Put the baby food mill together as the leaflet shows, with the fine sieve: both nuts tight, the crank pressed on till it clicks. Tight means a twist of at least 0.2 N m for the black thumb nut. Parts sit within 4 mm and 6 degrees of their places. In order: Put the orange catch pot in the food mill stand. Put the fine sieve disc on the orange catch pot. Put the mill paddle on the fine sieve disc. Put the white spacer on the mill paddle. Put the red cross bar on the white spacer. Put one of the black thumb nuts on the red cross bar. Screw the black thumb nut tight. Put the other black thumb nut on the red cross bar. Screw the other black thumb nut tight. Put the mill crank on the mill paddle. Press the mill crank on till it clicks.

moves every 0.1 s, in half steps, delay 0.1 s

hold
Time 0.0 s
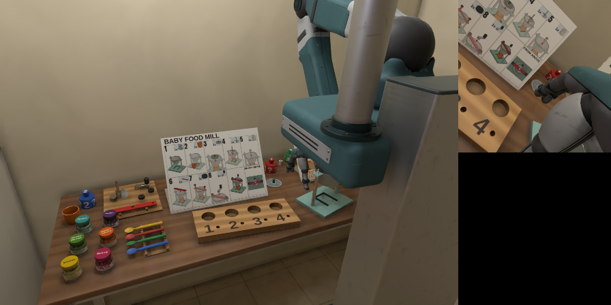C525 R557623461499600500473500596096t515488623i521606624m504606625e556493477

hold
Re502498498
hold
R500500500
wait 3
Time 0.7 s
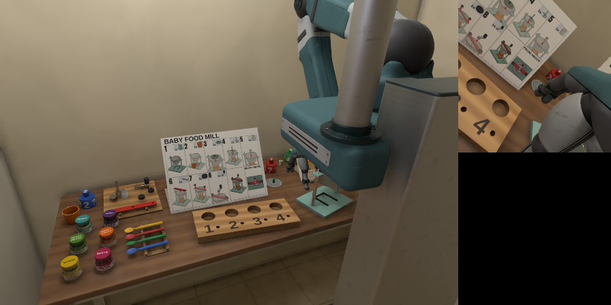C525 R557623461500600500473500596096t515488623i521606624m504606625e556493477

B498500505
B495500514
B491500527
B487500540
R500500498 B484499551
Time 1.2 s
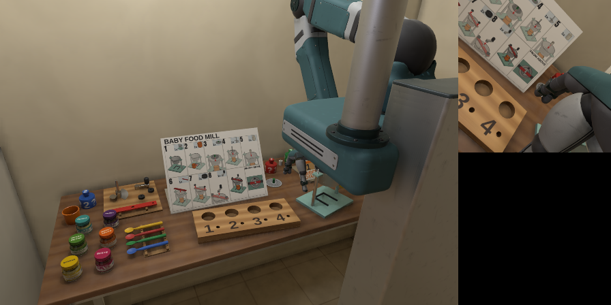C525 R552623456500600500466500594096t515488623i521606624m504606625e551493471

R500500498 B481499560
B478499567
B475498573
B474498578
B474498579
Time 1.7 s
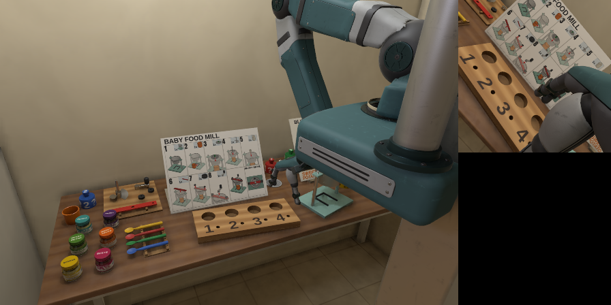C525 R539623435500600500444500583096t515488623i521606624m504606625e534493449

R500500500 B474498578
B474498577
B475498572
B478498567
B481499559
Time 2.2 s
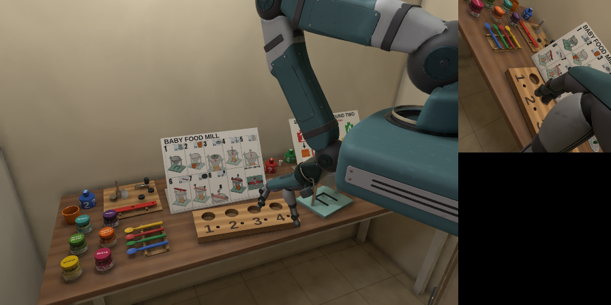C525 R532623409500600500423500564096t515488623i521606624m504606625e523493421

B484499549
B487499538
B491499527
B495500515
R498500502 B501500505
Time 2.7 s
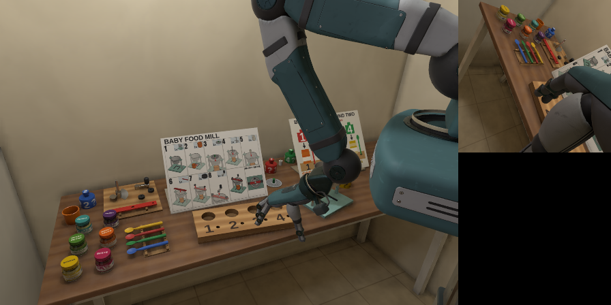C525 R531623397500600500416500554096t515488623i521606624m504606625e521493409

B511500500
B524500498
R497502503 B536500499
B547500500
B555500499
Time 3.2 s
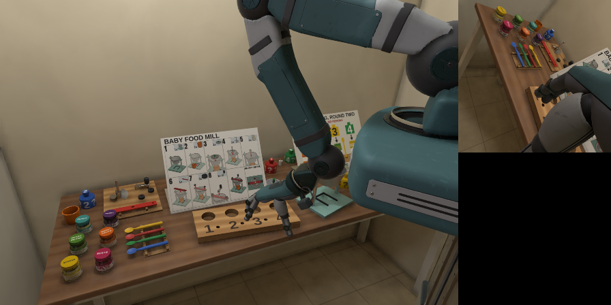C525 R520623405500600500416500555096t515488623i521606624m504606625e509493416

B561500498
B565500498
B567500498
B565500497
B560500497
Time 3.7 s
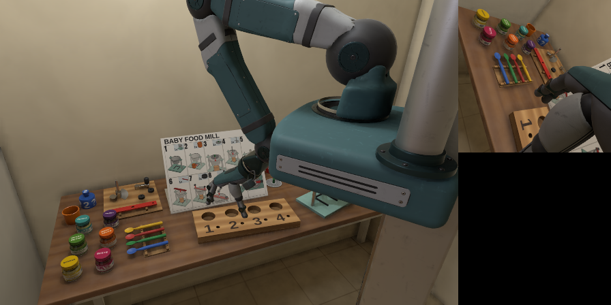C525 R494623422500600500417500555096t515488623i521606624m504606625e487493431

B553500497
B545500498
B534500498
B522500499
hold
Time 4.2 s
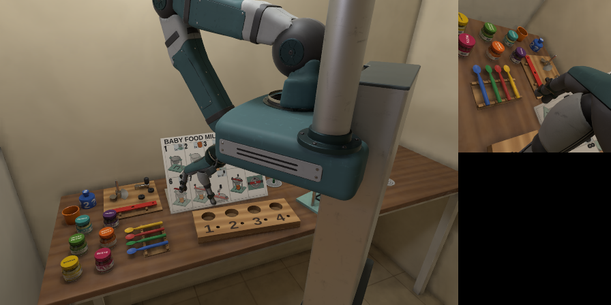C525 R474623436500600499417500556096t515488623i521606624m504606625e466493447

hold
hold
hold
hold
R485496505502498502500t500505501i500495501m500494500
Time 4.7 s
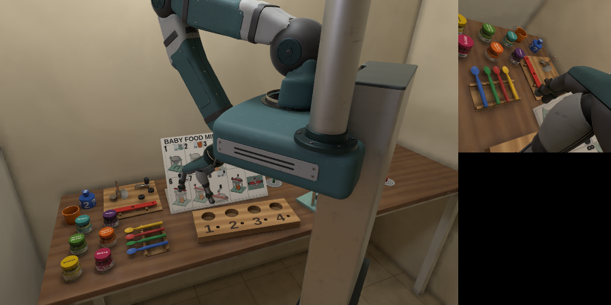C525 R474623437500600500417500556096t515488623i521606624m504606625e464493448

R469490509505494503500t500512501i500488501m500488500
R442482515508488506500t500508501i500493501
R417476521510484508500t500506500i500496500m500495500
R401470527512484509500t500503500i500499500
R398468529513484511500t500510501i500493501m500498500
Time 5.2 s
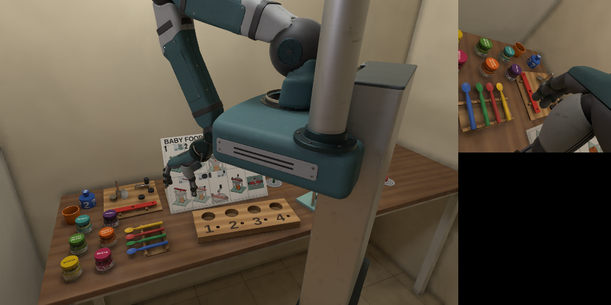C525 R457618441494600507412491546082t515499624i521596626m504595625e464484442

R396468530513486513500t500504500i500499500m500498500
R396470528513486513500t500499500i500499500
R396470528513486511500i500502499
R396470528513488511500
R396468530512490509500
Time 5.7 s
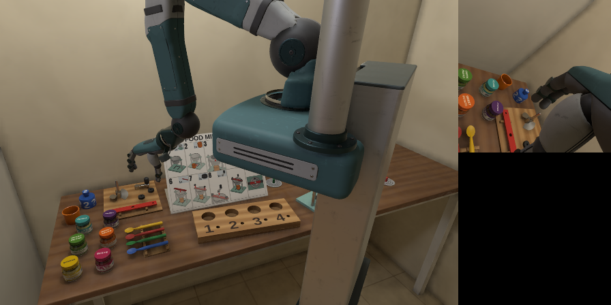C525 R429610450482597517409477533078t515500625i521594625m504594625e464477436

R398470529512490506500
R396470528509490502500
R394468528506490499500
R394468530505490495500
R396468530505490493500
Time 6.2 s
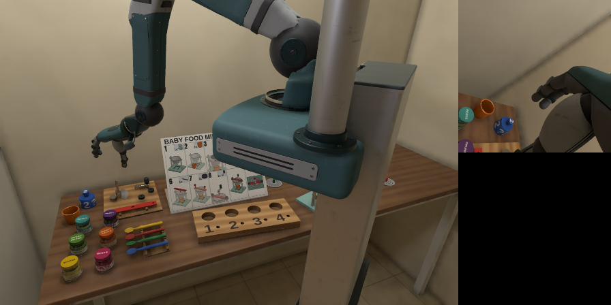C525 R404603457479595522406474524079t515500625i521594625m504594625e464475433

R394468530504492491500
R394468530502492491500
R394468530502492491500
R394468530504492491500
R398470529504492491500
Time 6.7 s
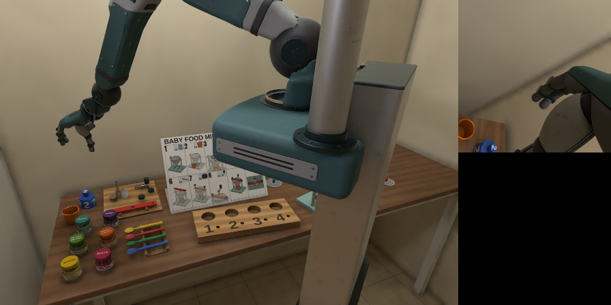C525 R376595465486596524403482516079t515500625i521594625m504594625e462477431

R405470526502492491500
R428478518503494493500
R453486511502496498500
R479492505
hold
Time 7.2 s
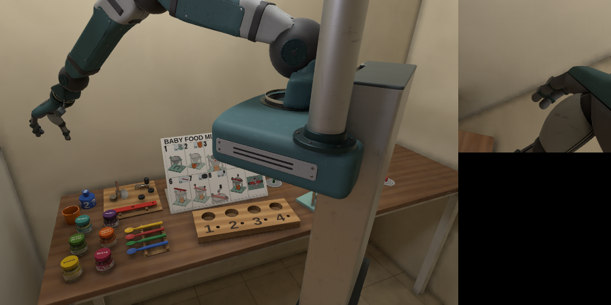C525 R357589470492597525401489510079t515500625i521594625m504594625e457488432

R500500500500500500500
hold
hold
hold
R502504502
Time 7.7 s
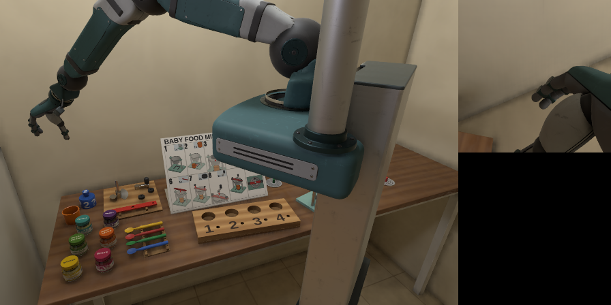C525 R357589470491597525401489510079t515500625i521594625m504594625e457489432

R500512502e500512500
R500524500e500524500
R500532500e502532500
R500538500e500538500
R500546500e498544500
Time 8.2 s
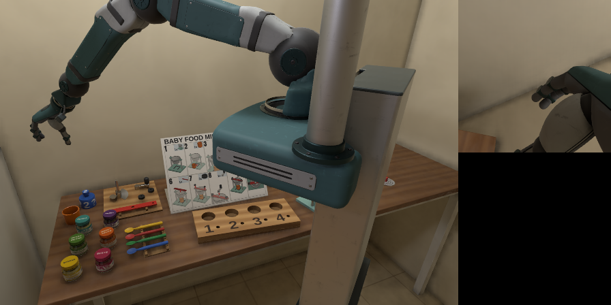C525 R357596470491597525401489510079t515500625i521594625m504594625e457496432

R500546500e498544500
R500544500e500542500
R500540500e500542500
R500544500e500544500
R500542500e500542500
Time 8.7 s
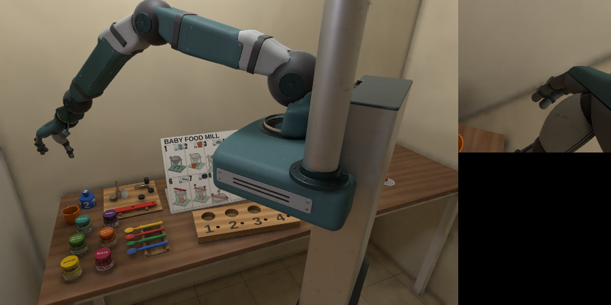C525 R357608470491597525401489510079t515500625i521594625m504594625e457508432

R500540500e500540500
R500538500e500538500
R500534500e500536500
R500534500e500536500
R500538502e500538500
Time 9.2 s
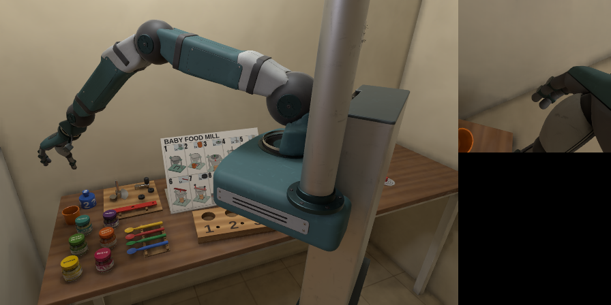C525 R357618470491597525401489510079t515500625i521594625m504594625e457518432

R500540500e500538500
R500534500e500536500
R500538500e500538500
R502536500e500536500
R500536500e500536500
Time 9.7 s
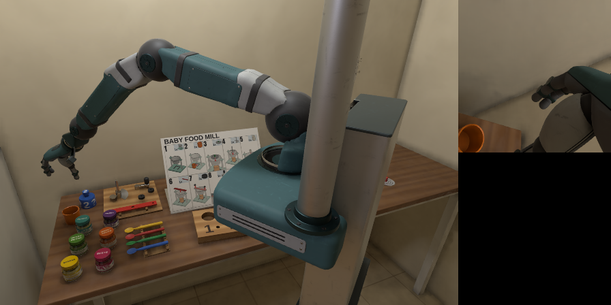C525 R357628470491597525401489510079t515500625i521594625m504594625e457528432

R500536500e500536500
R500534500e500534500
R500532500e502534500
R500538500e500540500
R500542500e500542500
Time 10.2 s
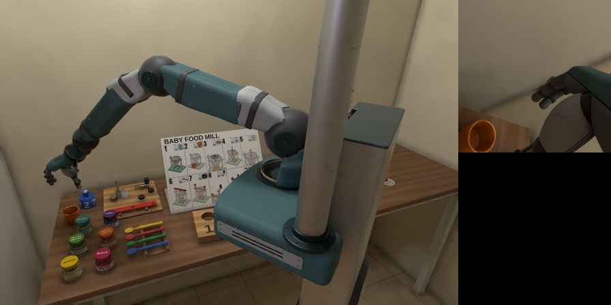C525 R357638470491597525401489510079t515500625i521594625m504594625e457537432

R500540502e500540500
R500538502e500538500
R502536500e500536500
R500538500e500538500
R500538500e500538500
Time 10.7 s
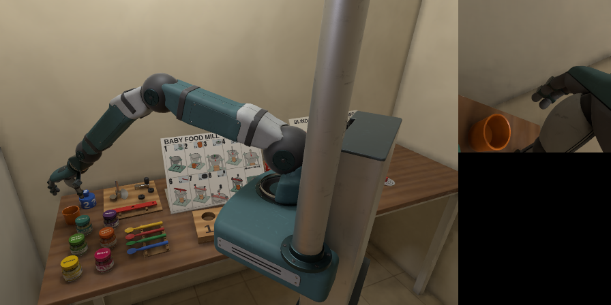C525 R357647470491597525401489510079t515500625i521594625m504594625e457545432

R500534500e502536500
R500526500e504532499
R500518500e504522499
R500510500
hold
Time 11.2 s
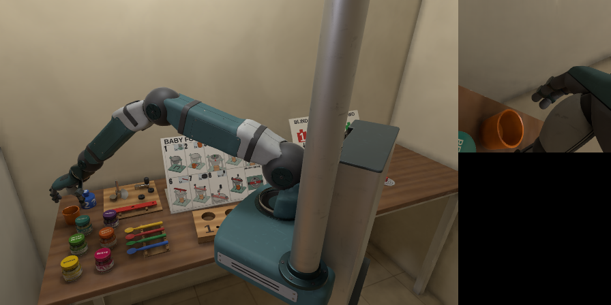C525 R357654470491596525401489510079t515500625i521594625m504594625e457554432

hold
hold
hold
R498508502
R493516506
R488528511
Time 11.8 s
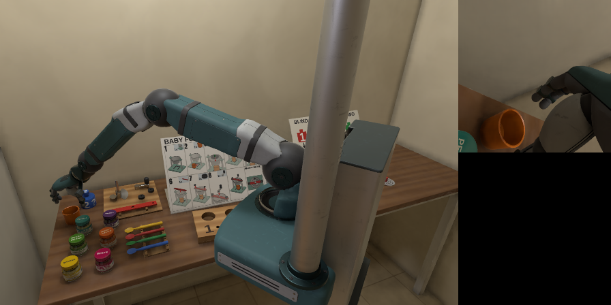C525 R356656471491597525401489510079t515500625i521594625m504594625e456556432

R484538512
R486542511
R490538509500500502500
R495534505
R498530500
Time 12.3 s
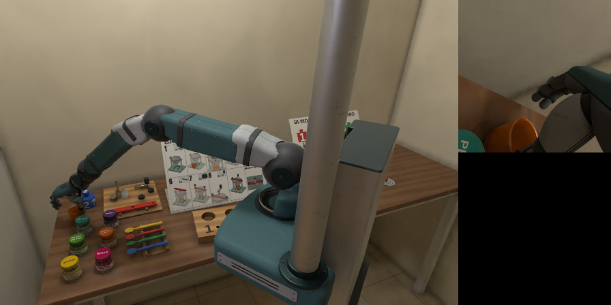C525 R353665473491596525401488511079t515500625i521594625m504594625e454568434

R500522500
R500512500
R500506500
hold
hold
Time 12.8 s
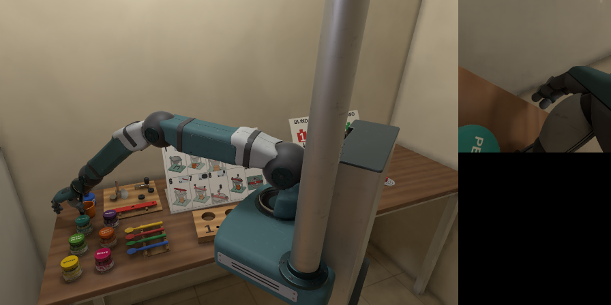C525 R353669473491596525401488511079t515500625i521594625m504594625e454570434

hold
R502494500
R502486500
R502472500
R504460499
R509454496
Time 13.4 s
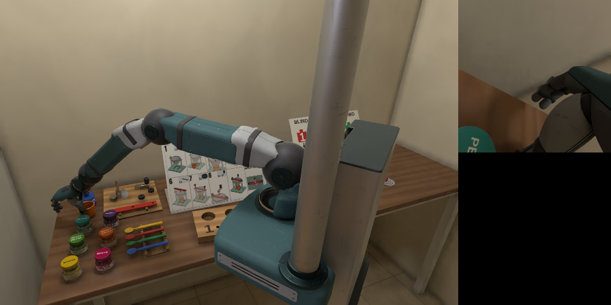C525 R353665473491596525401488511079t515500625i521594625m504594625e455565433

R513452495
R515454493
R517458492
R513470495
R508482498
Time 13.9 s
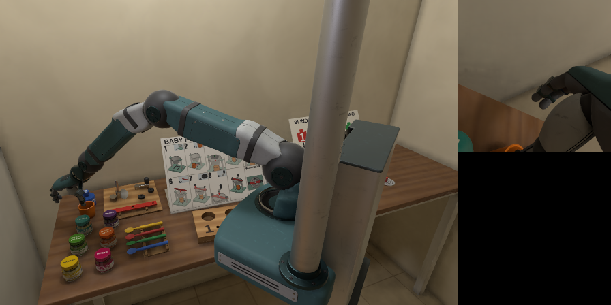C525 R357653471491596525401488510079t515500625i521594625m504594625e457553432

R504492499
hold
hold
hold
R505504505500502502500
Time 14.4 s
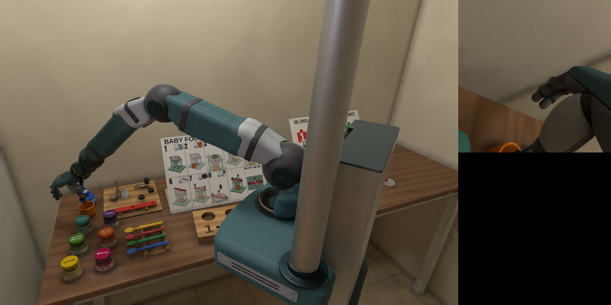C525 R358652471491596525401488510079t515500625i521594625m504594625e458552432

R515510511501502504500
R532522523504506509500
R543534535507508515500
R535540537507508515500
R520540532505506511500
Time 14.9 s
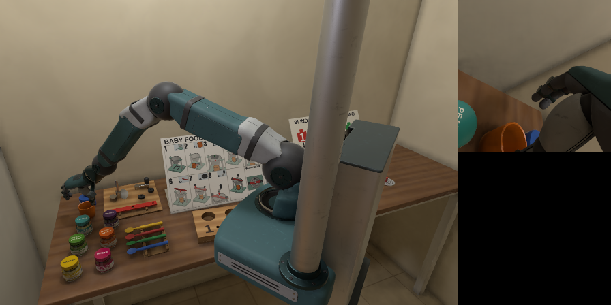C525 R364658478483594529403478515079t515500625i521594625m504594625e459552435

R501538524503504505500
R491534516
R492532508
R497530503
R500522500
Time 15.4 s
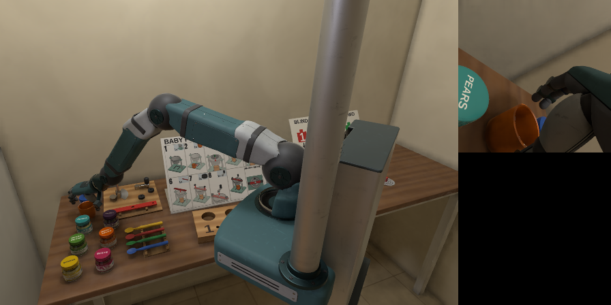C525 R364667481482593531404476516079t515500625i521594625m504594625e458561438

R502514500
hold
R500502500
hold
hold
hold
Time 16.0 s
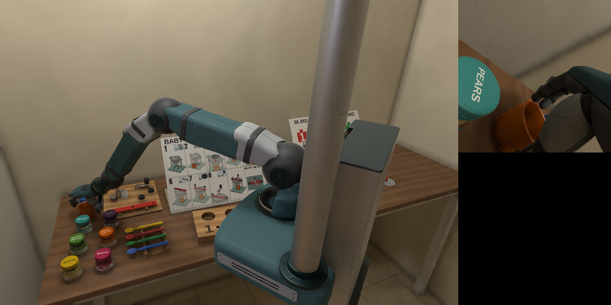C525 R364669481482593531404476516079t515500625i521594625m504594625e457562438

hold
R500500498
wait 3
Rt500511500i500487500m500488500
hold
Rt500511500i500488500m500488500
Rt500510500i500488500m500488500
Rt500510500i500488500m500488500
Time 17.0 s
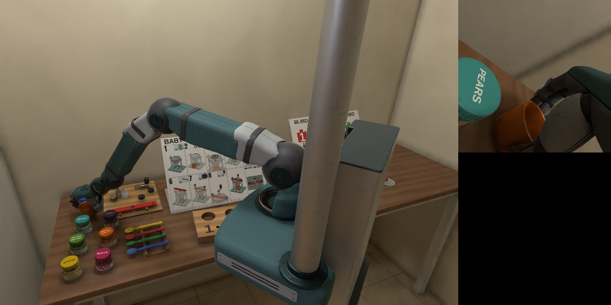C525 R364669481482593531404476516054t515511625i521580625m504580626e457562438

Rt500501500i500499500m500500499
Rt501508499i500499499m500501499
Rt501515498i500495499m500500498
Rt501516498i499492499m500496499
Rt501516498i499488499m500492499
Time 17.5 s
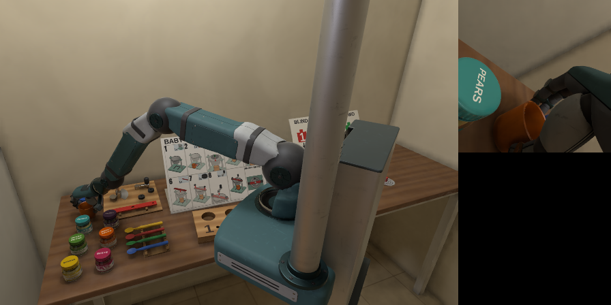C525 R364669481482593531404476516051t515513624i521579625m504580625e457562438

hold
hold
Rt500516498
R500494500
R500488500
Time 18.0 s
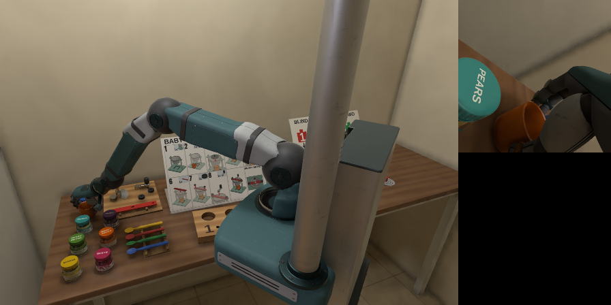C525 R364669481482593531404476516051t515512624i521578625m504578625e457562438

R500476500
R500460500
R508448500
R524444499500502500500
R547442500500504500500
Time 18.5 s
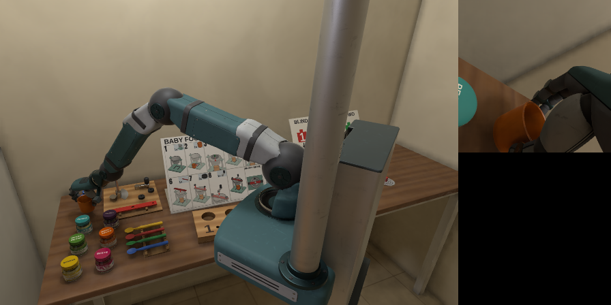C525 R366658481481593531404476516051t515512624i521578625m504578625e460552437

R568442501500504500500
R584446499500506500500
R593454502500508500500
R597462501500508498500
R601472502500508498500
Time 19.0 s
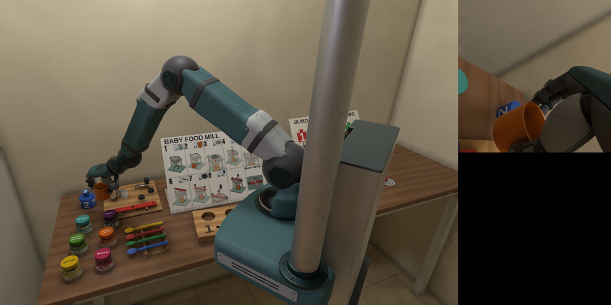C525 R387645481482593532406475521051t515512624i521578625m504578625e471532436

R605482503500510498500
R607490502500510498500
R607496502500512498500
R609500502500512498500
R609504502500514498500
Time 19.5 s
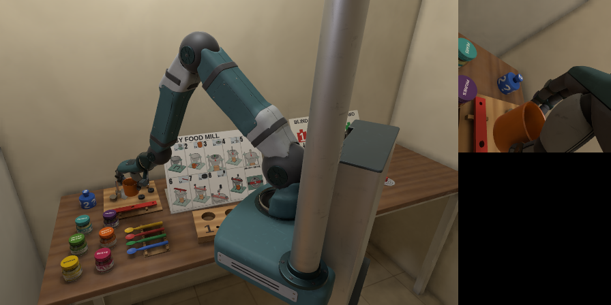C525 R415642480486593534408475530051t515512624i521578625m504578625e483520436

R612506503500514500500
R610508504500516500500
R609510502500516498500
R607512502500516498500
R601512504500516498500
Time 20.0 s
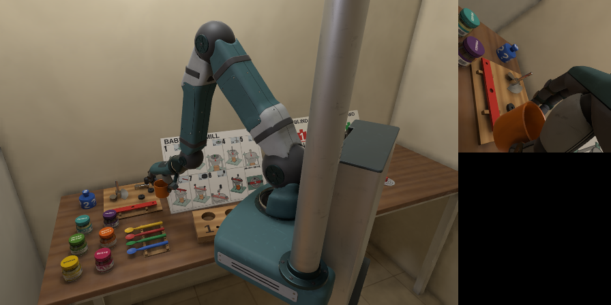C525 R443644480490593535413475542051t515512624i521578625m504578625e491516439

R585512503500514500500
R560510503500512500500
R535508502
R515504503
hold
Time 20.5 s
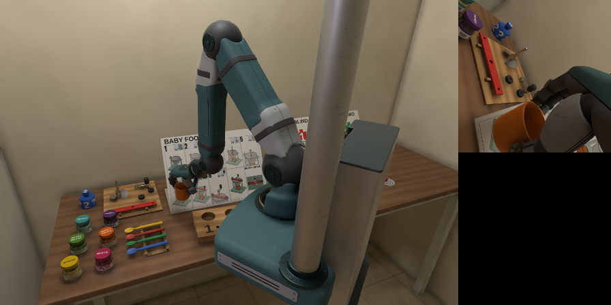C525 R457646481493593536417475549051t515512624i521578625m504578625e494516442

hold
hold
B497500500
B489500498
R502498500500500500500 B476500495
B464500493
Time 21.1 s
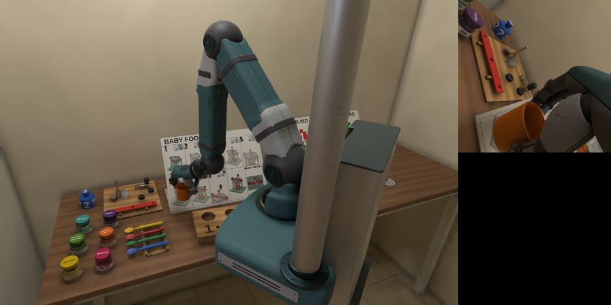C525 R459646480494593536417476550051t515512624i521578625m504578625e499516440

B453500491
B444501488
B438501486
B435501487
B434501488
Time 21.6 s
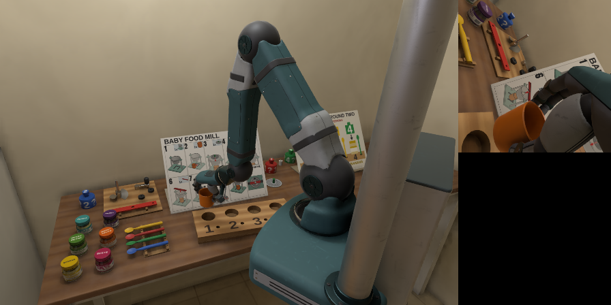C525 R486646467495593536419475553051t515512624i521578625m504578625e525516425

B436501487
B440501488
B447500490
B456500492
B467500493
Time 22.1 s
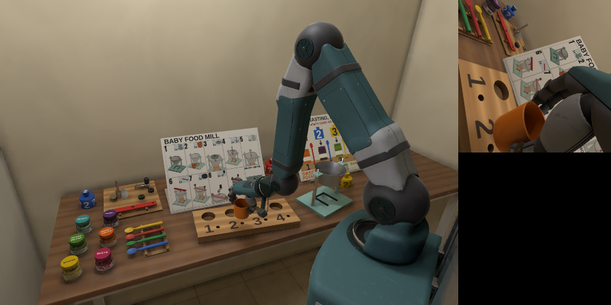C525 R514646451496593536421475556051t515512624i521578625m504578625e550516408

B479500495
hold
hold
hold
hold
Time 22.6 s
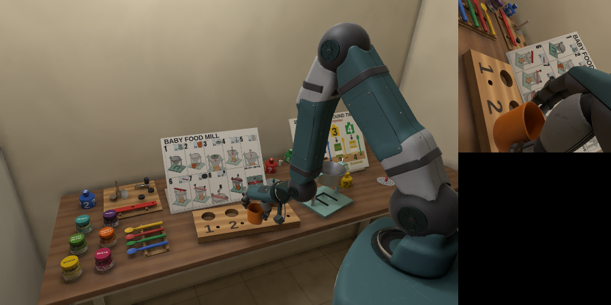C525 R521646447497593536422475557051t515512624i521578625m504578625e555516405

Rt499517498i500489498m501494499
hold
hold
hold
R502500502
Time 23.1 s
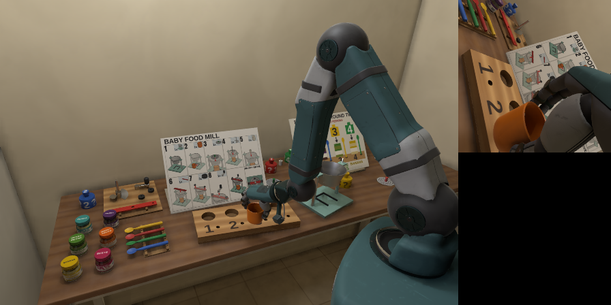C525 R521646448497593536422475557051t513512624i521577625m504578625e555516405

R512500508500504500500
R525502519500508500500t502517498
R549504534500516500500
R570506548500522500500
R588508554500526500500
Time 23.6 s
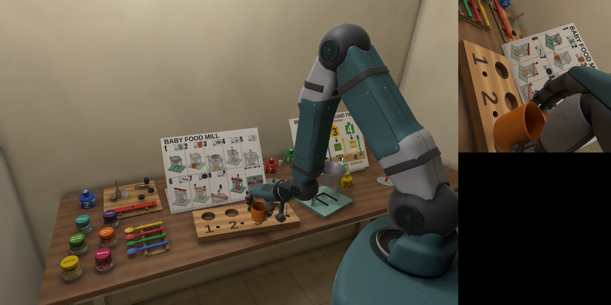C525 R528647453500593536427475564051t514512624i521577625m504578625e559516409

R596508552500528500500
R601508547500530500500
R605506540500530500500
R610506532502530498500t503517498
R612506526502528498500
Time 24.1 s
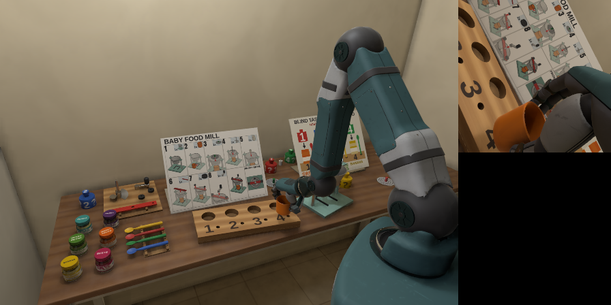C525 R553649464509593535446475580051t514512624i521577625m504578625e572518417

R613508519502530498500
R614508515500530500500
R613508509500530500500
R614506505500530498500
R615506499500530498500
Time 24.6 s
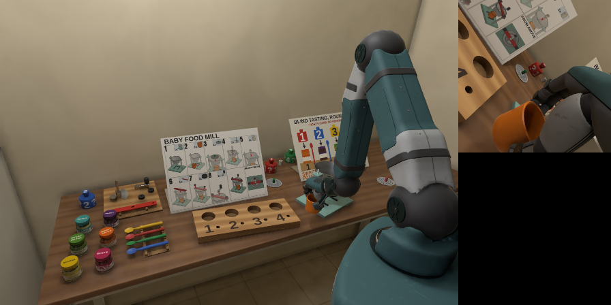C525 R581651469518593531469475592051t516512624i521577625m504578625e587520422

R616508494500530498500
R613508493500530498500
R609508494500528498500
R603510503500526498500
R596512517500524500500
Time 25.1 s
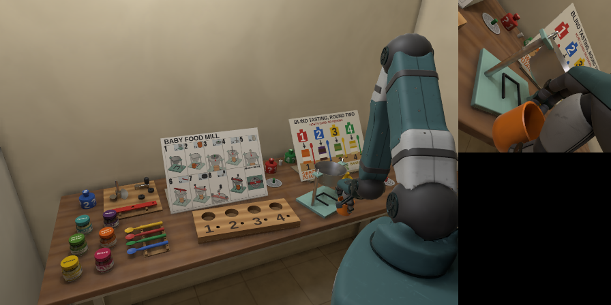C525 R607653468525593526491476597051t516512624i521577625m504578625e599521422

R588512535500520500500
R581514549500514498500
R573514568502510498500
R566516581502508498500
R563516588500506500500
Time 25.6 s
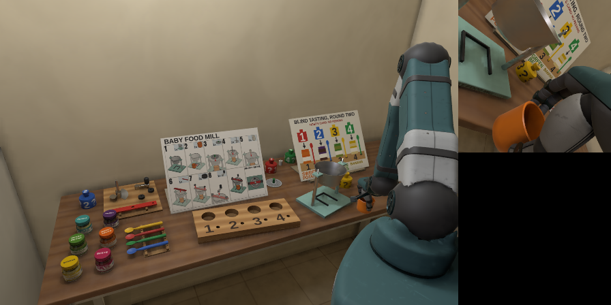C525 R630657481529593522507475597051t516512624i521577625m504578625e612528425

R559516589500504500500
R553516580500504500500
R545516570
R532518552502502500500
R520520532
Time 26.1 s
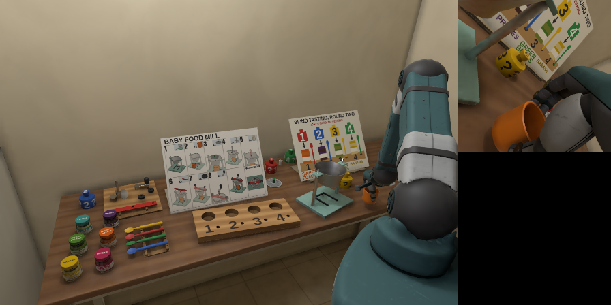C525 R644661502529593520511476597051t516512624i521577625m504578625e616538431

R507520515
R501520504
R498522500
R500520500
R500516500
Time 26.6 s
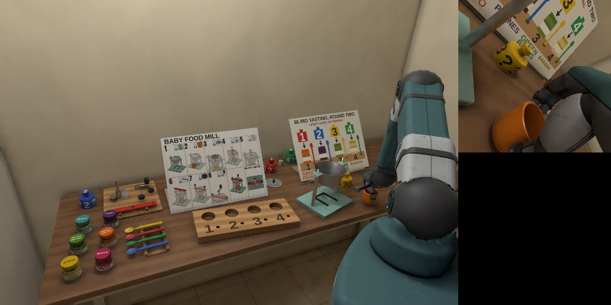C525 R646667505530593521511475596051t516512624i521577625m504578625e617543433

R500508500
R500504500
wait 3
Rt500513499i499492499m500496499
Rt500504500i500497500m500499500
Rt500499500i500501500m500501500
Rt500497500i500503500m500503500
Rt500495500i500505500m500505500
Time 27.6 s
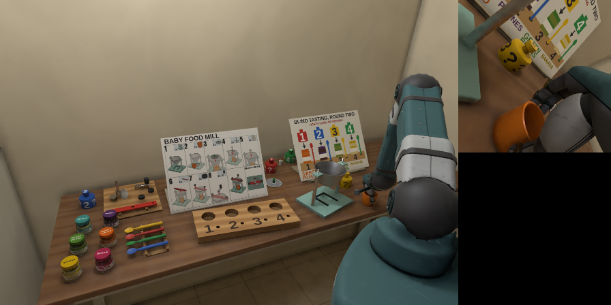C525 R646669505530593521511475596054t515510625i521579625m504579625e618545434

Rt500484500i500518500m500518500
Rt500487500i500516500m500516500
Rt500492500m500511500
Ri500503500
Rt500501500
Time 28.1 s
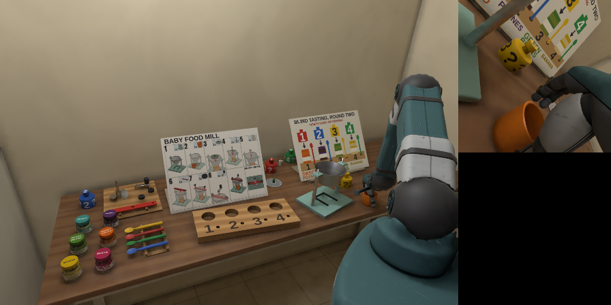C525 R646669505530593521511475596083t515497625i521596626m504596626e618545434

hold
Ri500499500
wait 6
R500490500
R498480500
R498464500
R498454500501502504500
R500458500506508509500
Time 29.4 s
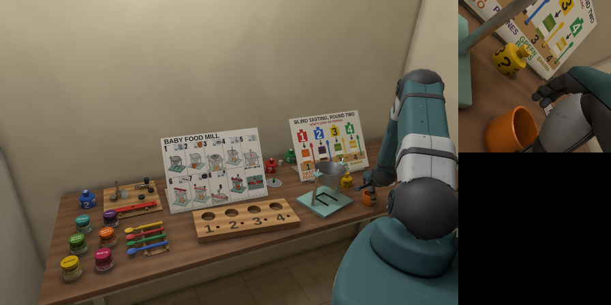C525 R646662505529593521512475596083t515497625i521596626m504596626e617539431

R501474496510514516500
R503486493513520520500
R505494493516522523500
R506498492516524525500
R506498492516524525500
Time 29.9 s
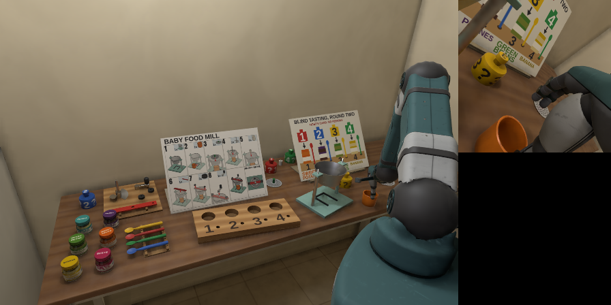C525 R646658504516595528533468589083t515497625i521596626m504596626e617537429

R506498490516522525500
R506500490518522525500
R506500490518522525500
R506500490518522525500
R506500490518520525500
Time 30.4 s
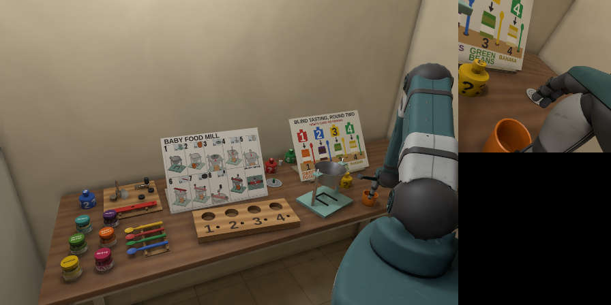C525 R647658502502592540556466576083t515497625i521596626m504596626e619538429

R504500491518520525500
R504498491518520525500
R506498490518520525500
R506500488518520527500
R504502489518520527500
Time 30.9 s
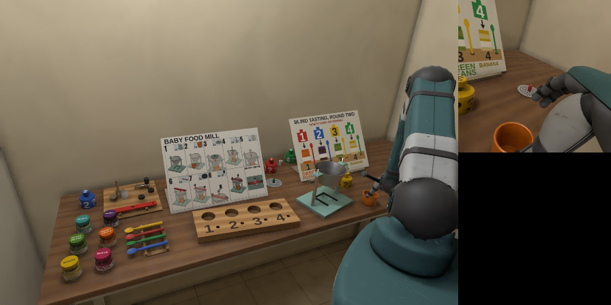C525 R647657500490582556578471556083t515497625i521596626m504596626e621540429

R504502491518518527500
R504502491518518525500
R504500491520518526500
R504500491520518526500
R504502489520518526500
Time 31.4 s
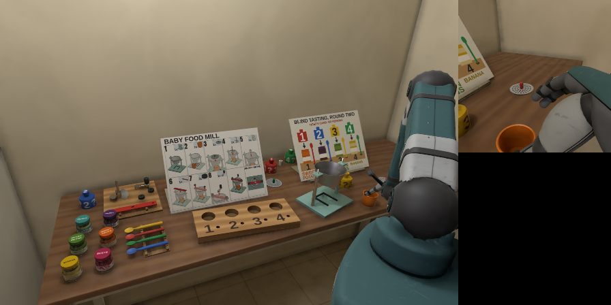C525 R648657498482567572591484538083t515497625i521596626m504596626e623543430

R504502489520516526500
R504504491517514523500
R503506493515512521500
R501512496512510516500
R502514498509506510500
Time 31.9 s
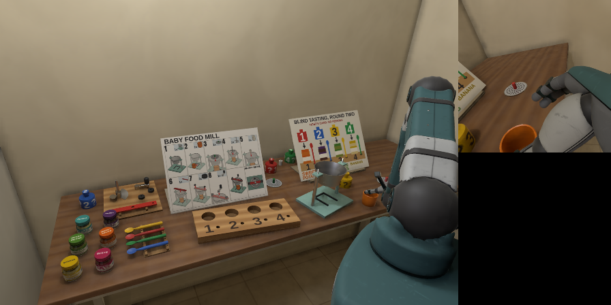C525 R649658497480552583597499524083t515497625i521596626m504596626e625547431

R502514498
R502510500
R500506500
hold
hold
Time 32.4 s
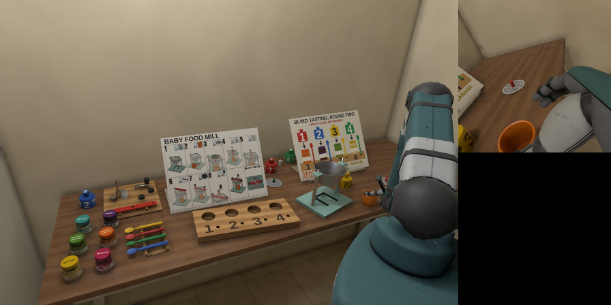C525 R649660496480550584597500523083t515497625i521596626m504596626e625549432

hold
R499508506
R497516513500498500500
R495526522
R494534528500496500500
R496536526
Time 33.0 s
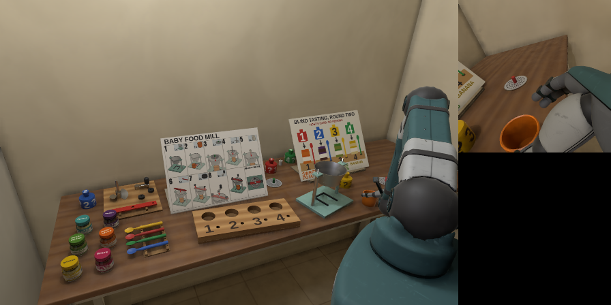C525 R648665501478550584597500525083t515497625i521596626m504596626e625555435

R496530519500498500500
R497520513
R498514509
R498508502500500500500
R500502500
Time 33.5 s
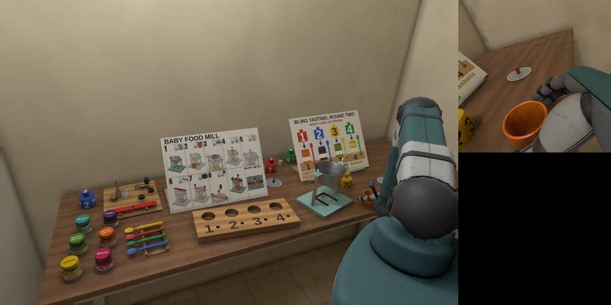C525 R647671504477550584596500526083t515497625i521596626m504596626e625560437

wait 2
Rt500504500i500495500m500495500
Rt500510500i500489500m500489500
Rt500510500i500489500m500489500
Rt500510500i500489500m500488500
Rt500509500i500489500m500488500
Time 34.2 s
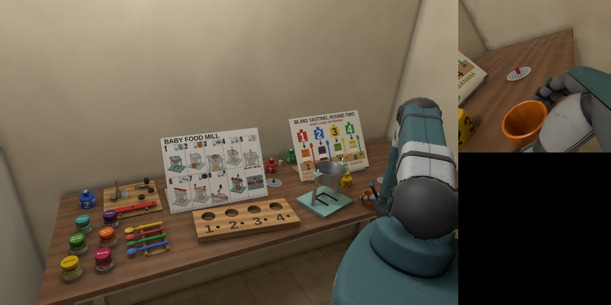C525 R647671504477550584597500526064t515506625i521585626m504586626e625560437

Rt500509500i500489500m500488500
Rt500509500i500490500
Rt500500499i500498499m500499499
Rt500508499i500496499m500499499
Rt501514498i499493498m500497498
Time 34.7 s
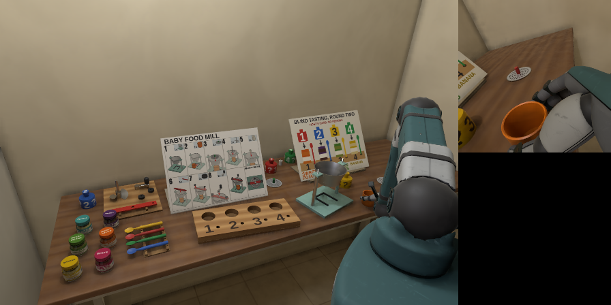C525 R647671504477550584597500526050t515511625i521576626m504576626e625560437

Rt501517499i499492499m500496499
Rt501518498i499489498m500493499
Ri500488498
hold
hold
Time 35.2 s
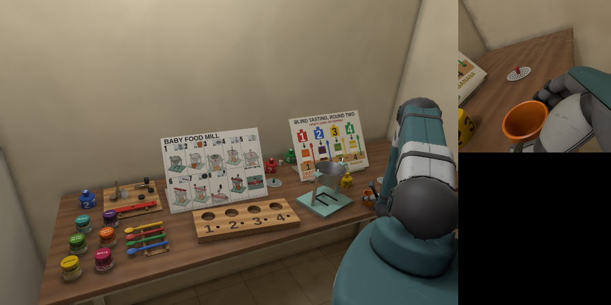C525 R647671504477550584597500526049t515513624i521576625m504576625e625560437

R500492500
R498484498
R493472495
R483464488500498500500
R461466474500496500500
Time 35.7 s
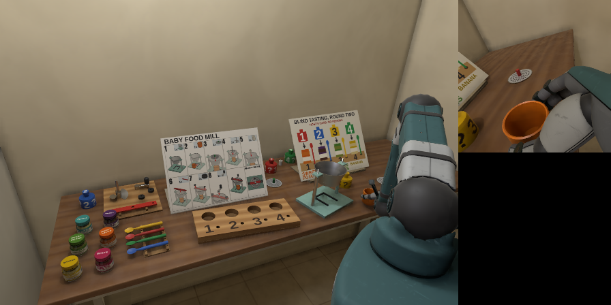C525 R646666503477550584596500526049t515512624i521576625m504576626e624555435

R440474460500492500500
R423482450500490500500
R415488443500488500500
R418494447502488500500
R426498453502488500500
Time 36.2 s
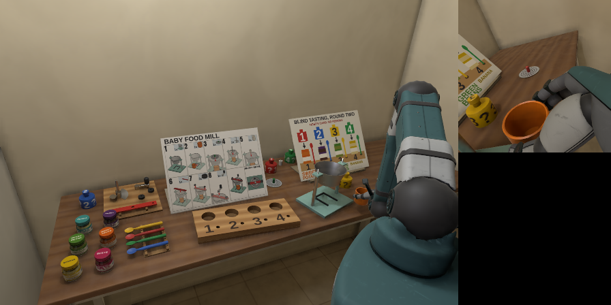C525 R629661491471550581594500534048t515512624i521576625m504576626e617549436

R443504464500490500500
R460508476
R477510489500496502500
R489510496
hold
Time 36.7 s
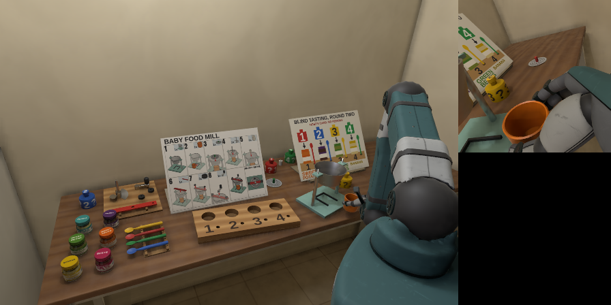C525 R618662483466550580592500539048t515512624i521576625m504576626e613551438

hold
hold
R495502507500498500500
R489506517500496500500
R480510529500492500500
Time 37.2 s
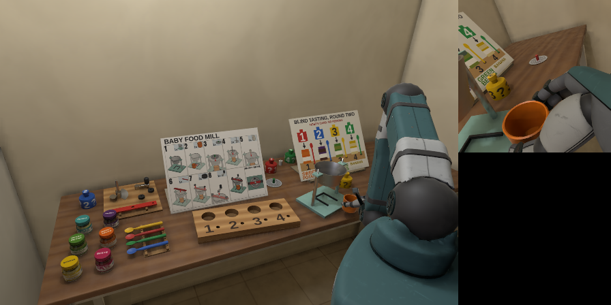C525 R617663484465550579592500540048t515512624i521576625m504576626e612552439

R472514539500490500500
R469512544500490500500
R471510544500490500500
R472506539500492500500
R477504534500494500500
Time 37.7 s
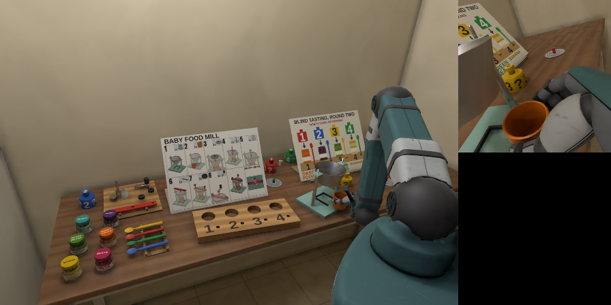C525 R610666494460550577589500546048t515512624i521576625m504576626e607554441

R478500530500494500500
R480500529500494500500
R481500527500494500500
R481500527
R483500526500496500500
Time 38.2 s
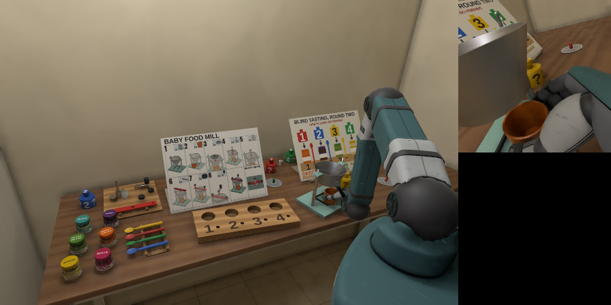C525 R605666502456550575586500551048t515512624i521576625m504576626e603555442

R485500524500496500500
R489502515
hold
R498502500
hold
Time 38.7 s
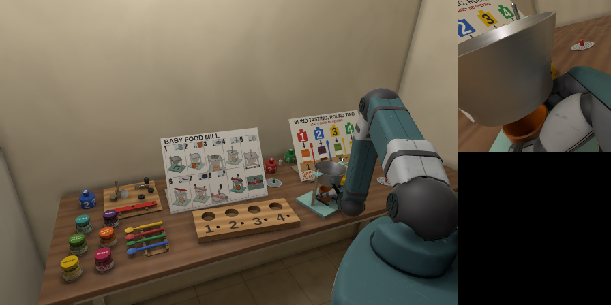C525 R601667507454550573584500553048t515512624i521576625m504576626e601556443

hold
Rt500512499i499491499m500494499
Rt500504500i500497500m500498500
Rt500499500i500501500m500501500
Rt500497500i500503500m500503500
Rt500495500i500505500m500505500
Rt500490500i500513500m500513500
Rt500494500i500510500m500510500
Rt500498500
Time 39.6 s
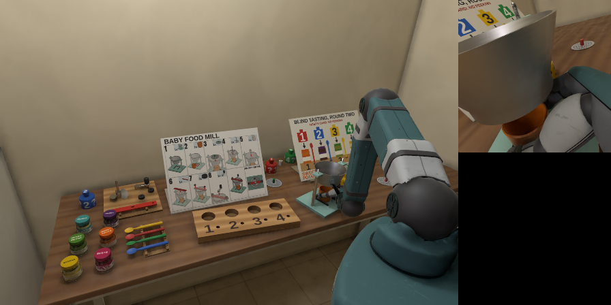C525 R601667507454550573584500554066t516504625i522585626m504585626e601556443

hold
hold
R505498493
R512498481500502500500
R521496465500506500500
R530492452500508500500
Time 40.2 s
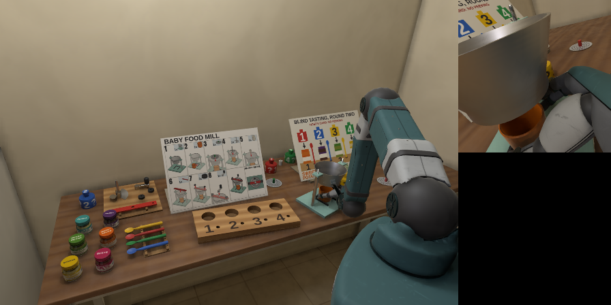C525 R603667504455550574585500552069t516504625i522589626m504589626e603555442

R536488441500510500500
R541482435500512500500
R542474433500512500500
R543470435500512500500
R533476447500510500500
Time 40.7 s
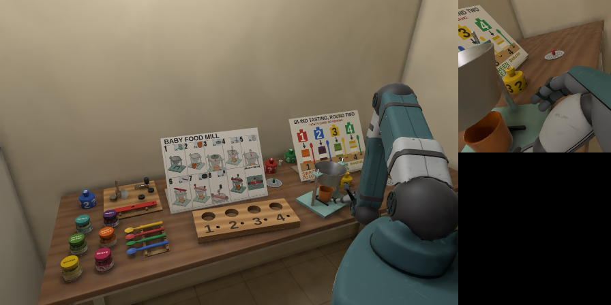C525 R613662488462550578590500544069t516504625i522589626m504589626e610549438

R523486466500508500500
R511494485
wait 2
R500500500
hold
Rt500499500i499502500m500494498
Rt499493500i497508500m500477490
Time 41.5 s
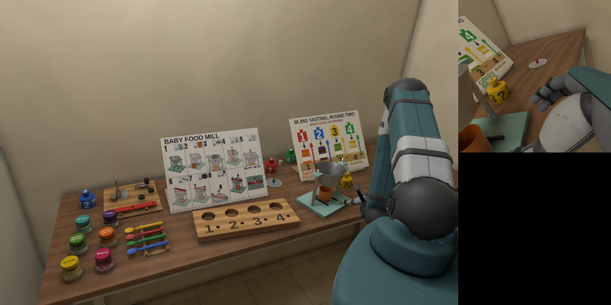C525 R618659482466550580592500539069t516504625i522589626m504589626e613548437

Rt499488499i495513499m501462472
Rt500486498i495514498m502463459
Rt500489498m502477460
hold
hold
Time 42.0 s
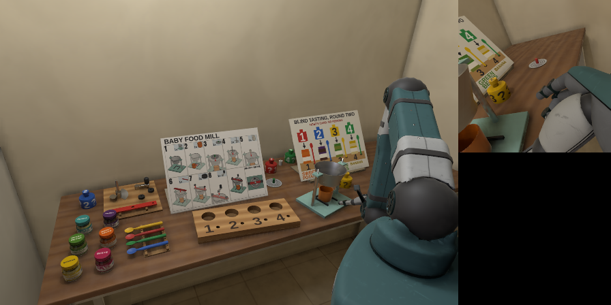C525 R618659482466550580592500539070t515489623i516605624m506544581e613548437

Rm500500497
hold
Rm500500499
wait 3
R494486499498498498500t500511502i499490502
R487466497495494495500t500518502i499483502
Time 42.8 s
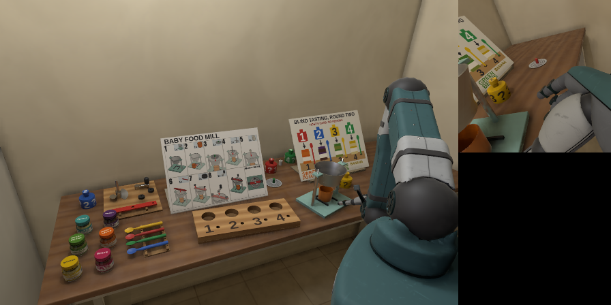C525 R617658482466551579592500540069t515489623i515604624m506543574e612546436

R476438495490490492500i500484501
R466416495485486489500t500512500i500489500
R460400495480482486500t500511500i500490500
R456396496480480486500t500513500i500489500
R456398498482478486500t500512500i500489500
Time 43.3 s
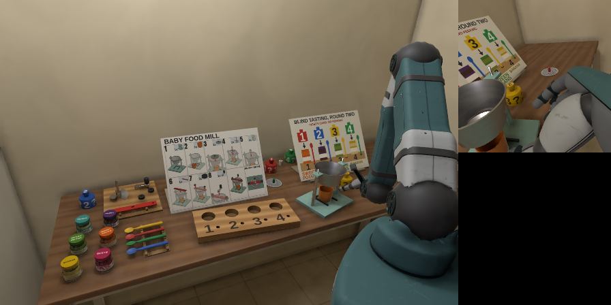C525 R609637480462564567586497552036t515512625i515582626m506543574e603519419

R455406502482478484500t500510500i500488500
R455420510484476483500t500509500i500489500
R453436517488474482500t500508500i500494500
R453454527491474479500t500503500i500496500
R453470535493472479500t501500500i500498500
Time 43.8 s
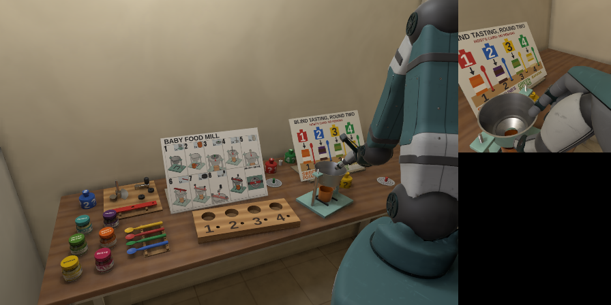C525 R598618482462578549571491570016t515525625i515569626m506543574e594503396

R452484542497472478500t501503499i501494499m500500499
R451492546499472478500t500502500i500499500m500501500
R449498548501472477500
R450498550501472477500m500500501
R449498548501472475500
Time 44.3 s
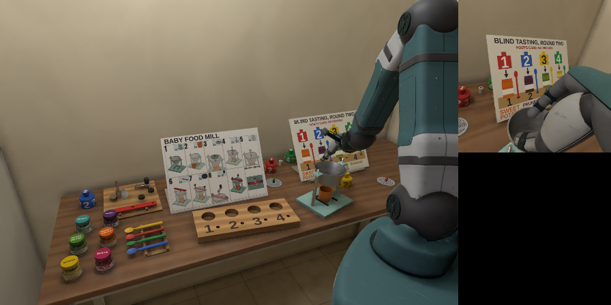C525 R587616492467586540550480584014t515526625i515567626m506544574e591504398

R449500548501472475500
R450508550503472477500
R450516552501474477500
R453528554499476480500
R455540555500478482500
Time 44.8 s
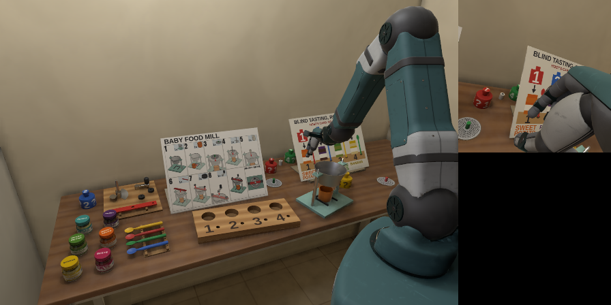C525 R575619505478592533523472593014t515526625i515567626m506543575e587508407

R458556559498480484500
R461570562496482484500
R461578562495482485500
R463582564495484485500
R463584564495484487500
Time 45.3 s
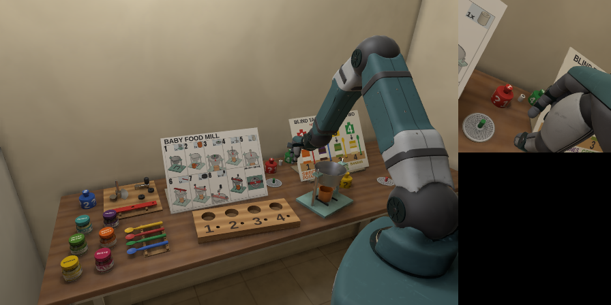C525 R563638523488596526500474597014t515526625i515567626m506543575e580526427

R465584561497484486500
R468580557497486486500
R470572550497488488500
R478560538498492492500
R487546523499494496500
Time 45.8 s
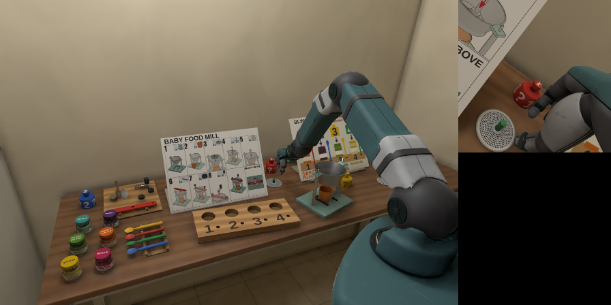C525 R555658537496598521485479597014t515526625i515567626m506543575e576548440

R496528511
R498514502
R500504500
R500502500500500500500
R502502500
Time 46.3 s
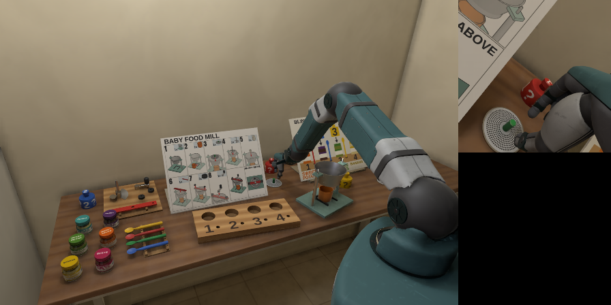C525 R555662538496598521484479596014t515526625i515567626m506543575e575552441

hold
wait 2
R497504505
R497510513
R493518522498500500500
R490524529
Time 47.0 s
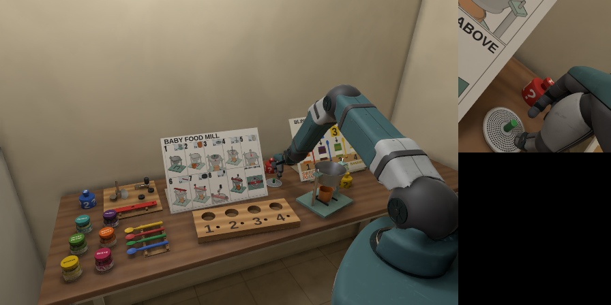C525 R554664540496598520484480597014t515526625i515567626m506543575e575555442

R491532525498498498500
R494532518
R498530509500500500500
R498526502
R500520502
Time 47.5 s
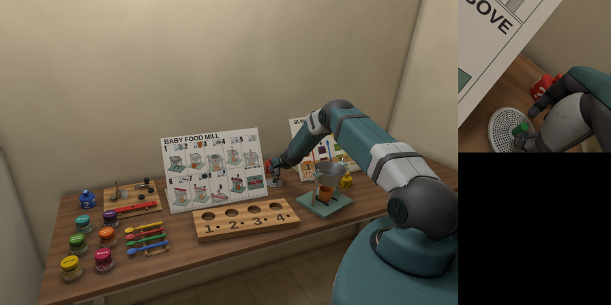C525 R553672544497598519483481597014t515526625i515567626m506543575e574565445

R500514500
hold
hold
Rt500506500i500494500
hold
Rt500506500i500493500
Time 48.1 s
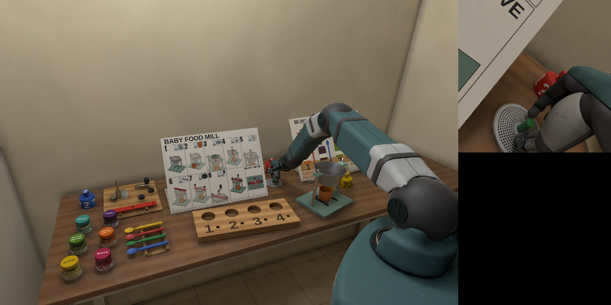C525 R553674544497598519483481597010t515529625i515565626m506543575e574567445

Rt500506500i500493500
Rt500505500i501493500
Rt500506500i501493500
Rt501503498i501495498
Rt501508497i502491496m500500498
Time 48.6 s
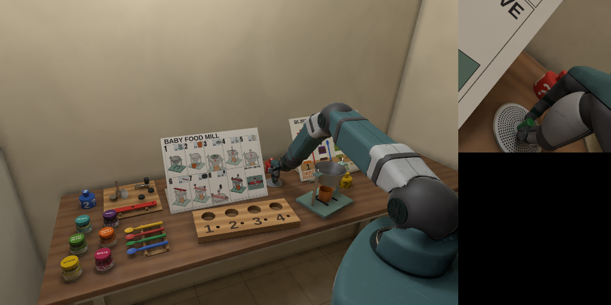C525 R553674545497598519483481597001t515534625i516558627m506543575e574566445

Rt501513495i502486494m500500497
Rt501515495m500500497
Ri502487495m500500497
Rm500500497
Rt502513496m500500497
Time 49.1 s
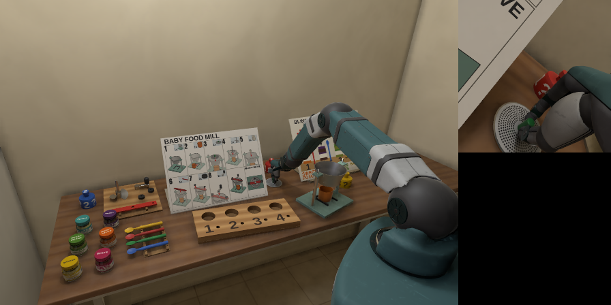C525 R553674545497598519483481597000t515535624i516556626m506544570e574567445

Rm500500497
hold
R500498500m500500497
R500492500
R502482498
R507462494m500500497
R514444489500502500500
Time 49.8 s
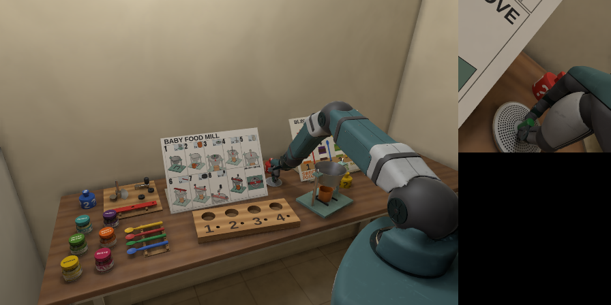C525 R553671544497598519483481597000t515535624i516556625m506544566e574563444

R526426480500504500500
R538418469498506500500m500501498
R545412463498506500500
R546410461498506500500
R548410460498506498500
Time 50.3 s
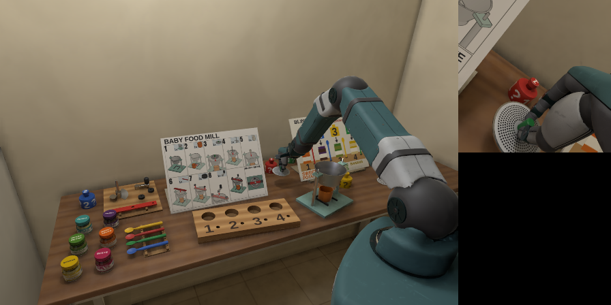C525 R561651537497598519487481597001t515535624i516556625m506545562e579540437

R550412460498508498500
R552418457498508500500
R555426455498510500500
R561438451496510499500
R568450448496510499500
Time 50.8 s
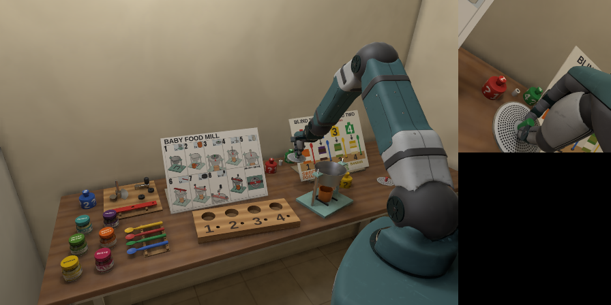C525 R575630526498598519495481598001t515535624i516556625m506545562e586521423

R573466442496512499500
R577480440498514500500
R577492440498514500500
R572502445498514498500
R556510457498512498500
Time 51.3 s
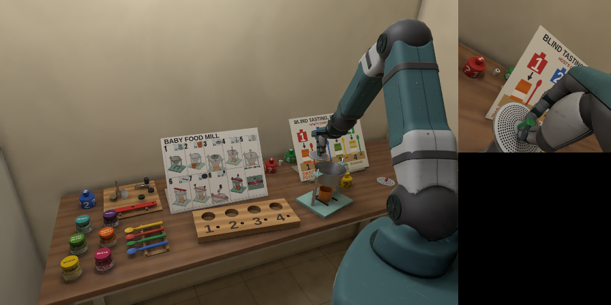C525 R594623511501599517506483598001t515535624i516556625m506545562e592512412

R540514470498508500500
R523514484
R509512494
R504506499
hold
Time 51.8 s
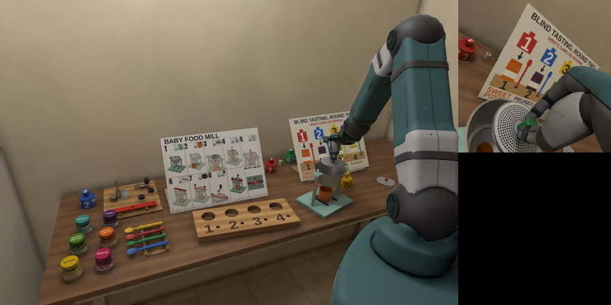C525 R601626506502599516511484598001t515535624i516556625m506545562e594512412

R502500500500500500500
hold
hold
R500506502498500500500
R501516504496500499500
R501532506494500499500
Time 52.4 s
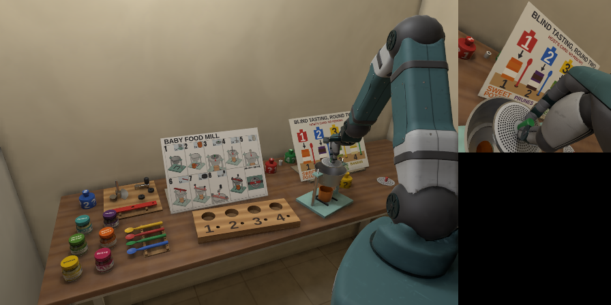C525 R601627506502599515511485598001t515535624i516556625m506545562e594513413

R501546506494500499500
R501554504
R500556502498500500500
R500552500
R500544500
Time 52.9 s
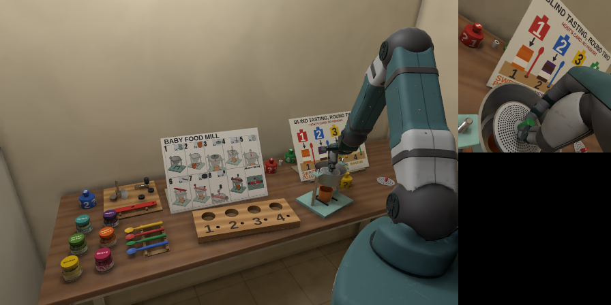C525 R601640507502599511511489599001t515535624i516556625m506545562e595520422

R500530500
R500520500
R500514498
R500508498
R500502500
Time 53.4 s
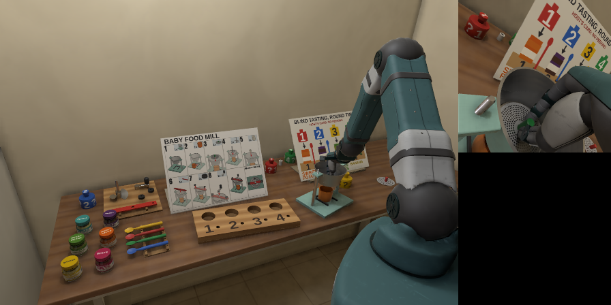C525 R601647507502599511511489599001t515535624i516556625m506545562e596524425

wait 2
Rt501507498i501494498
Rt500501500i500499500
Rt500498500i500502500
Rt500496500i500504500
Rt500492499i499509499m500500502
Rt500493500i499509500m500497504
Rt500497500i499506500m500500506
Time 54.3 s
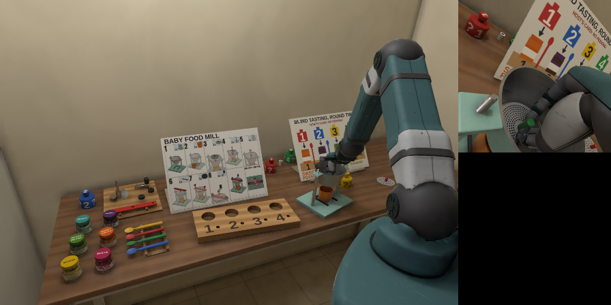C525 R601647507502599511511489599010t515529624i516562625m506545563e596524425

Ri500502500m500498506
Rm500500507
Rt500501500i500499500
Rm500501504
hold
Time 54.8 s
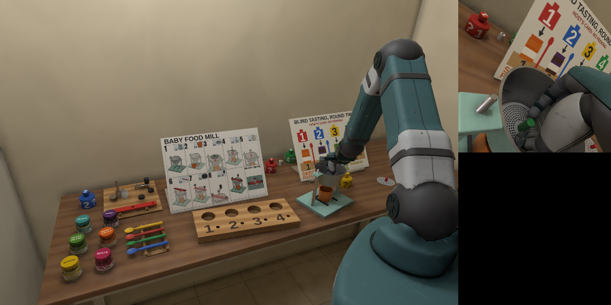C525 R601647507502599511511489599012t515528624i515566625m507543573e596524425

hold
R500490500t500499500i500501500
R500476500
R500454500
R498438498t500499500
R489428496500498500500
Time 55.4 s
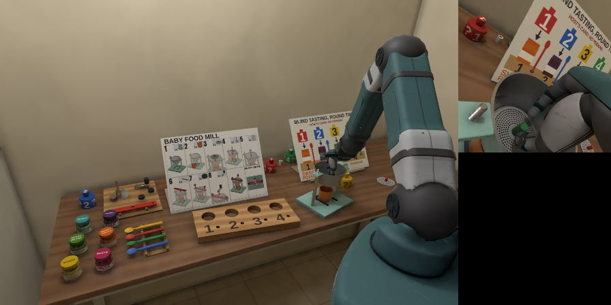C525 R601642507502599511511489599013t515527624i515567625m507544574e595521422

R474428494500494500500
R448436489502490500500
R427444484504486499500
R412456481504482499500
R403468479504480499500
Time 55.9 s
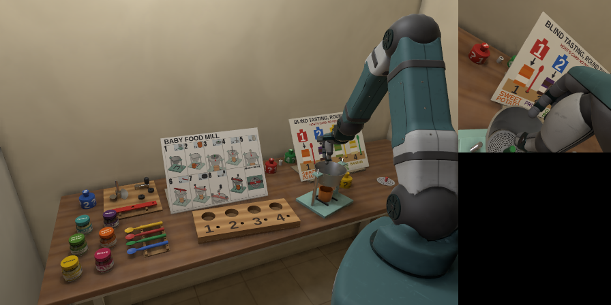C525 R589624504501599514502486599014t515526624i515567625m507544574e589509408

R399484478502480502500
R394496477502480502500
R392506475504478501500
R390514476504478501500
R388518474505478503500
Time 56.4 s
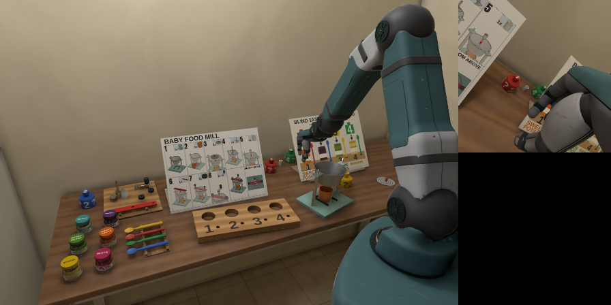C525 R563621498498598517483483597014t515526624i515567625m507544574e581508405

R388518474505478503500
R388518474505478503500
R388518474505478503500
R388518474505478503500
R388516474505478503500
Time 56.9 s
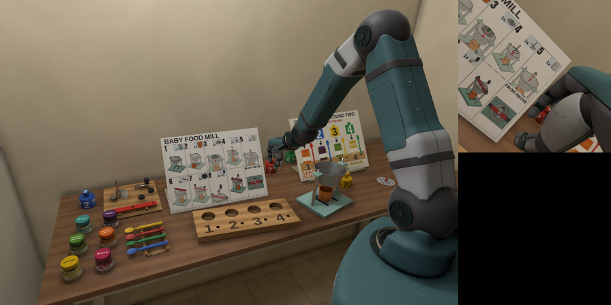C525 R535626491492598520465478591014t515526624i515567625m507544574e570511407

R388518474505478503500
R389518474505478503500
R389518474505478503500
R389518474503480503500
R389516474503480503500
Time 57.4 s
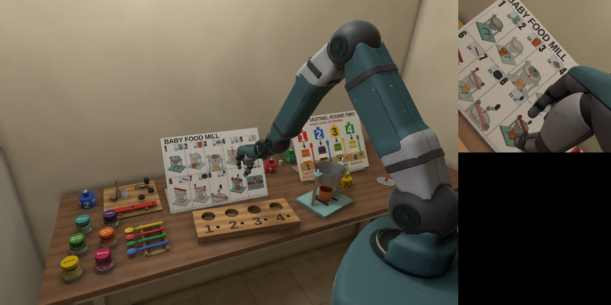C525 R506631485487597522448474581014t515526624i515567625m507544574e558516409

R389516474503480505500
R389518474503482505500
R389518474503482505500
R391518473505482505500
R393516473505484505500
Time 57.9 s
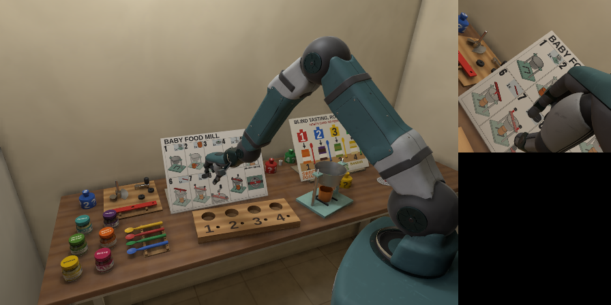C525 R478635478480595522436470571014t515526624i515567625m507544574e545525409

R396516474503484503500
R402514477503486503500
R426512482503490503500
R454506488501494504500
R478502493
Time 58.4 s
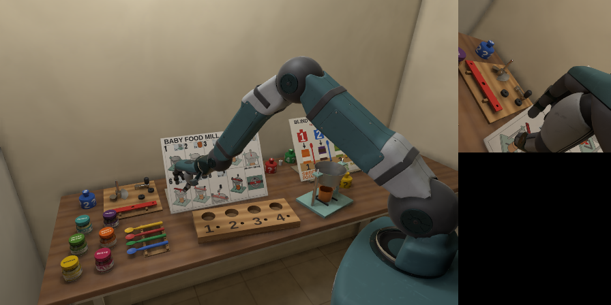C525 R456639473475594522429467562014t515526624i515567625m507544574e536533408

hold
hold
hold
hold
B507500501
B520500503
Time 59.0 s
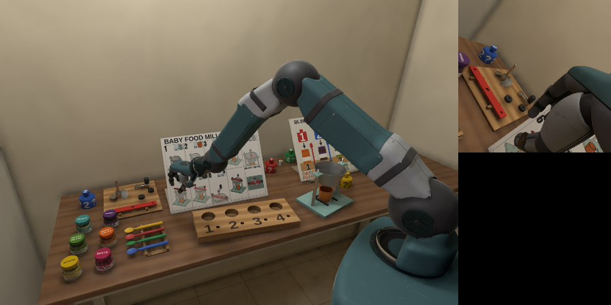C525 R453639472474594522429466561014t515526624i515567625m507544574e534534409

B534500507
B546501511
B555501512
B561501511
B563501511
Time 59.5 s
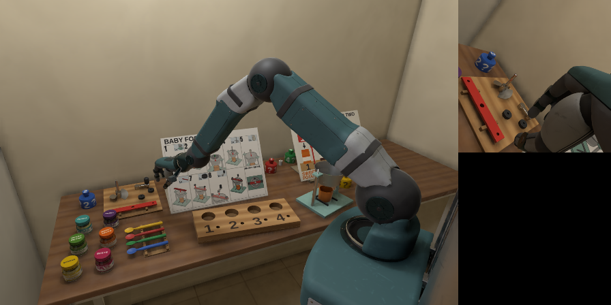C525 R433639482473594521427466559014t515526624i515567625m507544574e513534422

B562501511
B558501510
B550501508
B539500506
B526500503
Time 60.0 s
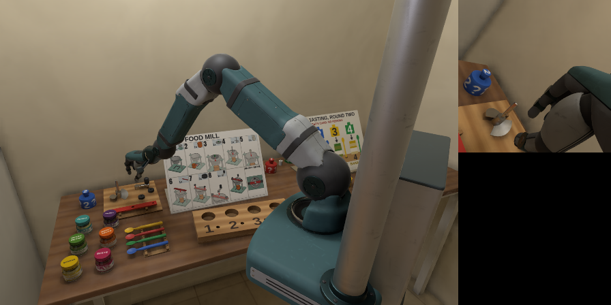C525 R404640495473594520425466557014t515526624i515567625m507544574e489534437

hold
hold
hold
hold
hold
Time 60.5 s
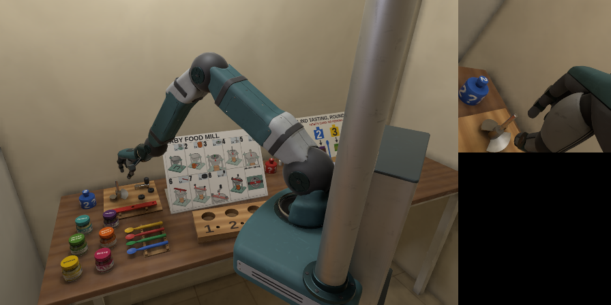C525 R401639496472594520425466556014t515526624i515567625m507544574e486534438

hold
hold
R492502508498500498500
R477506517497500495500
R460514532493500489500
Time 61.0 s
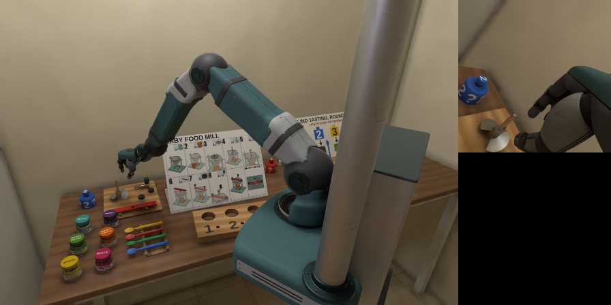C525 R400639497473594519425467557014t515526624i515567625m507544574e486534438

R448520541491500486500
R453524537491500488500
R469522526494500491500
R485516514
R495510505
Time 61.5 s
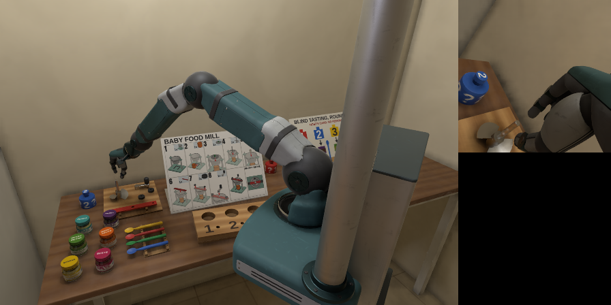C525 R389645505483598512421479558014t515526624i515567625m507544574e480548443

hold
R500502500
hold
hold
R497504505500500498500
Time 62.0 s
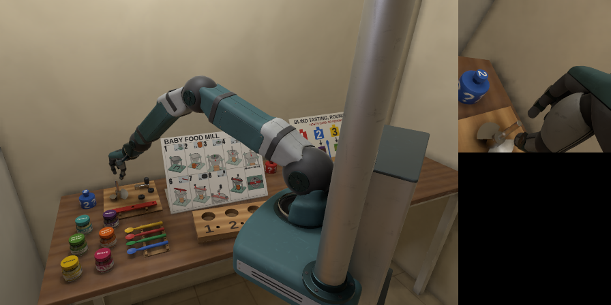C525 R389646506483598513422479558014t515526624i515567625m507544574e480549443

R492510510497500497500
R482520520497500497500
R475526526497502495500
R479532523497502495500
R487532515497500497500
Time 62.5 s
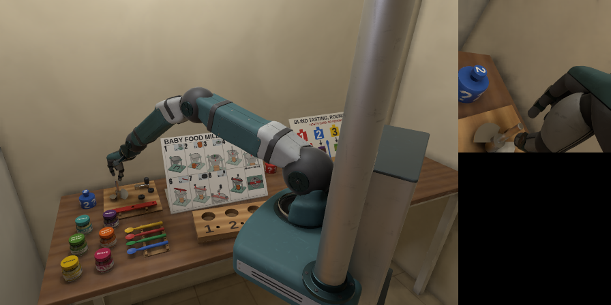C525 R385651510487599510421484559014t515526624i515567625m507544574e478557445

R494530508
R498526502
R500520502
R500514500
R500506500
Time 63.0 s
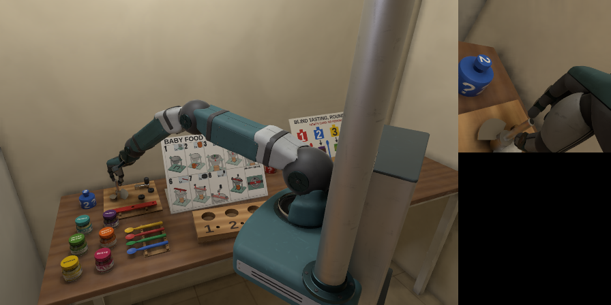C525 R384658511488599509421485559014t515526624i515567625m507544574e476567446

hold
hold
Rt500505500i500495500
hold
Rt500505500i500495500
Rt500504500i500495500
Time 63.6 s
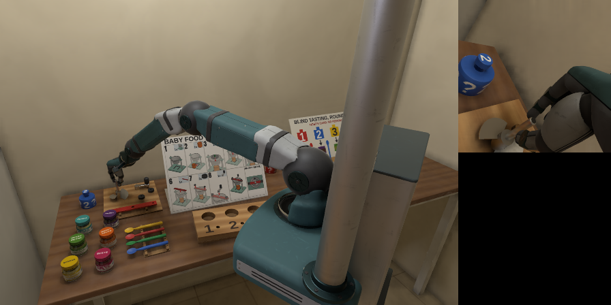C525 R384658511488599509421485559007t515531624i515562626m507544574e476567446

Rt500504500i500495500
Rt500504500i501494500
Rt500504500i501494500
Rt500505500i501494500
Rt500503499i500497499
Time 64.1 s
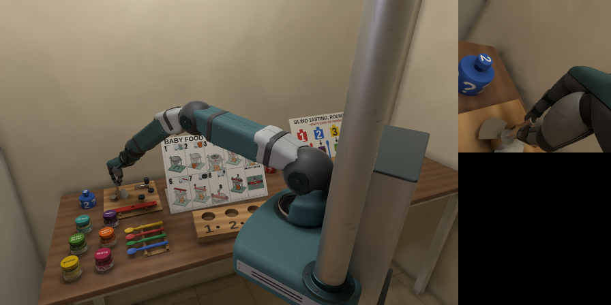C525 R384658511488599509421485559001t515534625i516556626m507544574e476566446

Rt501508497i501492496m500500498
Rt501512495i502488494m500500497
Rt501513496i502487495m500500497
Rt501513496m500500497
Rm500500497
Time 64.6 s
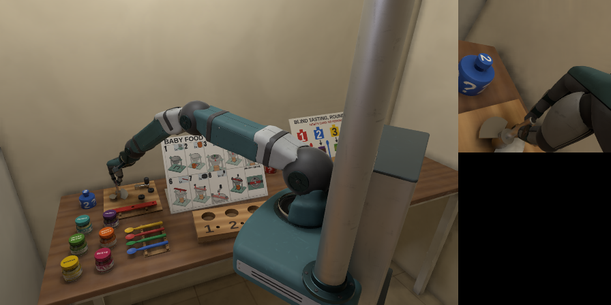C525 R384658511488599509421485559000t515536624i516555625m507544570e476567446

Rm500500497
Rm500500497
hold
R500498500m500500497
R500490500
R502476500
R508456498m500501497
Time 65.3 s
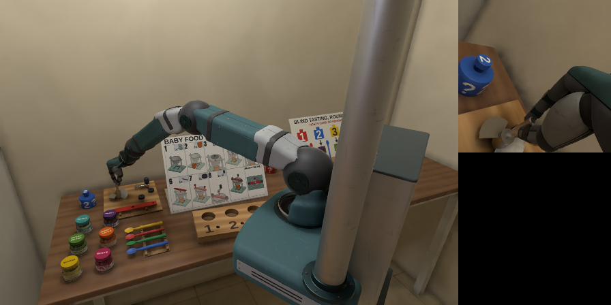C525 R384656511488599509421485559000t515536624i516555625m507544565e477565446

R516436496500502500500
R531418491
R546410485500502500500
R559404480500504500500
R565400479
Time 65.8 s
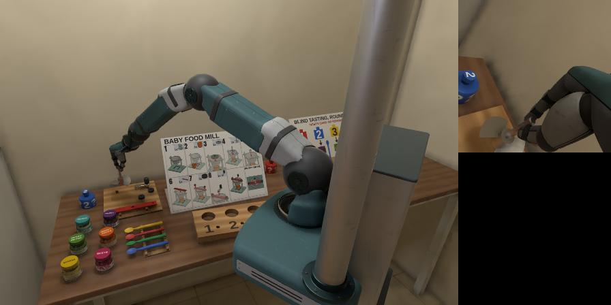C525 R391638509487599510422484560000t515536624i516555625m507545563e481548444

R567398479498504498500
R567398479498504498500
R569400478498504498500
R569404480500504498500
R574412481500504498500
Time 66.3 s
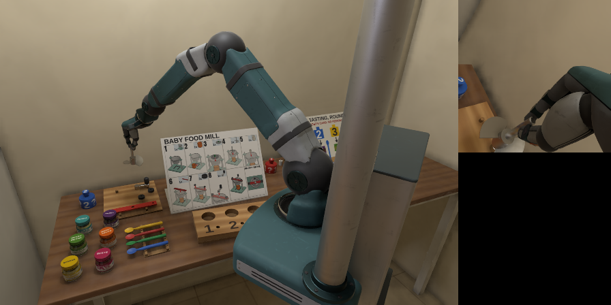C525 R411609503487599511425483564000t515536624i516555625m507545563e500518433

R580422482498506498500
R589436484498508498500
R598452488498510498500
R609470492500512498500
R615484492500514498500
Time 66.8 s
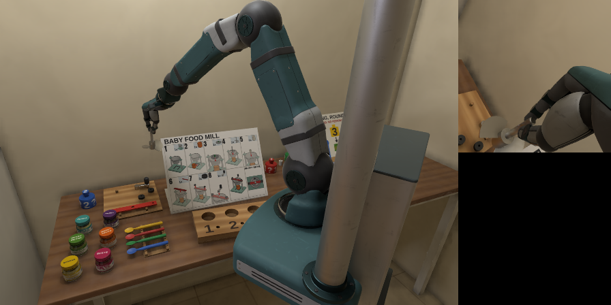C525 R435594499488599512430484570000t515536624i516555625m507545563e518504421

R619494493498516498500
R624498494498518498500
R624500496500520498500
R627500498500520498500
R627500498500522498500
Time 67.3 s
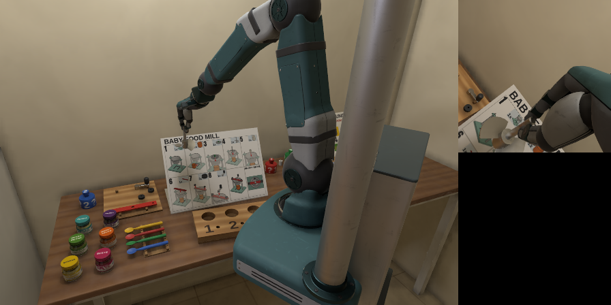C525 R466593497490599513443484580000t515536624i516555625m507545563e534497410

R627500498500524498500
R628500495498526498500
R629500497498526498500
R629500497500528498500
R631500497500530498500
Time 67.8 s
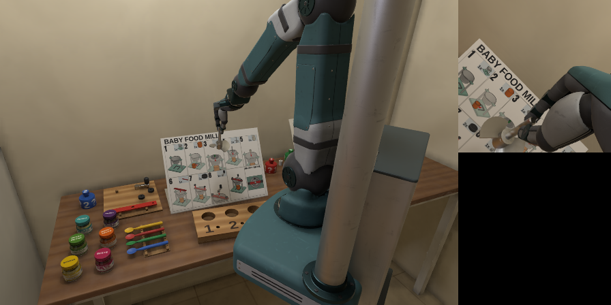C525 R498593496493599514463484591000t515536624i516555625m507545563e543496396

R631500497500532498500
R631500497500532498500
R631500497500534498500
R633500497500534498500
R633500497499536496500
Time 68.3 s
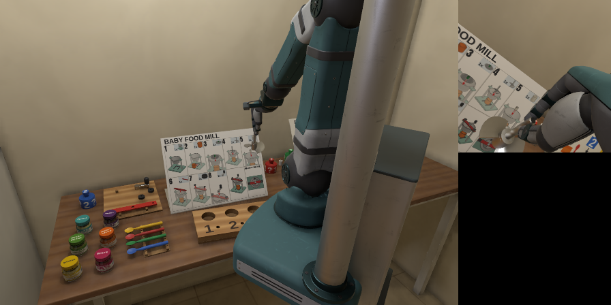C525 R530594494498599516491484598000t515536624i516555625m507545563e545496386

R633500497500536498500
R633502497500536498500
R631504499500536498500
R628510504500534498500
R625518510499532496500
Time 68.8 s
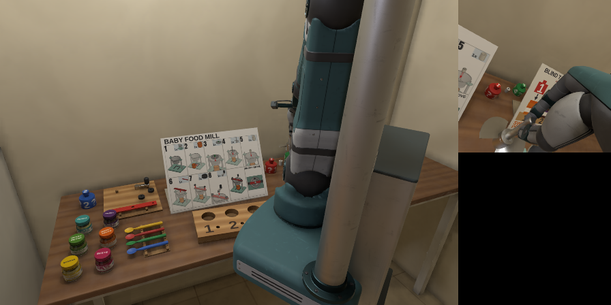C525 R561595494502599515522485596000t515536624i516555625m507545563e542496387

R622528522499528496500
R615538529500524498500
R609548539500522498500t502513496
R604554544500518498500
R592554543500514498500
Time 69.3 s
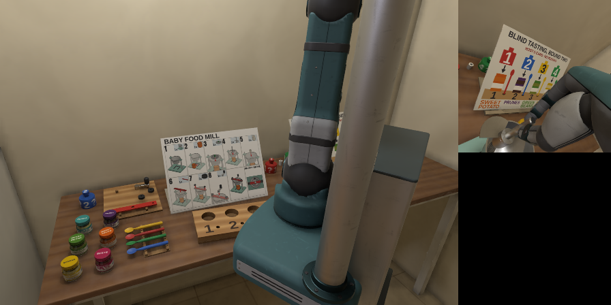C525 R588605503506599513541486590000t515536624i516555625m507545563e550497410

R576552536502510498500
R555544524502508498500
R534534513
R518520506
R509510502
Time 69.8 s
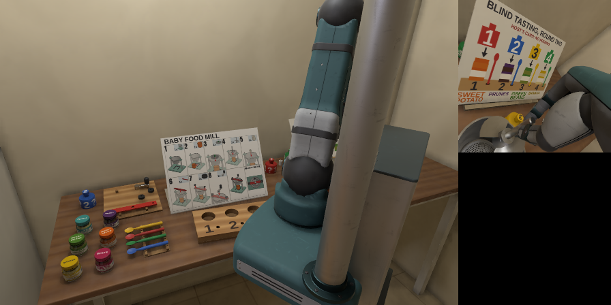C525 R600615509507599513546485587000t515536624i516555625m507545563e559502424

hold
hold
R500500500
hold
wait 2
R500504498
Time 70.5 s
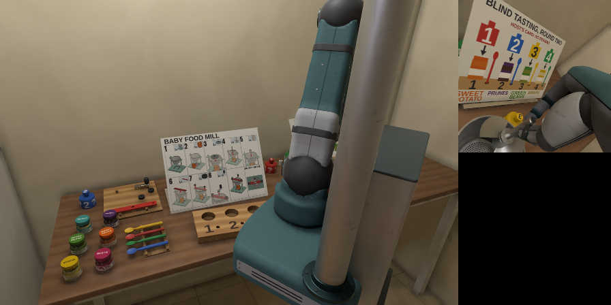C525 R601616509508599513546485587000t515536624i516555625m507545563e559502424

R501510496498502502500
R502522491
R504532489497502503500
R504534489497502503500
R502530491498502502500
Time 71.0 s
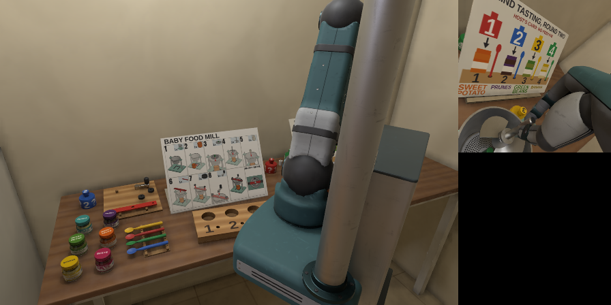C525 R601622507506599511548487587000t515536624i516555625m507545563e561504427

R501524494
R501518496
R502514498498500500500
R500512498
R500508500500500500500
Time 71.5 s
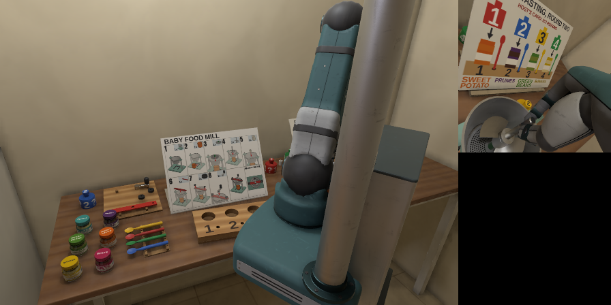C525 R601627506505599510549489587000t515536624i516555625m507545563e563506431

R500504500
hold
hold
R500502500
R500504500
R500508500
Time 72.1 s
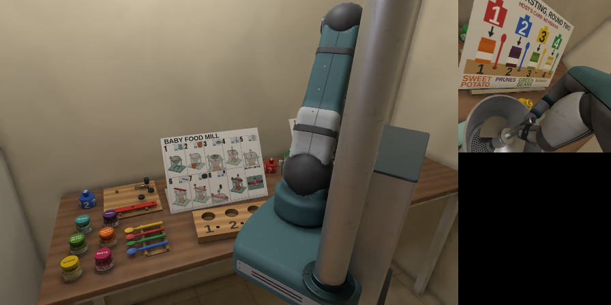C525 R601628506506599510549488586000t515536624i516555625m507545563e564506431

R500514500
R500516500
R500514500
R500510500
R498508498
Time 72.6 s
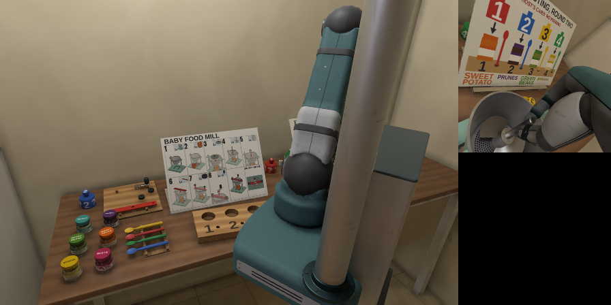C525 R601632506506599510549488586000t515536624i516555625m507545563e565508434

hold
R500500500
hold
hold
Rt502509497i502491497
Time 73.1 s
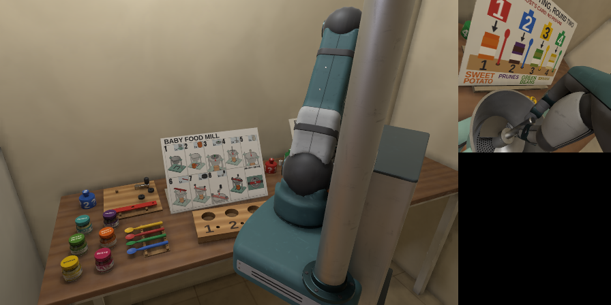C525 R601632506505599510549488586000t515536624i516555625m507545563e565508434

Rt501503499i501497499
Rt500499500i500501500
Rt499497500i499503500
Rt500495500i499505500
Rt500489500i499512500m500499505
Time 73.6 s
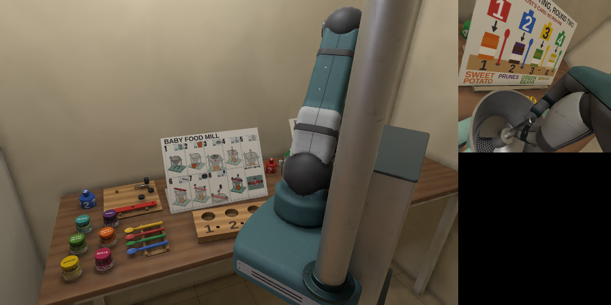C525 R601632506506599510549488586002t516534624i516557626m507545563e565508434

Rt500492500i499510500m500499504
Rt500496500m500499508
Rm499500505
hold
Rm500500502
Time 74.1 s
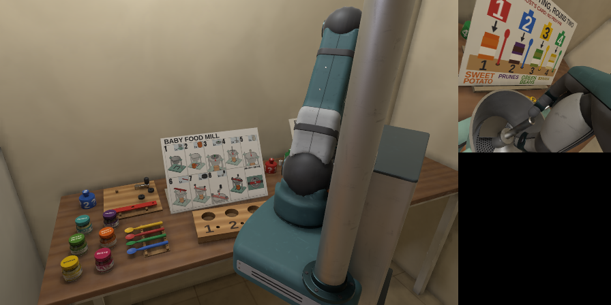C525 R601632506506599510549488586015t515526624i515568626m506544570e565508434

Rm500500502
Rm500500502
Rm500500502
Rm500500502
hold
R500492500
R500480500
R500464498
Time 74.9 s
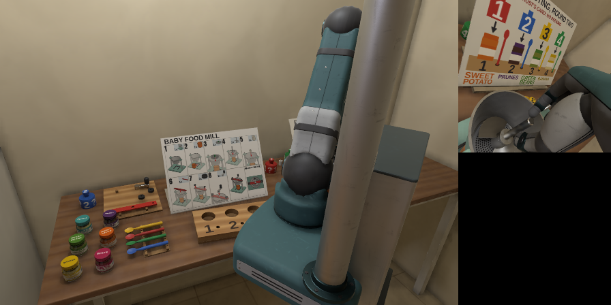C525 R601631506506599510549488586015t516526624i515569626m506543574e565508434

R500456498
R500462500
R500472502
R500486502
hold
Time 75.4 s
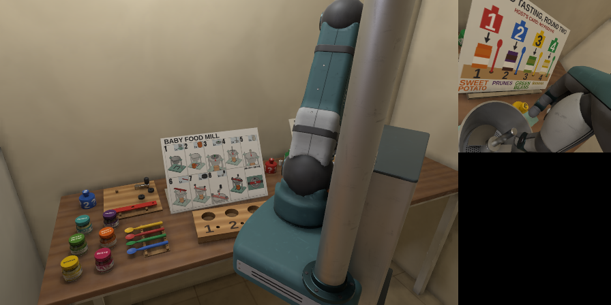C525 R601622506506599510549488586015t516526624i515569626m506543574e561504427

hold
R500500500
Rt499496501i500505501m500500505
Rt499484502i501516502m499505523
Rt500472501i504528501m497528544
Rt500468498i508530498m496553544
Rt501475497i508522497m500552528
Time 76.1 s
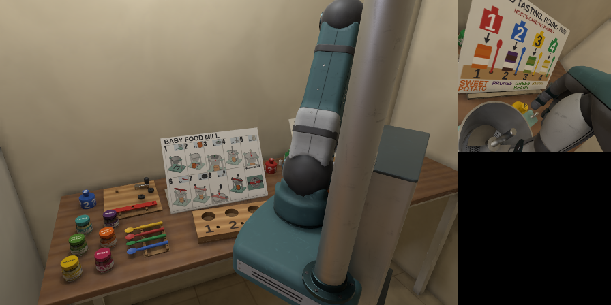C525 R601622506506599510549488586064t515501626i519595627m503566617e561504427

Rm503538509
Rm504519501
hold
hold
hold
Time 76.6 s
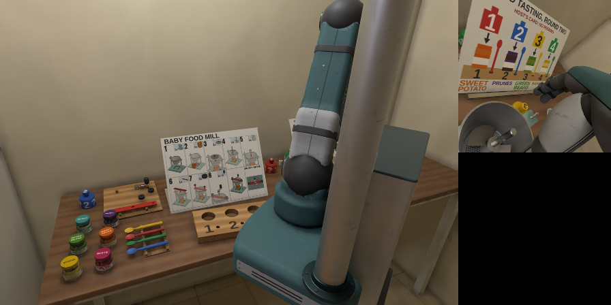C525 R601622506506599510549488586096t516488623i524606624m507606626e561504427

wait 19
R490502510500496500500t499517501i500484501m500488499
R476506522500490498500
R458510542499482496500t500515501i500486501m500489500
R442514560499476494500t500513500i500488500m500488500
R428518572499472494500t500514500i500487500m500488500
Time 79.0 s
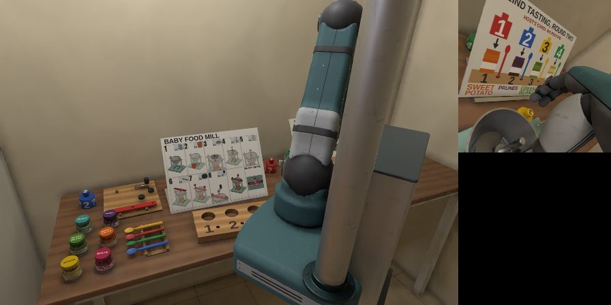C525 R595624512507599510540488591072t515504624i524589625m507594625e560505432

R423520575499470494500t500513500i500489500m500488500
R421520575498470492500t500511500i500488500m500488500
R419518576499472494500t500509500i500495500m500488500
R419520578499472494500t500502500i500495500m500489500
R423522577500472492500t500502500i500497500m500495500
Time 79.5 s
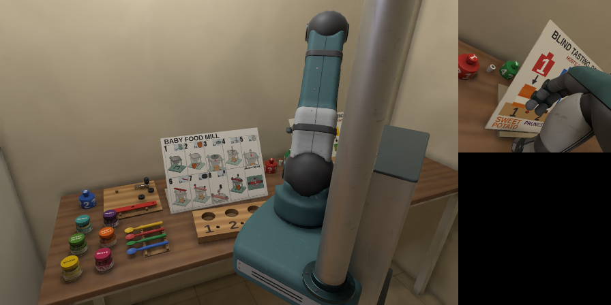C525 R576629532510599510515488598037t515522624i524573625m507575625e555512445

R436528578502474489500i500498500m499500500
R446532580501474487500t500506499i500496499m500499499
R461540583501474485500t500501500i500498500m500498500
R474546584502474483500t500506499i500496499m500495499
R488554585503476479500t500501500i500499500m500500501
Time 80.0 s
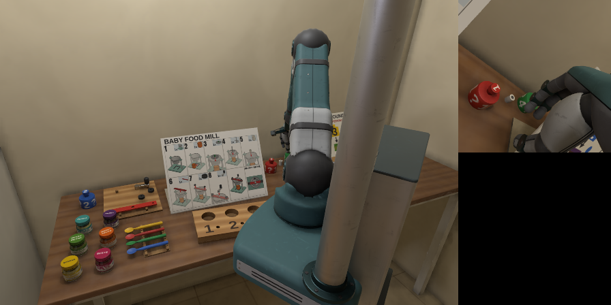C525 R563638553519597513490489599030t515524624i524569625m506570625e552526460

R497558587503474477500t500499500i500501500m500501500
R505560587503476477500
R507562585505476476500
R507560576505478476500
R507554566504482481500
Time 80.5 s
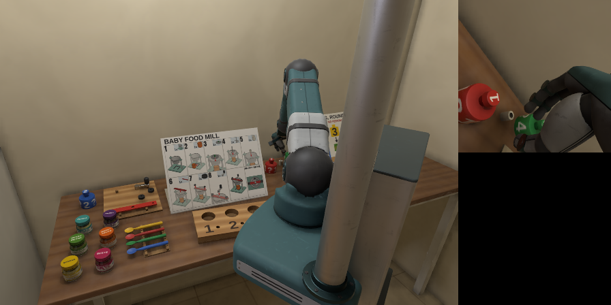C525 R564653575535591521466492594031t515524624i524569625m506570625e552549474

R507544548503488487500
R505536530504492491500
R501522514
R499512504502498498500
hold
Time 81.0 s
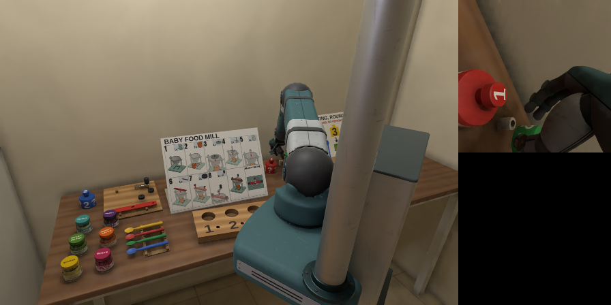C525 R565662585541587526457494590031t515524624i524569625m506570625e552561478

hold
hold
R503504505
R507510511
R511520520500502500500
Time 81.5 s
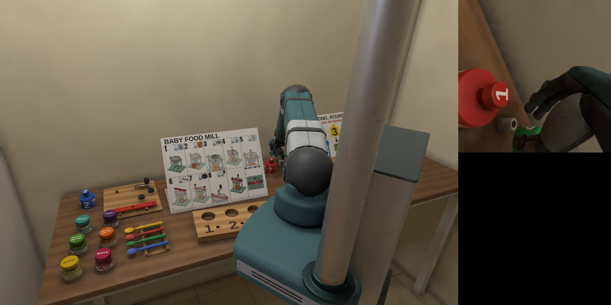C525 R566663586542587526457494590031t515524624i524569625m506570625e552563479

R512528526
R512532524
R508532517
R504530507
R500526502
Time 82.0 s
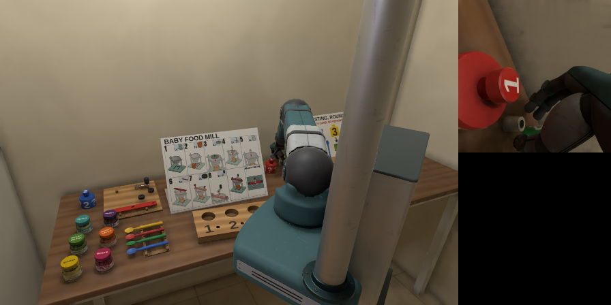C525 R568671591542587525458494591031t515524624i524569625m506570625e553575480

R500520500
R500512500
R500504500
hold
hold
hold
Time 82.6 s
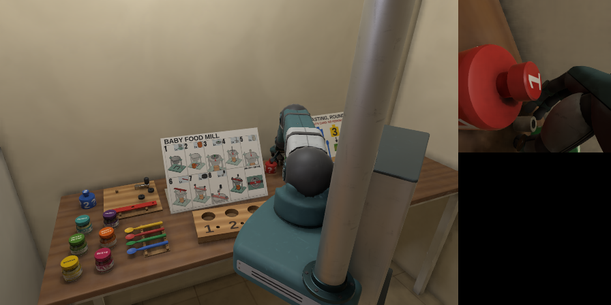C525 R568674591542587525458494591031t515524624i524569625m506570625e553578481

hold
R498500500
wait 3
Rt500504500i500496500m500496500
hold
Ri500496500m500496500
Rt500503500i500496500m500496500
Rt500503500i500496500m500496500
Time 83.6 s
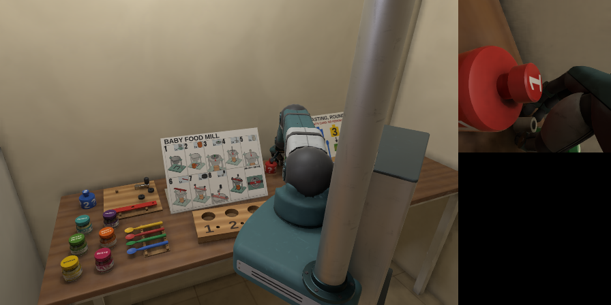C525 R568674591542587525458494591022t515528624i524565625m506566625e553578481

Rt500503500i500496500m500496500
Rt500503500i500496500m500496500
Rt500503500i500496500m500496500
Rt500503500i500495500m500496500
Rt500499500i500501500m500496500
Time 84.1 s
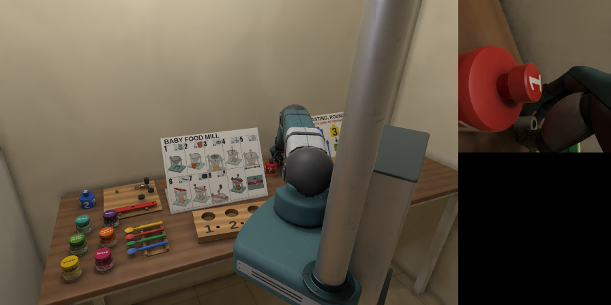C525 R568674591542587525458494591014t515531624i524560626m506560625e553578481

Ri500501500m500498500
Rt500505499i499497499m500499499
Rt501511498i499494499m500498499
Rt501508498i499496499m500499499
Rt501508498i499496499m500498499
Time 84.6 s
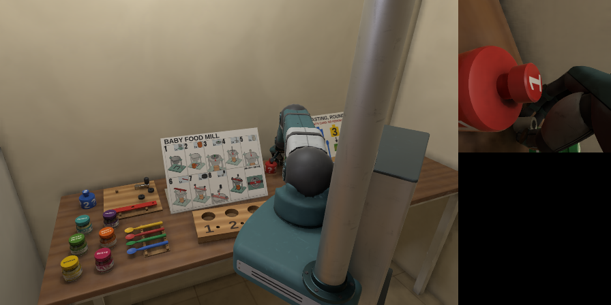C525 R568674591542587525458494591012t515532624i524559626m507559625e553578481

Ri499495498m500497498
hold
hold
R500494498m499498499
R499484496
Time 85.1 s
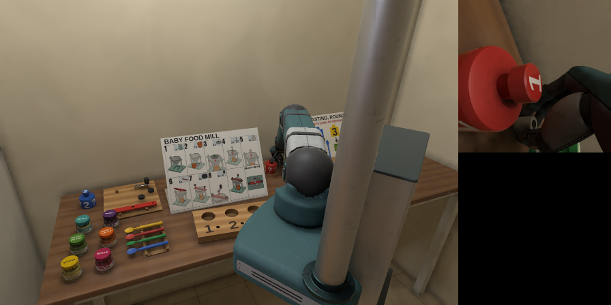C525 R568674591542587525458494591012t515532624i524559625m507559624e553578481

R495468489
R492456481
R490444474
R490438463
R495432450
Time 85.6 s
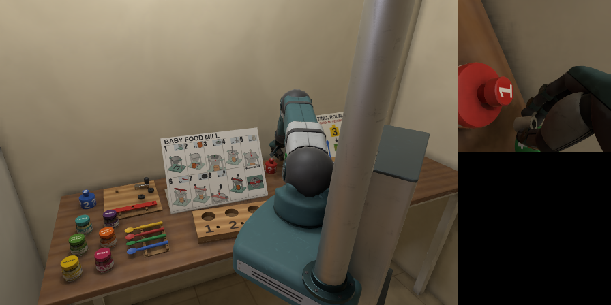C525 R566662585542587526458493590012t515532624i524559625m506559624e552561478

R498426437t501509497i499494498m500497499
R502422430498502500500t501510497
R505420425t501511497i499493498m500496499
R511424422498504500500
R518430418498504500500
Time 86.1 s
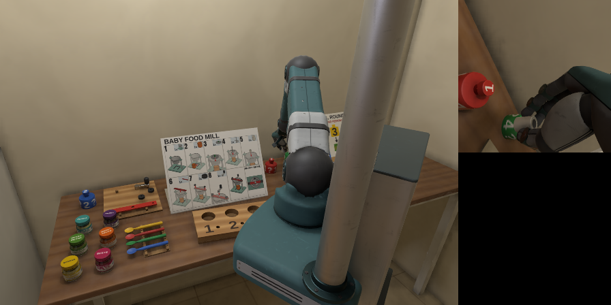C525 R566642567542587526459493591011t515533624i524559625m506559625e552534466

R526440416498506500500t501510497
R534448414498508500500
R544456414498510500500
R552464412498512500500
R557470409498514500500
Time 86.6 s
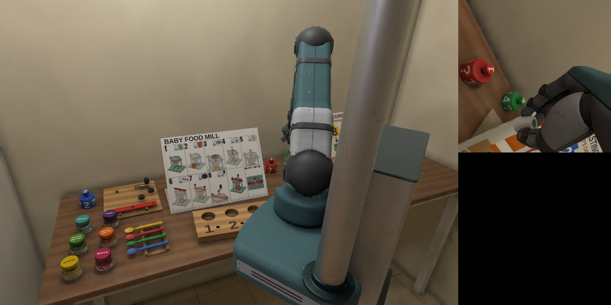C525 R575629544544587522466493594011t515533624i524559626m506558625e554516450

R561472408498516500500
R563472408498518500500
R565474407498518500500
R565476407498518498500
R562476412500518498500
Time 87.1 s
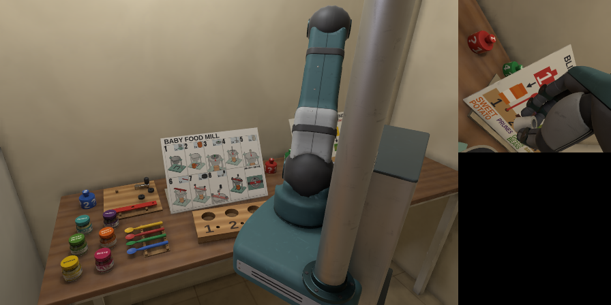C525 R590622520546587515480493598011t515533624i524559626m506558625e557506434

R555482424500516500500
R545492438498514500500
R532504460498510500500
R519510477t501508498i499494498m500497499
R510510490t501506498i499495498m500498499
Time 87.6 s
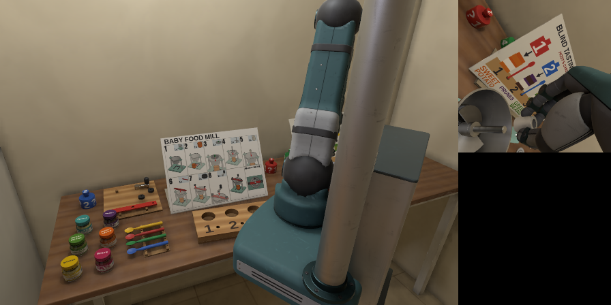C525 R599620507547587510491493599011t515533624i524559626m506558625e558503426

R505506497
R502502500500500500500t501507498
hold
hold
R502504500500502502500
R502508502501506504500
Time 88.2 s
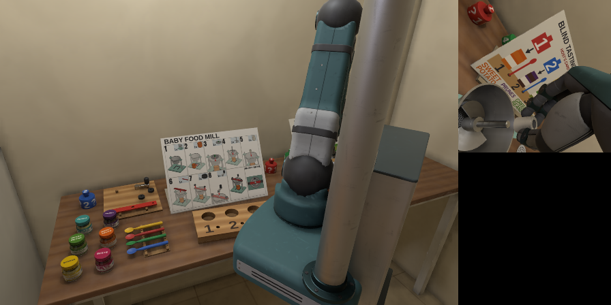C525 R600622506547587510492494599012t515532624i524559625m506558625e559503427

R502512502501506506500
R502514502
R500516500500502502500
R500514500
R500510500
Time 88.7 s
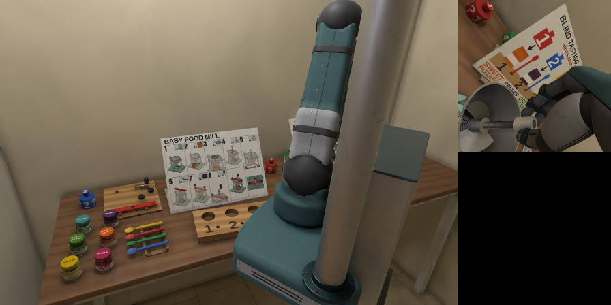C525 R600625506545589509495493600012t515532624i524559625m506558625e560505430

R500506500
R500504500
Rt502509498i499494498
Rt502510497m500498499
Rt502511497i499493498m500497499
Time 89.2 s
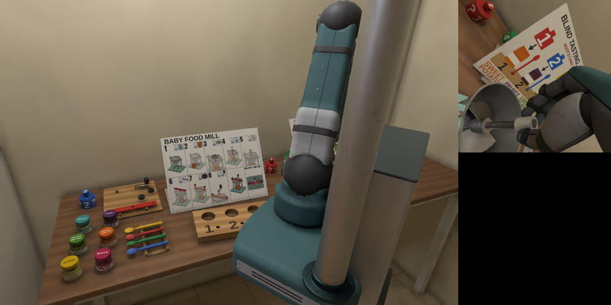C525 R600626506545589509495493600011t515532624i524559625m506558624e561505431

R500504500
R500508500
R500514500t502508498i498494498m500498499
R500524500t501506498
R500534500
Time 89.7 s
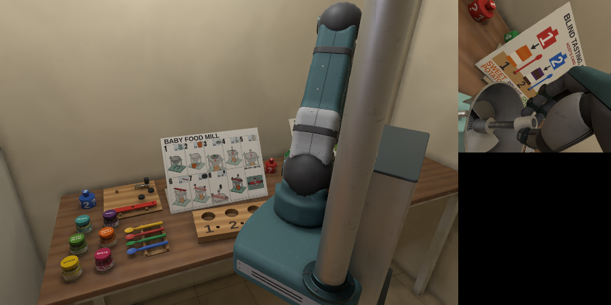C525 R600629506545589509495493600011t515532624i524559625m506558625e562506433

R500540500i499494498
R500540500
R500534500
R500526500
R500516500
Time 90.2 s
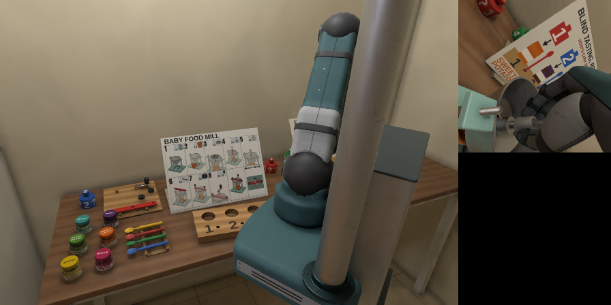C525 R600638506545589509495493600012t515532624i524559625m506558625e565511440

R500508500
R500504498
hold
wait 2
Rt501504499i499497499m500499500
Rt501500500i500499500m500499500
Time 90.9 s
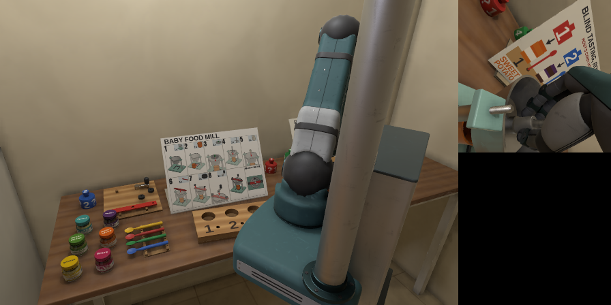C525 R600639506545589509495493600012t515532624i524559625m506558625e566512441

Rt500498500i500502500m500502500
Rt500496500i500504500m500504500
Rt500493500i500509500m500510500
Rt500493500i500509500
Rt500497500i500506500
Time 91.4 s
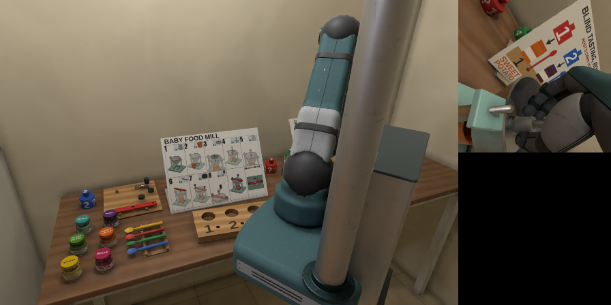C525 R600639506545589509495493600026t515525624i524567625m506567625e566512441

Ri500502500
hold
Rt500500501
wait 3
R500490500t501494500i500506500m500506500
R500476500
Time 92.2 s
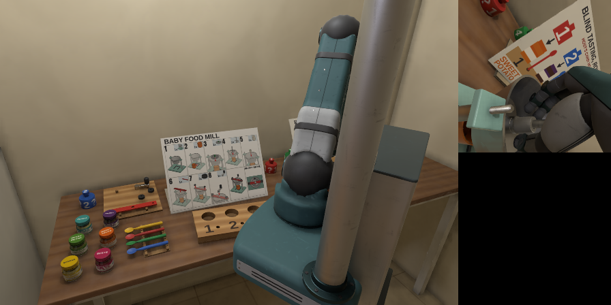C525 R600639506545589509495493600031t515524625i524570625m506570625e566512441

R500456500
R500438500
R500430500m500501500
R500432500
R500448500
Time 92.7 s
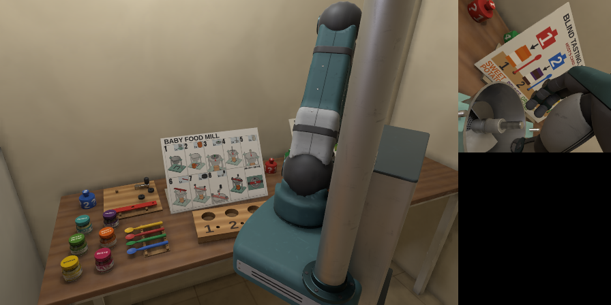C525 R600625506545589509495493600041t515519625i524575625m506575625e561506432

R500466500
hold
R500496500
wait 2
B500500501
B497500508
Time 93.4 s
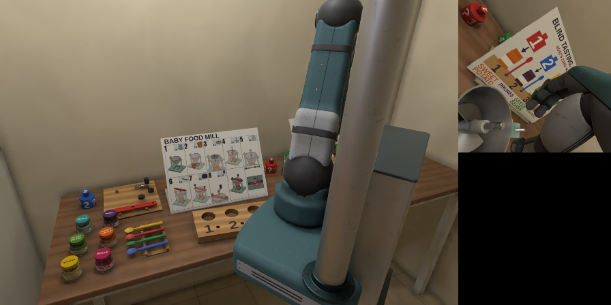C525 R600619506545589509495493600042t515518625i524575625m506575625e558502425

B492500520
B485500535
B480499548
R500500500 B475499559
R498500500 B471498567
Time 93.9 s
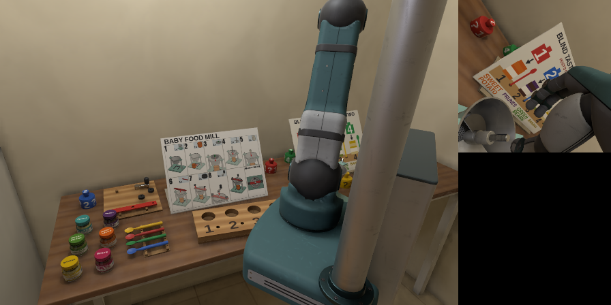C525 R591619507544589514483493598042t515518625i524575625m506575625e560502421

B469498572
B468498575
B468498574
B470498572
B473498565
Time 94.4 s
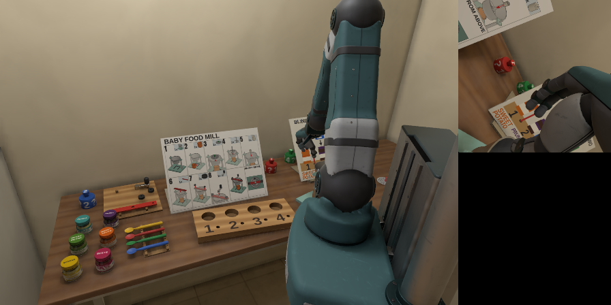C525 R573619504538589525458493590042t515518625i524575625m506575625e565502413

B476499555
B481499543
B487499531
R498500500 B493500517
B501500506
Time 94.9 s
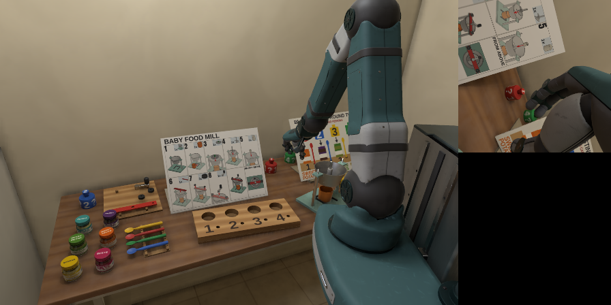C525 R562619500534589531443493582042t515518625i524575625m506575625e569502409

R500500502 B511500504
B521500508
B531500514
B541500519
B549501522
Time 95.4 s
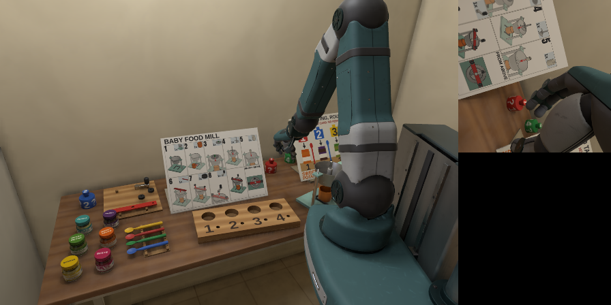C525 R549619500533589532441493581042t515518625i524575625m506575625e555502410

B556501525
B562501526
B567501527
R498500498 B569502529
B570502530
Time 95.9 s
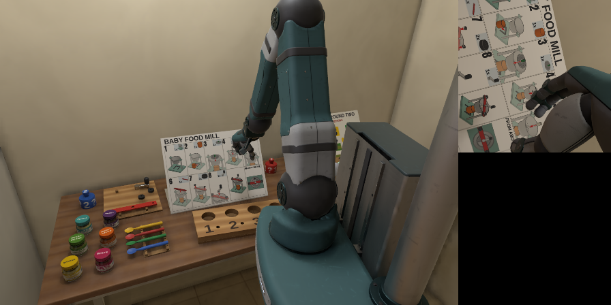C525 R506619497530589535434493575042t515518625i524575625m506575625e519502407

B569502528
B567502526
B563502525
B557501523
B549501519
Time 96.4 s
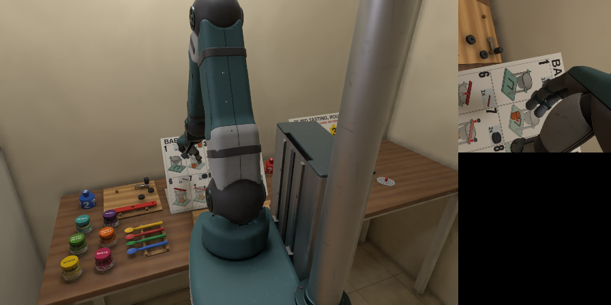C525 R459619489526589538427493568042t515518625i524575625m506575625e482502401

B541501517
R504500501 B532501513
B522500508
B512500503
hold
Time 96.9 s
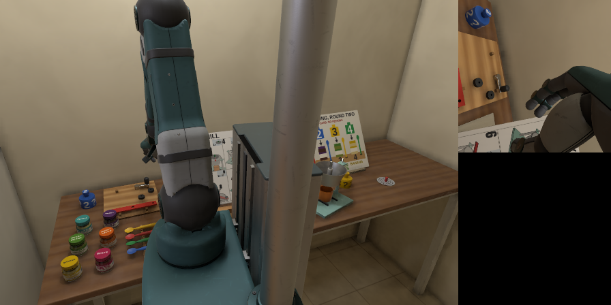C525 R436619483525589539424493564042t515518625i524575625m506575625e467502398

hold
hold
hold
R498502500
R494508501499502504500
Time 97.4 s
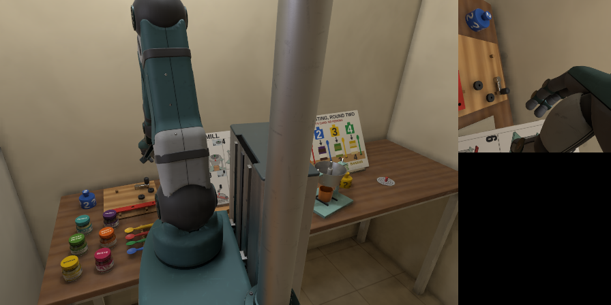C525 R436619483524589539423493564042t515518625i524575625m506575625e466502398

R488520501496506509500
R476538501493512516500
R466554502491518525500
R460564503490520529500
R457566502490520529500
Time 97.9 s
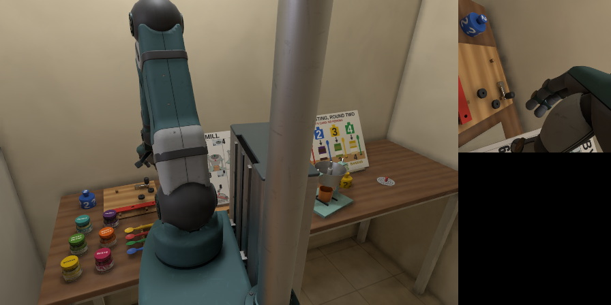C525 R430629483515594532432486572042t515518625i524575625m506575625e461508408

R455566502490520529500
R455568502488522529500
R455568502488522529500
R457566502488520529500
R459564501490518527500
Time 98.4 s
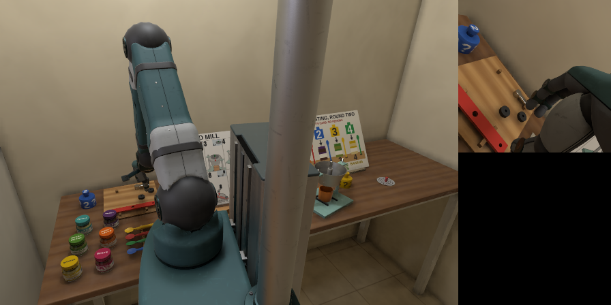C525 R418647484495598520452480585042t515518625i524575625m506575625e451521421

R466560502491516523500
R475550499491512516500
R484540500494508512500
R492526500
R498514498500502502500
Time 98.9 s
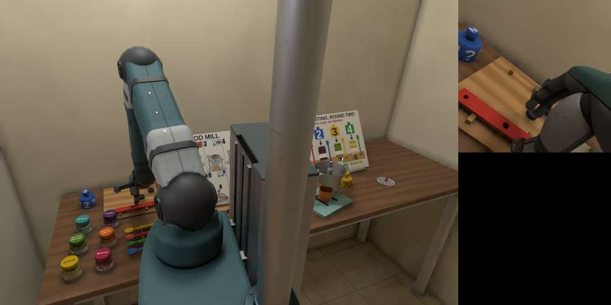C525 R410660484481597514466480592042t515518625i524575625m506575625e445532428

hold
hold
R500500500500500500500
hold
R498500502
R495504505495500497500
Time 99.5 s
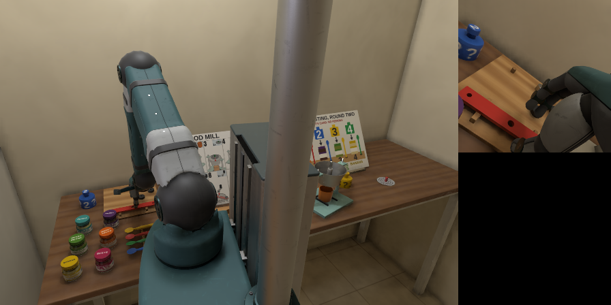C525 R410661484481597515466480592042t515518625i524575625m506575625e445532429

R492508510491500496500
R484516518484500491500
R477524526477498489500
R481528523479498488500
R485528516486500493500
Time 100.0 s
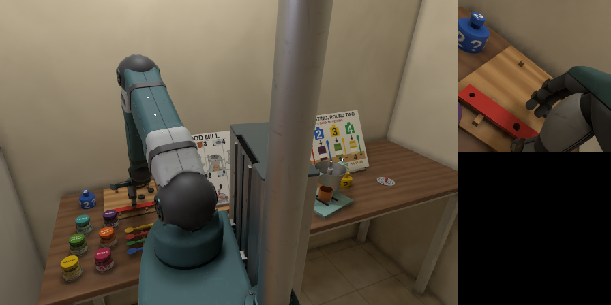C525 R406666488488599501465494593042t515518625i524575625m506575625e444534430

R494528508493500495500
R498526502498500498500
R500522500
R500514500
R500506500
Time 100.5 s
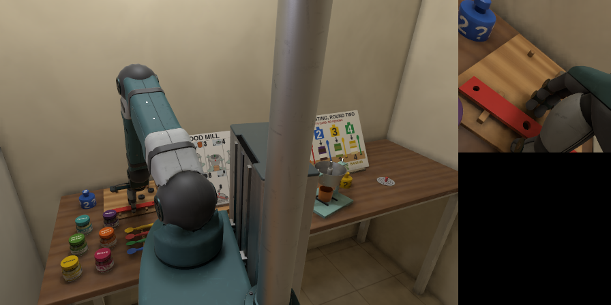C525 R405673489490599496464500593042t515518625i524575625m506575625e442541433

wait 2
Rt500506500i500495500m500495500
hold
Ri500495500m500495500
Rt500505500i500495500m500495500
Rt500504500i500495500m500495500
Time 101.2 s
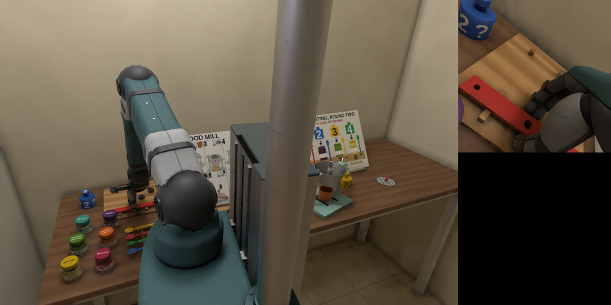C525 R405673489490599496465500593031t516524625i524570625m506570625e442541433

Rt499505500i500495500m500495500
Rt499505500i500494500m500495500
Rt499500500i500497500m500498500
Rt501506498i500497499m500498499
Rt501513496i499496498m500496498
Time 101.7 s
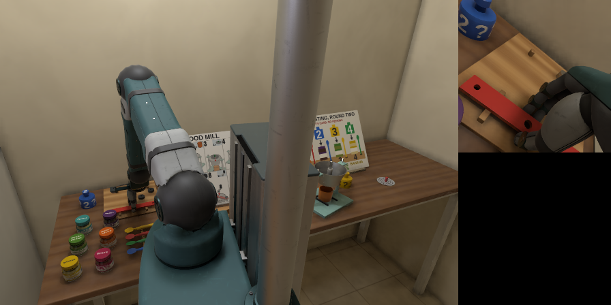C525 R405673489490599496465500593024t515526625i524565626m506565626e442541433

Rt502518495i499494498m500494497
Rm500493497
Ri499492498
Ri499491498
hold
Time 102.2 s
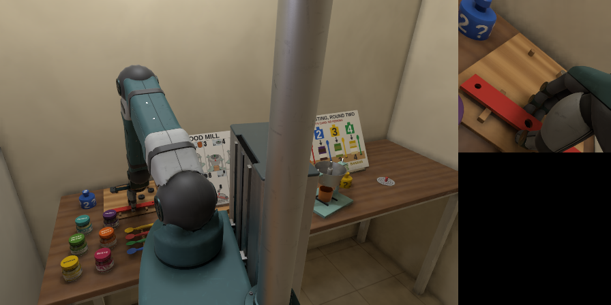C525 R405673489490599496465500593021t515529624i524565625m507565625e442541433

hold
R500490500
R500478500
R498456498
R497436495
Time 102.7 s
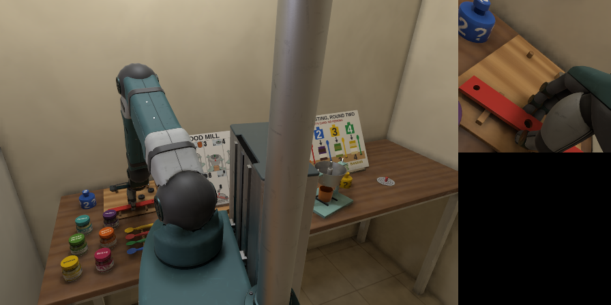C525 R405670489490599496465500593021t515529624i524565626m507565625e443537431

R492412492500498500500
R487396489500496500500
R480388484500494498500
R477390481498494498500
R470394474498492500500
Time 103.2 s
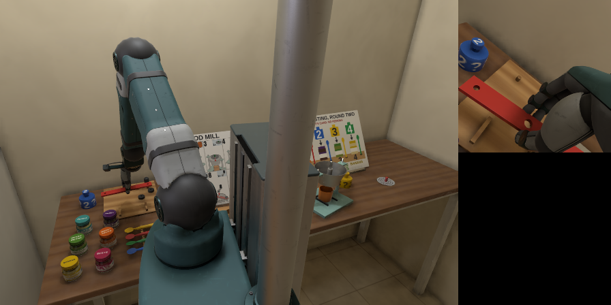C525 R402645486490599496461500592021t515529624i524565626m507565625e448519417

R464398467500490500500
R457404463500488500500
R452416460498488500500
R458438467498490500500
R470462476500492500500
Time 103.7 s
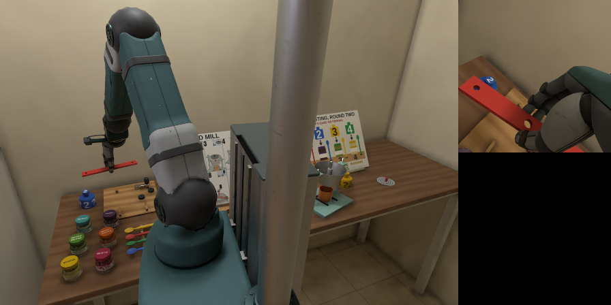C525 R392620477491599495453500588021t515529624i524565626m507565625e452508403

R483482488
hold
hold
hold
hold
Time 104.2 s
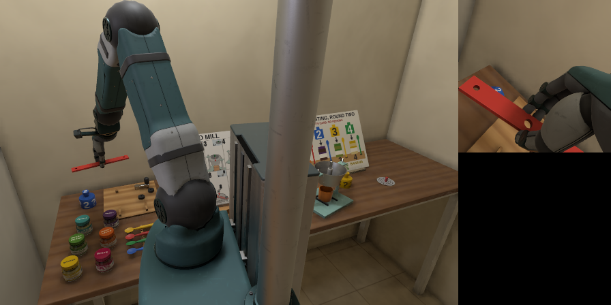C525 R389617475491599495451500587021t515529624i524565626m507565625e452507401

B497500500
B493500501
B487500500
Rt503515495 B481500500
R502498500 B475500500
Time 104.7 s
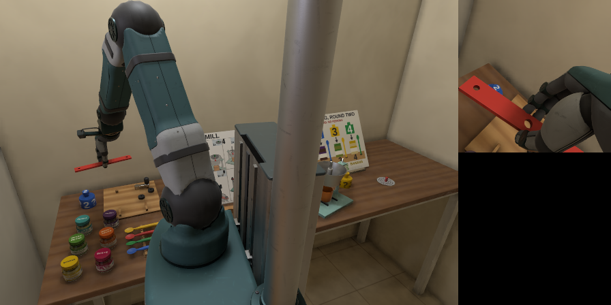C525 R394617476491599495451500587021t516529624i524565626m507565625e457507402

B469500500
B464500500
B459500500
B455500500
B450500500
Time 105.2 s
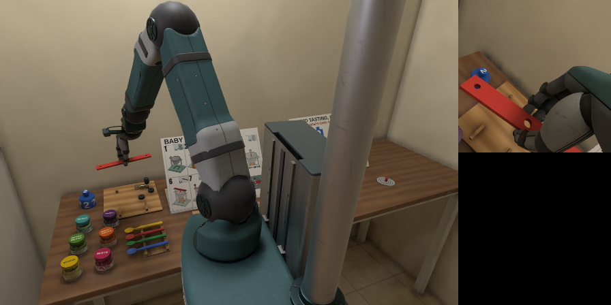C525 R411617479491599495451500587021t517529624i524565626m507565625e471507405

B446500500
B442500501
B438500501
B435500501
B432500501
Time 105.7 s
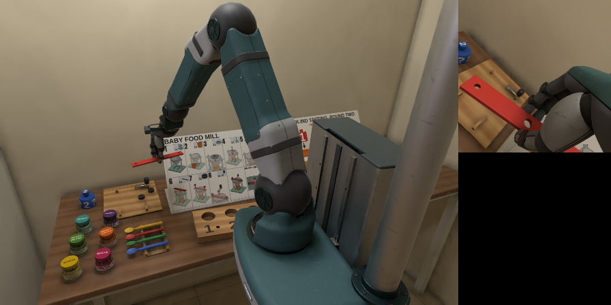C525 R444617486491599495451500587021t517529624i524565626m507565625e507507412

Rt501515496i498491497 B430500501
B428500501
B426500501
B424500501
B424500501
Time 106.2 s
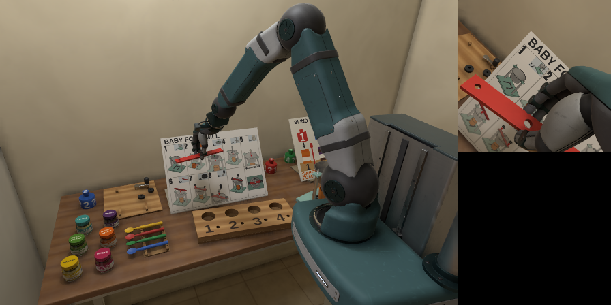C525 R481617493491599495450500587021t516529624i523564625m507565625e544507419

B424500501
B424500501
B424500501
B425500501
B426500501
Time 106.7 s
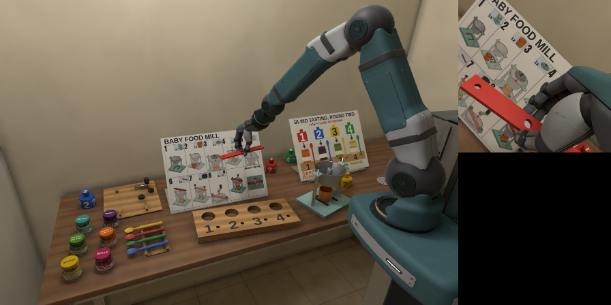C525 R520616501491599495450500587021t516529624i523564625m507565625e583507428

B428500501
B430500501
B433500500
B436500500
B440500501
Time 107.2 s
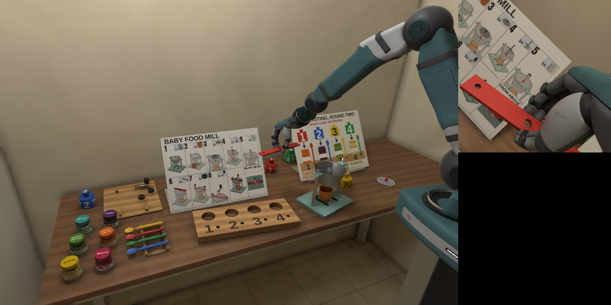C525 R555616508491599495450500587021t516529624i523564625m507565625e619507435

B444500501
B447500501
B451500500
Rt500515496 B456500501
B462500500
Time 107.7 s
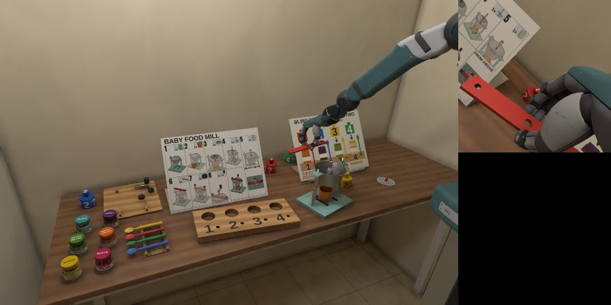C525 R582616514491599495450500586021t516529624i523564625m507565625e646507441

B467500500
B472500500
B477500501
B482500501
B488500500
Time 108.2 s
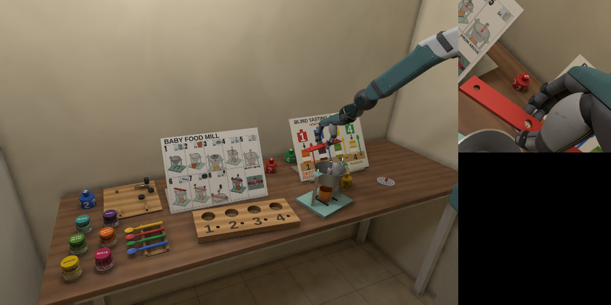C525 R595616516491599495449500586021t515528624i523564625m507565625e659507444

B494500500
hold
hold
hold
hold
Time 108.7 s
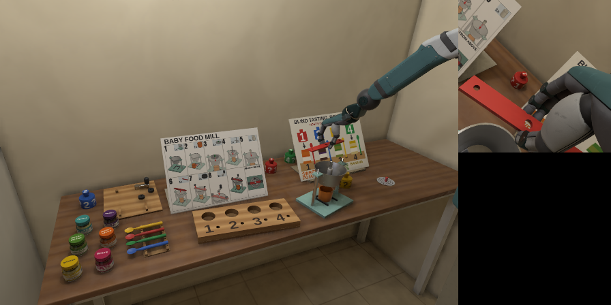C525 R597617517491599495449500586021t515528624i523564625m507565625e661507444

R504502491500498500500
R510506479502496498500
R521512465501494496500
R527518455503492495500
R522524460501492496500
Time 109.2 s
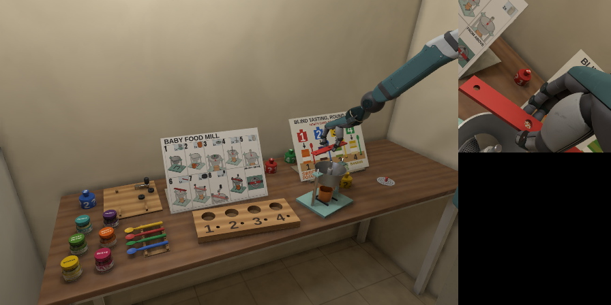C525 R600618512493600496447500585021t515528624i523564625m507565625e662506442

R514524472502494498500
R505518487
R501508496
R500502500
Rt503515496i500492498
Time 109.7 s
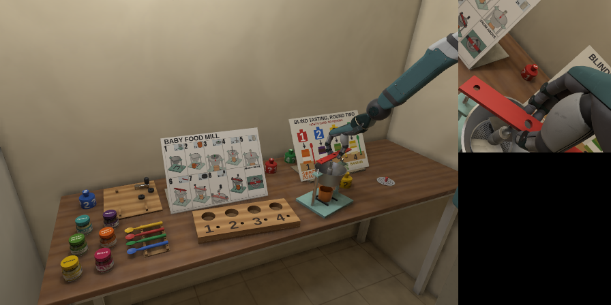C525 R603623507494600497444500583021t515528624i523564625m507565625e662505441

hold
R500500500
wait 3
R502500502
hold
hold
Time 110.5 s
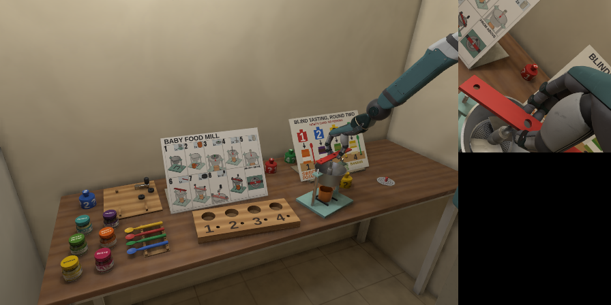C525 R603623507495600497444500583021t516528624i525564625m507565625e662505441

hold
R496504499
R494508499500498500500
R492514500
R490520500500498498500
R494520499
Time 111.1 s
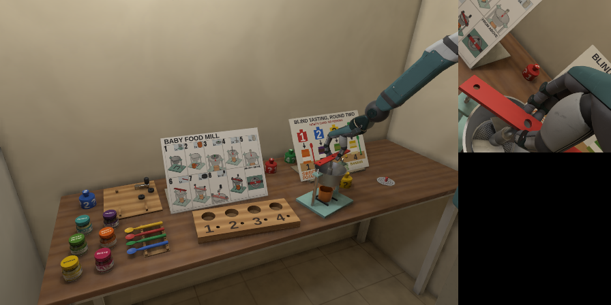C525 R601626507495600496443500582021t516528624i525564625m507565625e660507443

R498516498
R500514498
R500510500
R500506502
hold
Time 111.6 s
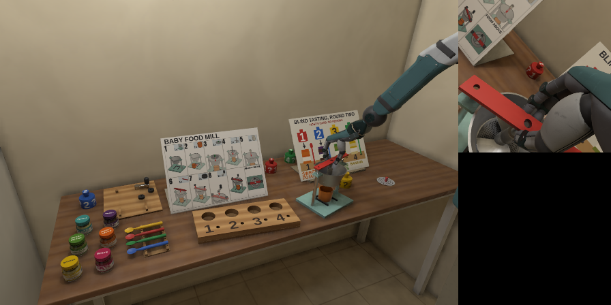C525 R601629507495600496443501582021t516528624i525564625m507565625e659508445

hold
R500500498
hold
R500500500
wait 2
R500498500
hold
R500502498
R500506498
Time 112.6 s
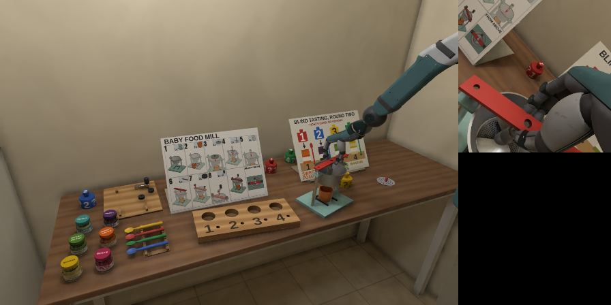C525 R601629507495600496443500582021t516528624i525564625m507565625e659508445

R500508500
R500508500
R500508500
R500510500
R500510500
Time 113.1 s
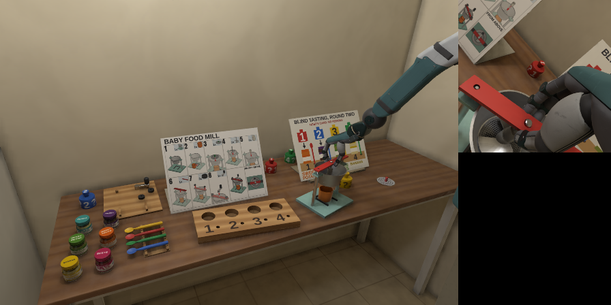C525 R601631507495600496443501582021t516528624i525564625m507565625e658509446

R500508500
R500506500
R500506500
hold
hold
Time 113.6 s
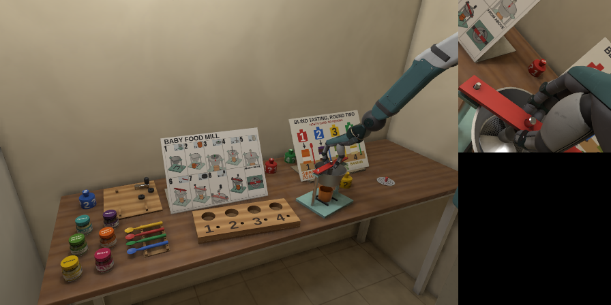C525 R601633507495600496443501582021t516528624i525564625m507565625e657510447

hold
R500502500
R500504500
R500506500
R500508500t501515496i498491497m499494499
R500508500
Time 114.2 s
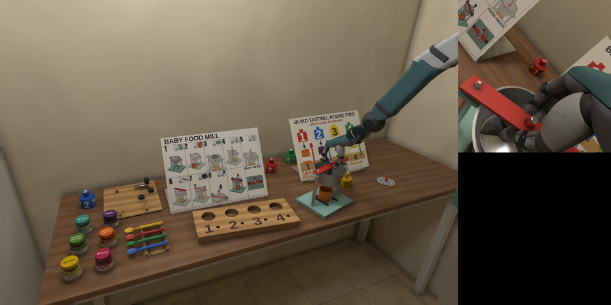C525 R601635507495600496443501582021t516528624i525564625m507565625e656511448

R500506500
hold
hold
hold
Rt501508499i499496499m500497499
Rt501500500i500499500m500499500
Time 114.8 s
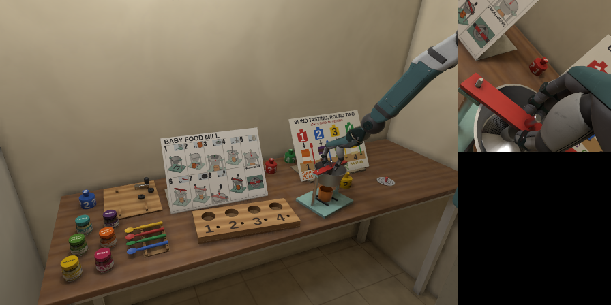C525 R601636507495600496443500582021t516528624i524564625m506565626e656511448

Rt500498500i500502500m500502500
Rt500496500i500504500m500505500
Rt500493500i500508500m500509500
Rm500507500
Rt500496500
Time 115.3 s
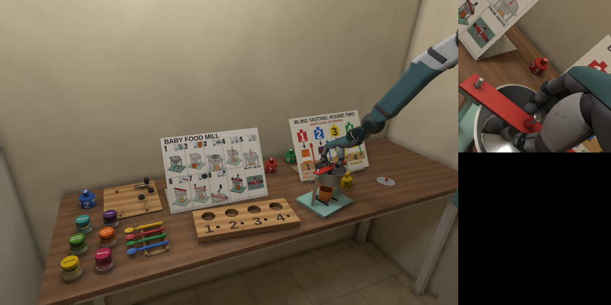C525 R601636507495600496443500582033t516522625i524570625m506571626e656511448

Rt499499500
hold
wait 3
R500488498
R500474498
R500454500
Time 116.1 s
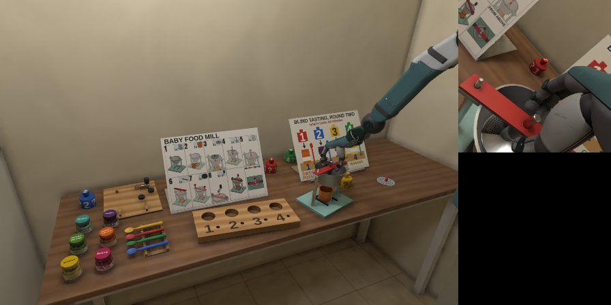C525 R601635507495600496443501582038t515520625i524573626m506573626e656511448

R500442500
R500448500
R500464500500500500500
R498482500
hold
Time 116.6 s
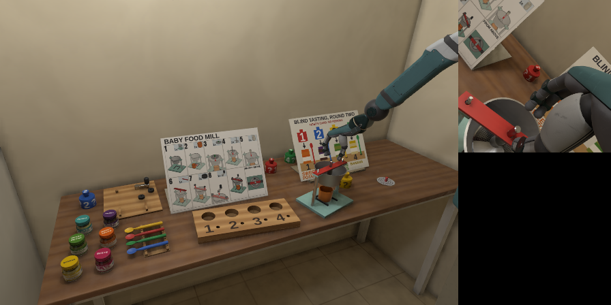C525 R601622507495600496443500582038t515520625i524573626m506574626e662506441

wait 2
Rt500499500i499502500m500499499
Rt500493501i498510502m499490495
Rt500481501i496521501m499475477
Rt500473499i495527499m500474462
Rt500474497i494523496m500481458
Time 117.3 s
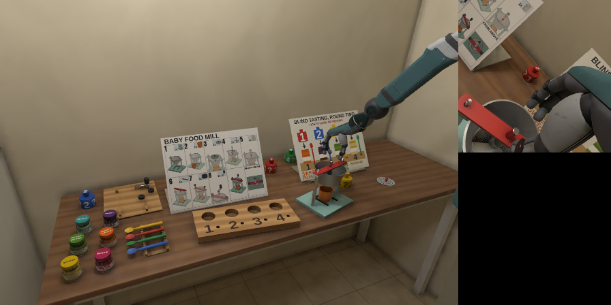C525 R601622507495600496443500582044t515513626i522583627m506562619e662506441

Rm500493474
Ri496504498m501498489
Ri498503499m500500494
hold
Rm500500497
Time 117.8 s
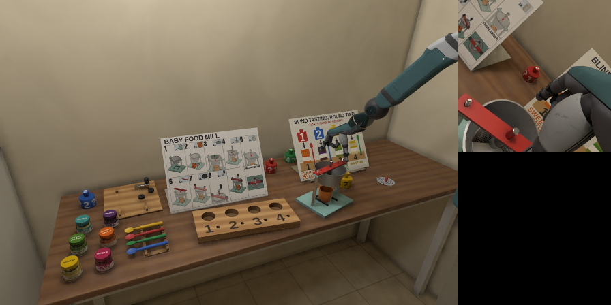C525 R601622507495600496443500582070t515488623i515603625m506543576e662506441

hold
hold
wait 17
R499500494504498501500t500513502i500494502
R495500487507494505500t500517502i500489502
R488502476514490507500t500516501i500488501
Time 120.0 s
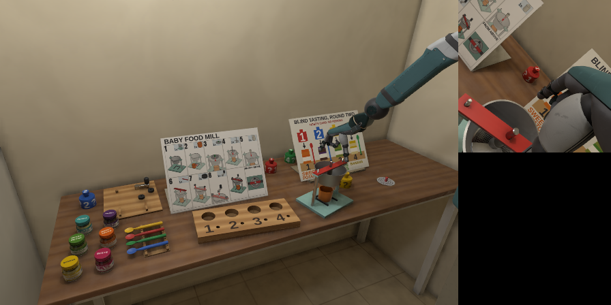C525 R601622506494600498442498581065t515493624i515603625m506543574e662505440

R484506467519488510500t500511500i500489500
R480508457522486514500t500503500i500491500
R479506453524484515500t500504500i500499500
R480506455524484515500t500509500i500494501m500500498
R481506461522486514500t500501500i500501500m501500500
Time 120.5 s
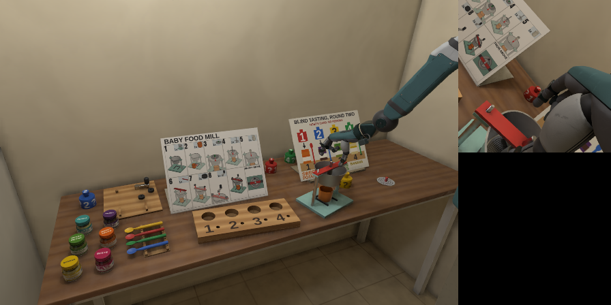C525 R596623497483597515433477571044t515507625i515589626m506543574e660505437

R485506471515490511500t500504500i500494500m500500499
R489504480510494506500t500497500i500500499m500500501
R493502489505496503500i500498500
Rt500503500i500498500
R500500498t500499500i500499500
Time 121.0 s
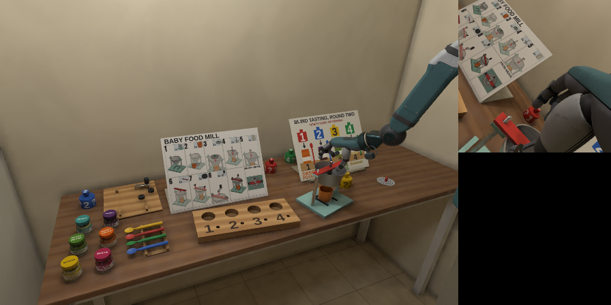C525 R593624492475594524431466563040t515510625i515585626m506543574e658506437

hold
hold
Ri500501500 B504500501
B511500503
B520500505
B528500506
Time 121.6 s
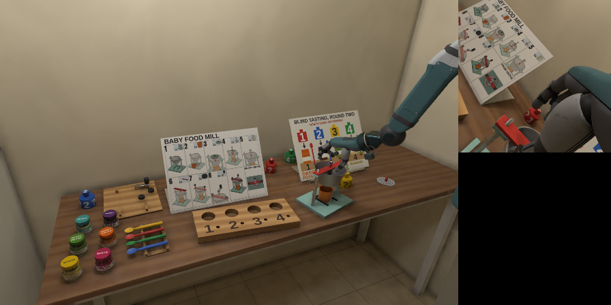C525 R591624491475594523430466563040t515509625i515584626m506543574e656506437

B535500508
B542500510
B549501512
B555501513
B560501513
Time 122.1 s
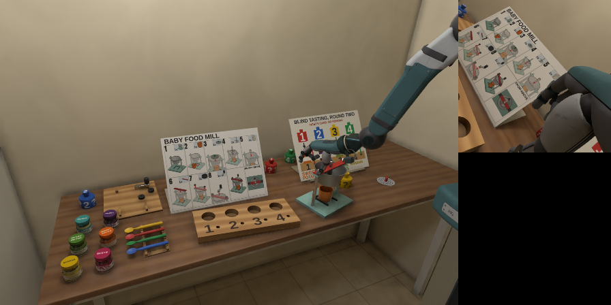C525 R566624482474594522428466560040t515509625i515585626m506543574e630506429

B565501514
B568501516
B571501516
B573501516
B574501517
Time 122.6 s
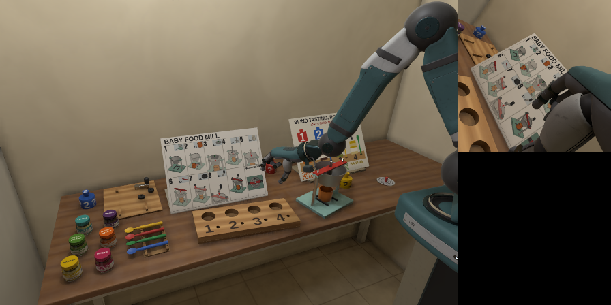C525 R528624466473594521425466556040t515509625i515585626m506543574e594506416

B573501517
B572501517
B570501516
B567501515
B564501514
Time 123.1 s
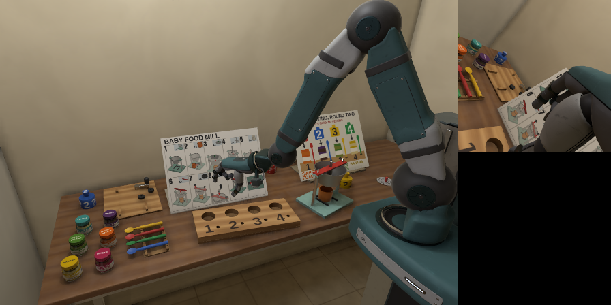C525 R488624446472594519421466552040t515509625i515585626m506543574e558506401

B559501513
B553501512
B547501510
B540501509
B533500507
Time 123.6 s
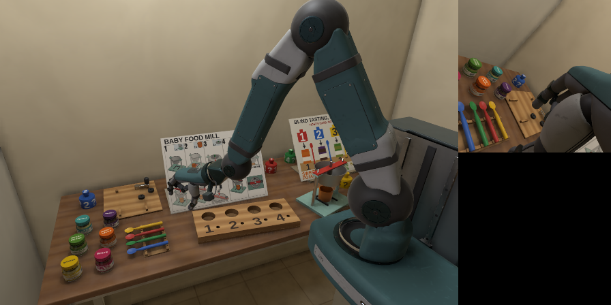C525 R459624429471594518419466548040t515509625i515585626m506543574e532506388

B525500504
B517500503
B508500503
B504500499
B505500490
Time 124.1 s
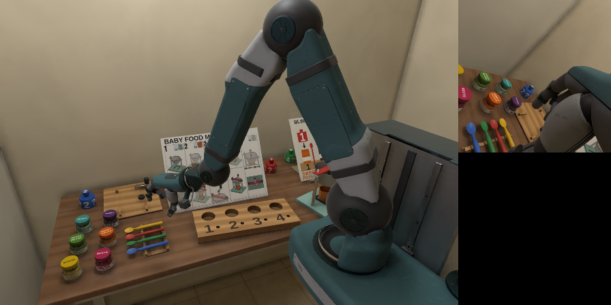C525 R450624423471594518419466547040t515509625i515585626m506543574e525506384

B510500479
B516500467
R498500500 B522499457
R500500502 B526499447
B530499439
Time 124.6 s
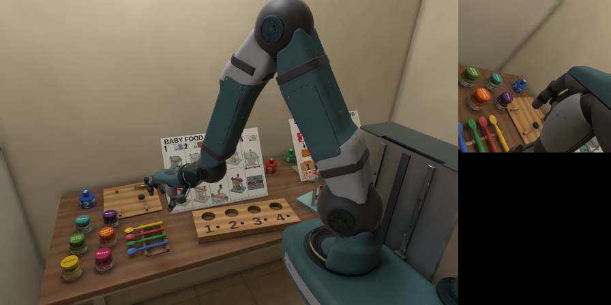C525 R449624433473594521424466555040t515509625i515585626m506543574e518506387

B534498432
B537498426
R498502502 B539497422
B540497419
B541497417
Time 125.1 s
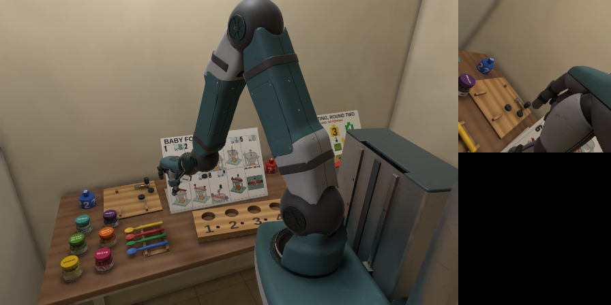C525 R452624458479594527441466573040t515509625i515585626m506543574e506506395

B541497419
B541497420
B539497423
B536497427
B533498434
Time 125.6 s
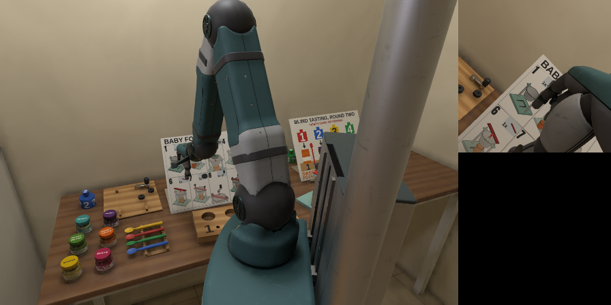C525 R462624483488594532465466587040t515509625i515585626m506543574e496506407

B529498443
B525498451
B521499460
R502498498 B516499471
R500498498 B510499481
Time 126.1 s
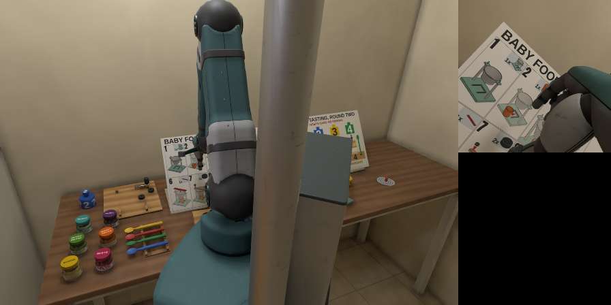C525 R472624498494594534482466592040t515509625i515585626m506543574e492506416

hold
R500500500
hold
hold
R487502495498496500500t500503500i500496500
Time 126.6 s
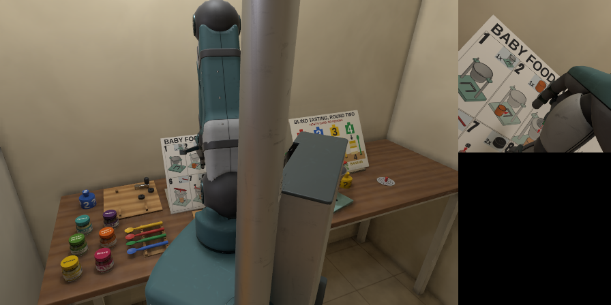C525 R473624499494594534484466593040t515509625i515585626m506543574e491506416

R472504486496492499500t500511500i500489500
R449508473493486497500
R426512463489482498500t500510500i500495500
R410514457487478499500t500503500i500496500
R403514452487476497500t500503500
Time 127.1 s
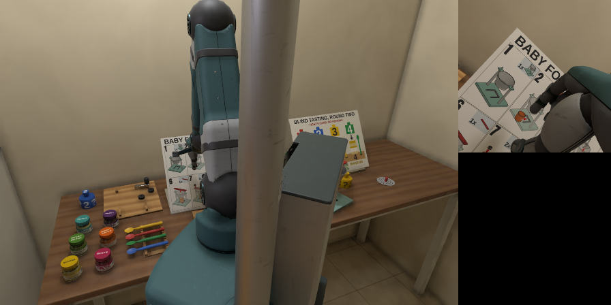C525 R461626493493596527473472592024t515520625i515575626m506543574e487505414

R401516453487474495500t500502499i500493499
R402518455487474495500t501500500i500498500
R404522464489478496500t501500500
R409528480491480498500i500502500
R418538498491484498500
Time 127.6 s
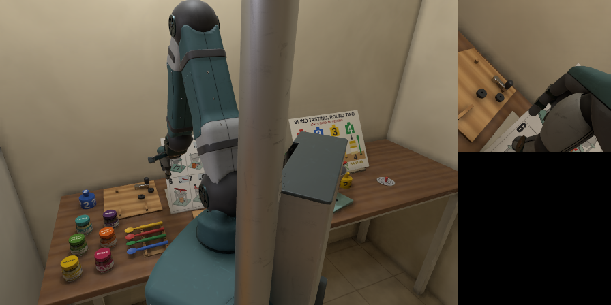C525 R437631482492599515453483586021t515521625i515571626m506543574e477508415

R424544517493488497500
R432552536496492499500
R440558551
R447562563
R450564569
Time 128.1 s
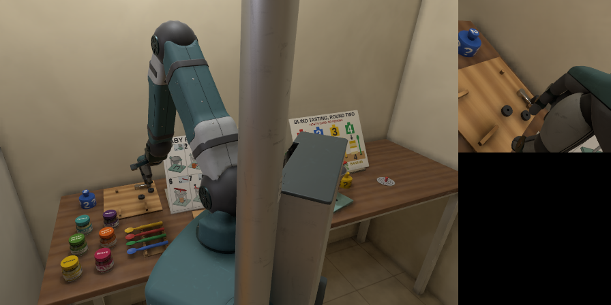C525 R420645490493599510446488583022t516521625i515572625m506543574e465521428

R455562564
R463556554
R474546539
R485536526502500500500
R493522514
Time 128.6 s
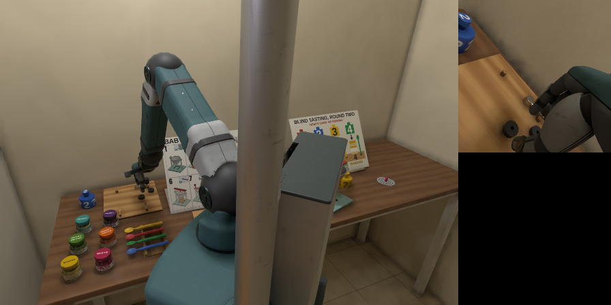C525 R410658503493599510446488583022t516521625i515572625m506543574e459535437

R497512505
R500506500
hold
hold
R499504504498500498500
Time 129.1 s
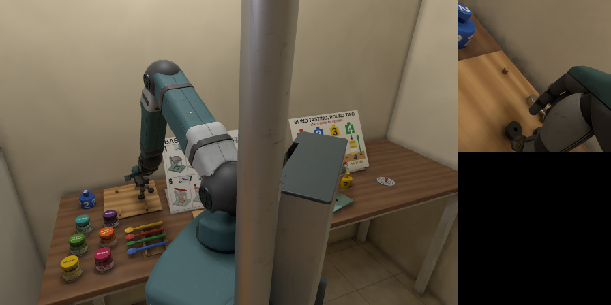C525 R409662505493599510445487583022t516521625i515572625m506543574e457538439

R498510509495500495500
R496520517490500494500
R495530522486502493500
R494534518488502492500
R496532511493500495500
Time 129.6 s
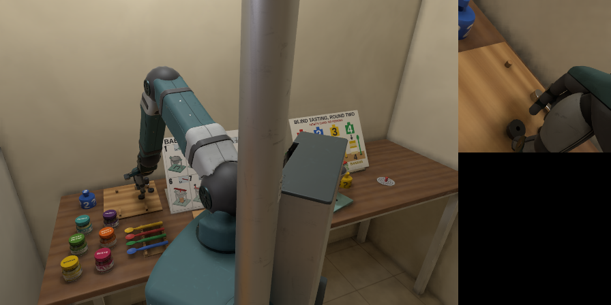C525 R408668508499600502446498584022t516521625i515572625m506543574e456545442

R499528504497500497500
R500524502
R500518502
R500510500
R502506500
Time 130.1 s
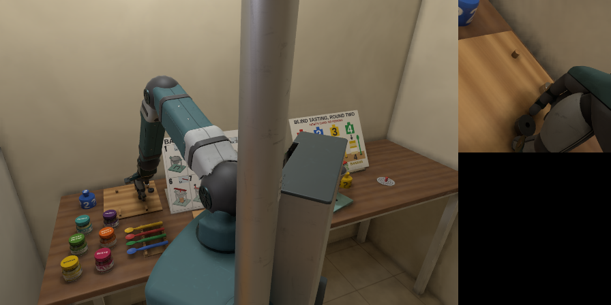C525 R408673509500600500445500584022t516521625i515572625m506543574e455549443

hold
R500500500
Rt499500500
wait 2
Rt500506500i500495500
hold
Rt500506500
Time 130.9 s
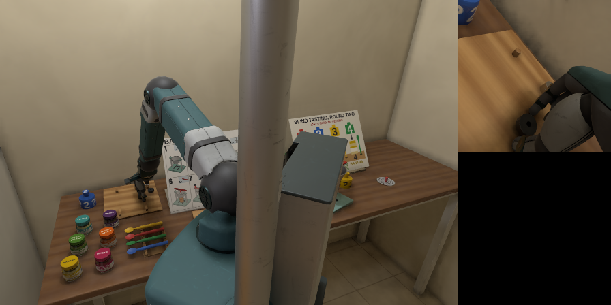C525 R408674509500600500445500584018t515523625i516570625m506543574e455550443

Rt500505500i500495500
Rt500505500i500495500
Rt500505500
Rt500503499i500497499
Rt501508497i501492497m500500498
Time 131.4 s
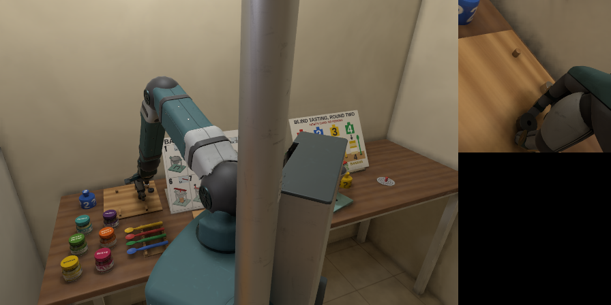C525 R408674509500600500445500584011t515529625i515566626m506543574e455549443

Rt501513496i502487496m500500497
Rm500500497
Rm500500497
Rm500500497
Rm500500497
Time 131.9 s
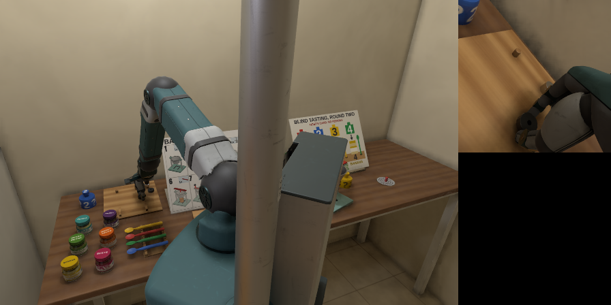C525 R408674509500600500445500584009t515530624i516565625m506544570e455550443

hold
Rm500500497
R500496500
R500488500
R505472497m500500497
R512454491500502500500
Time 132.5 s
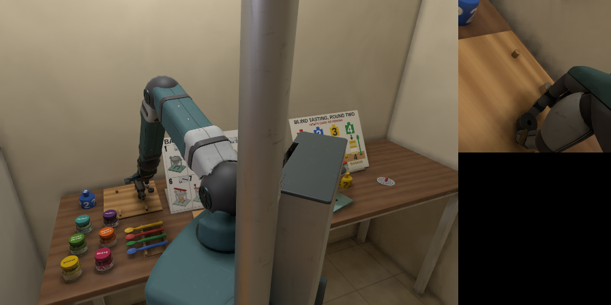C525 R408672509500600500445500584009t515530624i516565625m506544566e456547443

R527438484500504500500
R543426474500504500500m500501498
R556420467500506500500
R561418463500506500500
R565420463498508498500
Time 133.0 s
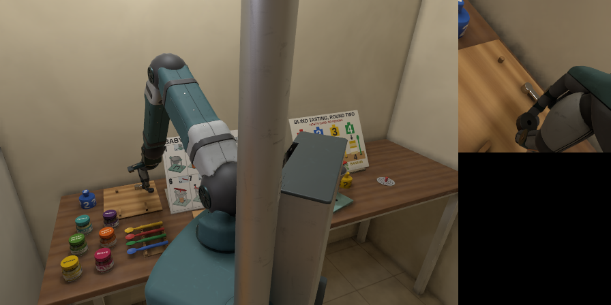C525 R418654503499600501449499586010t515530624i516565625m506545563e464528434

R568420464498508498500
R570426466498508498500
R575434471500510498500
R583446477500514500500
R591458484498516500500
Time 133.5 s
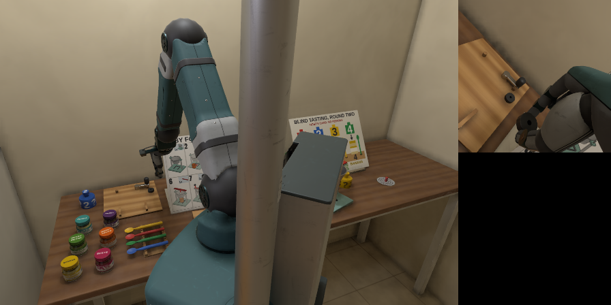C525 R435636494500600501455499589010t515530624i516565625m506545562e475513423

R598470490498520498500
R606482496498522498500
R611490501500524498500
R616492504500524498500
R618494504500526498500
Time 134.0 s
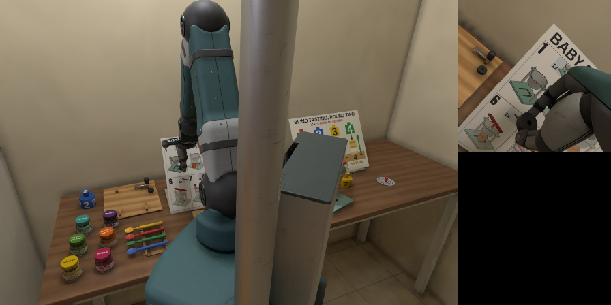C525 R463629492499600500474499597010t515530624i516565625m506545562e489505414

R618494504500526498500
R618496504500528498500
R620496504500528498500
R619496502500528498500
R619494502500528498500
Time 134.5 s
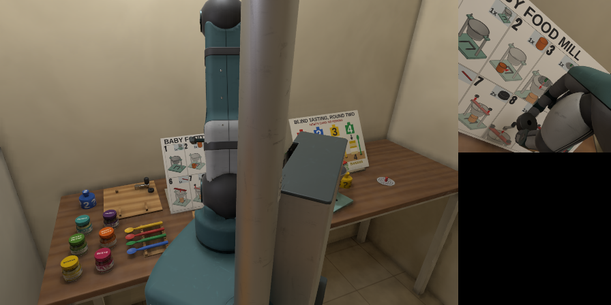C525 R488628493499600500496500600010t515530624i516565625m506545562e496504413

R620494504500528498500
R622494503500528498500
R621494501500526498500
R619494502500526498500
R619496502500526498500
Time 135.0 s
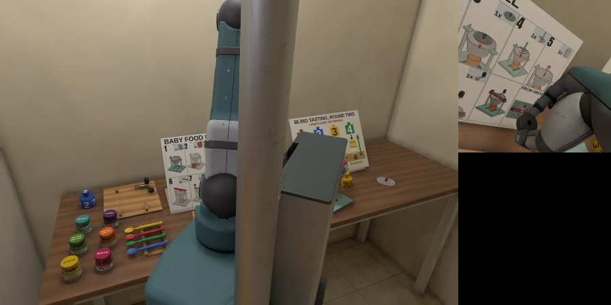C525 R520626494500600500522500597010t515530624i516565625m506545562e507504412

R621496501502526498500
R621494499502524498500
R621494499500524498500
R619494500500522498500
R619494500500522498500
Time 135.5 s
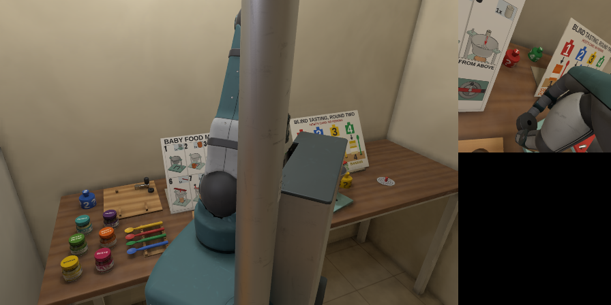C525 R550625494500600500543500590010t515530624i516565625m506545562e517506414

R619494500500520498500
R617496500500520498500
R606498498500518498500
R588504498502514498500
R563508498502510498500
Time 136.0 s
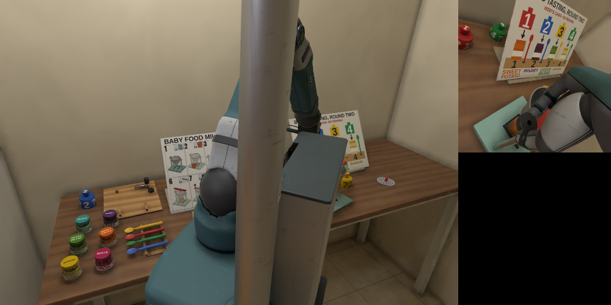C525 R578624495500600500558500581010t515530624i516565625m506545562e527512417

R538512497
R518514498500502500500
R508508498
hold
hold
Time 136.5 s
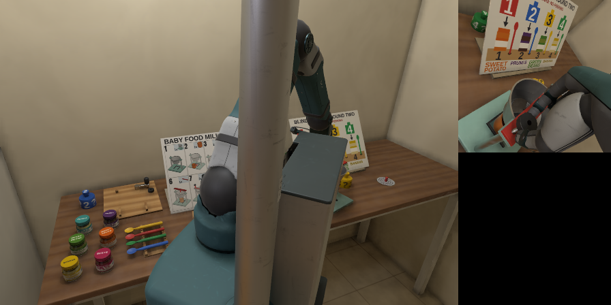C525 R585626495500600500561500579010t515530624i516565625m506545562e530514418

hold
R500502500
R500502500500500500500
R500502500
R502504500
R502508500
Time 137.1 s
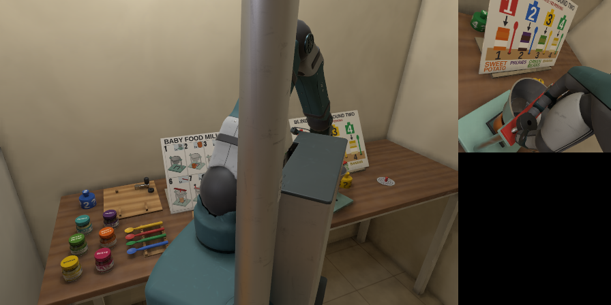C525 R585627495500600500561500579010t515530624i516565625m506545562e531514419

R502512502
R500514502
R500514500
R500512498
R500508500
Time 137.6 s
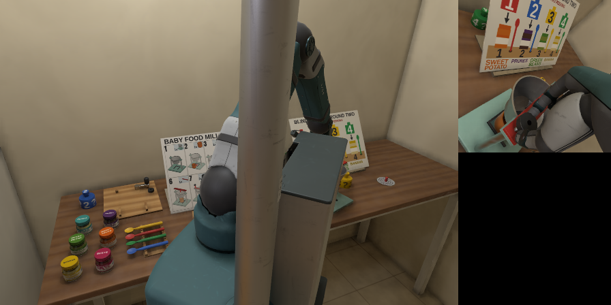C525 R585630495500600500561500579010t515530624i516565625m506545562e532516420

R500504500
hold
hold
hold
R500502500
R500506500
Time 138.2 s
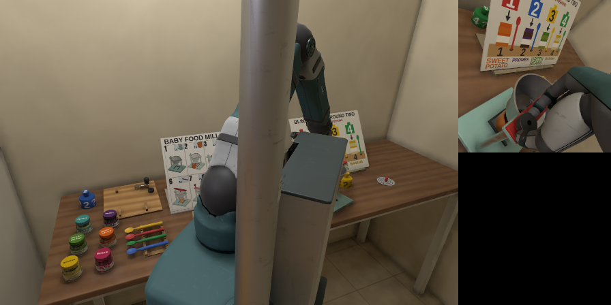C525 R585631495500600500561500579010t515530624i516565625m506545562e532516421

R500508500
R500506500
R500504500
hold
hold
Rt501507498i501494498
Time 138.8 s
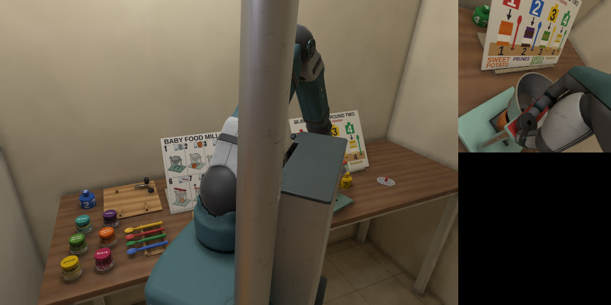C525 R585632495500600500561500579011t516529624i516566626m506545562e533517421

Rt500501500i500500501
Rt500498500i500502500
Rt500496500i500504500
Rt500496500i500504500
hold
Rt500497500m500499505
Rm500498507
Rm500498508
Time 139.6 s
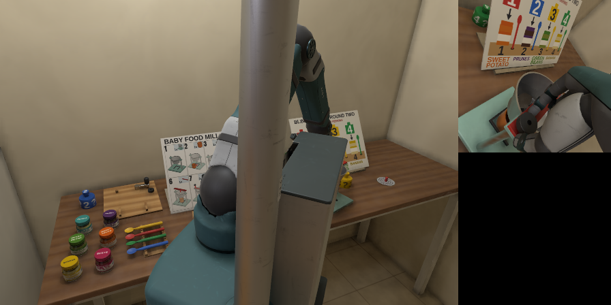C525 R585632495500600500561500579018t515524624i516570626m506544565e533517421

Ri499501500m500500506
Rm500501505
Rm500500502
R507498494500502500500m500500502
R517494486500506500500
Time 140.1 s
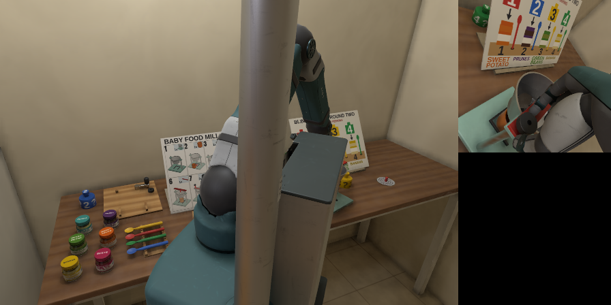C525 R586632495500600500561500579019t515523624i515571626m506543573e533517421

R519494475500508500500m500501501
R510498465500506500500
R494498466
R479500478500500500500
R470500486500498500500
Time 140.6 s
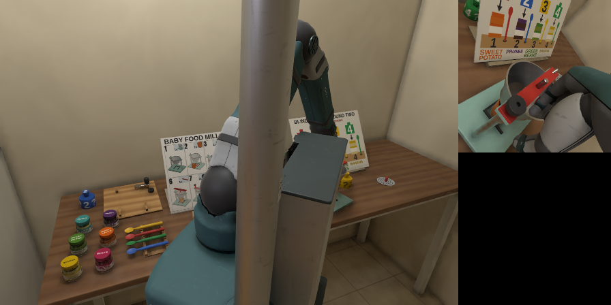C525 R586631488500600500564500577019t515523624i515571626m506544574e532514417

R471500490500496500500
R472500494500496500500
R472500502498496500500
R471500515498494500500
R473502525500492500500i501500500
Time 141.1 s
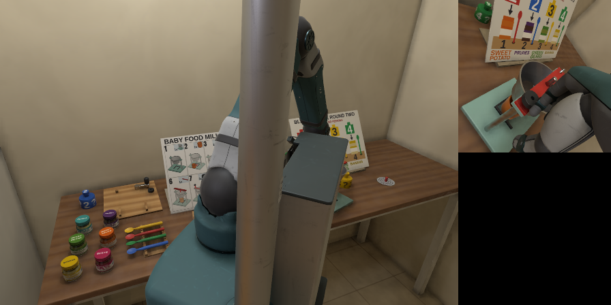C525 R580631486500600500562500579018t515523624i515568625m506544574e529512416

R475502516i501503500
R477502489i501505500
R500500471500504500500i500504500
R540500466500510500500i500501500
R557500487500512500500i499500500
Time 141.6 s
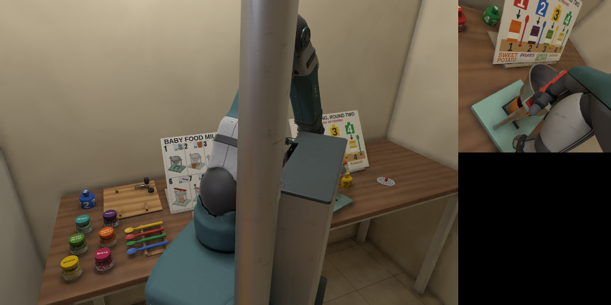C525 R577631484500600501562499579019t515523624i516571625m506544574e528511415

R541502517498504500500
R514500526498498500500
R488500511
R477498499502496500500
R472500502
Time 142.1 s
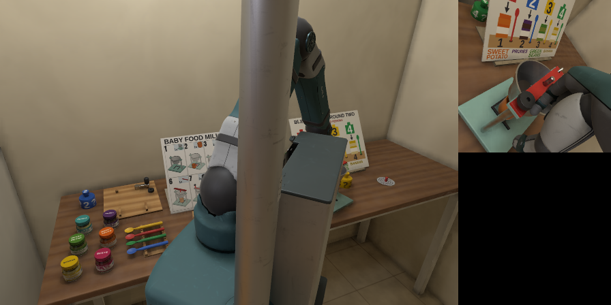C525 R583632486500600500563500577020t515523624i514573625m506544574e531513417

R470500513500494500500
R471500525500492500500i501499501
R473502516i501503501
R475504489i501505502
R499502469498502500500i500505501
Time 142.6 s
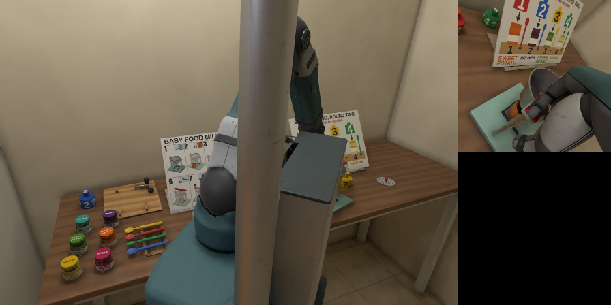C525 R576632487500600501560500580019t515523624i516570626m506544574e528511416

R541498464500510500500i500501500
R558498485500512500500i499500499
R541500517500504500500
R512502526
R488500511500496500500
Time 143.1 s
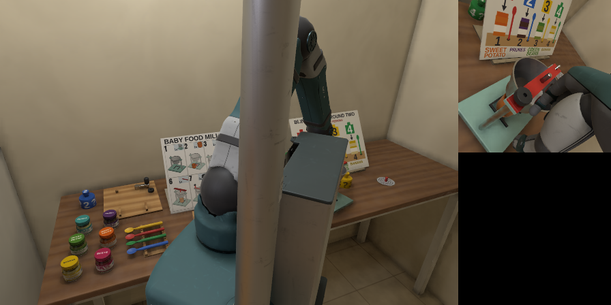C525 R584632486500600500564500577019t515523624i515571625m506544574e531513417

R477500499500496500500
R472500502500494500500
R470500513500494500500i501498500
R471500525500492500500
R473502516
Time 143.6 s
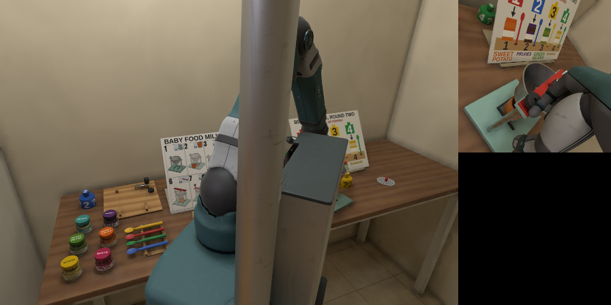C525 R579631487500600500561500579017t515523624i515567624m506544574e529512416

R477502489i501505501
R499502469500504500500
R540500466500512500500i500501500
R554500475500512500500
R534500488
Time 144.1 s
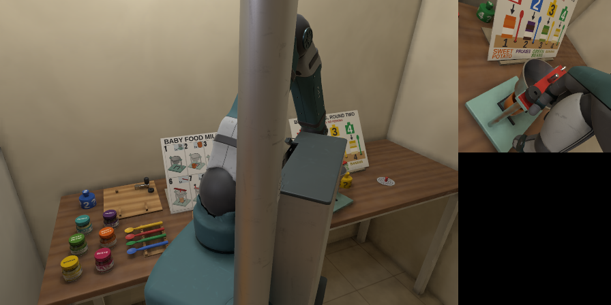C525 R582632483500600500564500576019t515523624i516571625m506544574e530511415

R509500496500502500500
hold
hold
R508500519500498500500
R509500533500496500500
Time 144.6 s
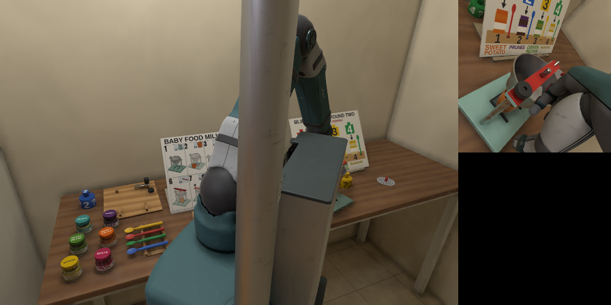C525 R584632483500600500565500576019t515523624i516571625m506544574e531512415

R495500524500496500500
R480500504500496500500
R473498500500496500500
R471498507500494500500
R472500521500494500500i501499500
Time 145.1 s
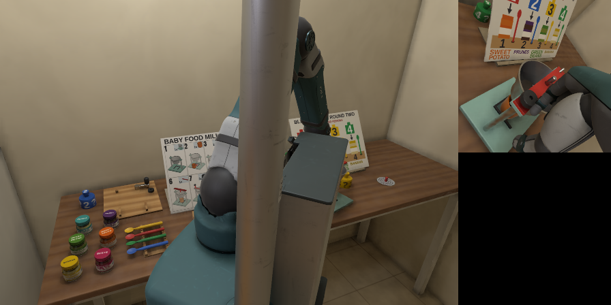C525 R580631486500600500562500578018t515523624i515569625m506544574e530512416

R473502525500494500500i501501501
R474502504i501504501
R483502477i500506502
R519500465500508500500i500503500
R553500472500512500500i499501500
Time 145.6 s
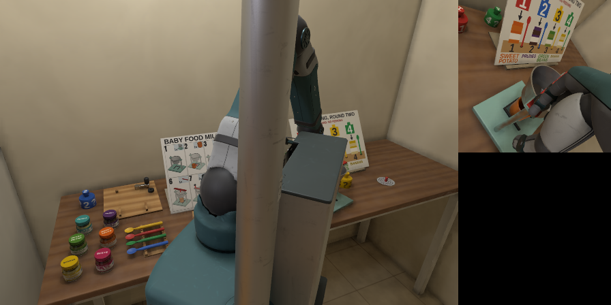C525 R577632484500600500562500579020t515523624i516572626m506544574e528511415

R552502503
R529500526
R499498521500498500500i500499500
R482498502500496500500
R475500498500496500500
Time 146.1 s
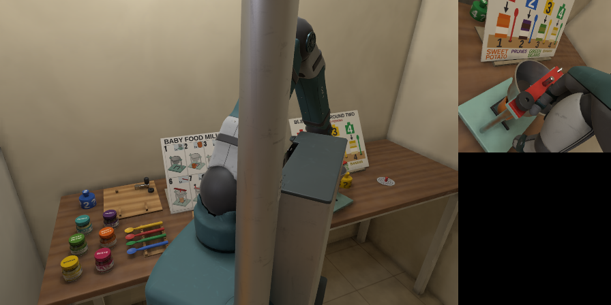C525 R583632486500600500563500577020t515523624i514573626m506544574e531513417

R471500507500494500500
R470502519500492500500
R473502525500492500500
R476502503500496500500
R484502477500500500500i500505501
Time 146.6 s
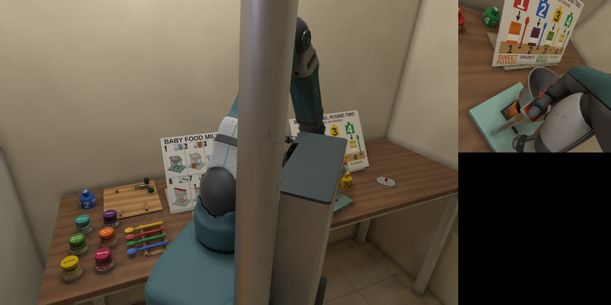C525 R576632488500600500560500580018t515523624i515569625m506544574e528512417

R519500465500508500500i500503500
R553500472500512500500i500501500
R552502503
R529500526
R499498521500498500500
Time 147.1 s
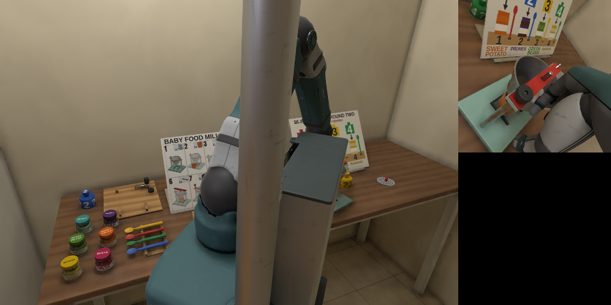C525 R584632486500600500564500577020t515523624i515571626m506544574e531513417

R480498502500496500500
R473500498500496500500
R471502507500494500500i501498500
R472502521500494500500i501498500
R473502525500492500500i501501500
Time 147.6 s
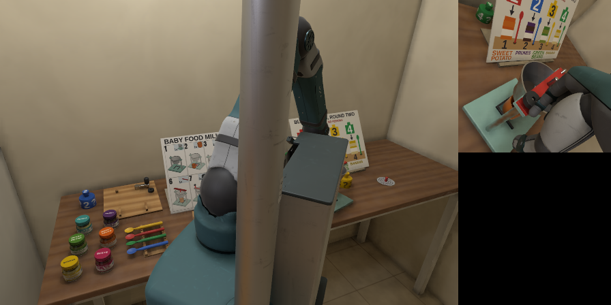C525 R579632487500600500561500579017t515523624i515566625m506544574e529512417

R474502504
R483502477500500500500i500506501
R519500465500508500500
R553500472500512500500i500501500
R554500502
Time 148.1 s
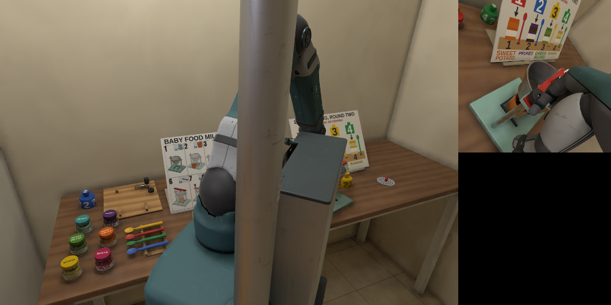C525 R581632483500600500563500577020t515523624i516572626m506544574e530511415

R529500526
R499500521500498500500
R480500502500496500500
R473500498500496500500
R471500507500494500500
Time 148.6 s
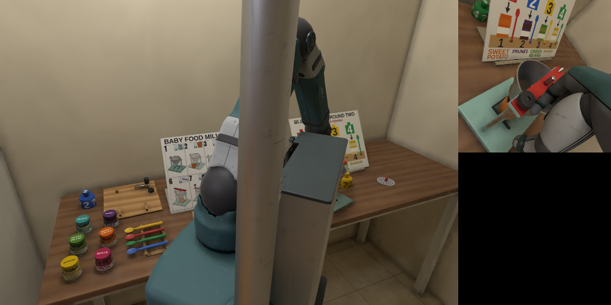C525 R582632486500600500563500578020t515523624i514572625m506544574e530512416

R472500521500492500500i501498500
R473502525500492500500i501501501
R474502504i500505501
R483502477500500500500i500506501
R519500465500508500500
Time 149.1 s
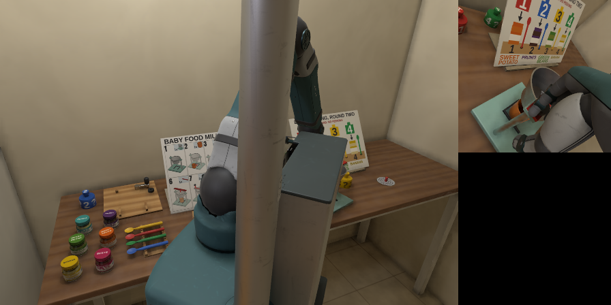C525 R576632486500600500560500580019t515523624i515571625m506544574e528511416

R552500468500514500500i500501500
R547500483i500499500
R521500493
hold
hold
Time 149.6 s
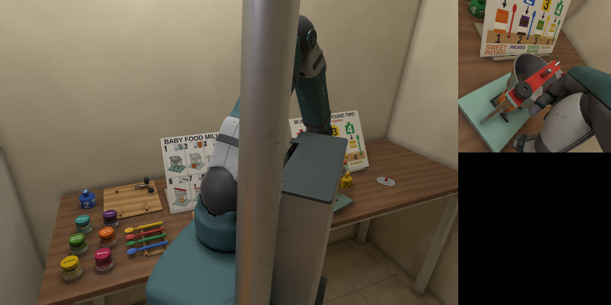C525 R583632482500600500565500576019t515523624i516571625m506544574e530512415

R506500519
R508500535500498500500
R495500524500496500500
R480500502500496500500
R473500498500496500500
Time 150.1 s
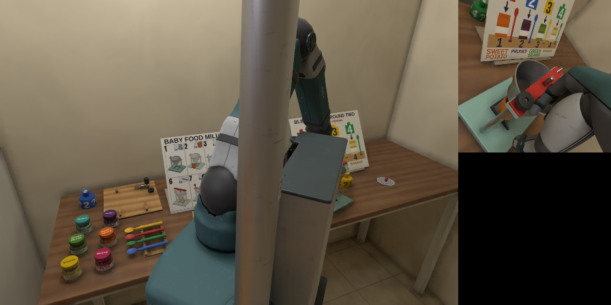C525 R583632486500600500563500577020t515523624i515572626m506544574e531513417

R471500509500494500500i500498500
R472500521500494500500
R472502523500494500500
R476502503i501505501
R483502477i500506501
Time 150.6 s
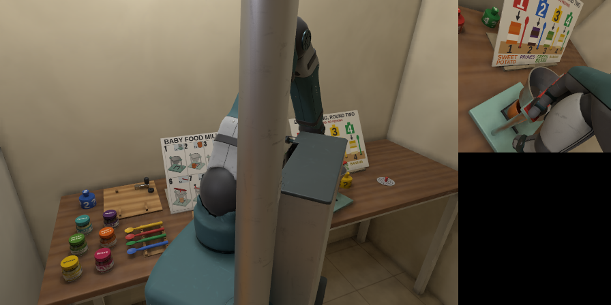C525 R577632488500600500560500580018t515523624i515568625m506544574e529512417

R519500465500506500500i500502500
R553500472500512500500
R554500502
R529500526
R499500521500498500500
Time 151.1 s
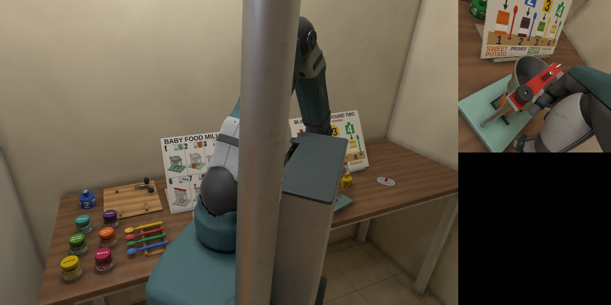C525 R584632486500600500564500577019t515523624i515571626m506544574e531513417

R480500502500496500500
R475500498500496500500i500499500
R471500507500494500500
R472500521500492500500
R473500525500492500500
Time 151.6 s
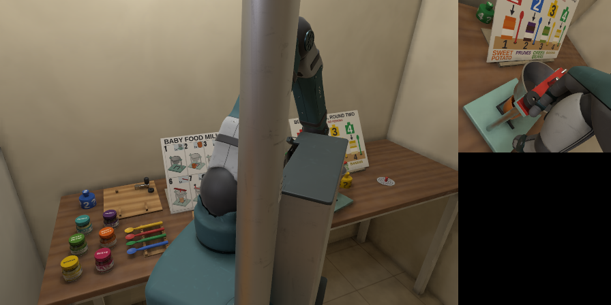C525 R579632486500600500562500579018t515523624i515568625m506544574e530512417

R476502503
R483502477500500500500i500505501
R519500465500508500500
R553500472500514500500i500501500
R554500502
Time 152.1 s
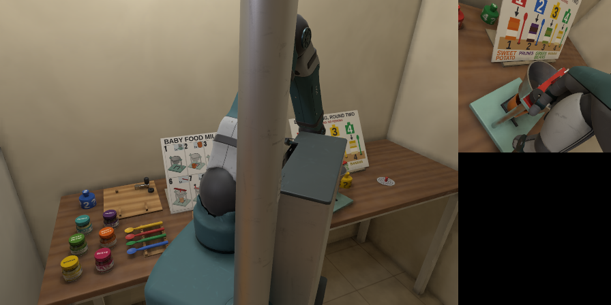C525 R581632483500600500564500577019t515523624i515571626m506544574e530512415

R529500526500500500500
R498500519
R480500501500496500500
R473500498500496500500
R471500509500494500500
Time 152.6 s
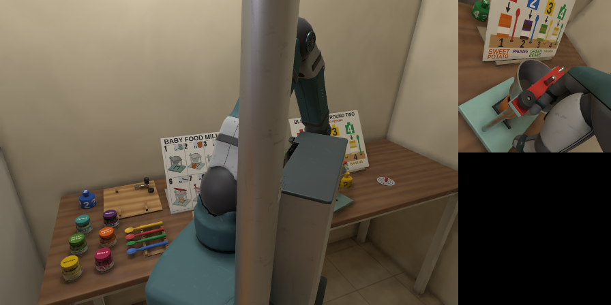C525 R581632486500600500563500578020t515523624i514572625m506544574e530512416

R472500521500492500500i501498500
R473502525500492500500i501501500
R476502503
R484502477500500500500i500505501
R519500465500508500500
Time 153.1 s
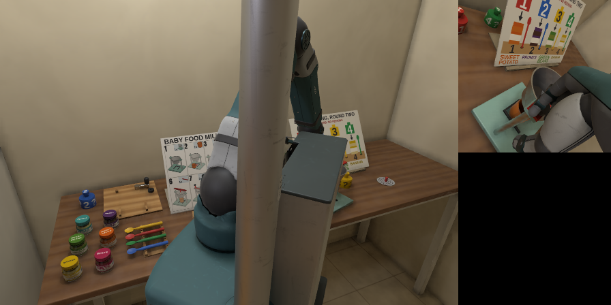C525 R576632486500600500560500580019t515523624i516570625m506544574e528511416

R553500472500512500500
R552500503
R529500526
R498500519500498500500
R480500502500496500500i500499500
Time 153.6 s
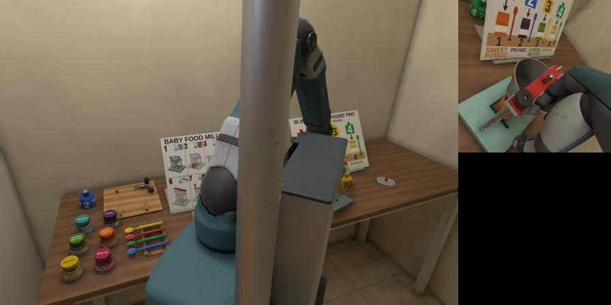C525 R584632487500600500564500577020t515523624i515572626m506544574e531513417

R473500498500496500500
R471500507500494500500
R472500521500492500500i501499499
R475502524500492500500
R476502503500496500500
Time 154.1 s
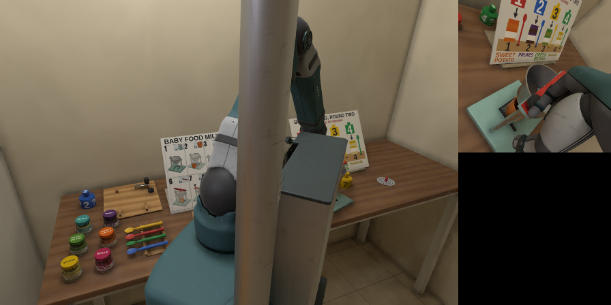C525 R577632488500600500560500580017t515523624i516566624m506544574e529512417

R483502477500500500500i500506501
R519500465500508500500i500503501
R552500468500514500500i500501501
R547500483
hold
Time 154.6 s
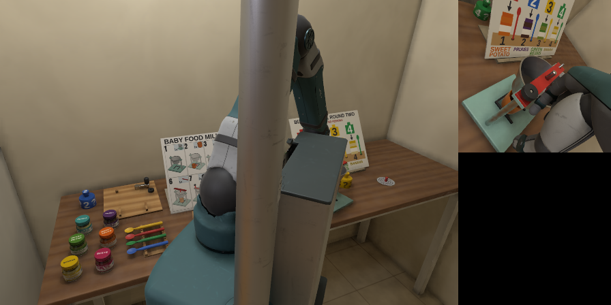C525 R583632482500600500565500576020t515523624i516572626m506544574e530512415

hold
hold
R508500517
R509500533500498500500
R495500524500496500500
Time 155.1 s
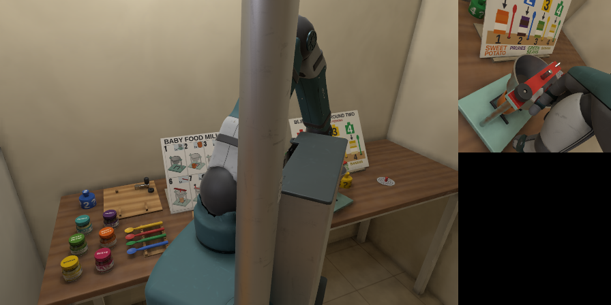C525 R584632485500600500564500577020t515523624i516572626m506544574e531513417

R480500504500496500500
R473500498500496500500
R471500509500494500500i501498499
R472500521500494500500i501498499
R473500525500494500500
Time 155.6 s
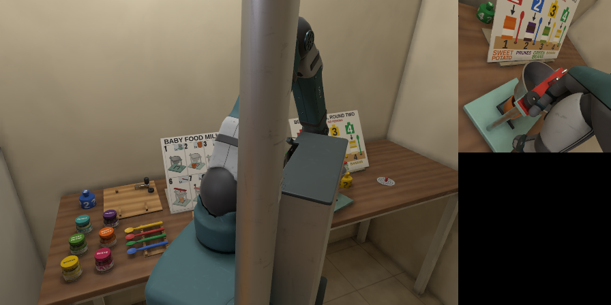C525 R579632487500600500561500579017t515523624i515567624m506544574e529512417

R476502503i500504501
R484502477i500505501
R519500465500508500500
R553498472500512500500i500501500
R552500503
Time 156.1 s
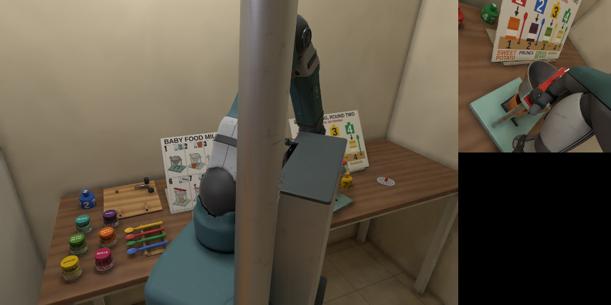C525 R581632483500600500564500577020t515523624i516571625m506544574e530512415

R529502526
R498500519500498500500
R480498502500496500500
R473500498500496500500i500499500
R471500509500494500500
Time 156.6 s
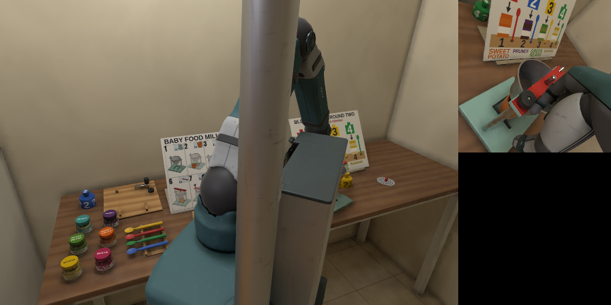C525 R582632486500600500563500578020t515523624i515573625m506544574e531513417

R472500521500492500500
R474500522500492500500
R476502501500496500500i500504501
R483502477500500500500i500505502
R519500467500508500500i500502501
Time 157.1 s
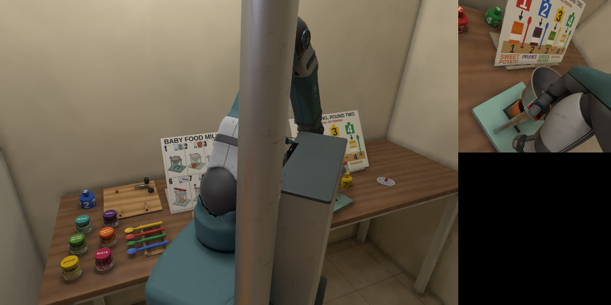C525 R576632487500600500560500580019t515523624i515570625m506544574e528512417

R553500472500514500500
R552500503i500499499
R529500526500500500500
R499500521
R482500502500496500500
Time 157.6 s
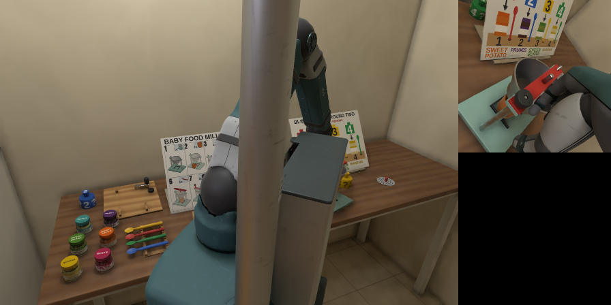C525 R583632487500600500564500577019t515523624i515571625m506544574e531513417

R473500498500496500500
R471500507500494500500
R471500519500492500500
R472500523500492500500
R476502503i500504501
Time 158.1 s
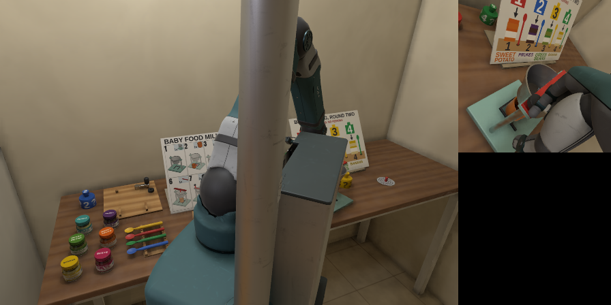C525 R577632488500600500560500580018t515523624i516567625m506544574e529512417

R484502477500500500500i500505501
R519500465500508500500i500501501
R552500468500514500500
R547500483i500499500
hold
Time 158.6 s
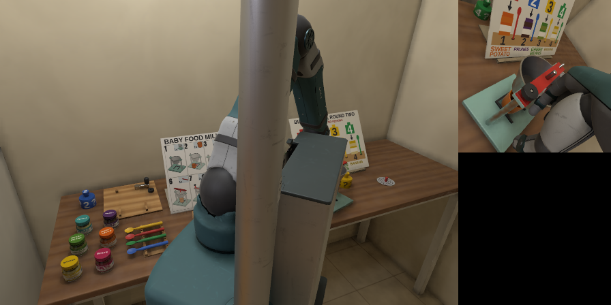C525 R583632482500600500565500576019t515523624i516571626m506544574e530512415

hold
hold
R498500511500498500500
R491500523500496500500
R481500527500494500500
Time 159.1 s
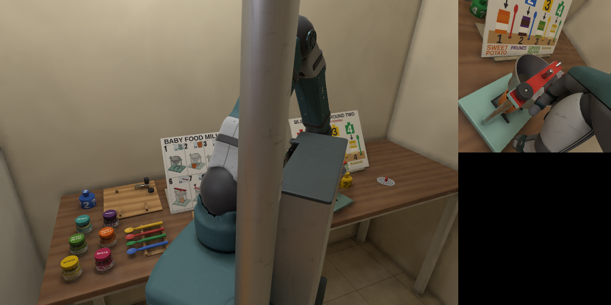C525 R583632484500600500564500577019t515523624i516571626m506544574e531512415

R474500522500494500500
R472500523500492500500
R472500523i500504500
R485502495500500500500
R503502467500504500500i500506501
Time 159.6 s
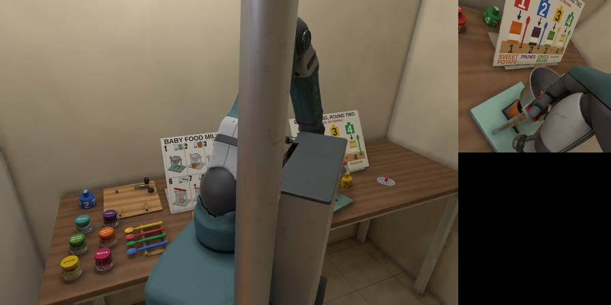C525 R577632488500600500560500580019t515523624i515570625m506544574e528512417

R523500474500506500500
R531498499500506500500i499500500
R514500517500500500500i500498500
R490502519500496500500
R474500520500494500500
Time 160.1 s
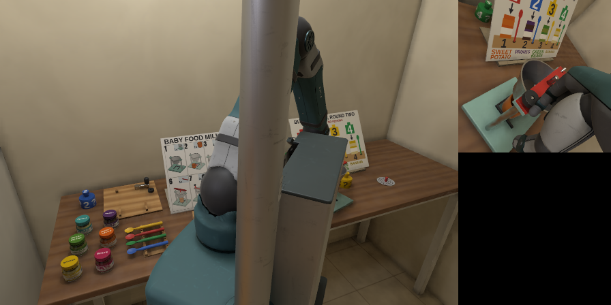C525 R580632486500600500562500578018t515523624i515568625m506544574e530512417

R472502521500492500500
R487502497500498500500i500505501
R503500469500504500500
R520498473500506500500
R530500497500506500500i500500499
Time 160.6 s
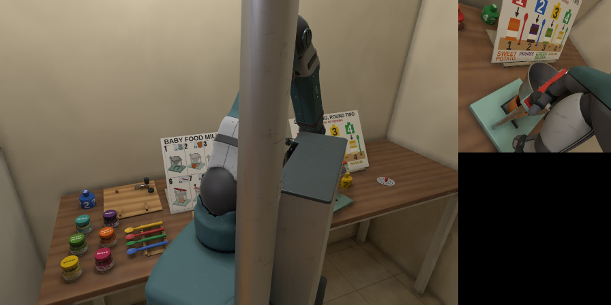C525 R578632484500600500562499578020t515523624i515572626m506544574e529511416

R514502517500500500500
R490502521498496500500
R474500522500492500500i500502501
R474500520
R487502495500498500500i500505502
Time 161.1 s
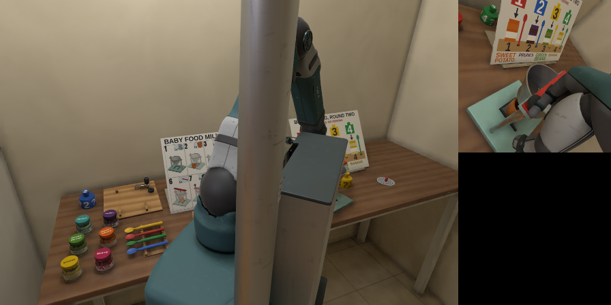C525 R577632488500600500560500580018t515523624i515568625m506544574e529512417

R501502469500504500500i500505501
R521500475500506500500
R531500499500506500500i500500499
R514500517500500500500i500499499
R490502519498496500500
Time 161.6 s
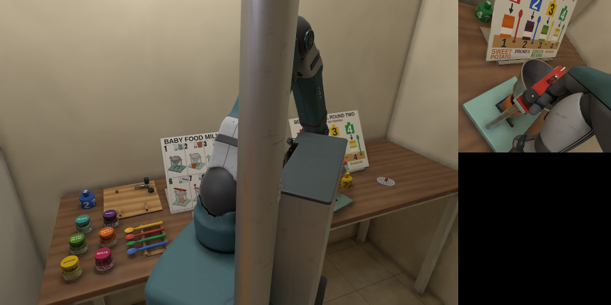C525 R581632486500600500563500578018t515523624i515569625m506544574e530512416

R474500520500492500500
R472500521i500504501
R485502497500498500500
R503502469500504500500i500505501
R522500472500506500500
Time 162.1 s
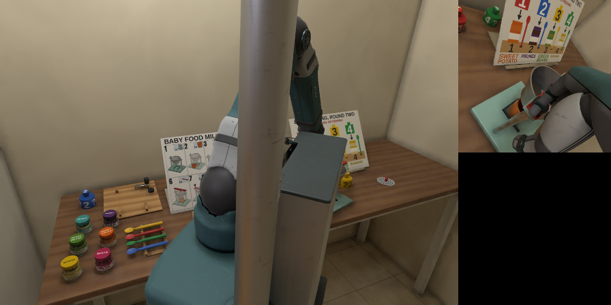C525 R577632485500600500561500579020t515523624i515572625m506544574e528511416

R531500499500506500500i499500500
R514500517500500500500i500499500
R488500519498496500500
R474500520500492500500
R472500529500492500500
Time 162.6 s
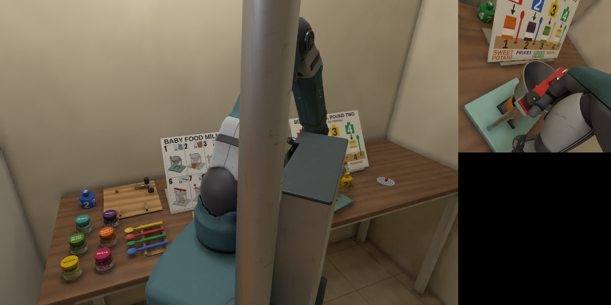C525 R579632487500600500561500579017t515523624i515567625m506544574e529512417

R477502536500492500500
R490502539500494500500i500505501
R513500540i500503500
R535500537500502500500i499500500
R545500516500506500500
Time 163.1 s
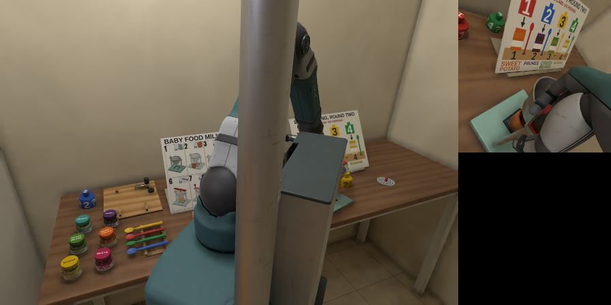C525 R579632497500600500558500581020t515523624i515572625m506544574e530516422

R541500491500506498500
R524498486496494493500i500499500
R505500495491480488500
R498502500490472484500
R496502501490472484500
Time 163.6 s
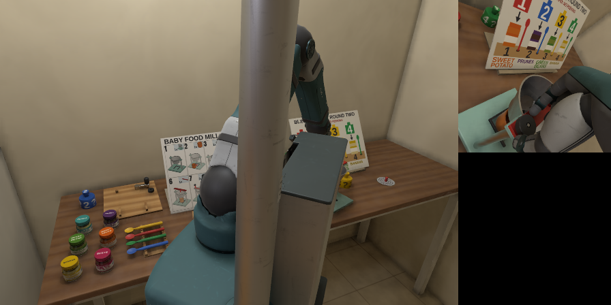C525 R585632496506600496552500585019t515523624i515571626m506544574e532517422

R498500498493482489500
hold
hold
hold
R498500500498490492500
R496500501495478485500
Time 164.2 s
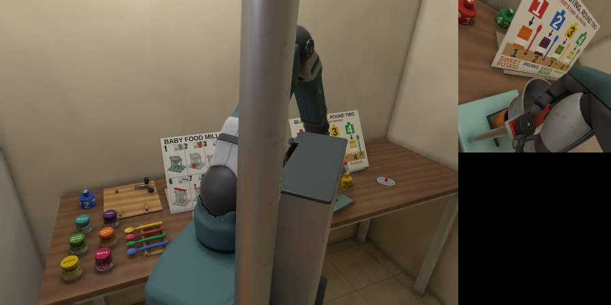C525 R585633495514599493543500590019t515523624i515571626m506544574e532517422

R494500501494474481500
R496500501494474481500
R496502499494476481500
R496502499496476480500
R496500499498478480500
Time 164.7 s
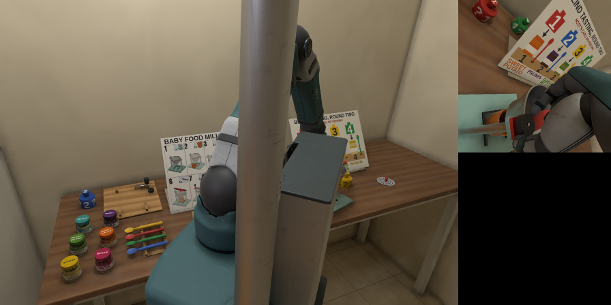C525 R585633495530595493523500597019t515523624i515571626m506544574e531516422

R496500499498478480500
R496502499498480480500
R496502499498482482500
R498502498499488488500
hold
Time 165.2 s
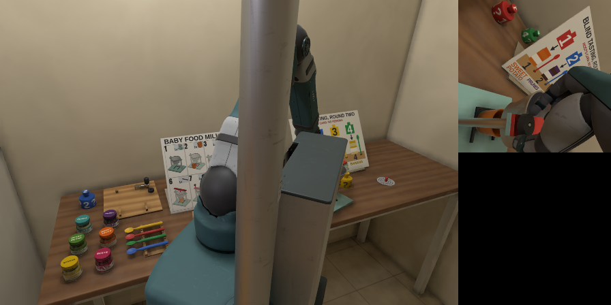C525 R584633495549587499503500600019t515523624i515571626m506544574e530516422

R500500500
hold
Rt500505500i500494500
hold
Rt500505500i500494500
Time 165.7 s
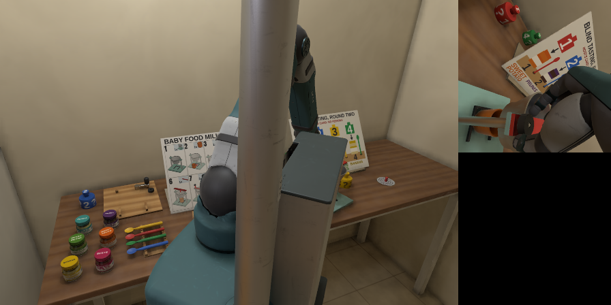C525 R584633495550587499502500600014t515526624i515567626m506544574e530516422

Rt499505500i500494500
Rt500499500i501494500
Rt500504499i501495499
Rt501512497i502488496m500500498
Rt502521494i503481493m500500497
Rt502522493i503480492m500500497
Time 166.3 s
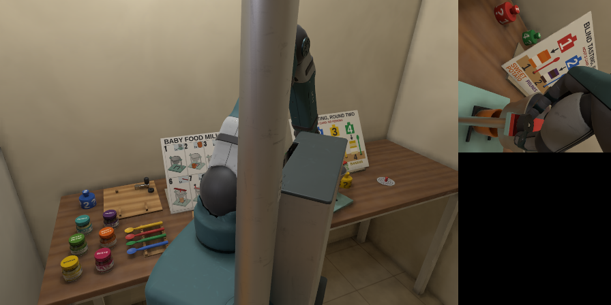C525 R584633495550587499502500600010t516528624i515563626m506544573e530516422

Rt501522493i503479492m500500497
Rm500500497
Rm500500497
Rm500500497
hold
R500500500501504504500m500500497
R500498500500508508500
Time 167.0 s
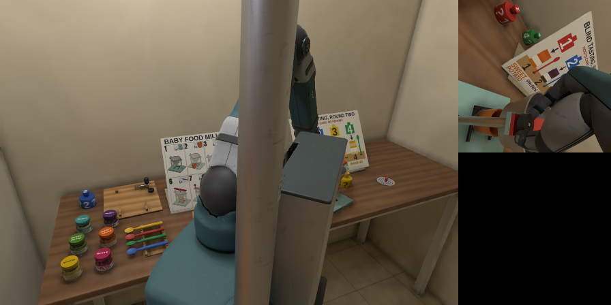C525 R584633495549587499503500600010t516529624i515563625m507544567e530516422

R500498502500510510500
R502498502500510510500m500500497
R502498500500510510500
R502498500500510510500
R502498500502512510500
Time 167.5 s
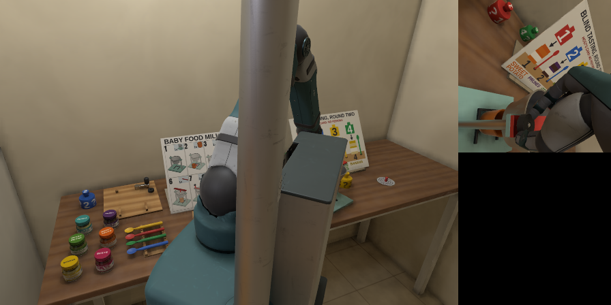C525 R584633495540591495512500599010t514529624i515563625m507544563e530516422

R502498500502512510500
R502498500502512510500
R502498500502512510500
R504498499503512512500t505522493m500501500
R504498499503512512500
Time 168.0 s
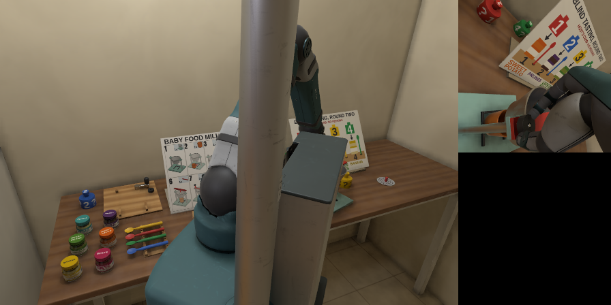C525 R584633496530595493523500597010t513529624i515563625m507544563e531516422

R504498499502514510500
R504498499502514510500
R504498499502514510500
R504498499504514509500
R504498499504514509500
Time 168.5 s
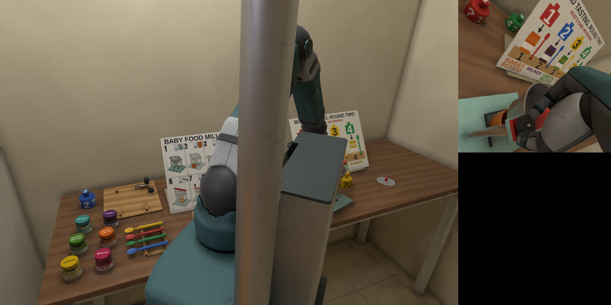C525 R585633496521598493535500594010t513529624i515562625m507545563e531517422

R504498499504514509500
R504498499504514509500
R503498497505516511500
R503500497505516511500t507522493i503481493
R503500497504516509500
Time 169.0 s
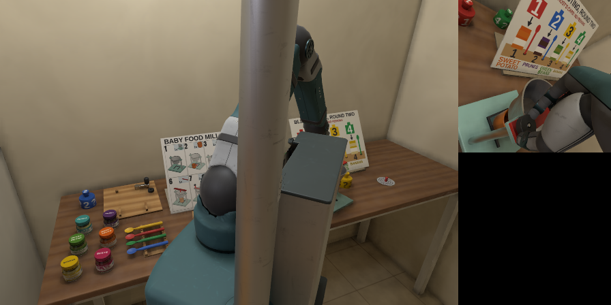C525 R585633496511599494547500588010t513529624i515562625m507545563e532517422

R503498497506514509500
R503500497506516509500
R503500497506516509500
R503498497506516509500
R503500497506516509500
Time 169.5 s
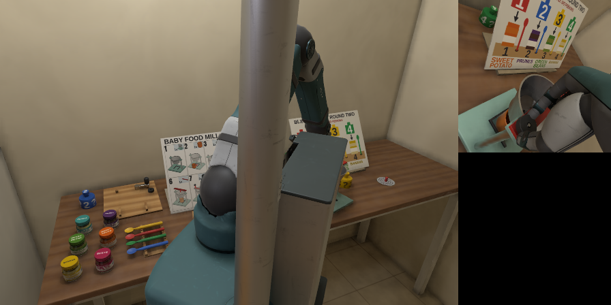C525 R585633496502600499558500581010t513529624i515562625m507545563e532517422

R503500497506516509500t508523492
R503500497506516509500
R503500497506516509500
R503500497508516508500
R503500497508516506500t509522493
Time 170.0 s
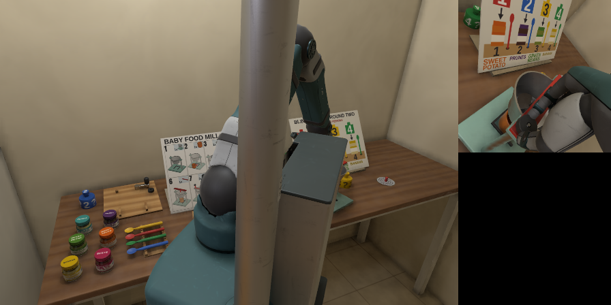C525 R585633495495600505569500572010t513529624i515562625m507545563e533517421

R503500497508514506500
R503500497508516508500
R503500495508516508500
R503500495508514506500
R503500495508514506500
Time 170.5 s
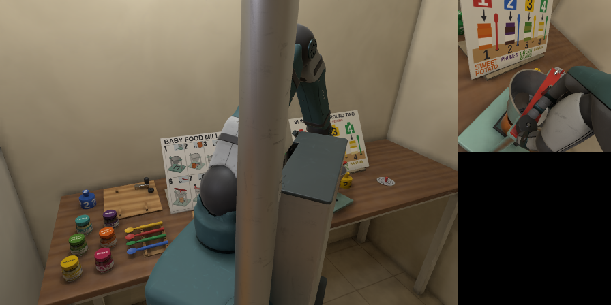C525 R585633495490599513578500563010t513529624i515562625m507545563e533517421

R503500495508516506500
R503500495510516506500t510522493i503482494
R503500495510514506500
R501500496510514506500
R503500495508514506500t511523492i503481493
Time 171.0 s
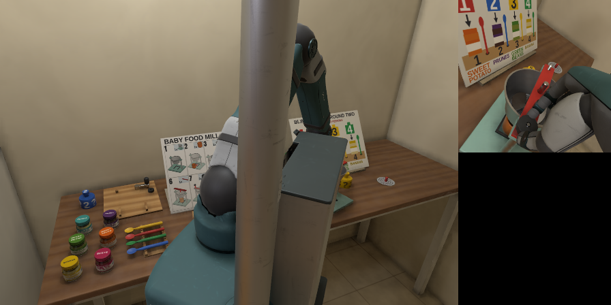C525 R585633495486596523585500553010t513529624i516563625m507545563e533516420

R503500497
R502500498502504502500
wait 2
Rt509517495i501485495
Rt503506499i500495499
Rt500499500i500501500
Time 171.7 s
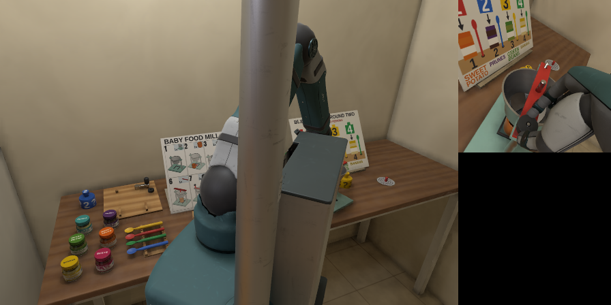C525 R585633495486596526587500550010t513529624i516564626m507545563e533516420

Rt500497500i500503500
Rt501495500i500505500
Rt503493500i500508500m500499505
R502500500m500499506
Rt502497500i499503500m500500506
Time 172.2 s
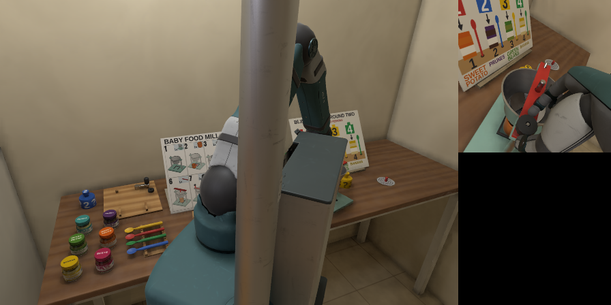C525 R585633495486596526587500549021t514522624i516572626m507544567e533516420

Rm499500506
Rm499500505
R500500500498496498500m500499504
R499498504485476489500m500500502
R497498507471456480500
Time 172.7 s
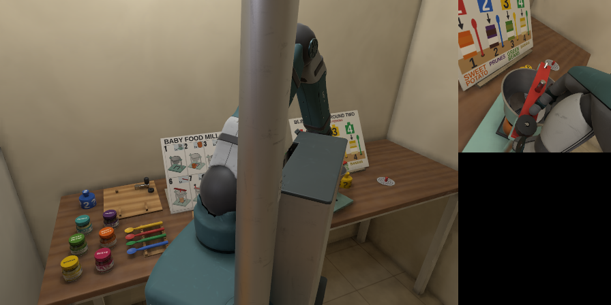C525 R585633495486596523586500552022t515521624i515572626m506544573e533516420

R495498507467442473500m500500501
R494500508468438468500
R491500506474438465500
R489500505477438462500
R490502502482440459500
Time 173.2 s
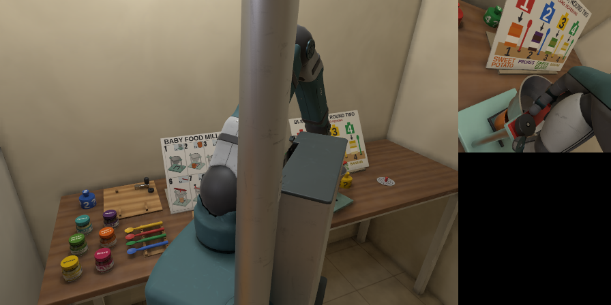C525 R585633495514599494542500591022t515521624i515572626m506543574e532517422

R490502500486444458500
R489502498490450457500
R491502498493456459500
R494502499496474474500
R498500500500490490500
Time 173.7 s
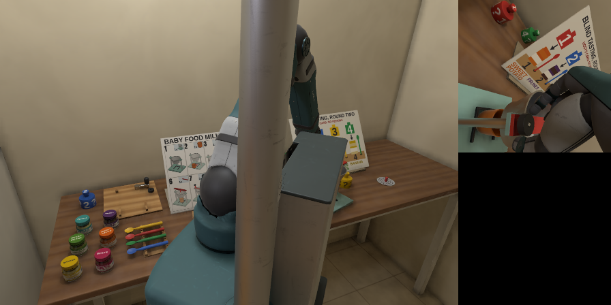C525 R584633495549587499503500600022t515521624i515572626m506543574e530516422

R500500500
hold
Rt500505500i500494500
hold
Ri500493500
Rt500504500i500493499
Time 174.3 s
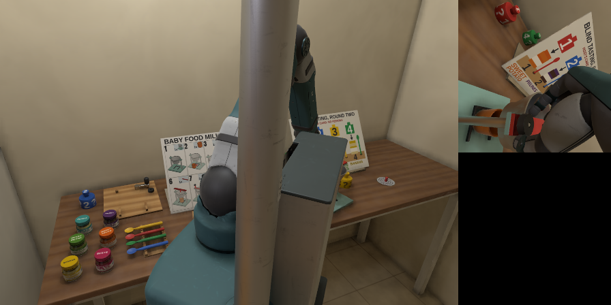C525 R584633495550586499502500600015t515525624i515568626m506543574e530516422

Rt500504500i500493500
Rt500504500i500498500
Rt500502500i500496499
Rt501510497i502488496m500500498
Rt502517495i504481493m500500497
Rt502520493i504479492
Rt502520493i504478492m500500497
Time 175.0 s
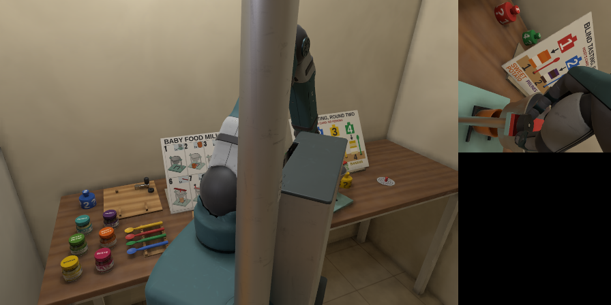C525 R584633496550586499502500600010t515528624i516563625m506544572e530516422

Ri502479492m500500497
Rm500500497
Rm500500497
hold
Rt502520494m500500497
R500498500499504504500
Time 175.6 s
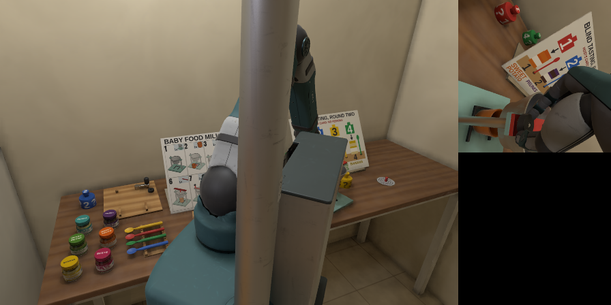C525 R584633496550586499502500600009t515529624i515563625m507544567e530516422

R502498500500508510500m500500497
R502498500500510510500
R502498500502510510500
R502498500502512510500t503520494m500501498
R502498500501512512500
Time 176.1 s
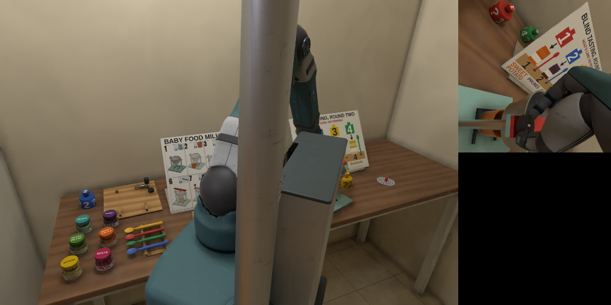C525 R584633496542591496510499599010t514528624i515562625m507544564e530516422

R504498499500512510500
R504498499502512510500
R504498499502512510500
R503498497502512510500t506521493
R503498497502512510500
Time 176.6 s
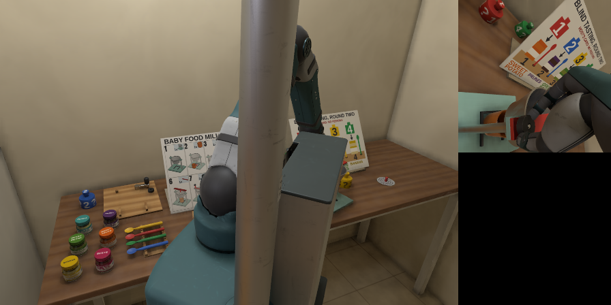C525 R584633496533594494521499598010t512528624i515562625m507545563e531516422

R503498497503514512500
R503498497503514512500
R503498497502514510500
R505498497502514510500
R505498497502514510500t509521493i503481493
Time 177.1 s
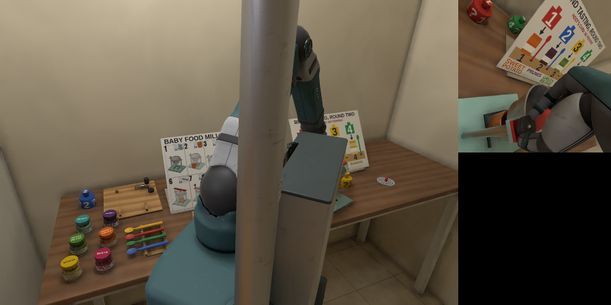C525 R584633496522597493532500595010t511528624i515562625m507545563e531517422

R505498497504514509500
R505498497505516511500
R505498495505516511500
R505498495504516509500t511522493
R505498495504516509500
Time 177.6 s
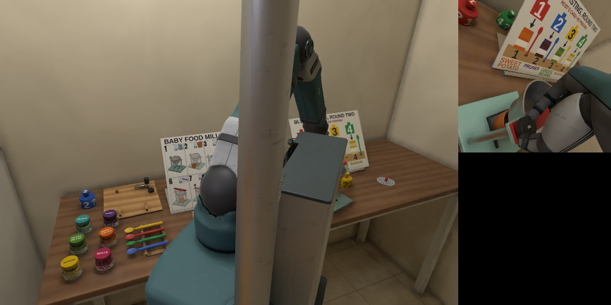C525 R584633496513599494544500590010t511528624i515562625m507545563e532517422

R505498495504516509500
R505498495504516509500
R505500495506516509500
R505500495506518509500t513522493i503482494
R505498495507518511500
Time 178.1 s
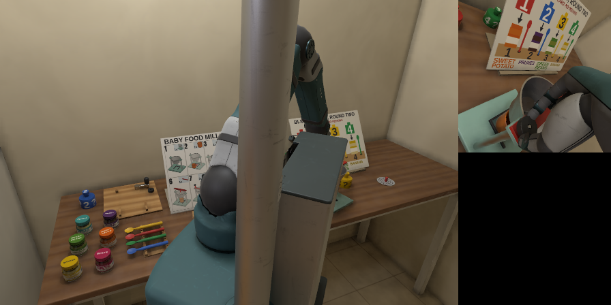C525 R585633496505600498555499584010t510528624i515562625m507545563e532517422

R505500495506518509500
R505500495506516509500
R505500495506516509500t514523493
R505500495506518509500
R505500493508518508500t515523493
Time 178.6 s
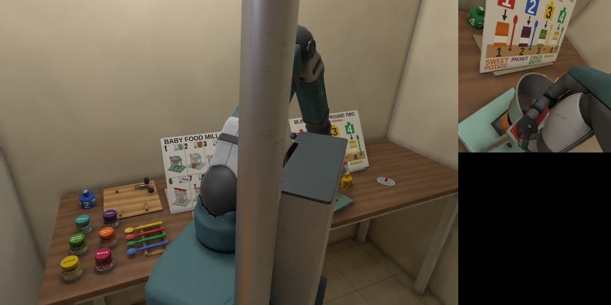C525 R585633496496600504567500574010t510528624i516562625m507545563e533517421

R505500493508516506500
R505500495503510505500
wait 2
Rt512517495i501485495
Rt504506499i500495499
Rt500499500i500501500
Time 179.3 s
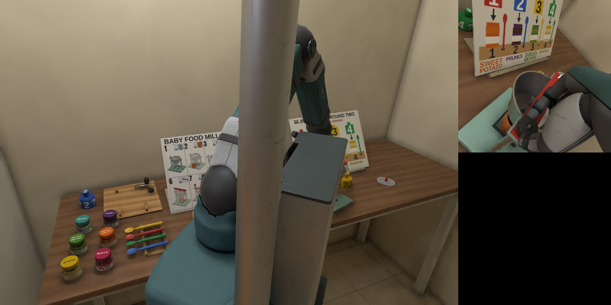C525 R585633496493599507572500570011t510528624i516563626m507545563e533517421

Rt500497500i500503500
Rt501495500i500505500
Rt504492500i500508499m500499505
Rt504495500i499508499m500499506
Rt504498501i499504500m500500506
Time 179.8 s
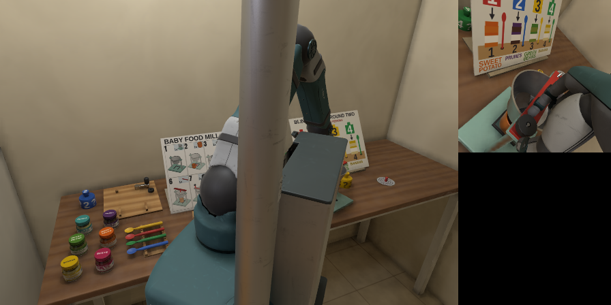C525 R585633495493599507572500569022t512521624i516571625m507544566e533517421

Rm500500506
Rt502501500m500500506
hold
hold
R500488500
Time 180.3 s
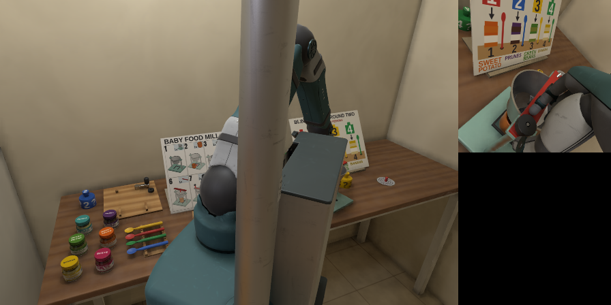C525 R585633495493599507572500569022t515521624i515572626m507544574e533517421

R498474500
R488458501502496498500
R473448500501492496500
R447452500499484494500
R420464502498476490500
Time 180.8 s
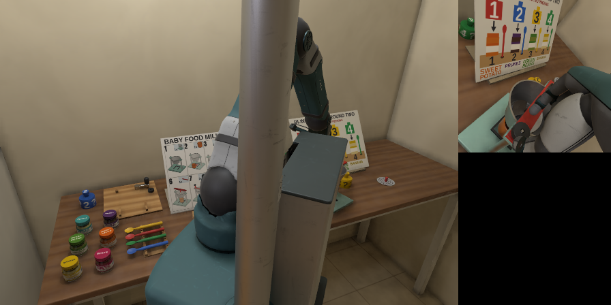C525 R580622495495600507568498573022t515521624i515572626m507544574e527511416

R400476502499468486500
R392482502501466485500
R390484502501464485500
R392484504499464486500
R392484504499464486500
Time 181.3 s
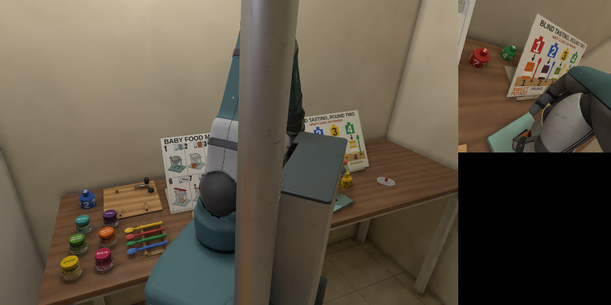C525 R554617495507599508541490591022t515521624i515572626m507544574e514504409

R392486504501464485500
R392486502503464485500
R392486504503464487500
R394484504503464487500
R396486503503464487500
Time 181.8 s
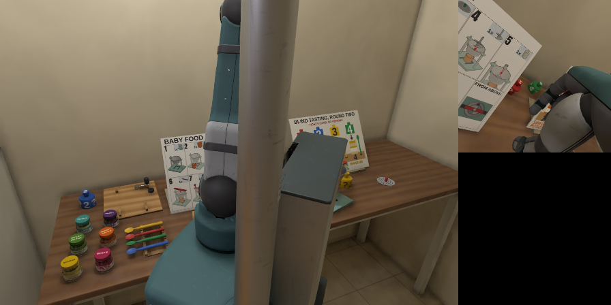C525 R528613495517598514508485598022t515521624i515572626m507544574e505500402

R396486501505464487500
R396486501505464487500
R396486501505464487500
R396486501505464487500
R398486501507464486500
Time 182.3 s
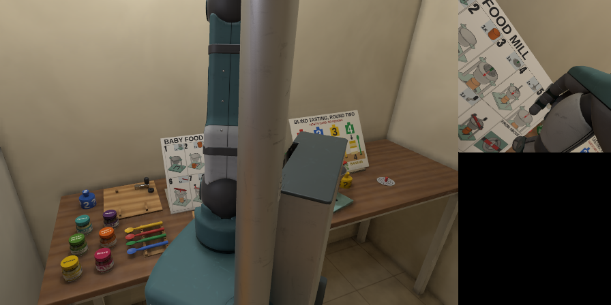C525 R502609495524594525474481595022t515521624i515572626m507544574e499498397

R398486501507464486500
R395486499508464488500
R395488499508464488500
R393488500509464488500
R393486500511464487500
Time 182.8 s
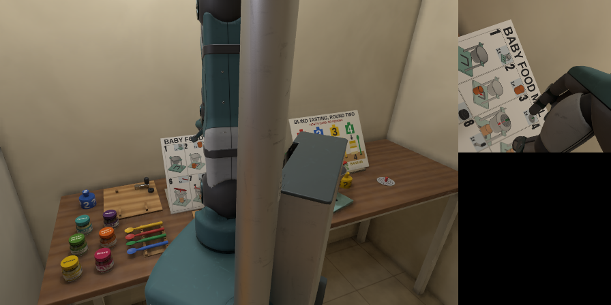C525 R480605496525589538445481581022t515521624i515572626m507544574e496498395

R393486498511464487500
R391486498511464487500
R389486499512464489500
R389486499514466489500
R391492498514468491500
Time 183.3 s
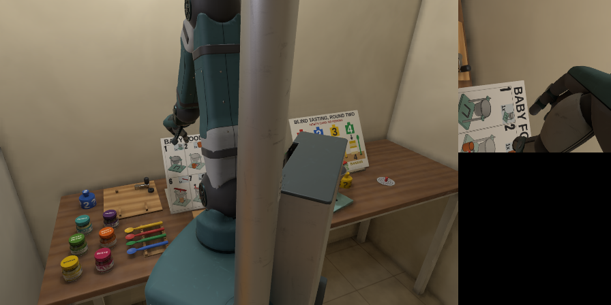C525 R450601496520580557418481555022t515521624i515572626m507544574e490498397

R393500500512470491500
R405516505512474491500
R418534508511478493500
R433556513507484496500
R448574516505490497500
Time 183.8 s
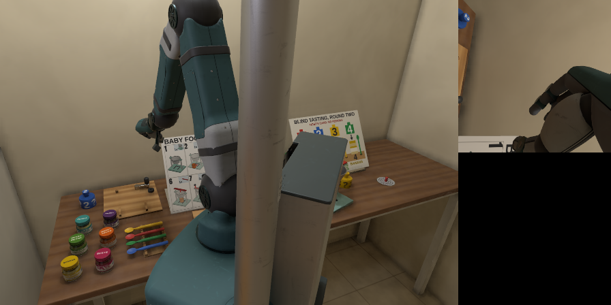C525 R428607498512573568408484534022t515521624i515572626m507544574e480503407

R464592521504494499500
R472602523
R479610523
R483612524
R483614524
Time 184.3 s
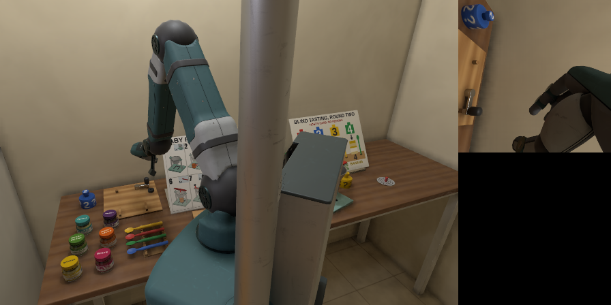C525 R421633504511572569407484532022t515521624i515572626m507544574e466520427

R483612524
R485606524
R488596521
R491580514
R494560510
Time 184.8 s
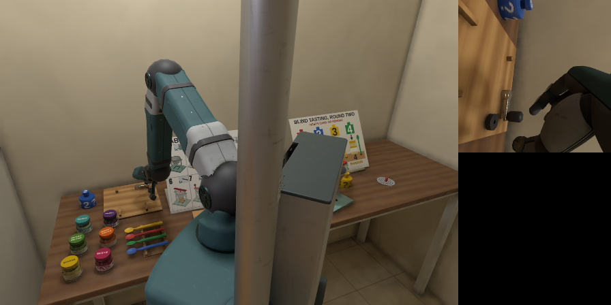C525 R418660510511572569407484532022t515521624i515572626m507544574e457542441

R495536505
R498518500
hold
R500502500
hold
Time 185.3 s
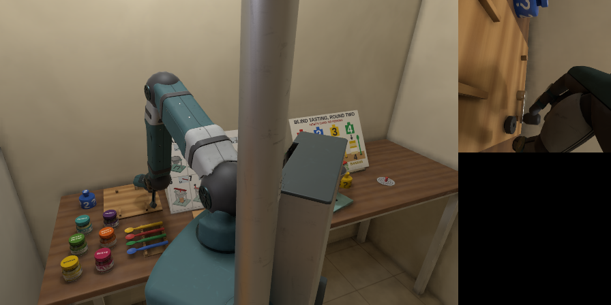C525 R417665511511572569407483532022t515521624i515572626m507544574e456546443

hold
R497500507496500499500
R495500513491502498500
R494502526483504496500
R491506535476506493500
R488508540474508494500
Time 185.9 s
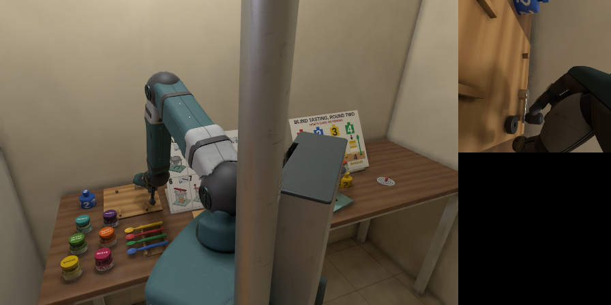C525 R416666515514577562407489535022t515521624i515572626m507544574e457546443

R488510538474508494500
R492514528480506494500
R496520517487504497500
R497524507
R498524500
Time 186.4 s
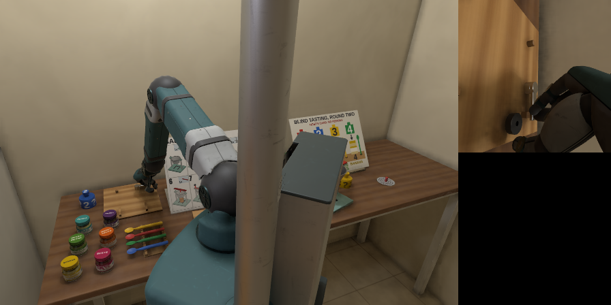C525 R415670521521585547409500541022t515521624i515572626m507544574e457550445

R498518500
R500512500
hold
hold
hold
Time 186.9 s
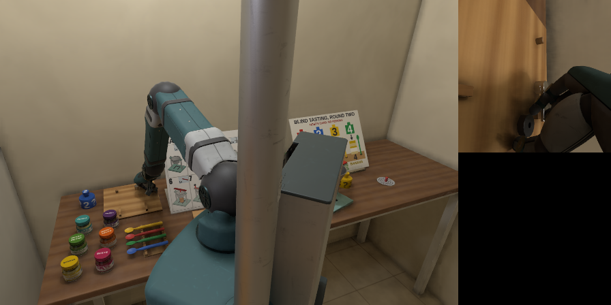C525 R414674521521586547409500541022t515521624i515572626m507544574e456553446

hold
R500500498
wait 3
Rt500504500i500494500
hold
Ri500494500
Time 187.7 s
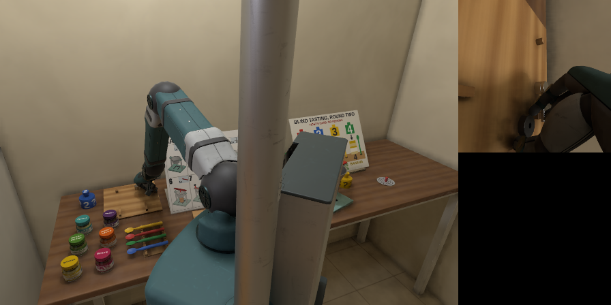C525 R414674521521586547409500541017t515524624i515569626m507544574e456553446

Rt500503501i500494500
Rt500503501i500494500
Rt500504500i500494500
Rt500503499i500496499
Rt501507498i501493498m500500499
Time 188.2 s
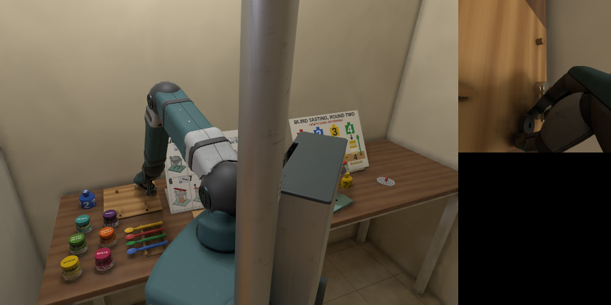C525 R414674521521586547409500541013t515526625i515564626m507544574e456553446

Rt501511497i502489496m500500497
Rt501513497i502488496
Rt501514496i502487496m500500497
Rm500500497
Rt502514496m500500497
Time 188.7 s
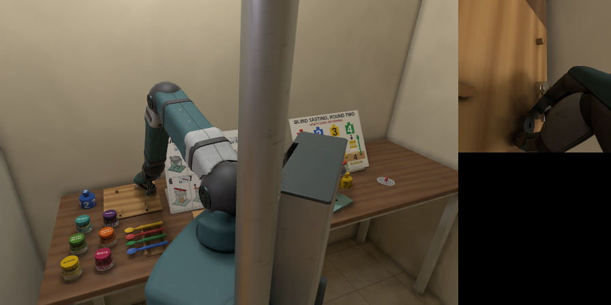C525 R414674521521586547409500541011t515527624i515562625m507544571e456553446

Ri502487496m500500497
Ri502486496m500500497
R502496498t501514497m500500497
R502490498m500500497
R502478491505500503500
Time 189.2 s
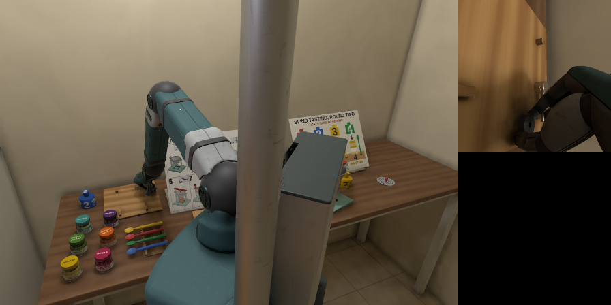C525 R415673521521586547409500541011t515527624i515562626m507544566e456552446

R506466480512498508500m500500497
R509456467517498511500
R513450458521498512500
R519442448519498512500
R528434442512498508500
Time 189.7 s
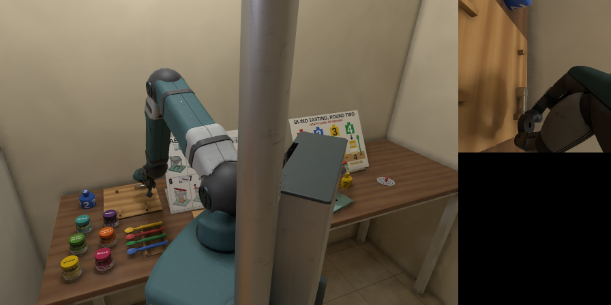C525 R417661512513579559409486539011t515527624i515562626m507544563e458541441

R533426439507498503500
R537422436
R539420436500500500500
R541420437
R544422443
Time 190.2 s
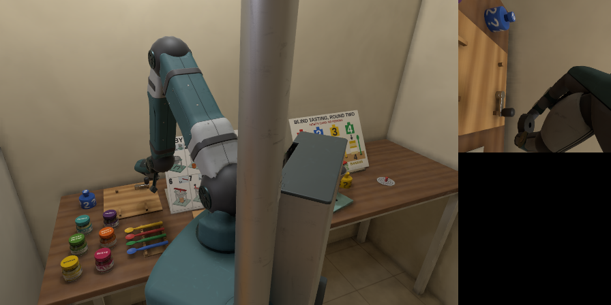C525 R426640496511578562409483538011t515527624i515562626m507544563e466520427

R548428450498504500500
R556440465498506500500
R565450481500510498500
R578462499500514498500
R588474517500520500500
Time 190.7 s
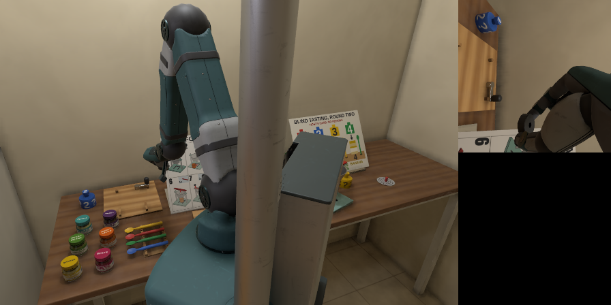C525 R442625488515578561412483544011t515527624i515562626m507544563e478506413

R595482532500524500500
R600488541500526498500
R603492546500526498500
R605492548500526498500
R607492545500526500500
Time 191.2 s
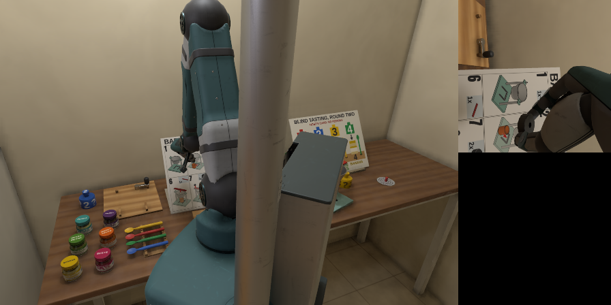C525 R467622497528578556423483562011t515527624i515562626m507544563e488505414

R609492545500526500500
R607492545500526498500
R607494545500524498500
R607492547502524500500
R609492547502524500500
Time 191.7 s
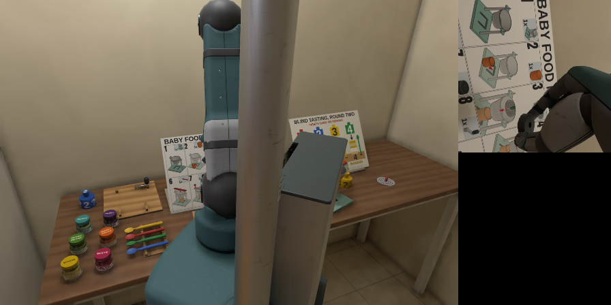C525 R494620509540578548439483577011t515527624i515562626m507544563e496506417

R609492545500522498500
R608494543500522498500
R607492545500520500500
R607492545500520500500
R606492544500518498500
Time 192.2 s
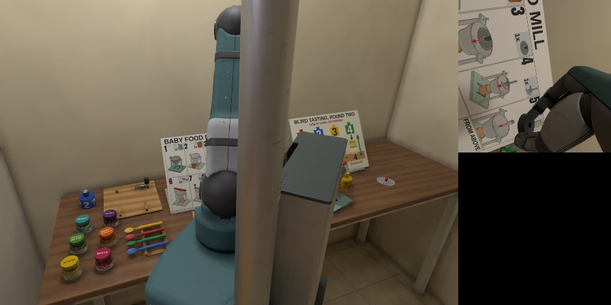C525 R518618519547578541454483587011t515527624i515562626m507544563e503508421

R602494541502518498500
R586494534502514500500
R559494524500510500500
R534496513
R515498505
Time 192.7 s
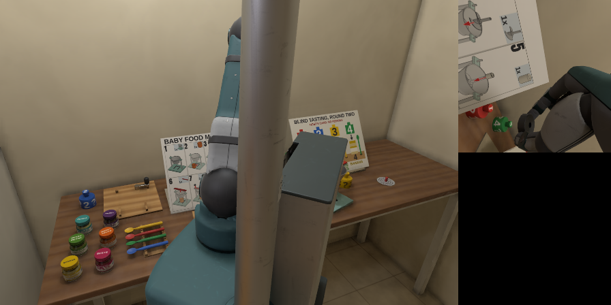C525 R539616528552578534465483592011t515527624i515562626m507544563e510513426

R506500501502502500500
hold
hold
B498500501
B492500504
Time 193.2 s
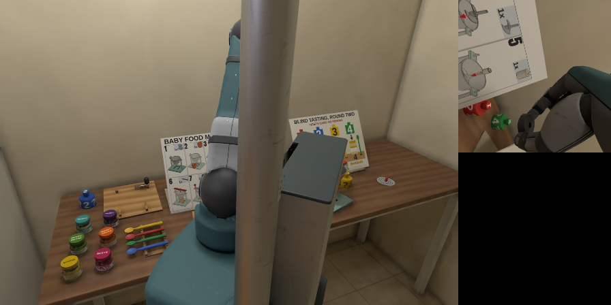C525 R539617528552578535465483592011t515527624i515562626m507544563e511513427

B482500508
B472500509
R504498499500500500500 B463500507
B455501510
B448501515
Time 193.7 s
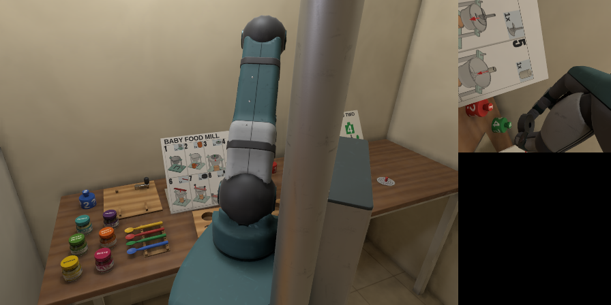C525 R543616524550578538459483589011t515527624i515562626m507544563e521513420

B442501521
R500500498 B437500526
B433500529
B430500531
B429500533
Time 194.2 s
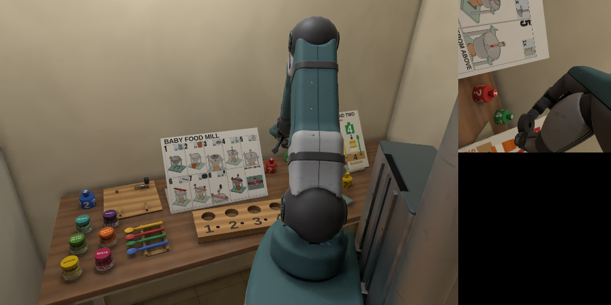C525 R558616514546578543449483585011t515527624i515562626m507544563e548513409

B429500536
R498500500 B431500536
B433499536
B438499535
B443500531
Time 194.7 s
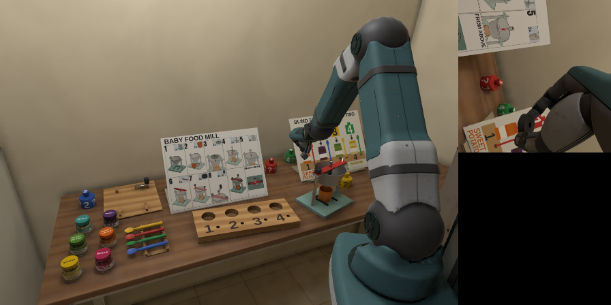C525 R574616505540578549439483578011t515527624i515562626m507544563e576513400

B449500527
B456500525
B465500521
B474500515
R498500502 B483500510
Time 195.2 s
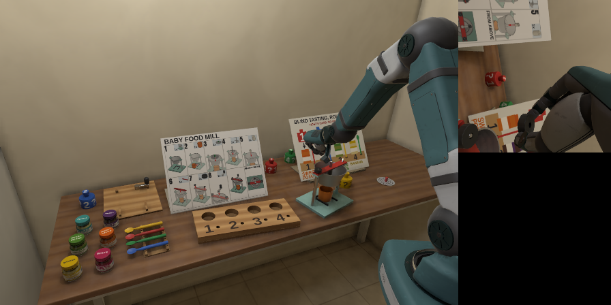C525 R583616501536578552434483573011t515527624i515562626m507544563e593513396

B492501505
hold
hold
hold
hold
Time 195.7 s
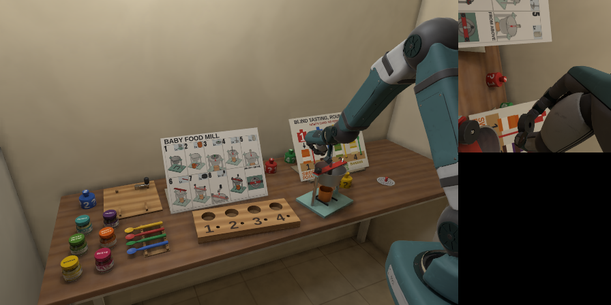C525 R583616501536578552433483572011t515527624i515562626m507544563e595513396

hold
hold
R512502506498502500500 B500500500
R525504513496506501500
R547508524492510500500
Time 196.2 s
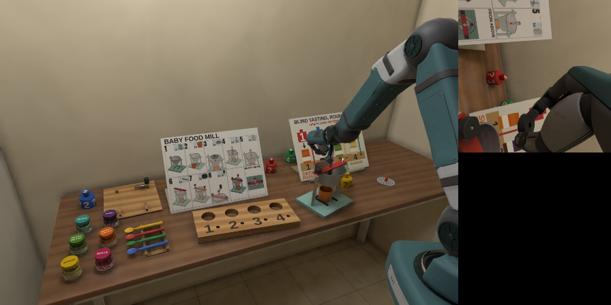C525 R586617502536578550434483574011t515527624i515562626m507544563e596513396

R565512534487512499500
R582514543485516499500
R588516546486518501500
R588516544486516501500
R583516541488514501500
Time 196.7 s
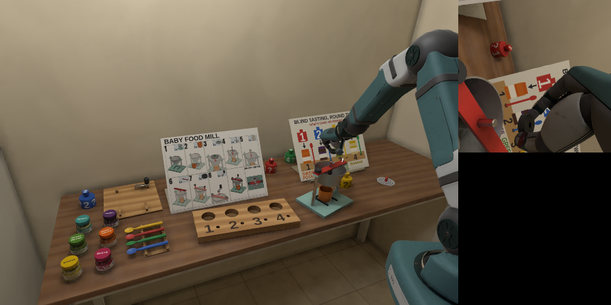C525 R606621512542584534445493583011t515527624i515562626m507544563e602520404

R569518532490512500500
R551520525492510502500
R532518515
R516514507
R506508501500500500500
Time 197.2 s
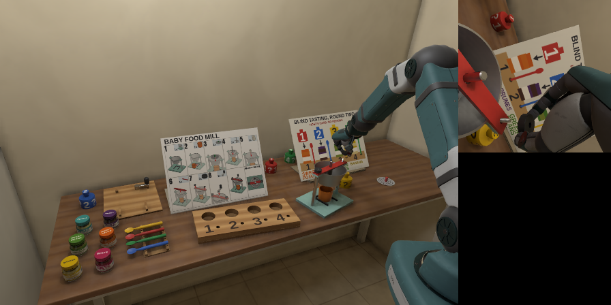C525 R618626518543586526451498587011t515527624i515562626m507544563e607526410

R502504500
R500502500500500500500
hold
hold
R498502500
R494506501
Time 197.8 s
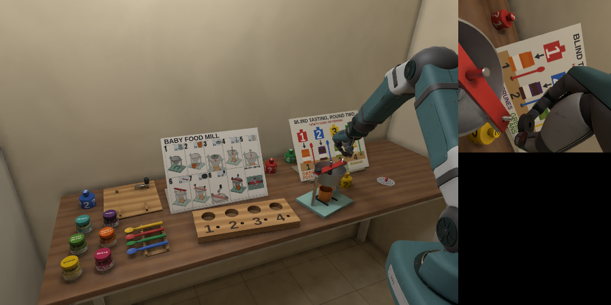C525 R618627518543586526451498587011t515527624i515562626m507544563e607527410

R492510502500498500500
R492512502
R496514501
R498514500
R498510500
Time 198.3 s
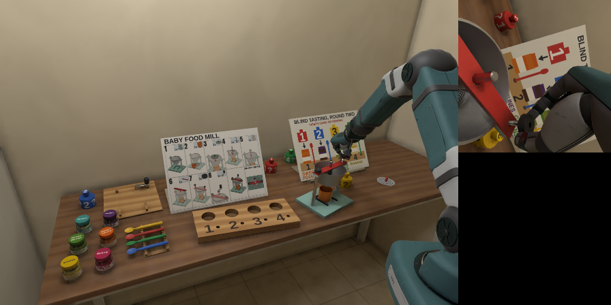C525 R616630518543586526451498587011t515527624i515562626m507544563e606528412

R498506498
hold
hold
R500500500
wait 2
R500502500
R500506500
R500508500t502514496i502487496m499501500
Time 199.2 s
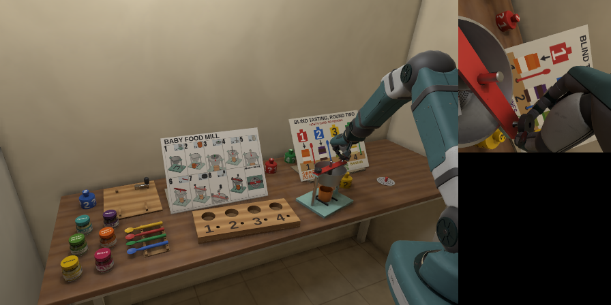C525 R616631518543586526450498587011t515527624i515562626m507544563e606529412

R500506500
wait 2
Rt501507498i501493498
Rt500499500i500499500
Rt500498500i500502500
Rt500496500i500504500
R502500500t500494500i500509499m500500502
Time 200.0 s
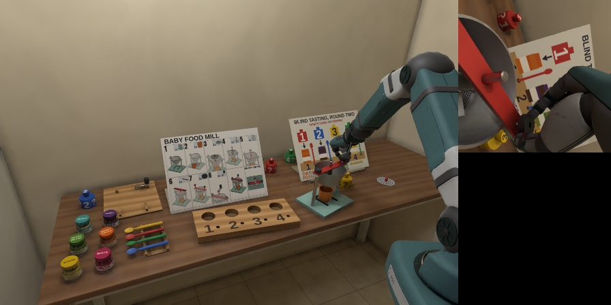C525 R616632518543586526450498587015t515525624i515564626m506545563e606529413

Rm500501504
Rt500499500i500504500m500499505
Rt500502500m500500506
Rm500500506
Rm500500504
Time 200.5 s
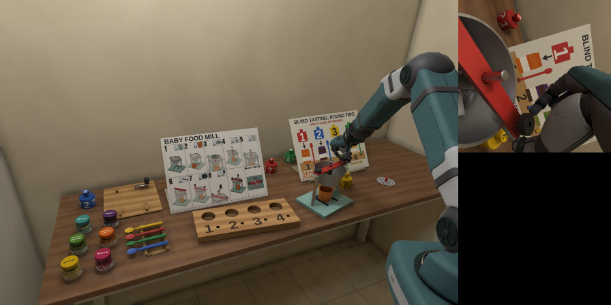C525 R616632518543586526450498587021t515522624i515572626m506545569e606530413

R500498500497504505500m500500502
R500494502491512512500m500500502
R501494504486520520500
R503496503488524521500m500500502
R503498503491524523500m500499501
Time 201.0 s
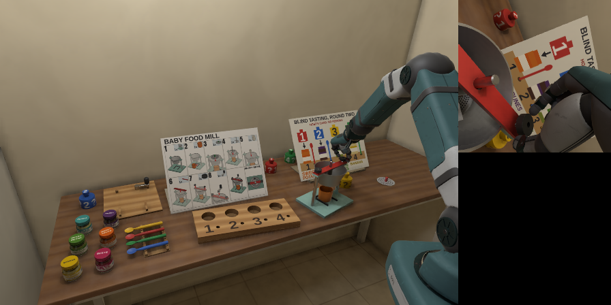C525 R616632518536592516460500592020t515523624i515571626m506545573e607530413

R503498503493526522500m500499501
R505498503493528522500
R505498503495530524500
R504498501497528521500
R502500500498522517500
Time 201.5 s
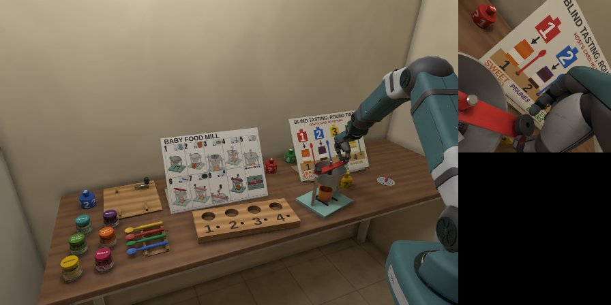C525 R617631518519598503484500599020t515523624i515571626m506544574e608532414

R502500500499516513500
R502500500500516510500
R504500501501516512500
R504500501501516512500
R502500500501516512500
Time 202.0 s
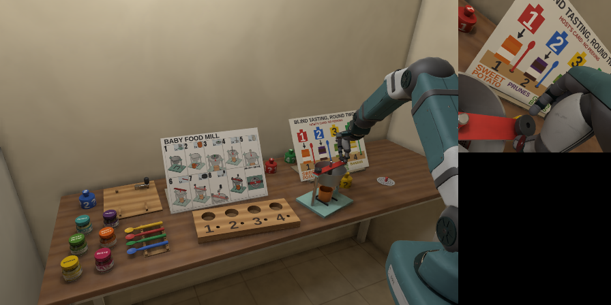C525 R617632518507600500500500600020t515523624i515571626m506544574e609533415

R502498500501516512500
R512498497500514508500
R525498494499510504500
R531500485500508502500
R527500473
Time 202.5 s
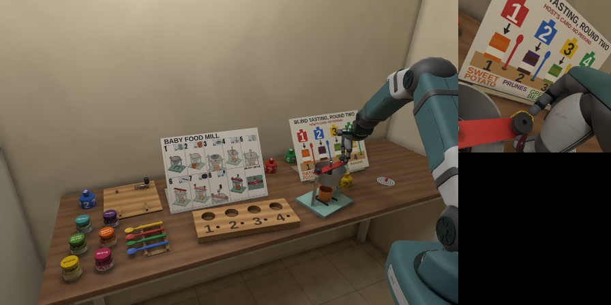C525 R620631518500600500513500599020t515523624i515571626m506544574e611532414

R513498468500502500500
R495498470
R484500473500498500500
R480502474500496500500
R479500480500496500500
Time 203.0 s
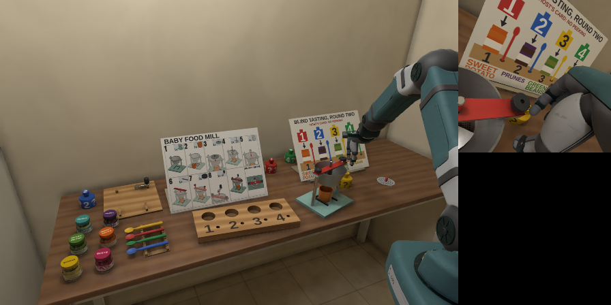C525 R620631510500600500514500599020t515523624i515572626m506544574e611526410

R473500488498496500500
R469500499498494500500
R463502506500494500500i501500500
R469502501500494500500
R485502479i500505500
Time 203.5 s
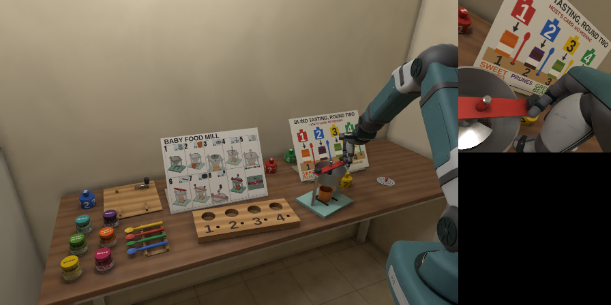C525 R614631508500600500510500600018t515523624i515567625m506543574e608525409

R517500474500502500500i500504500
R554500492500510500500i499501500
R555500518500510500500
R525502537i500499500
R496500528500498500500
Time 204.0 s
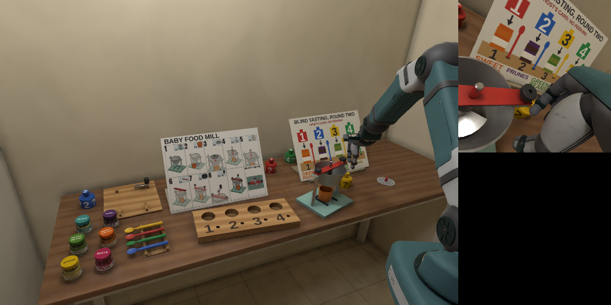C525 R621631507500600500514500599020t515523624i515571625m506544574e611526409

R484498504
R482500486500496500500
R475500487500496500500
R467500497500494500500
R463500506500494500500
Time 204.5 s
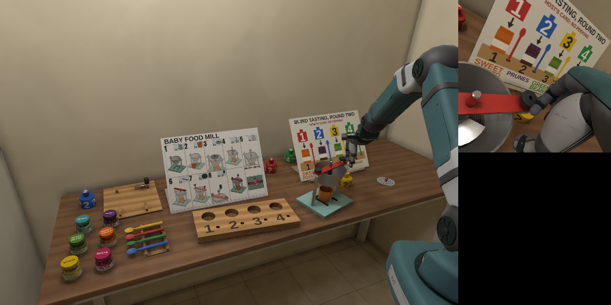C525 R618631508500600500512500599019t515523624i515569625m506543574e609525409

R469500499
R484502477i500505501
R515502474500502500500i500504501
R554500492500508500500
R559500507500510500500i499500500
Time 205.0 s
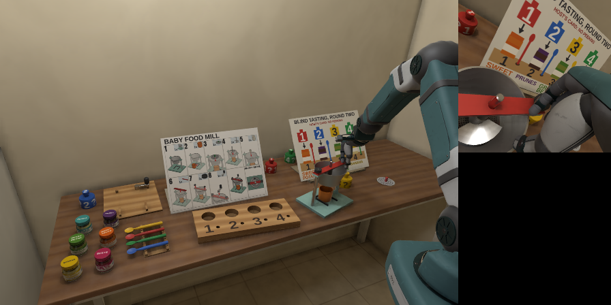C525 R616631505500600500511500599020t515523624i516571625m506544574e610524407

R535500509
hold
hold
hold
R496502519
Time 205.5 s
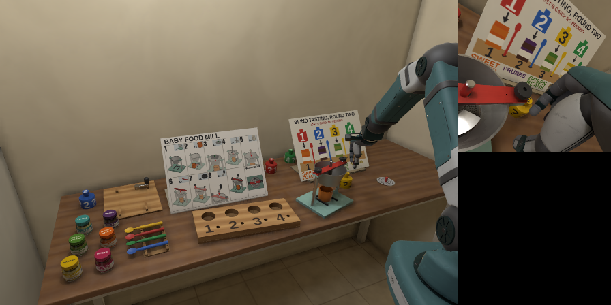C525 R622631506500600500515500599020t515523624i515571625m506544574e611524408

R489500533500498500500
R484500518500496500500
R482500492
R478498484500496500500
R471500490500496500500i501498500
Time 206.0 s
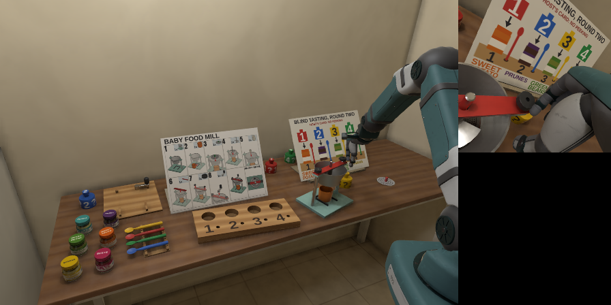C525 R619631508500600500513500599020t515523624i514572625m506544574e610526409

R466500502500494500500
R464500506500494500500
R477500491i501504501
R498502474500500500500i500505501
R535500482500506500500i500502500
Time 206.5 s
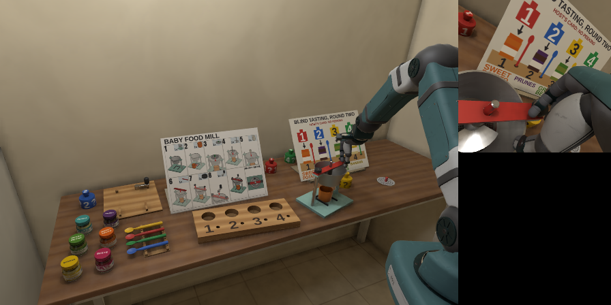C525 R613631507500600500509500600019t515523624i516569625m506544574e608525409

R561500505500510500500
R544500529
R508500537
R487500515500498500500
R483500489
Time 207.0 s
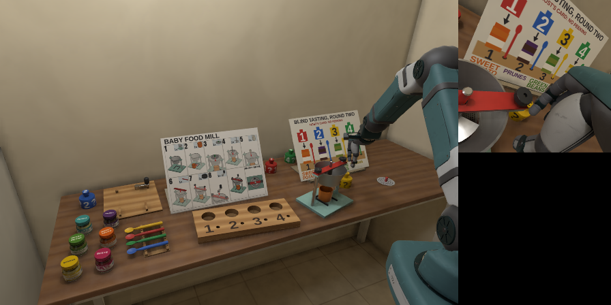C525 R620632510500600500513500599020t515523624i516571625m506544574e611527410

R478498484500496500500i500499500
R472500492500494500500
R464500502500494500500
R463500506500494500500
R477502489
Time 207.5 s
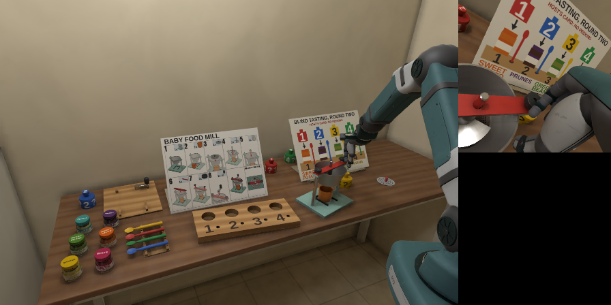C525 R615631508500600500510500599017t515523624i515566625m506543574e608525409

R498502472500500500500i500505501
R534498480500506500500
R561498505500510500500
R544502529i499500500
R508502537
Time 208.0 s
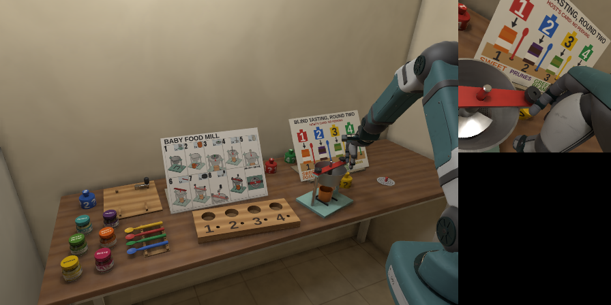C525 R620631505500600500513500599020t515523624i516571626m506544574e610524408

R488500517500498500500
R484498491
R480498486502496500500
R471500490500494500500i501498500
R466500502500494500500
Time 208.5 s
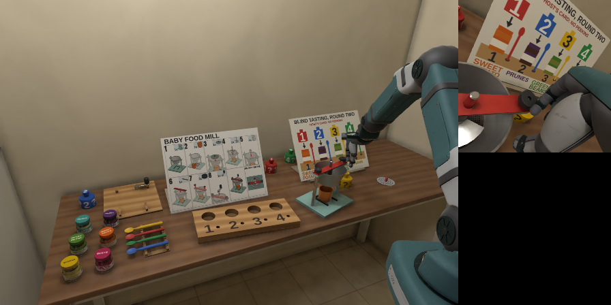C525 R618632508500600500512500599020t515523624i514571625m506544574e610526409

R463500506500494500500
R475502489i501504500
R498502472500500500500i500505500
R534500480500506500500
R561498505500510500500
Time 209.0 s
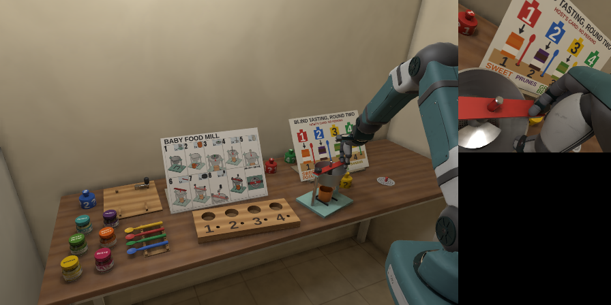C525 R614632505500600500510500599019t515523624i516571625m506544574e609524407

R544500529
R508502537
R488500517500498500500
R484498491500496500500
R478498484502496500500
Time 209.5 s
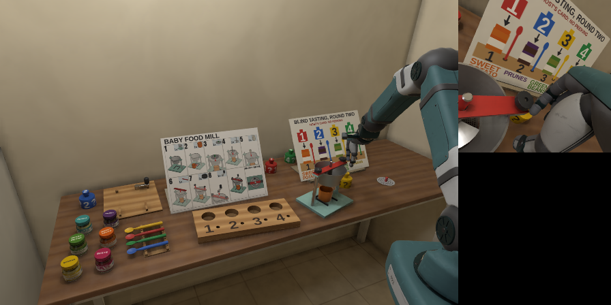C525 R620632510500600500513500599020t515523624i515572625m506544574e610526410

R471500490500496500500i500498500
R464500502500494500500i501498500
R463500506500494500500i501500501
R475502489
R498502472i500504501
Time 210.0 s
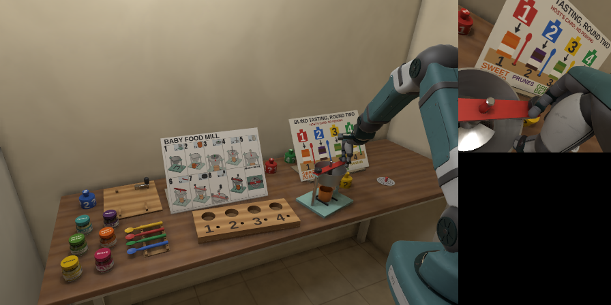C525 R613631508500600500510500600018t515523624i515568625m506543574e608525409

R535500482500506500500
R562498502500510500500
R549500509500508500500
hold
hold
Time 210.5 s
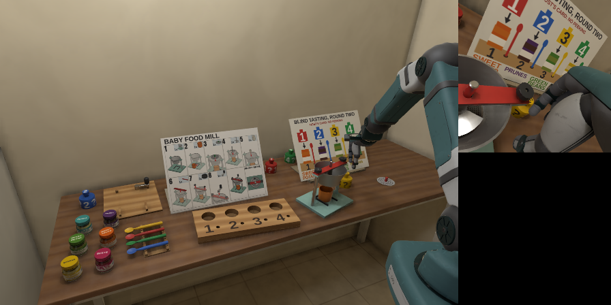C525 R622632506500600500515500599019t515523624i515571625m506544574e611525408

R502500498
hold
hold
R496500517
R491500533500498500500
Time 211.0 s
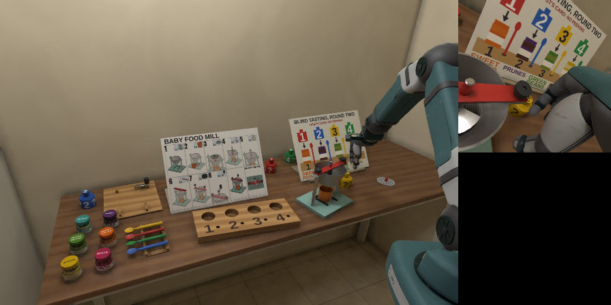C525 R622632506500600500515500599019t515523624i515571625m506544574e611525409

R486502520
R482500494500496500500
R478498484
R471500490500496500500
R466500502500494500500
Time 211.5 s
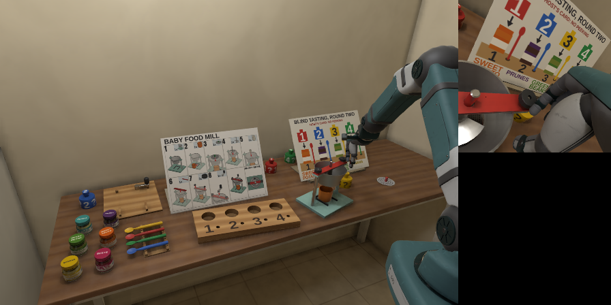C525 R618632508500600500512500599020t515523624i515571625m506544574e610526409

R464500506500494500500
R477500489
R500502471500500500500i500505501
R537500481500506500500
R561498505500510500500i499501500
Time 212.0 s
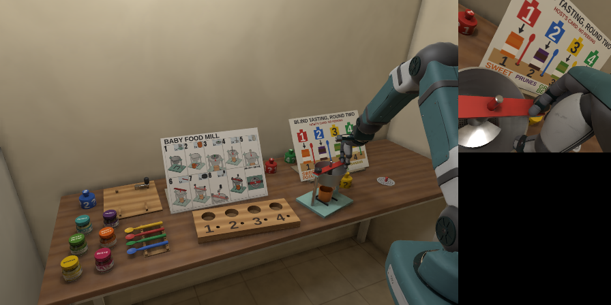C525 R614632505500600500510500600019t515523624i516571625m506544574e608524408

R544500529
R508502537i500499500
R488500517500498500500
R484500491
R480498484502496500500
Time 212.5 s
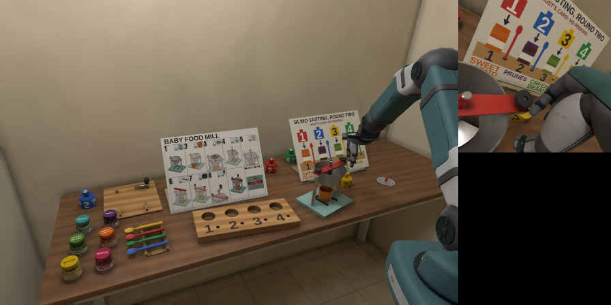C525 R620632509500600500513500599020t515523624i515572626m506544574e611526410

R472500492500494500500
R466500504500494500500
R464500506500494500500i500501500
R477502489i500504500
R498502472500500500500i500506500
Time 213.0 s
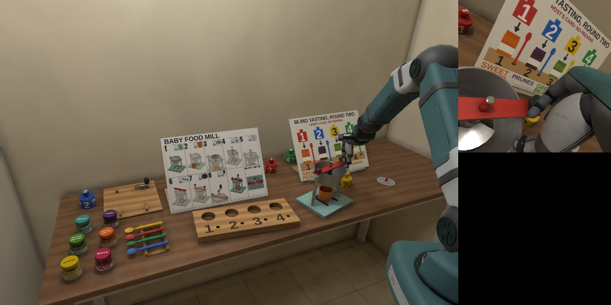C525 R614632508500600500510500600018t515523624i515567625m506544574e608525409

R535498482500506500500i500503500
R562498504500510500500i500501500
R545502529
R510502537
R488500517500498500500
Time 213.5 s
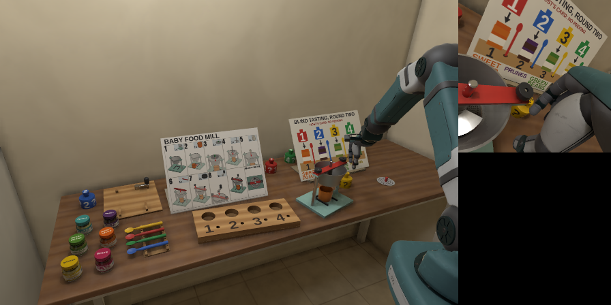C525 R622632508500600500514500599020t515523624i515572625m506544574e611527410

R482498492500496500500
R478498484
R471500490500496500500i500498500
R466500502500494500500
R464500506500494500500i501500501
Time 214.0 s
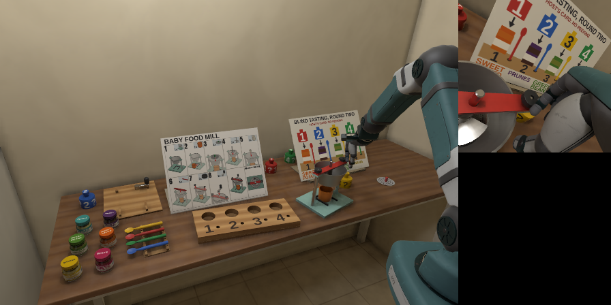C525 R617632507500600500512500599019t515523624i515569625m506543574e609526409

R477502491
R498502472500500500500i500504501
R534500480500506500500
R561498505500510500500
R544500529
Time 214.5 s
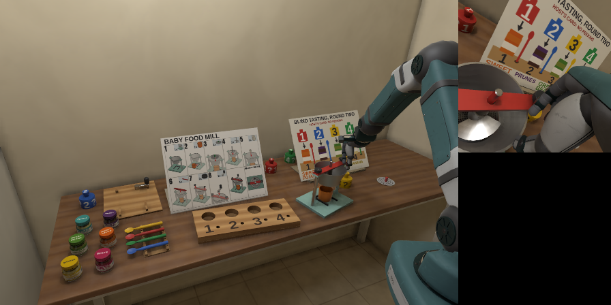C525 R616632504500600500511500599019t515523624i515571626m506544574e609524407

R510502537500500500500
R489500517
R482500492500498500500
R478498486500496500500
R472500492500494500500
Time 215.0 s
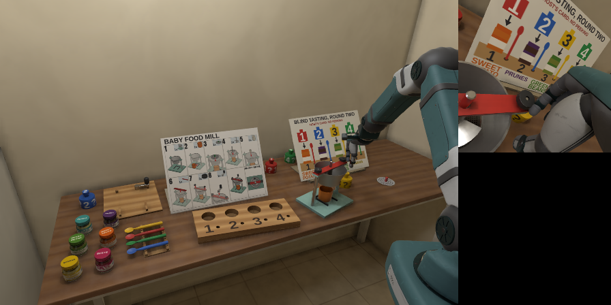C525 R619632508500600500513500599020t515523624i515572626m506544574e610526409

R466500502500494500500
R464500506500494500500i501501500
R479502490
R498502472500500500500i500505500
R534500480500506500500
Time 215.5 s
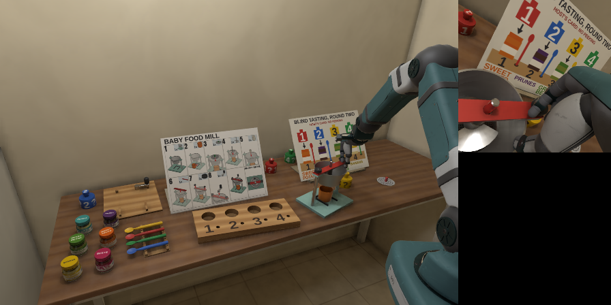C525 R614632506500600500509500600019t515523624i516570625m506544574e608524408

R562498500500510500500i499501500
R549500509500508500500
R520502506500504500500
R504500499i500499500
hold
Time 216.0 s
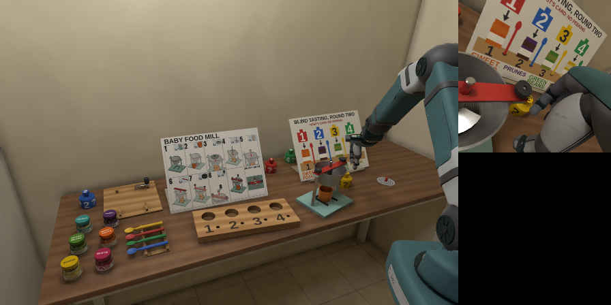C525 R622632506500600500515500599020t515523624i515572625m506544574e612525408

hold
hold
R492500518500498500500
R487500534
R484500520500496500500
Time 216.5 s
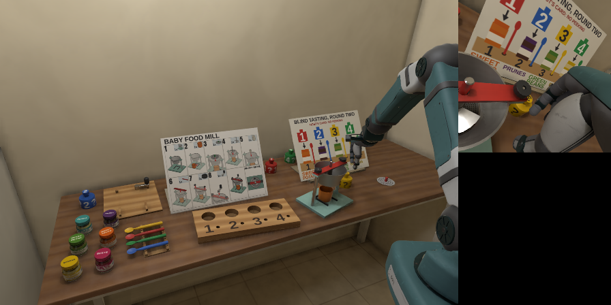C525 R622632508500600500514500599020t515523624i515571625m506544574e611527410

R482500494
R478498484502496500500
R471500490500496500500
R466500502500494500500
R464500506500494500500
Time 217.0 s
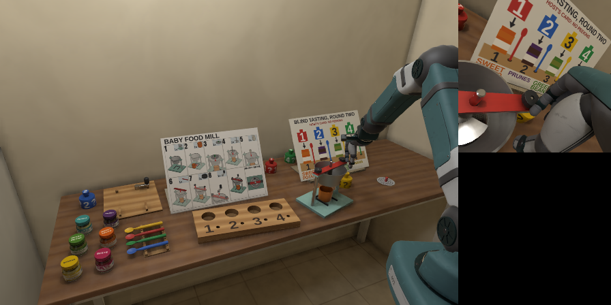C525 R617632507500600500511500599018t515523624i515569625m506543574e609526409

R477500489
R498502472500500500500i500505501
R535500482500506500500
R562500504500512500500i500501500
R545500529
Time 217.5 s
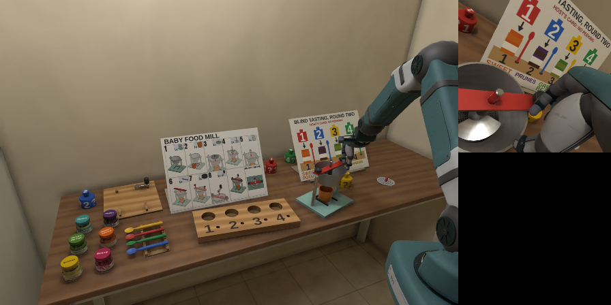C525 R618632505500600500512499599020t515523624i515572625m506544574e610524408

R508500537500500500500i500499500
R488500517
R482500492500498500500
R480498484500496500500
R472500492500494500500
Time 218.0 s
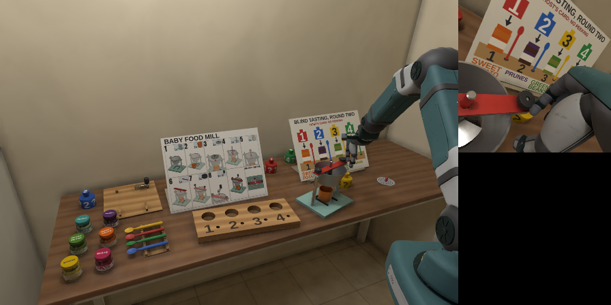C525 R619632508500600500513500599020t515523624i515572626m506544574e610526409

R466500502500494500500
R464502506500494500500
R477502489
R498502472500500500500i500505501
R535498482500506500500
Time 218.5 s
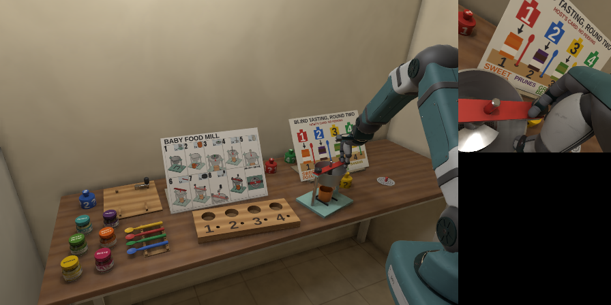C525 R613632506500600500509500600019t515523624i515570625m506544574e608524408

R561498505500510500500i500501500
R544502529
R510502537
R489500515500498500500
R484498491
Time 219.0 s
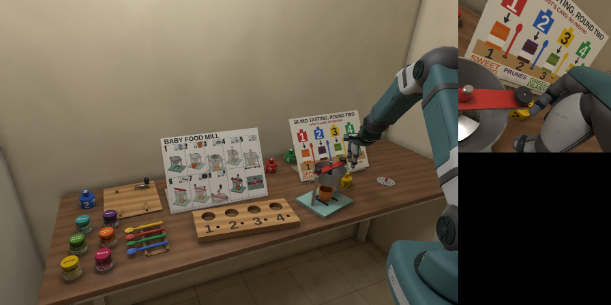C525 R621632510500600500514500599020t515523624i515571625m506544574e611527410

R478498486500496500500
R472500492500494500500i500498500
R466502502500494500500
R464500506500494500500
R477500489
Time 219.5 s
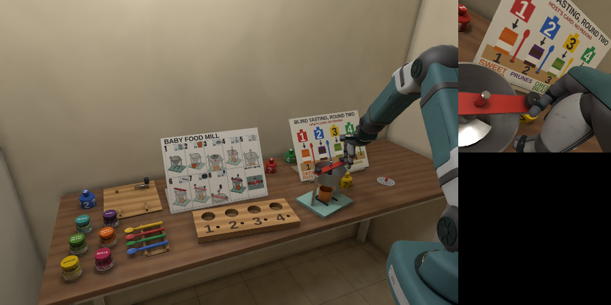C525 R615632508500600500510500599017t515523624i515567625m506543574e608526409

R498502472500500500500i500505500
R535500482500506500500i500503500
R561500505500510500500i500501500
R544502529
R510500537
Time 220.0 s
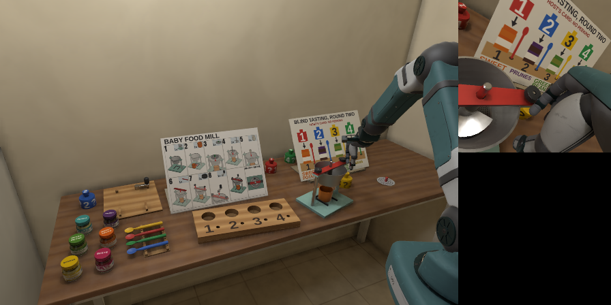C525 R621632506500600500514500599020t515523624i515571625m506544574e611526409

R488498517500498500500
R482500492
R478500484500496500500
R471500490500494500500
R466500502500494500500
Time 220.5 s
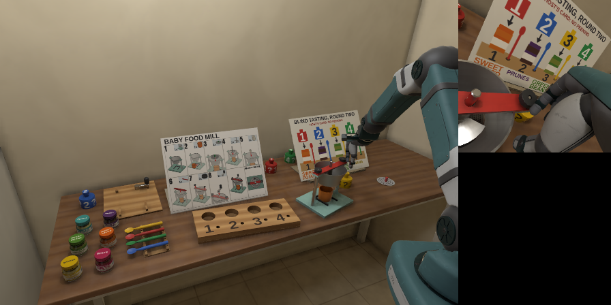C525 R618632508500600500512500599020t515523624i515571625m506544574e610526409

R466500506500494500500i501500500
R477502491i500503501
R498502472500500500500i500505501
R534500480500506500500
R562498500500510500500i500501500
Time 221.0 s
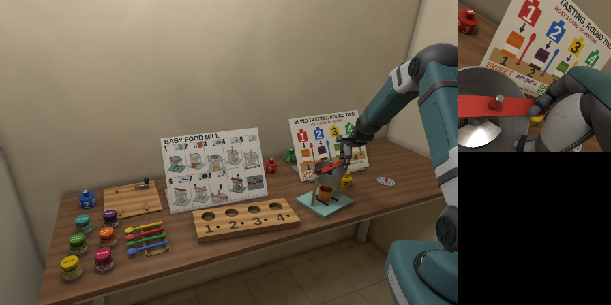C525 R614632505500600500510500599019t515523624i515571626m506544574e609524408

R549500509500508500500
R520502506500504500500
hold
hold
R496500519500498500500
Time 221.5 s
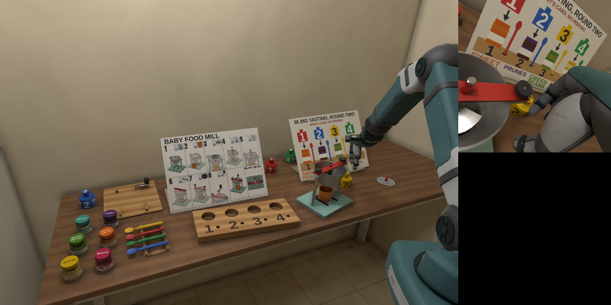C525 R622632506500600500515500599020t515523624i515571626m506544574e611525408

R489498533
R484498518500496500500
R482500492
R478498484500496500500
R471500490500496500500i500498500
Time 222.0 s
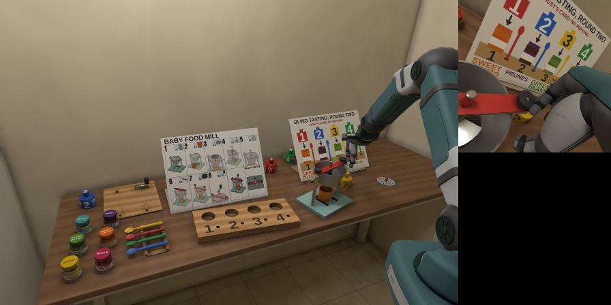C525 R619632508500600500513500599020t515523624i515573626m506544574e610526409

R466500502500494500500
R464500506500494500500
R477502491
R498502472500500500500i500504500
R534500480500506500500
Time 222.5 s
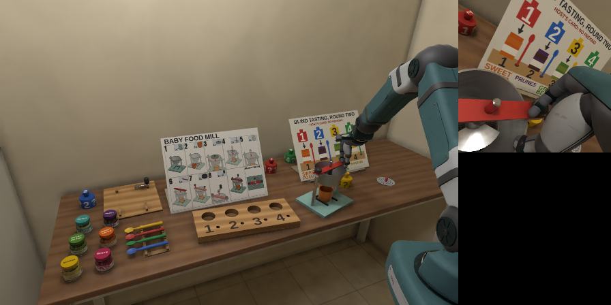C525 R613633506500600500509500600019t515523624i515570626m506544574e608524408

R562498504500510500500
R545500529
R510502537
R488500517500498500500
R482498492
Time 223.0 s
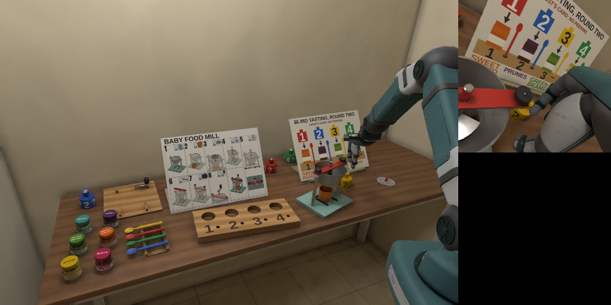C525 R621632510500600500514500599020t515523624i515571625m506544574e611527410

R478498484502496500500
R472500492500494500500i500498500
R466500502500494500500i501498500
R464500506500494500500
R477502489
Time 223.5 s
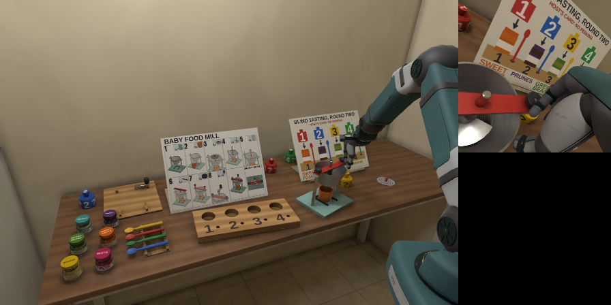C525 R615632508500600500510500599018t515523624i515567625m506543574e608526409

R498502472500500500500i500504501
R534498480500506500500
R562498500500512500500
R549502509
R522502505
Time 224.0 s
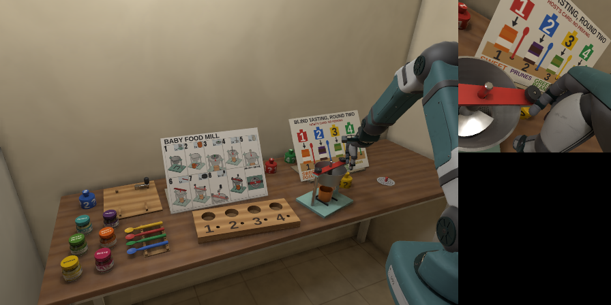C525 R620632505500600500513500599020t515523624i516571626m506544574e610524408

hold
hold
R492500508500498500500
R479500517500496500500
R470500513500496500500
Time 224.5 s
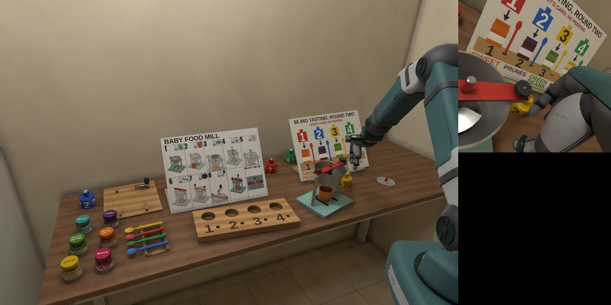C525 R621632507500600500514500599020t515523624i516571626m506544574e611526409

R466498506500494500500
R464500504500494500500
R466502504500494500500
R489502488500500500500
R519502473500504500500i499505501
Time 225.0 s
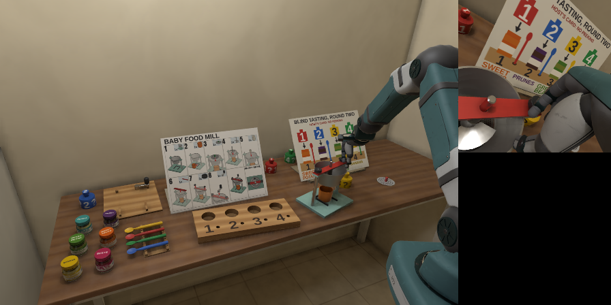C525 R614632508500600500509500600018t515523624i516568625m506544574e608525409

R533500491500506500500
R528500516i499500500
R503502522
R480500511500496500500i500499499
R466498502500494500500
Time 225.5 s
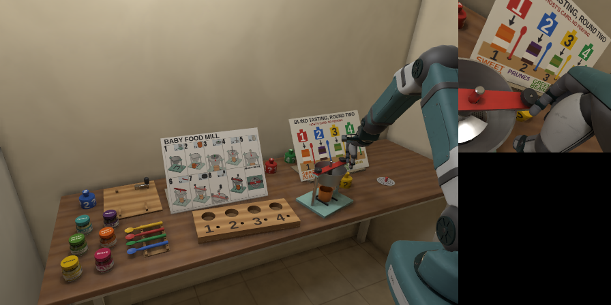C525 R619633508500600500513500599019t515523624i514569625m506543574e610526409

R464500502500494500500i501503500
R488502491500498500500
R519502473500504500500i500504501
R532500489500506500500
R528500514
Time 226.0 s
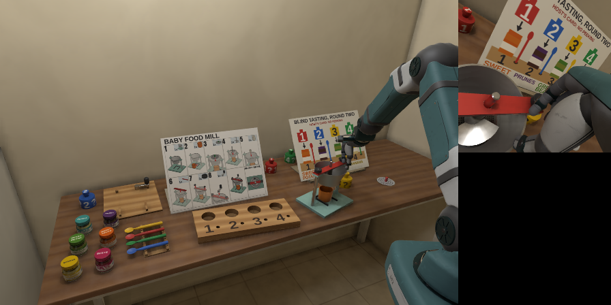C525 R617632505500600500512500599020t515523624i515572625m506544574e610524408

R503502522i500499500
R480500511500496500500
R466498504500494500500
R466500504500494500500
R490504490500498500500i500505501
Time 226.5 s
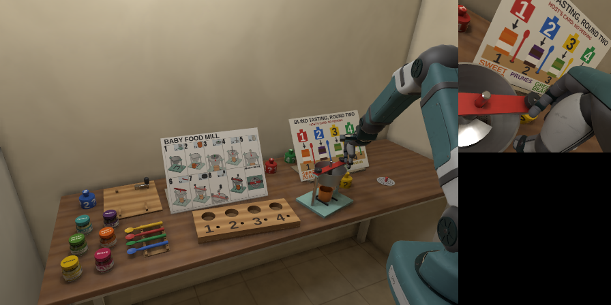C525 R615632508500600500510500599018t515523624i515568625m506543574e608526409

R519502473500504500500
R532498489500506500500
R528498516i499500500
R503502522i500499500
R480502511500496500500
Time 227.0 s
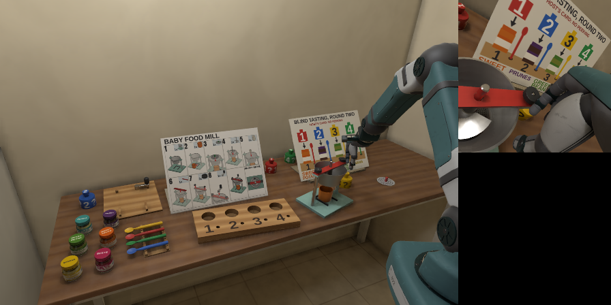C525 R619632507500600500513500599020t515523624i515572626m506544574e610526409

R466500504500494500500
R461500507500494500500
R463502519500494500500i500505500
R471502527500494500500i500505500
R491500541
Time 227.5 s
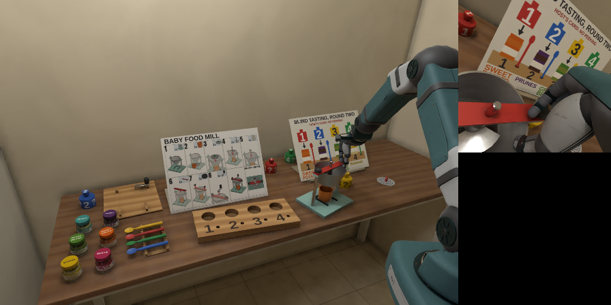C525 R611632510500600500508500600019t515523624i515570625m506544574e607527411

R512500551500502500500i500501500
R531500538500506500500i499499500
R540500513
R527498500500492492500i500499500
R508500498500480484500
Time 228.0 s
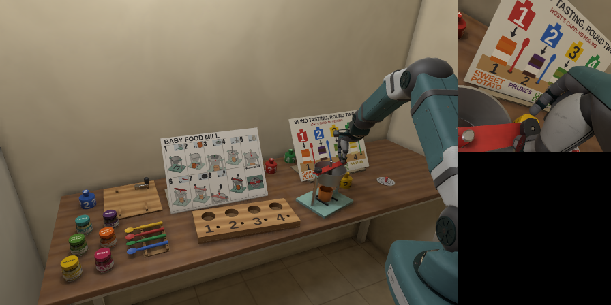C525 R617632518501600500509500600020t515523624i515572625m506544574e609533415

R496502501499472480500
R496502499501472479500
R497500497501472479500
R495500497501474479500
R494500499504474481500
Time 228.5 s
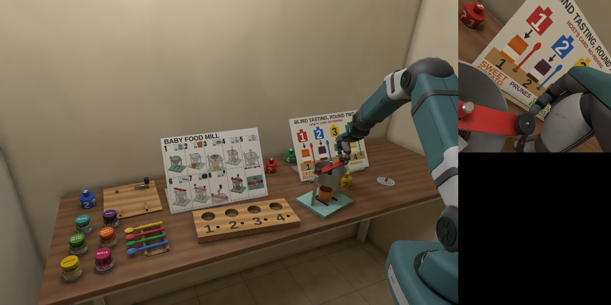C525 R617633518517599502487500599020t515523624i515571625m506544574e609532415

R496502499506474480500
R497500497506476480500
R497500497506478480500
R495500497506478482500
R497502497506480482500
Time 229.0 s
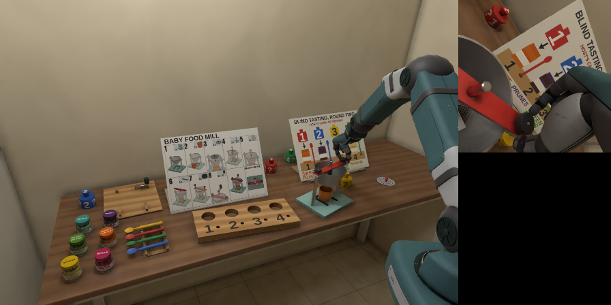C525 R617633518534593514463500593020t515523624i515571625m506544574e607531413

R500502498506488488500
hold
hold
R498500498503492493500
R498500498507486486500
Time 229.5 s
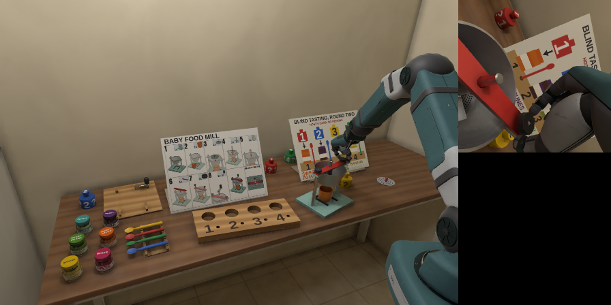C525 R616633518539590520456500590020t515523624i515571625m506544574e607530413

hold
R500500498501496496500
hold
R500500500500500500500
Rt500505500i500496500
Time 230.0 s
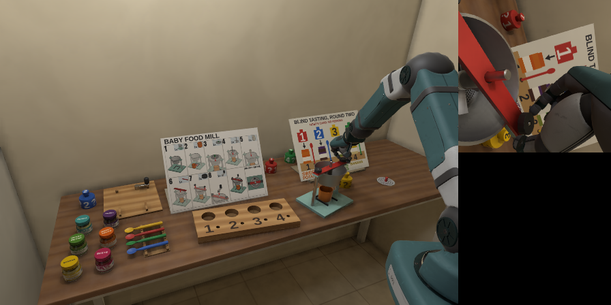C525 R616633518543587525450500587020t515523624i515571625m506544574e606530413

hold
Ri500496500
Rt500504500i500495500
Rt500504500
Rt500501500i500495500
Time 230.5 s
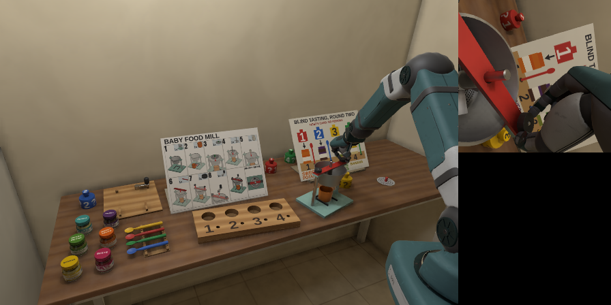C525 R616633518543587525450500587011t515528625i515566626m506544574e606530413

Rt500503499i500496499
Rt501511497i501489497m500500498
Rt502519494i503482494m500500497
Rt502521493i503481493m500500497
Ri503480493m500500497
Rm500500497
Rm500500497
Rm500500497
hold
Rm500500497
R500498500499504504500
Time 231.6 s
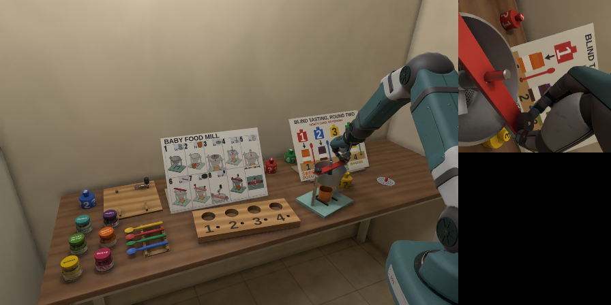C525 R616633518543587525450500587009t515530624i515564625m506544567e606530413

R500498500495508507500m500500497
R500498502496510509500
R500498502496510509500
R500498502496510509500m500501499
R502498502496510509500
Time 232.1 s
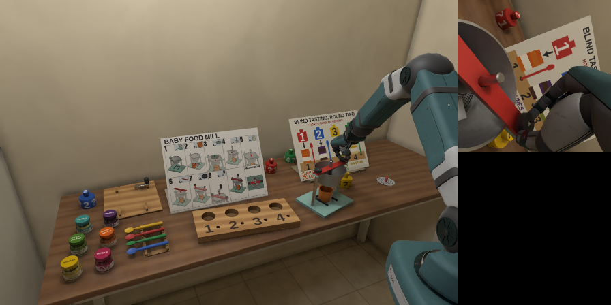C525 R616633518539590519457500590009t514530624i515564625m507544564e607531413

R502498502496510509500
R502498502496512509500
R502498502496512511500
R502498502496512511500
R502498502496512509500
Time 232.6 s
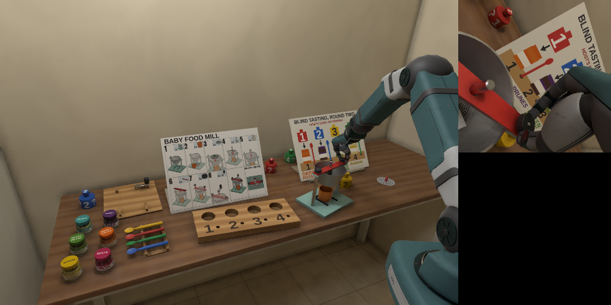C525 R616633518532594512466500594010t513529624i515563625m507545563e607531414

R504498501496512509500
R504498501496514511500
R504498501498514511500
R504498499498514511500
R504498501498514511500t505521493
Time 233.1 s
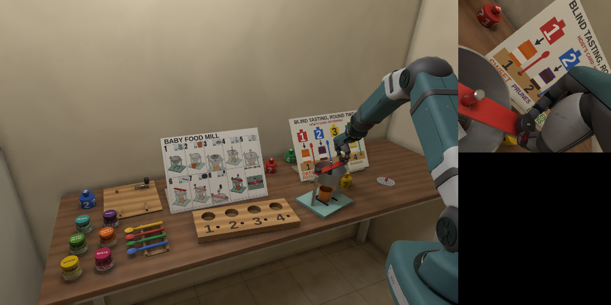C525 R616633518525597506476500597010t513529624i515563625m507545563e608532414

R504498501498514511500
R504498501498514511500
R504498501498514511500
R504498499498514511500
R504498499498514511500t507521494i503482494
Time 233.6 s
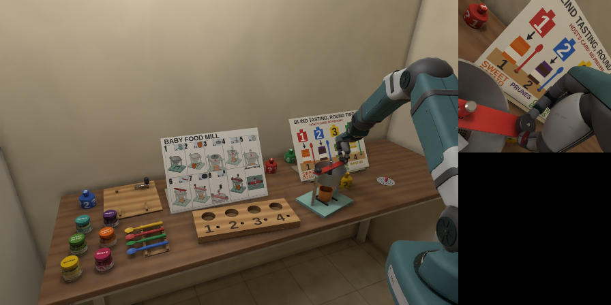C525 R617633518515599502490500599010t512529624i515563625m507545563e609533415

R504498501498516511500
R504498501500516510500
R504500499500516510500t508522493
R506500499500516510500
R506500499500516510500
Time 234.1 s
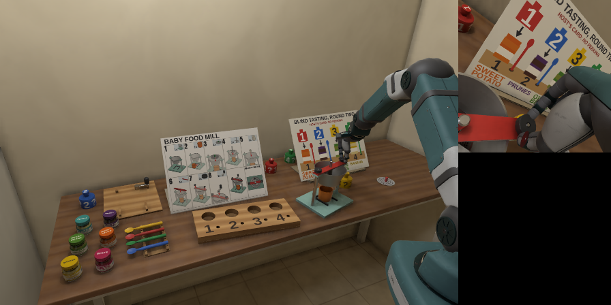C525 R617633518506600500502500600010t512529624i516563625m507545563e609533415

R506500499500516510500
R504500499500516510500
R504500499500516510500
R506500499502516510500
R506500499502516510500t509523493i502483494
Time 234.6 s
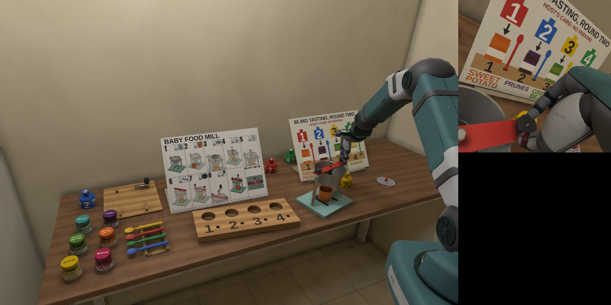C525 R617633518496600501517500599010t512529624i516563625m507545563e610533415

R504500499503516512500
R504500499503516512500
R506500499502516510500t510522493
R506500499502514510500
R506500499504514509500
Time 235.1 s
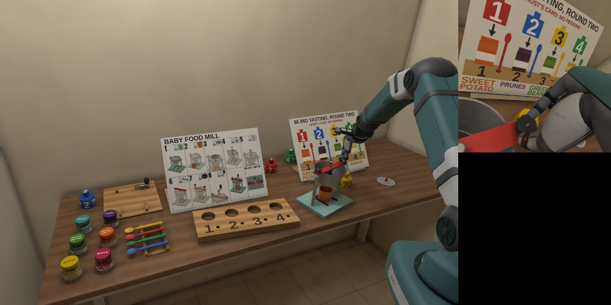C525 R617633518487599504530500595010t512529624i515563625m507545563e610532414

R505500497505516511500
R503500497505516511500
R504500499504514509500
R505500497504514509500t512522492
R505500497504514509500
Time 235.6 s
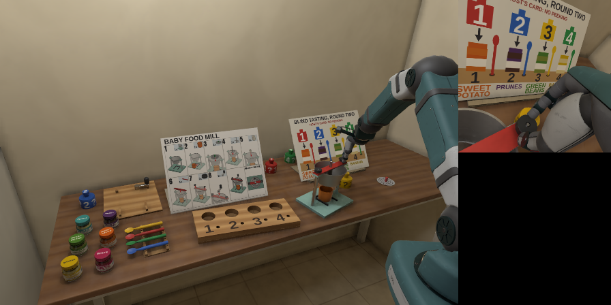C525 R617633518479597510541500591010t512529624i515563625m507545563e611531413

R506500499504514509500
R506500499
hold
R504500499500502502500
hold
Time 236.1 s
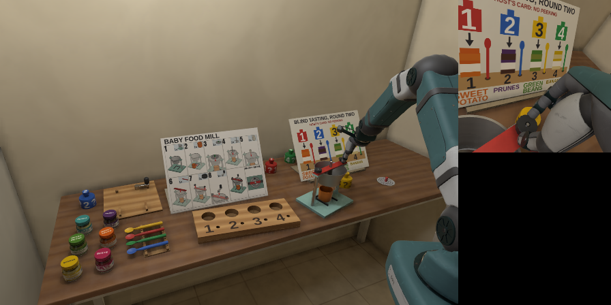C525 R617633518475596514547500588010t512529624i515563625m507545563e611531413

hold
Rt513522493i502483494
hold
R506500499
R508500498
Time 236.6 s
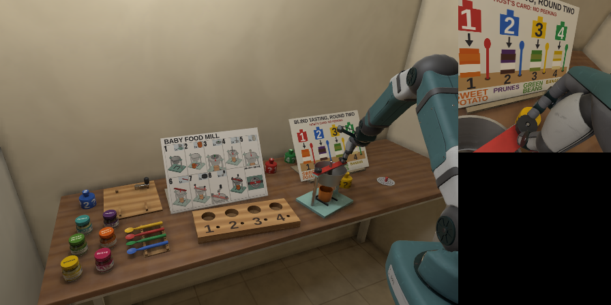C525 R617633518475596514548500588010t513529624i515563625m507545563e611531413

hold
hold
hold
hold
Rt504511497i501492498
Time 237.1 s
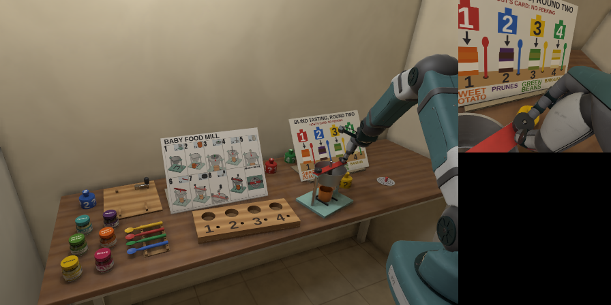C525 R618633517475596514548500588009t516529624i515563625m507545563e611531413

Rt499500500i500501500
Rt499497500i500502500
Rt500496500i500504500
R500500502500500500500t501493500i500508500m500500502
Rm500499505
R500500500t500496500m500500506
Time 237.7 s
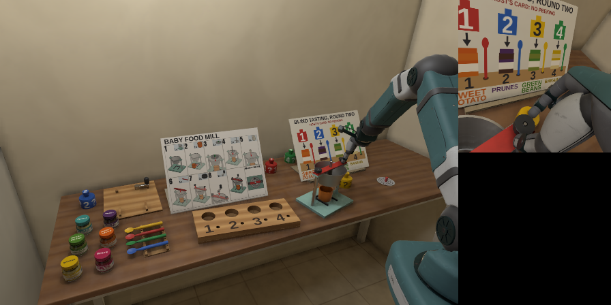C525 R618633518475596514548500588019t516523624i515569625m507545564e611531413

Rt500499500m500500506
R498498500496488491500m500500506
R495498503488466476500m500499505
R493498506485448462500m500500502
R491498504488440458500m500500502
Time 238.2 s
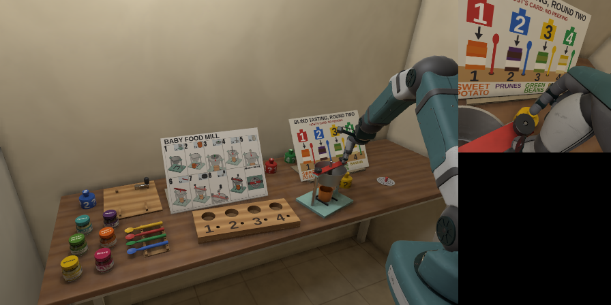C525 R618633518488599504528500596022t516521624i515572625m507544573e611532414

R490500500494438456500
R489500498498438455500t499501500
R491502498502440456500
R491502498506444455500
R490502494513448456500
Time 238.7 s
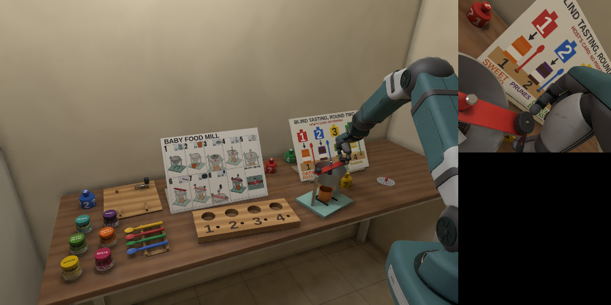C525 R617633518523597505478500598021t515522624i515572625m507544574e608532414

R492502494517452457500
R495502495513466468500
R497502497507484484500
hold
R500498500
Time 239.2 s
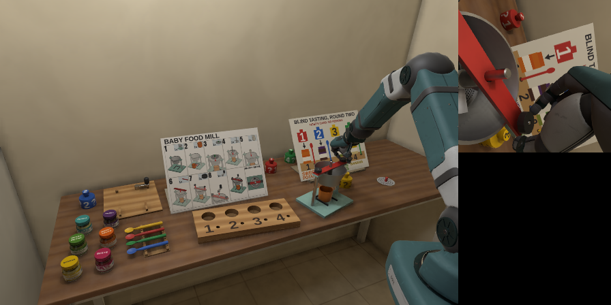C525 R617633518544586525450500587021t515522624i515572625m507544574e607530413

hold
Rt500505500i500496500
hold
Rt500505500
Rt500505500i500496500
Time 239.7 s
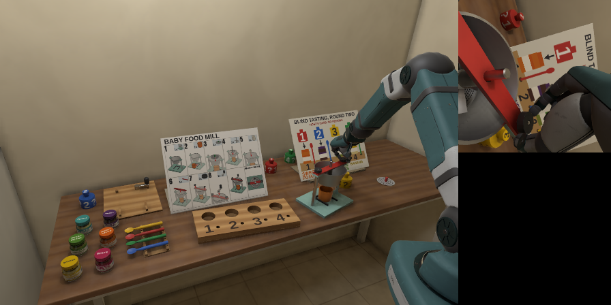C525 R617633518544586525450500587016t515526624i515569625m507544574e606530413

Rt500504500i500496500
Rt500504500
Rt500500499i500501500
Rt501508498i501493498m500500499
Rt501515495i502485495m500500497
Rt502520494i503480494
Rm500500497
Rt502519494m500500497
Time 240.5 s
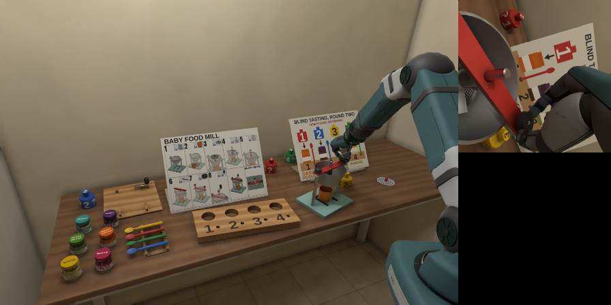C525 R617633518544586525450500587009t515531624i516565625m507544571e606530413

Rm500500497
Rm500500497
Rm500500497
hold
Rm500500497
R498500498
R496500499m500500497
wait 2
R498500500497504505500m500501499
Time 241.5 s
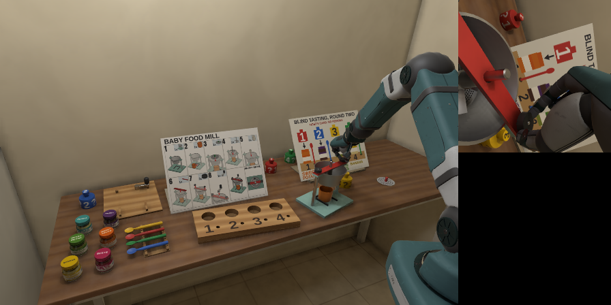C525 R617633518543586525450500587009t515531624i516565625m507544564e606530413

R498500500495508507500
R500498500494510510500
R500498502494510510500
R500500502496510509500
R500498500496510509500t504520493
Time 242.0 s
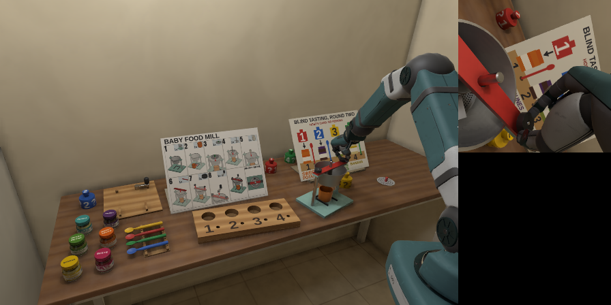C525 R617633518539590519457500590009t514530624i516564625m507545563e607530413

R500498502496512509500
R500500502496512511500
R500498500496512511500
R502498502496512509500
R502498502496512509500t507520493i502483494
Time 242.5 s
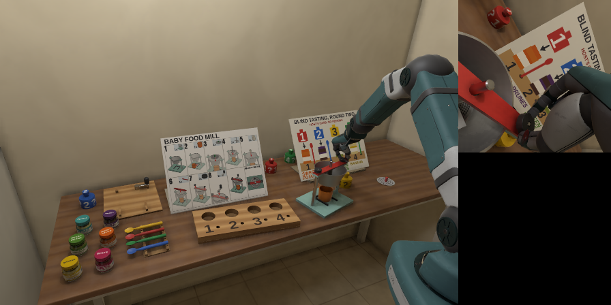C525 R616633518532594512466500594009t512530624i516564625m507545563e607531414

R502498502496514511500
R502498502496514511500
R502498500496514511500
R502498500496514511500t509521493i502484495
R504498499498514511500
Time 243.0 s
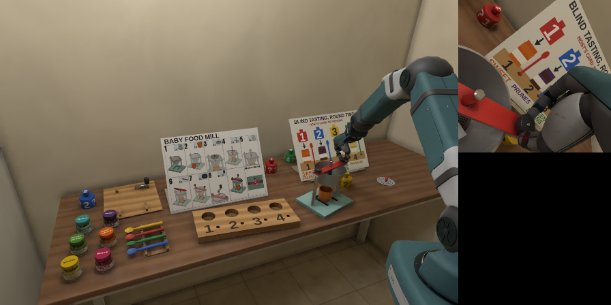C525 R616633518524597506477500597010t511530624i516564625m507545563e608532414

R504498499498514511500
R502498500498514511500t511521493
R502498500498516511500
R502498500498516511500
R502498500498516511500
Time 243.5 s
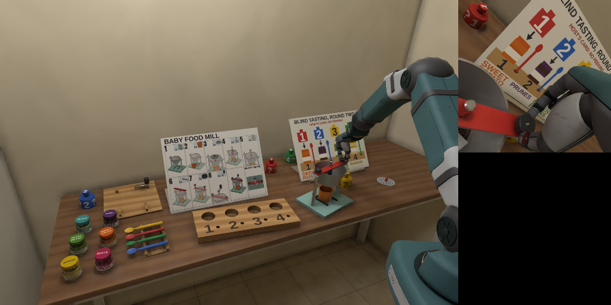C525 R617633518515599502490500599009t511530624i516564625m507545563e609533415

R500498500498516511500
R500498500498516511500t512521493i501485495
R500498500500516510500
R500498500500516510500
R500498500501516512500
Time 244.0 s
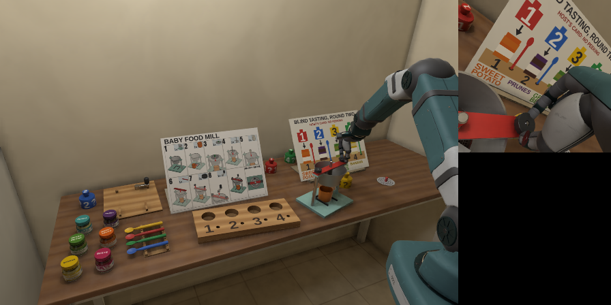C525 R617633518505600500503500600008t511531624i515563625m507545563e609533415

R500498500501516512500t514520493i502486495
R502498500503516512500
R502498500503516512500
R500498498501516512500
R500498498501516512500
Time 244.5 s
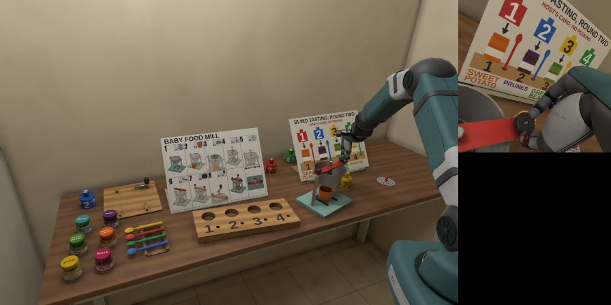C525 R617633518496600501517500599007t510532623i515563624m507545563e610533415

R500498498502516510500
hold
R500498500500504502500
hold
R498498500
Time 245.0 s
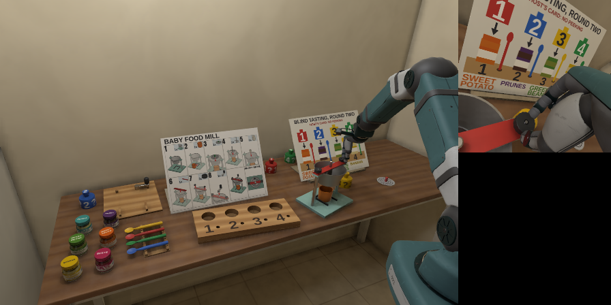C525 R618633518490600502525500597007t510532623i515564624m507545563e610532414

Rt512514496i501489497
Rt504505499i500496499
Rt500499500i500501500
Rt501497500i500503500
Rt502495500i500505500
Rt506490501i500507500m500499505
Rt507490501m500498507
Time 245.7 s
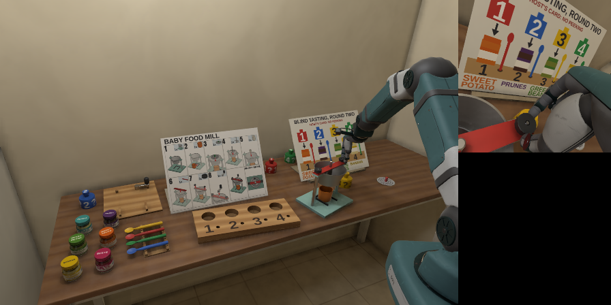C525 R617633518490599502525500597015t510527623i515569625m507545564e610532414

Rt505494501i500502501m499499508
Rt502498501i500500501m499500506
Rt501501500m500500504
hold
Rm500500502
hold
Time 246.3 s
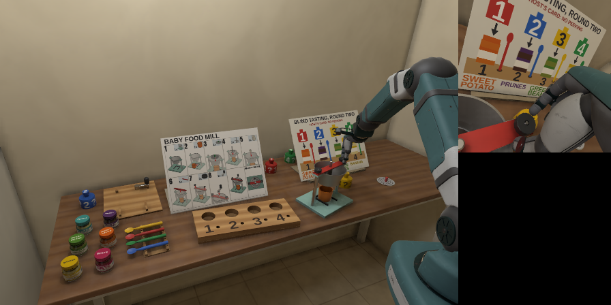C525 R617633518490599502525500597020t515522624i515572626m506543574e610532414

R500498500
R500490500
R500480500
R500464498
R500454498
R500460500
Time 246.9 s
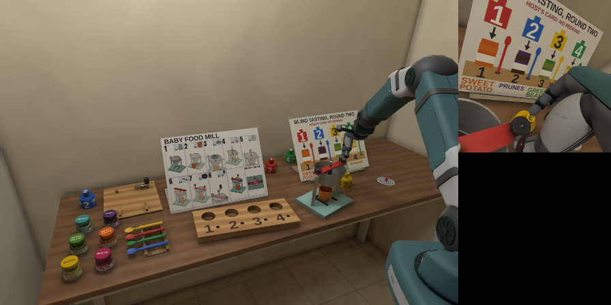C525 R617627518490599503525500597021t515522624i515572626m506543574e610529412

R500472500
R500486500
hold
hold
hold
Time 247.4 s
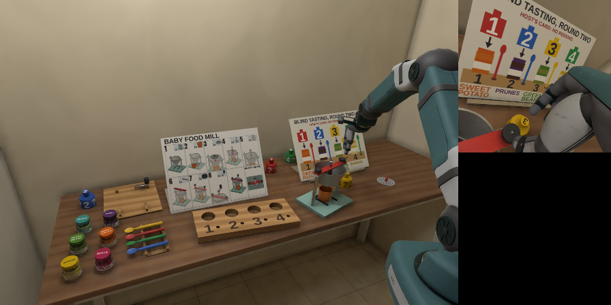C525 R617622518490599502525500597021t515522624i515572626m506543574e610528411

Rt500499501i500502500m500500501
Rt500492502i501510501m500501510
Rt500480502i502521501m498515535
Rt500472499i505526500m498537547
Rt500474497i506524497m500558539
Ri507514497m502545518
Rm502527502
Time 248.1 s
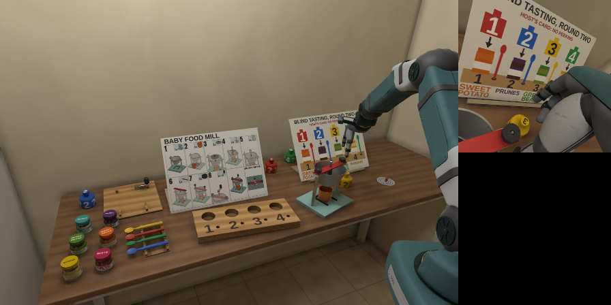C525 R617622518490599502525500597086t515493624i521602626m505586625e610528411

Rm501513499
hold
hold
hold
hold
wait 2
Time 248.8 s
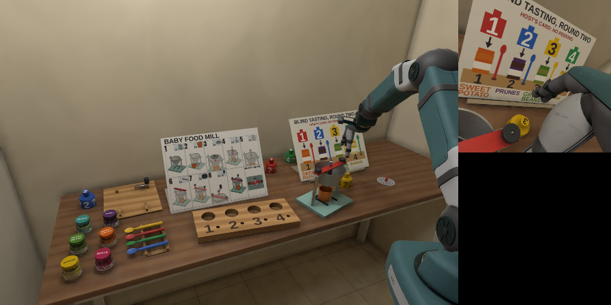C525 R617622518490599502525500597096t515488623i524602626m506606625e610528411

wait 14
R500496500506498499500t500516501i500491499m500487500
R498494500511496495500i500491499
R498488498521492491500t500515500i500491499m500487500
R498486498528490488500t500505500i500497499
R500482498531488485500t500503500i500495500m500495500
R500484498531488483500t500503500i500497500m500499500
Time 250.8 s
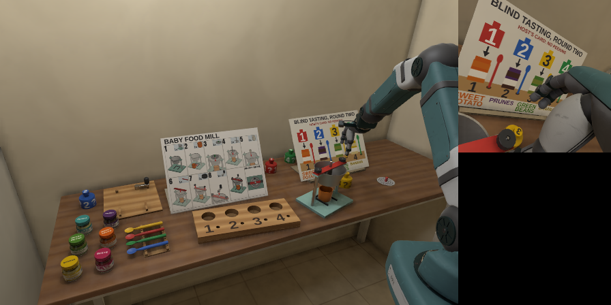C525 R617619518497598519518482597071t515505624i524591625m506592625e609523407

R498488498524492486500t500508500i500496501m500498500
R498492498517496492500t500501500m500497500
R500496498507498496500
hold
R500500500500500500500t500498500
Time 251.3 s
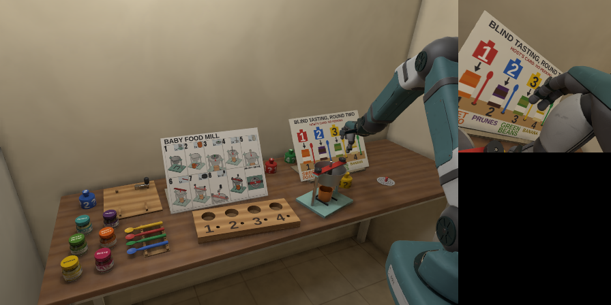C525 R617617519504594534511466593064t515508624i524587626m506588625e609521405

hold
hold
B505500496
B514500489
B525500481
B534499473
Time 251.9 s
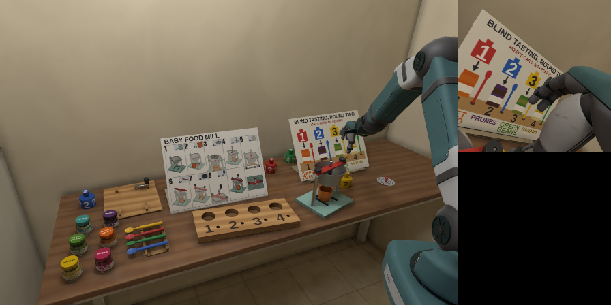C525 R617617519504594534513466593065t515507624i524587626m506587625e605521406

R500500500 B543499466
B551498461
B558498456
R498500500 B563497451
B567497448
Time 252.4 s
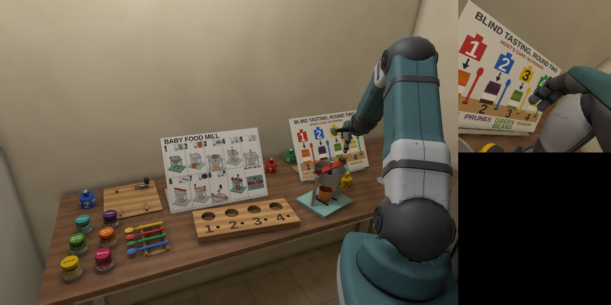C525 R616617520510594533527466590065t515507624i524587626m506587625e587522411

B570496446
B570496446
B569497448
B567497451
B563497451
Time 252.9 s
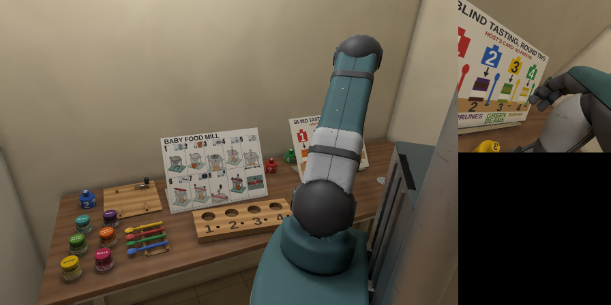C525 R614617523516594530544466583065t515507624i524587626m506587625e565521421

B558497455
B551498462
B543498468
B534499474
B524499482
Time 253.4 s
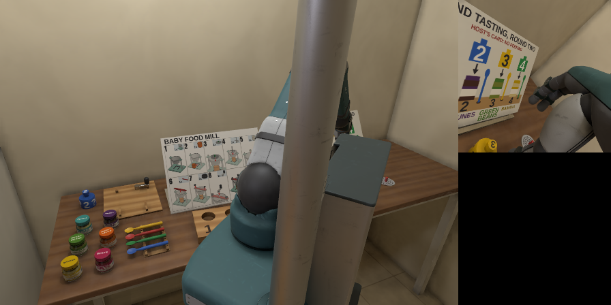C525 R614617524520594528555466576065t515507624i524587626m506587625e551521430

R500500500 B514499490
hold
hold
hold
hold
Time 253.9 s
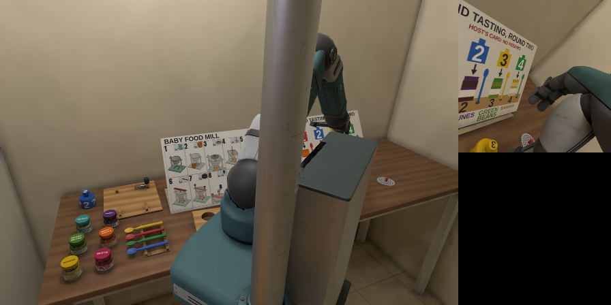C525 R613617525520594528556466575065t515507624i524587626m506587625e549522432

hold
R483498498500498500500t500510500i500493499m500491500 B500500500
R464496496498494500500t500512500i500490499m500488500
R433492493496490501500t500512500i500489500m500488500
R408492490494486501500t500502500i500496500m500496500
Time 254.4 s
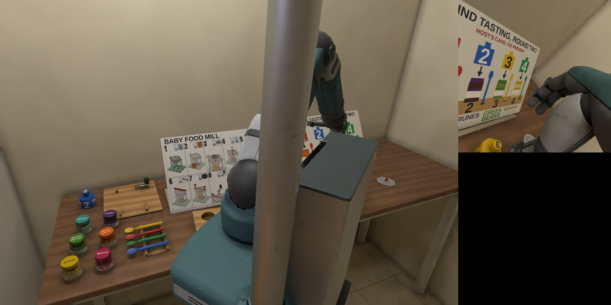C525 R606616524519594527554467578045t515517624i524578625m506577625e545518430

R393490488492484502500t500503500i500498500m500499500
R387488489492482502500i500495500m500496500
R385488489492482502500t500503500i500495500
R383488490492480502500t500504500
R383490490492480502500i500499500m500499500
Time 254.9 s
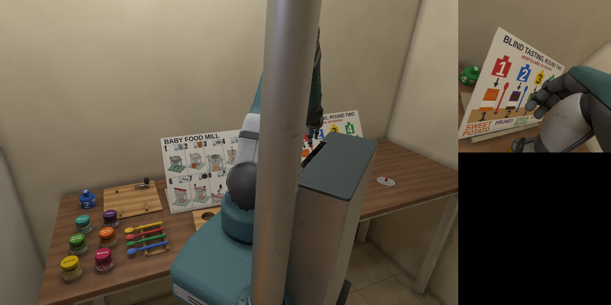C525 R577613520515596524540472587036t515520624i524572625m506571625e533509424

R383490490492480502500t501508498i500497499m500497499
R381488490492478502500t500501500i500499500m500499500
R379488491492476502500t500505499i500496499m500497499
R379488491492476502500t500499500i500501500m501500500
R381490490492476502500t500498501m500501501
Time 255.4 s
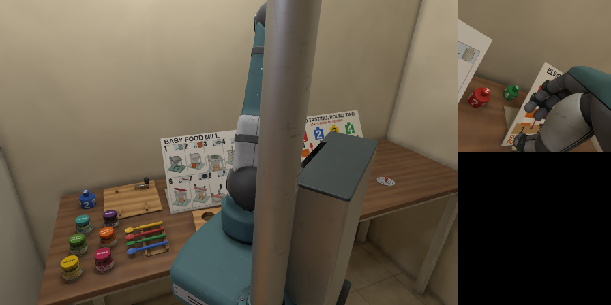C525 R547610517510597520522478595028t515526624i524569625m506569624e522503417

R381488490494474499500t500497501i500502501
R379488491494474499500
R377488491494474499500
R377490489492474500500
R377488489492472500500
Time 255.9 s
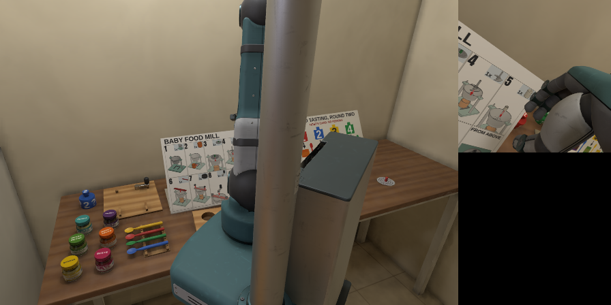C525 R517607513507598516499484599033t515523624i524571626m506571626e514501411

R377488489494472499500
R377488489494472499500
R377488489494472499500
R377488489493472497500
R377488489493472497500
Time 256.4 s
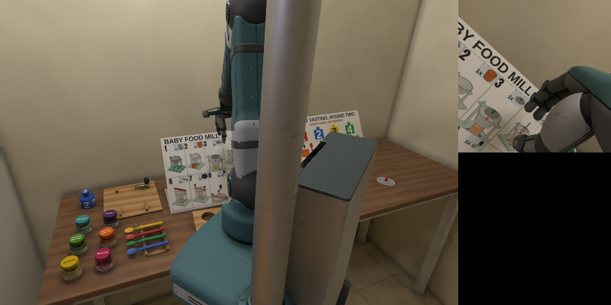C525 R487604510505599512474490596033t515523624i524571626m506571626e507500409

R374490488493472497500
R374490488493472497500
R376488487493472497500
R376488485495474497500
R376488485495474497500
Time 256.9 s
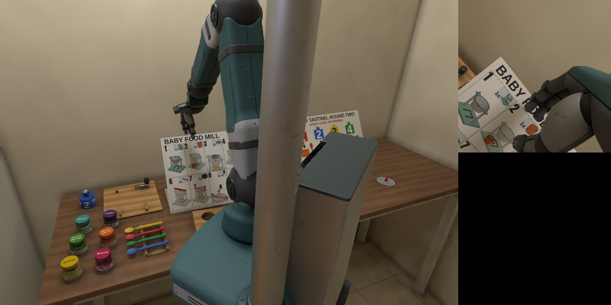C525 R457601507506599508451496587033t515523624i524571626m506571626e500501411

R376490485495474497500
R378494489495476497500
R383500492495478497500
R393510498495482497500
R403524506498484498500
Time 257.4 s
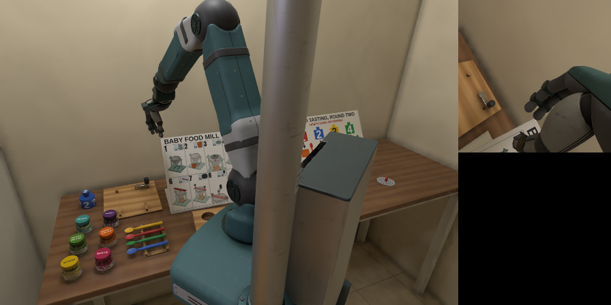C525 R428601504509599505434502575033t515523624i524571626m506571626e489507418

R417542515500488498500
R430560524500492500500
R442576536
R451586544
R458594549
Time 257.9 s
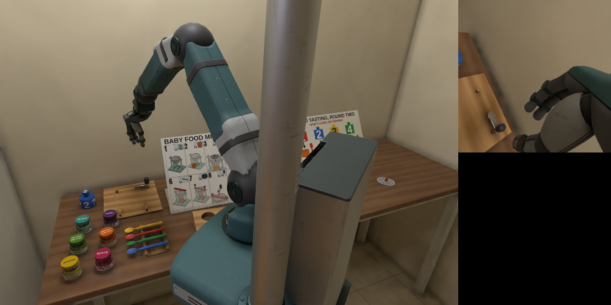C525 R410617512510599504429504570033t515523624i524571626m506571626e475521431

R460598550500500500500
R460598550
R462598550502500502500
R466592547
R470584542
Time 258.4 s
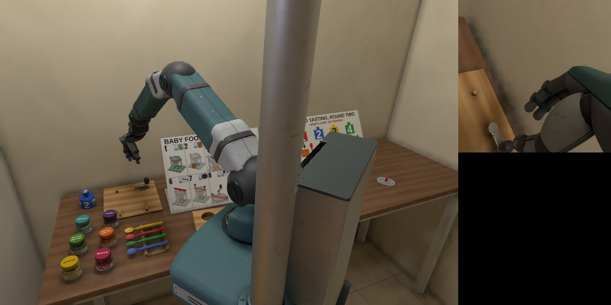C525 R400642524510599504429504570033t515523624i524571626m506571626e465545444

R478570532
R486554522
R492534512
R497518505
hold
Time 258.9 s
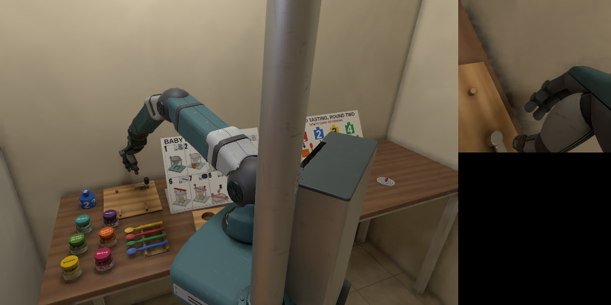C525 R396655529510599504429504570033t515523624i524571626m506571626e462559448

hold
hold
R502510500498504502500
R504520499499508504500
R507536496498512509500
R511548495496518511500
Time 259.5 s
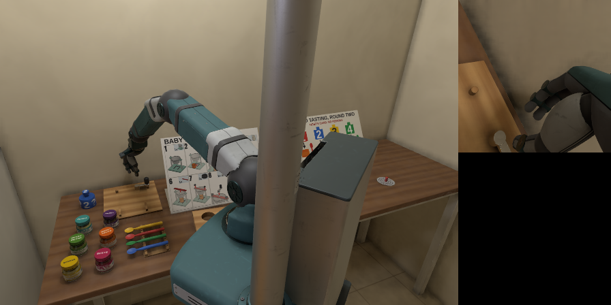C525 R397657529508600504431503572033t515523624i524571626m506571626e462559448

R511554495494516512500
R505550497496512509500
R503542497499508504500
R502534500
R500524500500500500500
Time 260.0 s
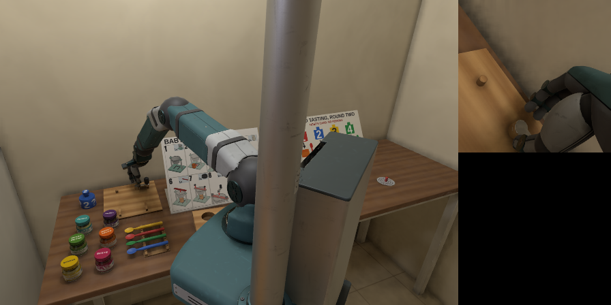C525 R398669528500600500440500580033t515523624i524571626m506571626e462565450

R500514500
R500506500
R500502500
hold
hold
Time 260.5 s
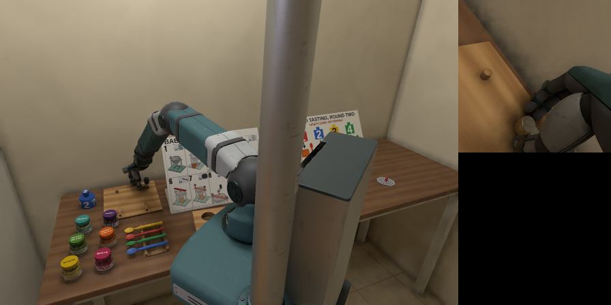C525 R398673528500600500440500580033t515523624i524571626m506571626e461568450

Rt500506500i500494500m500494500
hold
Ri500494500m500494500
Rt500505500i500494500m500494500
Rt500504500i500494500m500494500
Rt500504500i500494500m500494500
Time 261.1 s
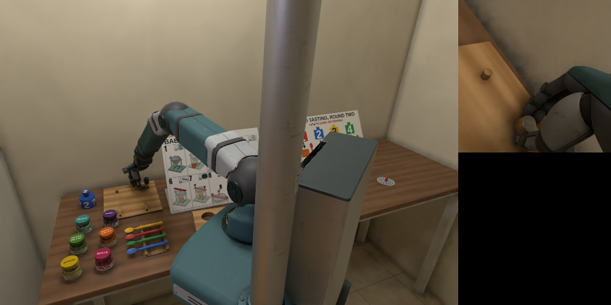C525 R398673528500600500440500580020t515529625i524564626m506564626e461568450

Rt500499500i500498500m500494500
Rt500502499i500497499m500499499
Rt500510497i499495498m500497498
Rt501517495i499493498m500495497
Rt502519494i498492497m500493496
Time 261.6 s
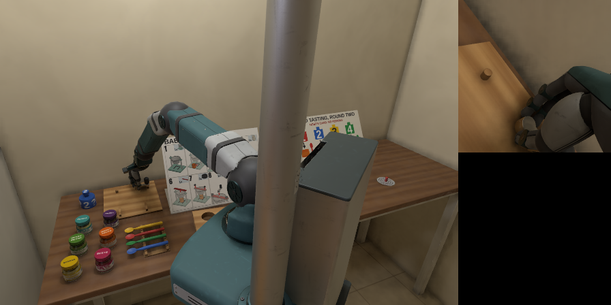C525 R398673528500600500440500580014t515530624i524560626m506559625e461568450

Rt502517495i498491497m500493497
hold
hold
R500490500
R502476500
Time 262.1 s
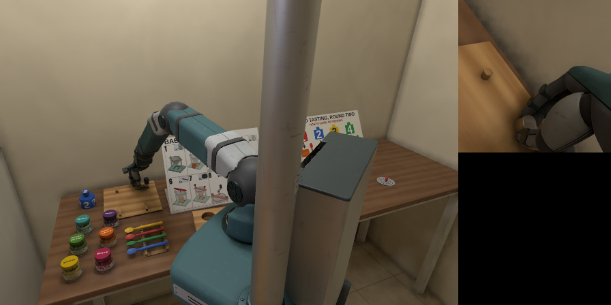C525 R398673528500600500440500580013t515531624i524560626m506558625e461568450

R503456497
R508440492
R516422480t503518495i498490497
R525410468t503518494m499492496
R531402458i498489496
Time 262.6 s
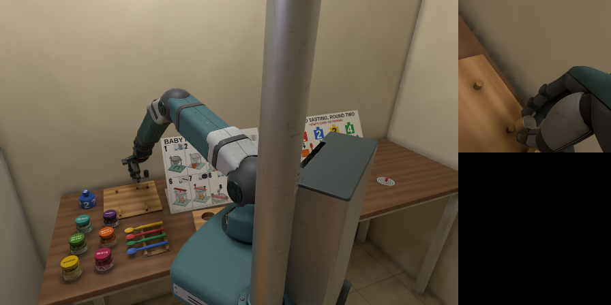C525 R401658525500600500440500580012t515532624i524560626m506558625e464550446

R536398453t502518494
R538398450
R538396450
R538398450
R540400452
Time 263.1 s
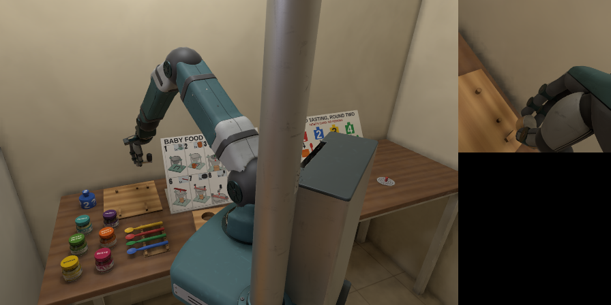C525 R410631513500600501440499580012t516532624i524560626m505558625e474524433

R546406457498502498500
R552414459498504498500
R562432467498506500500
R576448474498510500500
R591468485498514498500
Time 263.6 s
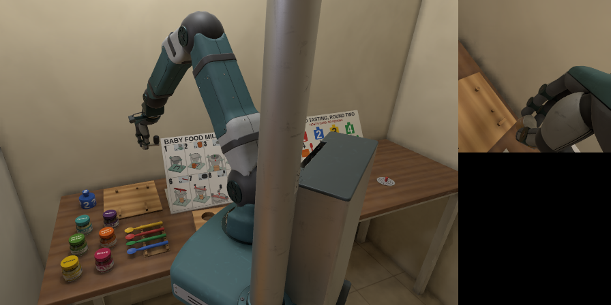C525 R424610502499600501443499582012t516532624i524560626m505558625e487508419

R603484493498516498500
R613496499500518498500
R619504502500522498500
R624508505500524498500
R625508507500524498500t500518494m501493497
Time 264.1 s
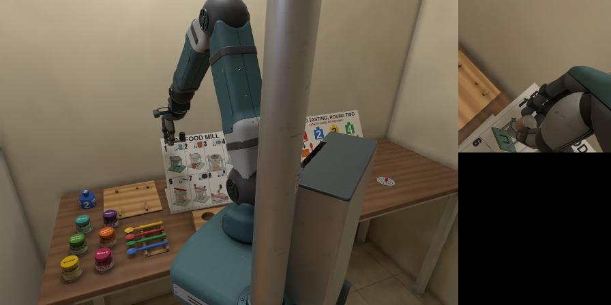C525 R451607501499600500457500591012t516532624i524560626m505558625e499502412

R625508507500526498500
R626510504500526498500
R628510504500526498500
R628508506500528498500
R628508506500528498500
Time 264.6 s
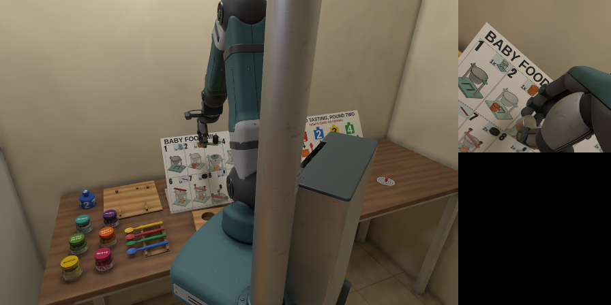C525 R482610501500600500479500598012t515532624i524560626m507558625e507500408

R628508506500528498500
R630508503500528498500
R630508503500530498500
R630508503500530498500
R630508503500528498500
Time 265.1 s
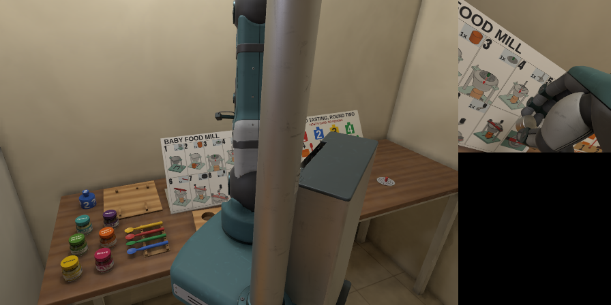C525 R514612502499600500505500600012t515532624i524560626m507558625e514500409

R630508503502528498500
R630510503502528498500
R632510503500528498500
R631508501500526498500t502518494
R630508501500526498500
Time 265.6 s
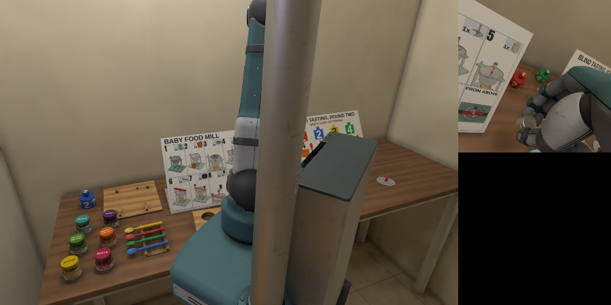C525 R542614504499600500528500596012t515532624i524560626m507558625e520501412

R629508499500524498500
R629508499500524498500
R629508499502524498500
R627510500502522498500
R625510500500520498500
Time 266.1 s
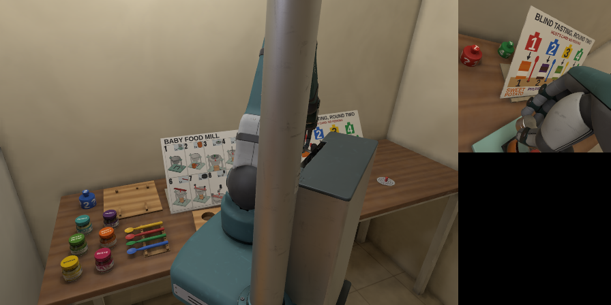C525 R574616504500600500548500588012t515532624i524560626m507558625e531506418

R611512499500518498500
R594514499500514498500
R565516498500510498500
R539518499
R518514498
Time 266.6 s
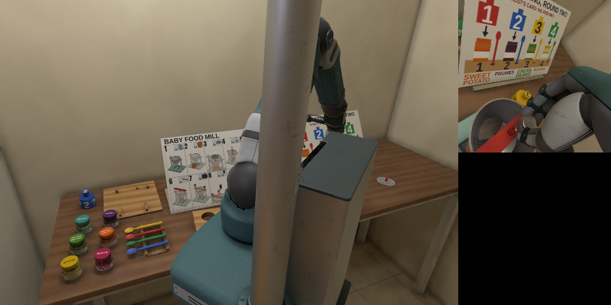C525 R599620505499600499560501580012t515532624i524560626m507558625e544514424

R508508498
hold
hold
hold
R500502502500502502500
R500506502498502502500
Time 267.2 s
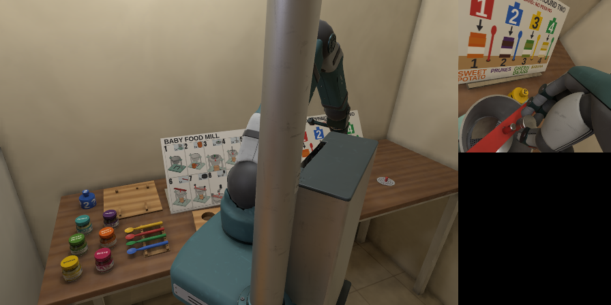C525 R601621505500600499560500580012t515532624i524560626m507558625e544514425

R499512504497502503500t503518494m499493497
R499514506497502505500
R499516504
R500514502
R500512500
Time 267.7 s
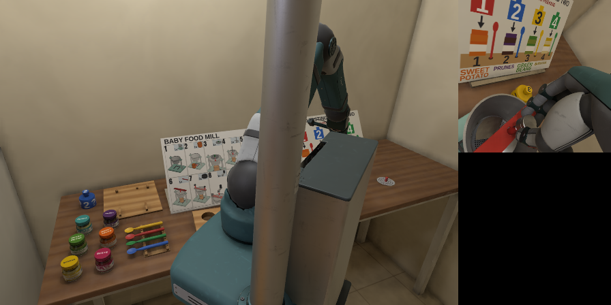C525 R601625506497600498562504579012t516532624i524560626m506558625e546517427

R500510500
R500508500
R500504500
hold
hold
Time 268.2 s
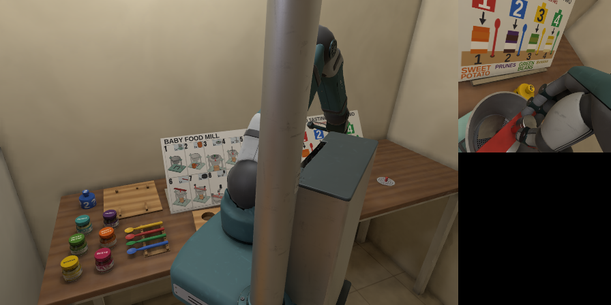C525 R601627506497600498562504579012t516532624i524560626m506558625e546517428

R500504500
R500506500
R500508500
R500508498
hold
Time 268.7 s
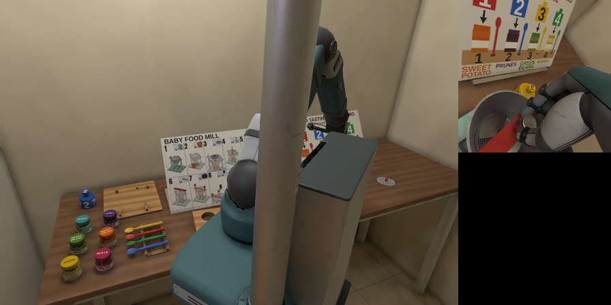C525 R601629506497600498562504579012t516532624i524560626m506558625e547518429

hold
hold
Rt501509497i499494498m500497498
Rt501500500i500499500m500499500
Rt500498500i500502500m500502500
Rt500496500i500504500m500504500
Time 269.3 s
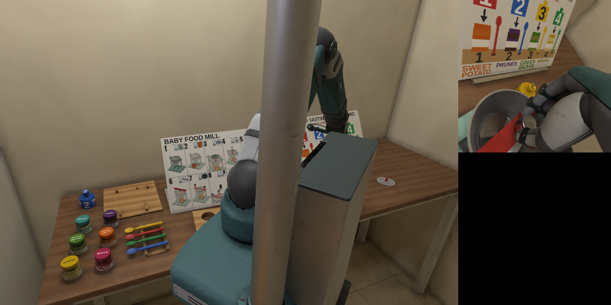C525 R601629506497600498562504579014t516531624i525561626m506559625e547518429

R500500500t499493500i500509500m500511500
Rt499493500i500509500m500511500
Rt499497500i499505500m500507500
Rm500502500
Ri499499500m500499500
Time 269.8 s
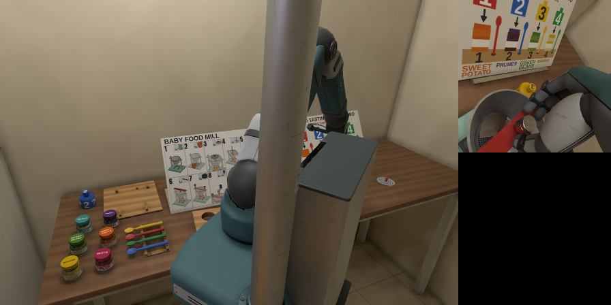C525 R601629506497600498562504579030t515524624i523569626m506569625e547518429

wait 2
R500494500t500505500i500493500m500495500
R500488500
R500480500502500498500t500505500i500493500m500495500
R500476500503498495500t500505500i500493499m500495500
R500484498503498495500t500504500i500493499m500495500
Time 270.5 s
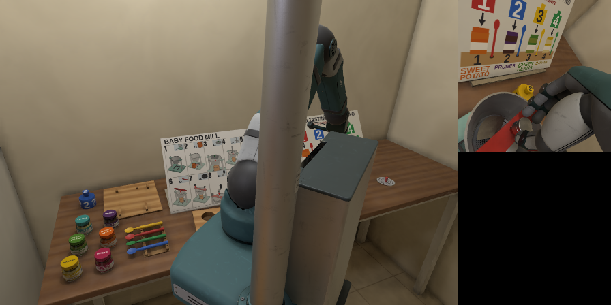C525 R601625506499600499561502579017t515530624i523561626m506563625e546516427

Rt500504500i500494500m500495500
R500500500502500498500t500505500i500495500m500495500
Rt500505500i500495500m500495500
Rt500505500i500495500m500495500
R498500500500500500500t500505500i500496500m500495500
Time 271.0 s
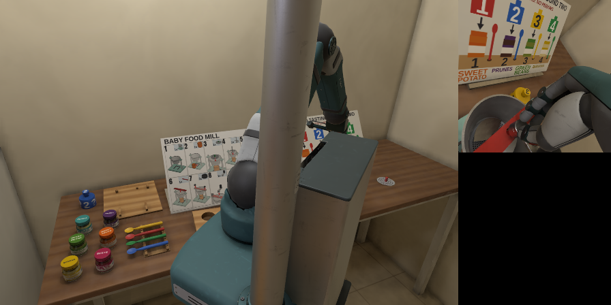C525 R601624506500600501561500579002t516537625i524553626m506555625e545516426

R500502500t500505500m500495500
R500506500t500505500
R500512500t500509497i499495498m500496498
R500516500t501518493i497489496m500492496
R500524500t501512495i498492497m500495497
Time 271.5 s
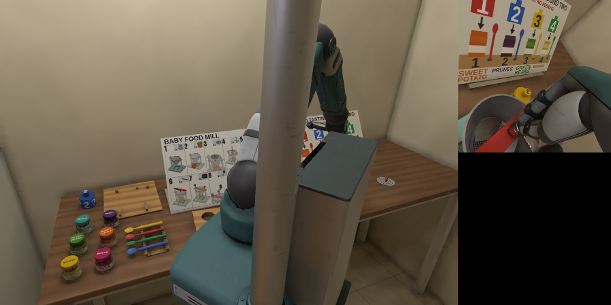C525 R601625506500600501561499579000t516542624i524550626m506550625e546516427

R500530500t500506498i499495498m500499499
R500534500
R500534500
R502532500
R502526500
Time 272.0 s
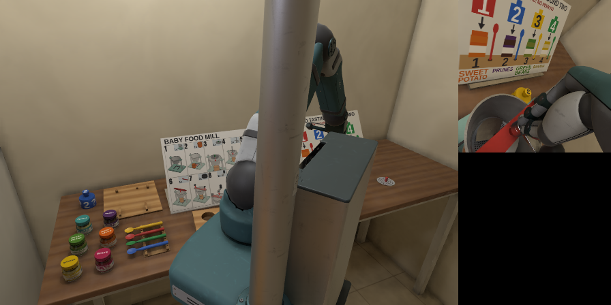C525 R601626506500600501561499579000t515542624i524547625m506550624e546517427

R502516500
R502504500
R502496500t501506498
R502492500t501506498i499500500
R500492500t500503499i500502500m500499500
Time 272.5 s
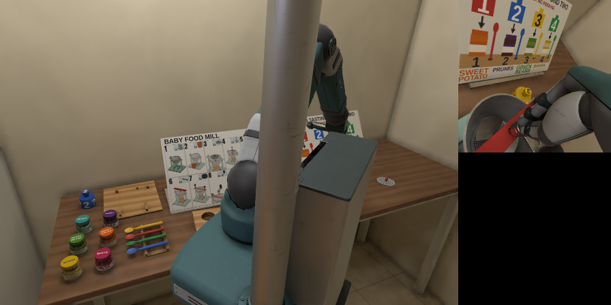C525 R601625506500600500561500579000t515541624i523547625m506550624e545516427

Ri500502500
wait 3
Rt500502499i501504501m500501500
Rt500495500i502510502m500508501
Rt500487500i502516502m500514501
Rt500485500i501515500m500516501
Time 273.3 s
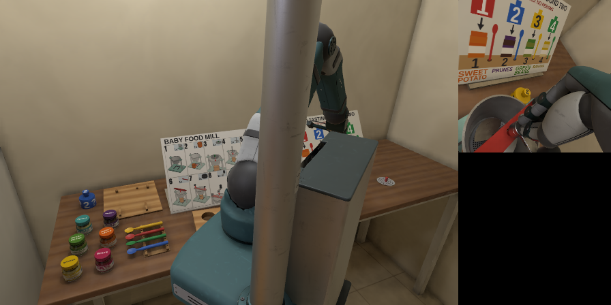C525 R601624506500600501561500579004t514536624i524554627m506556625e545516426

Ri500514499
Rm500506500
hold
Rt501500501
Rt501500501
Rt501501500
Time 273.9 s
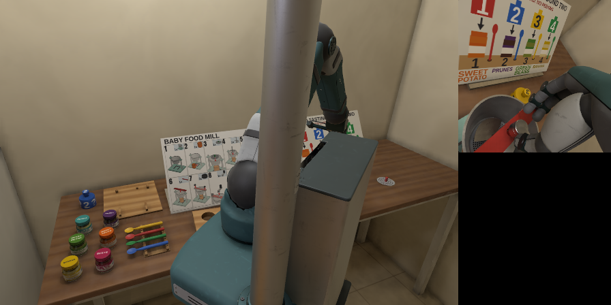C525 R601624506500600501561500579028t515525625i524568626m506568625e545516426

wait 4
R500500500498500502500
R500500502497502503500
R501504504497502505500
R501510504
R501516504497500503500
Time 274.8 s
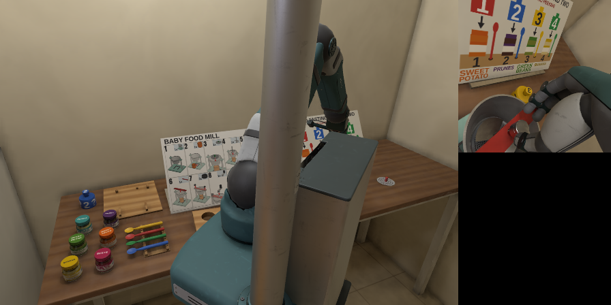C525 R601625507497600498562503579027t515526624i524568626m506568625e546517427

R500518502
R500516500
R500512500
hold
R500502500
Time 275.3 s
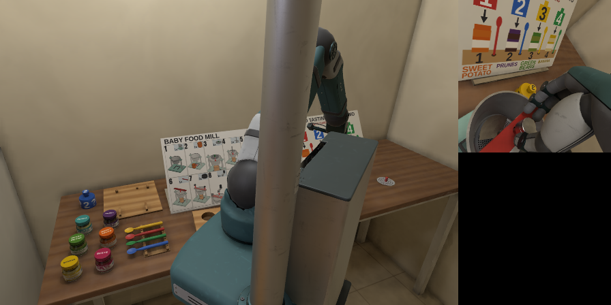C525 R601629507497600497561504579027t515526624i524568626m506568625e547519429

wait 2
Rt500505500i499493500m500495500
hold
Ri500493499m500495500
Rt500502500i500493499m500495500
Rt500499500i500494500m500495500
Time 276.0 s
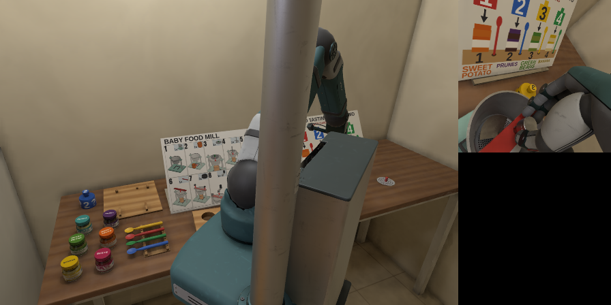C525 R601629507497600497561504579017t515530625i524561626m506563625e547519429

Ri499500500m500494500
Rt500505499i500499499m500499499
Rt501512497i499497498m500498498
Rt501517495i499494498m500496497
Rt501512497i499495499
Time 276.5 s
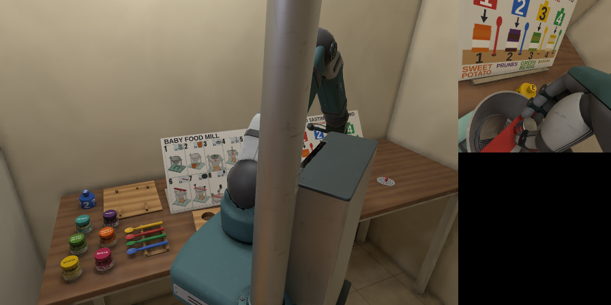C525 R601629507497600497561504579015t515530625i524559625m506560625e547519429

Ri499494498
R500500500
hold
hold
hold
R500498500t501512497
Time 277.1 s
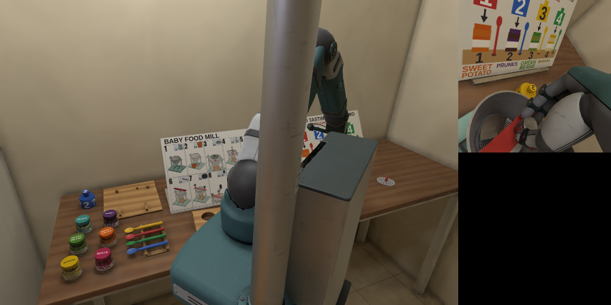C525 R601629507497600497561504579013t515531624i524558625m507560625e547519429

R500496500
R500494500t501513496
R500492500
Rt501514496i499494498m499493497
Rt501515496i499493498
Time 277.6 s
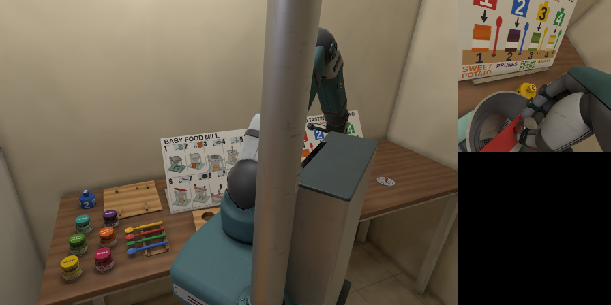C525 R601628507497600497561504579013t516531624i524559625m507560625e547518429

hold
Rt501516495i498492497m500492496
Rm500492497
Rt500512497i499494498m500494498
Rt500504499i500498499m500498499
R500498500t500499500i500501500m500501500
R500500500t500497500i500504500m499503500
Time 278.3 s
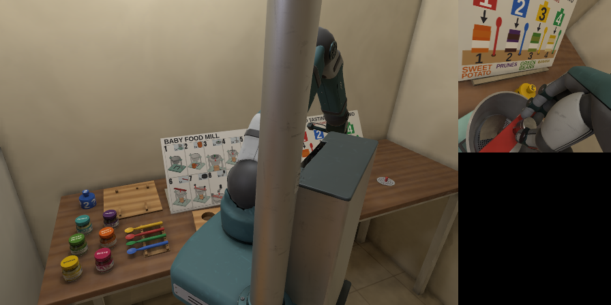C525 R601628507497600497561504579014t515530625i524558625m507561626e547518429

R500502498t500496499i500506500m499505499
R500500498t500492499i500511500m500509499
R500494498t500495500m500507500
R500474500i500505500
R498452498502500500500
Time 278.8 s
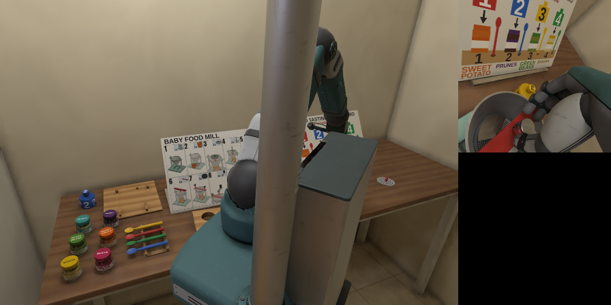C525 R601628507497600497561504579030t515524624i524569625m506569625e547518429

R495440495505500497500
R494440491509500494500
R491444486514500489500
R485448479519500485500
R482454475523500483500
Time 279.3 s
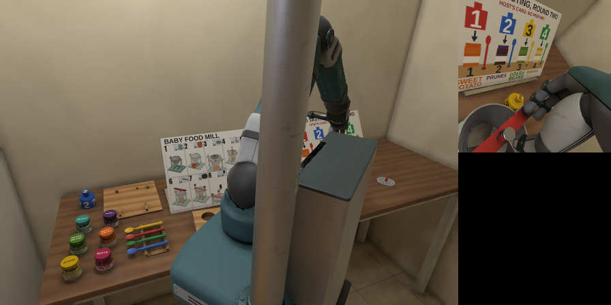C525 R600612505503600506561493579032t515523625i524570625m506570625e539509419

R482460475525500482500
R485472481519500485500
R491482488512500491500
R495492495
hold
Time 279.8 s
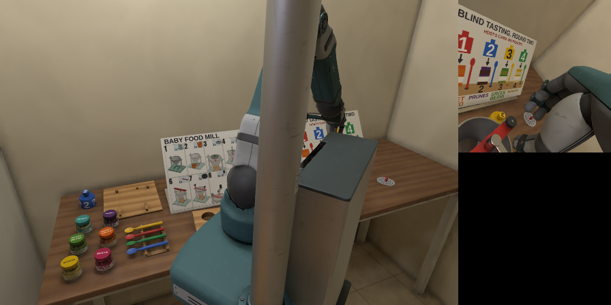C525 R597604500516596522559473576032t515523625i524570625m506570625e534504411

R500500500
hold
hold
hold
hold
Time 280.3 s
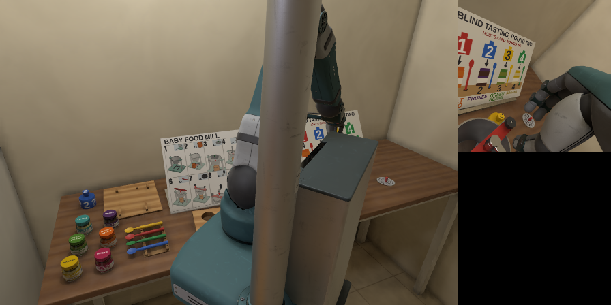C525 R597604500515596522560473576032t515523625i524570625m506570625e534504411

hold
hold
hold
hold
hold
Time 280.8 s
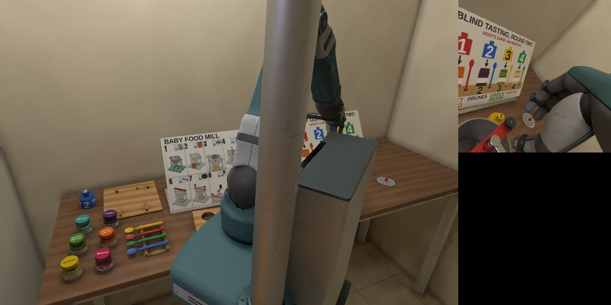C525 R597604500515596522560473576032t515523625i524570625m506570625e534504411

done
